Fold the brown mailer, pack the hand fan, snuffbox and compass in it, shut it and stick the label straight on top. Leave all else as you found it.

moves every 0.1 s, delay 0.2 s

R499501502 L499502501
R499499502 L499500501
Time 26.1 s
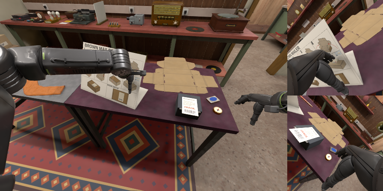C545 R602594320499600500502500600081t513490603i518589604m503590605r489590602l476588586e613505241 L485593360500600500499500400081t513510603i518411604m503410605r489410602l476412586e418537306 E501546

R499495502e498491492 L499496502e497491498
R499489502e498484492 L499489502e497485498
R499482501e498477493 L499482502e497477498
R500475501e497470492 L499476501e497471498
R500468501e494464492 L499469501e497467497
R500465502e493462492 L499466501e497465497
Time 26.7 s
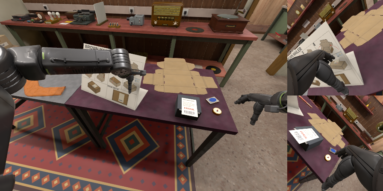C545 R602593320499600500502500600081t513490603i518589604m503590605r489590602l476588586e613504241 L485593360500600500499500400081t513510603i518411604m503410605r489410602l476412586e418536306 E501546

R499467502e494463492 L499468502e497465497
R499470502e496466492 L499470502e497466497
R499471502e496467492 L500472502e497467498
R499473502e498468492 L500473502e497468498
R499472502e498468492 L500473502e497468498
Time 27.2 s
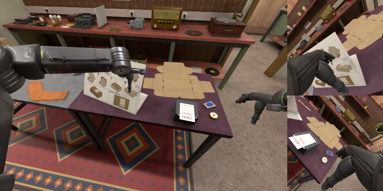C545 R602592320499600500501500600081t513490603i518589604m503590605r489590602l476588586e612503241 L485591361500600500499500400081t513510603i518411604m503410605r489410602l476412586e418535306 E501546

R499472502e498467492 L499473501e497468498
R499472502e497467492 L499472501e497467498
R499472502e497467492 L499472501e496468497
R499472502e497467492 L499472502e497468497
R499473502e498468492 L499473502e497468498
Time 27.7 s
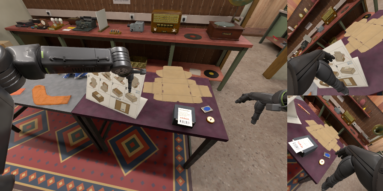C545 R602592320499600500501500600081t513490603i518589604m503590605r489590602l476588586e612503241 L485591361500600500499500400081t513510603i518411604m503410605r489410602l476412586e418535306 E501546

R500472502e498468492 L499473502e497468498
R500472502e498468491 L499473502e497467498
R500471502e497467491 L500472502e497467498
R499472502e498468492 L499473502e497468498
R499476502e501471492 L499476502e497469498
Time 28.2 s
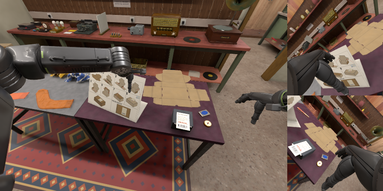C545 R602592320499600500502500600081t513490603i518589604m503590605r489590602l476588586e612503241 L485591361500600500499500400081t513510603i518411604m503410605r489410602l476412586e418535306 E501546

R499482502e503477493 L499482502e497473498
R499489502e502484492
hold
hold
L499500501
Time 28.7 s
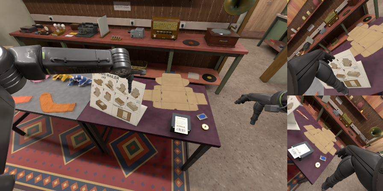C545 R602594320499600500502500600081t513490603i518589604m503590605r489590602l476588586e614506242 L485593361500600500499500400081t513510603i518411604m503410605r489410602l476412586e418537307 E501546

L499500501
hold
hold
hold
E499510
E498529
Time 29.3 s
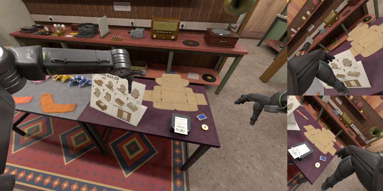C545 R602594320499600500502500600081t513490603i518589604m503590605r489590602l476588586e613506241 L485593361500600500499500400081t513510603i518411604m503410605r489410602l476412586e418537307 E501546

E497547
E497548
hold
hold
hold
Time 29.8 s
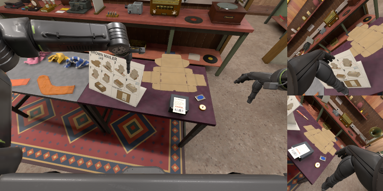C556 R601590323499600500500500600081t513490603i518589604m503590605r489590602l476588586e613502245 L484590363500600500500500400081t513510603i518411604m503410605r489410602l476412586e417533308 E500556

hold
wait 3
B501500500
B507499500
B515497500
B525495500
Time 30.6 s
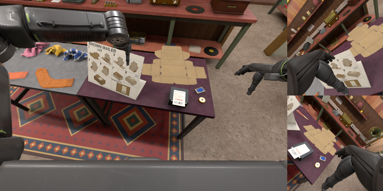C557 R601590324499600500500500600081t513490603i518589604m503590605r489590602l476588586e613502246 L484589363500600500500500400081t513510603i518411604m503410605r489410602l476412586e417533309 E500557

B534493500
B541491500
B547490500
B552489500
B556489500
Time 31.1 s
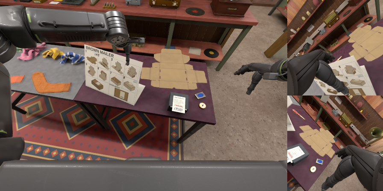C557 R601590324499600500500500600081t513490603i518589604m503590605r489590602l476588586e614502249 L484589364500600500500500400081t513510603i518411604m503410605r489410602l476412586e418533311 E500557

B557489500
B558489500
B557488500
B556489501
B550490500
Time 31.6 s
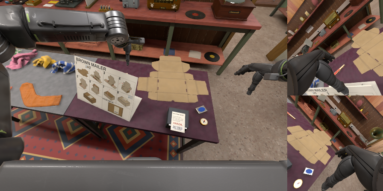C557 R601590323500600500500500600081t513490603i518589604m503590605r489590602l476588586e616502246 L484590362500600500500500400081t513510603i518411604m503410605r489410602l476412586e419533309 E500557

B544491499
B536492499
B528494500
B519496500
B510498500
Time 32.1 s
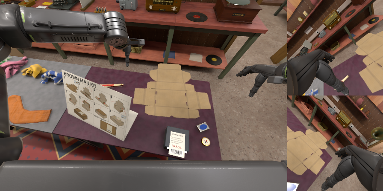C558 R601590320499600500500500600081t513490603i518589604m503590605r489590602l476588586e612501239 L483589359500600500500500400081t513510603i518411604m503410605r489410602l476412586e415532304 E500557

hold
hold
hold
hold
hold
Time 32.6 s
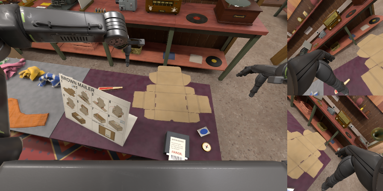C558 R601590320499600500500500600081t513490603i518589604m503590605r489590602l476588586e612501238 L484589359500600500500500400081t513510603i518411604m503410605r489410602l476412586e415532303 E500557

hold
hold
hold
hold
hold
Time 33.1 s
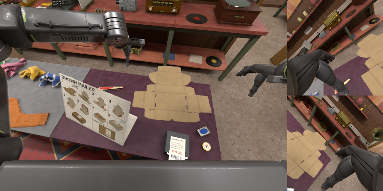C558 R601590320499600500500500600081t513490603i518589604m503590605r489590602l476588586e613501238 L484590360500600500500500400081t513510603i518411604m503410605r489410602l476412586e416532303 E500557

hold
hold
L490500499494504499500t500498501i500502501m500503500r500503500l500502501
L480500498489509497500t500492501i500508501m500508500r500508500l500506503
L469502496485513495500t500489501i500512501m500512500r500512500l500508504
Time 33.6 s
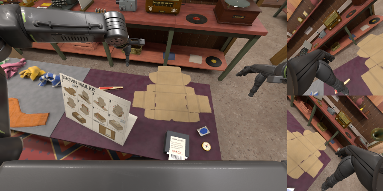C558 R601590321499600500500500600081t513490603i518589604m503590605r489590602l476588586e613501239 L484589360500600500500500400081t513510603i518411604m503411605r489410602l476412586e415532303 E500557

L461507493484515494500t500488500i500512500m500512500r500512500
L456512490484516493500t500489500i500511500m500512500r500512500l501506503
L453518485485518493500t500492500i500506500r500507500l501508502
L451521480486519493500t500489500i500505500m500504500r500506500l500510502
L449523474487520493500t500498500i500501500m500502500r500502500l500503501e464519472
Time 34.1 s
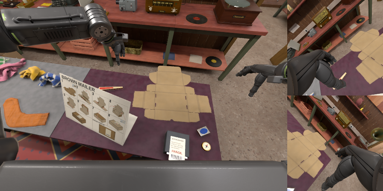C558 R601590321499600500500500600081t513490603i518589604m503590605r489590602l476588586e613501239 L472592357504598480482481403054t513494604i518428606m503428605r490428602l477422591e403537297 E500557

L449524469489521494500t500497500i500502500r500503500l499501499e465517469
L450523464491522494500t501483497i500510499m500506499l499500498
L452522460493523495500t500499500i500502500m500502500l500496499
L456520460494522496500i500499500m500501500l501503499
L469514469496517497500i500497500l500501499
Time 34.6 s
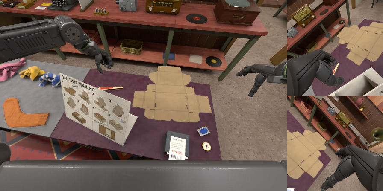C558 R601590320499600500500500600081t513490603i518589604m503590605r489590602l476588586e613501239 L453600346505593464455470416033t513481604i518436605m503433605r490432602l477431593e389545285 E500557

hold
hold
L498502497
hold
hold
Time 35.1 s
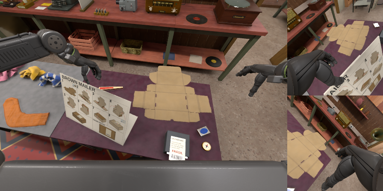C558 R601590321499600500500500600081t513490603i518589604m503590605r489590602l476588586e613501239 L443604337501591459440468427042t513488605i518433605m503433605r490432602l477431592e385548278 E500557

hold
hold
R499501498
R499502497 L500501498
hold
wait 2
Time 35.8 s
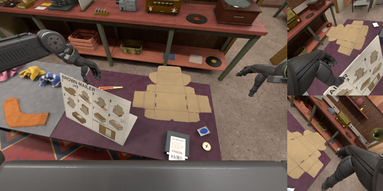C558 R601590320499600500500500600081t513490603i518589604m503590605r489590602l476588586e613501239 L443604337501591459440468427042t513488605i518433605m503433605r490432602l477431592e384548278 E500557

hold
L498507495500500501500
L496513492500499501500
L495518489
L494520488
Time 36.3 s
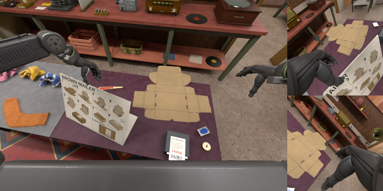C558 R601590320499600500500500600081t513490603i518589604m503590605r489590602l476588586e613501239 L442606336500591459440467427042t513488605i518433605m503433605r490432602l477431592e384548278 E500557

L494521488
L495520488
L496516491
hold
hold
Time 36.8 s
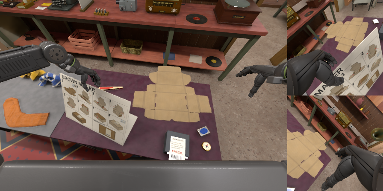C558 R601590320499600500500500600081t513490603i518589604m503590605r489590602l476588586e613501239 L440613332500591459441467426042t513488605i518433605m503433605r490432602l477431592e382551275 E500557

hold
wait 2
Lt500495500i500505500m500505500r500505500l500505500
hold
Lt500495500i500505500m500505500r500505500l500505500
Lt500496500i500505500m500505500r500505500l500505500
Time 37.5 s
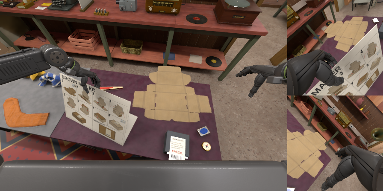C558 R601590320499600500500500600081t513490603i518589604m503590605r489590602l476588586e613501239 L440614332500591459441467426037t513486605i518436605m504436605r490435602l477434592e382551274 E500557

Lt500496500i500505500m500505500r500505500l500505500
Lt500496500i500505500m500505500r500505500l500505500
Lt500496500i500505500m500505500r500505500l500505500
Lt500495500i500505500m500505500r500505500l500505500
Lt500495500i500505500m500505500r500505500l500505500
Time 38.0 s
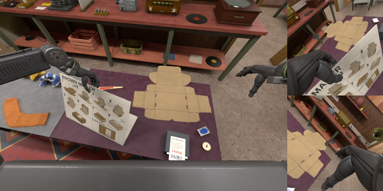C558 R601590320499600500500500600081t513490603i518589604m503590605r489590602l476588586e613501239 L440614332500591459441467426023t513479605i518444605m504443605r490443602l477442592e382551274 E500557

Lt500495500i500505500m500505500r500505500l500505500
Lt500495500i500505500m500505500r500505500l500505500
Lt499495500i500505500m500505500r500505500l500505500
Lt499495500i500505500m500505500r500505500l500505500
Lt500495500i500501500m500505500r500506500l501505500
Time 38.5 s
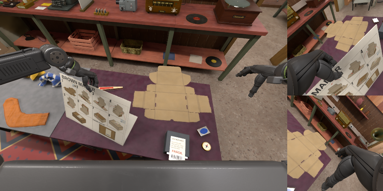C558 R601590320499600500500500600081t513490603i518589604m503590605r489590602l476588586e613501239 L440614332500591459441467426008t513472605i518451606m504451605r490451602l476450592e382551274 E500557

Lt500494500m500505500l501504500
Lt500496499i500502499m500500499r500504500l500504500
Lt501486494i499511496m500503497r500504500l500504500
Lt503474486i499518493m500507496
Lt505467479i498523489m501511495
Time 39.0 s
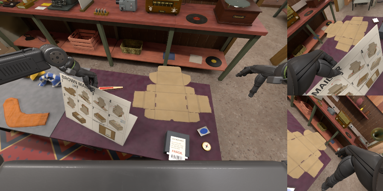C558 R601590320499600500500500600081t513490603i518589604m503590605r489590602l476588586e613501239 L440614332500591459441467426000t513467605i518452606m503455605r490458603l477457592e382551274 E500557

Lm501510495r501507496
Lt504469481m500511494r502508496l500501500
hold
L499498495r502506497
L496494488
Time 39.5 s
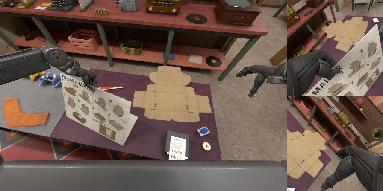C558 R601590320499600500500500600081t513490603i518589604m503590605r489590602l476588586e613501238 L440614332500591459441467426000t515464604i518454606m502457605r489460602l477459592e382551274 E500557

L493491482
L491489478t501469480
L490487477
L490487477
L491484479
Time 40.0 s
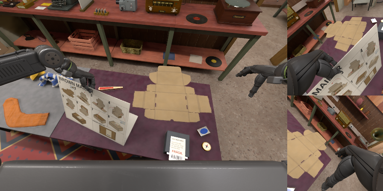C558 R601590320499600500500500600081t513490603i518589604m503590605r489590602l476588586e613501238 L438612327500591459441468426000t515464604i518454606m501458605r490460602l477460592e379551268 E500557

L492482482t500469480i498523488
L494482486
hold
Lt499469481r500503498
hold
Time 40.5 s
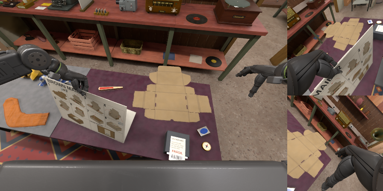C558 R601590320499600500500500600081t513490603i518589604m503590605r489590602l476588586e613501239 L435605320501592460441468426000t515464604i517454606m502458604r490462602l477460592e376550261 E500557

hold
hold
hold
hold
L501499499
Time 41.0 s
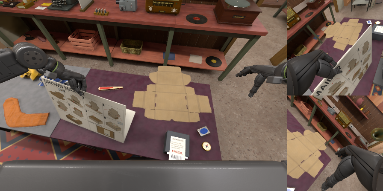C558 R601590320499600500500500600081t513490603i518589604m503590605r489590602l476588586e613501239 L434604319501591459441468426000t515465604i517454606m502458604r489462601l477460592e376550260 E500557

Lt498469481m503509495
hold
L501500499
hold
hold
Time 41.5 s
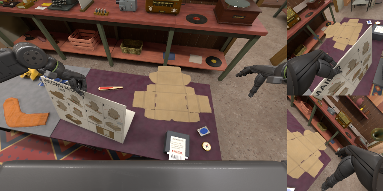C558 R601590320499600500500500600081t513490603i518589604m503590605r489590602l476588586e613501239 L435604319500591459441467426000t514465604i517454606m501458604r489462601l477460592e376550261 E500557

L494499494500494500500t497469481m503510494r501502499
L488498489500487500500
L482497485500482500500
L480497482500480501500
L479497482500479501500
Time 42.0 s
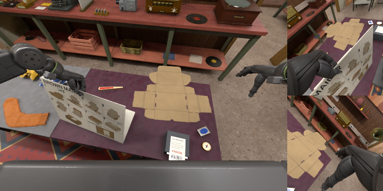C558 R601590320499600500500500600081t513490603i518589604m503590605r489590602l476588586e613501238 L433604318504591459446468422000t514465604i517454606m502458604r490461602l477460592e375550255 E500557

L479497482500479501500
R500501499 L479497483500479500500
L479497483500479500500
L480497484500479500500t496468480
L480497485499478500500
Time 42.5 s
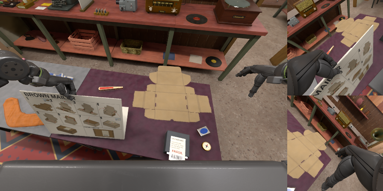C558 R601590320499600500500500600081t513490603i518589604m503590605r489590602l476588586e613501239 L425603311514592462470468410000t514465604i517454606m502458604r490461602l477460592e372551242 E500557

L479498487499478500500e502506470
L479498489500479500500
L479498492500479500500
L480498494500479500500
L481498496500479500500
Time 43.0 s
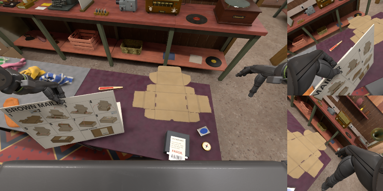C558 R601590320499600500500500600081t513490603i518589604m503590605r489590602l476588586e614501239 L417602307525591468497468405000t513465604i517454606m502458604r490461602l477460592e373554230 E500557

L481499497500479501500
L481499498500479501500
L481499500500479500500
L481499502500479500500
L481499504500479500500
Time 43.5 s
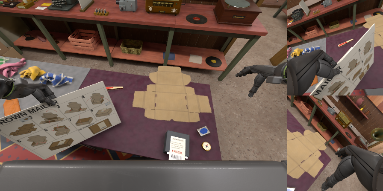C558 R601590320499600500500500600081t513490603i518589604m503590605r489590602l476588586e614501239 L410601306533592476524468408000t513465604i517454606m502458604r490461602l477460592e373554224 E500557

L481500505500479500500t496468480i499523487r500502499
L482500506500479500500e500502499
L482500507500478500500e500503502
L482500507500478500500
L482500508500479501500
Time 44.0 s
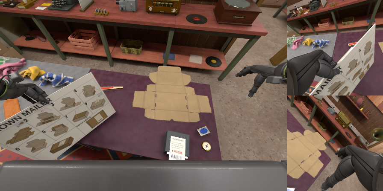C558 R601590320499600500500500600081t513490603i518589604m503590605r489590602l476588586e614501239 L403601308538591486548468419000t513465604i517455605m502458604r489461602l477460592e374555223 E500557

L481500508500479501500
L481500507500479501500
L482501507500480500500
L486507505500485500500
L490514503
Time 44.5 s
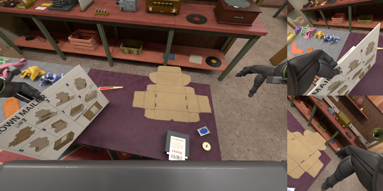C558 R601590320499600500500500600081t513490603i518589604m503590605r489590602l476588586e614501239 L395602312540592497569468436000t512466604i517455605m502458604r489460602l477460592e373554225 E500557

L491519502
L490520503
L486518504
L483515504
L480513505
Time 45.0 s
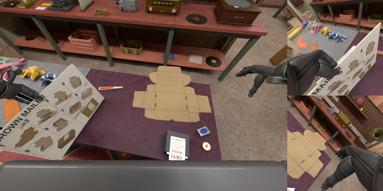C558 R601590320499600500500500600081t513490603i518589604m503590605r489590602l476588586e614501239 L391607314540591501576467443000t512466604i517455605m502458604r489460602l477460592e373554226 E500557

L479512505
L479512505
L480512505
L485509503
L491506501
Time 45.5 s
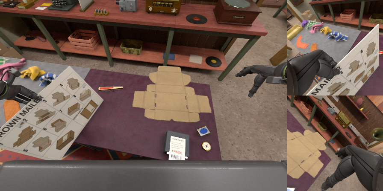C558 R601590320499600500500500600081t513490603i518589604m503590605r489590602l476588586e614501239 L383612317541591501576467443000t512465604i517455605m502458604r489460602l477460592e373554228 E500557

hold
hold
hold
hold
R500501499
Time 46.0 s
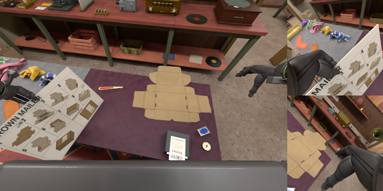C558 R601590320499600500500500600081t513490603i518589604m503590605r489590602l476588586e614501239 L380614318540591501576467443000t512465604i517455605m502458604r489460602l477460592e373554229 E500557

hold
R501501499
hold
R501502499
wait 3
L501501499501500500500t499476487i499517491m502508495
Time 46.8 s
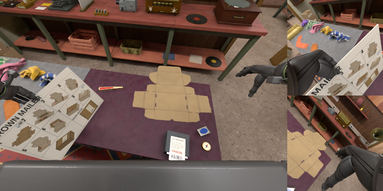C558 R601590321499600500500500600081t513490603i518589604m503590605r489590602l476588586e614502239 L380613318540591501576467443000t512465604i517455605m502458604r489460602l477460592e373554229 E500557

Lt498491497i500506498m501503499r500501500
Lt500501500i500499500m499500500r500499500
Lt499501500i500499500m499499500r500498500l500498500
Lt499502500i500499500m499498500r500498500l500497500
Li500498499m500498499r500497500l500496500
Lt499505500i500495500m500493500r500493500l500494500
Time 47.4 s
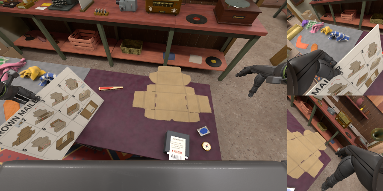C558 R601590321499600500500500600081t513490603i518589604m503590605r489590602l476588586e614502239 L380614318540591502576468443001t513467604i517452606m502456605r489458602l477459592e373554228 E500557

Lt500510500i500489499m500488500r500487500l500483500
Lt500515500i500483499m501485501r500485500l500481500
Lt500513500i500483498m501488500r501489500l500487500
Lt500508500i500494500m501493500r501491500l500492500
Li500501501r500494500
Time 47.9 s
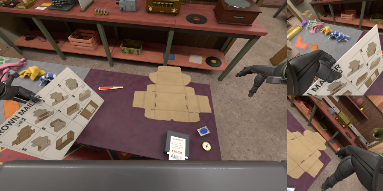C558 R601590321499600500500500600081t513490603i518589604m503590605r489590602l476588586e614502239 L380614318540591502576468443028t513480605i518437605m502441605r489444602l477440592e373554228 E500557

R500501499 Li500504501r500496500
hold
L499499499
L495491501i500501500
L491482502
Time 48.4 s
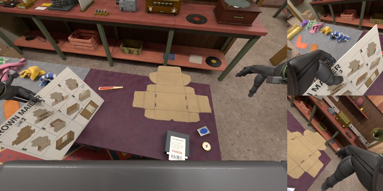C558 R601590321499600500500500600081t513490603i518589604m503590605r489590602l476588586e614502239 L380614318540591502576468443037t512485605i518436605m503437605r490436602l476435592e373554228 E500557

L487475504
L486473504e500502501
L489480503
hold
hold
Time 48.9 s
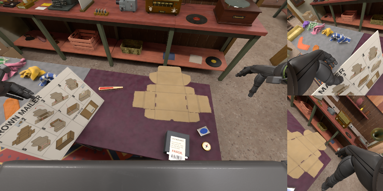C558 R601590321499600500500500600081t513490603i518589604m503590605r489590602l476588586e613501239 L376606319540591502576468443036t512485605i518436605m503437605r490436602l476435592e373554229 E500557

hold
hold
hold
L500490499
L500482499
L500482498
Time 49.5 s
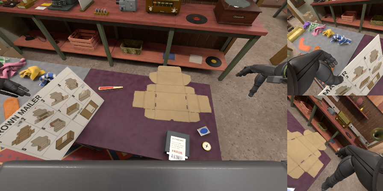C558 R601590321499600500500500600081t513490603i518589604m503590605r489590602l476588586e613501239 L375604320540591502576468443036t512485605i518436605m503437605r490436602l476435592e373554229 E500557

hold
hold
L501499499
hold
hold
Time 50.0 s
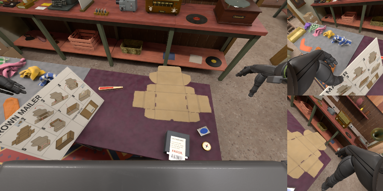C558 R601590321499600500500500600081t513490603i518589604m503590605r489590602l476588586e613501239 L375599319540591502576468443036t512485605i518436605m503437605r490436602l476435592e373553229 E500557

hold
B501500499
B508499491
B520496477
B533493461
B544490450
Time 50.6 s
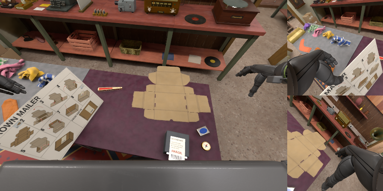C557 R601589321500600501500499600081t513490603i518589604m503590605r489590602l476588586e614501242 L375599320541591503576468443036t512485605i518436605m503437605r490436602l476435592e374554231 E500557

B550489443
B550489442
B545490447
B536492458
B523495473
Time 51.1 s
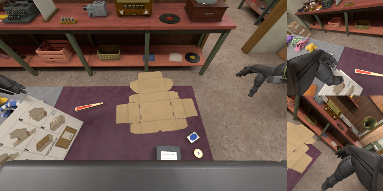C558 R601590320499600499500501600081t513490603i518589604m503590605r489590602l476588586e613501237 L375599319540591501576468443036t512485605i518436605m503437605r490436602l476435592e373553227 E500557

hold
hold
hold
hold
hold
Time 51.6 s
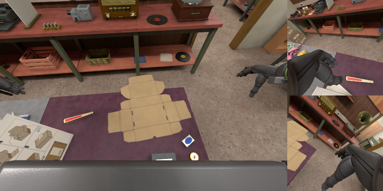C558 R601589320499600500500500600081t513490603i518589604m503590605r489590602l476588586e613501239 L375598319540591502576468443036t512485605i518436605m503437605r490436602l476435592e373554228 E500557

hold
hold
hold
hold
hold
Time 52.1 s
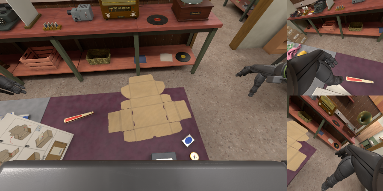C558 R601590320499600500500500600081t513490603i518589604m503590605r489590602l476588586e613501239 L375599319540591502576468443036t512485605i518436605m503437605r490436602l476435592e373553228 E500557

hold
hold
hold
Lt500503501i499496501m501504498r500501499
Lt500511501i498487501m501517488r500514494l501505499
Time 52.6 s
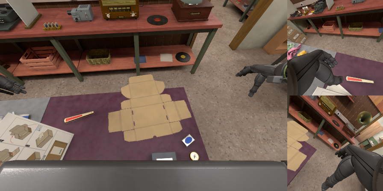C558 R601590321499600500500500600081t513490603i518589604m503590605r489590602l476588586e613501239 L375599319540591502576468443036t512485605i518436605m503437605r490436602l476435592e373553228 E500557

Lt500519500i496480500m501523474r501527478l504521491
Lt500521498i496480497m501520464r502527463l506532473
Lm501510474r501514463l504523464
Lm501503488r500502479l501509472
Lm501501495r500500494l500501487
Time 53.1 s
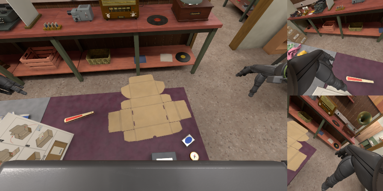C558 R601590321499600500500500600081t513490603i518589604m503590605r489590602l476588586e613501239 L375599319540591502576468443057t512508604i513414605m505463568r491467565l482467566e373553229 E500557

Lm500500496r501500498
Lr501500498l501500498
hold
Ri499500500m500490501r500495501l500499500 Lr500500498l500500498
Ri497500500m500463490r500472498l501485506
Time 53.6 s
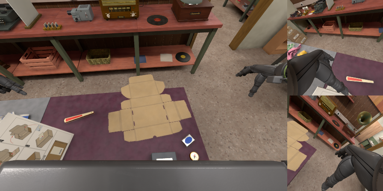C558 R601590321499600500500500600081t513490603i518589604m503590605r489590602l476588586e613501239 L375599319540591502576468443059t512510603i513414605m505464562r492466557l482467552e373553229 E500557

Ri496500500m501451469r501448478l504459500
Ri496500500m502464462r502455460l506448478 Ll500500499
Rm501485472r500476459l504465462
Rr501495476l502487468
Rm500498494l500500485
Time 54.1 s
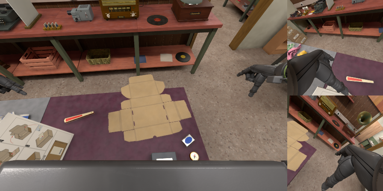C558 R601590321499600500500500600061t513490603i513589604m505538569r491534565l482533567e613501239 L375599319540591502576468443059t512510603i513414605m505464562r492466555l482468550e373553229 E500557

Rm500499496r501500497l500500494
R499503499502498501500t500505501i500491500 L506505498501503500500t500496501i500505500
R496507499506494502500t500509500i500485493r500500499 L518514496502510501500t501492500i500511493
R493511500510491504500t500511496i500485488 L530523494504517502500t500489496i500510491
R490514500513488505500t500512489i500489488 L538529493505522502500t500487489i500507487
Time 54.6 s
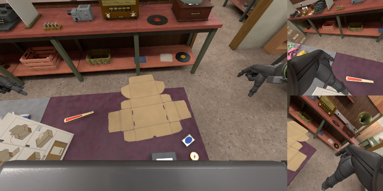C558 R601590321499600502498498600050t513495604i513578603m505536563r492534556l482532551e615502238 L376600319540592501574468441051t513506604i512421606m505464562r492466555l482468550e373553228 E500557

R488517499514486505500t500511488i501490494 L542531492506524502500t500488487i501507490
R486519498514485504500t500511491i501490498 L542531492506525502500t501489491i501510495
R484522498514485504500t501511496i502489500 L541530492506525502500t501489496i501510498
R483524497513484503500t501510498i501495500 L540530492506525502500t501490499i501511500
R481527496513483502500t501510499i500495500 L540529492507524502500t501489499i501505500
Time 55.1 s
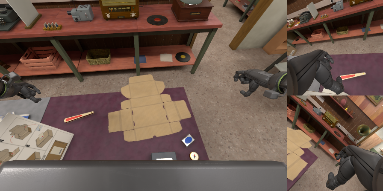C558 R596596321491598518482480596022t513513591i514560592m505536563r492534556l482532551e624519231 L391611317537593496553475419024t514486591i514437592m505464562r492466555l482468550e373554226 E500557

R480529495512483501500t501508500i500496500 L540529492507524501500i501505500
R479532493511482501500 L540528491506524501500i500504500
R478535492510482500500t500499499i501494498m500501499r500500499l501501499 L540527491506525501500t499503500i500503499
R477538490508481500500t499496500i500499500m500501500r500500499 L539527491506525502500t500498498i502510496m500500498r500500499l501499498
R476541489507481499500t500501500r499500500 L538527491507525502500t501500500i500501500m500499500r499500500l501500500
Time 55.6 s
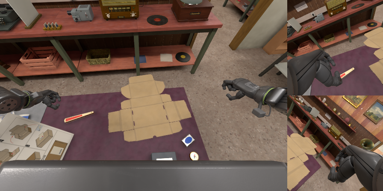C558 R588607320483594531461465585008t515524591i515553592m505536562r492534556l482533550e630537229 L406622314532594492524484404009t514476590i515446592m505464562r492466555l482468550e373553228 E500557

R475543488506480498500t501506498i501494498m500500499r500500499l500500499 L538527491507524501500t500497499i500503499r499500500
R475545487505480497500t500501500i500501500m500500501r500500501l500500501 L538527490507524501500t500500501i499496502m500500501r500500501l500500501
R475546486503480496500t500501500i500502500l500500501 L538527490507524501500
R476546486501480496500r500500501 L537527489507525501500t500500501
R476546486500480496500 L537527489507525501500
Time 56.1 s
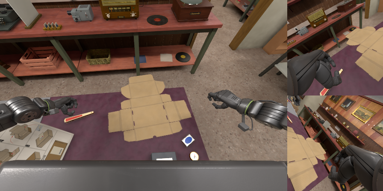C558 R579623316477591533440460569007t514525590i515553591m505537562r492534556l482533550e631548235 L421633311527596491492493401007t514475590i515447591m505463562r492466556l482467550e372554235 E500557

R477546487499480496500 L537527489507524501500
R478546487499480495500 L537527489507524501500
R480544489498480495500 L537527489507524501500
R481543490497480494500 L536527489507524501500
R483541491496480494500 L536527488507524501500
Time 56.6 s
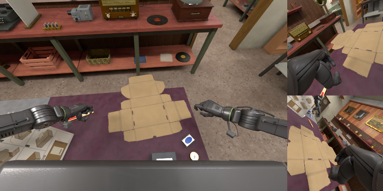C558 R570640312474593526421464550007t514525590i515554591m505537563r492534556l482533550e630559244 L435643307522597492460502408007t514475591i515447592m505464562r492466556l482467550e373557247 E500557

R485540493496480494500 L536528488507525501500
R486538494496480494500 L535528488507524501500
R487536496496480494500 L535529487507524501500
R489534498496480495500 L535529487508524501500
R491532500496480495500e485516534 L535529487508524501500
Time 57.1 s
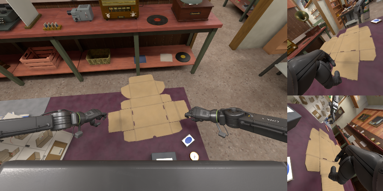C558 R564656309475596515408472529007t514525590i515554591m505537563r492534556l482533550e627569254 L448653303518598495433509426007t514475591i515447592m505464562r492466556l482467550e377565258 E500557

R492530502496480495500 L535529487508524501500
R493528504497480494500 L534530487508524501500
R494526506497480494500 L534530487508524501500
R495524507497480495500 L534531487508524501500
R496523508497480495500 L533531487508524501500
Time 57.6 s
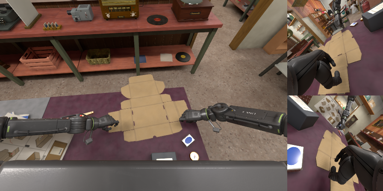C558 R561667309479598504402479504007t514525590i515554591m505537563r492534556l482533550e620576267 L462664299516599500413514453007t514475591i515447592m505464562r492466556l482467550e383575268 E500557

R497519508498483495500 L529527488507521501500
L519518492
L510510495502508500500
R500502500500498499500
hold
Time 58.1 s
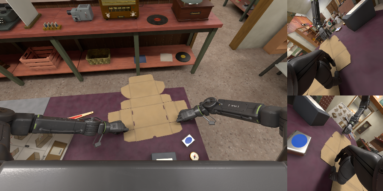C558 R560673312484599498402484485007t514525590i515554591m505537563r492534556l482533550e613580275 L471673295515599504404516477007t514475591i515447592m505464562r492466556l482467550e391582276 E500557

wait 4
L499501500
hold
hold
hold
R498505498 L501505499
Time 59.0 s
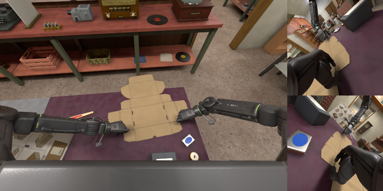C558 R560673312485599498402484485007t514525590i515554591m505537563r492534556l482533550e613580276 L471673295515599503404516478007t514475591i515447592m505464562r492466556l482467550e392582277 E500557

R496509497 L502509498
R495512496 L503513498
R495513497 L504513498
R494510497 L505510498
R493506497 L506506499
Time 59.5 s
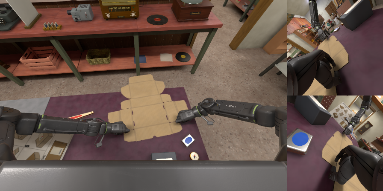C558 R559676311485599497402484485007t514525590i515554591m505537563r492534556l482533550e612582276 L472676295515599503404516478007t514475591i515447592m505464562r492466556l482467550e393585277 E500557

R493503498 L507503500
R493501498 L507502500
R495501498
R496501498500500501500
R498499499499500504500 L502500499501500497500
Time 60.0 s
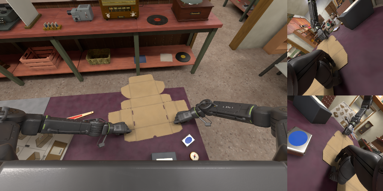C558 R556678311485599498402485485008t514525590i515554591m505537563r492534556l482533550e611583277 L475677295515599503404516478007t514475590i515447592m505464562r492466556l482467550e394586277 E500557

R499497499499500508500 L501498499502500493500
R500495499498500511500 L500496499503500489500
R500494499498501513500 L500495499503500487500
R500493499498500513500 L500493499503500487500
R499493499498500513500 L500493499503500487500
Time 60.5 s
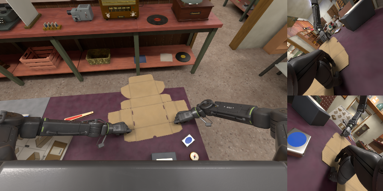C558 R556676310476597496404475485009t515524591i515554591m505537563r492534556l482533550e611585275 L475676295524597505405524478009t515476592i515447592m505464562r492466556l482467550e392588272 E500557

R498493499499500512500 L501493499503500488500t500498498
R498493499499500512500 L501493500503500489500t500497498
R496490499499500511500t500502498 L503489500503500489500e496506483
R494487498498500511500t500503498 L505486500503500489500t500496498
R491485497499500509500 L508485500
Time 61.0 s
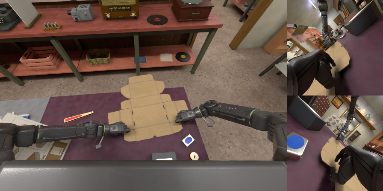C558 R556673310461592494409460486009t515523591i515554591m505537563r492534556l482533550e611588274 L475673295538592509410539480010t514477591i515447592m505464562r492466556l482467550e390591265 E500557

R488484497499500506500 L511484501502500494500t501495498
R486485496t500504499 L514485502t501495498
R484486496 L516486502
R482488496t501503500 L518488503500500499500t501496499
R481490496 L519490503
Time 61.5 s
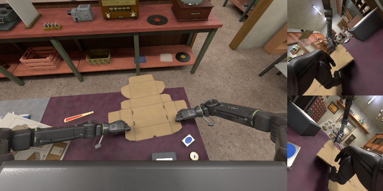C558 R552666310454589493412454487008t514525588i515554591m505537563r492534556l482533550e613586273 L479666296545589511414546480007t514474588i515447592m505464562r492466556l482467550e389591263 E500557

R481492496 L519491503t501498502
R481494495 L520493502t501500503
R480495495t501498503 L520494502t501502504
R479496495t501497504 L521496502t501504505
R477500495t500496505 L522501503t501506506
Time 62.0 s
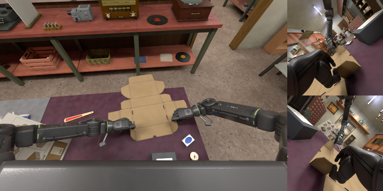C558 R545662309454588493413453487003t515529587i515554591m505537563r492534556l482533550e613584273 L486662297545588511414547480002t514469586i515447592m505464562r492466556l482467550e391591267 E500557

R476505495t500494505 L524506504t501508507
R475510494t500492506 L525510504
R475512495t500494504 L525511504t500504502
R475513494 L524513504
R476515494500500499500 L523515503500500501500t500501499
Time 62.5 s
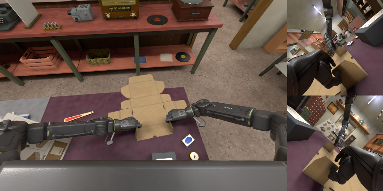C558 R536663307454588493413453487010t515523593i515554591m505537563r492534556l482533550e611587274 L494664299545588510414547480010t515477593i515447592m505464562r492466556l482467550e396596270 E500557

R478517495501500497500t500501499 L522517503500500503500t500500499
R480520495501500495500 L520519503499500505500
R482522496501500493500t500503498 L517522503499500507500t500498499
R485522496502500492500 L514522503498500508500t499498499
R490516498t500502498 L509517501499500507500t499497498
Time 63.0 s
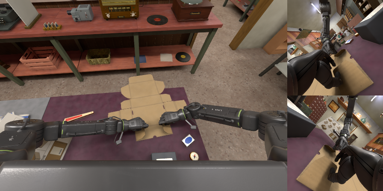C558 R528670305457590493411457486010t514523592i515554591m505537563r492534556l482533550e606591277 L503670301542590510412543480010t515478592i515447592m505464562r492466556l482467550e405601274 E500557

R494510498501500496500t500502498 L505510500
hold
R500501499 L500501499
R504491500 L496491498
R509480501 L492481497
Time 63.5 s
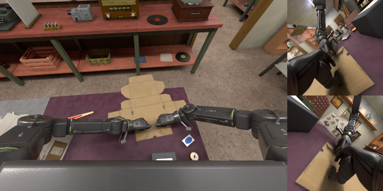C558 R526674305463593494409462486008t514525590i515554591m505537563r492534556l482533550e604592279 L505674301536593509409537480008t514475590i515447592m505464562r492466556l482467550e408601278 E500557

R515473502 L485473496
R521471503 L480471495
R526474504 L474474494t501500500
R529477505t500499501 L470477493
R531479505 L468480493t500500501
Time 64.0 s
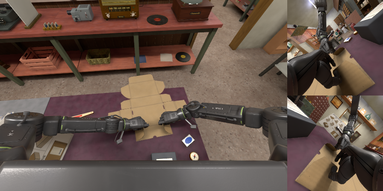C558 R532665306463593494408462486007t514526590i515554591m505537563r492534556l482533550e610585277 L499665300536593509409537479007t514475590i515447592m505464562r492466556l482467550e401595277 E500557

R530481505 L469481493
R522486503 L477487495
hold
R506498500
hold
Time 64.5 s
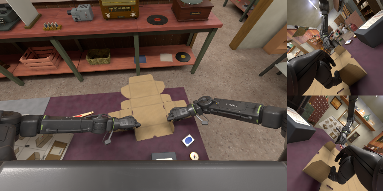C558 R542658308463593494409462486008t514525590i515554591m505537563r492534556l482533550e615579274 L489658298536593509409537480007t514475591i515447592m505464562r492466556l482467550e392586274 E500557

hold
hold
R501501495504502494500 L501501494501498507500
R502502490508504488500 L503501489502496513500
R503503488511505484500 L505502486503495518500
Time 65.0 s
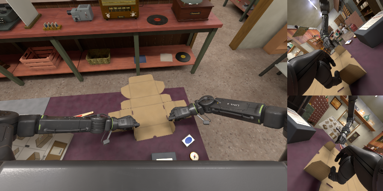C558 R542658308464593495408463486008t514525590i515554591m505537563r492534556l482533550e616579273 L489658298535593509409536479007t514475591i515447592m505464562r492466556l482467550e392586274 E500557

R502504487511505484500 L505504487504494518500
R502508491508504488500 L503509489503496514500
R501513494 L501514493
R500517496 L501517496
R500519498501500499500 L500518498
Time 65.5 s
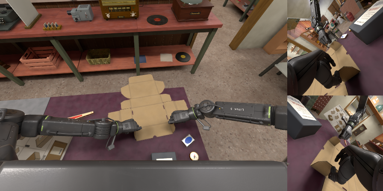C558 R544660305481598508402482488008t514525590i515554591m505537563r492534556l482533550e618573273 L489660294515598514405518475007t514475591i515447592m505464562r492466556l482467550e395588276 E500557

R499515498 L500514498
R500509499
hold
hold
hold
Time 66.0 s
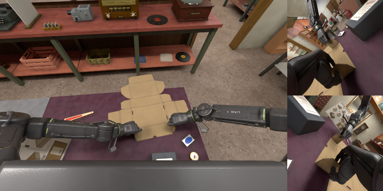C558 R544665304482598508402483488008t514525590i515554591m505537562r492534556l482533550e617576273 L490665293514598514405517474007t514475591i515447592m505464562r492466556l482467550e396591276 E500557

Rt500502500i500498500 Lt500498500i500503500
Rt500505500i500495500 Lt500496500i500505500
Li500505500
Ri500495500 Lt500497500i501505500
Ri501495500 Lt500497500i501505500
Rt500502500i501495500 Lt500502499i501505499
Rt500503500i501495500m500500501 Lt500500499i500501499
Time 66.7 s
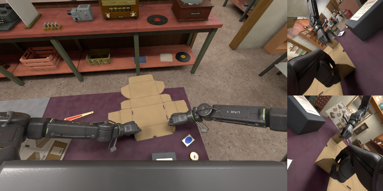C558 R544665304482598508402483488000t515530591i515549592m505536562r492534556l482533550e617576273 L490665293514598514405517474000t514471591i516452592m505464562r492466556l482467550e396591276 E500557

Rt500504500i500496500 Lt500497498i500503498m500500499r500500499l500500499
R498501498500501500500t500504500i499500500 L498502499t501491496i501507496m500500498r500500497l500500498
R491501493500504500500t500501498i500497498 L490501500500503500500t502489495i502509495m500500497l501500498
R482502487500507500500t501505497i502493496m500500499r500500498l500500498 L480501501500507500500m500500497r500500498l501500498
R474502482500510500500t501508494i502490493m500500497 L472501503500510500500m500500497r500500498l501500498
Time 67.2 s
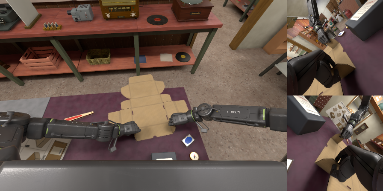C558 R544665304482598509402483489000t514532591i516545592m505536562r492534556l482533550e617576273 L489665293514598514405517475000t514469590i516457590m505464560r492466554l482467549e396590275 E500557

R470501480500511500500t501509495r500500497l501500498 L468501503500511500500i502508495r500500498
R469501480500512500500t502510495i501491494m500500497l501500498 L468501504500512500500t502490495m500500497r500500498l500500498
R471500481500511501500r500500498 L469501503500511500500r500500498l500500498
R480500486500508500500m500500497r500500498l500500498 L477501503500508500500
R489501491i502490494r500500498l500500498 Lm500499498r500500498l500500498
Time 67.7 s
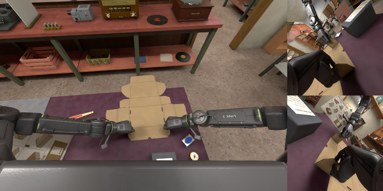C558 R534665298484598511401483502000t514532590i516544592m505537558r492534553l482533548e613573281 L479665294516598512402518487000t514469590i516457591m505463556r492466551l482467546e391580278 E500557

hold
Rm500500498r500500498l500501498
Lr500499499l500499499
hold
Rm500501499r500501498l500501498
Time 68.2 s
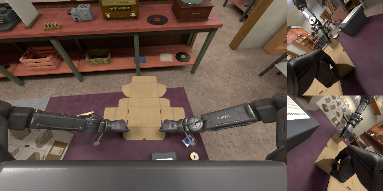C558 R530665295484598512402483507000t514532590i516543592m505537555r492534550l482534545e610572286 L475665295517598512402518493000t514469590i516457591m505462553r492466549l482467544e391577279 E500557

hold
Rt501505497i501495497r500500499l500500499 Lt501495498i501504498
Rt499500500i500499500m500499501r500499501l500500501 Lt501500500i500501500
Rt500499500i500501500 Lt500501500i500499500
Rt500498500i500502500l500500501 Lt500502500i500498500
Rt500497500i499503500 Lt500502500i500497500
Rt500497500i499503500 Lt500503500i499497500
Rt500494501i499509500m500500503r500500502l501499502 Lt500505500i499492500m500501503r500500502l500501503
Rt500496500m500500505r500501504l500499503 Lt500503500m500500505r500499504
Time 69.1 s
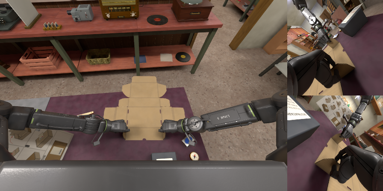C558 R530665295484598512402483507000t514529590i516546592m505536554r492533549l481535544e610572286 L475665295517598511402517493000t515471590i516454591m505462553r492466548l482466543e391577279 E500557

Ri499505500m500500505l500500503 Lm500500505r500501505
Rm500500505r500499503l500500502 Lm500500505r500500502l500500504
R500497499t501500500r500500502 L500497499i499499500m500501504r500500502
R500490499r500500502l501499503 L500490499r500500502
R500483500m500501502 L500483499m500500502
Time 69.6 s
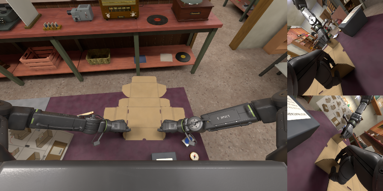C558 R530665295484598512402483507007t514525590i515554592m505536560r492533553l482534547e610571286 L475665295517598511402517493007t514475590i515447591m505463560r492466552l482467548e391577279 E500557

R500479500r500500501 L500479499r500500502l501500501
R500481499 L500482499
L500488499
R500494499
hold
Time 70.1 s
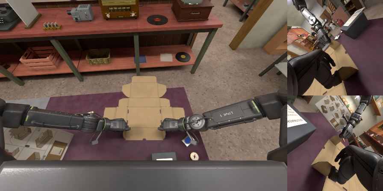C558 R530659295484598512402483507008t515525590i515554592m505537563r492534555l482533550e610565288 L475658295517598512402518493007t514475590i515446591m505464562r492466555l482467550e389572280 E500557

hold
hold
hold
hold
R504501521496501497500 L491503518505496497500
R509501543493502494500 L481506536509491493500
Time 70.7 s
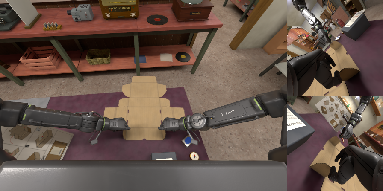C558 R530658295484598512402483507008t515525590i515554592m505537563r492534555l482533550e610564288 L475657295517598511402517493007t514475590i515446591m505464562r492466555l483467550e389571280 E500557

R514505561490502492500 L471512552510488489500
R516509567490502493500 L466518558507489487500
R519515567491502497500 L466525560501493488500
R522520565494502500500 L471528561495496492500
R526526563497503503500 L478529563491499498500
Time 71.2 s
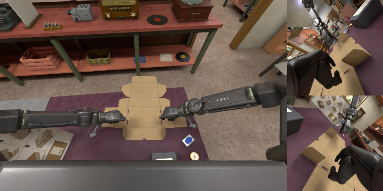C558 R535660315492600501401492510008t515525590i515554592m505537563r492534555l482533550e606564292 L466662313527594522406531483007t514475590i515446591m505464562r492466555l482467550e387577273 E500557

R528529561500505505500 L484527566488501505500
R529530559503508506500 L488523569487502511500
R528530555505510506500 L491518568488502515500e562497555
R520526539505508504500 L496514551492502514500e550502538
R510522521 L500512530
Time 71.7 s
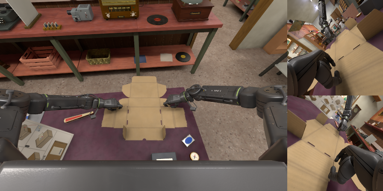C558 R545670339486599500402486517008t515525590i515554592m505537563r492534555l482533550e600580290 L459673337523597507405524480007t514475590i515446591m505464562r492466555l482467550e404579292 E500557

R502518507 L503513512
R497515501 L504513503
R494510499 L505510500
R493507499 L506507499
R493503500 L507503499
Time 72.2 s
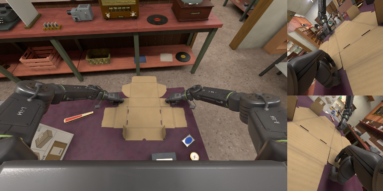C558 R547677345484599503403484521008t515525590i515554592m505537563r492534555l482533550e595588290 L460677345515599503403516480007t514475590i515446591m505464562r492466555l482467550e414582297 E500557

R493502500 L507502499i500500501
L506502499t500501501
R496501499
R498499498501500504500 L502500498501500496500
R499497498502500507500 L501498497501500493500
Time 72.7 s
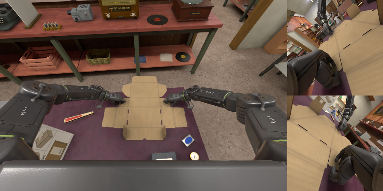C558 R545678345485599503403484521009t515524590i515554592m505537563r492534555l482533550e593588291 L461678345515599503403515480008t514476590i515447592m505464562r492466555l482467550e415582298 E500557

R500495498503500511500t500502500 L500496497502500489500
R500494498503500513500 L500494497503500487500t501499500
R500493497503500513500 L500493498503500487500t501498500
R499493497503500513500t501504499 L501493498503500487500
R499493498503500512500 L501493499503499488500t501496499
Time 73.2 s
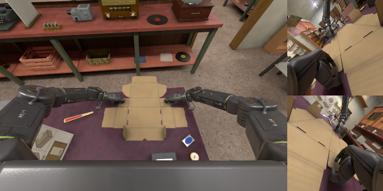C558 R544676344472596506406472520010t514523592i515554592m505537563r492534555l482533550e595591287 L462676344527596505406528481010t514477592i515446592m505464562r492466555l482467550e412585294 E500557

R498492499502500511500t501505498 L501493498502500489500
R496490499502500511500 L503489499502500489500t501495498
R494486499502500511500t502506498 L505487499502500489500t502494497
R491484499502500509500t502506498 L509484499502500491500t502493497
R488484499t502507498 L512484499
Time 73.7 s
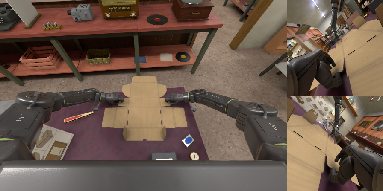C558 R544672344459591509411458519010t514522591i515554592m505537563r492534555l482533550e595594285 L462672345541591508411542482011t514478591i515446592m505464562r492466555l483467550e411588291 E500557

R485485499t502507498 L515485498t502493498
R483487499t502507498 L517487499t502493498
R482489499 L519488499
R481491499 L519490499t502496501
R481492499 L520492499t501499503
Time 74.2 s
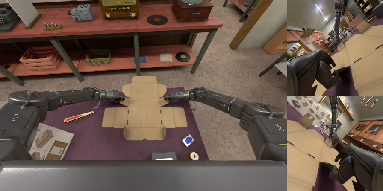C558 R539665345454588510414453519003t515529587i515554592m505537563r492534555l482533550e598592285 L467665345545589509413546482004t515471586i515446592m505464562r492466555l482467550e408585292 E500557

R481493498t501498503 L520493498t501502504
R480494498t501496504 L521495498t500504505
R479496498t500494505 L521497498t500506505
R478500500t500493505 L523501499t500508506
R476505500t500492505 L524506500t500509506
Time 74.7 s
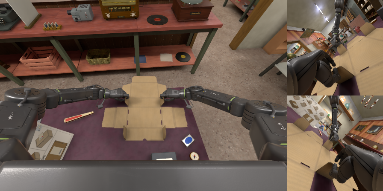C558 R532661345454588510414453519002t516531587i515554592m505537563r492534555l482533550e598590286 L474662345546589509413546482000t516468587i515446592m505464562r492466555l482467550e408583293 E500557

R475510501t500492505 L525511500t500510506
R474512501t499494503 L526511500t499505502
R475513500 L525513499t499503500
R476515499500500499500t499499500 L523515499500499501500t499501499
R477517498500500497500t500501500 L522517499500500503500t500499499
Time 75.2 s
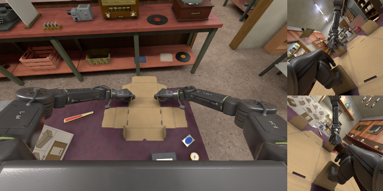C558 R523664345454588510414453519011t515522593i515554592m505537563r492534555l482533550e593593288 L484665345545589509413546482011t515479593i515446592m505464562r492466555l482467550e414586294 E500557

R479520499499500495500t500501499 L520520499499500505500t500498499
R482522499499500493500t500502499 L518522499499500507500t500497499
R485522500499500492500t500503499 L515522499499500508500t500497499
R490516500499500493500t500503499 L510517499t500498499
R495510499t500502499 L506510499500500504500t500498499
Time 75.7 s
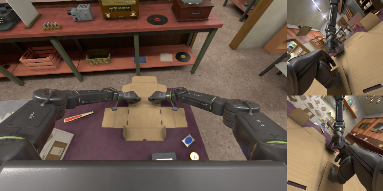C558 R515672345459591509411458519010t514523591i515554592m505537563r492534555l482533550e585596290 L491672345540591508411541482009t514477591i515446592m505464562r492466555l483467550e422590296 E500557

Rt500502499 Lt500498499
R500501499t500501499 L500501499500500501500t500499499
R504491500 L497492499
R508480499t500499499 L492481499
R515472499 L485473499t501500500
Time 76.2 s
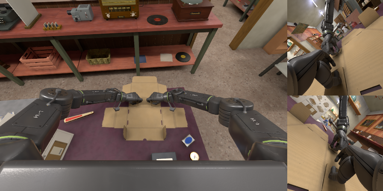C558 R514674345463593508409462519007t514526590i515554592m505537563r492534555l482533550e583596292 L492674345536593507409537481007t514475590i515446592m505464562r492466555l482467550e424590297 E500557

R521471498t500499500 L479470499
R527474498 L473473499
R530477498t500500501 L469477499t500501501
R532479499 L467479499
R531481499 L469481499
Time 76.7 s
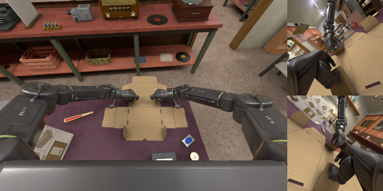C558 R522663345463593508409462519008t514525590i515554592m505537563r492534555l482533550e594588291 L484663345536593508409537481007t515475590i515446592m505464562r492466555l483467550e414582297 E500557

R523486499 L477486499
L486492499
R506497499
hold
hold
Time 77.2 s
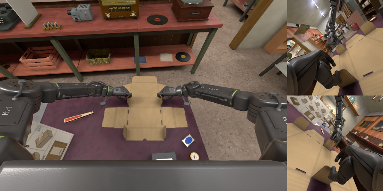C558 R530658345463593508409462519008t514525590i515554592m505537563r492534555l482533550e600584289 L476658345537593508409537481008t515475590i515446592m505464562r492466555l482467550e407577295 E500557

hold
R516502489500499495500 L484501491500499501500
R531505480499497490500 L467501483499498502500
R544509472498495487500 L453505475500499504500
R548514469497493486500 L450510470501501505500e472489480
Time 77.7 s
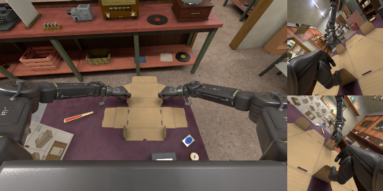C558 R534658343467594508408466518008t514525590i515554592m505537563r492534555l482533550e602582287 L472658343536593507409536480008t515475590i515446592m505464562r492466555l482467550e404576293 E500557

R550519468497493488500 L450516468501504507500
R550523470497494490500 L451521468501506508500
R550526470498495492500 L452525469500507510500
R550526470 L454527469499507510500
R550526469499497496500 L454528470497507511500
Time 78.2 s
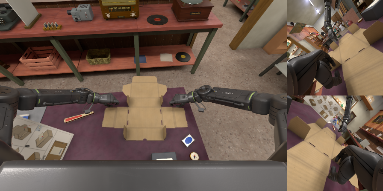C558 R553665331481598503403481512008t514525590i515554592m505537563r492534555l482533550e610577282 L453664332528596507405529485008t515475590i515446592m505464562r492466555l482467550e395573286 E500557

R548524470 L456528471496507511500e494503491
R534521478 L469524479496505508500e498507494
R518518487 L484521488
R504517495 L496518495
R497515498 L502516498
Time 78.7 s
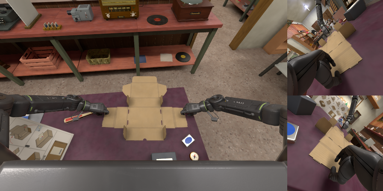C558 R569674322484599501402484509008t514525590i515554592m505537563r492534555l482533550e614580275 L438674323517599502402517491008t515475590i515446592m505464562r492466555l482467550e393575283 E500557

R495511499 L505511499500500501500
R494506499 L507506499
R493503499 L507502499
R492502499 L508502499
Li500499500
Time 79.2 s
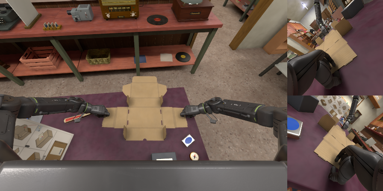C558 R568678322484599501402484509008t514525590i515554592m505537563r492534555l482533550e612583276 L439678322515599501402515492008t515475590i515447592m505464562r492466555l482467550e395578284 E500557

R496501500 L504501499500500499500
R498499499501500503500 L502499499500500496500
R499496499501500507500t501500501 L501497499501500493500
R500494499501500511500t501501501 L500494499501500489500t500499500
R501493499501500514500 L500493499502500487500
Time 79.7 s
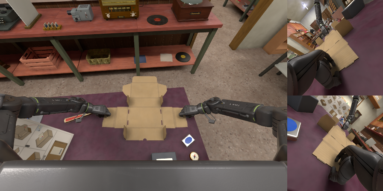C558 R566677321482598502402482509009t514524591i515554592m505537563r492534555l482533550e612583276 L441677322518598501402518492009t515476591i515446592m505464562r492466555l483467550e395578283 E500557

R500492499502500514500t500503499 L500492498501500486500t500498500
R500493499502500513500 L500492498501500487500
R499492499502500512500 L501492499501500488500t500497499
R498492499501500511500t500504499 L501492500501500489500t500496499
R496489499501500511500t500505498 L504489499501500489500t500495498
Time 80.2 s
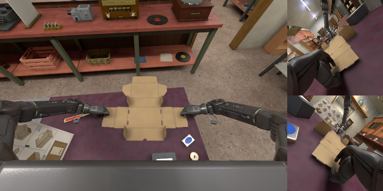C558 R566674322465594503407465509010t515523591i515554592m505537563r492534555l482533550e612586273 L441674322534594503406534492010t514478592i515446592m505464562r492466555l482467550e394582280 E500557

R494486499501500511500 L506486499501500489500
R491483499501500508500 L510483499501500491500t501494498
R488482499t501506498 L513482499t501493498
R485483499500500503500t501507498 L515483499
R483485499 L518484499t501492498
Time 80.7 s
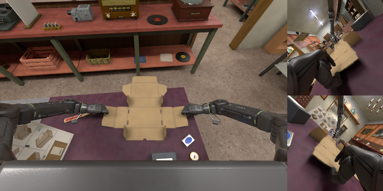C558 R564668322455589505411454508010t514523590i515554592m505537563r492534555l482533550e613586272 L443668322545589504411546492010t514478591i515446592m505464562r492466555l483467550e393582278 E500557

R481487500e504490502 L520486499
R479488500t502505500 L521488499t501494499
R478490499 L521490499
R478491499t501501502 L522492499t501499501
R478493499t501499503 L522493499t501501502
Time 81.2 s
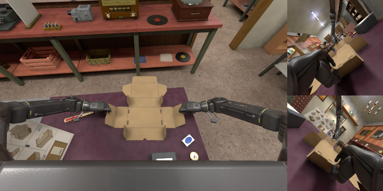C558 R558662322453588505412453508003t515530587i515554592m505537563r492534555l482533550e615583272 L449662322546589504412546492003t514470587i515446592m505464562r492466555l482467550e390578278 E500557

R477495499t500498503 L522494499t501503503
R477498499t500497503 L522498499t501504503
R477502499t500496503 L523502499t501504503
R478505500t500495503 L522505499t501504503
R478507500t500494503 L522507499t500505503
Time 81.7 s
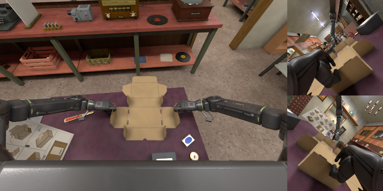C558 R550659322453588504412453508003t515530589i515554592m505537563r492534555l482533550e614582273 L457659322546588504412547492004t515471588i515446592m505464562r492466555l482467550e391577280 E500557

R478509500t500493503 L521509499t500506504
R479510499t499492503 L521510499t500507504
R485507499 L515507499
R493503499 L507504499
R508499499500500497500 L492500499500500503500t500501500
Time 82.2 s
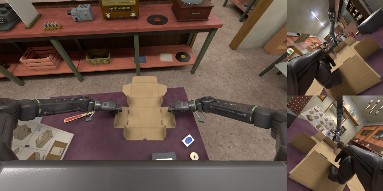C558 R542662322453588504412453508010t515522591i515554592m505537563r492534555l482533550e611585275 L465662322546588504412547492010t515477592i515446592m505464562r492466555l483467550e395580282 E500557

R521497499500500493500t500501500 L479497499500500506500t500500499e492483501
R531498499499500491500 L469497499500500509500t500499499
R536501499499500490500t500502499 L464500499499500510500t500498499
R537505499499500490500 L463505499499500510500
R538509498499500490500t500502498 L462508500499500509500t500498499
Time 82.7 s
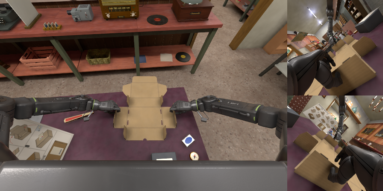C558 R549661322460592504409460509010t514523591i515554592m505537563r492534555l482533550e614581274 L458661322540592504409540492010t515477591i515446592m505464562r492466555l482467550e392575282 E500557

R537506499499500491500t500502499 L463506500499500509500t500498499
R535502498499500492500 L465502499499500509500
R526499499499500494500 L474499499
R515498499500500496500
hold
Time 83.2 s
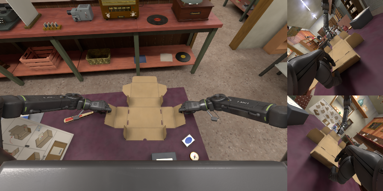C558 R563663322471596503405471509008t514525590i515554592m505537563r492534555l482533550e617577272 L444663322529596502405529492008t515475590i515446592m505464562r492466555l483467550e389571280 E500557

hold
hold
hold
R484488498503505502500 L500500499500500498500
R467476496505509503500 L500500498501501496500
R450472495506512503500 L500499498501501495500
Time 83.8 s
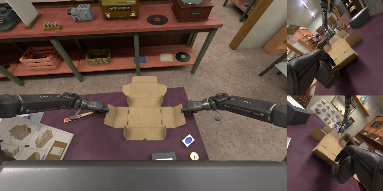C558 R565662322473596503404473509008t514525590i515554592m505537563r492534555l482533550e618576271 L442662322528596502404528492008t515475590i515446592m505464562r492466555l483467550e389570280 E500557

R441477494506512502500 L500499498501502494500
R435490493505510500500 L501499498501501494500
R433502494503508498500 L501500498500501493500
R433513494501506495500 L501499498500501493500
R435521493500504494500 L501499498500502493500
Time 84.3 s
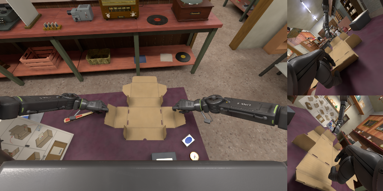C558 R545655321472595513407470520008t514525590i515554592m505537563r492534555l482533550e618574273 L443662322534594503406534493008t515475590i515446592m505464562r492466555l483467550e389573279 E500557

R436527492498503492500 L501499498501502494500
R437530492496502491500 L501499498501501494500
R437530492494502490500 L501499497501501494500
R437528493493502489500 L501500497500501493500
R436523492492503488500 L501499498500502493500
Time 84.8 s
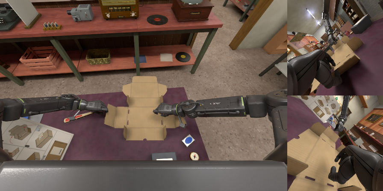C558 R520664318481598512406479526008t514525590i515554592m505537563r492534555l482533550e599576293 L443661321542591502409542495008t515475590i515446592m505464562r492466555l483467550e389575278 E500557

R438518492491503488500 L502500498500502494500
R454516493 L504503498501501496500
R473516495496501494500 L506508498
R490517497 L508511498
R498517498 L510512499
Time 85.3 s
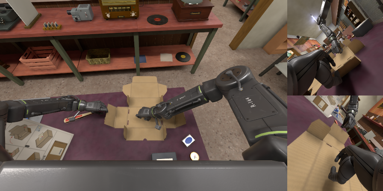C558 R498672315495600502405495530008t514525590i515554592m505537563r492534555l482533550e571575307 L445661320549587502413549497008t515475590i515446592m505464562r492466555l482467550e391578278 E500557

R501518499 L511513499500500500500
R500517499 L509513499
R500513499 L507509499
Rt500500501
hold
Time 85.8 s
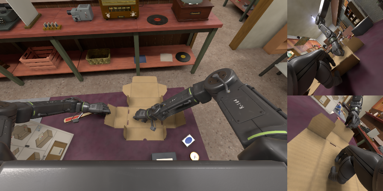C558 R496678315497600501405497531008t514525589i515553591m505537563r492534555l482533550e568579307 L448666320550587502413550497008t515475590i515446592m505464562r492466555l482467550e394582280 E500557

Rt500502501i500498501m500500499l500500499 L501502500
Rt501505500i501494499m500500497r500500498l500500498
Rt501508498i501492497
Ri501493498m500500497r500500497l501500498
Rt501504500i501497500m500500497l501500498 Lt500497500i500504500
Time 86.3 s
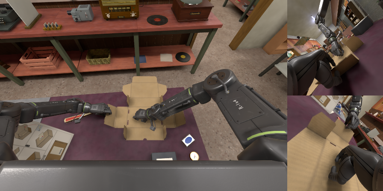C558 R496678315497600501405497531004t514527588i515551589m505537561r492534554l482533549e568579307 L448667321550587502413550497008t515475590i515446592m505464562r492466555l482467550e394582280 E500557

Rt500500503i499501503r500500498 L501500500t500496500i501505500
Rt500498503i499503503m500500497r500500498l500500498 Li501505500
Rt500496503i499504503r500500498l500500498 Li501505500
Rt500495503i499504503r499501499 Li500505500
Ri499505504l500501500 L501501500t500498500i500505500
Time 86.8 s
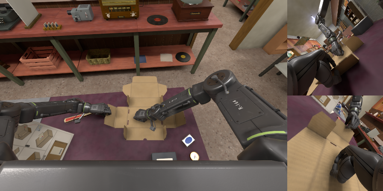C558 R496678315497600501405497531000t515532586i516547587m505537556r492533551l483533546e568579307 L448666321550587502413550497002t515472590i516451592m505464562r492466555l483467550e394582280 E500557

Rt500494504m500500502r500501501 L501501500499500500500t499497500i500505499
Rm500500503r500501502l500500502 Lt500499499i500501499
Rm500500503r500500502 L502499500499500501500t501496497i501503497m500500498r500500498l500500498
Ri499506504m500500502r500500502l500499502 L506491500500500506500t501492495i501506495m500500497
Rm500500502 L511483500500500511500i502507495r499500497l500500498
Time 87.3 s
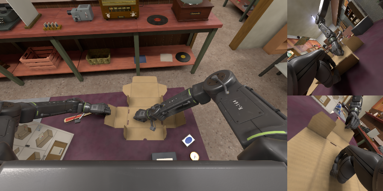C558 R496678315497600501405497531000t515532586i516547587m505537558r492535551l482534546e568579307 L448666321550587501413550497000t515470590i516456591m505463562r492466555l482467550e394582280 E500557

Rr500500501l500500501 L514477500500500516500t501491496i502508496m500500497l500500498
Rt500493504r500500501 L517475500499500518500r500500498
Rm500500501 L519475500499500521500t501490496m500500497r500500498l501500498
Rr500500501l500500501 L521476500499500522500t501490495i502509494r500500498
Rm500500501 L523477500500500521500t501490495m500500497r500500498l500500498
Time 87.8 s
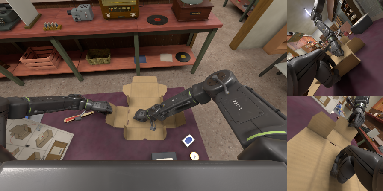C558 R496678315497600501405497531000t515532586i516548587m505537560r492534553l482533548e568579307 L452660321535594501406535497000t515469590i516457591m505463558r492466552l482467547e391570282 E500557

L524479500500500517500e514462524
L524481500500500513500m500500498r500499498l500500498e516469522
L525483500500500509500m500500498l500499498
L526485500500500506500
L527487500
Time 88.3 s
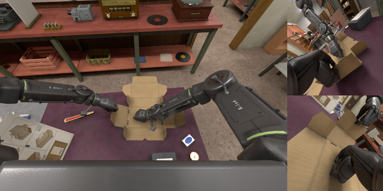C558 R496679315497600501405497531000t515531586i516548587m505537561r492534554l482533549e568580307 L460653321511599500401511497000t515469590i516457591m506463555r492466549l482467544e395557291 E500557

L528489500i502510493m500499499r500499499l500499500
L527492500
L519495500
L511498499500500500500
L505499499
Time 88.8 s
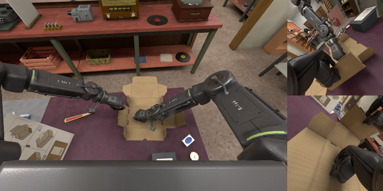C558 R496679315497600501405497531000t515531586i516548588m505537561r492534554l482533549e568580307 L470648321507600500400507496000t515469590i516457592m506462553r492464548l482465543e402552297 E500557

hold
hold
hold
Lt501493497i502509494
L501500500t500497499i500503498
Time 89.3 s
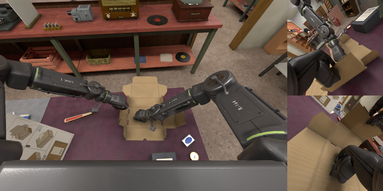C558 R496679315497600501405497531000t515531586i516549588m505537561r492534554l482533549e568580306 L472648321507600500400507496000t515469590i516457592m506462553r492464548l482465543e403551298 E500557

Lt500501500i500499500
L501499500t500501500
L501494500t500502500i500498500
L501488499t500502500i500498500
L500484499t500505500i499493500m500500501r500500501l500500501
L500486496500500499500t500506500i499492499m500501505r500501504l500501503
L503502483498502493500t500503500r500501503
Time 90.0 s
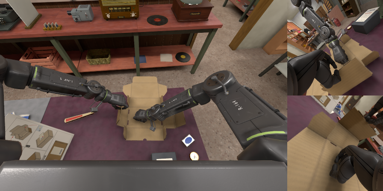C558 R496679315497600501405497531000t515531586i516549588m505537561r492534554l482533549e568580306 L472645321507600500400507496002t515472590i516454592m506462553r492464548l482465543e402549297 E500557

L504520466497503486500t500499500m500500505r500502503l501502503
L504532450497503482500t500499500m500500505r500502503l501501503
L503536441499501481500t500499500l501501502
L506537437502499483500m500501503r500500502
L509537440503497487500l500500502
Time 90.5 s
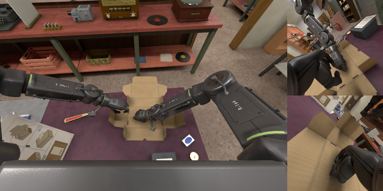C558 R496679315497600501405497531000t515531586i516549588m505537561r492534554l482533549e568580306 L473649311520598497402520499008t514475590i515446592m506463560r492467553l482467548e394562288 E500557

L508533456503497492500r500500501
L506528474r500500501
L503524489
L502520496r500499501
L501515499
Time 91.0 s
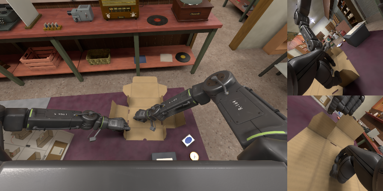C558 R496679315497600501405497531000t514531587i516549588m505537561r492534554l482533549e568580307 L477661293534594500406534497007t514475590i515446592m506464562r492467555l482467550e389580275 E500557

hold
hold
hold
hold
Lt500498500i500503500
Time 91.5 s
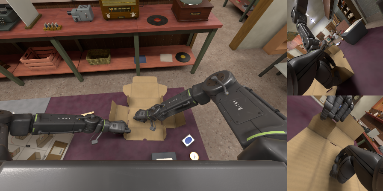C558 R496679315497600501405497531000t514531586i516549588m505537561r492534554l482533549e568580307 L477665293534594501406534497007t514475590i515446592m506464562r492466555l482467550e390582274 E500557

Lt500496500i500505500
Lt500496500
Lt500502500i501505500
Li500505500
Li500505500
Li501505500
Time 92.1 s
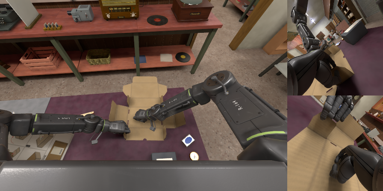C558 R496679315497600501405497531000t514531586i516549588m505537561r492534554l482533549e568580307 L477665293534594501406534497004t514475591i515453592m506464562r492466555l482467550e390582274 E500557

Lt500497499i500502498
Lt501492497i501505496m500500498r500500498l500500498
Lt501488496i501507495m500500497l501500498
Lt501489495i501507496r500500497l501500498
Lt501490496i501507496m500500497l501500498
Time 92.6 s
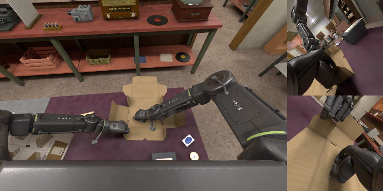C558 R496679315497600501405497531000t514531586i516549588m505537561r492534554l482533549e568580307 L477665293534594501406534497000t515472590i517458590m506464560r492466554l482467549e390582274 E500557

Li500508496r500500498l500500498
Lt501490496m500500497r500500498l500500498
Li502508495r500500498l500500498
Lm500500497r500500498
L501501501
L501497508m500499498r499500498l500499499
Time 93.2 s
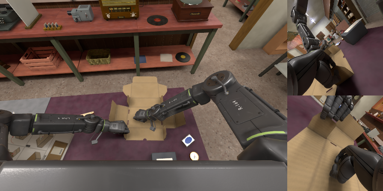C558 R496679315497600501405497531000t514531587i516549588m505537561r492534554l482533549e568580307 L477665293534594501406534497000t514471590i516458591m506464555r492466550l483467545e390582274 E500557

L501493515
L501490523
L501491527
L501493531i502508494r500499499l500499499
L501496532500500500500
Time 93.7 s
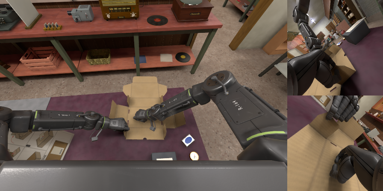C558 R496679316497600501405497531000t514531587i516549588m505537561r492534554l482533549e568580307 L477663298534594500406534497000t516471591i516459591m506463553r491466548l482466544e391580277 E500557

L501500532
Rt501497503i499502503 L501504532499500500500
R502507497500500500500t501499502i499501502m500500499r500500499l501500499 L501509531
Rm500500498r500500498l501500498 L501513531i502509494r500499499
Rt501498502 L501518529
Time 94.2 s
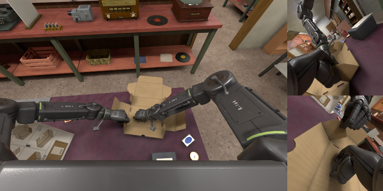C558 R496679316497600501405497531002t513529587i515551589m505537561r492534554l482533549e568580307 L476662309534594499406534497000t516471590i516458591m506463553r492465548l482465543e395579283 E500557

L501520525500500500500
Rt501497503i499502503 L501518517
L501514509
Rm500500501r500500501l500500501 Lt499492497r500499500
R501507499
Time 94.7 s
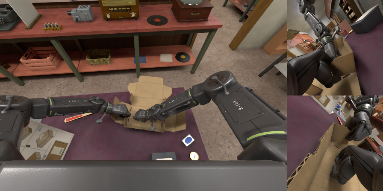C558 R496679315497600501405496531002t514529587i515551589m505537559r492534552l482533547e568580307 L477667318534594499406534497000t516470589i516458591m506462552r492464547l482465543e400583286 E500557

hold
Rm500500501r500500501l500500501
hold
Rt501497503
L500507499t500490497i503512492
R501508499m500500501 Lt500488495i503514489
R501510499r500500501 L500508500
L501509502t500487495
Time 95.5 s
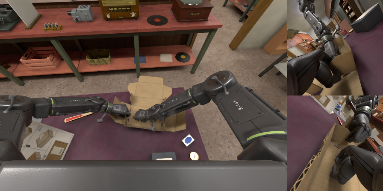C558 R496679316497600501405496531002t514529587i515551589m505536561r492534554l482533549e568580307 L477667319534594499406534497000t516470589i516458591m506462552r492464547l482465543e400583286 E500557

L501511504
L501512506
L501513507
L502513507
L502513506
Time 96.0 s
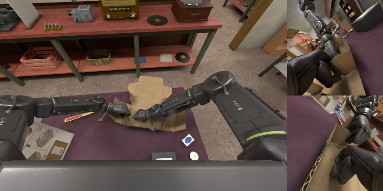C558 R495679316496600501405496531002t514528587i515550589m506536561r492534555l482533549e568580307 L477668320534594498406534497000t516470589i516458591m505462552r492464547l482465543e402585288 E500557

L501511504
hold
L501507501
hold
Lt498488495i503514488
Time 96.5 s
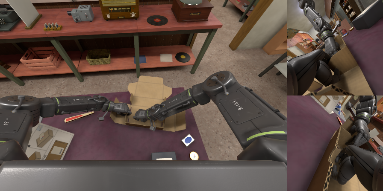C558 R495679316496600501405496531002t514528587i515550589m506536561r492534555l482533549e568580307 L477670322534594498406534497000t517470590i516458591m505462553r492464547l482465543e404586288 E500557

hold
Lt498491496i502511491
Lt500497499i501504498
L500505500t500501500i500500501m500500501
L500504499i499499500m500500501
Lt500502500i499498500m500499500
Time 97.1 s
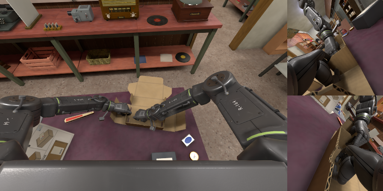C558 R495679316496600501405496531002t514528587i515550589m506536561r492534555l482533549e568580307 L477671323534594499406534497000t516470589i517457591m506462553r492464547l482465543e404587288 E500557

Lt500503500i499495500m500500501r500500501l500500501
Lt499506501i499490500m500502503r500502503
Lt499504501m500502506r500501502l500502504
Lt498501501m500501506r500501505l500501503
Lt499499500m500500505l501502503
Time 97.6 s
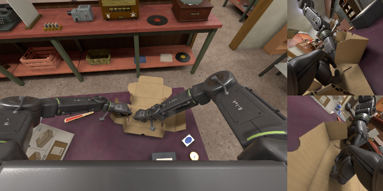C558 R495679316497600501405496531002t514528587i515550588m506536561r492534555l482533549e568580307 L477671322534594499406534497006t516475590i515450591m506463555r492465549l482465544e404587288 E500557

Li499499501r500500502l501501502
Lm500500502r500500502l501501502
L500500500
L500495500l500500501
L500489500r500500501
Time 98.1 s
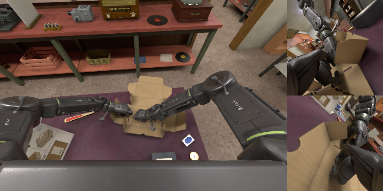C558 R495679316497600501405496531002t514528587i515550588m506536561r492534555l482533549e568580307 L477671322534594499406534497008t515475590i515446592m506464562r492466554l482468549e404587288 E500557

L500485500l500499501
L501483503r500501501
L504483516504501503500
L508483532508502505500
L509481545510503507500
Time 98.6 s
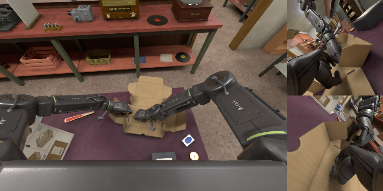C558 R495679316497600501405496531002t514528587i515550588m506536561r492534555l482533549e568580307 L477666323534594500406533497008t515475590i515446592m506464562r492466555l482467550e402583289 E500557

L507481551510503508500
L505483554509502508500
L504488555508502508500
L508496556509501507500
L511504553510501507500
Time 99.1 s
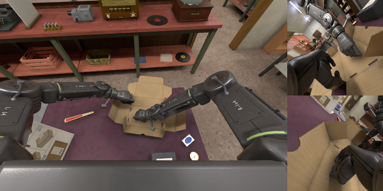C558 R495679316497600501405496531002t514528587i515550588m506536561r492534555l482533549e568580307 L479659342524596510403524504008t515475590i515446592m506464562r492466555l482467550e410576298 E500557

L511512538508500505500
L507517522
L503519508
L501519502
L500515500
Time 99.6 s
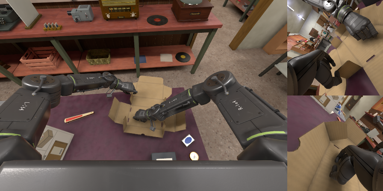C558 R495679315496600501405496531002t514528587i515550588m506536561r492534555l482533549e567580307 L482662356519597518402518507008t515475590i515446592m506464562r492466555l482467550e421580302 E500557

hold
hold
hold
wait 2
Lm499499501
hold
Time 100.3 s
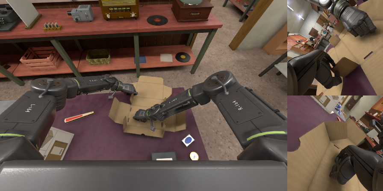C558 R495679315496600501405496531002t514528587i515550588m506536561r492534555l482533549e568580307 L482666356518596519402517507008t515475590i515446592m505463562r492466555l482467550e423582302 E500557

L500502501
hold
Lm500500501
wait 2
Lt500498500i501503499
Lt500496501i501505500
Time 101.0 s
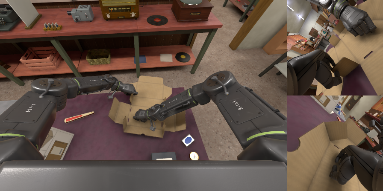C558 R495679315496600501405496531002t514528587i515550588m506536561r492534555l482533549e568580307 L482666357518596519402517507008t515475590i515446592m505463563r492466555l482467550e423583302 E500557

Lt500496500i501505500
Li500505500
L500502500t500503500i500505500
Li501505500
Li501505500
Lt500496498i500503498m500500499
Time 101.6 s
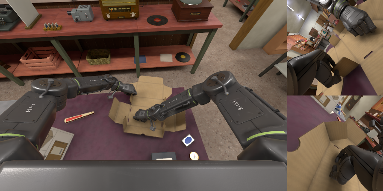C558 R495679315496600501405496531002t514528587i515550588m506536561r492534555l482533549e568580307 L482666357518596519402517507003t515473591i515453592m505463563r492466555l482467550e424583302 E500557

L500501500t501490496i501506495m500500497r500500498l500500498
Lt500495500i500501500m501500500r500499500l500501500
Lt500498499i500501500l500500501
Lt501494497i501505497m500500499r500500499l500500499
Lt501489494i502510493m500500497r500500497l501500498
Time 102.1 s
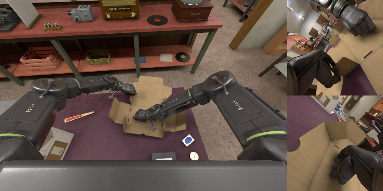C558 R495679315496600501405496531002t514528587i515550588m506536561r492534555l482533549e568580307 L482666357518596519402517507000t515471590i516458591m505463562r492466555l482468549e424583302 E500557

Ll501500498
Lt501490495i502510494m500500497r500500498l501499498
Lt500494498i501506497m500500497r500500498l501500498
Lt500495498i501505497r500500498l500500498
Li501505497m500500497r500500498l500500498
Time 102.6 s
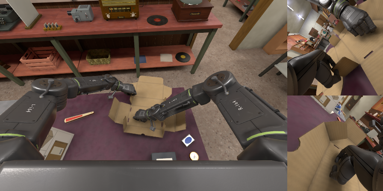C558 R495679315496600501405496531002t514528587i515550588m506536561r492534555l482533549e568580307 L482666357518596519402517507000t515471590i517459591m506463557r492466551l483467546e424583302 E500557

L500501499r500500498l500500498
L499496493m500500498r500500498
L498491485498500500500m500500498r500499498l500499499
L497488477
L497489472497501500500
L497491469497501500500i501506496m500499499r499499499l500499499
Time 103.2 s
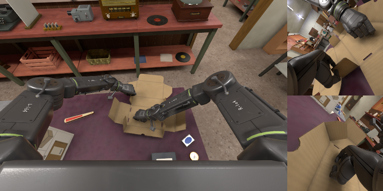C558 R495679315496600501405496531002t514528587i515550588m506536561r492534555l482533549e568580306 L482664353518597518402517506000t514470590i516459591m506463554r492465548l482466544e419580301 E500557

L497495468496501500500t502495498
L497499468496501500500t502494498
L497504468496501500500t502492497i500507496r500499499
L498508469496501500500t503491496i501508495
L497511472t501493497i500504497
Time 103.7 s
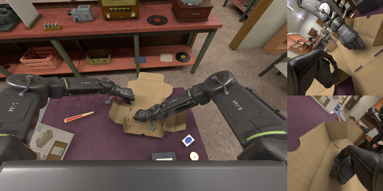C558 R495679315496600501405496531002t514528587i515550588m506536561r492534555l482533549e568580307 L481662341518597514402517507000t514469590i517461590m506462553r491464547l482465543e412575299 E500557

L498515473496501500500t502492496i501505496
L498518476t502490495i502506495
L499517482t502489495i502508494
L499514490t502488494i502509493
L500510496499500500500
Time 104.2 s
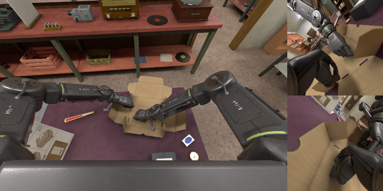C558 R495679316496600501405496531002t514528587i515550588m506536561r492534555l482533549e568580307 L480667331518598510402518507000t514468590i516460591m506462553r492464547l482465543e409578297 E500557

Lt502493496i502506496m500500498r500499498l500499499
Lt501499499i500501499
L500502500i500500499m500500501r500500501l500500501
Lt501499499m500501503r500501503l501501502
Lm500501504r500502504l501501503
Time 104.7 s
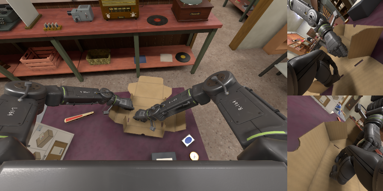C558 R495679315496600501405496531002t514528587i515550588m506536561r492534555l482533549e568580307 L480669330518598509402518507000t514468590i516459591m506462551r492463546l482464542e409579296 E500557

L500499502501500500500m500500502r500501501l500500501
L499486512504500500500t500501500i500497501m500500502r500500502l500500501
L498473524508499501500t500505500i499491501r500500502l500500502
L498468539t500507501i498488501m499501506r500501506l501502505
L499473549505499500500m499500505l500501503
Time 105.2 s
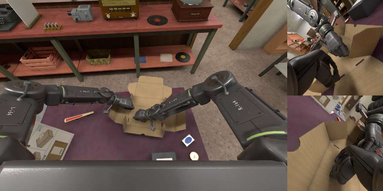C558 R495679316497600501405496531002t514528587i515550588m506536561r492534555l482533549e568580307 L480666333518598512402517507000t514470590i516455591m506463556r492465550l482465545e409577297 E500557

L504487555504499499500i499496500m500500505
L509502554504499499500m500500502l500500501
L509512541l500501502
L507517526m500500501l500500501
L504520513l500500501
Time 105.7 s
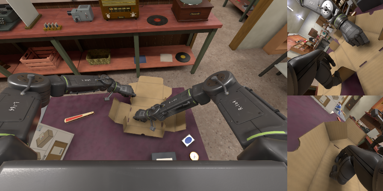C558 R495679315497600501405496531002t514528587i515550588m506536561r492534555l482533549e568580307 L481660352518597518402517507008t514475591i515446592m505463562r492466555l482467549e417577301 E500557

L502520507
L501515504
hold
hold
hold
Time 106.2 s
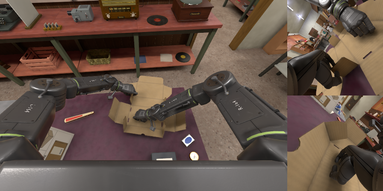C558 R495679316496600501405496531002t514528587i515550588m506536561r492534555l482533549e568580307 L482666356518596519402517507008t514475591i515446591m505463561r492466555l482467550e423583302 E500557

hold
Lt500497500i500503500
Lt500495500i500505500
hold
Li501505500
Li501505500
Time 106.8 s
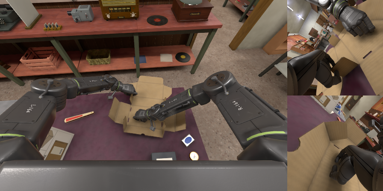C558 R495679316496600501405496531002t514528587i515550588m506536561r492534555l482533549e568580307 L482666357518596519402517507002t514471591i515450592m505464560r492466555l482467550e423583302 E500557

Lt500498500i500505500
Lt500502500i500505500
Lt501496497i501504497m500500502l501500499
Lt502489493i502509493m500500499r500500498l501500498
Lt503479488i504516487m500500498
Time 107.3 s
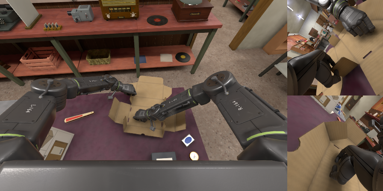C558 R495679316496600501405496531002t514528587i515550588m506536561r492534555l482533549e568580307 L482666357518596519402517507000t514471590i516457591m505464560r492466555l482467550e423583302 E500557

Lt503479487i504517487m500500498r500500498l500500498
Lm500500498r500500498l500500498
L500504500m500500497r500500498
Lr500500498l501500498
Lm500500498r500500498
hold
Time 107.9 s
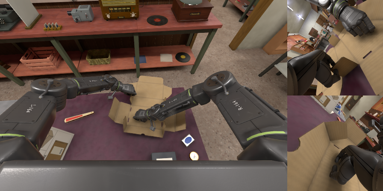C558 R495679316496600501405496531002t514528587i515550588m506536561r492534555l482533549e568580307 L482666357518596519402517507000t514469590i516457591m506463555r492466551l483467546e423583302 E500557

Lm500499498r500500498l500500498
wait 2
L499500495r499499499l500499499
L499497490499500500500
L498494485498500500500
L498493481497501500500r500499499l500499499
L498493479
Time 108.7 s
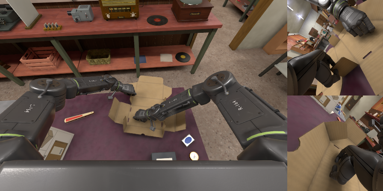C558 R495679315496600501405496531002t514528587i515550588m506536561r492534555l482533549e567580306 L482665355518596519402517507000t514468590i516457591m506462553r491465548l482466543e421581301 E500557

L498494479497501500500
L498496478i505518484r500499499
L498498477497501500500
L498500477
L498503476497501500500
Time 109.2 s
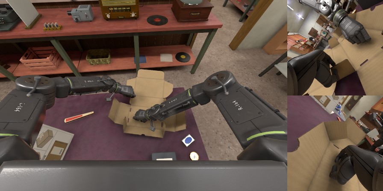C558 R495679315496600501405496531002t514528587i516550588m506536561r492534555l482533549e568580307 L481662349518597517402517506000t512467590i516456592m506462553r492464547l482465543e415577300 E500557

L499505477497501500500
L499507477497501500500
L498509478497501500500t506482489i505519483
L498511478497501500500
L499512479497501500500
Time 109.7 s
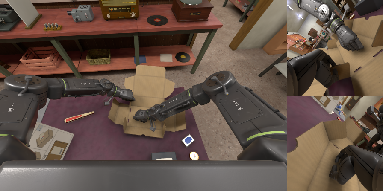C558 R495679315497600501405496531002t514528587i516550588m506536561r492534555l482533549e568580307 L481662341518597514402517506000t513467589i516456592m506462553r492464547l482465542e411576299 E500557

L499514480497501500500
L499516481
L499517483497501500500
L499518488
L500518493t505481487
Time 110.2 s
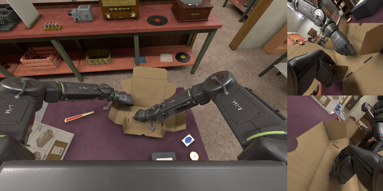C558 R495679316497600501405496531002t514528587i516550588m506536561r492534555l482533549e568580307 L480665334518598511402518507000t513468589i516456592m506461551r492464547l482465542e409577298 E500557

L500517496
hold
hold
L499513502
hold
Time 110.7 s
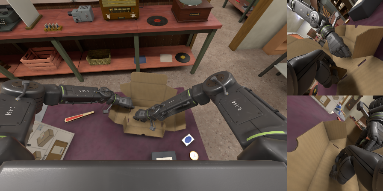C557 R495679317497600501405496531002t514529587i515550588m506536561r492534555l482533549e567581308 L480667332518598511402518507000t511469590i516457592m506462550r492464546l482465542e409578298 E500557

hold
L499514500500500500500t506482489i504515487
L499515496503500500500t506484490i504514488
L498516493505500499500t505485491i503513489
L498515492506500499500t506486492i503512490
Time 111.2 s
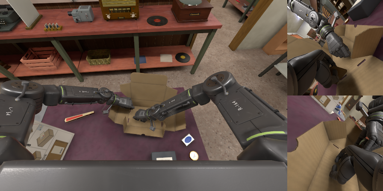C557 R495679316496600501405496531002t514529587i515551588m506536561r492534555l482533549e567581308 L480667331518597514402517508000t511469590i516458592m506462550r492464546l482465542e408579297 E500557

Lt506486493i503511491
L499511497t506487493
Lt505487493i502510492
hold
hold
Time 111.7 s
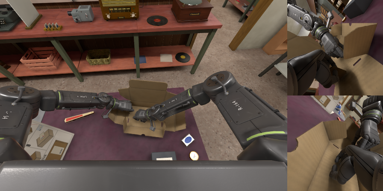C557 R495679316496600501405496531002t514529587i515550588m506536561r492534555l482533549e568580308 L480669329519596521402518509000t511469590i516458592m506462551r492463546l482465542e405581294 E500557

hold
R516495497499497502500 Lt505488493
R529481494499494504500
R541467493499492508500
R546457493499491511500t500498501i500501500m500500501r500500501l500500501
R548454493499490513500i500501500
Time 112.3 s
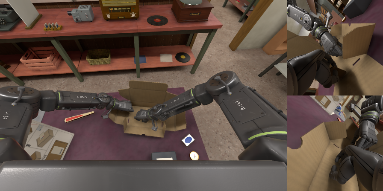C558 R501676314495600500404495528006t514527590i515553591m506536561r492534555l482533549e577578306 L480669328519596521402518509000t511469590i517458592m506462551r492463546l482465542e406580293 E500557

R549455492500490515500
R550458488501492516500
R551464482503494516500
R548477471505497513500
R542490463507501510500
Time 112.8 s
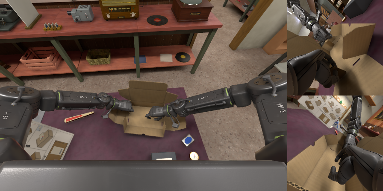C558 R518659311477597499404478516008t514525591i515554592m506536562r492534556l482533550e605572291 L479669328519596521402518509000t511469590i517458592m506462551r492463546l482465542e405580292 E500557

R530499468506502506500
hold
hold
hold
hold
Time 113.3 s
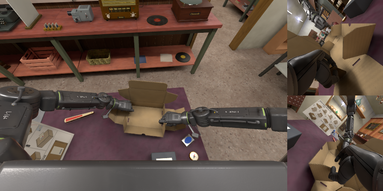C558 R530655301467594505407466515008t514525591i515554592m506536562r492534556l482533550e618575273 L479669329519596521402518509000t511469590i517458592m506462551r492463546l482465542e405581293 E500557

hold
hold
hold
R499501500
R498501500
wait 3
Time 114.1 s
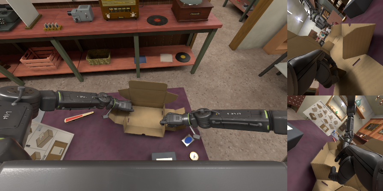C558 R530655300466594505407466515008t514525591i515554592m506536562r492534556l482533550e618575273 L479669329519596521402518509000t511469590i517458592m506462551r492463546l482465542e405581293 E500557

hold
R500506501
R500510502
R501514503
R501515502
R501515503
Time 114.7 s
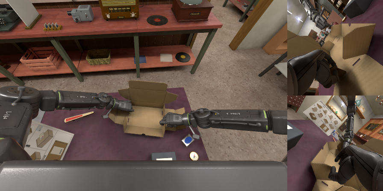C558 R530656301466594506407466515008t514525591i515554592m506536562r492534556l482533550e617576273 L479669329519596521402518509000t511469590i517458592m506462551r492463546l482465542e405581293 E500557

R500515502
R500511502
hold
hold
hold
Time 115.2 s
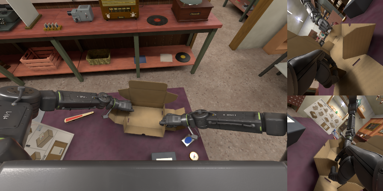C558 R531661302466594505407466515008t514525591i515554592m506536562r492534556l482533550e616580273 L479669329519596521402518509000t511469590i517458592m506462551r492463546l482465542e405581293 E500557

hold
Rt500505500i500495500
hold
Ri501495500
Rt500502500i501495500
Rt500502500i501495500
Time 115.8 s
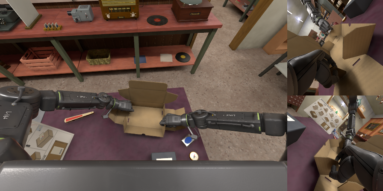C558 R531661302466594505407466515001t514529591i515549592m506536562r492534556l482533550e616580273 L479669329519596521402518509000t511469590i517458592m506462551r492463546l482465542e405581293 E500557

Rt500503500i500495500
Rt500503500i500496500
Rt500502498i500497498
R500502500t501508495i502492494m500500498r500500498l500500498
Rt502514490i503487489m500500497
Rt502516490i503486489r500500497l501500498
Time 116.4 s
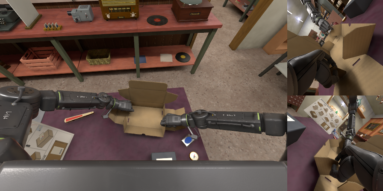C558 R531661302466594506407466515000t514531591i516544592m506536562r492534556l482533550e616580273 L479669329519596521402518509000t511469590i517458592m506462551r492463546l482465542e405581293 E500557

Ri503485490m500500497l501501498
Rr500500498
R499501500500499501500m500500497r500500498l500500498
Rt502516490r500500498l500500498
hold
R500501503i503485489m500500498r500500498l500500498
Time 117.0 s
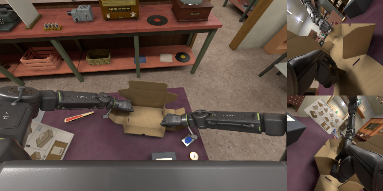C558 R531662302466594505407466514000t515532590i516544592m506537556r492534551l482534546e616580273 L479669329519596521402518509000t511469590i517458592m506462551r492463546l482465542e405581293 E500557

R501502509500500500500
R502503514m500500498r500500498l500501498
R503504518499500500500
R503506518
R503508519m500501499r499501499
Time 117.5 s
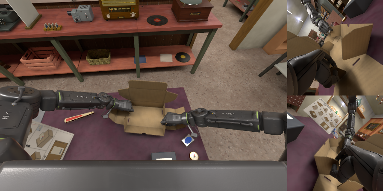C558 R532662305466594505407466514000t515532590i516544592m506537554r492534548l482535543e615580274 L479669329519596521402518509000t512469590i517458592m506462551r492463546l482465542e405581293 E500557

R503510518
R503512518
R503514516
R503516515499499500500
R502514512
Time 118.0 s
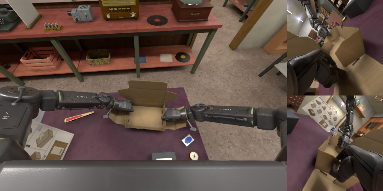C558 R533665312466594504407466515000t516532590i516544592m506538553r491535547l482535543e612582277 L479669329519596520402518509000t512469590i517458592m506462551r492463546l482465542e405581293 E500557

R501511508
Rt500514492i503484488r500501499
hold
hold
hold
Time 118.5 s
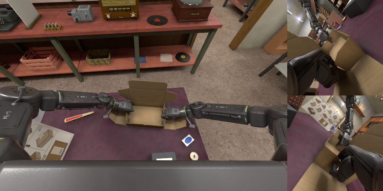C558 R533668315466594503407466514000t516532589i516544592m506538553r491535547l482535543e610584279 L479669329519596521402518509000t512469590i517458592m506462551r492463546l482465542e405581293 E500557

R502505502501499500500t500513494i503485489r500501500
R503506505501497500500t499512494i503486489
R503509506t499511495i503487490
R502510506t499510495
R501510504t499510496
Rt498509496i503487491
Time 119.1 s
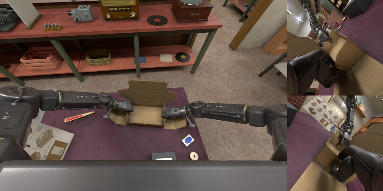C558 R534669317466594503407466512000t516532589i516545592m506538553r492536547l482535543e609584280 L479669329519596520402518509000t512469590i517458592m506462551r492463546l482465542e405581293 E500557

R498506500
R496505500
R494505500t498508497
R493505500
R494505500
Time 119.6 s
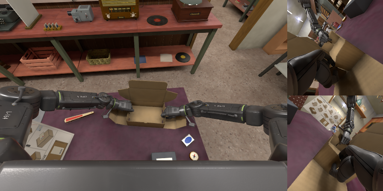C558 R533670318466594503407466512000t516532589i516545592m506538553r492536547l482535543e608585281 L479669329519596520402518509000t512469590i517458592m506462551r492463546l482465542e405581293 E500557

hold
hold
hold
L499506498t503491495i501507494m500500501
L499504498t501497498i500503498
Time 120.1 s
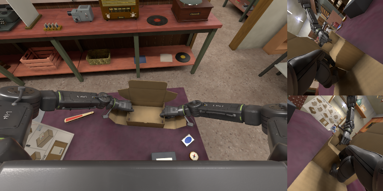C558 R532670318466594503407466512000t516532589i516545592m506538553r492536547l482535542e607585281 L479669329519596520402518509000t511469590i517458592m506462551r492463546l482465542e405581293 E500557

L499503498t500501500i500499500
L499500498t500502500
L498489498t500502500i500498500
L496476498t500503500i500498500
Rt497508497i503487490 L493465498496500500500t500505500i499493500m500500501r500500501l500501501
L490461497492500500500t502506500i499490500m500501505r500501503l501502502
L488460496489500501500t503503500m500500506l500501503
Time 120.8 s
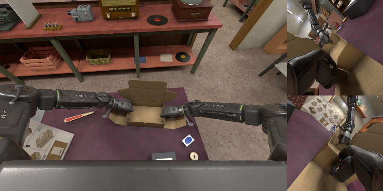C558 R532669317466594503407466512000t516532589i516544592m506538553r492536547l482535542e607585280 L479665328519596519402518509002t511473590i516455592m506462552r492464547l482465542e403575293 E500557

L487461495488500501500t502500500m500500505r500502505l500501503
L486461495487499501500m500500505r500501504l500501505
L487463495487499501500r500500502
L490473496t501499500m500501503r500500502
L495484498494500501500
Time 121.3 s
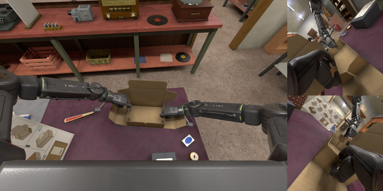C558 R532669317466594503407466512000t515532589i516544591m506538553r492537547l482535542e607585280 L474649326518598506402518505009t514476590i515446592m506463560r492466552l482468548e399560294 E500557

L498494498r500500502l500500501
hold
Li499501499r500500501
hold
hold
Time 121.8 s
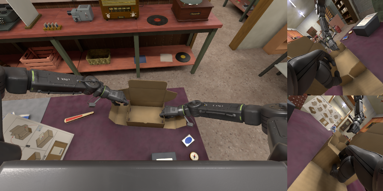C558 R532669317466594503407466512000t515532589i516544591m506538553r492537547l482535542e607585280 L472644325517598499402517504008t515475590i515446592m506464562r492466555l482468550e399556294 E500557

hold
Lr500500501
L501501499
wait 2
Rt499508498 Lt500501501i500499502m500500501
Lt500506507i499492509m499499510r500501504l501500501
Lt500518514i500479514m498490528r499501519l501502512
Lt499528512i501471510m498466539r497477542l499491532
Lt499526506i504476503m499450530r498448540l495464538
Lt498518499i504489499m500464514r499449523l493446522
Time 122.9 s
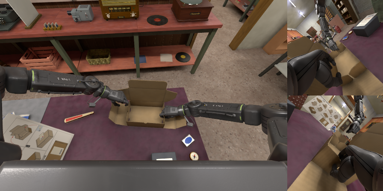C558 R532669317466594503407466512000t514532590i516544591m506538553r492537547l482535542e607585280 L472644325517598499402517504030t515487602i514430604m504459583r491468570l483470558e399556294 E500557

Li502495499m500480501r500471504l496458504
Lm500491499r500488499
Lt500501500r500493499l500492496
L490499498499499498500t500494501i500507501m500507500r500504499l500505502
L473497495498498496500t500488501i500512501m500512500r500511499l500510504
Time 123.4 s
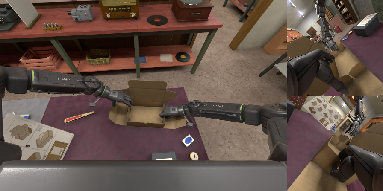C558 R532669317466594503407466512000t514532590i516544591m506538553r492537547l482535542e607585280 L472644325517598499402517504081t513510603i517412604m503412605r489413603l477416588e399556294 E500557

L454497495498496492500t500485501i500510500m500512500r500511500l500508504
L441498496499495488500t500488500i500506499m500510500r500510500l500507502
L434503499501494485500t500496500i500506499m500505500r500505500
L431509501502494483500t500497500i500503500m500504500r500504500
L434519501503495482500i500503500
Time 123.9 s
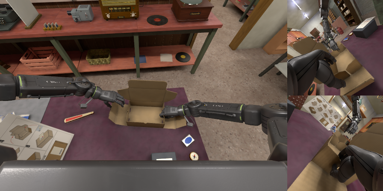C558 R532669317466594503407466512000t514532590i516544591m506538553r492537547l482535542e607585280 L459642324526597498403526500055t513494605i517425606m503427605r490426602l477426592e388560282 E500557

L442531500503498482500t500494500i500501500
L459544497502501485500t500499500
L481554495501505490500t500495500i500503500m500502500
L501555494500507495500t500502500i500501500m500501500
L513548495m500499500
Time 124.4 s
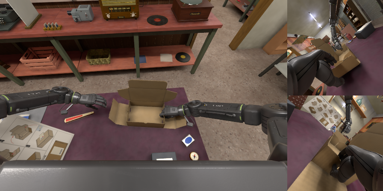C558 R532669318466594503407466512000t514532590i516544591m506538553r492537547l482535542e608585281 L438652324547588501412547498049t513490605i517429606m503429605r490428602l476428592e388574276 E500557

L521536496500503500500m500499500
L526522497e514513510
L530509497500500500500
L530496498500500499500
L530487497500500498500
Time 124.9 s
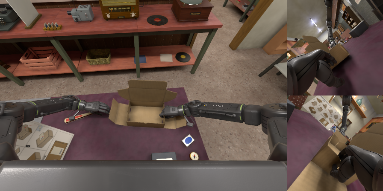C558 R532669317466594503407466512000t514532590i516544591m506538553r492537547l482535542e608585280 L443667322550586499414550502049t513492605i517430606m504429605r490429602l476428592e396584281 E500557

L529482497
L529482497500500497500
L530483497500500497500
L531485498500500496500
L533487498500500496500i500499500
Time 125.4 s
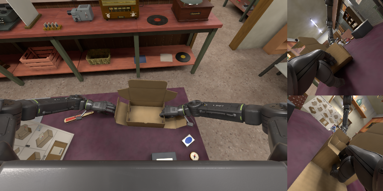C558 R532669318466594503407466512000t514532590i516544591m506538553r492537547l482535542e608585281 L454662321552585499415552502049t513492605i517430606m503430605r490429602l476428592e395581282 E500557

L534491498500500496500
L535495497500500496500i501497500
L533499497500500495500
L529504498500500492500
L526506499500500492500i500497500
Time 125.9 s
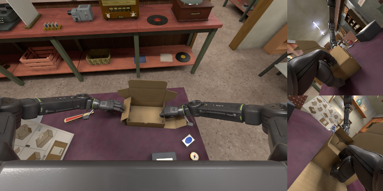C558 R532669318466594503407466512000t514532590i516544591m506538553r492537547l482535542e608585281 L467657321557582499418557502049t513492605i518431605m503429605r490429602l476428592e396582283 E500557

L524506499500500496500i500499500
L525503499500500501500i499501500
L525501498500500505500
L521500498500500506500i500501500
hold
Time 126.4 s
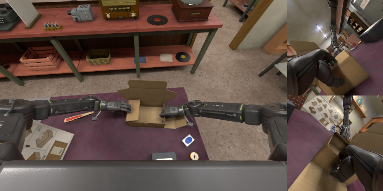C558 R532669318466594503407466512000t514532590i516544591m506538553r492537547l482535542e608585281 L477658320561579498421561502050t513492605i518429605m504430605r490429602l476428592e401586285 E500557

hold
L503501500
hold
L501501500
hold
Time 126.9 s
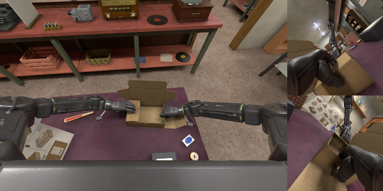C558 R532669318466594503407466512000t513532590i516544591m506538553r492537547l482535542e608585280 L481658320558582498418558502050t513492605i518429605m504429605r490429602l476428592e401585286 E500557

L501502499500499502500t500495500i500505500r500506500l500505500
L501505498500499505500t500489500i500511500r500511500l500510500
L501507498500499508500t500496500i500509500r500512500l500511500
L500508498501499510500t500494499i500501500m500502500r500501500l501500500
L500509499501500511500t501495499
L500509499501500511500t501492499i500501499m500506500r500501500l500500499
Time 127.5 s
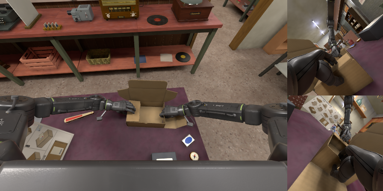C558 R532669318466594503407466512000t513532590i516544591m506538553r492537547l482535542e608585281 L481659320553585499415553502043t512488605i518436606m504429605r490439602l476438592e401583287 E500557

L500509499500500511500i500505499r500502500
L500509499500500511500i500506500m500504500l500503500
L500509500500500511500t500496500i500506500m500503500r500503499l500502500
L500509499500500511500t500496500m500503500l500503500
L500508500500500511500t500496499i500505499m500503499l500503500
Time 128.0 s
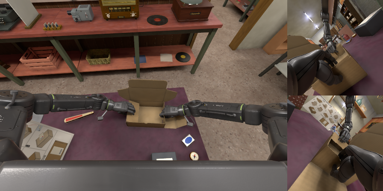C558 R532669318466594503407466512000t513532590i516544591m506538553r492537547l482535542e608585281 L480662320541591499409541502034t513482604i518437605m504435605r489438602l477438592e402580290 E500557

Rt502508497 L501508500500500511500t500496499i500505499m500503499l500503500
L501509500500500512500t500496500m500503500
L500511500501500513500t500496500
L500514500499500514500t500494499i499505499m500502500l500501500
L499516500495501513500t500493498i499506499m500503499l500502500
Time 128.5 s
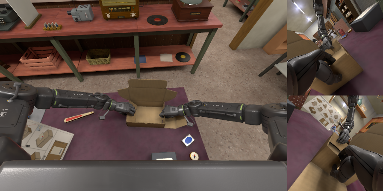C558 R532669318466594503407466512000t513532590i516544591m506538553r492537547l482535542e608585281 L480665320527596499404527502026t513479604i518441605m504439605r489440601l477442592e406575295 E500557

L500514501493501510500t501493498i500506499m500504499
L499510501t501493498i500507499
Lt501492499i500508499
L499504500499500502500t501491498m500503499r500501500
Lt501490497i500508498m500504499l500501500
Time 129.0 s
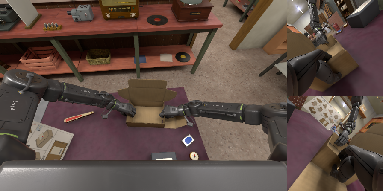C558 R532669318466594503407466512000t513532590i516544591m506538553r492537547l482535542e607585281 L479669320513599494401513502020t513475603i518443604m504442604r489440601l477443592e412572301 E500557

Lt501489497i500509498m500505499l500502500
Lt501489497i500510498r500501500
Lt501488496l500502500
L500502500497501499500t501486496i499510497m500504499r500501500
L499502500495501498500t501484495i499510497m500505499r500501500l501502500
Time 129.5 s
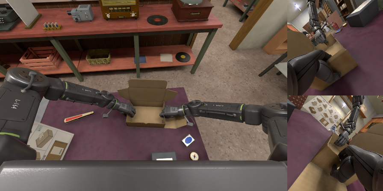C558 R532669318466594503407466512000t513532590i516544591m506538553r492537547l482535542e608585281 L479670320512599493401512502015t513473603i518446605m504444604r490441601l477445592e413572301 E500557

L499502500494501498500t501483494i499511496r500502500
Lt501483494i499512496m500505499l500502500
L500502500493501497500t501483494i499513496m500506499r500502500l500503499
L501502501489502496500t502482493m500506498r500502500
L501503502486502498500t502480492i500514495m500506498r500502500e512511502
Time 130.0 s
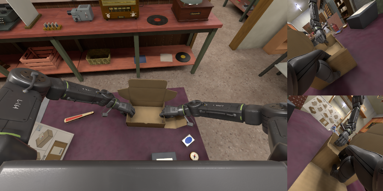C558 R532669318466594503407466512000t513532590i516544591m506538553r492537547l482535542e608585281 L479670320513598488401514502011t513470603i517447604m503446604r490443601l477446592e414572302 E500557

L502503502486502501500t502480492i500514495m500506498r500502500
L502503501487501507500t502480492i500514495m500506498r500502500e517504507
L503504501489500512500t502479491i500514494r500502500l499502500e519499509
L504505500492500516500t502477490i500515494m501506498r500503500e521494511
L504506500495500518500t502477489i499516494m501506498e522491512
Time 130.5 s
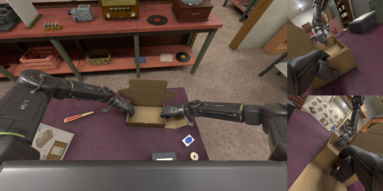C558 R532669318466594503407466512000t513532590i516544591m506538553r492537547l482535542e608585281 L478670320511595472401512502004t513467602i517451604m503450604r490447601l477448591e420575304 E500557

L503506500496500515500t502475487i498516493r500503499l500502500e520493510
L502506499t503473486m500506498r500503499l501501500e513497506
Lt503472485i501517492m500507497e507500502
Lt504471484i503517492
hold
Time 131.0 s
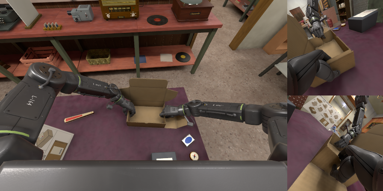C558 R532669318466594503407466511000t513532590i516544591m506538553r492537547l482535542e607585281 L479670321494594467400494502004t512468603i514452604m504451604r489450601l476450591e425571307 E500557

hold
L500507498
Rt503509497i503488491 L500510498t502477489i499512495m500505498l499500500e500509497
L500512498t501482492i499509496m500503499r500501500e499512496
L500514498t502482492i500508497l500500501e499514495
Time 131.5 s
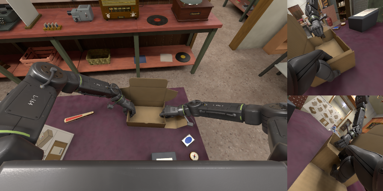C558 R532669318466594503407466512000t513532590i516544591m506538553r492537547l482535542e607585281 L479670321493594467400493502004t513468603i518452604m504451604r489450601l477450591e425572307 E500557

Lt501484494i500507498m500502500
Lt501486495i500505498
Lt501486495m500501500l501501500
Lt501487495i500504498l501502499
Lt500488496
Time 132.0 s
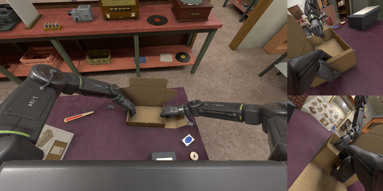C558 R532669318466594503407466512000t513532590i516544591m506538553r492537547l482535542e607585282 L479671322493595469400493502005t514470604i518453604m504451604r489450601l476450592e425573307 E500557

Lr500500501
Li499503499
Lt500488496l500499500
Lt500491497i500502499
Lt500497499i500501500m500501500l501500500
Lt500501500i501500500m500499500r500499500l501500500
Lt500501500i500499500m500498500r500498500l500499500
Lt500501500i500498500m500497500r500497500l500498500
Lt500502500i500497500m500497500r500497500l500497500
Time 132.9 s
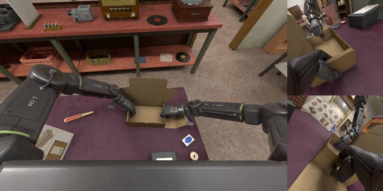C558 R532669318466594503407466511000t513532590i516544591m506538553r492537547l482535542e607585282 L479672322493595470400493502008t514472604i518452604m504451604r489450602l477451591e424573307 E500557

Lt500506500i500494500m500494500r500494500l500492500
Lt499508500i500492501m500493501r500493500l501491500
Lt499506500i500493501m500494501l501492500
Li500495501r500497500
hold
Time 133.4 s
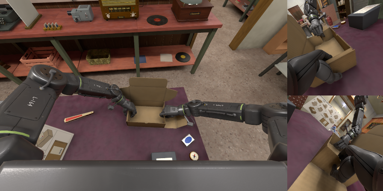C558 R532669318466594503407466511000t513532590i516544591m506538553r492537547l482535542e607585281 L479672322493595470400493502023t513479604i518444605m504443605r489442602l476442591e424573307 E500557

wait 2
L497510497
hold
L497511497e500513495
L497512497e500515494
Rt504509497i503489492
hold
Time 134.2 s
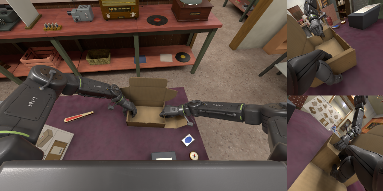C558 R532669318466594503407466512000t513532590i516544591m506538553r492537547l482535542e607585282 L479672322493595471400493502027t513481604i518441605m504441605r489440602l476439591e424574306 E500557

L497512496
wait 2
L497512497
L498513497
hold
Le504514496
L497513497
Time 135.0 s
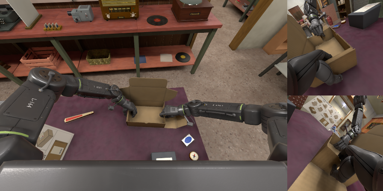C557 R532669318466594503407466512000t514532590i516544591m506538553r492537547l482535542e607585282 L479673322493596472400493502027t513481604i518441605m504441605r489440602l476439591e423575306 E500557

hold
hold
hold
L495508496494499498500
L495502495496500496500
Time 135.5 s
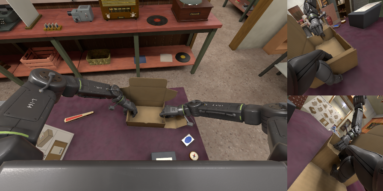C557 R532669318466594504407466512000t514532590i516544591m506538553r492537547l482535542e607585282 L480673323493596472400493502027t513481604i518441605m504441605r489440602l476439591e423576306 E500557

L496498495497500494500
L496492495499500493500
L496481495503500491500
L497469496507499490500
L498461496511499489500l500499500
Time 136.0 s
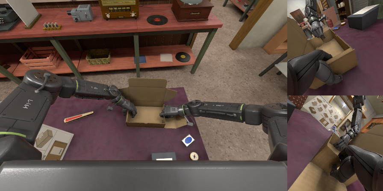C558 R532669317466594504407466511000t514532590i516544591m506538553r491537547l482535542e608585280 L479670320498596472400499503028t513481604i518441605m504440605r489440602l477439591e419575303 E500557

L499459496512499490500m499500500
Rt505509496 L500458497513499491500
L500460497512499492500
L501470498509499494500
hold
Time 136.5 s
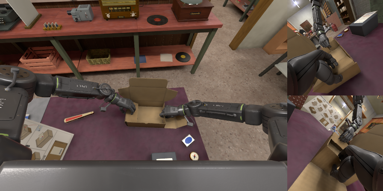C558 R532669318466594504407466511000t514532590i516544591m506538553r491537547l482535542e608585280 L479655320511599488401511502029t513482604i518441605m503440605r489440602l477438591e406565298 E500557

hold
hold
hold
hold
L485494499500500493500t500503500i500496500m501497500r500497500l500497500
L470487499500500486500t500509500i500491500m501491500r500491500l501494500
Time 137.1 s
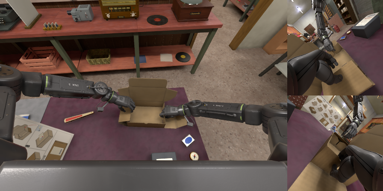C558 R532669318466594504407466511000t514532590i516544591m506538553r491537547l482535542e608585280 L479650320514599493401514502028t513481604i518441605m503440605r489440602l477438591e403563297 E500557

L456489501500500479500t500510500i500490500m500490500r500490500l501492501
L452497502501500476500
L459510502502499475500l500497500
L470522501503497475500l500498500
L485533499504496476500
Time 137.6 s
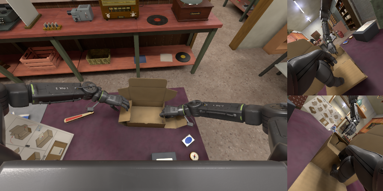C558 R532669318466594504407466511000t514531590i516544591m506538553r491537547l482535542e608585280 L468647320534594492406534503048t513491604i518430605m503430605r489430602l477429592e391572282 E500557

L497539498505495477500
L507538497504496483500
L512533498
L518522498501499494500
L522511498500499496500
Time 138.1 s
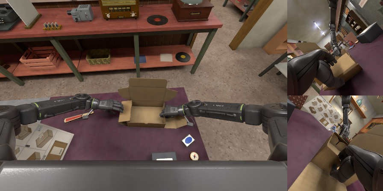C558 R532669318466594504407466511000t514531590i516544591m506538553r491537547l482535542e608585280 L465658320560580498420560501049t513492604i518430605m503430605r489429602l477428592e396589277 E500557

L524501498500500497500
L524496498
L524493498500500502500
L524492498500500504500i499499500
L524492498500500506500
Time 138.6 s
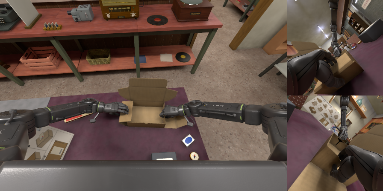C558 R532669318466594504407466511000t514531590i516544591m506538553r491537547l482535542e608585281 L473661320564577499423564501050t513492604i518430605m503429605r489429602l477428592e400592279 E500557

L523494499500500507500
L517496499501500506500
L511498499t500499501
L505500499t500498501
hold
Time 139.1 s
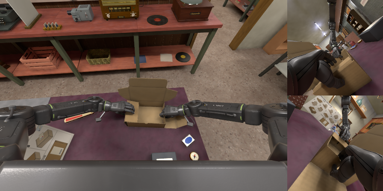C558 R532669318466594504407466511000t514531590i516544591m506538553r491537547l482535542e608585280 L481658320558581499419558501052t513493604i517429605m503429605r489429602l477428592e400589281 E500557

hold
Lt500496500
L501501500500500501500t500501500i501503500m500503500r500503500l500501500
L501503499500500503500t500502500i501508500m500509500r500508500l500507500
L501506499500500507500i500512500m500512500r500512500l500510499
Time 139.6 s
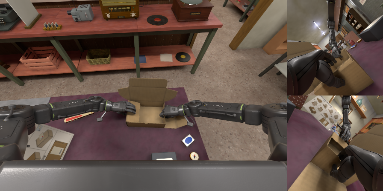C558 R532669318466594504407466511000t514531590i516544591m506538553r491537547l482535542e608585280 L482658319557582500418557501051t513493605i517429605m503429605r489430602l477428592e400589281 E500557

L500508499500500509500t500502500i500512500m500512500r500512500l500509499
L500509499500499510500t500502500i500512500m500511500r500511500l500509500
L500508500500500510500t500492500i500500499m500499499r500502500l500504500
L499509499500500511500t500490500m500495499
Rt505510496i503490493 L499509500500500511500t500489499i500500499m500498499r500501500l500503500
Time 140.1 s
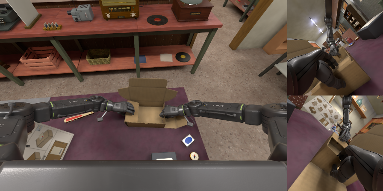C558 R532669318466594504407466511000t514531590i516544591m506538553r491537547l482535542e608585280 L481660319549587500413549501040t513498605i518446605m503445606r489446602l477441592e400587283 E500557

L499508500500500511500t500493500i500503500m500502500r500504500
L499508500500500511500t501494499i500506499m500505500r500503499l500504500
L499509500500500511500t501494499i500507499m500506500r501504499l500504500
L500510500500500511500
L500510499500500512500t500497500l500502500
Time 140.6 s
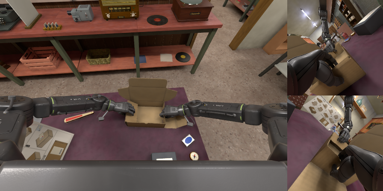C558 R532669318466594504407466511000t514532590i516544591m506538553r491537547l482535542e607585281 L481663320537593500407537501032t513487604i518443605m503442605r489444602l477446592e401583288 E500557

L500510499500500513500t500494500i499505500m501505499r500501500l500503500
L499512499499500514500t500493499i499505499m501505499l500504500
L499514500496500513500t500492499i500506499m500505499r500501500l500504500
L498515501493501512500t500492499i500506499m500505500l500504500
Lt500492498i500506499m500505499l501502499
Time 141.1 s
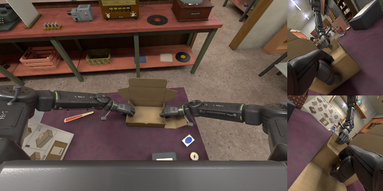C558 R532669318466594504407466511000t514532590i516544591m506538553r491537547l482535542e608585281 L480667319521598499402521501017t513480604i517451604m504450604r490447602l477451592e406577294 E500557

L499507501496501505500t501491498i500506499m500505499r500501500l501502499
Lt501491498i500506499m500505499l500502499
Lt501490498i500506499r500501500l500501500
Lt501488497i499508498m500505499r500502500
Lm500506498
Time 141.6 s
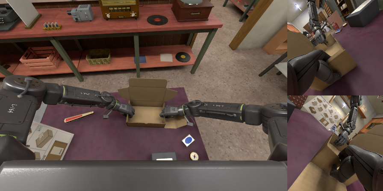C558 R532669318466594504407466511000t514532590i516544591m506538553r491537547l482535542e608585280 L479670319512599493401512501006t513474603i518456604m503456604r490449602l477454591e410575298 E500557

Lt501487496i499508497l500501500
L499502500497500499500t501484495i500510496m501507498r500502499
L499502501495500498500t501481494i499512496m501508497
L499502500495500498500t502480493i499513495m501509496l500502500
L499502500496501498500t502479492i499514494m501510495
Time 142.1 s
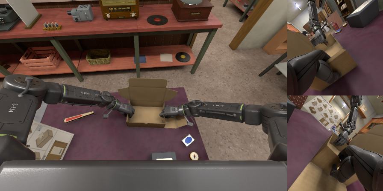C558 R532669318466594504407466511000t514532590i516544591m506538553r491537547l482535542e607585281 L479670319512599491401512501004t513473603i517457605m503456606r490452601l477454592e410576298 E500557

L499503501493501497500t502478491i501515493m501511495
L499504502489502496500t502477491i501516493r500501500l500503499
L499504501486502499500t502476490l499503499
L499505501485501503500t501475489m497511494
L500506501487501509500t502474488i498517491m497512493r500501500l500502500
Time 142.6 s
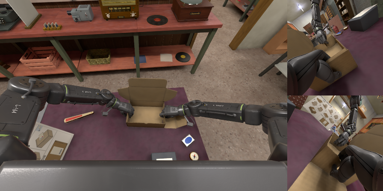C558 R532669318466594504407466511000t514532590i516544591m506538553r491537547l482535542e607585281 L479670320515597480401516501004t514473604i518457606m507457606r490453601l477455592e412578299 E500557

L501506501490500513500
L502507500493500517500t502473488i498518491r500501500l502503499
L502507500495500518500t502472487i498519491m500513493r500502500e523488514
L501507500497500514500t503470486
Lt503469485i498519490r500502499
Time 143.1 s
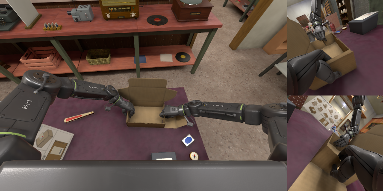C558 R532669318466594504407466511000t514532590i516544591m506538553r491537547l482535542e607585281 L479670320500594467400500501003t514473604i518458605m504457606r490454601l477456592e422575305 E500557

Lt503467483m502513492r500502499l500501500
hold
hold
hold
L498506497497499502500t502473488i499516492m501512493r500500501
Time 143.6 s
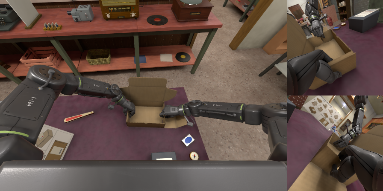C558 R532669318466594504407466511000t514532590i516544591m506538553r491537547l482535542e607585281 L480670320493594466400493501003t514474604i517459605m504458605r490456600l477456592e424573306 E500557

L499508495494498505500t501477491i499513494m501511494r500499501l499501500e505507499
L499509494491498507500t501480493i499511495m501510495e508511499
Rt505510495i502490494 L499510492490498508500t501482494i500510495m502509495r500501500e508514498
L499511491489498508500t502482494i501509496m502506497l501501500e509516497
L499512489489498507500t502483495i501508497m501506498e509517497
L499512491490498505500t502484495i499507497m499505498e507516496
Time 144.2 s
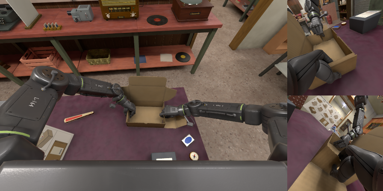C558 R532669318466594504407466511000t514532590i516544591m506538553r491537547l482535542e607585281 L480671319487590459401486501004t512476604i517459605m505458605r490455601l476457592e426575306 E500557

L498511492i499506497
Lt503484496
hold
Lt503485496i499505498
hold
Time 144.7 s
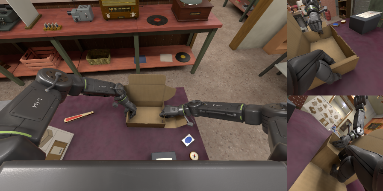C558 R532669318466594504407466511000t515532590i516544591m506538553r491537547l482535542e607585281 L480671318482587455402480501005t511477604i518460604m504458605r490456601l476457592e428577307 E500557

hold
hold
hold
L497512492
L497513490494497499500t503480494i499508496m500506497l501501499
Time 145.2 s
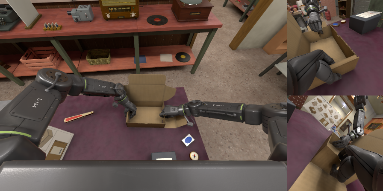C558 R532669318466594504407466511000t515532590i516544591m506538553r491537547l482535542e607585281 L480671318482587455402480501006t511477604i517460605m504458605r490456601l476457592e427577306 E500557

L497514490t503478493i499509496r500501500
hold
Ll501500500
hold
hold
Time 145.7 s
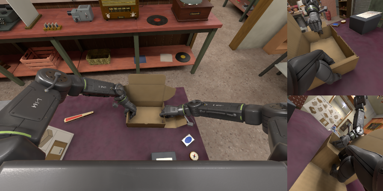C558 R532669318466594504407466511000t515532590i516544591m506538553r491537547l482535542e607585281 L480671318482587455402480500005t511477604i517460604m503459605r490457601l476458591e427577307 E500557

L496510493497498497500t502489497i500504498m501503498l501500500
L496507495499498495500t500501500i500501500m500501500l500501500
L495503497501498493500i500499500m500499500r500499500l500499500
L495499499503499492500t500501500i500498500m500498500r500498500l500498500
L495496501504499491500t500501500i500495501m500497500r500497500l501497500
L496494503506499491500t500502500i500495500m500497500r500496500l500497500
L498494502t500504500i500485499m500490500r500492500l501491500
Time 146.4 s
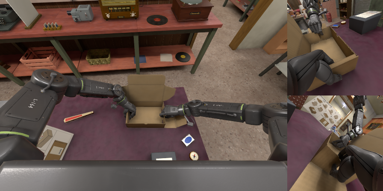C558 R531668318466594504407466511000t515532590i516544591m506538553r491537547l482535542e607585281 L479671317487590458401486500009t511480604i517460605m503457605r490455601l475457591e422576304 E500557

Lt501502500i500487499m500489500r500491501l500490500
L500499500t501499500
Lt501496500i501497501l501494500
Lt501495500
Lt501496500
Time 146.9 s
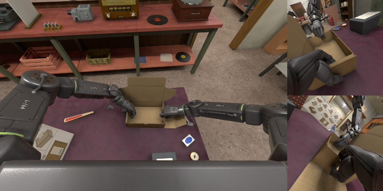C558 R532669318466594504407466511000t515532590i516544591m506538553r491537547l482535542e608585280 L479669318494593463400493498024t512482604i517445605m503445605r490445602l475446591e419576303 E500557

L500500499501500499500t500501500i500496500m500496500r500496500l501495500
L498493499506500495500t500503500i500495500r500495500
L496484498513500491500
L494474497517500488500t500501500
Ri502489492 L495467496519499487500
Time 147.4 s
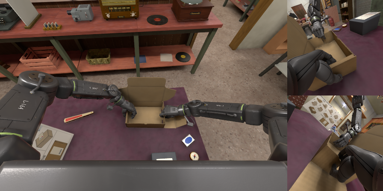C558 R532669317466594504407466511000t515532590i516544592m506538553r491537547l482535542e608585280 L479667318497594467400497498028t512481604i518441605m503441605r490440602l477439591e416575301 E500557

L497459496519499488500
L499455497518499489500
L501465497513499492500
L501479498
hold
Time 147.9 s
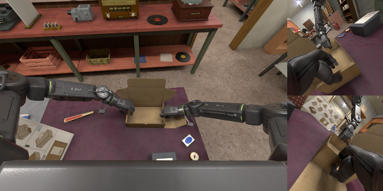C558 R532669318466594504407466511000t515532590i516544591m506538553r491537547l482535542e608585280 L478652318512599491401512498028t512481604i518440605m503441605r490440602l477439591e401566295 E500557

hold
hold
hold
R502504498t503508497i501492495
R503502498t501503499i500497498
R504500498t500499500i499500500
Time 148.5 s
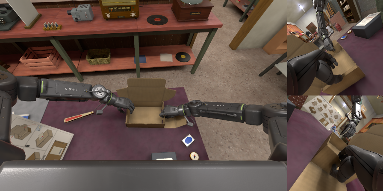C558 R532669318466594504407466511000t515532590i516544591m506538553r491537547l482535542e608585280 L478650318514599494401514498028t512481604i518440605m503441605r490440602l477439591e400565294 E500557

R504497498t500498500i499501500
R504491498t500498500i500502500
R504484498t500497500
R504479498t500494500i499507499m500500501r500499501l500499501
R507478499499499501500t500496500i499507500m500499505r500500503l501498502 L503502498500500501500
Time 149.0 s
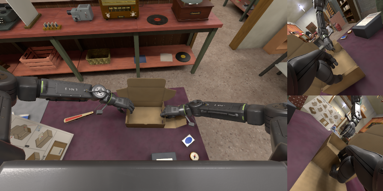C558 R533667317466594503407466512000t515530590i516546592m506538553r492537547l482535542e609582279 L478650317514599493401514498028t512481604i518440605m503441605r490440602l477439591e399564293 E500557

R523478503499497502500m500500505r500499504l500499504 L519505498498497503500
R541480506498494503500i499502500m500500505r500497504l500499503 L537510497496495507500
R558484507498493506500m500500505r500498504 L550519497495497511500
R567490506498494509500r500499504l500500503 L553529498496501514500
R569503505501497512500 L546540502499504514500
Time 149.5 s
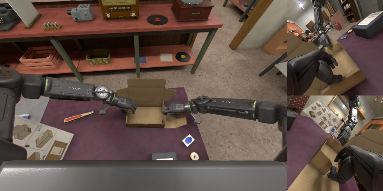C558 R541658318464593501407464509007t515525590i515553591m506537559r492534552l482533546e615576277 L485652317511599491401510495028t512481604i518440605m503441605r490440602l477439591e410562301 E500557

R564514503504500513500 L537546506503504511500
R545515501505501510500r500500501l501500501 L523536505
R525510500504501506500l501500501 L512522503503501503500
hold
Rl500500501
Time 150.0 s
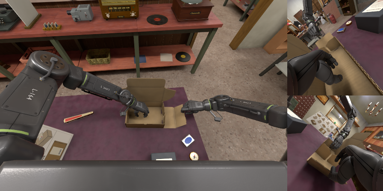C558 R563660320451587501413451505007t515525590i515554591m506537562r492534555l482533549e615580272 L499666318495599490400495498028t512481604i518440605m503441605r490440602l477439591e432566310 E500557

hold
hold
hold
R499501499
L498501499
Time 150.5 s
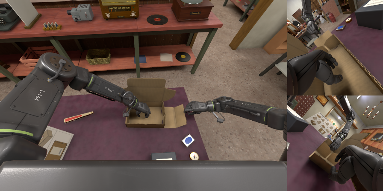C558 R565660320450586503414450505007t515525590i515554591m506537562r492534556l482533550e615580272 L500667319495599491400494498028t512481604i518440605m503441605r490440602l477439591e434566310 E500557

L497501499
hold
hold
hold
R496505499 L499505499
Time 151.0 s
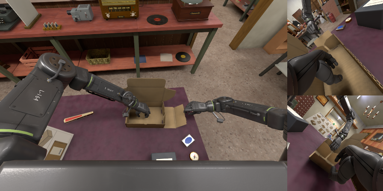C558 R565660320450587503414450505007t515525590i515554591m506537562r492534556l482533550e615580272 L500667319495599491400495498028t512481604i518440605m503441605r490440602l477439591e433566310 E500557

R493509499 L499510498
R491512499 L499515498
R490513499 L499517498
R490514499 L499517499
R490513499 L499516499
R492510499 L499512499
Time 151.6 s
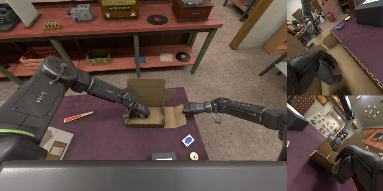C558 R563664320450587503414450505007t515525590i515554591m506537562r492534556l482533550e613583273 L499671318495599491400494498028t512481604i518440605m503441605r490440602l477439591e434571309 E500557

hold
Lm500498501
Lm501497502
Rm499500501 Lm501496502
hold
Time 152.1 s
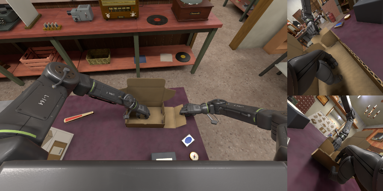C558 R561667320450586503414450505007t515525590i515554591m506537562r492534556l482533550e611585274 L500674319496600491400495498027t512481604i518441605m503443604r490440602l477439591e433573309 E500557

Lm500495503
Rt500503500i500497500 Lr499500500
Rt500504500i501495500 Li499498501m500494503
Rt500504500
Ri501495500 Lm500493503
Rt500502500i500495500 Lm500493503r501500500
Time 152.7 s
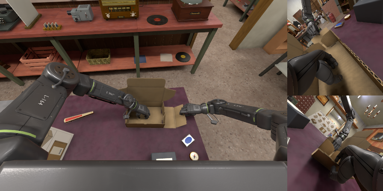C558 R561667320450587503414450505003t515528590i515550592m505537562r492534556l482533550e611585274 L500673319496600492400496498027t512481604i518441605m503443604r489440602l477439591e433573309 E500557

Rt500502500i500495500 Lm501492503
Rt500503500i501495500 Li499498501m501492504
Rt500499500i500499500 Lm501491504
Rt500502498i500498498m500500499r500500499l500500499
Rt501506496i501494495m501500497r500500498l500500498
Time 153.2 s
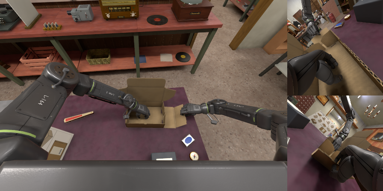C558 R561667320450587503414450505000t515531591i516544592m505537562r492534556l482533550e612585274 L500673319496600492400496498027t512481604i518441606m504442604r490440602l477439591e433573309 E500557

Rt501510494i502492494r500500497l501500498 Li500498500m500490503
Rt501509496m500500497l501500498
Rt501509496i502491495m500500497r500500498l501500498 Li500498500
R500501500r500500498l500500498 Li500498500m499490504
Rm500500497r500500498l500500498 Lm499489504
Rr500500498l500500498
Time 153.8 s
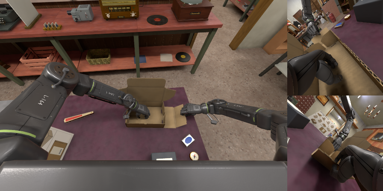C558 R561667320450586503414450505000t515532590i516544591m506537558r492533552l483533547e612585274 L500673319496600492400496498028t512481604i517440605m504442604r490440602l477439591e433573309 E500557

R498499500500499499500
R495492500499499495500m500500498r500500498l500501498 Lm499488504
R490484500499500491500
R486478500499500487500
R484476500499500485500m500501498r500501499l500501499
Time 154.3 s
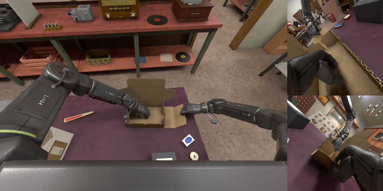C558 R559665320453588502412453504000t515532590i516544591m506537554r492533549l482534544e613583275 L500673319496600492400496498028t512481604i517440605m503442604r490440602l477439591e433573309 E500557

R482476500499500482500 Li501499500m499487504
R480477500499500479500t501509495i502490493
R478478500499500477500
R477479501500500478500r499501499e493454528
R476480501500500483500e489461528 Li500500501m499486505
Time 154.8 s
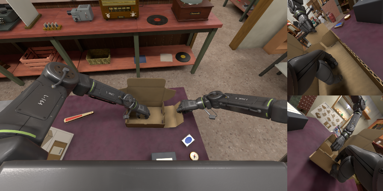C558 R553657320476597500403476505000t515532590i516543592m506538552r492534548l482535543e616570277 L500673319496600492400496498028t512481604i518439605m503441604r490440602l477439591e433573309 E500557

R476482501e489468523 Li500501500
R475484500500500494500e488480519 Lm500486505
R474487500500500496500e488486517
R472489500e487488517
R471492500e484490519
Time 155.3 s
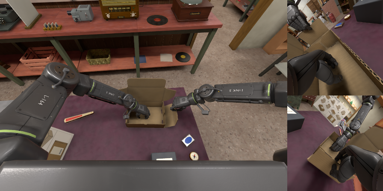C558 R545650321492600500400492505000t515532590i516544592m506538552r491535547l482535543e612559286 L500674319496600492400496498028t512481604i518440605m503441605r490440602l477439591e433574309 E500557

R471493500
R473495500
R480496500 Lm499485504
hold
hold
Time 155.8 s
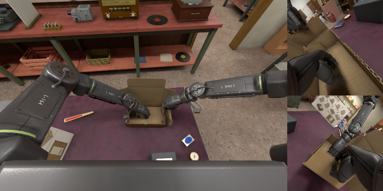C558 R535647321494600500400494505000t515531589i516544593m506538552r491535547l482535543e606555293 L500673319496600492400496498028t512481604i518440605m503441605r490440602l477439591e433573309 E500557

hold
hold
R499502500t501507498i501492495r500501500
R499501500t500502499i500497498
Rt500499500i500501500r500499500
Rt500498500r500499500 Lm500485504
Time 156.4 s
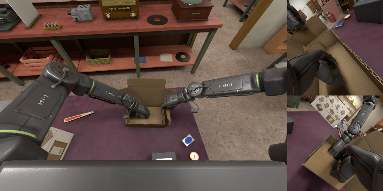C558 R534647321494600500400494505000t515531590i516545593m506538552r491535547l482535543e606555294 L500673319496600492400496498028t512481604i518440605m503441605r490440602l477439591e433573309 E500557

Rt500498500i500502500
Rt500498500i500503500
Rt500494500i499508499m500499502r500500501l500500501
Rt500493500m500499506r500499503l500499503
Rt500493500m500499507 Lm500485505
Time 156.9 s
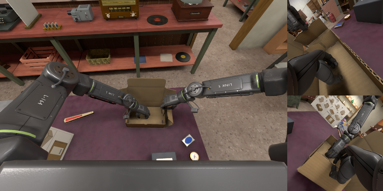C558 R533647321493600500400493505003t514528590i516548593m506538552r491535547l482535543e606555294 L500673319496600492400496498028t512481604i518440605m503440605r490440602l477439591e433573309 E500557

Rt500495501m500499506r500500505l501499504
Rm500500504r500500504l500500503
Rr500500503
R500499500t500501500r500500502l500500501 Lm499484504
R501492500m500500501r500500502l500500501
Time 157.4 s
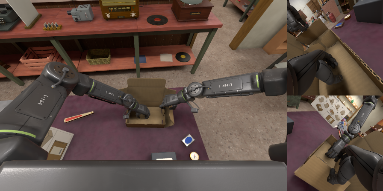C558 R534647321493600500400493505014t514519591i515554592m506536561r491534553l482534548e606555294 L500673319496600492400496498028t512481604i518440605m504441605r490440602l477439591e433573309 E500557

R502485500t500502500
R503479499t500502500e508487492
R504478499t500504500l501499501e510489490
R503484499t500504500
hold
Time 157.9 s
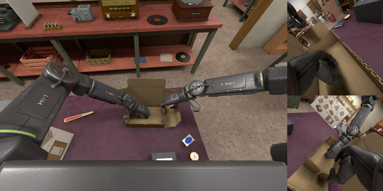C558 R534642321493600501400493505012t514521591i515554592m506536562r492534555l481534549e608552292 L500673319496600492400496498028t512481604i518440605m503440605r490440602l477439591e434573309 E500557

hold
R500500500
hold
hold
hold
hold
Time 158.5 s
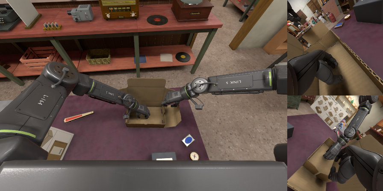C558 R535638321493600500400493505008t514524591i515554592m506536562r492534556l482533550e609551291 L500673319496600492400496498028t512481604i518440605m503440605r490440602l477439591e433573309 E500557

Rt500500501i499501502m500500501
Rt501493508i499509509m499501512r500500503l500500501
Rt500480513i500522513m498513530r499503524l502497512
Rt501472511i502530509m498540539r497526544l499510534
Rt498474504i504524502m499549528r496553540l494537538
Rm500538511r499552520l492553522
Rt498492499m500519501r500529502l496541503
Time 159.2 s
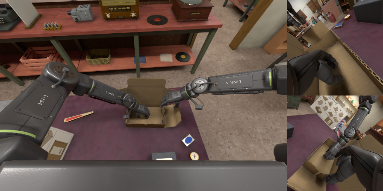C558 R535639321493600500400493505069t515497605i516586605m503571604r489558600l481543585e609551291 L500673319496600492400496498028t512481604i518440605m503440605r490440602l477439591e433573309 E500557

Rr501511498l500520495
Rl500509496
R502501499t500506501i500498501m500498500r500499499l500498501
R518500494500500504500t500512501i500492501m500492500r500492500l500492504 Lm500484503
R537499489500501508500t500515501i500488501m500489500r500488500l500490504
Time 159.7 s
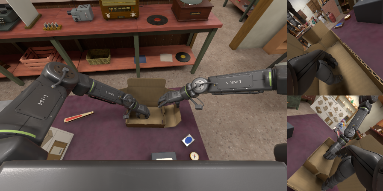C558 R535638321493600500400493505081t513491604i518589604m503589605r489589602l477585587e609551291 L500673319496600492400496498028t512481604i518440605m503440605r490440602l477439591e433573309 E500557

R555501488499501511500t500512500i500488500m500489500r500488500l500492503
R565505490498502512500t500505500i500490500m500489500r500490500l500496501
R568511495497502513500t500503500i500496500m500495500r500495500l500497500
R567518499497502514500t500502500i500497500m500496500r500497500 Lm499485504
R560529500498502516500t500507500i500499500m500501500
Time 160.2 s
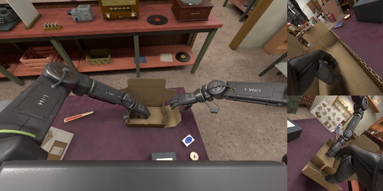C558 R553639318481598499402481506054t513506604i518572606m503573606r489572602l477573592e622558273 L500673319496600492400496498029t512481604i518440605m503439605r490440602l477439591e433573309 E500557

R551540500500501519500t500501500m500498500 Lm500486504
R531550498504500520500i500499500 Lm500487505
R511556495507499521500
R494553495507499515500 Lm500488505
R485544496505500509500
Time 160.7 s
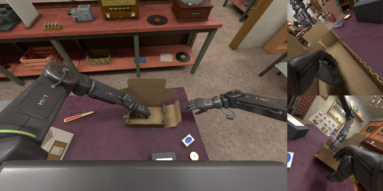C558 R570653317457590499410457507049t513509604i518571605m503571606r489571602l477572592e620572270 L500673319496600492400496498029t512481604i518440605m504439605r490440602l477439591e433573309 E500557

R477530498 Lm499487504
R471517500
R468503500500500501500 Lm499488504
R468492500500500502500e499495505
R469485500500500503500
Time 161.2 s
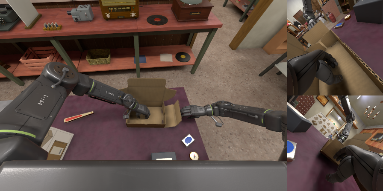C558 R562665316449586502414449505050t513509604i518571605m503571606r489571602l477572592e614582273 L500673319496600492400496498029t512481604i518440605m503439606r490440602l477439591e433573309 E500557

R469483501500500503500
R468484501500500504500
R466487501500500504500
R465491500501500504500i500502500 Lm500489504
R464494501501500504500
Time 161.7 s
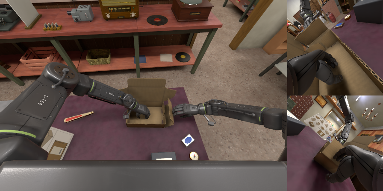C558 R550659317446584502416446505049t513508604i518569605m503571605r489571602l477572592e614580274 L500673319496600492400496498029t512481604i518440605m503439605r490440602l477439591e433573309 E500557

R467500501501500507500
R472504501500500509500i500503500
R475506501
R476505501500500502500i499500500
R475503501500500497500i500499500m500501500 Lm499490504
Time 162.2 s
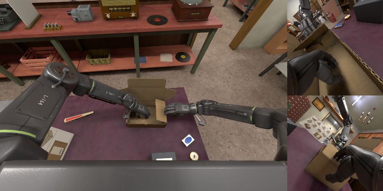C558 R538658317438579503421438504050t513508604i518572605m503570605r489571602l477572592e611585276 L500673319496600492400496498029t512481604i518440605m504439605r490440602l477439591e433573309 E500557

R475501501500500494500
R481500501
hold
hold
hold
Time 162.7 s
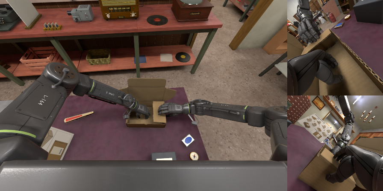C558 R530658317442581503419442504050t513508604i518571605m503571605r489571602l477572592e609585279 L500673319496600492400496498029t512481604i518440605m503439606r490440602l477439591e433573309 E500557

hold
R499504499500500496500t500502500i500498500r500498500l500497500
R500506499500500493500t500508500i500492500r500492500l500491500 Lm500491503
R501508499499500490500t500512500i500488500r500488500l500487500
R501509500499500489500t501506500i500497500m500498500r500497500l500499500
R501509500499500489500t501505500
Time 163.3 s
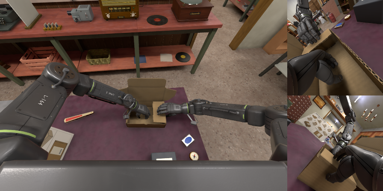C558 R530659317445584503416445504045t512511605i518568606m503571605r489566602l476566592e609584280 L500673319496600492400496498029t512481604i518440605m503440605r490440602l477439591e433573309 E500557

R500509500500500489500t501506499i500497499m500494500r500500499l501502500
R500509500500500489500r500496500l501497500
R500509500500500489500i500494499m500495499r500494500l500496500
R500509500499500489500t500504500i500494500r500498500l500496500
R500508500499500489500m500497500r500498500 Lm499492504
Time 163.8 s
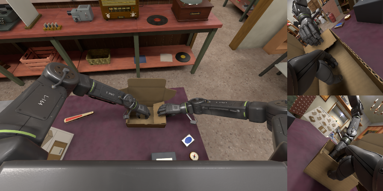C558 R531662317458591502409458505034t513518604i518564605m503566605r489562602l477563592e608581283 L500674319496600492400496498029t512481604i518440605m503439605r490440602l477439591e433573309 E500557

R499507500499500489500t500504499r500498500l500498500
R498507500500500489500t500504499i500496499m500497500l500498500
R499510500500500488500t500505499r500497499l500497500 Lm500492504
R500513500499500486500i500496500m500498500 Lm500492504
R500515500495499487500t500506499m500498500r501497500
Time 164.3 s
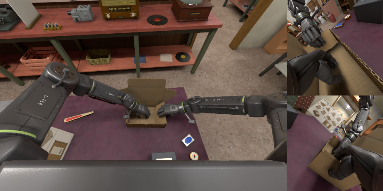C558 R531665317472596501404472505026t513521604i518559605m503561605r489560602l477559592e606576288 L500673319496600492400496498029t512481604i518440605m503440605r490440602l477439591e433573309 E500557

R501516501492499488500t500506499i499495500m500498500
R501513501493499492500t500507498i499493498m500497499r500497500l500499500
Rt500509498i499492498m500496499r500495499l500498500 Lm500493504
Rt501509498i500492498m500496499l500497500
Rt501509498r500495499l500498500
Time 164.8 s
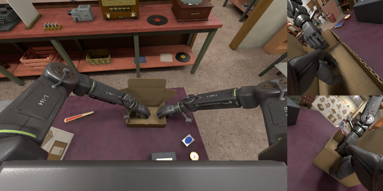C558 R532669317486599495401486505019t513526603i517557605m504559604r490558602l477557592e599573295 L500673319496600492400496498029t512481604i518440605m503439605r490440602l477439591e434573309 E500557

Rt501510498i500493499m500497500
Rt501511497i500492498m500496500r500496499l500498500
Rt501512496i500491497m500496499r500496499 Lm499493503
R499502500499500500500t501514495i500491497m500496499r500496499l500498500
R500502500496500501500t501515495i499491498m500496499r500496499l501498499
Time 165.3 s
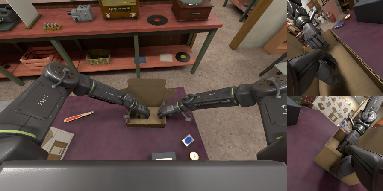C558 R532670317487599494401488505013t513529603i518554604m503555604r489555602l477555592e599572296 L500673319496600492400496498028t512481604i518440605m503440606r490440602l477439591e433573309 E500557

R500501501494500502500t501515495i499491498r501496499l501497499
Rt502516494i499490497m500496499r501496499 Lm500493503
R500501501495499503500t502517493i500489496m500495498r500496499l500499500
R500502501492499504500t502519493i500489496r500496499
R499502502488498504500t502519492i500489496m500495498r500496499l499499500
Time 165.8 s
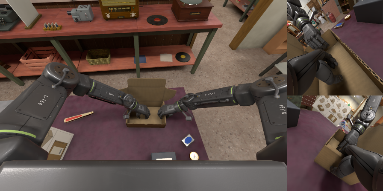C558 R532670317486598489401487505009t513530603i517551604m503553604r490553601l477553591e598573296 L500673319496600492400496498028t512481604i518440605m503440605r490440602l477439591e433573309 E500557

R499503502486498501500t502520492i499488496r500496499l500498500
R497503502486498497500t502520491i499487495m500495499e482503511
R497504502487499491500t502522490r500496499l500498500e482499512
R496505501489500487500t503523489i500488495l500498500e480496514
R496506501492501483500t503524488i500487494m501496498l499498500e479491515
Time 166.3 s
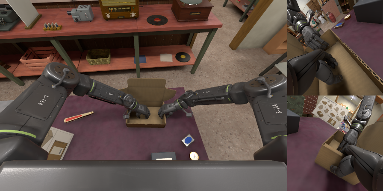C558 R533670317486596474401486504004t513532603i517549604m503549603r489550601l477552591e593574299 L500674319496600492400496498028t512481604i518440605m503440605r490440602l477439591e433573309 E500557

R496507501494501484500r501496499e479491514
R497506501496501488500t503526487i500486494m500495498l500499500e485494510
R498506500t503527485l501498500
Rt503529484
hold
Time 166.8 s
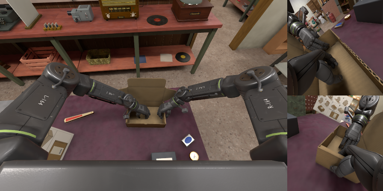C558 R532670318503594467400505505004t513532603i518547604m503549603r490549601l476550592e587571304 L500673319496600492400496498028t512481604i518440605m503440605r490440602l477439591e434573309 E500557

hold
Rl501498499
R499506499498500499500t502524488i498490496m501497499r500497499
R498507497495501497500t501519492i498493497m501498500l501499500e494506501
R498508496492501495500t501515494i499495498m500499500r500498500l501500500e492509501 Lm501492504
R497509494489502494500t500513495i499496498m499500500e490512501
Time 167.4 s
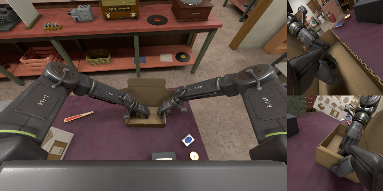C558 R532670318505594466400507505004t513532603i518548604m504549603r490549601l477550591e586570304 L500673319496600492400496498028t512481604i518440605m503440605r490440602l477439591e433573309 E500557

R497510493488502493500t501512496i500497499e490514500
R497512491486502493500t502513495r500499500l499500500e488517499
R498513491487502494500t503513495m501500500l499501500e488519499
R498513493489501496500e491519497
R499514494t504513496i499499500e493518496
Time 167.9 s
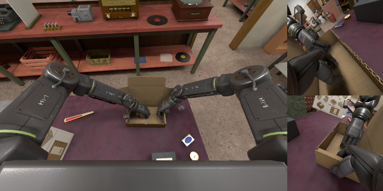C558 R532671317512589457401516506006t510529604i518547603m503549604r490549602l477550592e583573305 L500673320496600492400496498028t512481604i518440605m504440605r490440602l477439591e434573309 E500557

R500513494492501499500t504513496e495517496 Lm500492503
hold
Rm500501500
Rt504514496
hold
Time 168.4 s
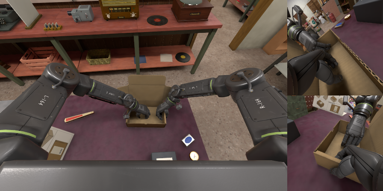C557 R532671317516588455402520505008t510527604i517546603m504550604r490549601l476550591e583575305 L500674320496600492400496498029t512481604i518440605m503440605r490440602l477439591e434574309 E500557

hold
hold
hold
hold
Lm500493503
Lm500494504
hold
hold
hold
hold
hold
Lm500493503
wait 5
Lm501494502
hold
hold
hold
R502512495
Rt504520493i500497499m500498500r500499500l501500500
R502513495t504522491i500496498m500498499 Lm500495503
Rm500498499
Rr500499500
Rt504522492 Lm500495504
hold
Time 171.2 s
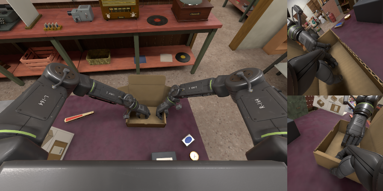C557 R531672317516588455402520504007t511527604i517544603m504548603r490548602l476550591e582575305 L500674320496600492400496498029t512481604i518440605m503440605r490440602l477439591e434574310 E500557

Rr500499500 Lm501495504
hold
Rr500498499 Lm501495503
R502512495493503502500t503517494i500498499
R502509496495502504500t501506499i500499500r500499500
R502506498497502506500t500499500i500501500m500501500r500501500l500501500
R503502499500501507500t500499500i500502500m500502500r500502500l500502500
R504499500502501508500t500499499i500503500m500503500r500503500l500503500
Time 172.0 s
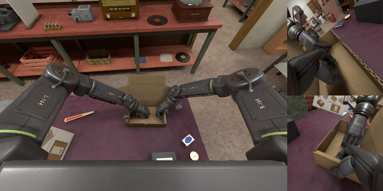C558 R531671317514589456402518504009t511525605i517544603m504548603r490547602l476550591e583575305 L500673320496600492400496498028t512481604i518440605m504440606r490440602l477439591e434574309 E500557

R504495502503501509500t500499499r500503500l500503500
R504493503505501508500m500501500
R502494502504501507500t500499500i500502501r500503500l501503500
Rm500500501
Ri500501500 Lm499494502
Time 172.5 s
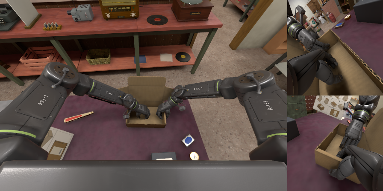C558 R532670317506592462401509505014t511523604i517548603m504551603r490551601l476554591e589574301 L500673319496600492400496498028t512481604i518440605m504441605r490440602l477439591e433573308 E500557

R499500500
Lm499493502
Rt501500500i500503501m500502500r500503501l500501500 Lm500494503
R500500499501500500500t501497501i500507502m500506501r500506501l500504500
R501493498506500504500i501509501m500507501r500507500l500506500
R502485497513500509500t501497500i501507501m500506501 Lm500494504
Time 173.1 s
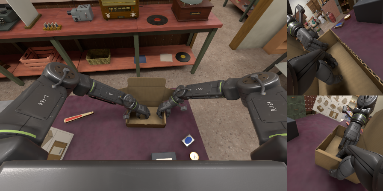C558 R532669317504593462400507506017t511522604i517551604m504552604r490554602l476556591e590574300 L500674319496600492400496498029t512481604i518440605m503440604r490440602l477439591e434573308 E500557

R503475497517500512500r500502500
R503467496520500512500
R502459497520501511500l501500500
R500455497518501510500
R498465497513501507500 L497507498
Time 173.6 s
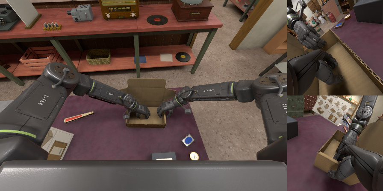C558 R532661317493598480400494506027t512519604i518559605m504559605r490560602l476562591e602569294 L500674319496600492400496498028t512481604i518440605m503441605r490440602l477439591e433573308 E500557

hold
hold
Lm499493504
hold
hold
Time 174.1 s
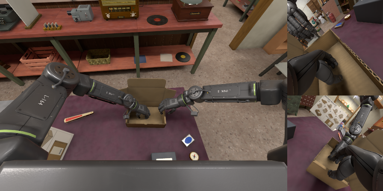C558 R532650317486599494401486505028t512519604i518559605m504559605r490560602l477562591e608564290 L500674319496600492400496498028t512481604i518440605m503441605r490440602l477439591e433573309 E500557

Rt500497500i500504500m500504500r500503500l500503500 L496492499t500503500i500497500m500489504r500497500l500496500
Rt500491500i500509500m500509500r500509500l500509500 L494477499t500509500i500491500m500482503r500491500l500491500
Rt500486500i500514500m500514500r500512500l500511501 L491463500m500481501
Rt500483500i500516500m500516500r500517500l500512499 L488454500m500495498l500495500
R500500498t500485500i500514500m500514500r500514500l500510497 L485451498m500505498
R501500498r500509500l500508497 L483454498m500508498
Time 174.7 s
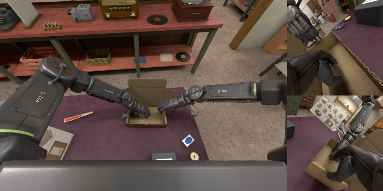C558 R532650316485599494401486505050t512509604i518571606m504571605r490570602l477573592e609563289 L498666318495600491400495498049t512489604i518432605m503423608r490432602l477430592e432563310 E500557

R504498497500503503500 L479466500499493497500
R508496495500507507500 L474479501498486494500
R512495492501510509500 L470490502497480492500
R514494489501511510500 L467495501497478491500
R515495487501512510500 L465498501497477491500
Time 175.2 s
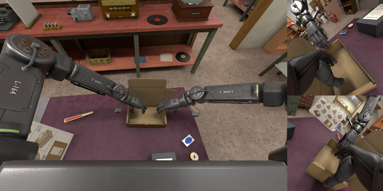C558 R534649316481598494402482509073t512496604i518582606m504582605r490582603l477582589e612565284 L491652319499600490401498490046t512490604i518431605m503431605r490431602l477429592e420552307 E500557

R515496486501513509500 L463499500497476491500
R516498484501514508500 L461500500496476492500
R516500482501514507500 L459501500496476492500
R517502479501514506500 L457501500496476492500
R516504477500515504500 L455502499496476493500
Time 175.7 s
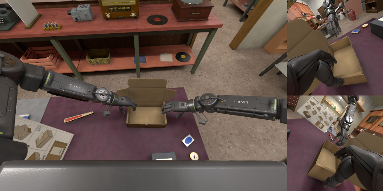C558 R539647311469595500408470525073t512496604i518582606m504582605r490582603l477583589e621569270 L478651320514598488409508459046t512490604i518431605m503431605r490431602l477429592e401557296 E500557

R517505476500515502500 L453503499496475493500
R517507475499516500500 L451503498496475494500
R517509475498515498500 L448505498496475494500
R516510475498515496500 L446505497496475495500
R516510476497514494500 L443507497496475496500
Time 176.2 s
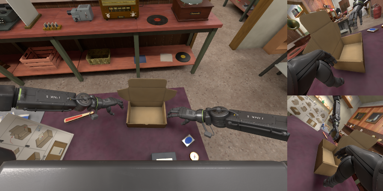C558 R546648303466594507416466543073t512496604i518582606m504582605r490582603l477583589e626570255 L461651320528596489428513432046t512490604i518431605m503431605r490431602l477429592e386562278 E500557

R515510477496514493500 L442507496496475497500
R515511478495513492500 L441508496496475498500
R514511480495512491500 L441508496496475499500
R513510482495511491500 L442509497496474500500
R513509484494511490500 L444509498496474501500
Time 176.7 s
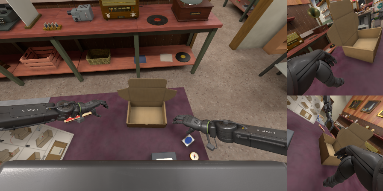C558 R552652295475596508424475560073t512496604i518582606m504582605r490582603l477583589e629568248 L439653319535593495456512411046t512490604i518431605m503431605r490431602l477429592e377565260 E500557

R513509485494510490500 L447509498496475502500
R513508486493510489500 L450508499496475502500e495489487
R513508487493509489500 L454508500496475503500e497489495
R513507488493509489500 L458507501496474503500
R513507490492509489500 L462506502496474504500
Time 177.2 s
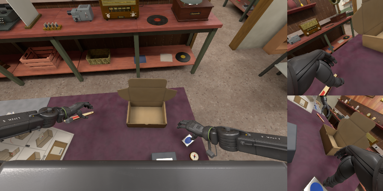C558 R557655289489599503431490571073t512496604i518582606m504582605r490582603l477583589e629566247 L419656319535594501488506401046t512490604i518431605m503431605r490431602l477429592e375562252 E500557

R512506490492508489500 L465505502496475504500
R512505491492508489500 L468505503497475504500
R511504493492507489500 L472504503497476504500
R508503494494505492500 L481504502498482503500
hold
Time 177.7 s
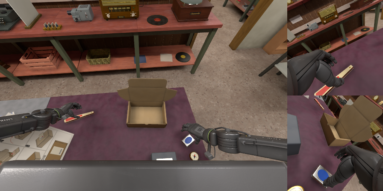C558 R563657286503600493439508579073t512496604i518582606m504582605r490582603l477583589e629565247 L404657321529595508522501402046t512490604i518431605m503431605r490431602l477429592e374560252 E500557

R502502498 L496502500
hold
hold
hold
hold
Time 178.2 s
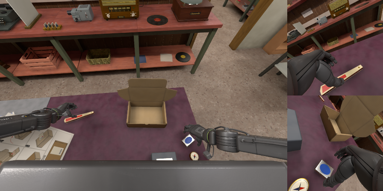C558 R564657285508599488442514580073t512496604i518582606m504582605r490582603l477583589e629565248 L400658322526596510534500406046t512490604i518431605m503431605r490431602l477429592e374560252 E500557

hold
R501501499 L502501499
hold
hold
R501501499
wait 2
L499514499
L498528499
L497539499
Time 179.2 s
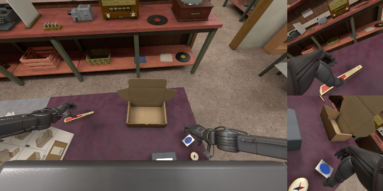C558 R564658284508599488442514580073t512496604i518582606m504582605r490582603l477583589e629565248 L401658322526596510534500406046t512490604i518431605m503431605r490431602l477429592e375560252 E500557

L498542498
L498536498
L500526498
L500515498500499501500
hold
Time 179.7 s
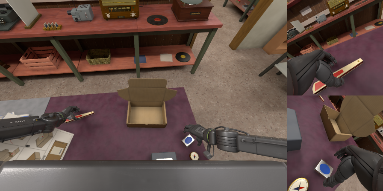C558 R565657284508599488442514580073t512496604i518582606m504582605r490582603l477583589e629565248 L400671321526596509533500406046t512490604i518431605m503431605r490431602l477429592e378569258 E500557

hold
hold
hold
Lt500495500i500505500m500505500r500505500l500505500
hold
Lt500495500i500505500m500505500r500505500l500505500
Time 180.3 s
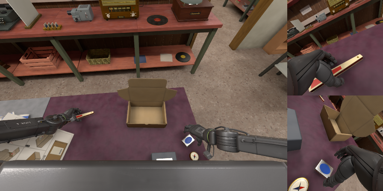C558 R564658284508599488442514580073t512496604i518582606m504582605r490582603l477583589e629565248 L400674321525596509534500406046t512490604i518431605m503431605r490431602l477430592e378570259 E500557

Lt500496500i500505500m500505500r499505500l500505500
Lt500496500i500505500m500505500r499505500l500505500
Lt500496500i500505500m500505500r500505500l500505500
Lt500496500i500505500m500505500r500505500l500505500
Lt500496500i500505500m500505500r500505500l500505500
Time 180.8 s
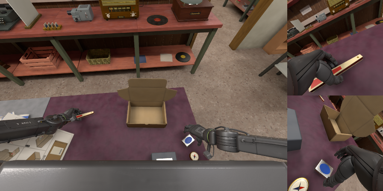C558 R564658284508599488442514580073t512496604i518582606m504582605r490582603l477583589e629565248 L400674321525596509534500406030t512483604i518440605m503440605r489439602l477439592e378570259 E500557

Lt500496500i500505500m500505500r500505500l500505500
Lt500496500i500505500m500505500r500505500l500505500
Lt500496500i500505500m500505500r500505500l500505500
Lt500501500i500505500m500501500r500505500l500505500
Lt500497499i500502499m500501499r500507500l500505500
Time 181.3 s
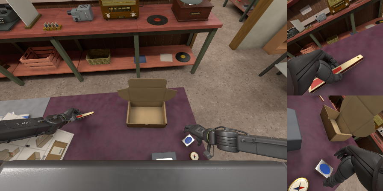C558 R564658284508599488442514580073t512496604i518582606m504582605r490582603l477583589e629565248 L400674321525596509534500406018t513478605i518448605m503447606r489446602l476446592e378570259 E500557

Lt501488497i499504498m501503498r500505500
Lt501480494i499506497m501504498r500501500l501502500
Lt501480494i499509497m500504499r500502499
hold
Lt500483495i500510497l500501500
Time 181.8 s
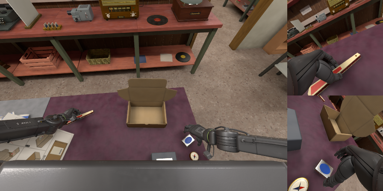C558 R564658284508599488442514580073t512496604i518582606m504582605r490582603l477583589e629565248 L400673321525596509534500406015t514476604i517448605m504449605r489451603l477452592e378570259 E500557

hold
hold
L500496499
L500491499
L500486500
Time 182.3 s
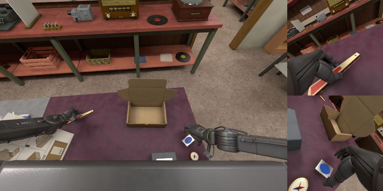C558 R564658284508599488442514580073t512496604i518582606m504582605r490582603l477583589e629565248 L400673321525596509534500406015t514476604i518448605m503449605r489451603l477452592e378570259 E500557

L502483499
L519478500503502499500
L538474501505503499500
L554470501507504499500
L562469500507505499500t499483494m501504498
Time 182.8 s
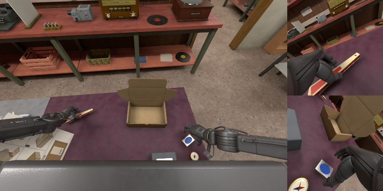C558 R565657284508599488442514580073t512496604i518582606m504582605r490582603l477583589e629565248 L404666322526596511533502406015t514476604i518448605m503449605r489451603l477452592e377566257 E500557

L565470498506507499500
L566472497505508499500
L567474496504509499500e505502516
L568475495504509499500e508504522
L568478495503510499500e512506528
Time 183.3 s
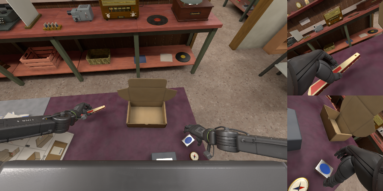C558 R564658285508599488442514580073t512496604i518582606m504582605r490582603l477583589e629565248 L429655322528595516525509404015t514476604i518448605m504449605r489451603l477452592e377566259 E500557

L569480495502510499500e515509532
L570483496502510500500e520513537
L571487497502510500500t498483495r501503499e526516542
L571491498502510500500e533518545
L572494500502509500500e539520547
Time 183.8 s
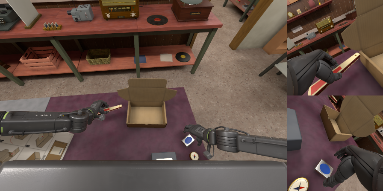C558 R564657284508599488442514580073t512496604i518582606m504582605r490582603l477583589e629565248 L455647320530594516512512402015t513476604i518449605m504449605r489451603l477452592e383570272 E500557

L572498502502508501500e546522547
L572502504503507501500e552524545
L571507507503506502500e558525542
L571511509504505502500e562526537
L570515512504503503500e566526531
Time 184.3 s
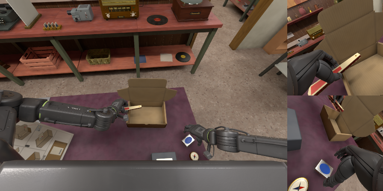C558 R564657284508599488442514580073t512496604i518582606m504582605r490582603l477583589e629565248 L483646322530594515502516401015t513477604i518449605m504449605r490451602l477452592e401579290 E500557

L565517513505502503500e565524524
L548513510
hold
R499500499
hold
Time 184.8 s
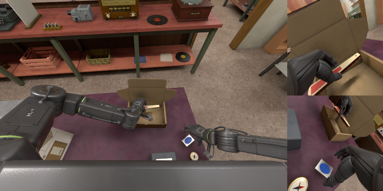C558 R564658284508599488442514580073t512496604i518582606m504582605r490582603l477583589e628565247 L505651326527594519498520402015t513477604i518449605m504449605r490451602l477452592e422588298 E500557

hold
hold
hold
hold
hold
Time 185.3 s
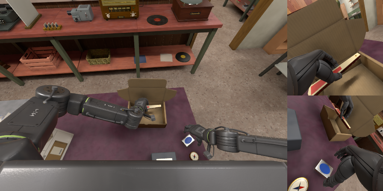C558 R564658284508599488442514580073t512496604i518582606m504582605r490582603l477583589e629565248 L506652327528594519498520402015t513477604i518449605m504449605r490451602l477452592e423588299 E500557

L498501499
hold
L498501500
hold
hold
hold
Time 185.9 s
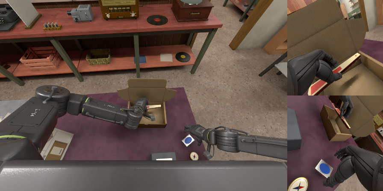C558 R564658284508599488442514580073t512496604i518582606m504582605r490582603l477583589e629565248 L506652327528594519498520402015t513477604i518449605m504449605r490451602l477452592e423588298 E500557

hold
L501511501
L502523504
L502533504e511514496
L502536504e512516495
L501538501e512516494
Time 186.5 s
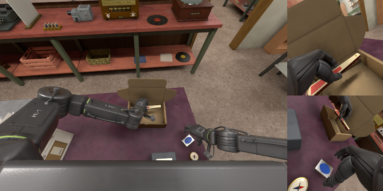C558 R564658284508599488442514580073t512496604i518582606m504582605r490582603l477583589e629565248 L506657328527594519498520402015t513477604i518449605m504449605r490451602l477452592e424591298 E500557

L499537500e511516493
L499530499e509513493
L499521499e506509495
L499514499e505506497
L499511499e504504498
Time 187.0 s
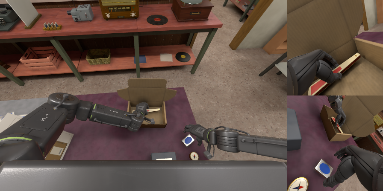C558 R564657284508599488442514580073t512496604i518582606m504582605r490582603l477583589e629565247 L507669329528594519498520402015t513477604i518449605m504449605r490451602l477452592e428596295 E500557

L499508499e503503499
hold
hold
hold
hold
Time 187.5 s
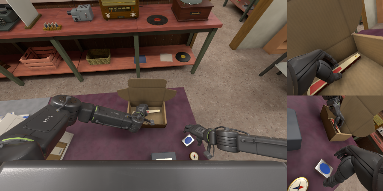C558 R564657284508599488442514580073t512496604i518582606m504582605r490582603l477583589e629565248 L507672329527594519498520402015t513477604i518449605m504449605r490451602l477452592e429597294 E500557

hold
hold
R498501499 Lt498483494i500508497r500503498l501502499
hold
R498500498
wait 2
R499501499 Lm499503499r501502499l500501500
hold
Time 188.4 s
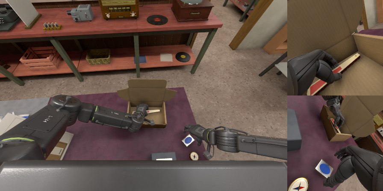C558 R564657284508599488442514580073t512496604i518582606m504582605r490582603l477583589e629565248 L507672329528594519498520402015t513477604i518449605m503450604r489451602l477452592e429597294 E500557

Lt498487496i499506498m500502499r500501500
Lt500496499i500502500m501501500r500501500l501500500
Lt500501500i500499500m501500500r499500500
Lt500501500m500499500r500499500l500499500
Lt500501500i500498500m500498500r500498500l500498500
Lt500502500i500498500m500497500r500497500l500497500
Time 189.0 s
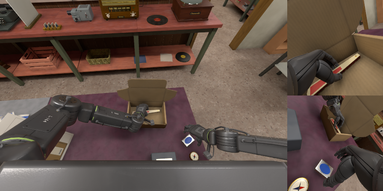C558 R564657284508599488442514580073t512496604i518582606m504582605r490582603l477583589e629565248 L507672329528594519498520402018t513479604i518447605m504449605r489450602l477452592e429597294 E500557

Lt500504500i500494500m500494500r500493500l500494500
Lt500503500m500494500r500492500l500491500
Lt500501500
Lt500499500l500493500
L499498499i499499500
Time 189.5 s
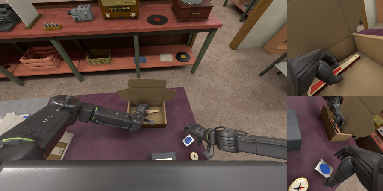C558 R564657284508599488442514580073t512496604i518582606m504582605r490582603l477583589e629565248 L507672329528594519498520402028t513482604i518441605m503442605r489441602l477442592e429597294 E500557

L499487498m500499500r500499500
L499474496
L498464495e487483508
L497460494e486480509
L495458494e486479509
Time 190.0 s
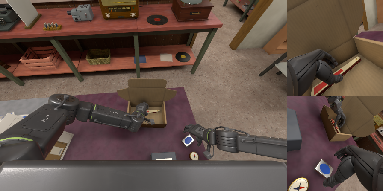C558 R564657284508599488442514580073t512496604i518582606m504582605r490582603l477583589e629565248 L507666328527594519498521402028t513481604i517440605m503441605r489440602l477438592e427595295 E500557

L495460494e486479508
L495470495e490484506
hold
hold
hold
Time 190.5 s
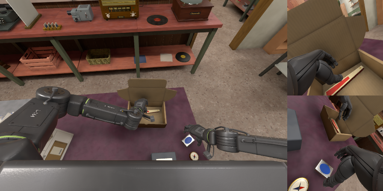C558 R564657284508599488442514580073t512496604i518582606m504582605r490582603l477583589e629565248 L505652326527594519498520402028t513481604i517440605m503441605r489440602l477438592e422588298 E500557

hold
hold
L488498496502507501500
L476495494503515502500
L466493492504521503500e458472493
L461493491503524504500
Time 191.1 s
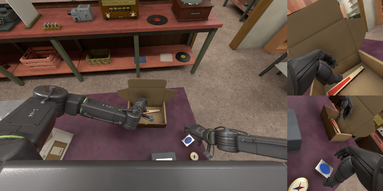C558 R564657284508599488442514580073t512496604i518582606m504582605r490582603l477583589e628565248 L503651326528594519493522403028t513481604i517440605m503441605r489440602l477438592e418586298 E500557

L460493490503525505500
L460492490503525505500
L460492490504525505500
L460492490504525505500
L460492490504525504500
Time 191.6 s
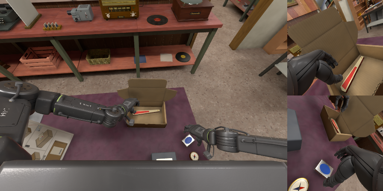C558 R564657284508599488442514580073t512496604i518582606m504582605r490582603l477583589e629565248 L488648322527595515460525412028t513481604i517440605m503441605r489440602l477438592e401575292 E500557

L460492490503525504500
L460492490503525504500
L461492490503525505500
L461492490504525505500
L461492490504525505500
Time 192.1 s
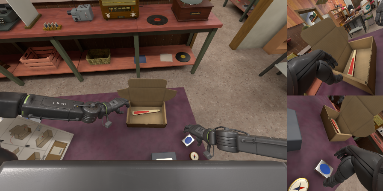C558 R564657284508599488442514580073t512496604i518582606m504582605r490582603l477583589e629565248 L473644319526596511432526431028t513481604i517440605m503441605r489440602l477438592e388564282 E500557

L461492490503525505500
L461492491503525505500
L461492491503525505500
L463493491503524504500e487489476
L472495493502518503500e491495482
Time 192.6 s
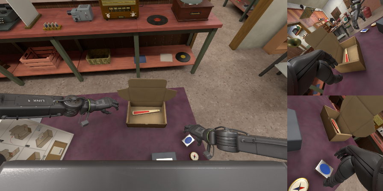C558 R564657284508599488442514580073t512496604i518582606m504582605r490582603l477583589e629565248 L458641315522597508412523459028t513481604i517440605m503441605r489440602l477438592e381556272 E500557

Le495500489
hold
hold
hold
hold
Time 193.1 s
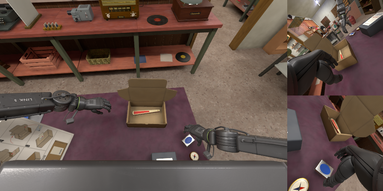C558 R564657284508599488442514580073t512496604i518582606m504582605r490582603l477583589e629565248 L451639313521598506406522474028t513481604i517440605m503441605r489440602l477438592e379555268 E500557

hold
hold
hold
L501501499
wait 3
R500514498500499500500
R500527497
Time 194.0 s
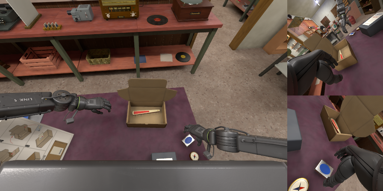C558 R564657284508599488442514580073t512496604i518582606m504582605r490582603l477583589e629565248 L451639313521598506406522474028t513481604i517440605m503441605r489440602l477438592e379555268 E500557

R500539497500498500500
R500541497
R500535498
R499525498
R499515498e497507505
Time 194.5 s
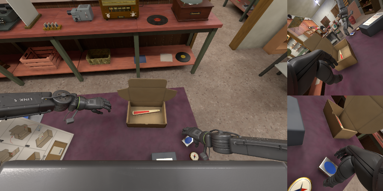C558 R564669284508599488441514579073t512496604i518582606m504582605r490582603l477583589e627573251 L451639313521598506406522474028t513481604i517440605m503441605r489440602l477438592e379555268 E500557

Re498502505
hold
hold
hold
hold
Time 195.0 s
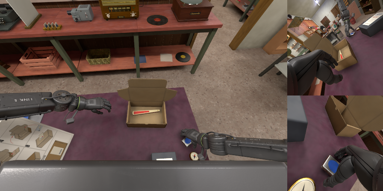C558 R564673284508599488441514579073t512496604i518582606m504582605r490582603l477583589e626575253 L451640313521598506406522474028t513481604i517440605m503441605r489440602l477438592e379555268 E500557

hold
hold
R501501499
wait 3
Rt500504500i500498500m500497500r500498500l500498501
Rt500507500i500496500m500495500r500496500l500496502
Ri500496500m500495500l500496502
Rt500506500i500496500m500495500r500496500l500496502
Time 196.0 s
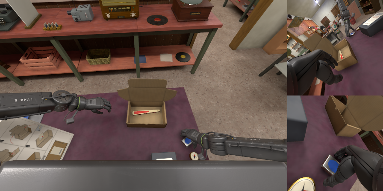C558 R564673284508599488441514579067t512500604i518580606m504579605r490580603l477581590e626575253 L451640313521598506406522474028t513481604i517440605m503441605r489440602l477438592e379555268 E500557

Rt500506500i500496500m500495500r500496500l500495502
Rt500506500i500496500m500495500r500496500
Rt500505500i500496500m500495500r500496500l500495500
Rt500505500i500496500m500495500r500496500l500496500
Rt500505500i500496500m500495500r500496500l500497500
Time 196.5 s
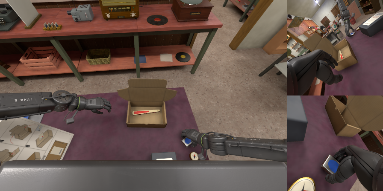C558 R564673284508599488441514579051t512509604i518573606m504572605r490574602l477573592e626575253 L451640313521598506406522474028t513481604i517440605m503441605r489440602l477438592e379555268 E500557

Ri500496500m500495500r500495500l500496500
Rt500504500i500495500m500495500r500495500l500496500
Rt500499500i500495500m499500500r500495500l500496500
Ri500495500r500495500l500496500
Rt500504500i500499500m500498500r500495500
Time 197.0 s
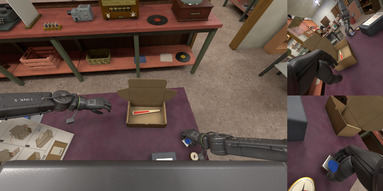C558 R564673284508599488441514579043t513511604i518567606m504567605r490567603l477567592e626575253 L451640313521598506406522474028t513481604i517440605m503441605r489440602l477438592e379555268 E500557

Rt501513498i500497499m500496499
Rt501520497i500494499m500495499
Rt501519497i499492499m500495499r500497499
Rt500519497i499490499m500494499r500496499l500498500
hold
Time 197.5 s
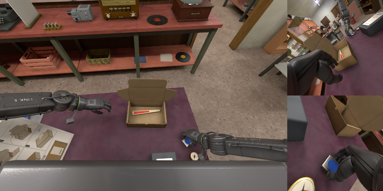C558 R564673284509599488441514579040t513513604i518567605m503566605r490564603l477564592e626575253 L451640313521598506406522474028t513481604i517440605m503441605r489440602l477438592e379555268 E500557

hold
Rt500517497i500492499
Rt501515497i500491499m501494499l500498500
Rt502516497i500490499
R501503500t502518496i500490498
R501498499
R501493499
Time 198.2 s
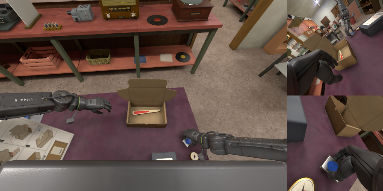C558 R564673284509599488441515579035t512516604i517564606m503563605r489562602l476560592e626574253 L451640314521598506406522474028t513481604i517440605m503441605r489440602l477438592e379555268 E500557

R500488499
R498483501501499500500
R489477507502493500500
R479472515503485500500
R470468521503479500500
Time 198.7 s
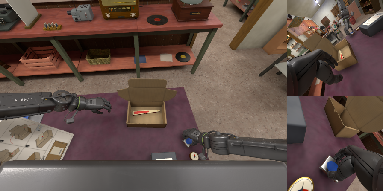C558 R564669284509599489441514579035t513516604i517563605m504563605r489562602l476560592e627572252 L451640313521598506406522474028t513481604i517440605m503441605r489440602l477438592e379555268 E500557

R465467524503476501500
R464469524502475501500
R463472524501475502500
R462476524499475502500
R460479525498475503500e481491549
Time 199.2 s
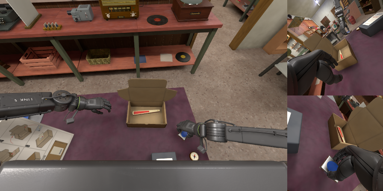C558 R553657292510599495421512560035t513516604i517563605m504563605r489562602l476560592e625570261 L451640313521598506406522474028t513481604i517440605m503441605r489440602l477438592e379555268 E500557

R458484526498475504500e475490554
R456488527498476505500
R454494529499476506500
R451500530500476506500
R449506533502477506500
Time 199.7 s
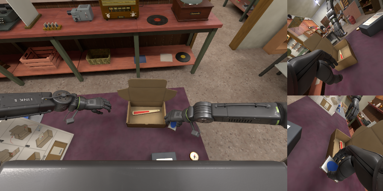C558 R537650303507600495405509531035t513516604i517563605m504563605r489562602l476560592e615567281 L451640313521598506406522474028t513481604i517440605m503441605r489440602l477438592e379555268 E500557

R449509533504479506500
R462508525504485505500
R477505514
hold
hold
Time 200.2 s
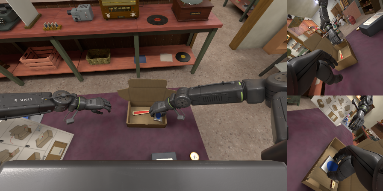C558 R519652314501600499400501504035t513516604i517563605m504563605r489562602l476560592e600568296 L451640313521598506406522474028t513481604i517440605m503441605r489440602l477438592e379555267 E500557

hold
hold
R500512499
R500524499
R501534498e489518502
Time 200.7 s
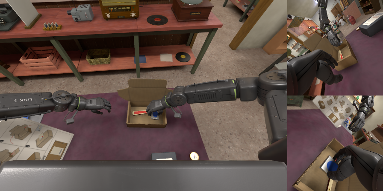C558 R517652315500600500400500502035t513516604i517563605m504563605r489562602l476560592e599568297 L451640313521598506406522474028t513481604i517440605m503441605r489440602l477438592e379555267 E500557

R501538498e488519502
R501538499
R500537499
R501530499
R501522499
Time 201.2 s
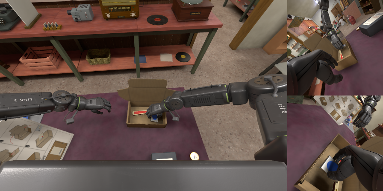C558 R517664315500600500400500502035t513516604i517563605m504563605r489562602l476560592e594576297 L451639313521598506406522474028t513481604i517440605m503441605r489440602l477438592e379555267 E500557

R501515499
R501511499
R501509499i500491499m499494499l500499500
hold
hold
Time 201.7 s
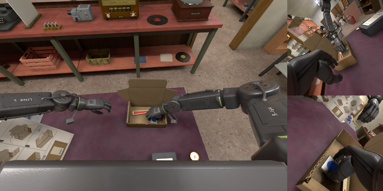C558 R517671316500600500400500502034t513516604i518564605m504563605r489562602l476560592e593580297 L451639313521598506406522474028t513481604i517440605m503441605r489440602l477438592e379555268 E500557

hold
R501508498500499501500
R501508498
hold
hold
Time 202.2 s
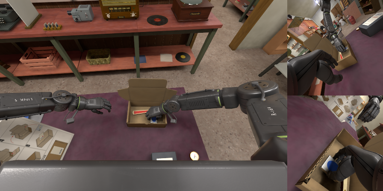C558 R517671316501600500400501502035t513517604i518564605m503564605r489563602l476559592e592580298 L451640314521598506406522474028t513481604i517440605m503441605r489440602l477438592e379555269 E500557

hold
hold
hold
L501501501
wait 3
Rt500509498i500495499m501497499r500499500
Rt499500500i500499500m500499500r500499500
Rt500499500i500501500m500501500r500501500l500501500
Rt500498501i500502500m499502500r500502500l500502500
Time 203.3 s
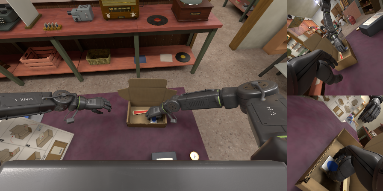C558 R517671316501600500400501501036t514516603i518565605m503564605r489563602l476559592e592580298 L451640314521598506406522474028t513481604i517440605m503441605r489440602l477438592e379555269 E500557

Rt500497501i500502500m500502500r500503500l500503500
Rt500496501i500503500m500503500r500503500l500504500
Rt499492501i500503500m500504500r500505500l500509500
Rt498491502m500503500l501507500
Rt498490502m501502500l501506500
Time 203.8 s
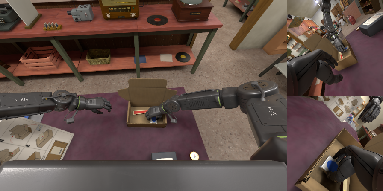C558 R517671316501600500400501501040t514515603i518568606m503568606r489567602l476565592e592580298 L451639314521598506406522474028t513481604i517440605m503441605r489440602l477438592e379555268 E500557

Rt498493501
R501495497t499500500
R501480496t500503500 L501500498
R501468494e511474504
R502461493
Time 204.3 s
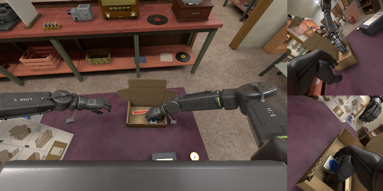C558 R517671315500600500400500501050t512507605i518570606m503570606r489569602l477571592e593580296 L451639313521598506406522474028t513481604i517440605m503441605r489440602l477438592e379555267 E500557

R503458493
R504457493
R504464494
R503477496
R502489497
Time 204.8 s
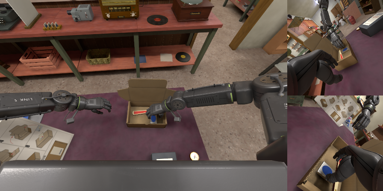C558 R518655313500600500400500501049t512509605i518570606m503570606r489569602l477571592e599569296 L451640313521598506406522474028t513481604i517440605m503441605r489440602l477438592e379555268 E500557

hold
hold
hold
hold
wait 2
L500501498
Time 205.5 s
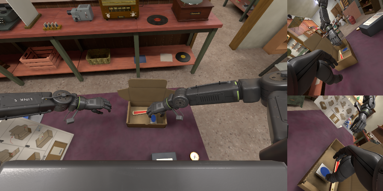C558 R519652313500600500400500501049t512509605i518570606m503570606r489569602l477571592e600568296 L451640313521598506406522474028t513481604i517440605m503441605r489440602l477438592e379555268 E500557

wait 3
R515495487502502500500t500497500i499504500m500503500r500504500l500504499
R531491475504504500500t500491500i499509500m500509500r500510500l500506499
R544491463505506501500t500486500i500514500m500514500r500513500l500510497
R549495457505508501500r500511500l500508497
R549502454504510501500l500506497
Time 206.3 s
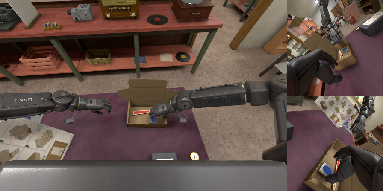C558 R526650307500600503400500504066t512500605i517579606m503579606r489579603l477578591e609566289 L451640313521598506406522474028t513481604i517440605m503441605r489440602l477438592e379555267 E500557

R547508454503512501500
R545514453502513501500
R543518453501514500500
R543520452499513500500
R543520452498513500500
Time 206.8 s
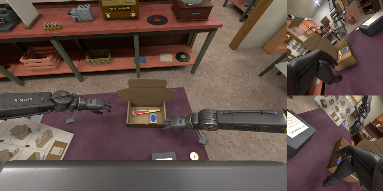C558 R544653291499600507402498520078t512494605i518585606m503584606r489585602l477581589e624568264 L451640313521598506406522474028t513481604i517440605m503441605r489440602l477438592e379555268 E500557

R543518452497511500500
R543514451496509500500
R542508454496506500500
R539503456495504500500
R531500465
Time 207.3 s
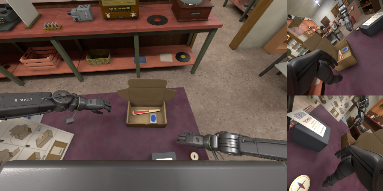C558 R560659273500600504406498534078t512494605i518585606m503584606r489585602l477582589e630562245 L451640313521598506406522474028t513481604i517440605m503441605r489440602l477438592e379555268 E500557

R520500477
hold
hold
R500501498499500500500
hold
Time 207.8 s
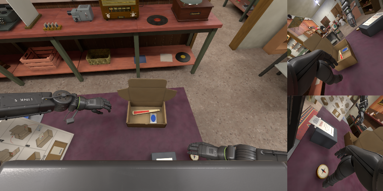C558 R569658264500600501407500536078t512494605i518585606m503584606r489585602l477582589e631556238 L451640314521598506406522474028t513481604i517440605m503441605r489440602l477438592e379555268 E500557

hold
hold
hold
hold
hold
hold
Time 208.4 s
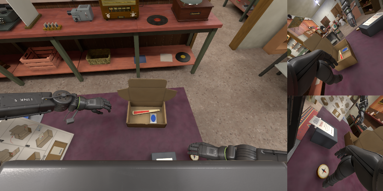C558 R569658264500600500407500536078t512494605i518585606m503584606r489585602l477583588e631556238 L451640313521598506406522474028t513481604i517440605m503441605r489440602l477438592e379555268 E500557

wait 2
R500511499
R501521498
R501530497
R500536496e496527509 Le500498500
R500537496
R499531497500501499500e495522505
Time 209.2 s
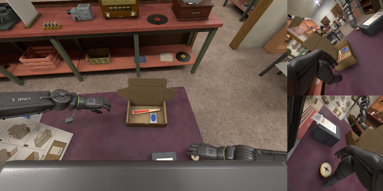C558 R569662264500600500406500535078t512494605i518585606m503584606r489585602l477583588e631559240 L451636313521598506406522474028t513481604i517440605m503441605r489440602l477438592e378553267 E500557

R500523498e495516500 Le501497502
R500512498e497506501
hold
L499501500
hold
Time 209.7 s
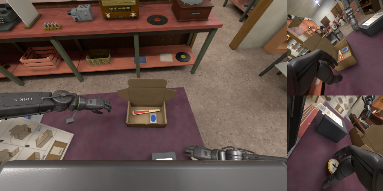C558 R569674263500600500407500536078t512494605i518585606m503584606r489585602l477583588e629569241 L451639313521598506406522474028t513481604i517440605m503441605r489440602l477438592e379555268 E500557

hold
hold
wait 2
Rt500504500i500496500m500496500r500496500l500496502
hold
Rt500504500i500496500m500496500r500496500l500496502
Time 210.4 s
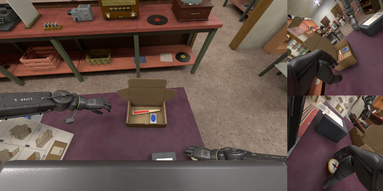C558 R569674263500600500407501536075t512495605i518583606m503583606r489584602l477582589e629569241 L451639314521598506406522474028t513481604i517440605m503441605r489440602l477438592e379555268 E500557

Rt500503500i500496500m500496500r500496500l500496502
Rt500503500m500496500r500496500l500496502
Rt500503500i500497500m500496500r500496500l500496501
Rt500503500i500497500m500495500r500496500l500495500
Rt500503500i500497500m500495500r500496500l500497500
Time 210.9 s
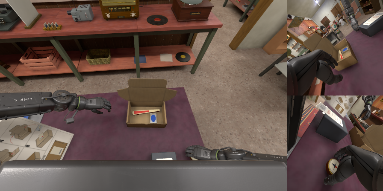C558 R569674263500600500407501536063t513501605i518577606m504577606r489577602l477574592e629569241 L451639314521598506406522474028t513481604i517440605m503441605r489440602l477438592e379555268 E500557

Rt500503500i500497500m500495500r500496500l499499499
Rt500503500i500497500m500495500r500495500l499501499
Rt500503500i500496500m500495500r500495500l499502498
Rt500503500m500495500r500495500
Rt500503500i500496500m500495500r500495500
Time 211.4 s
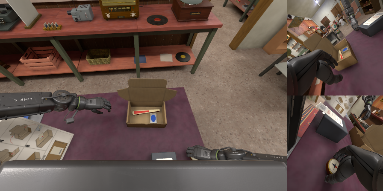C558 R569674263500600500407501536052t513506605i518572606m504569606r489570602l477569593e629569241 L451639314521598506406522474028t513481604i517440605m503441605r489440602l477438592e379555268 E500557

Rt500503500i500496500m500494500r500495500l500498499
Rt500504500i500496500m500494500r500495500l500495500
Ri500495500m500497500r500495500l500494500
Rt500499500i500495500m500500499r500494500l500494500
Ri500494499r500494500l500494500
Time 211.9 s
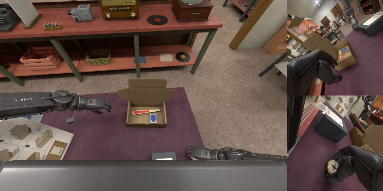C558 R569674263500600500407501536043t513508605i518566606m504563606r490562602l477565592e629569241 L451639314521598506406522474028t513481604i517440605m503441605r489440602l477438592e379555268 E500557

Ri500494500r500494500l500495500
Ri500495500r500494500l500495500
Rt500506500i500499500m500499500r500501500l500499500
Rt501514499i500497499m500497500
Rt501521497i500493498m500495499
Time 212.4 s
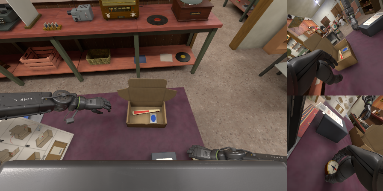C558 R569674263500600500407501536042t513506605i518560606m504563605r489555603l477557592e629569241 L451639314521598506406522474028t513481604i517440605m503441605r489440602l477438592e379555268 E500557

Rt501518498i500491498r500500499
Rt501519497i499487497m500491498r500496499l500498500
Rm500490498l500497500
Rt500519497r500497499
Rm501492498
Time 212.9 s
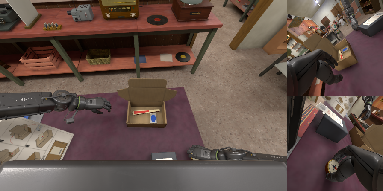C558 R569674263500600500407501536038t514510605i518560605m503562605r489556602l477557592e629569241 L451639314521598506406522474028t513481604i517440605m503441605r489440602l477438592e379555268 E500557

hold
hold
R500496499
R500491499r501500500
R500486499
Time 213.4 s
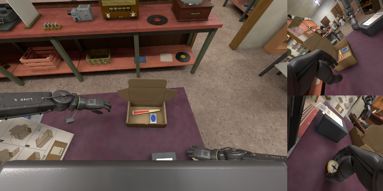C558 R569674263500600500407501536038t513510605i518560605m504562605r489555602l477555592e629569241 L451639314521598506406522474028t513481604i517440605m503441605r489440602l477438592e379555268 E500557

R498484501501501500500
R488482514503503499500
R476480528505505498500
R464478538506506497500
R458476541506505497500
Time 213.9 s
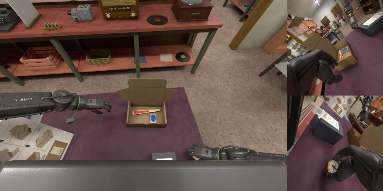C558 R566667267501600502408501538038t513510605i518560605m504562605r490556602l477555592e630565242 L451639314521598506406522474028t513481604i517440605m503441605r489440602l477438592e379555268 E500557

R453475540504504497500e493517527
R451475537502503498500e490519533
R448475534499501499500t499520497
R446475531497500499500
R444476528496498500500
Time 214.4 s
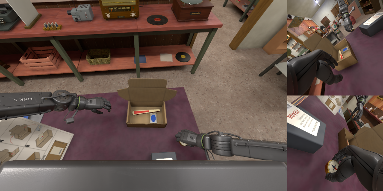C558 R549658282505600506410502544038t513510605i518560605m504562605r490556602l477555592e627572252 L451639314521598506406522474028t513481604i517440605m503441605r489440602l477438592e379555268 E500557

R443478527495497500500
R441481527494497501500
R441485528494497502500
R440490530494497502500
R442494532496498502500
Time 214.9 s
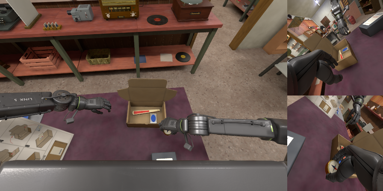C558 R527650293505600499409505541038t512510605i518560605m504562605r490556602l477555592e616581272 L451639314521598506406522474028t513481604i517440605m503441605r489440602l477438592e379555268 E500557

R444499536498500503500e452512546
R447504539501502503500e452512539
R451509543503504503500
R456512543505505503500
R469510532
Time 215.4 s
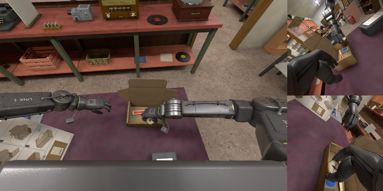C558 R505649307502600496409504540038t512510605i518560605m504562605r490556602l477555592e598587289 L451639313521598506406522474028t513481604i517440605m503441605r489440602l477438592e379555268 E500557

R483507518504503502500
hold
hold
Rt501520496m500491497
Rr500500501
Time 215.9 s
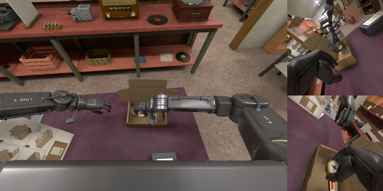C558 R497652316500600500410500544038t512510605i518560605m504562605r490556602l477555592e590591292 L451639313521598506406522474028t513481604i517440605m503441605r489440602l477438592e379555267 E500557

R501501499500500500500
hold
Rr500497499
R501500499
hold
hold
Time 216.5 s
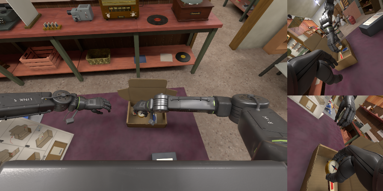C558 R497652316500600500410500544038t513509604i518559605m503561605r490556602l477555592e590591292 L451639313521598506406522474028t513481604i517440605m503441605r489440602l477438592e379555267 E500557

R499512496
R498523494
R498533493
R499536494
R500538496
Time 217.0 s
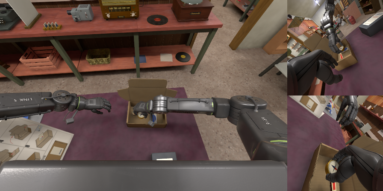C558 R497657315500600500410500544038t513509604i518559605m503561605r490556602l477555592e589593291 L451639313521598506406522474028t513481604i517440605m503441605r489440602l477438592e379555268 E500557

R501536497
R501530498t501521497r500499500
R501522499
R501515499
R501511499
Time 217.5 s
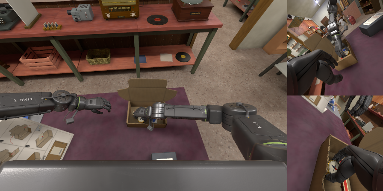C558 R496670314500600500410500544038t513509604i518559605m503561605r489556602l477555592e585599288 L451639313521598506406522474028t513481604i517440605m503441605r489440602l477438592e379555268 E500557

hold
R501504499
hold
R501501499500500499500
hold
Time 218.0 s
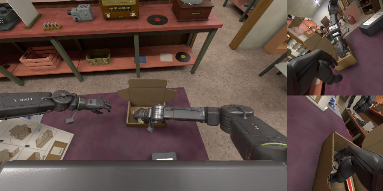C558 R496672314500600500410500544038t513509604i518559605m503561605r489556602l477555592e585600287 L451639313521598506406522474028t513481604i517440605m503441605r489440602l477438592e379555268 E500557

hold
hold
Rt500516498i500492498m501494498
Rt500505500i500497500m500498500r500499500
Rt500499500i500501500m500501500r500501500l500501500
Rt500499500i500501500m500501500r500502500l500502500
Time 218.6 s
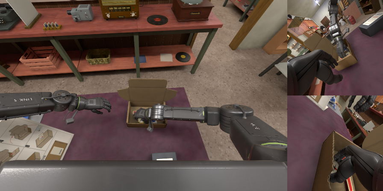C558 R497673314501600500410501544039t513509604i518559605m503561605r489556602l477555592e584600287 L451639313521598506406522474028t513481604i517440605m503441605r489440602l477438592e379555268 E500557

Rt500499500i500502500m500502500r500503500l500503500
Rt500498500i500503500m500502500r500503500l500503500
Rt500496500i500506500m500506500r500506500l500506500
Rt500499500i500508500r500510500l500511500
Rt500503500r500509500l501509500
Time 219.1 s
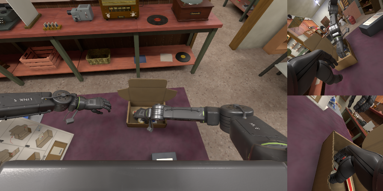C558 R497672314501600500410501544045t513506604i518563606m503564605r489560603l477559592e584600287 L451639313521598506406522474028t513481604i517440605m503441605r489440602l477438592e379555268 E500557

Rt500504500i500503500
R501499499t500504500l500504500
R501488498
R501475496
R501464494e512484507
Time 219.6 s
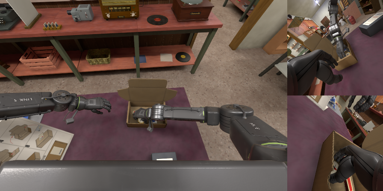C558 R497672314501600500410501544048t513508604i518569606m503569605r489570603l477571592e585600287 L451639313521598506406522474028t513481604i517440605m503441605r489440602l477438592e379555268 E500557

R503459493e514481508
R504457494
R505459494
R504470495
hold
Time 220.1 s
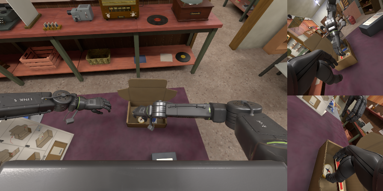C558 R497658312501600500410501544048t513509604i518569606m503569605r489570603l477572592e590594290 L451640313521598506406522474028t513481604i517440605m503441605r489440602l477438592e379555268 E500557

hold
hold
R501500499
hold
hold
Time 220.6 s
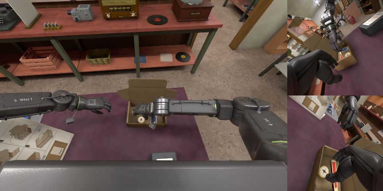C558 R498652311501600500410501544048t513509604i518569606m503569605r489570603l477572592e591592290 L451639313521598506406522474028t513481604i517440605m503441605r489440602l477438592e379555268 E500557

hold
R517500495505497506500t500506500i500495500m500494500r500494500l500494500 L507504498499497497500t500499500i500501500r500503500l500503500
R532500491510493511500t500511500i500489500m500490500r500489500l500489500 L512507498498493494500t500494499i500504499m500501500
R546499487514490514500t500505500i500498500m500499500r500494500l500494500 L517508498497490492500t500498500i500503500r500502500l500501500
R552498486516489515500t499500500i500498500m500499500l500499500 L520506498496488491500t500497500i500502500r500501500l500501500
R552496486517488515500t500503500i500496500m500496500r500498499l500498500 L521503498496487490500t501491498i500505499m500502500
R551495488517487514500t500506499i500494499m500496499 L521500498496487490500t500499500i500501500m500500501
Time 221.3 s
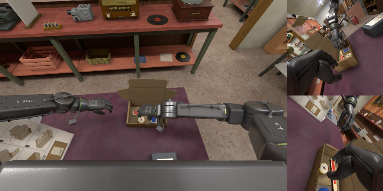C558 R507652310490599509408487537034t513516605i518563606m503564606r489561603l477563592e605589280 L455641313526596505409526467023t513478604i517443605m503441605r489443602l477441592e380559267 E500557

R549493490517486513500t500502500i500497500m500498500l500498500 L521495499496487490500t500495499i500503500m500502500
R547491492517485512500t500502500i500498500m500499500r500499500l500499500 L522491499496487491500t499505501i500497501m500501500
R545488496518484510500t501507499i499495499m500497500 L523487500495487491500
R541485499518483508500t500502500i500499500m500499500 L523483500495486492500
R536481503517482505500t500499500i500502500 L524479501495486492500
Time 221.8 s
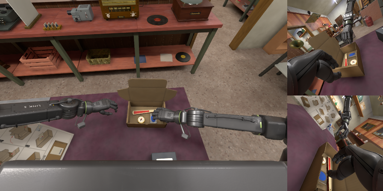C558 R525649307470591528408465515026t513520604i518558605m503560605r489559602l476561592e620578267 L463640313537593505420535450018t513475604i517445605m503443605r489443602l477441592e379565265 E500557

R529478507515481503500 L524475502496486492500
R522474513513479499500 L525471504496486493500
R516472517511478496500e499462518 L525468506495485493500
R510471522509477492500e495465522 L526466507495485494500
R505471524507477490500e491468525 L525466509495485495500
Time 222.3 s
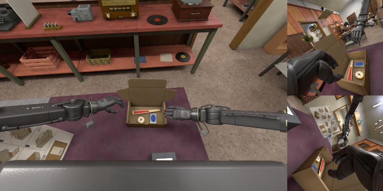C558 R536640310456582537410459483026t513521604i518559605m503559605r489559602l476561592e623563269 L473630315545589507435538434022t512478604i517443606m503443605r489443602l477441592e380566266 E500557

R501472526505477488500e487471528 L525465510495486495500
R499472527503478487500e484472530 L525465512495486495500
R498474528502478487500e481476532 L525466514494486496500
R499476528501478487500e478478531 L525467516493486496500
R500479528501477488500e476485532 L525468519493486496500
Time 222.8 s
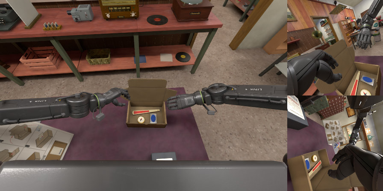C558 R538629319456585530416473453026t513520604i518559605m503559605r489559602l476561592e618553279 L483617319550586510452537420022t512478604i517443606m503443605r489443602l477441592e383565273 E500557

R503481528501477488500 L525470520493486496500
R506484527501477489500 L525473522493486497500
R510487525502477489500 L525476524492486497500
R515490524502477490500 L525479526492486497500
R520493522503476491500 L524483528491486497500e530490533
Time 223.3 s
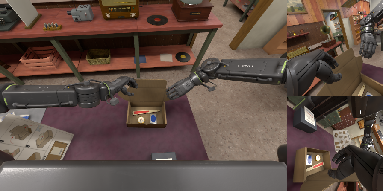C558 R539622329462591519431486429026t513520604i518559605m503559605r489559602l476561592e609548291 L492605327552585511470530410022t512478604i517443606m503443605r489443602l477441592e391562285 E500557

R526496521503476492500 L523486529491487498500e530488531
R528498518504477494500 L522489529492487498500e529490528
R522500512503483496500 L516492522494491499500e523492520
R513500506 Le513496511
hold
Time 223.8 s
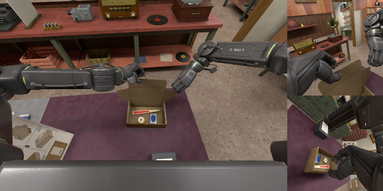C558 R548619338467594512455495411026t513520604i518559605m503559605r489559602l476561592e601546297 L501598338553584510487520403022t512478604i517443606m503443605r489443602l477441592e402558296 E500557

hold
hold
hold
R500501499
hold
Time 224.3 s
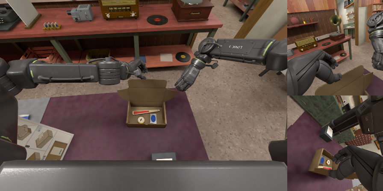C558 R550619339468594511461497408026t513520604i518559605m503559605r489559602l476561592e600546298 L503598340553584510490518402022t512478604i517443606m503443605r489443602l477441592e404558298 E500557

L500506498
L499514498500499499500
L499523498
L499528498e502515499
L499530498
L499530498
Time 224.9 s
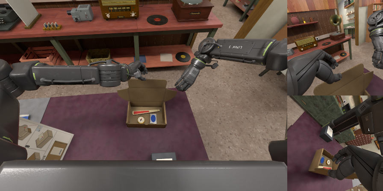C558 R550619339468594511460497408026t513520604i518559605m503559605r489559602l476561592e600546297 L503602340553584510491518402022t512478604i517443606m503443605r489443602l477441592e404562297 E500557

L499531498
L499531498
L499527495504499500500
L499519492511499500500
L500511489517500500500e499524490
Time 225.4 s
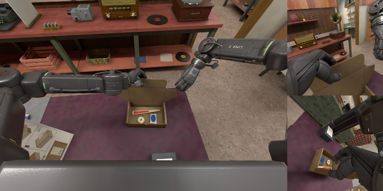C558 R550619339468594511460497408026t513520604i518559605m503559605r489559602l476561592e600546297 L503613340553584510491518402022t512478604i517443606m503443605r489443602l477441592e404569296 E500557

L500506488522500500500e498526488
L500506487523500499500e498526487
L500506488524500498500e499527486
L500506489524500498500
L501507490524500498500
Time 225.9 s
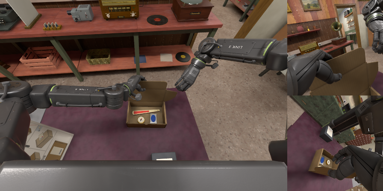C558 R550619339468594511460497408026t513520604i518559605m503559605r489559602l476561592e600546298 L502617337552580530491540409022t512478604i517443606m503443605r489443602l477441592e404579292 E500557

L500508491525500498500
L501509492525500498500
L501511493525500497500e505524487
L501513493524500497500
L501513495520501497500
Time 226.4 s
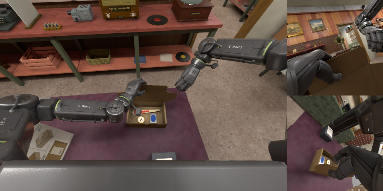C558 R550619339468594511460497408026t513520604i518559605m503559605r489559602l476561592e600546298 L502617335552566554491568427022t512478604i517443606m503443605r489443602l476441592e404588287 E500557

L501512497513501497500
L501510500507501496500
hold
Ll501499499
hold
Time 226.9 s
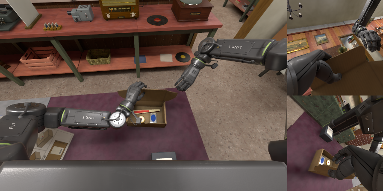C558 R550619339468594511460497408026t513520604i518559605m503559605r489559602l476561592e600546298 L502620334552553566491581442022t512478604i517443606m503443605r489443602l476441592e406593284 E500557

hold
L500506497504500499500t500506500i500495500m500495500r500494500l501495500
L500510495508500499500t500511500i500489500m500489500r500489500l500487500
L500514494509500499500t500516500i500485500m500484500r500485500l500480499
L500516493508500499500t500518500i500483500m500483500r500483500l500482497
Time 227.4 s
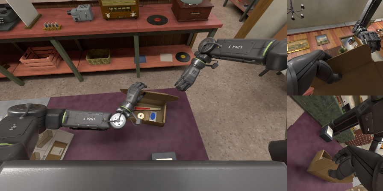C558 R550619339468594511460497408026t513520604i518559605m503559605r489559602l476561592e600546298 L503620333553551568492583444028t512481604i517440606m503440605r489440602l477438591e406594283 E500557

L500516494507500499500t500518500i500483500m500483500r500485500l501484493
L500516495505500499500t500517499i500484499m500484500r500484500l501487492
L500516498504500499500i500490498m500489500l500489492
L500517501503500499500r500493500l499490492
L500517503503500499500
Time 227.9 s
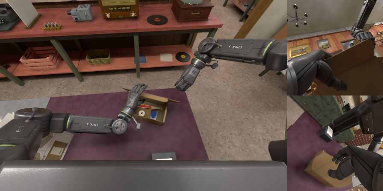C558 R550619339468594511460497408026t513520604i518559605m503559605r489559602l476561592e600546298 L503625331554544572492588453081t512508604i517413605m503414606r489414602l478412585e409598281 E500557

L500516504504500499500l499496496
L499516504505500499500e509505504
L499514503l499498498
L499504500496500500500l499499499
L500491496487499500500l499500500
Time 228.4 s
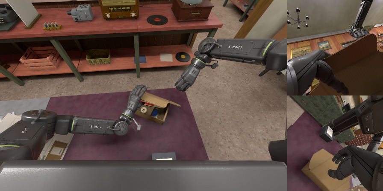C558 R550619339468594511460497408026t513520604i518559605m503559605r489559602l476561592e600546298 L503631332554540574492590457081t512511603i517413605m503411606r489409602l477406581e412600282 E500557

L499482492479500500500l499501501
L499478489476500500500l499502501
L500477487474500500500l499502501e483479504
L500477485474500500500l499501501e485478506
L500479484474501500500l500502502e488477508
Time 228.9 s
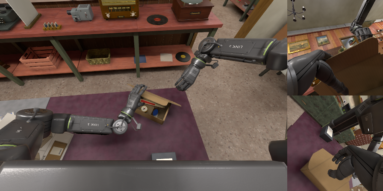C558 R550618339468594511460497408026t513520604i518559605m503559605r489559602l476561592e600546298 L502627330553554565492580440081t512511603i517412605m503411606r489409602l476409583e406596282 E500557

L500480482474501500500e489478509
L500479478475501500500e491478509
L500479475476500500500l500503502e493480510
L499484479483500500500
L499491486490500500500r500501500
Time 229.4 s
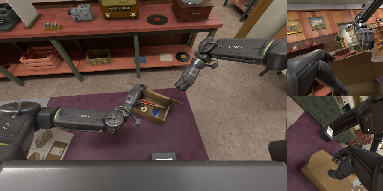C558 R550619339468594511460497408026t513520604i518559605m503559605r489559602l476561592e600546298 L502619323554573543492554416081t512511603i517412605m503410605r489409602l476411585e402588285 E500557

hold
Ll500499500
hold
hold
Ll500499499
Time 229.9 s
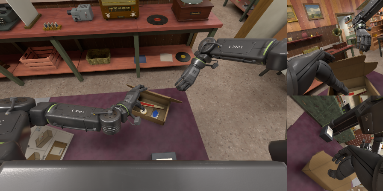C558 R550618339468594511460497408026t513520604i518559605m503559605r489559602l476561592e600546297 L502616319554578534492544411081t512510603i517412605m503410605r489410602l476414587e402586286 E500557

hold
Lr500501500
L499501498
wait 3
R505499496t500498500i500502500m500502500r500502500l500502500 Lt500493502i500503501m500503500l500503502
R511498494 L500500500t500487502i500508501m500508500l500508504
R517497492 Lt500485501i500511501m500511500l500511504
R519496491 L501499501i500508499m500507500l500510503
R520497490 L501495502t500493499m500496500l500510501
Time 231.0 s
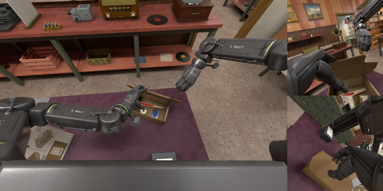C558 R552618338468594511460497408029t513519604i518560605m503561605r489561602l476562592e602545296 L502616319554578533492544411072t512501605i517419607m503415605r490410602l477420590e402586285 E500557

R521498489 L501490503t500490500i500506499m500494500l500512500
R522499487 L502486504t500487500i500511500l500511500
R521499487500501500500e513495487 L502484504t500488500i500512500l500504500
R514500485498507500500 L501485505499500500500t500492500i500512500l500504500
R504502483496515501500 L499488505497500500500t500497500i500505500
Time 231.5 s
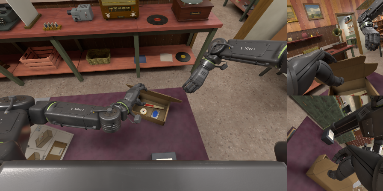C558 R560617334468594511460497408030t513518604i518561605m503561605r489561602l476563592e608544291 L503613320554578533492544410049t512484605i517433605m503414605r490410602l477438592e402584287 E500557

R497506481494521502500 L497491505496500500500t500498500i500505500
R493509479494524503500 L496492506495500500500t501493498i500504499m500503500r500501500l500490500
R491514477494525504500e521511474 L497492505495500500500t500500499i500502500m500502500r500502500l500501500
R489518475494525504500e522520472 L497492506495500500500t500501500i500501500m500507500r500508500l500503500
R487523474495526505500e520523470 L497492506496500500500m500511500r500512500l500503499
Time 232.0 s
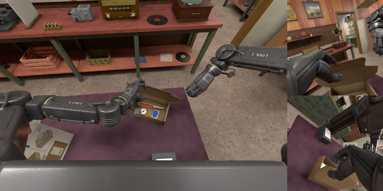C558 R561619328469594513442491419030t513518604i518561605m503561605r489561602l476563592e615546283 L502609323554579530492540409034t513476604i517443605m503415605r490411602l477436592e401580289 E500557

R486527474495526506500e518523472 L496493506496500500500m500512500r500512500l500501500
R484532475495526506500 L496493505496500500500m500512500r500512500l500501500
R482535475495526506500 L496493505495500500500m500512500r500512500
R480536478495526505500 L497492505495500500500m500512500r500512500
R478535481495526504500 L497492506495499500500t500496499i500503499m500501499r500513500
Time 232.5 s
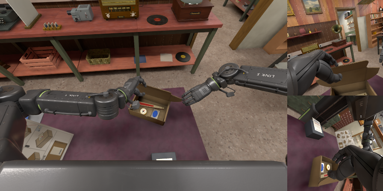C558 R556628319468593517419482445030t513518604i518561605m503561605r489561602l476563592e621554273 L501605325554581525492534406029t513479604i517443605m503431606r490428602l477441592e400576290 E500557

R477533484494525503500 L497493506495499500500t502481494i500510497m500502498
R477530488494525502500 L496493506496500500500t500501500i500499500m500505500r500502500
R477527491493525501500 L496493505496500500500t500496499i500501500m500504500r500501500e498484504
R476524494493526500500 L496492505496500500500t499510503i500494502m500500501e498484504
R476520496492526499500 L497492505495500500500m500502500
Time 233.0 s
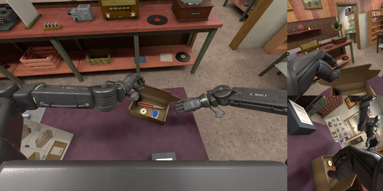C558 R548641313470593520406475477030t513518604i518561605m503561605r489561602l476563592e622560271 L500602328553582520493528404015t513471603i517447604m503440605r490442602l477441592e399572291 E500557

R477517498492525498500 L497492506495500500500
R477513500492525497500 L496492506495500500500t500502500m500503500
R478511502492525496500 L496493506495500500500
R478509503492525496500 L496493505495500500500
R480508503493524495500 L497493505496500500500
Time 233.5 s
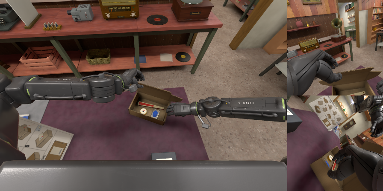C558 R539648312479596519404476513030t513518604i518561605m503561605r489561602l476563592e619563277 L499599330553583515493522403022t513478605i517443606m503443605r490443602l477441592e398567292 E500557

R486505502495517496500
R492503501
R497502500499504499500
hold
hold
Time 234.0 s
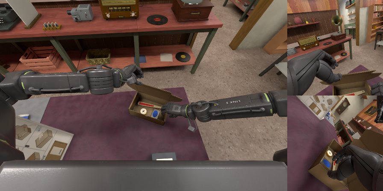C558 R534650313488598515409483538030t513518604i518561605m503561605r489561602l476563592e614562284 L499597332553584511493518402022t513478604i517443606m503443605r490443602l477441592e398564292 E500557

hold
hold
hold
R499500499
R498500499
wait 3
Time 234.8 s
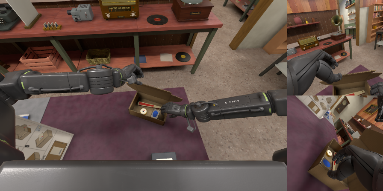C558 R533650313488598515409483538030t513518604i518561605m503561605r489561602l476563592e613562284 L499597332553584511493518402022t513478604i517443606m503443605r490443602l477441592e398564292 E500557

hold
R500510500498500501500
R501519501497499502500
R502526502496499502500
R502529502495499502500
R502530502495499502500
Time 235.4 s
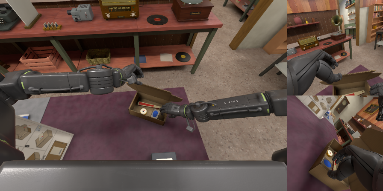C558 R533653314487598513409483538030t513518604i518561605m503561605r489561602l476563592e613565284 L499597332553584511493518402022t513478604i517443606m503443605r490443602l477441592e398564292 E500557

R502529502495499502500
R501521501
hold
hold
R500502499
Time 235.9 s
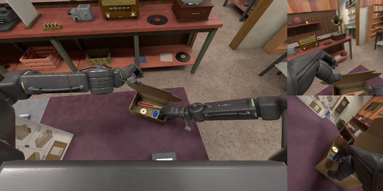C558 R534663315484598507409483538030t513518604i518561605m503561605r489561602l476563592e611573283 L499597332553584511493518402022t513478604i517443606m503443605r490443602l477441592e398564292 E500557

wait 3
Rt500502500i500497500m500497500r500498500l500497500
Rt500505500i500495500m500495500r500495500l500495500
Ri500495500m500495500l501495500
Rt500504500i500495500m500495500r500495500l501495500
Rt500503500i500495500m500495500r500495500l500495500
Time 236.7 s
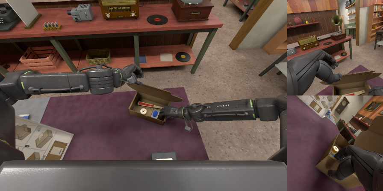C558 R534664315484598507409483538023t513521604i518557605m503557605r489558602l476559592e611573283 L499597332553584511493518402022t513478604i517443606m503443605r490443602l477441592e398564292 E500557

Rt500503500i500495500m500495500r500495500l500495500
Rt500503500i500495500m500495500r500495500l500495500
Rt500504500i500495500m500495500r500495500l500495500
Rt500504500i500495500m500495500r500495500l500498500
Rt500502500i500494500m500494500r500495500l500501500
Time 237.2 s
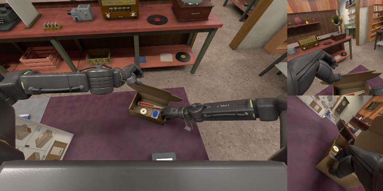C558 R534664315484598507409483538011t513526604i518550605m503550605r489550602l477552592e611573283 L499597332553584511493518402022t513478604i517443606m503443605r490443602l477441592e398564292 E500557

Rt500499500i500494500m500499500r501500500
Rt501510497i499496498m500498498r501498499l500499500
Rt502520493i499493496m500496497r500497499
Rt503526489i499490494m501494496r500497499
Rt503524490i499489495m501494497l500498499
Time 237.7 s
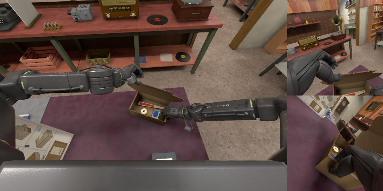C558 R534664315484599507409483538006t513527604i517545606m503546605r490547602l477551592e611573283 L499597332553584511493518402022t513478604i517443606m503443605r490443602l477441592e398564292 E500557

R499501499500497500500i499488495m501493497r501496498
R498501498500494500500t502522491i499487495
R497501497500491500500i500486494
R497501496500490500500r500497499
R496501496500489500500
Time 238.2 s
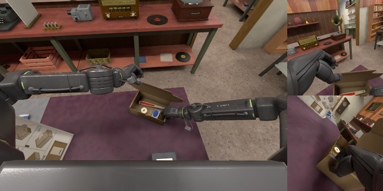C558 R534664314484599506408483535004t513530604i516546606m504546605r490547602l477549591e610573284 L499597332553584511493518402022t513478604i517443606m503443605r490443602l477441592e398564292 E500557

R496501497500489500500
R495501497500488500500
R495501497500489500500
R494501497500489500500
R494501497500489500500t498521491m500495498
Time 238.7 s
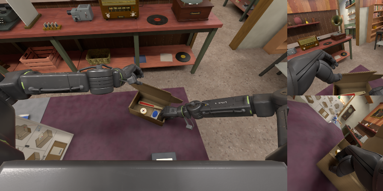C558 R532664313483599504404483521004t515530604i518547606m504545605r490544601l477549591e608572287 L499597332553584511493518402022t513478604i517443606m503443605r490443602l477441592e398564292 E500557

R494501497500488500500
R494500498500489500500
R496501498500492500500
R497501499
hold
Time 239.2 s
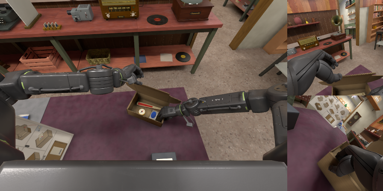C558 R530664313483598501402483507004t516530604i518548606m504544605r490544601l477549591e605571290 L499597332553584511493518402022t513478604i517443606m503443605r490443602l477441592e398564292 E500557

hold
Rt496521491i498484493m500497498
hold
R500501499500499500500t497525488i500481491m500495497r500499500
R500500499500495500500t501531483i502477488m500491496r500498499
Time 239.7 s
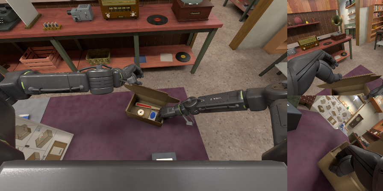C558 R530664312483598500402483504004t514530604i515548606m504545605r490544601l477549591e605571291 L499597332553584511493518402022t513478604i517443606m503443605r490443602l477441592e398564292 E500557

R501500500500491500500t501532482i502476487
R501500500500487500500i500475487r500498499
R501500500500486500500t499532482
R500500500500485500500
R500501501500485500500
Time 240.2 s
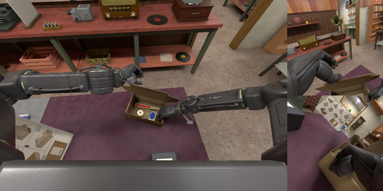C558 R530664312483598499402483495003t515531604i517548606m503545605r490542600l477549591e603571292 L499597332553584511493518402022t513478604i517443606m503443605r490443602l477441592e398564292 E500557

R499501501501485500500
R499500501500485500500
R499500502500485500500
R498500502500485500500
hold
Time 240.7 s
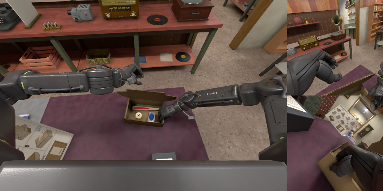C558 R530664313483598496405482476003t515531604i517548606m503544605r490542600l477549591e599571295 L499597332553584511493518402022t513478604i517443606m503443605r490443602l477441592e398564292 E500557

Rt498532482
R500501499500497500500
hold
hold
hold
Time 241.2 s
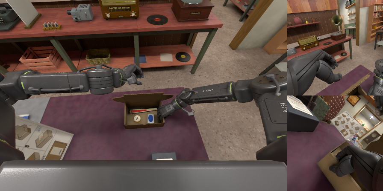C558 R530664313483598494408482466003t514531604i517548606m503545605r489543600l477549591e597571297 L499597332553584511493518402022t513478604i517443606m503443605r490443602l477441592e398564292 E500557

Rt497532482r501498499
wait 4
R500501503 L502505493505498499500
R500501507 L504510487510497498500
R499501510 L506514482514496497500
R499501512 L507515480516496496500
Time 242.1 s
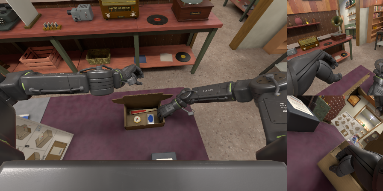C558 R530664314483598494408482465003t514531604i517548606m503545605r490543601l477549591e596571297 L499598331554583515494521402022t513478604i517443606m503443605r490443602l477441592e399567292 E500557

R498501513 L507515479517495496500
R499501513t497532483m501491495 L507514479516496496500
R499501510 L505510484512497497500
hold
hold
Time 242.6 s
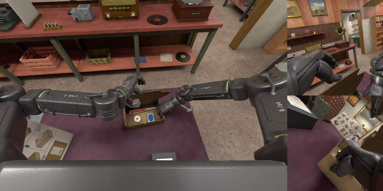C558 R529664319483598494408482465003t513530604i517547606m504545606r490544601l477549591e594572299 L502603324556576534501541409022t513478604i517443606m503443605r490443602l477441592e401579289 E500557

hold
R500501499
hold
L500503499500499500500
R500502499i498477488r500495498 L499511500502496501500e506505502
R500503499 L499521501503493503500
R500504499 L498529501505490505500e515524497
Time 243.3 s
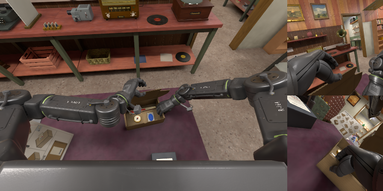C558 R529664320484598494408482465003t512530604i518547606m504545606r490545601l477549591e594572299 L502603323556574537502543410022t513478604i517443606m503443605r490443602l477441592e402582289 E500557

L498534502505488506500e516533491
R500505499 L497535504508489506500e515537484
R500506499r501494497 L497533507512491506500e513537480
L496525509517494506500e508532478
L497516510521497505500e506527478
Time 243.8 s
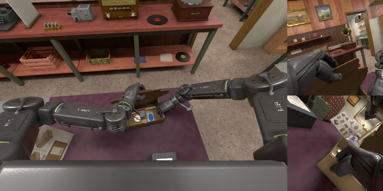C558 R529664320483598494408482465003t513530604i518547606m504545605r489544601l477549591e594573299 L501614325546574549510550414022t513478604i517443606m503443605r490443602l477441592e408593285 E500557

L497509511523498505500e503522479
L497507512524499506500e503520480
L496508515522500505500e502517482
L496509516519501504500e502515484
L497508513513501501500e501510488
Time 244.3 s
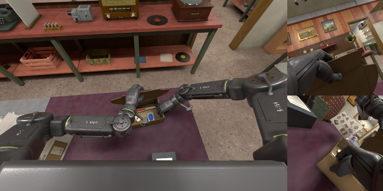C558 R529665321483598494408482465003t512530604i518546606m504545605r489544601l477549591e593573300 L499619331537561570509573432022t513478604i517443606m503443605r490443602l477441592e410603278 E500557

L498506508508501500500
hold
L499504503
hold
hold
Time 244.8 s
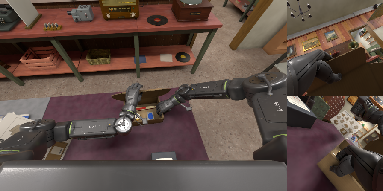C558 R529665321483598494408482465003t513531604i518548606m504545605r489543600l477549591e593573300 L498619334534553578505582443022t513478604i517443606m503443605r490443602l477441592e410605275 E500557

R501507499t498531483i498475486m500492496 L500503499501503493500e497503492
R501509499 L500502497501505489500e495506487
L499501501501505489500
L498501508499504491500
Rt505533480i499477489m501489494r501498500 L497501515
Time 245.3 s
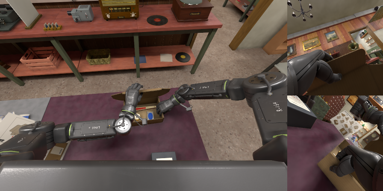C557 R529665321483598494408482465003t513531604i517548606m503546605r489543601l477549591e593573300 L499619334539550577508582443022t513478604i517443606m503443605r490443602l477441592e409606273 E500557

L497501519498502496500
L497502520
Rt503531482i499476488r501496498 L497502520499501497500
L497503519
L497503519501501497500
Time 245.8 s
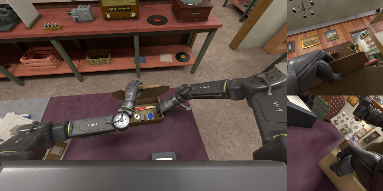C558 R529665321483598494408482465002t514533603i517549606m500546605r490545602l477549591e593573300 L498618339542550576509580441022t513478604i517443606m503443605r490443602l477441592e409605274 E500557

L497505519503501498500
L497507517505501498500
L498507512505501499500
hold
hold
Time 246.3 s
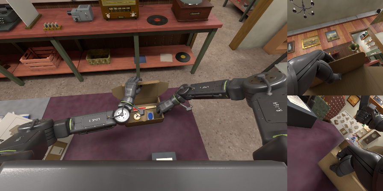C558 R529665321483598494408482465002t514533603i517549606m500546605r490544601l477549591e593573300 L497620345542548577509582444022t513478604i517443606m503443605r490443602l477441592e410605276 E500557

L499502502
Rt502530483m504488494
hold
L499503501t500503500i500497500m500497500r500497500l500497500
L500507499504500498500t500509500i500492500m500491500r500492500l500491500
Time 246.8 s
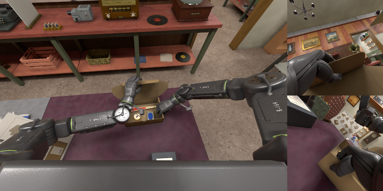C558 R529665321483598494408482465002t515533603i517549606m505547606r490545601l477549591e593573300 L497620346542547578509583445022t513478604i517443606m503443605r490443602l477441592e410605276 E500557

L500511497507500499500t500514500i500487500m500487500r500487500l500486500
L500515497508500499500t500517500i500484500m500484500r500485500l501488500
L500516497508500499500t500517500i500483500m500483500r500484500l500485496
L500517497507500499500t500517499i500483499m500482500r500484500l500488495
L500518498506501499500t500514499m500486500r500486499l500492496
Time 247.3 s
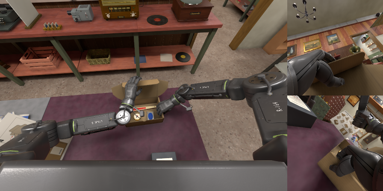C558 R529665321483598494408482465003t515533603i518549606m507547606r490544601l477549591e593573299 L497623345541541581509587451060t512497605i517424606m503424605r490424603l477423591e412607274 E500557

L500518499506501500500i500493499l500494497
L500517500505501500500l499494497
L500512501504500499500
Ll499496498
hold
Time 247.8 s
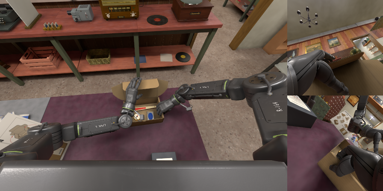C558 R529665321483598494408482465003t515532603i518549606m507547606r490544601l477549591e593573299 L497629345541536584508590458081t512511603i517413605m503411605r489411602l477414587e415609273 E500557

hold
Rt500530483m498486492r501495498
hold
hold
Rt501530484m503489494r500495497
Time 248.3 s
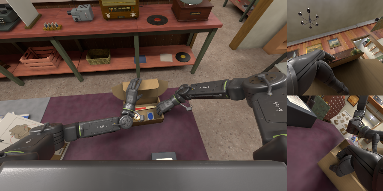C558 R529665321483598494408482465002t514533603i517549606m501546606r490544601l477549591e593573299 L497629345541534584509591459081t512511603i517413605m503411605r489411602l476412586e416610273 E500557

hold
hold
L501496492493501498500e492495499
L502491483485501497500e486494495
L503487475479501497500e483493493
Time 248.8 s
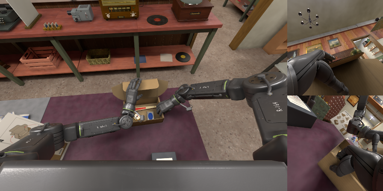C558 R529665321483598494408482465002t514532603i517549606m502546606r490544601l477549591e593573299 L497629344541535584509590458081t512511603i517413605m503411605r489411602l476412586e415610273 E500557

L504485471477501496500
L504485469477501496500
L505485467477501496500
L505486466477501497500
L505485466476501497500
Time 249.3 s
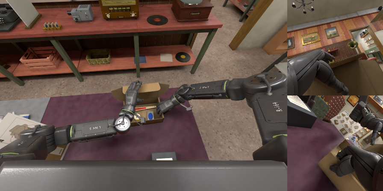C558 R529665321483598494408482465002t514532603i517549606m502546606r490544601l477549591e593573299 L499624333544556570513573433081t512511603i517413605m503410605r489411602l476412586e409608270 E500557

L505484466477500497500
L504483468478500497500e502504495
L504488477484501498500e503505495
L502493486
Rt500529484m502488493 L501498494
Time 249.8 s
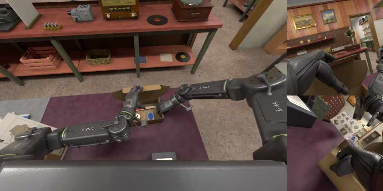C558 R529665321483598494408482465002t514532603i517549606m502546606r490544601l477549591e593573299 L500619321547572551515550415081t512511603i517413605m503410605r489410602l476412586e409608268 E500557

L500500498499500500500
hold
hold
hold
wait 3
Rt500528486i499477489m499487493
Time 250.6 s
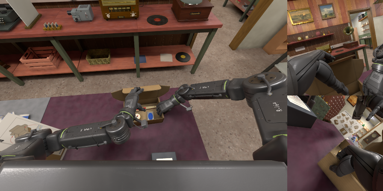C558 R529665321483598494408482465003t514532603i517548606m505546606r490544601l477549591e593573299 L501618319547574548515547413081t512511603i517413605m503410605r490410602l476412586e409609267 E500557

R500505498t499514495i499488496m499494497r500498499 L500498499
R500504498t500499500i501500500m499500500r500501500 L500494498e503503497
R500502499i501501500m500501500l500501500 L501491497e504505495
R500501500t500499500i500502500m501502500r500502500l500502500 L501491496e505506494
Rt500499500m501502500r500502500l500503500 L501493496e504504496
R500499499t500498500i500503500m501503500r500503500l500504500 L500496497
Rt499490500i500510499m500509499r500509500l500508501
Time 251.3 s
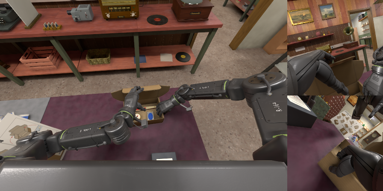C558 R529665320484598494408482465009t515529604i517552607m505549606r489546601l477550591e593573299 L501615318547574548514547413081t512511603i517413605m503410605r490410602l476412586e410610265 E500557

R500499499t498490500i500508499m499509499r500509501l500509501
R500494499t499494501i500505499r500509501
R500487499i500500499m498502500
R500481499
R500478499t499500500
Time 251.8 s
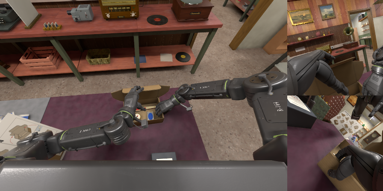C558 R529664320484598494408482465026t513520605i517559605m504558605r489558602l477560592e594572299 L501614318547574548515547413081t512511603i517413605m503410605r490410602l476412586e410611265 E500557

R500477499
R500478499
R500484499
R499491499
hold
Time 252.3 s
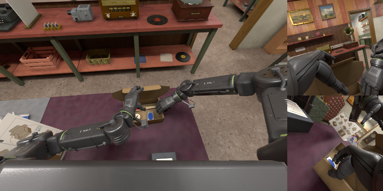C558 R529655320484598494408482465026t512520605i517558605m503558605r489559602l477560592e597565299 L501614318547574548515547413081t512511603i517413605m503410605r490410602l476412586e410611265 E500557

hold
hold
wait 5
R500495495502498499500 L498501502503506502500t500491502i500504501m500504500r500506501l500503502
R501488492504496498500e508487497 L497501505507513504500t500485502i500510501m500510500r500512501l501507504
R501483489506494498500e510483496 L496500507510519506500t500485501i500510500m500512500r500513500l501509504
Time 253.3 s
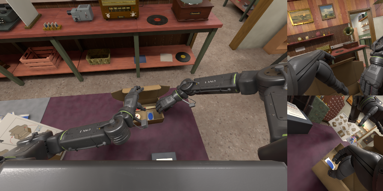C558 R529654320484598494408483465026t512520605i517558605m503558605r489559602l477560592e597564299 L501614318547574548514548413081t512509604i517414605m503411605r490412602l476413586e409610265 E500557

R501481488507493497500e511483495 L495499507511521507500t500489500i500507499m500512500r500511500l501510504
R502480488507492497500e511484494 L494497506511522507500t500491499i500507499m500512500r500511500l500508503
R503480488507492497500e512483493 L493496505511522507500t500489500i500510500m500512500r500512500l500510501
R504479489507492498500e511484493 L492495504510522508500t500488500i500511500m500512500r500512500l500513500
R504478489506492498500e510485493 L492493502510522508500i500511500m500510500r500505500l500511500
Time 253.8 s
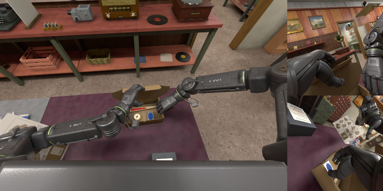C558 R530646316488599501411489455026t512520605i517558605m503558605r489559602l477560592e601558297 L499613321553572545486559421046t512489605i517430606m503431605r490432602l477428592e399600267 E500557

R505478489506492498500e512485491 L491491501510522508500t501493498i500504499m500503499r500504500l500505500
R505478490506492498500e513485490 L491490499511522508500t500500499i500502500m500502500
R507478490506492498500e513488489 L490489498511522508500t500496499i500504499m500502499r500503500l500501500
R508477491506491498500e512487488 L490488497511522508500t501484496i500511498m500506499
R509476492506491498500e512486488 L489487496510522508500t500501501i500501500m500501500l500501500
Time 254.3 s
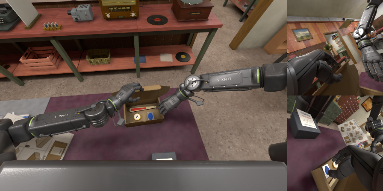C558 R532637313490599509416496445026t512520605i517558605m503558605r489559602l477560592e606552293 L496610321557572538458566438027t513479604i517440605m503440605r490440602l477438592e390588268 E500557

R510477493506491498500 L488486494510522509500t501492498i500505499m500504499
R511476495505491499500 L487485493510522509500t499509502i500496501m500498501
R513477497505491499500 L486485493510522509500
R514477500505491500500 L486486493510522509500m500498501
R515478502504490500500 L485486493510522509500
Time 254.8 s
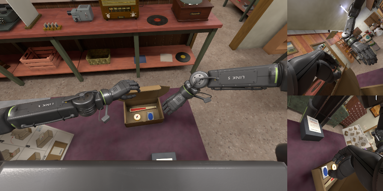C558 R536629311490598515423502436026t512520605i517558605m503558605r489559602l477560592e611548289 L492605319559574531435567463022t513477604i517443605m503442605r490441602l477439592e384574269 E500557

R515479505504490501500 L485487493510522509500
R515480508503490502500 L484488494509522510500
R514483511503490502500 L483490494509522510500
R513486514502490502500 L483492495509521510500
R511489517502490503500 L483495497510521510500
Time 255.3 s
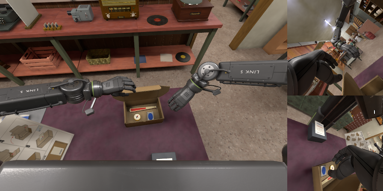C558 R542620314486597519432505426026t512520605i517558605m503558605r489559602l477560592e614545284 L486600317558578524421561493026t512480604i517442605m503441605r490441602l477439592e381559271 E500557

R509492519501490503500 L483497498510521511500
R506495521501490503500 L482500500510521511500
R504497522501490503500 L482502502510521511500
R501500523501490503500 L482506504510521511500
R499501523501490503500 L482508507510521511500
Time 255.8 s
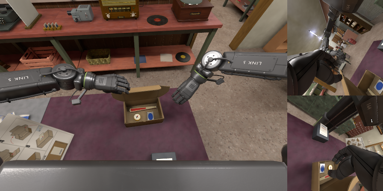C558 R545617321480596518443503418026t512520605i517558605m503558605r489559602l477560592e613545286 L479599316553583519416548524026t512480604i517442605m503441605r490441602l477439592e381552272 E500557

R496503524502490503500e481499519 L483512509510521511500
R495504524502490503500 L483515511510521512500
R493505524502490502500 L484518513510521512500e514496522
R492506524501490502500 L484521515510521512500e515494522
R490507523501490502500 L484524517510521512500
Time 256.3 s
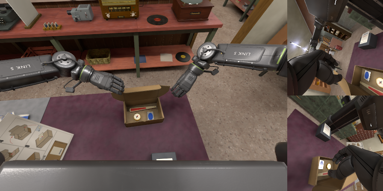C558 R544617331474595516455503411026t512520605i517558605m503558605r489559602l477560592e606545293 L472602320545587517421531553026t512480604i517442605m503441605r490441602l477439592e384550278 E500557

R489509523502490502500 L484527520511521512500
R488509522502490502500 L485529522511520512500
R486509522502490502500 L485532524511520512500
R485510521502490502500e467505520 L486535526511520513500
R485509520502490501500e466503519 L486535526510519512500
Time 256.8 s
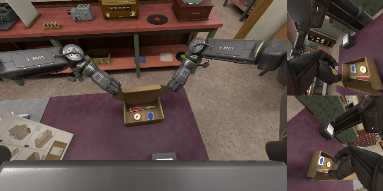C558 R539619340469594514467503406026t512520605i517558605m503558605r489559602l477561592e596549301 L466612328536591518436510576026t512480604i517442605m503441605r490441602l477439592e392549287 E500557

R489507514502493501500e472500515 L490527519507514509500
Re483499509
L498507503503503503500
hold
L501501499501500501500
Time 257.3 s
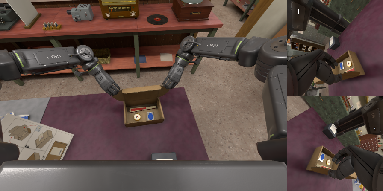C558 R535622345466593512476504403026t512520605i517558605m503558605r489559602l477561592e588550305 L462622335530593520450497587026t512480604i517442605m503441605r490441602l477439592e399551293 E500557

hold
R500501500
hold
hold
L500500498
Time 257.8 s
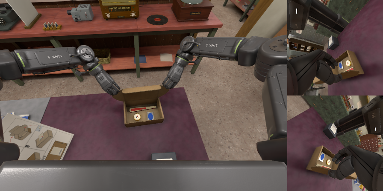C558 R535622346466593512476504403026t512520605i517558605m503558605r489559602l477561592e587550306 L462623335529593521450496587026t512480604i517442605m503441605r490441602l477439592e399551294 E500557

hold
R501500498 L500500498
hold
R501500499
R501500499
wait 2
R500508499 L500507499
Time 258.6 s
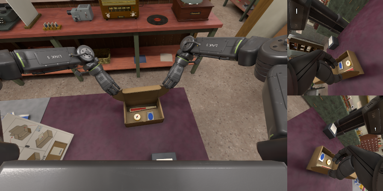C558 R535622346466593512476504403026t512520605i517558605m503558605r489559602l477561592e587550305 L462622335529593521450496586026t512480604i517442605m503441605r490441602l477439592e399551294 E500557

R500516499 L500515499
R500523499 L500522499
R501526500499500500500 L501525500
R501527500 L501526500500500500500
R500525499 L501525499499499500500
R499519496500507500500 L502518497500492499500
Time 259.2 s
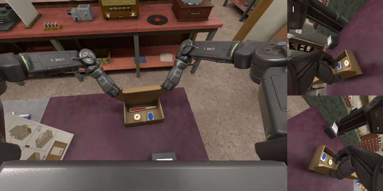C558 R535629346466593512476503403026t512520605i517558605m503558605r489559602l477561592e585555306 L462629335529593521450496586026t512480604i517442605m503441605r490441602l477439592e400555295 E500557

R498511493500515500500 L504511494500485499500
R497504491498521502500 L505504492499479498500
R498500491497523503500 L505501492497477496500
R498500491495524505500 L504500492496476494500
R498500492494524506500 L504500493496476493500
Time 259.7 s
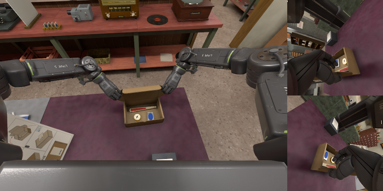C558 R535634344468593515462502408026t512520605i517558605m503558605r489559602l477561592e589557304 L463634334527593524437498578026t512480604i517442605m503441605r490441602l477439592e397557292 E500557

R498500492494524506500 L504500493496476493500
R498500492494524506500 L504500493496476493500
R498500491494524506500t501501500 L505500492496476493500t501499500
R497499491494524506500 L505499492496476492500t501498500l499501500
R497499491494524507500t502503500l499499499 L506499492496476491500
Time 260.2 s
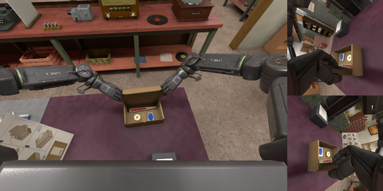C558 R534634342467592519435492425027t511519605i517558605m503558605r489559602l477561592e598558299 L465634332526592528416508554027t512482604i517442605m503441605r490441602l478438592e391559286 E500557

R496499491494523508500 L506499492496477490500t502497500
R496499490493522510500 L507499492496478488500t502496500l498502500
R496499490493522511500t503504499l498498500 L507499492496479487500t503495500
R495500490493521512500t503505499 L508499492497479486500l498503500
R494499490493521513500l498497500 L509499493497479486500t503494499
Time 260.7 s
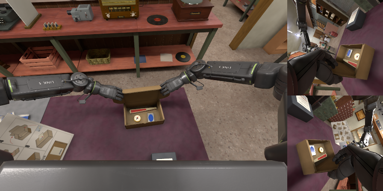C558 R532633339464591522416479449028t511518605i517558605m503558605r489559602l478562591e605560293 L467633330529591531406521525029t511483605i517442605m503441605r490441602l478438592e387561279 E500557

R493500490493521514500t503506499 L509500493497479485500
R492499491492520514500l498497501 L510500493496480484500t503494499
R490500491491518516500 L512500493496482483500t503494499l498503499
R488499490491515518500t502506499 L514499494496485481500
R486500490491513520500l499497500 L516499495496486479500t502494499
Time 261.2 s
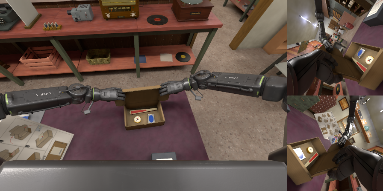C558 R529633336455586524411461476027t513519604i517558605m503558605r489559602l477561592e611566286 L471633328537586536408540498027t512481605i517442605m503441605r490441602l477439592e383570271 E500557

R486500491491512519500l499498500 L516500496497488479500l498501500
R489500493493509514500 L512500497498491484500l499501500
Rl500502500 Ll500499500
R496500497499502504500t501504500
Rl500503499 Ll501499500
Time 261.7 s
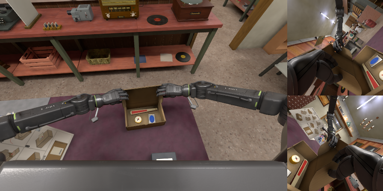C558 R524632333441577523420440497025t513521604i517558605m503558605r489559602l476557592e613575280 L476632326551577539423561481025t513479604i517442605m503441605r490441602l475442591e385584261 E500557

Rt501503500 Ll501499501
Rt501502500l500503500 Ll501498501
Rl500503500 Lt501497500l501498501
Rt501501500 Lt500497500l501498500
Rl500502500 L501500499500500500500
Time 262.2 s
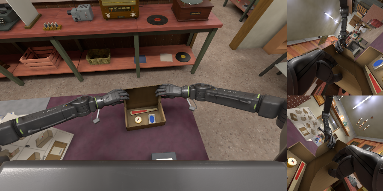C558 R524632333439576523422438498024t513522604i517558605m503558605r489559602l476560592e613576279 L477632326552576540424562480025t513479604i517442605m503441605r490441602l476440592e385585261 E500557

R500501499500498498500t500501500i500496500m500495500r500495500l500495500 L501501499500501502500t500499500i500504500m500505500r500505500l500504500
R500502500500496494500 L501502499499504505500t499500500
R500503500500494492500m500495500r500495500l500495500 L501503499498505507500i500504500m500505500r500506500l500505500
R502503500t500501500i500496500m500495500r500495500l500495500 L499503499498504506500i500504500m500505500r500506500l500506500
R503503499m500495500r500495500l500495500 L498503499t501499500i500504500m500505500r500505500l500506500
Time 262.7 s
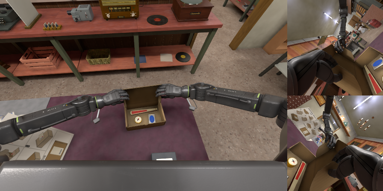C558 R524632333441578522420440496021t512521605i517555605m503554605r489554602l477557592e612574281 L477632326551577538422560482022t512480605i517445605m503446605r490446602l477443592e385583264 E500557

R504503498i500496500m500495500r500495500l500495500 L498503498t501499500i500505500m500505500r500506500l500506500
R504503497i500496500m500495500r500495500l501500500 L498503497i500505500m500506500r500506500l500501499
R504503497m500495500r500495500 L498504497i500505500m500506500r500506500
R504504498t501501500i500496501m500495500r500495500 L498504498500500500500i500505500m500506500
R502503499i500496501m500496500r500496500l500499500 Li500505500r500501499
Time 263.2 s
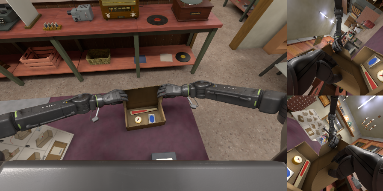C558 R525633333444580520418444493015t512521605i517550605m503547605r489547602l477554592e612573282 L477633326548580536419556483015t512480605i517452605m503454606r490455603l477446592e384580265 E500557

Ri500494500r500499500l500499500 Lt501491498i500502499m500501499r500502499l500501500
Rt502510498i500496498m500498499r501497499 L499502499t503476493i500508496m500504497r500504498l500502500
Rt503524493i499490495m500495497r501495498 Lt505465485i499514492m501507495r501505498
Rt505535484i499485491m501492495r501494497l500497499 Lt506464482i499514492m501508495r501507497
Rt506536482i499486492m501491495r501492496 Lt505468484i499513493m501511494r502509496l500504499
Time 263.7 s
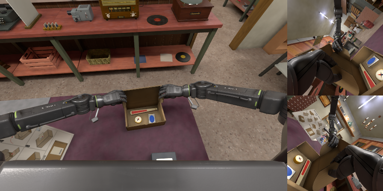C558 R526634332444580520417444493007t512522605i517542605m503541605r489545603l477556592e612573282 L476633326548580536419556483002t512474604i517460603m503459605r489454603l477444592e384580265 E500557

Ri499487493m501489494r501491496 Ll501505499
Rm500489493 Li499513493
L500501499t506469484
R501502499r502490495 L500502499t507469484l501504499
R500503497499500501500 L501503498499499499500
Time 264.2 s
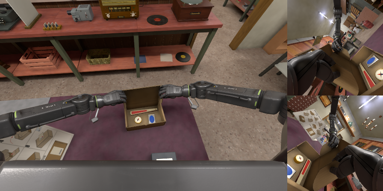C558 R525634332444581520417444493000t511528603i518539603m503541605r489546603l476557592e612573282 L476634325548580535418556484000t511471603i517461603m502459605r490454603l477444592e384580265 E500557

R499505494497499500500 L504504495498497498500
R499506490500499501500 L506505491500497499500
R499508487506499502500 L506507488506497500500
R500508487508500502500t507531484i498486492r501492496l501497500 L504507488508499500500
R501506491507500502500 L503505492507499500500i499514492m502511493l500502500
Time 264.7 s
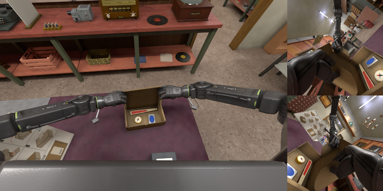C558 R525635331444581519417445492000t510528603i518539603m502541605r489545603l477555591e613574282 L477634324547581536419556482000t510471603i517461603m502459605r490455603l478445591e384582264 E500557

hold
R500502498 L501502498
hold
hold
R500502498500500502500 L501502498501500499500
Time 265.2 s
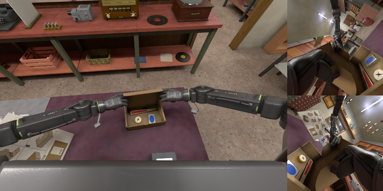C558 R526636328444579525417445487000t510528603i518539603m502541604r489544602l477554592e614575279 L478635322546578542418556485000t510471603i517461603m504459605r490456603l478445591e385585261 E500557

R501506493506501503500 L502505493507501500500t509470485r500507497l499502500
R502510487513501504500 L504509487514501501500
R503514482519500504500 L505514483519501502500
R504517481522500505500t508531484i498485491m502489493r502493497l500498500 L505516481523500502500
R504519481524500505500 L504518481524500502500l500503500
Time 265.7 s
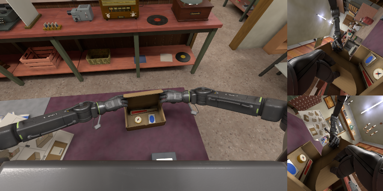C558 R526637326442576531418445484000t510528603i518539603m502541604r489544602l477554592e615578275 L478637320545575548417556490000t510471603i517461603m504460605r489456603l477446592e385589255 E500557

R503521482525500505500 L503520481525499503500
R503523483525500505500t508531484r501494497l500497499e498526476 L503522483525499503500
R502524484525500505500 L502523484525499503500
R502525486525500506500 L502524486525500503500
R502526487525500506500 L501525487525500503500
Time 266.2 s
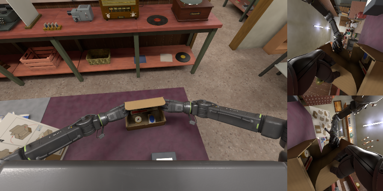C558 R527644321439559553421449466000t511528603i518539603m504540604r490544602l477553592e616588265 L480642314542558570415552508000t511471603i517460603m504460605r489456603l477447592e393603237 E500557

R501526489525500505500 L501525488525500503500
R501525490524500505500 L501525489523500503500
R501519493517500504500 L501519492517500502500
R500511496509499503500t509531484i498484490 L501511495509500501500
R500500502499497501500 L501500497499498499500t510470484m500511492l500503499
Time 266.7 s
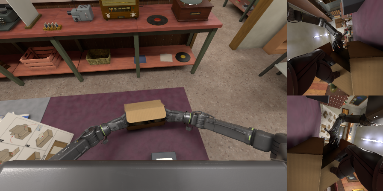C558 R527652317436535569424459451000t510528603i518539603m504540604r490544602l477554591e611598258 L480650310539534585412542524000t511471603i517460603m504460605r489456603l477447592e406613223 E500557

R500492507491494499500 L502492498490496497500
R500486510486493498500 L502486499485494496500
R500485511484492498500 L502485499484493495500
R500488509487494498500 L501488499488495496500
hold
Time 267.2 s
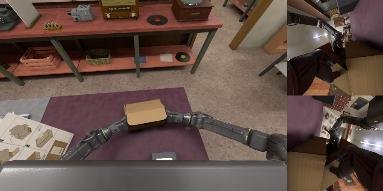C558 R527650318434538564426457449000t511528603i517539603m504540604r490544602l477553591e612595262 L481649309535538586412543517000t511471603i517460603m504460604r489456603l477447592e404611222 E500557

hold
hold
hold
hold
R501499499499498501500t508524490i499487493m500491495r501496498l501498500
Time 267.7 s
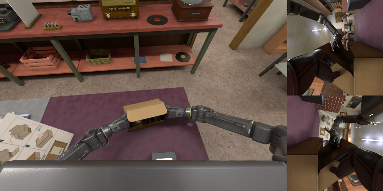C558 R527648320432545558426454450000t511529603i517539603m504540604r490544602l477553591e613592265 L481647309533544583412546510000t511471603i517460603m504460604r489456603l477447592e402610222 E500557

R503498499499497499500t503509498i499496498m500497499r500499499l500499500
R504496498498496498500t500499500i500501500m500501500r500501500l500501500
R504495499498496497500r500501500
R504494499498495497500t500499500i501502500m500502500r500501500l500501500 Lt510471485i499515491m501512492r502508496l501503500
R505495497498496497500t500499500i501502500m500502500r500502500l499502500
R507496486t501496500i501508501m499507500r500504499l499504500
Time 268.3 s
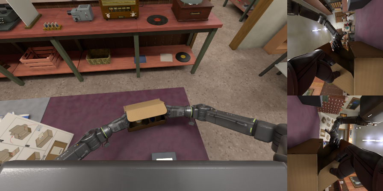C558 R529647319432548555427456448003t510525604i517541603m505542605r490546603l478556592e614590266 L481646309533544583412546510000t511471603i517460603m504459604r489456603l477447592e402610222 E500557

R512498475499498499500t502491500i500514502m499514500r500514499l499507500
R520499470t502493501i500513502r500515499l499508500
R528499472t501498500i500509501m500509500r500509500l500506500
R535499482t500502500m500504500r500501500l500501500
R539499492i500502500l500497500
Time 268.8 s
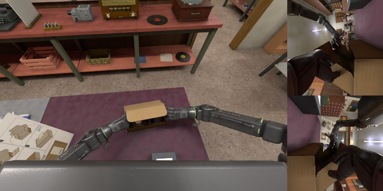C558 R533646313431551552428456446025t512517604i518555605m504556605r490561602l476565592e618585262 L481647309533544583412546510000t511471603i517461603m503459604r489456603l477447592e402610222 E500557

R542500500r500498500l500495500
R541500504
R531500504
hold
Ri500501500
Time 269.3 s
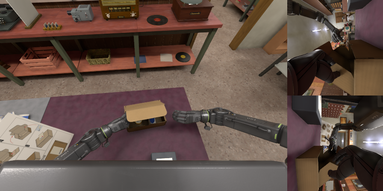C558 R548645311431551551428456446026t512520604i518558605m504558605r490559602l477561592e622580258 L481647309533544583412546511000t511471603i517461603m503459604r489456603l477447592e402610222 E500557

hold
hold
R500501499
R499499500499501500500t500497500i500503500m500504500r500503500l500503500
R496492503494505501500t500491500i500509500m500509500r500509500l501507500
R492484507488509502500t500486500i500514500m500514500r500512500l500514500
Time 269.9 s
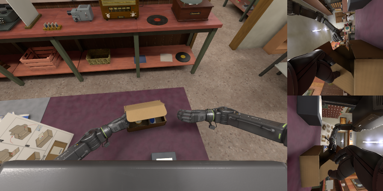C558 R551645311431551551428456446027t512519604i518559605m504559605r490560602l477562592e622580257 L481647309533544583412546511000t511471603i517461603m503459604r489456603l477447592e402610222 E500557

R488477511483512503500t501487500i499512500m500512500r500512500
R486475512481514503500
R484474512480514503500i500503500l500502499
R483475511479514503500t500499500 Lt510471486m502512492r501507497l501504499
R482475511479514503500
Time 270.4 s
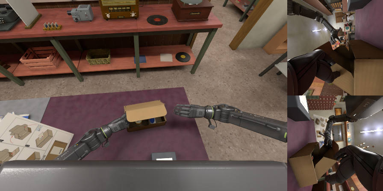C558 R548637315437559550423445467057t513504604i517574605m504574605r490574602l477576592e624576256 L481647309533544583412546511000t511471603i517461603m503459604r489456603l477447592e402610222 E500557

R481476510479514502500
R480477510479514502500
R479479509479514502500
R478480508479514502500
R477481508479514502500
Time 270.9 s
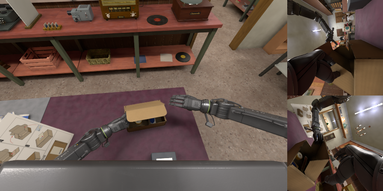C558 R541628320444571542421438499058t513504604i518575605m504574605r490575602l477574592e625572257 L481647309533544583412546511000t511471603i517461603m503459604r489456603l477447592e402610222 E500557

R476482507479514502500
R476483506479514501500
R475484505479514501500
R475485504479513500500
R474486503479513500500
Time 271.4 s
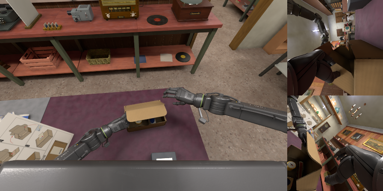C558 R532622322449581530425441532058t513504604i518575605m504574605r490575602l477574592e624570262 L481647309533544583412546511000t511471603i517461603m503459604r489456603l477447592e402610222 E500557

R474488502479514500500
R474490500479514499500e490493525
R475492499480514498500
R475494497480514497500
R475496495480515497500
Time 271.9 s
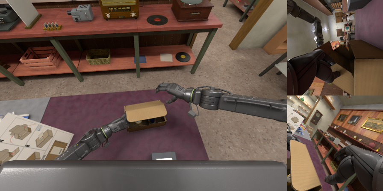C558 R522617323454587515434455560058t513504604i518575605m504574605r490575602l477574592e621567272 L481647309533544583412546511000t511471603i517461603m503459604r489456603l477447592e402610222 E500557

R475498494480515497500
R476500492481516496500
R477502491482516496500
R478504489482517495500
R480507487483518494500
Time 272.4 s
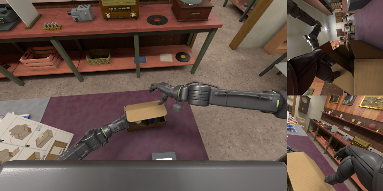C558 R513616321459591500447476581058t513504604i518575605m504574605r490575602l477574592e614569281 L481647309533544583412546511000t511471603i517461603m503459604r489456603l477447592e402610222 E500557

R482510485484519494500
R485514483486520493500e472514523
R487516482488519493500
R491519486492514494500 Lt511472486m501513491r501508496l500504499
R495520491
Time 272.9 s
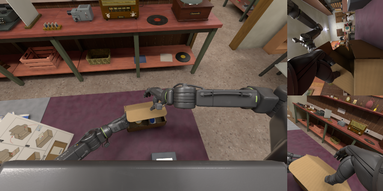C558 R507620315466593490469499595058t513504604i518575605m504574605r490575602l477574592e605575290 L481647309533544583412546511000t511471603i517461603m503459604r489456603l477447592e402610222 E500557

R498522495
R500522498 L500502499499500499500
R500517499
hold
hold
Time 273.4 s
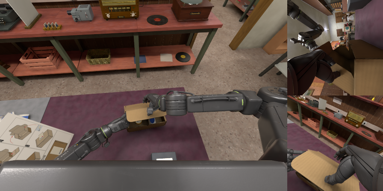C558 R505628313468594488475504597059t513503604i518575605m504574605r490575602l477574592e601580291 L481647309533544583412546511000t511471603i517461603m504460604r488456603l478448592e402610222 E500557

L501501500
Rt500502501
Rt500503501
hold
L500500499t507481493i500510495m500509494r501505498l500503499
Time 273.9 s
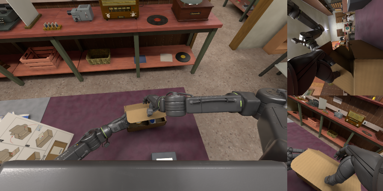C558 R505629313468594488475504597059t512503605i518575605m504574605r490575602l477574592e601580291 L481647309534544583412547511000t511471603i517461603m504460604r488456603l478447592e403610222 E500557

L500499498498501500500t502495499i500502499m500502499r500501499l500501500
Rt501503500 L499498497497502501500t500501500i500499500m500499500r500499500l500499500
L499498497497503502500t501501500i501499500m499498500r500499500l500498500
L499497496497504502500t501501500i500498500m500498500r500498500l500498500
L499497496497504502500t501501500i500497500m500498500r500498500l500498500
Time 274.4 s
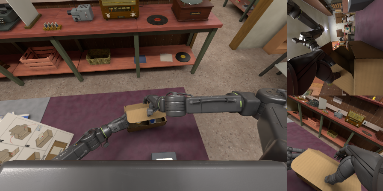C558 R505629313468594488475504597057t513505605i518575605m504574605r490575602l477574592e601580290 L481646308534546582412546511003t510474603i516459603m504458605r488454603l477446592e400609224 E500557

L500497492497504502500t502505500i500491501m500491500r500491499l500494500
L502498481t502509500i501486502m500486500r500490499l500493500
Rt501500500 L501498470t502509501i501487502m499487501l501494499
Rt500501500 L495499463t501503501r501493500l501494499
Rt500501500 L486499463t501498500i500496500r501492500l500497499
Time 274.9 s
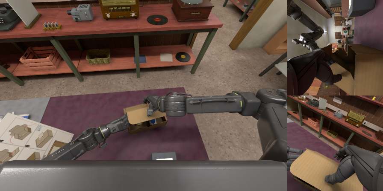C558 R505629313468594488475504597058t513504605i518575605m504574605r490575602l477574592e601580290 L481645303537550578411544513025t512483604i517446605m504445605r489446602l477438592e396605224 E500557

L475500469t500496500i500498500m500499500r501493500l499499500
L467500475500500501500r500498500l500503500
L461501480r500502500l500504500
L463500484
L473500489500500500500
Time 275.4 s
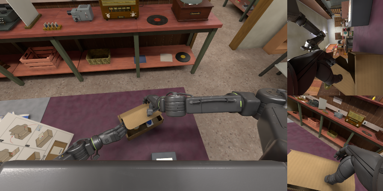C558 R505629313468594488475504597058t513504605i518575605m504574605r490575602l477574592e601580290 L472645292537550578411544514026t512480604i517441605m503442605r490439602l477437591e393597213 E500557

hold
Lr500501500
R501501499t499501500
Lr500502500
hold
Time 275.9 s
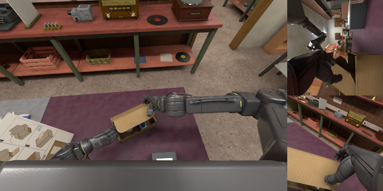C558 R505629313468594488475504597058t513504605i518575605m504574605r490575602l477574592e601580290 L465644290537550578411544514026t512480604i517441605m503442605r490440602l477439591e391593209 E500557

hold
Lr500502499
Rt498500500 L500502500
hold
hold
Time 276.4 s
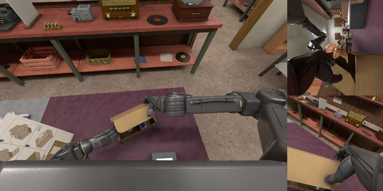C558 R505629313468594488475504597058t513504605i518575605m504574605r490575602l477574592e601580290 L465645290537550578411544514026t512480604i517441605m503442605r490441602l477439591e391593209 E500557

hold
L502500494
L503499489l500501501
L502498485
R500501499 L498497483
Rt500501500 L493498484
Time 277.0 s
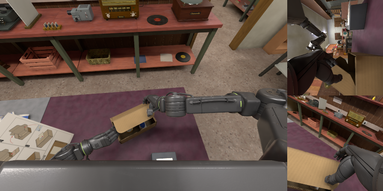C558 R505629313468594488475504597058t512504605i518575605m504574605r490575602l477574592e601580290 L465644288537550578411544514026t512480604i517441605m503442605r489441602l477439592e391592208 E500557

L489498486r500501500l500500499
L487499487r500499500
L485499489
L484499489l500499500
L485500490
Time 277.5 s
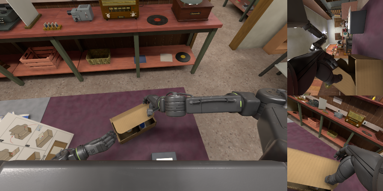C558 R505629313468594488475504597058t512504604i518575605m504574605r490575602l477574592e601580290 L462643282537550578411544514026t512480604i517441605m503441605r490441602l477440591e390588203 E500557

L489500493
Rt501501500
hold
hold
hold
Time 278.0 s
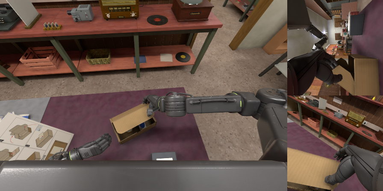C558 R505629313468594488475504597058t512504604i518575605m504574605r490575602l477574592e601580291 L457643280537550578411544514026t512480604i517441605m503441605r490441602l477439592e390584202 E500557

L487500516495500494500t500498500i500502500m500502500r500502500l500502500
L475498533490499489500t501494499m500502499
Rt501501500 L468496550484498485500t500499500m500501500r500501500
L469495558481497484500t500494499i500503500m500502500
L476495562479496486500t501487496i500507498m500504499
L484495562479496487500t500502501i500499500m499500500
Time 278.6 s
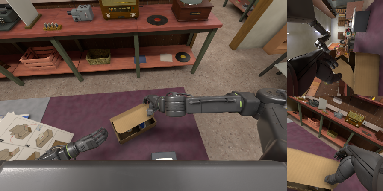C558 R505629313468594488475503597058t513504604i518575605m504574605r490575602l477574592e601580291 L451642290542554573417555508021t513477604i517443605m503443605r490443602l477441592e385585212 E500557

L494495561478495490500i500497501m500498501
L502496560477494491500m500498501
Rt500501500 L510498557476494493500
L516500553476494494500t500501500
L523503549475494495500
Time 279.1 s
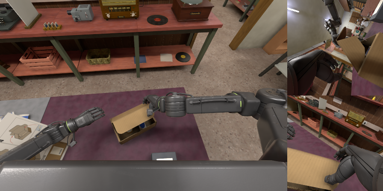C558 R505629313468594488475504597058t513504604i518575605m504574605r490575602l477575592e601580290 L447641313548566557427566485022t513478605i517443606m503443606r490443602l477441592e382588232 E500557

L529505544475494496500
L534509539475495497500
L538512534475495497500
L542515529475496497500
L545518524475497497500
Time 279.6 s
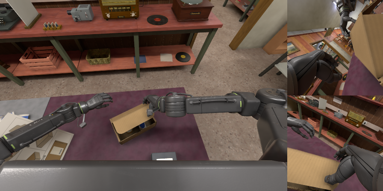C558 R505629313468594488475504597058t513504604i518575605m504574605r490575602l477575592e601580290 L456643331550579536434562458022t513478605i517443606m503443606r490443602l477441592e385590253 E500557

L548521518475498498500
Rt499501500 L550525513475499498500
L552529507475500498500
L550530502476500498500
L537523499482500499500
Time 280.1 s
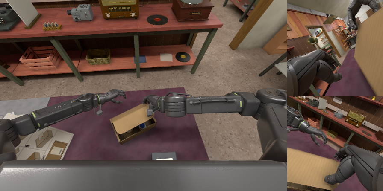C558 R505629312468594488475504597058t513504604i518575605m504574605r490575602l477575592e601580290 L474651338553584510438546437022t513478605i517443606m503443606r490443602l477441592e395590274 E500557

hold
L509506499
hold
hold
hold
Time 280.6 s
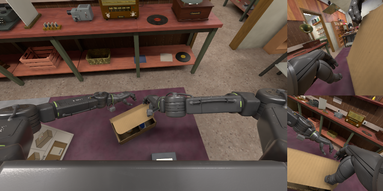C558 R505629312468594488475504597058t513504604i518575605m504574605r490575602l477575592e601580290 L485658338554584493438534429022t513478605i517443606m503443606r490443602l477441592e402591282 E500557

R499501499501496501500 L502503496
R497501498503491501500t499500501 L503505494
R496501497504486501500 L504507492
R495502496504484501500 L504508491
R495505496500484500500e501488505 L505508491500501500500
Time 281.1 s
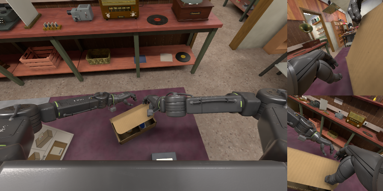C558 R505629312468594488470502595058t512504605i518575605m504574605r490575602l477575592e602580290 L486659337554584493438534429022t513478605i517443606m503443606r490443602l477441592e403592282 E500557

R496508494498486499500 L504508491
R499513492500490501500t500500499 L503506494
R503517489505494503500
R506519487510497505500
R507520486513499507500t501501500
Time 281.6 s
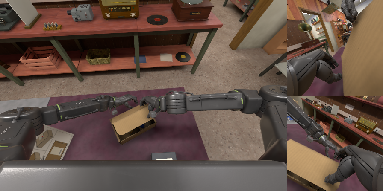C558 R504631310470594483453501588058t512504605i518575605m504574605r490575602l477575592e603578289 L488662334554584493438534430022t513478605i517443606m503443606r490443602l477441592e403594280 E500557

R507521485515500508500
R507521486515500509500
R505516489512500507500
hold
hold
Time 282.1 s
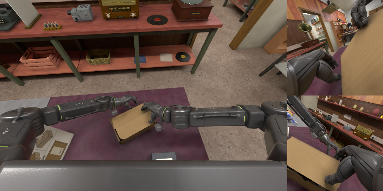C558 R506639306462592499453482586058t513504604i518575605m504574605r490575602l477575592e607588278 L488662334554584493438534430022t513478605i517443606m503443606r490443602l477441592e403594281 E500557

hold
hold
hold
R499504500503500501500 L503500499500506500500
R499506501505500502500 L504500499500512500500
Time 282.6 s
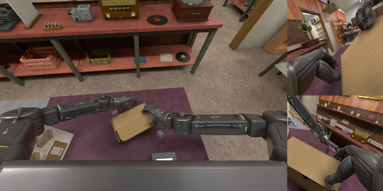C558 R506640305459591503453477585058t513504604i518575605m504575605r490575602l477575592e608589276 L488662334554584493438534430022t513478605i517443606m503443606r490443602l477441592e403594281 E500557

R498508502506500504500 L506500499500518500500
R498508504507500504500 L506501499500519500500
R497510506 L505500499500515500500
R495512509
R493514511500500500500t499502500e490504509
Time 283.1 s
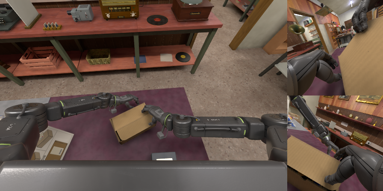C558 R505642306456590508454470583059t513504604i518575605m504575605r490575602l477575592e608592273 L489662334552584484426534442022t512478605i517443606m503443606r490443602l477441592e408592286 E500557

R493515511498500499500e489503512
R495512508t498503500e491501511
Li501500500
hold
Rt498504500
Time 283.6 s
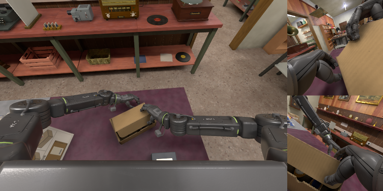C558 R504646310457590508454471584060t513502604i518575605m504575605r490575602l477575592e605593276 L490662334551584481424534445022t512478605i517443606m503443606r490443602l477441592e408592287 E500557

Rt498505500
Li501500499
hold
R500505499503501502500t497505501
R501509497505500503500t497506501 Li501501500
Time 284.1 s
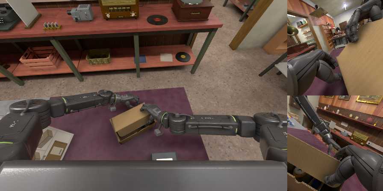C558 R503646310457590507454471584060t513503604i518575605m504575605r490575602l477575592e605593276 L490662334551584481424534445022t512478605i517443605m503443606r490443602l477441592e408592287 E500557

R502513496508500504500
R503514495509500505500m499500500
R503514494510500506500t500505500i500498500m500498500l500497500 Li501501500
R503514493510500505500t501507500i500496500m500497500r500498500l500496500
R503511494l500497500
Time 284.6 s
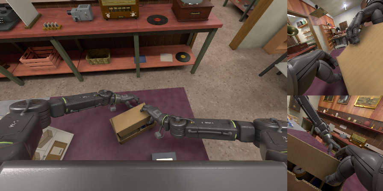C558 R504649310453587514455462581059t512504605i518575605m503575605r490576602l477575592e605598269 L490662334551584481424534445022t512478605i518443605m503443606r490443602l477441592e408592287 E500557

R502508496504500502500t500507500m500496500l499504499
Rt499507500i500498500m500497500 L500501499
Rt499507500m500496500
Rt499506500
Rt499504500i500499500m500497500 Li500501501
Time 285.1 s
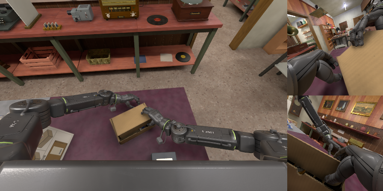C558 R504652309450584521457455578056t513505605i518572605m504575605r490576602l477575592e605601264 L490662334551584481424534445022t513478605i518443605m503443606r490443602l477441592e408592287 E500557

Rt499502500i499500500r500499500
R500502498494501497500i500501500m500498500
R501502496488501494500t498502500
R502502495483500491500
R502503495480500489500t499508500i500497500m500495500 Li500501499
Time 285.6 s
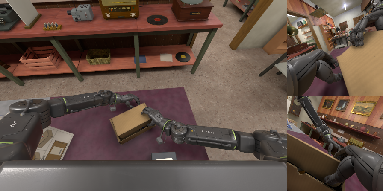C558 R505652308451585518456458580060t512502605i518573605m504576605r490577602l477576592e605600266 L490662334551584481424534445022t513478605i518444606m503443606r490443602l477441592e408592287 E500557

R502503496479499488500t500510500
R501502497479500488500t501509500e492473540
R500502498479500488500t501508500m499494500 Li500499500
R500501499479500489500t501508500i500498500m499494500
R500502500479500489500t501506500i500499500m499494500r499498501
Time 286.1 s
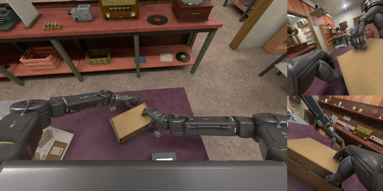C558 R505653307464593494452487587054t512506604i518570605m504576605r490578601l477576592e603592279 L490662334551584481423534445022t513478605i518445605m503443606r490443602l477441592e408592287 E500557

R500501500480500489500t501503500
R499501500486500492500t500498500i500503500m500499500l500501500
R500500500491500495500t500493500i500505500m500504500r500497500
Ri500505500r499496500
hold
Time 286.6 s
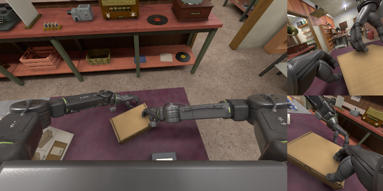C558 R506653306476593474452512587052t512508605i518572605m503572605r490577602l477576591e599585289 L490662334551584481424534445022t513478605i518444605m503443606r490443602l477441592e409592287 E500557

Rr499498500
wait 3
R499501499
hold
Rr500500501
hold
hold
R499504499502499498500t500504500i500497500m500496500r500497500l500497500
R499506499504499497500t500505500i500498500m500498500
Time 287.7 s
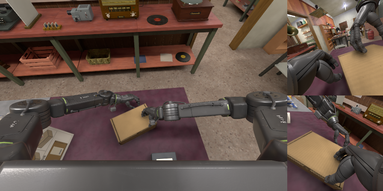C558 R505653306476593472453514587058t512504605i518575605m503575605r489574602l477576591e598584290 L490662334551584481423534445022t513478605i518444605m503443606r490443602l477441592e408592287 E500557

R498509499507499496500t501518499i500491500m500495500l500498500
R498511498509499496500t502531494i499484498m500492499
R498511498511500496500t500497500i500499500m500499500r500499500
R499511498512500497500i500506500l499503499
R499509497509500498500
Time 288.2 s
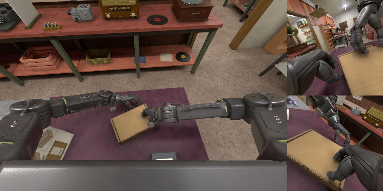C558 R505655307481596479452509587025t514527602i517562605m503567605r489571602l478570593e596587289 L490662334551584481423534445022t513478605i518444605m503443606r490443602l477441592e408592287 E500557

R500507498 L500501500
R500504499m500503501r500502501
R500502499m500504501
R500499499r499503501
R500496499m500505501 L500500500
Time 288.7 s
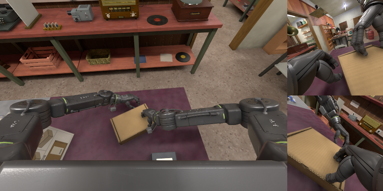C558 R505656307483598489452501588048t513508605i518570605m504568604r490569602l478570593e596590288 L490662334551584481423534445022t513478605i518444605m503443606r490443602l477441592e409592288 E500557

R500489499m500504501r499503501 L498495502
R500481499m500501500r500501500 L497491505
R501475498m500498500r500499499l499503499e505485507 L496487507
R500474498e504485507 L496486508
R501481499e503487506 L497489506
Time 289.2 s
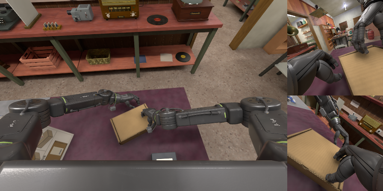C558 R505652307483598488452502588051t513508605i518570605m503573605r489572603l478570593e597588289 L489660335551584481424534445022t513478605i518444605m503443606r490443602l477441592e408590288 E500557

hold
R500496499
hold
hold
hold
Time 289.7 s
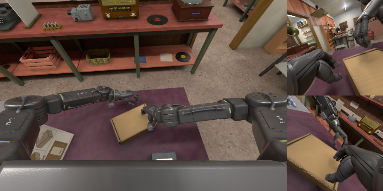C558 R505646307483598488452502588050t513508605i518570605m504571605r489571602l478570593e598585290 L488657337551584481423534445022t513478605i518444605m503443606r490443602l477441592e407588288 E500557

Rt500503500i500497500m500497500r500497500 L482496491500497502500t500497500i500502500m500504500r500502500l500503500
Rt500505500i500495500m500491500r500495500l499497499 L464491482500494504500t500495500i500505500m500506500r500504500l500505500
Rt500505500i500495500m500495500r500495500l499494499 L449486474500492506500t500495500m500506500l500505500
Rt500504500i500495500m500494500r500495500 L443484471500491506500t500495500i500505500m500506500r500504500l500505500
Rt500504500i500495500m500496500r500495500l500500499 L441484470500491506500t500495500i500505500m500506500r500504500l500505500
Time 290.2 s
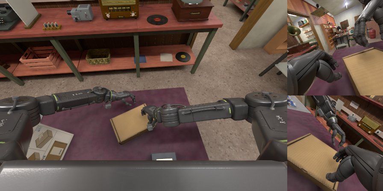C558 R505646306483598488452502588041t513512605i518566605m504565606r489567602l477566593e597585290 L480655333549586483425532442013t513474605i518448605m503449606r490446602l477445592e399584284 E500557

Rt500504500i500496500r500496500l500498499 L441484470500491506500t500495500i500505500m500506500r500504500l500505500
Rt500501500i500499500l500498500 L442484470499491507500t500495500i499505500m500506499r500504500l500505500
Rt500509498i500496499m500497499 L442484470499491507500t500495500i499505500r500504500l500505500
Rt500502500i500499500m500500499 L442484470499491507500t500495500i500505500r500504500l500505500
Rt500506499i500497500m500499499 L442484470499491507500t501491497i500505498m500503499r500506500
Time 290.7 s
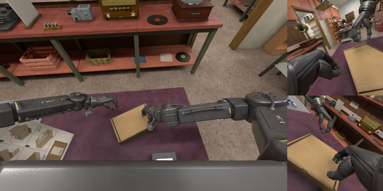C558 R505646307483598488452502588030t513518604i517561605m504560605r489562602l477563592e598585290 L457648322543590489430525433000t513467605i517455606m503458605r490452602l476453592e383571269 E500557

Rt500498501i500501501m500501501 L442484470499491506500t502478489i499513494m501506497
Rm500501501 L442484470500492506500t503477489i499513494m501506497
L442485470500492507500t502485493i499510496m500504498
L442485471500491507500t501497499i497504499m500501500
Rt500499500 L442485470499491507500t500502501i496499500
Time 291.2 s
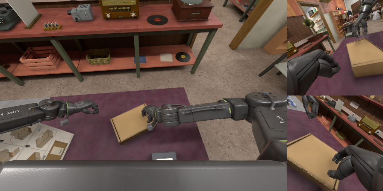C558 R505646307483598488452502588029t513519605i517560606m504560605r489562602l477563592e598585290 L434642311536593494437519425000t513458602i521460604m504459605r490458602l476457592e374559249 E500557

L445485471499492506500t500502501i499501500m500501500
L459489479499494505500t500501500m499500500
Lt500501499i500503499
Lt500502500i500502500
hold
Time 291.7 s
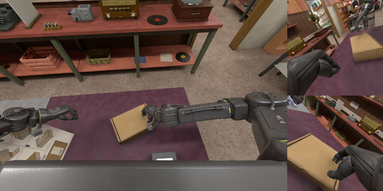C558 R505646307483598488452502588030t513518605i517560606m504561605r489562602l477563592e598585291 L415637303529596496444514419000t511460603i519457606m503459605r490458602l476457592e373551233 E500557

L500501499t500501500
hold
Lt500501500 B499500500
B493500498
B481501496
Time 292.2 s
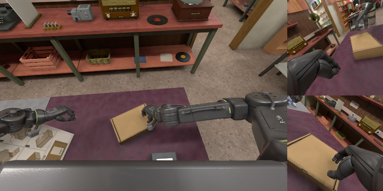C558 R505646307483598488452502588030t513518605i517560606m504561605r489562602l477563592e598585290 L414637302529596496444513418000t511461602i519457606m502459605r490458602l476457592e373551232 E500557

L501500497501500500500 B467502493
B454503490
B445503488
Lt500501500 B439503487
B437503486
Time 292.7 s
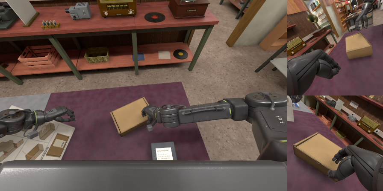C558 R505646306483598488452502588030t513518605i517560606m504561605r489562602l477563592e598585290 L414637301529596497444514418000t511461602i519457606m502459605r490458602l476457592e372551230 E500557

B438504486
B443503487
B450503489
B460502491
B473501494
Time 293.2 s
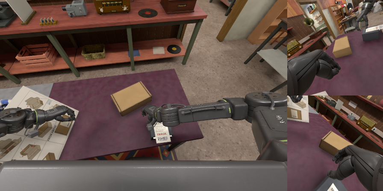C557 R505646307483598488452502588030t513518605i517560606m504561605r489562602l477563592e598585292 L414637303529596497444514418000t511461602i519457606m502459605r490458602l476457592e373551233 E500557

B488500498
hold
hold
hold
hold
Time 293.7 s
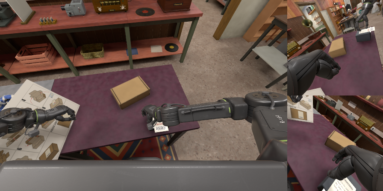C558 R505646308483598488452502588030t513518605i517560606m504561605r489562602l477563592e597585292 L414637303529596497444514418000t511461602i519457606m502459605r490458602l476457592e372551233 E500557

hold
hold
hold
hold
hold
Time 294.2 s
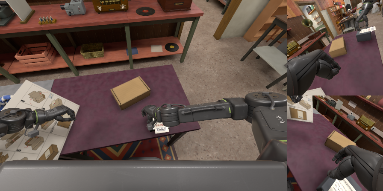C558 R505646307483598488452502588030t513518605i517560606m504561605r489562602l477563592e597585291 L414637303529596497444514418000t511461602i519457606m502459605r490458602l476457592e372551233 E500557

hold
Li501500500
hold
Lt499501500
Li499500500
R506502502503497505500
R513503505506494510500
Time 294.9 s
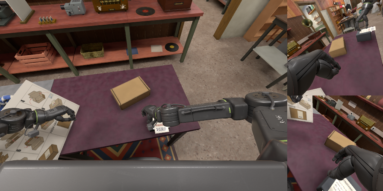C558 R505646307483598488452502588030t513518605i517560606m504561605r489562602l477563592e597585291 L414637302529596497444514418000t512461602i520457606m502459605r490458602l476457592e372551233 E500557

R519502507509492515500 Li500501500
R521501507511492518500
R520498506513495519500
R517496505514498519500
R514493502515502518500
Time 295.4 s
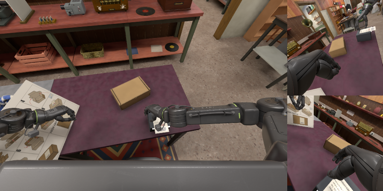C558 R509646310468595495447486583030t513518605i517560606m504561605r489562602l477563592e608585281 L414637302529596497444514418000t511461602i520457606m502459605r490458602l476457592e372551232 E500557

R511493499516506516500
R508493495516510512500 Li499501500
R507495491517514509500
R506497486516517506500
R505500482516519503500e495525458 Lm501500500
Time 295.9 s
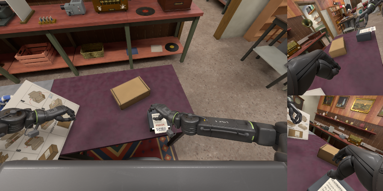C558 R514643311450585516456459580030t513518605i517560606m504561605r489562602l477563592e614593262 L414637302529596497444514418000t511462602i519457606m502459605r490458602l476457592e372551233 E500557

R506504478515520501500
R507507475515520498500
R510512472514520496500
R512516470514520494500
R515521466513520492500
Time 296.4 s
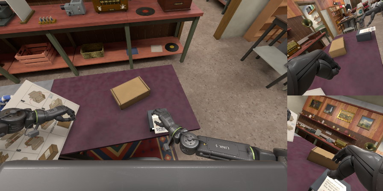C558 R517643304455578544476442578030t513518605i517560606m504561605r489562602l477563592e611602247 L414637302529596497444514418000t512462602i519457606m503459605r490458602l476457592e372551233 E500557

R518525464513519491500
R520528461513519489500 Lm499500500
R522531460512517489500e481514457
R517526468509513491500e484510462 Lm500499500
R511517480505508494500 Lt500501500
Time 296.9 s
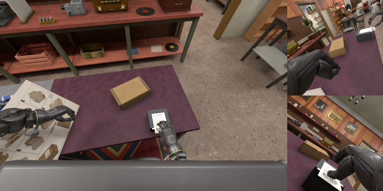C558 R524651292478571567489430571030t513518605i517560606m504561605r489562602l477563592e605609233 L414637303529596497444514418000t511462602i519457606m503459605r490458602l476457592e372551233 E500557

hold
hold
hold
hold
hold
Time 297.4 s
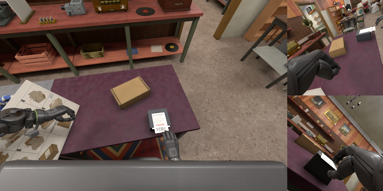C557 R528656285489568573490427567030t513518605i517560606m504561605r489562602l477563592e602610226 L414637303529596497444514418000t512462602i519457606m503459605r490458602l476457592e372551233 E500557

hold
R499502501
R499502503
hold
hold
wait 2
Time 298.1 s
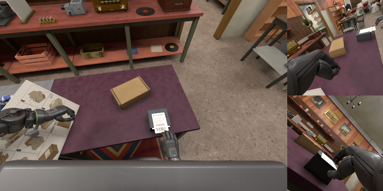C558 R528656286489568572490427567030t513518605i517560606m504561605r489562602l477563592e602610226 L414637303529596497444514418000t512462601i519457606m503459605r490458602l476457592e372551233 E500557

R498503506
R496505512500501500500e494504499
R495505517e492506498
R495505519e491506497
R496504519
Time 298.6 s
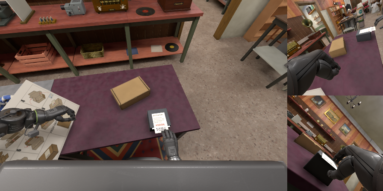C558 R527657288490568573491427567030t513518605i517560606m504561605r489562602l477563592e600612226 L414637303529596497444514418000t512462601i519457606m503459605r490458602l476457592e372551233 E500557

R497503519
R498502514
hold
hold
hold
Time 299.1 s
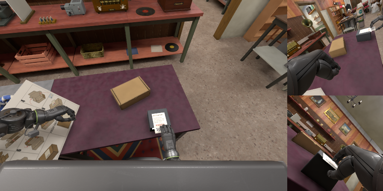C558 R526658294490568573491427567030t513518605i517560606m504561605r489562602l477563592e598613227 L414637303529596497444514418000t512462601i519457606m503459605r490458602l476457592e372551233 E500557

hold
R500501501
hold
L499502502
hold
L499502502
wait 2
Rt501507500i500494500m500494500
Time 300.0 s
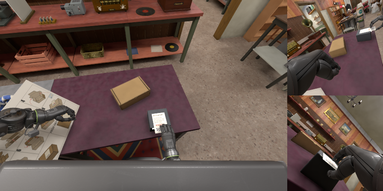C558 R526658294490568573491427567030t513518605i517560606m504561605r489562602l477563592e598613227 L414637303529596497444514418000t512462601i519457606m503459605r490458602l476457592e372551233 E500557

Rt502518499i501492500m500490499
Ri501491500m500490499
Ri500490499m500489498
Ri499489497m500490497
Rt500504499i499488496m500489496
Rt500507498i499487495m500489496
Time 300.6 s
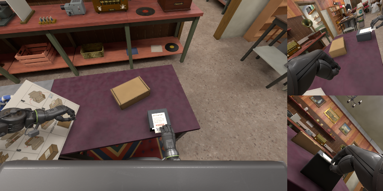C558 R526658294490568573491427567003t514533604i518549605m503549605r489562602l477563592e598613227 L414637303529596497444514418000t512462601i519457606m503459605r490458602l476457592e372551233 E500557

Rt500510496i499487494
Rt500514495i499486494
Rt500517492i499486493
Rt500519491
hold
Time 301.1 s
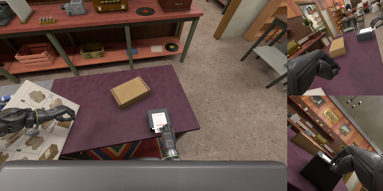C557 R526657295490567573491426567000t514534604i523545604m502547605r489562602l477563592e598613227 L414637303529596497444514418000t512462601i519457606m503459605r490458602l476457592e372551233 E500557

Rt496502500i496495498
Rt496503499i494491496
R500505500498500499500t497504499i494489495
R500504500i495488495 Li500502499
R501503500
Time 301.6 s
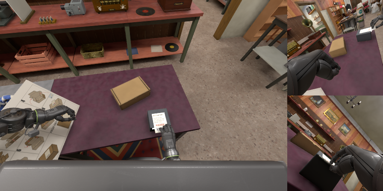C558 R526657295490567573491426567001t513532605i520544604m502547605r489562602l477563592e598613227 L414637303529596497444514418000t512462601i519457606m503459605r490458602l476457592e372551233 E500557

R501502500t499506499i498487494
R501500500 Li499501500
R501491500
R501480501498500500500
R500471503497500500500i502501500
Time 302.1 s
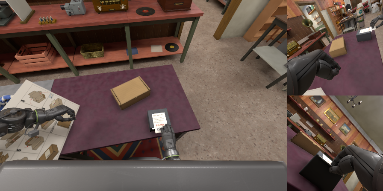C558 R526656295490568573491427567000t512530606i516541603m503543604r489562602l477563592e599613227 L414637303529596497444514418000t512462601i519457606m503459605r490458602l476457592e372551233 E500557

R500466504496500499500t498505499i502504501m500497499
R500464506495500499500t498504499i503506501m501495497
R499464509494500499500i503504501
R498465511493500499500i502501500m501496498
R498465512493500499500i499497500m500497499
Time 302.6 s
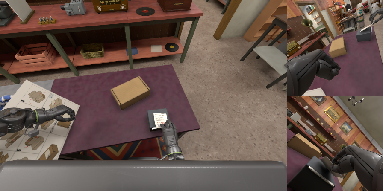C557 R526644296491572569491431571000t511532606i519545604m504539601r489562602l477563592e602610227 L414637303529596497444514418000t512462602i519457606m503459605r490458602l476457592e372551233 E500557

R498465512493500499500e504498511
R498467511493500499500
R498476508 Lt499501500
R499486505497499500500
hold
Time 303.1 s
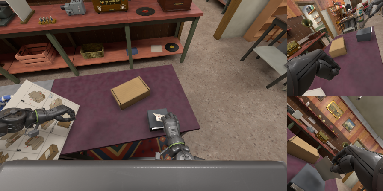C558 R526631300492578562490438578000t511531606i518544604m503538602r489562602l477563592e603610230 L414637303529596497444514418000t512462602i519457606m503459605r490458602l476457592e372551233 E500557

hold
hold
hold
R487501518499497499500
R475501535497493499500
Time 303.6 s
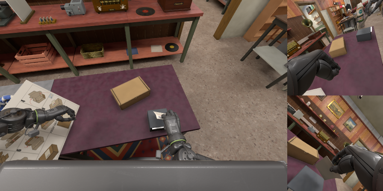C558 R526629300492579561489438578000t511531606i518544604m503538602r489562602l477563592e604609231 L414637303529596497444514418000t511463601i519457606m503459605r490458602l476457592e372551233 E500557

R465500550496490498500
R460500556495489498500e471518555
R459499558495488498500e471513560
R459498558495488498500e471507562
R459498557495488498500e470502562
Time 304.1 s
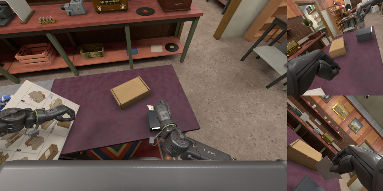C558 R514630317487582556479443579000t511531606i518544604m503538602r489562602l477563592e595616246 L414637303529596497444514418000t511463601i519457606m503459605r490458602l476457592e372551233 E500557

R459498557495488499500
R459498557495488499500
R459498558495488499500
R459498558495488498500
R459498558495488498500
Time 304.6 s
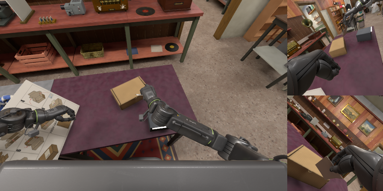C558 R498629338481586548466449579000t511531606i518544604m503538602r489562602l477563592e583615268 L414637303529596497444514418000t511463601i519457606m503459605r490458602l476457592e372551233 E500557

R459498557495488498500e466473556
R459498557495488499500e464468554
R459498557495488499500
R461498555495489499500
R472498540497492499500
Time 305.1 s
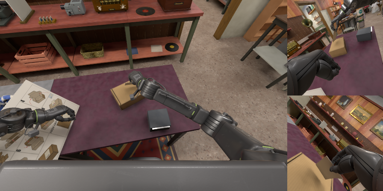C558 R482629360477590538452455575000t511531606i518544604m503538602r489562602l477563592e569606289 L414637303529596497444514418000t511463601i519457606m503459605r490458602l476457592e372551233 E500557

R484498523
hold
hold
hold
hold
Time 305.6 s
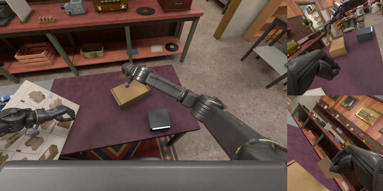C558 R475628370475591534446458573000t511531606i518544604m503538602r489562602l477563592e561599297 L414637303529596497444514418000t511463601i519457606m503459605r490458602l476457592e373551233 E500557

hold
R500501500
hold
L501500498m500501500
Lm500501500
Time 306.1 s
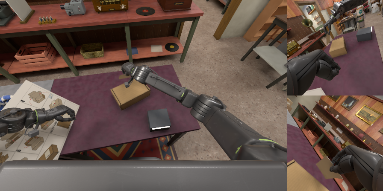C558 R475628370475591534446458573000t511531606i518544604m503538602r489562602l477563592e561599297 L414637303529596497444514418000t511463601i519457606m503459605r490458602l476457592e372551233 E500557

Lm500500501
Lm500499500
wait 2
R502503496501496498500
R504506493503492496500
R506507490504489494500
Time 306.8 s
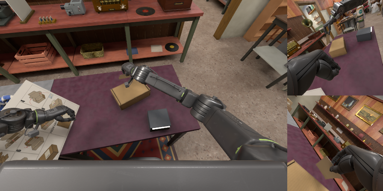C558 R475628370475591534446458573000t511531606i518544604m503538602r489562602l477563592e561599297 L414637302529596497444514418000t511463601i519457606m503459605r490458602l476457592e372551232 E500557

R506508489504488494500
R506508489504487494500
R506509489504488494500
R506511490
R505513491501495497500 Lt499500500
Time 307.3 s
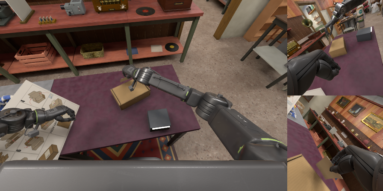C558 R477631366477591535432459561000t511531606i518544604m503538602r489562602l477563592e566596298 L414637302529596497444514418000t511463601i519457606m503459605r490458602l476457592e372551232 E500557

R505515491
R505515491
R506514490
R506513490
R505510492 Li500502499
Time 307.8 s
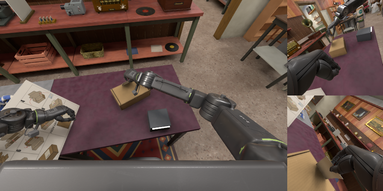C558 R479636363478591535428460557000t511531606i518544604m503538602r489562602l477563592e569598296 L414637302529596497444514418000t511463601i519457606m503459605r490458602l476457592e372551232 E500557

hold
hold
hold
hold
Lm500501500
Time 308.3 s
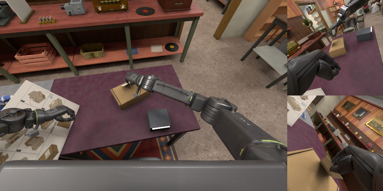C558 R480638361478591535428460557000t511531606i518544604m503538602r489562602l477563592e570599295 L414637302529596497444514418000t511462601i519458605m503459605r490458602l476457592e372551232 E500557

hold
R501500499
R501500498
hold
hold
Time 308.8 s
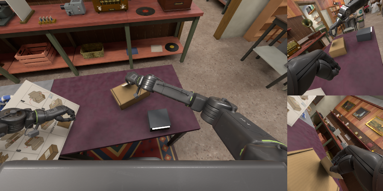C558 R480638361478591535428460557000t511531606i518544604m503538602r489562602l477563592e570599295 L414637302529596497444514418000t511463601i519458605m503459605r490458602l476457592e372551232 E500557

hold
hold
R502505497
R503509494
R505513492 Li499502500
R505514491
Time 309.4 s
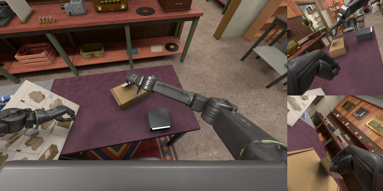C558 R480639360478591535428460557000t511531606i518544604m503538602r489562602l477563592e571600294 L414637302529596497444514418000t511463601i519458605m503459605r490458602l476457592e372551232 E500557

R505516492
R504515492
R503512495
hold
hold
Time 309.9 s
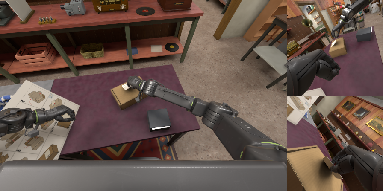C558 R482645357478591535428460557000t511531606i518544604m503538602r489562602l477563592e572603291 L414637302529596497444514418000t511463601i518458606m503459605r490458602l476457592e372551232 E500557

hold
hold
R501501499 L511504515505503498500
R502502499 L522507531509505496500
R502503499 L531510544513507495500
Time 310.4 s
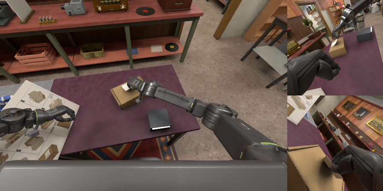C558 R482645357478591535428460557000t511531606i518544604m503538602r489562602l477563592e572603291 L415637303529596497444515419000t511463601i518458606m503459605r490458602l476457592e372552233 E500557

R502504500 L534511549515508495500
R501504500 L535512551516508495500
R501504499 L535512551516508494500
L536512551516508494500
R500503498 L536511551516508494500
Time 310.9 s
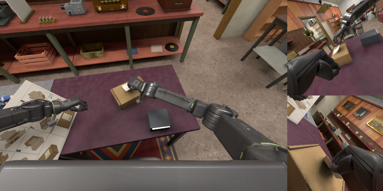C558 R483646357478591535428460557000t511531606i518544604m503538602r489562602l477563592e572604290 L427640322536592511437533430000t511463601i518458606m503459605r490458602l476457592e374560251 E500557

R500503498 L537511551516508494500
R501504498 L537511551516508494500
R501504499 L537512550516508494500
R501504499 L538512549516507494500
R500503499 L540513547514506495500
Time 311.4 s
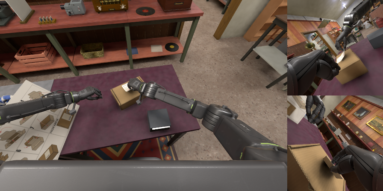C558 R483647357478591535428460557000t511531606i518544604m503538602r489562602l477563592e572604289 L441644342546585524433551446000t511463601i518458606m503459605r490458602l476457592e383573269 E500557

R500503498 L544514543511505496500m500499500
R500503498 L548516539
R500503498 L551516535
R500503499 L553517533
R500503499 L552517529
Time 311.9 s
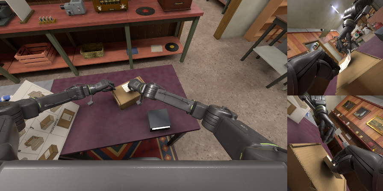C558 R483648356478591535428460558000t511531606i518544604m503538602r489562602l477563592e572605289 L458650359552579532433561458000t511463601i518458606m503459605r490458602l476457592e398585283 E500557

R500503499 L539516521
L522515511
L509515504
L502514500
L500511499
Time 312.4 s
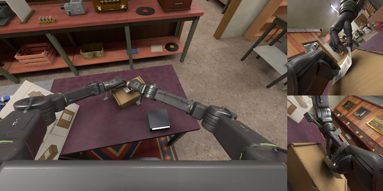C558 R483649356478591535428460557000t511531606i518544604m503538602r489562602l477563592e571605288 L472655367552579532433561458000t511463601i518458606m503459605r490458602l476457592e412592290 E500557

Lm500503500r500504500l500502500
Lt500498500i499504499m500505500l500504500
Lt501498500
Lt501497500m501504499
hold
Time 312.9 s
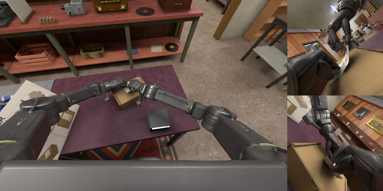C558 R483649357478591535428460557000t511531606i518544604m503538602r489562602l477563592e571605289 L472656368552578533433562459000t511462601i518458605m502458606r489461602l476460592e414593291 E500557

Rt499503499i499498499m500498499 Lt502496500
Rt500501500i500499500m500499500
Rt500499500i500501500m500501500r500501500l500501500
Rt500499500i501502500m500502500r500502500l500502500 Li499504498
Rt500498500i500503500m500503500r500503500l500503500 Lm501505498
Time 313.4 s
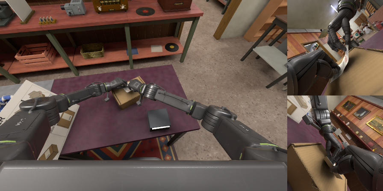C558 R483649357478591535428460557000t510530606i518544604m503538602r489562602l477563592e571605289 L472656368552578533433562459000t511460602i518457606m503457606r490462602l476460592e414593291 E500557

Rt500498500i500503500m500503500r500503500l500503500
Rt501494499i500506500m499507501r500505500l500505500 L500507500499500500500
Rt501489498i500512501m500513502r500510500l500508500
Rt502488498i500511501m500514503r500509500l500509499
Rt502489498i499506501m501511502r500505500l500505499
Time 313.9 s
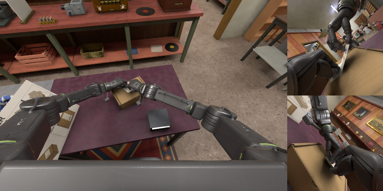C558 R483649357478591535428460557012t511525605i519552605m502547603r489569602l477570592e571605289 L472657368553578533434562459000t511460602i518458605m503457606r490462602l476460592e414593291 E500557

Rt501491499r501500500l500501500
Rt500500501r500497500l500497500
R500500500t500504501r500496500l500496500
R500494499r500496500l499498500
R501487497r500496500l500497500
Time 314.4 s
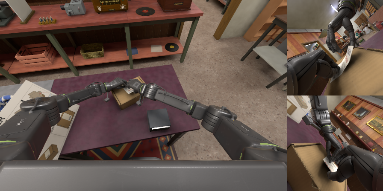C558 R483649357478591535428460557029t513517604i518558606m503558605r489571602l477572592e571605289 L472657368552578533434562458000t511460602i518458605m503457606r490462602l476460592e414593291 E500557

R502481497r500495500l500495500e511491505
R502478496r500495500l500494500e512490506
R502477497r500495500l500495500
R501478497r500496500l500496500
R501484498r500496500l500496500
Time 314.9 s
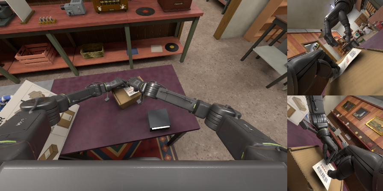C558 R484642355478591535428460557026t513519604i518558606m503558605r489564602l477565592e575602290 L472656368553578533434562458000t511460602i518458605m503457606r490462602l476460592e414593291 E500557

Rr500496500l500497500
Rl500498500
hold
hold
hold
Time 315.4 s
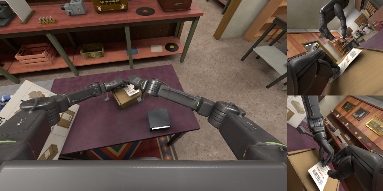C558 R484637355478591535428460557026t513519604i518558606m503558605r489559602l477561592e576601291 L472656368553578533434562458000t511460602i518458605m503457606r490462602l476460592e414593291 E500557

hold
R498502501
hold
R497502501
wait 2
R499501501
hold
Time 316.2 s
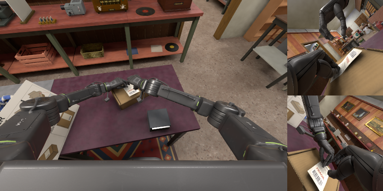C558 R484638355478591535428460557026t513519604i518558606m503558605r489559602l477561592e576601291 L472656368553578533434562458000t511460602i518458605m503457606r490462602l476460592e414593291 E500557

hold
R514495513495498501500 L499501500
R528489525490496502500 L500495499
R541483536486495503500 L502491495t502497500
R547480539484494503500 L505489491m500503498r500499500l500499500
R549477540484495503500e517438526 L507491486t502496499r500497500l500496500
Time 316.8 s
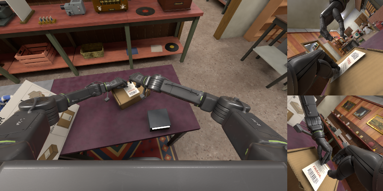C558 R490636360475593527427464558026t513519604i518558606m503558605r489559602l477561592e581592296 L472655368552579533433562458000t511461603i518458605m503458606r490462602l476460592e412592290 E500557

R549476541485496503500e508459516 L509494483t502498500i500503499m500501499e487495494
R548475541485497504500 L509497481t502498499
R545476539485495505500 L510499482t502497499i499503499m501502499
R533481529488495505500 L507505486i499503499
L504510491t502495498i499505498m500503498
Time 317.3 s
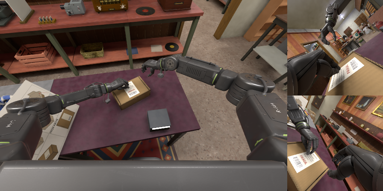C558 R509627375472596506424474560026t513519604i518558606m503558605r489559602l477561592e584577303 L476653362552579533433561458000t511461603i518458606m503458606r490459602l476457592e407591287 E500557

R507495505 L501515495t502500500i500503499m500502499
L500517497t501500500i500503499
R500500499 L500514498
L500508499
L500500498t501497499i499505498m500506498l500504500
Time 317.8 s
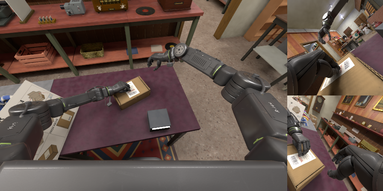C558 R514624379468595498423475559026t513519604i518558606m503558605r489559602l477561592e581577304 L477657360552579533434562458000t511460603i519456606m503457606r490459602l476457592e408593286 E500557

L501491497i499506498
L504489491t502497499l501503500
L508491485t502498499i499505498m501502498l501499500
L512496478t502499501i499503499l501496500
L513500476t502496499i499504498
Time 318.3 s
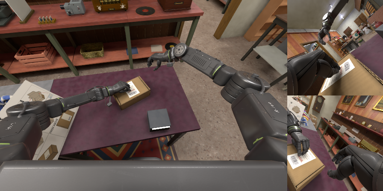C558 R514624379468595498423476559026t513519604i518558606m503558605r489559602l477561592e581577303 L478654358552579533433561458000t511461603i519458606m503459606r490459602l477460592e406592284 E500557

L511505481t502493498i499506498m501503499l500498500
L506509488t502496499i499505498m501503499
L502512495t502495498i499507498m500503498
L500514498t501501501i499503499m500502499
L499511499t501503500i499500500m500501499r500499500
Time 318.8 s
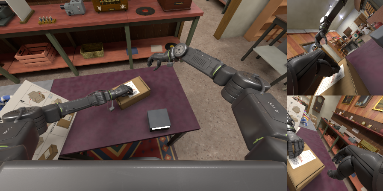C558 R514624379468595498423475559026t513519604i518558606m503558605r489559602l477561592e581577304 L482656352552579533433561458000t511460604i519458606m503457606r490459602l477457592e405595281 E500557

Li500501499
L500503499t502498498i499507497m500507498r500501500l500504500
L500497499t502497499r500501500
L499492499m501508498
L499488500
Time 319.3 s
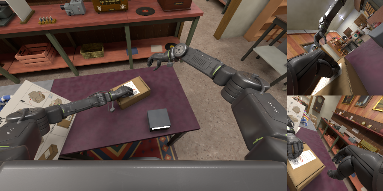C558 R514624379468595498423475559026t513519604i518558606m503558605r489559602l477561592e581577304 L482657352552579533433562458000t511460602i519457605m502457607r490459602l477459592e405596282 E500557

L499488499t502496500i499505499m501502498l500498500
Lt502496499l500496500
Lt502497500i499504499m501501498
Lt502501500i499503499m501501499r500499500
hold
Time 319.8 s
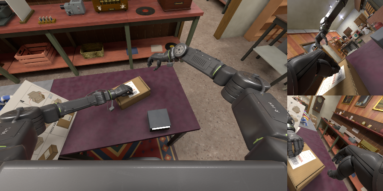C558 R514624379468595498423475559026t513519604i518558606m503558605r489559602l477561592e581577304 L482653352552579533433561458000t511460603i519457606m503458606r490459602l477457592e403594281 E500557

hold
Lt501501500i500502499m500501499
Lt501500500
R499500497 L499500499
R499499497 L498500499t501500500
hold
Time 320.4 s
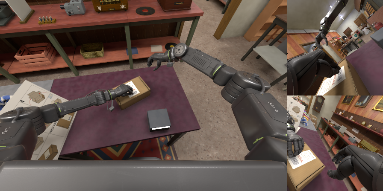C558 R514624379468595498423475559026t513519604i518558606m503558605r489559602l477561592e581577304 L482653352552579533433561458000t511462604i518458605m503457606r490458602l477456592e403594281 E500557

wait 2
Lt500500499
Li501499500
Li501500500m499501499
Lt500499499
L490502498
L475503497
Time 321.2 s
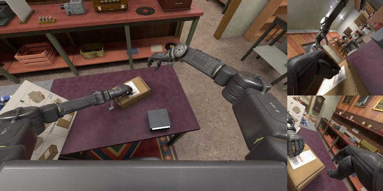C558 R514624379468595498423475559026t513519604i518558606m503558605r489559602l477561592e582577303 L482653352552579533433561458000t511462602i519459605m502458605r490458602l477456592e403594281 E500557

L460504496
L451504495
L458506495m501501500
L473508497
L487509498
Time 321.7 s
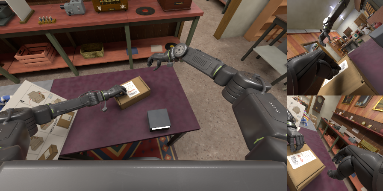C558 R514624379468595498423475559026t513519604i518558606m503558605r489559602l477561592e582577303 L469654350552579533433562458000t511462602i519459605m502458605r490458602l477456592e398591278 E500557

R500501499 L496510499
L502508502
L510506506
L515504509t501495498i500503499m500504499
L520504512t501496499i499502499m500506499l500504500
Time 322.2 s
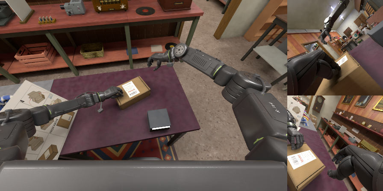C558 R514624379468595498423475559026t513519604i518558606m503558605r489559602l477561592e582577304 L467657351552579533433562458000t511461602i519459605m503457606r490458602l477456592e399592279 E500557

L522504513i499502499
L522504514i499502499
L522505514t502495499i499502499
L522505514
L518505511
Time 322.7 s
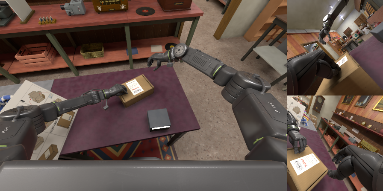C558 R514624379468595498423475559026t513519604i518558606m503558605r489559602l477561592e581577304 L474656356552579533433562458000t510462603i519461604m502459606r490458602l477460592e405594284 E500557

Lt502495499
L506500503t503494499i499502499m502505498
L502493501
L501489500
Lt502502501i499498501m500500498l500496500
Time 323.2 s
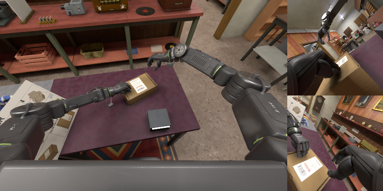C558 R514624379468595498423475559026t513519604i518558606m503558605r489559602l477561592e582577304 L479656359552579533433562458000t510461603i518460605m503459607r490458602l477460592e408594286 E500557

Lr500499500
hold
Lt502497499i500503499
Lt503495499i500504499m501503499
Lt503495498i500505498m501503498
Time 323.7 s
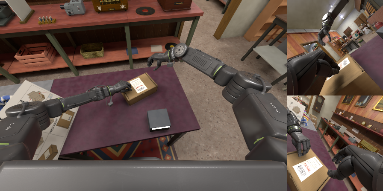C558 R514624379468595498423475559026t513519604i518558606m503558605r489559602l477561592e582577303 L479653359552579533433561458000t511461603i518458606m503457606r490457602l477457592e407593285 E500557

Lt502496499i499504499
Lt502499499i499502499m500502498
Lt501500500i500502500m500502499
L498499498500499500500
L490487493496495499500t501505501i500498501m499497500r500496501l499496501
L478471487491490499500t501517501i501486502m499488501r499486501l498487501
L467458482486485498500t501525501i502477501m499480501r500478500l499479500
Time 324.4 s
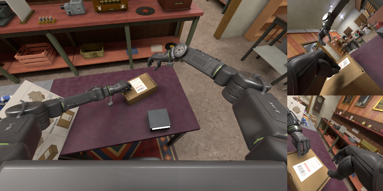C558 R514624379468595498423475559026t513519604i518558606m503558605r489559602l477561592e582577303 L479653358552579533434561457000t511461603i519458606m503456606r489456602l477456592e405592285 E500557

L461450479484482497500t501523500i500478500m500485500r500483500
L457448479484481497500i499490498m501488499r501489499l501490499
L456449479484481497500i499494499l502494499
L454450481485481496500t500502500i499497499
L452452481485480496500t501500500i499498499m500499499r500499500
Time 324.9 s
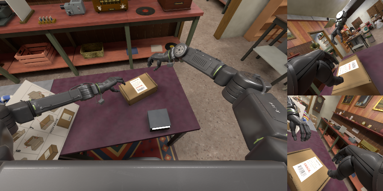C558 R514624379468595498423475559026t513519604i518558606m503558605r489559602l477561592e582577304 L464635352547584528448552432041t512488604i519435606m503434606r490434602l476434592e388579273 E500557

L450453482486480495500l500499500
L449455482486480495500
L447457483486479495500
L446459483486479495500
L445462483487479495500
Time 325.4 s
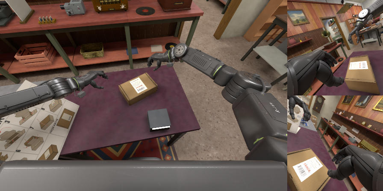C558 R514624379468595498423475559026t513519604i518558606m503558605r489559602l477561592e582577304 L445616345545586524473539412042t513488604i518433605m503434605r490433602l477431592e376563259 E500557

L445464483487479495500
L444466483487479495500
L444468483487478495500
L443471483487478495500
L443474482488478494500
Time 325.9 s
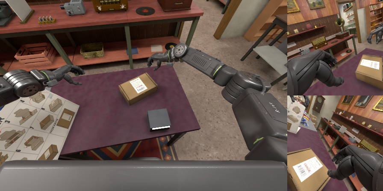C558 R514624379468595498423475559026t513519604i518558606m503558605r489559602l477561592e582577304 L423602339544587522502523403042t513488604i518433605m503433605r490433602l477431592e372552242 E500557

L443477482488478494500
L444480480488478494500
L444483479488478495500
L444486477488478495500
L445490476488478496500
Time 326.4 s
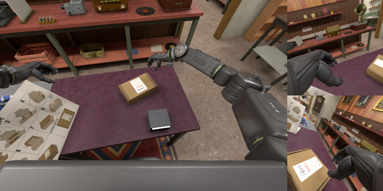C558 R514624379468595498423475559026t513519604i518558606m503558605r489559602l477561592e582577304 L401592332544587521532506405042t513488604i518433605m503433605r490433602l477431592e373547228 E500557

L446493474488478496500
L447497472488478496500
L448501470488478496500
L450505468488478496500
L451508466488478497500e505495482
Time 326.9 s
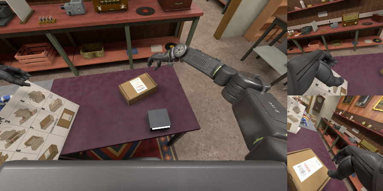C558 R514624379468595498423476559026t513519604i518558606m503558605r489559602l477561592e582577304 L380590323544588519558489419042t513488604i518433605m503433605r490433602l477431592e374544220 E500557

L454512463487478497500e505495483
L455515460487477498500e505495485
L457519457487477498500e506493483
L459523455487478499500
L461526453488478500500
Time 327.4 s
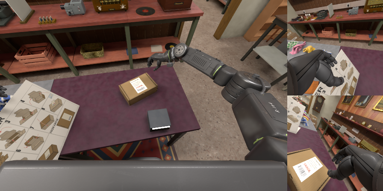C558 R514624379468595498423476559026t513519604i518558606m503558605r489559602l477561592e582577304 L362594309542589518578474443042t513488604i518433605m503433605r490433602l477431592e376542213 E500557

L464529452488478500500
L473523461491483500500
L484515475494489501500
hold
hold
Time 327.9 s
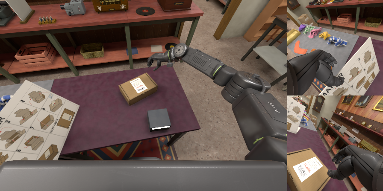C558 R514624379469595498423476559026t513519604i518558606m503558605r489559602l477561592e582577304 L350603293539591516589467469042t513488604i518433605m503433605r490433602l477431592e378539209 E500557

L500502499499500500500
hold
hold
hold
hold
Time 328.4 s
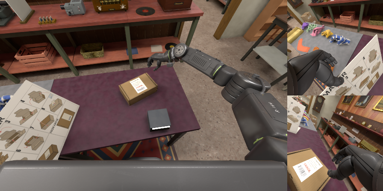C558 R514624379469595498423476559026t513519604i518558606m503558605r489559602l477561592e582577304 L349604292538591515590467471042t513488604i518433605m503433605r490433602l477431592e378539209 E500557

hold
R501501500 L501501500
hold
R501501500
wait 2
L503507499
L507514499
L510520499
L511522500
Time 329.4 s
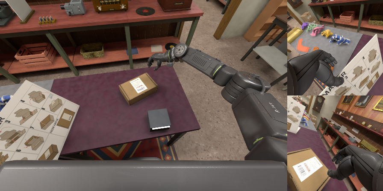C558 R514624379469595498423476559026t513519604i518558606m503558605r489559602l477561592e582577304 L350605292538591515590467471042t513488604i518433605m503433605r490433602l477431592e378539209 E500557

L511522499
L511521499
L509516499
hold
hold
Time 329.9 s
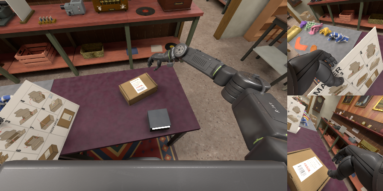C558 R514624379469595498423476559026t513519604i518558606m503558605r489559602l477561592e582577304 L354613292538591515590467471042t513488604i518433605m503433605r490433602l477431592e378539210 E500557

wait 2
L500501499
Lt500497500i500503500m500503500r500503500l500503500
Lt500495500i500505500m500505500r500505500l500505500
Li500505500r500505500l500505500
Lt500496500i500505500m500505500r500505500l500505500
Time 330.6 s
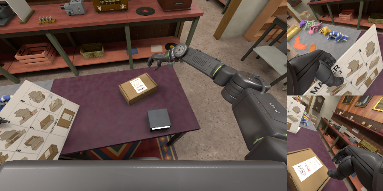C558 R514624379469595498423476559026t513519604i518558606m503558605r489559602l477561592e582577304 L355614292538591515590467471037t513486604i518436605m503436605r490435602l477434592e378539210 E500557

Lt500496500i500505500m500505500r500505500l500505500
Li500505500m500505500r500505500l500505500
Lt500497500i500505500m500505500r500505500l500505500
Lt500497500i500505500m500505500r500505500l500505500
Lt500496500i500505500m500505500r500505500l500505500
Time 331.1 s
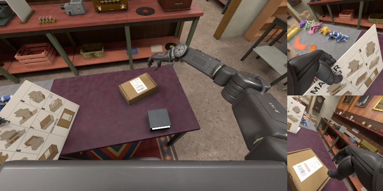C558 R514624379469595498423476559026t513519604i518558606m503558605r489559602l477561592e582577304 L355614292538591515590467471024t513481604i518444605m503444605r490443602l477442592e378539210 E500557

Li500505500m500505500r500505500l500505500
Lt499496500i500506500m500505500r500505500l500505500
Lt499496500i500501499m500505500r500505500l500505500
Lt500496500i500499499m500505500r500505500l500505500
Lt500496500m500505500r500505500l500505500
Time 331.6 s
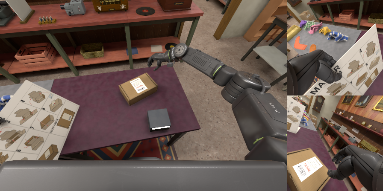C558 R514624379469595498423476559026t513519604i518558606m503558605r489559602l477561592e582577304 L355614292538591515590467471012t512475604i518450606m503452605r490451602l477450592e378539210 E500557

Lt500496500m500501500r500505500l500505500
Lt500496500i500499500
Lt500496500
Lt500496500
Lt500496500i500499500
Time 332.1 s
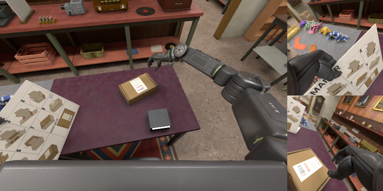C558 R514624379469595498423476559026t513519604i518558606m503558605r489559602l477561592e582577304 L355614292538591515590467471006t513469604i518447605m503453606r490457602l476456592e378539210 E500557

Lt500496500
Lt500498499i500501500m500502499r500499500l500498500
Lt501488495i500507498m501505498
Lt503479489i499512496m501508496r500500499
Lt503478489i499511496m501509496r500501499
Li499511496m500510495r500503498
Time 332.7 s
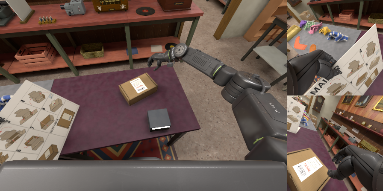C558 R514624379469595498423476559026t513519604i518558606m503558605r489559602l477561592e582577304 L355614292538591515590467471000t513463603i518450604m503454606r490456603l476455592e378539210 E500557

Lt502480489r501504498
L502500499t502480489i500512496
L508497499t503477486i500514494m502511494
L515493498t503474484i500515494m502512494e503500492
L521490498t503472482i500516492m502513493
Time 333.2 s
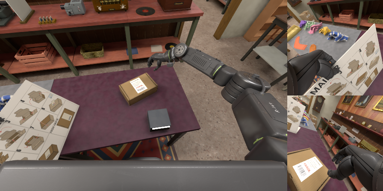C558 R514624379469595498423476559026t513519604i518558606m503558605r489559602l477561592e582577304 L355614292538591515590467471000t514461603i517450604m503454605r490457602l476455592e378539210 E500557

L524488498
L525488498i498516493l500501500
L524486498
L521483497500500500500
L517481498
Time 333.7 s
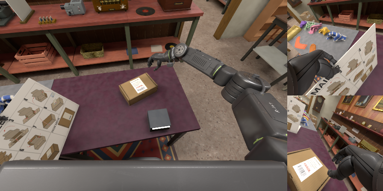C558 R514624379469595498423476559026t513519604i518558606m503558605r489559602l477561592e582577304 L364610292538591515590468471000t514461603i517450604m501455605r490458601l476455592e379538207 E500557

L511485498t501473482i501518492
L506491499
hold
Lt499474483
hold
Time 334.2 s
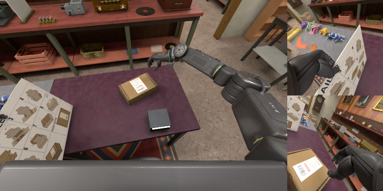C558 R514624379469595498423476559026t513519604i518558606m503558605r489559602l477561592e582577304 L368605291538591515590468471000t515460602i514450604m501457605r490460600l476456592e381537205 E500557

hold
L508494505500507500500
L516489511500513500500t498474484i503519492
L522488516500518500500
L524491518500519499500
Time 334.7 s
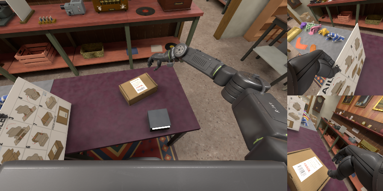C558 R514624379469595498423476559026t513519604i518558606m503558605r489559602l477561592e582577304 L370603293538592513588468466000t515460602i513450604m501457604r490460600l476456592e380537205 E500557

L522494517500520499500t497474484i503520491
L520497515500521499500
L518498513501522500500
L518499512501522500500t495473482i499518492
L518499512500522500500t495471481i498514493r500502499
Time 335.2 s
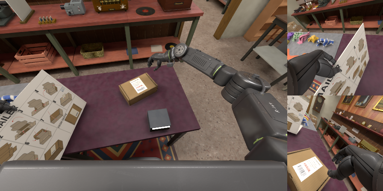C558 R514624379469595498423476559026t513519604i518558606m503558605r489559602l477561592e582577304 L378601299541591502576467444000t516462603i519451604m501456605r490459601l476456592e378538210 E500557

L519499513500522500500i495512495e494509514
L520499514500522500500i494509495
L521499515500522499500i497512495m504513493r501505498
L521499514500522499500t499471482i498515493
L521500514500522499500
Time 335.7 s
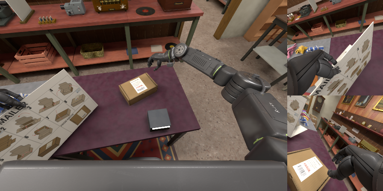C558 R514624379469595498423476559026t513519604i518558606m503558605r489559602l477561592e582577304 L386600304539591490556468424000t512462603i519450604m501456605r490459601l476456592e376541215 E500557

L521500513501521500500
L520500512501521500500i500517492r500502499
L519500511501522500500
L519500510500522500500
L518500510500522500500
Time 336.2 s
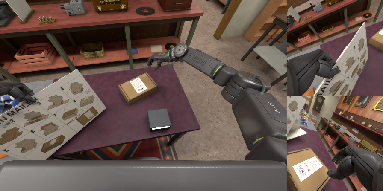C558 R514624379469595498423476559026t513519604i518558606m503558605r489559602l477561592e582577304 L393600309535591480532468411000t512462603i513451604m501456605r490460600l476456592e374543223 E500557

L518500509500522500500
L517501508500522500500
L516501507500522500500t498472483i503518492
L516501507500522500500
L515501506500521500500
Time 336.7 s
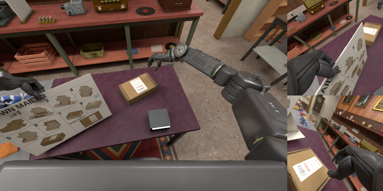C558 R514624379469595498423476559026t513519604i518558606m503558605r489559602l477561592e582577304 L400600312527591470504468405000t512462603i515451604m501457605r490461600l476456592e373546230 E500557

L515501506500522500500t497471481i499515493
L514501505500522500500t497469481i498512495r501503499
L514501504500522499500
L513501504500521500500
L514501504500522500500
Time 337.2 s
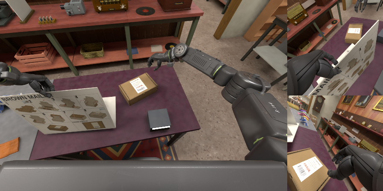C558 R514624379469595498423476559026t513519604i518558606m503558605r489559602l477561592e582577304 L405601315517591463477468408000t512464604i520452604m501456605r490459601l476456592e372549238 E500557

L514501504500522500500
L514501504500522500500t498470481i497513494r500504498
L514501503500521500500
L510501502500515500500
Li500515493m503513492r501504498
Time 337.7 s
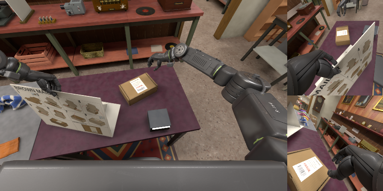C558 R514624379469595498423476559026t513519604i518558606m503558605r489559602l477561592e582577304 L410601316506591460451468419000t512463603i517452604m501456605r489459601l476456592e373551245 E500557

hold
Lm502512493
Lm500510494
Li499514494m499509495
L499500499
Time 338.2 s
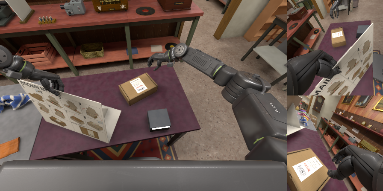C558 R514624379469595498423476559026t513519604i518558606m503558605r489559602l477561592e582577304 L411602317503591459445468423000t512463603i518452604m505455605r490459601l476456592e373552247 E500557

L497501498500497500500
L494502496500494500500i498513494m500511494r501506497
L492503494500491500500
L491504492500489500500
L491504492500489500500
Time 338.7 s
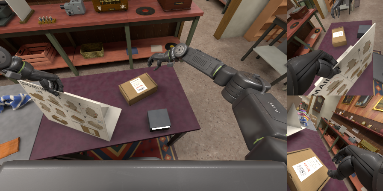C558 R514624379468595498423476559026t513519604i518558606m503558605r489559602l477561592e582577303 L410602316505591460449468420000t512463603i519452604m505455605r489459601l476456592e373552245 E500557

L491505493500489500500t499471482m499510495
L491505493500489500500
L491505494500490500500
L494508497500493500500t500471482m502511494
L497512501
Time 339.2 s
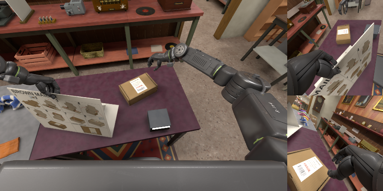C558 R514624379469595498423476559026t513519604i518558606m503558605r489559602l477561592e582577304 L407604314511591461461468414000t512463603i518452604m502455605r489460601l476456592e372550240 E500557

L500514506500498500500
L502513510t499470482m497510495
L503512513
L503510515
L503510515
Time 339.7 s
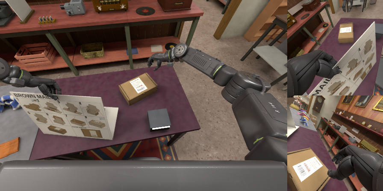C558 R514624379469595498423476559026t513519604i518558606m503558605r489559602l477561592e582577304 L406608316513591461464468412000t512463603i518451604m506455606r489460601l476456592e372551242 E500557

L503510515
L503510515
R500500499 L503510514
L502507510t500471482m499511494r502505497
hold
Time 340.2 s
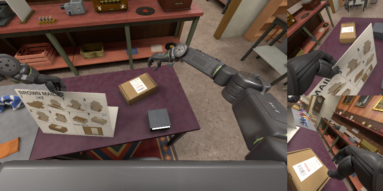C558 R514624379469595498423476559026t513519604i518558606m503558605r489559602l477561592e582577304 L408612323513591461464467413000t512463603i518451604m505455605r489460601l476456592e373554249 E500557

L501502501i498515493r501507496
hold
hold
hold
Rt500497500i500504500m500504500r500503500l500503500 Lt500478488i502512495m503509495r502505497
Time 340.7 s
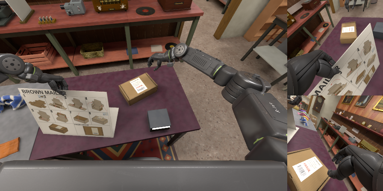C558 R514624379469595498423476559026t513519604i518558606m503558605r489559602l477561592e582577304 L408613324512591461464467413000t512462603i515451604m501456605r489460601l476456592e374555250 E500557

Rt500492500i500509500m500509500r500509500l500507500 Lt500492497i501504499m501503499r501501499
Rt500487500i500514500m500514500r500512500l500514500 Lt500501500i499500500m499500500r500499500l500499500
Rt500486500i500513500m500513500r500513500 L500501499t499501500i499499500m499499500r499498500l500498500
Rr500509500 Lt499501500i499498500m499498500r499498500l500497500
Rl500503499 Lt499502499m500498499r500498500l500497500
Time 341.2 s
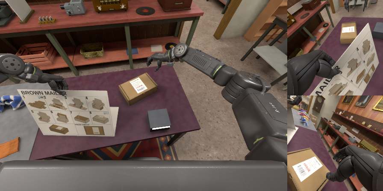C558 R514624379468595498423476559052t513508604i518572606m503572605r489571602l477575592e582577304 L408613324512591461464468412000t512465604i515449604m501454606r489458601l476455592e373555250 E500557

Lt500508500i500494500m499493500r500493500l500494500
Lt500514501i501486500m500484500r500488501l500489500
Lt501518501i501478499m501484499r500485501l500485500
Lt501517501i502477499m502486500r499483501l500487501
Li503491500m502493500r501487501l501490500
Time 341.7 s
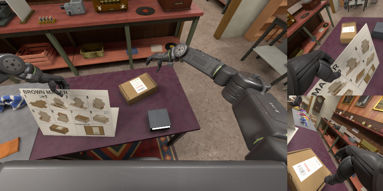C558 R514624379469595498423476559060t513503604i518575606m503575605r489576602l477578591e582577304 L408613324512591461464468412028t512478604i515434605m501439605r488446601l476442592e374555250 E500557

Lt500506500i502502501r501492500l501493499
Li501508501
Li500507501l500498500
L500499500i500505500
L500492503i500503500
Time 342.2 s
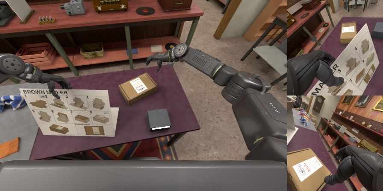C558 R514624379468595498423476559060t513503604i518575606m503575605r489576602l477578591e582577304 L408613324512591461464468412045t513489604i518429605m503432605r489432602l477430591e374555251 E500557

L500484508
L500477511
L501474513
L500472511e501495510
L498471509
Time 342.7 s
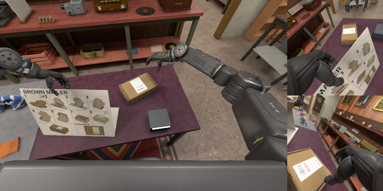C558 R514624379469595498423476559060t513503604i518575606m503575605r489576602l477578591e582577304 L408607327512591461464468412044t513489604i518432605m503432605r489432602l477430592e374555253 E500557

L495471504
L493471500
L492471497
L491472496
L494479497
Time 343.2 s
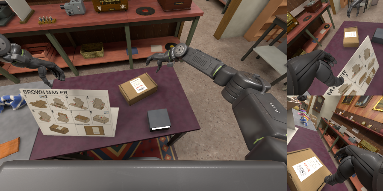C558 R514624379468595498423476559060t513503604i518575606m503575605r489576602l477578591e582577304 L406596330512591461464468412044t513489604i518432605m503432605r489432602l477430592e374553254 E500557

hold
hold
L499499499
hold
hold
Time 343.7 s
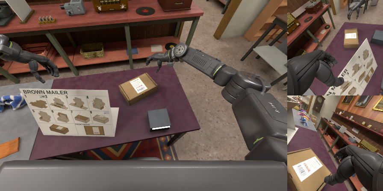C558 R514624379468595498423476559060t513503604i518575606m503575605r489576602l477578591e582577304 L405590329512591461464468412044t513489604i518432605m503432605r489432602l477430592e374552254 E500557

hold
hold
hold
hold
hold
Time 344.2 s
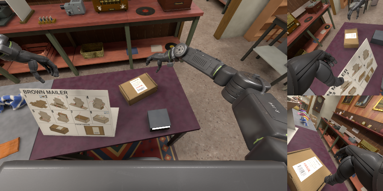C558 R514624379468595498423476559060t513503604i518575606m503575605r489576602l477578591e582577304 L405590329512591461464468412044t513489604i518432605m503432605r489432602l477430592e374552254 E500557

hold
hold
hold
hold
hold
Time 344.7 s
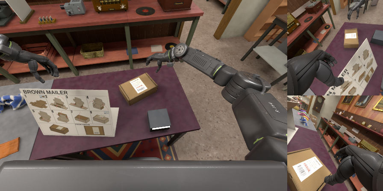C558 R514624379468595498423476559060t513503604i518575606m503575605r489576602l477578591e582577304 L405590329512591461464468412044t513489604i518432605m503432605r489432602l477430592e374552254 E500557

done
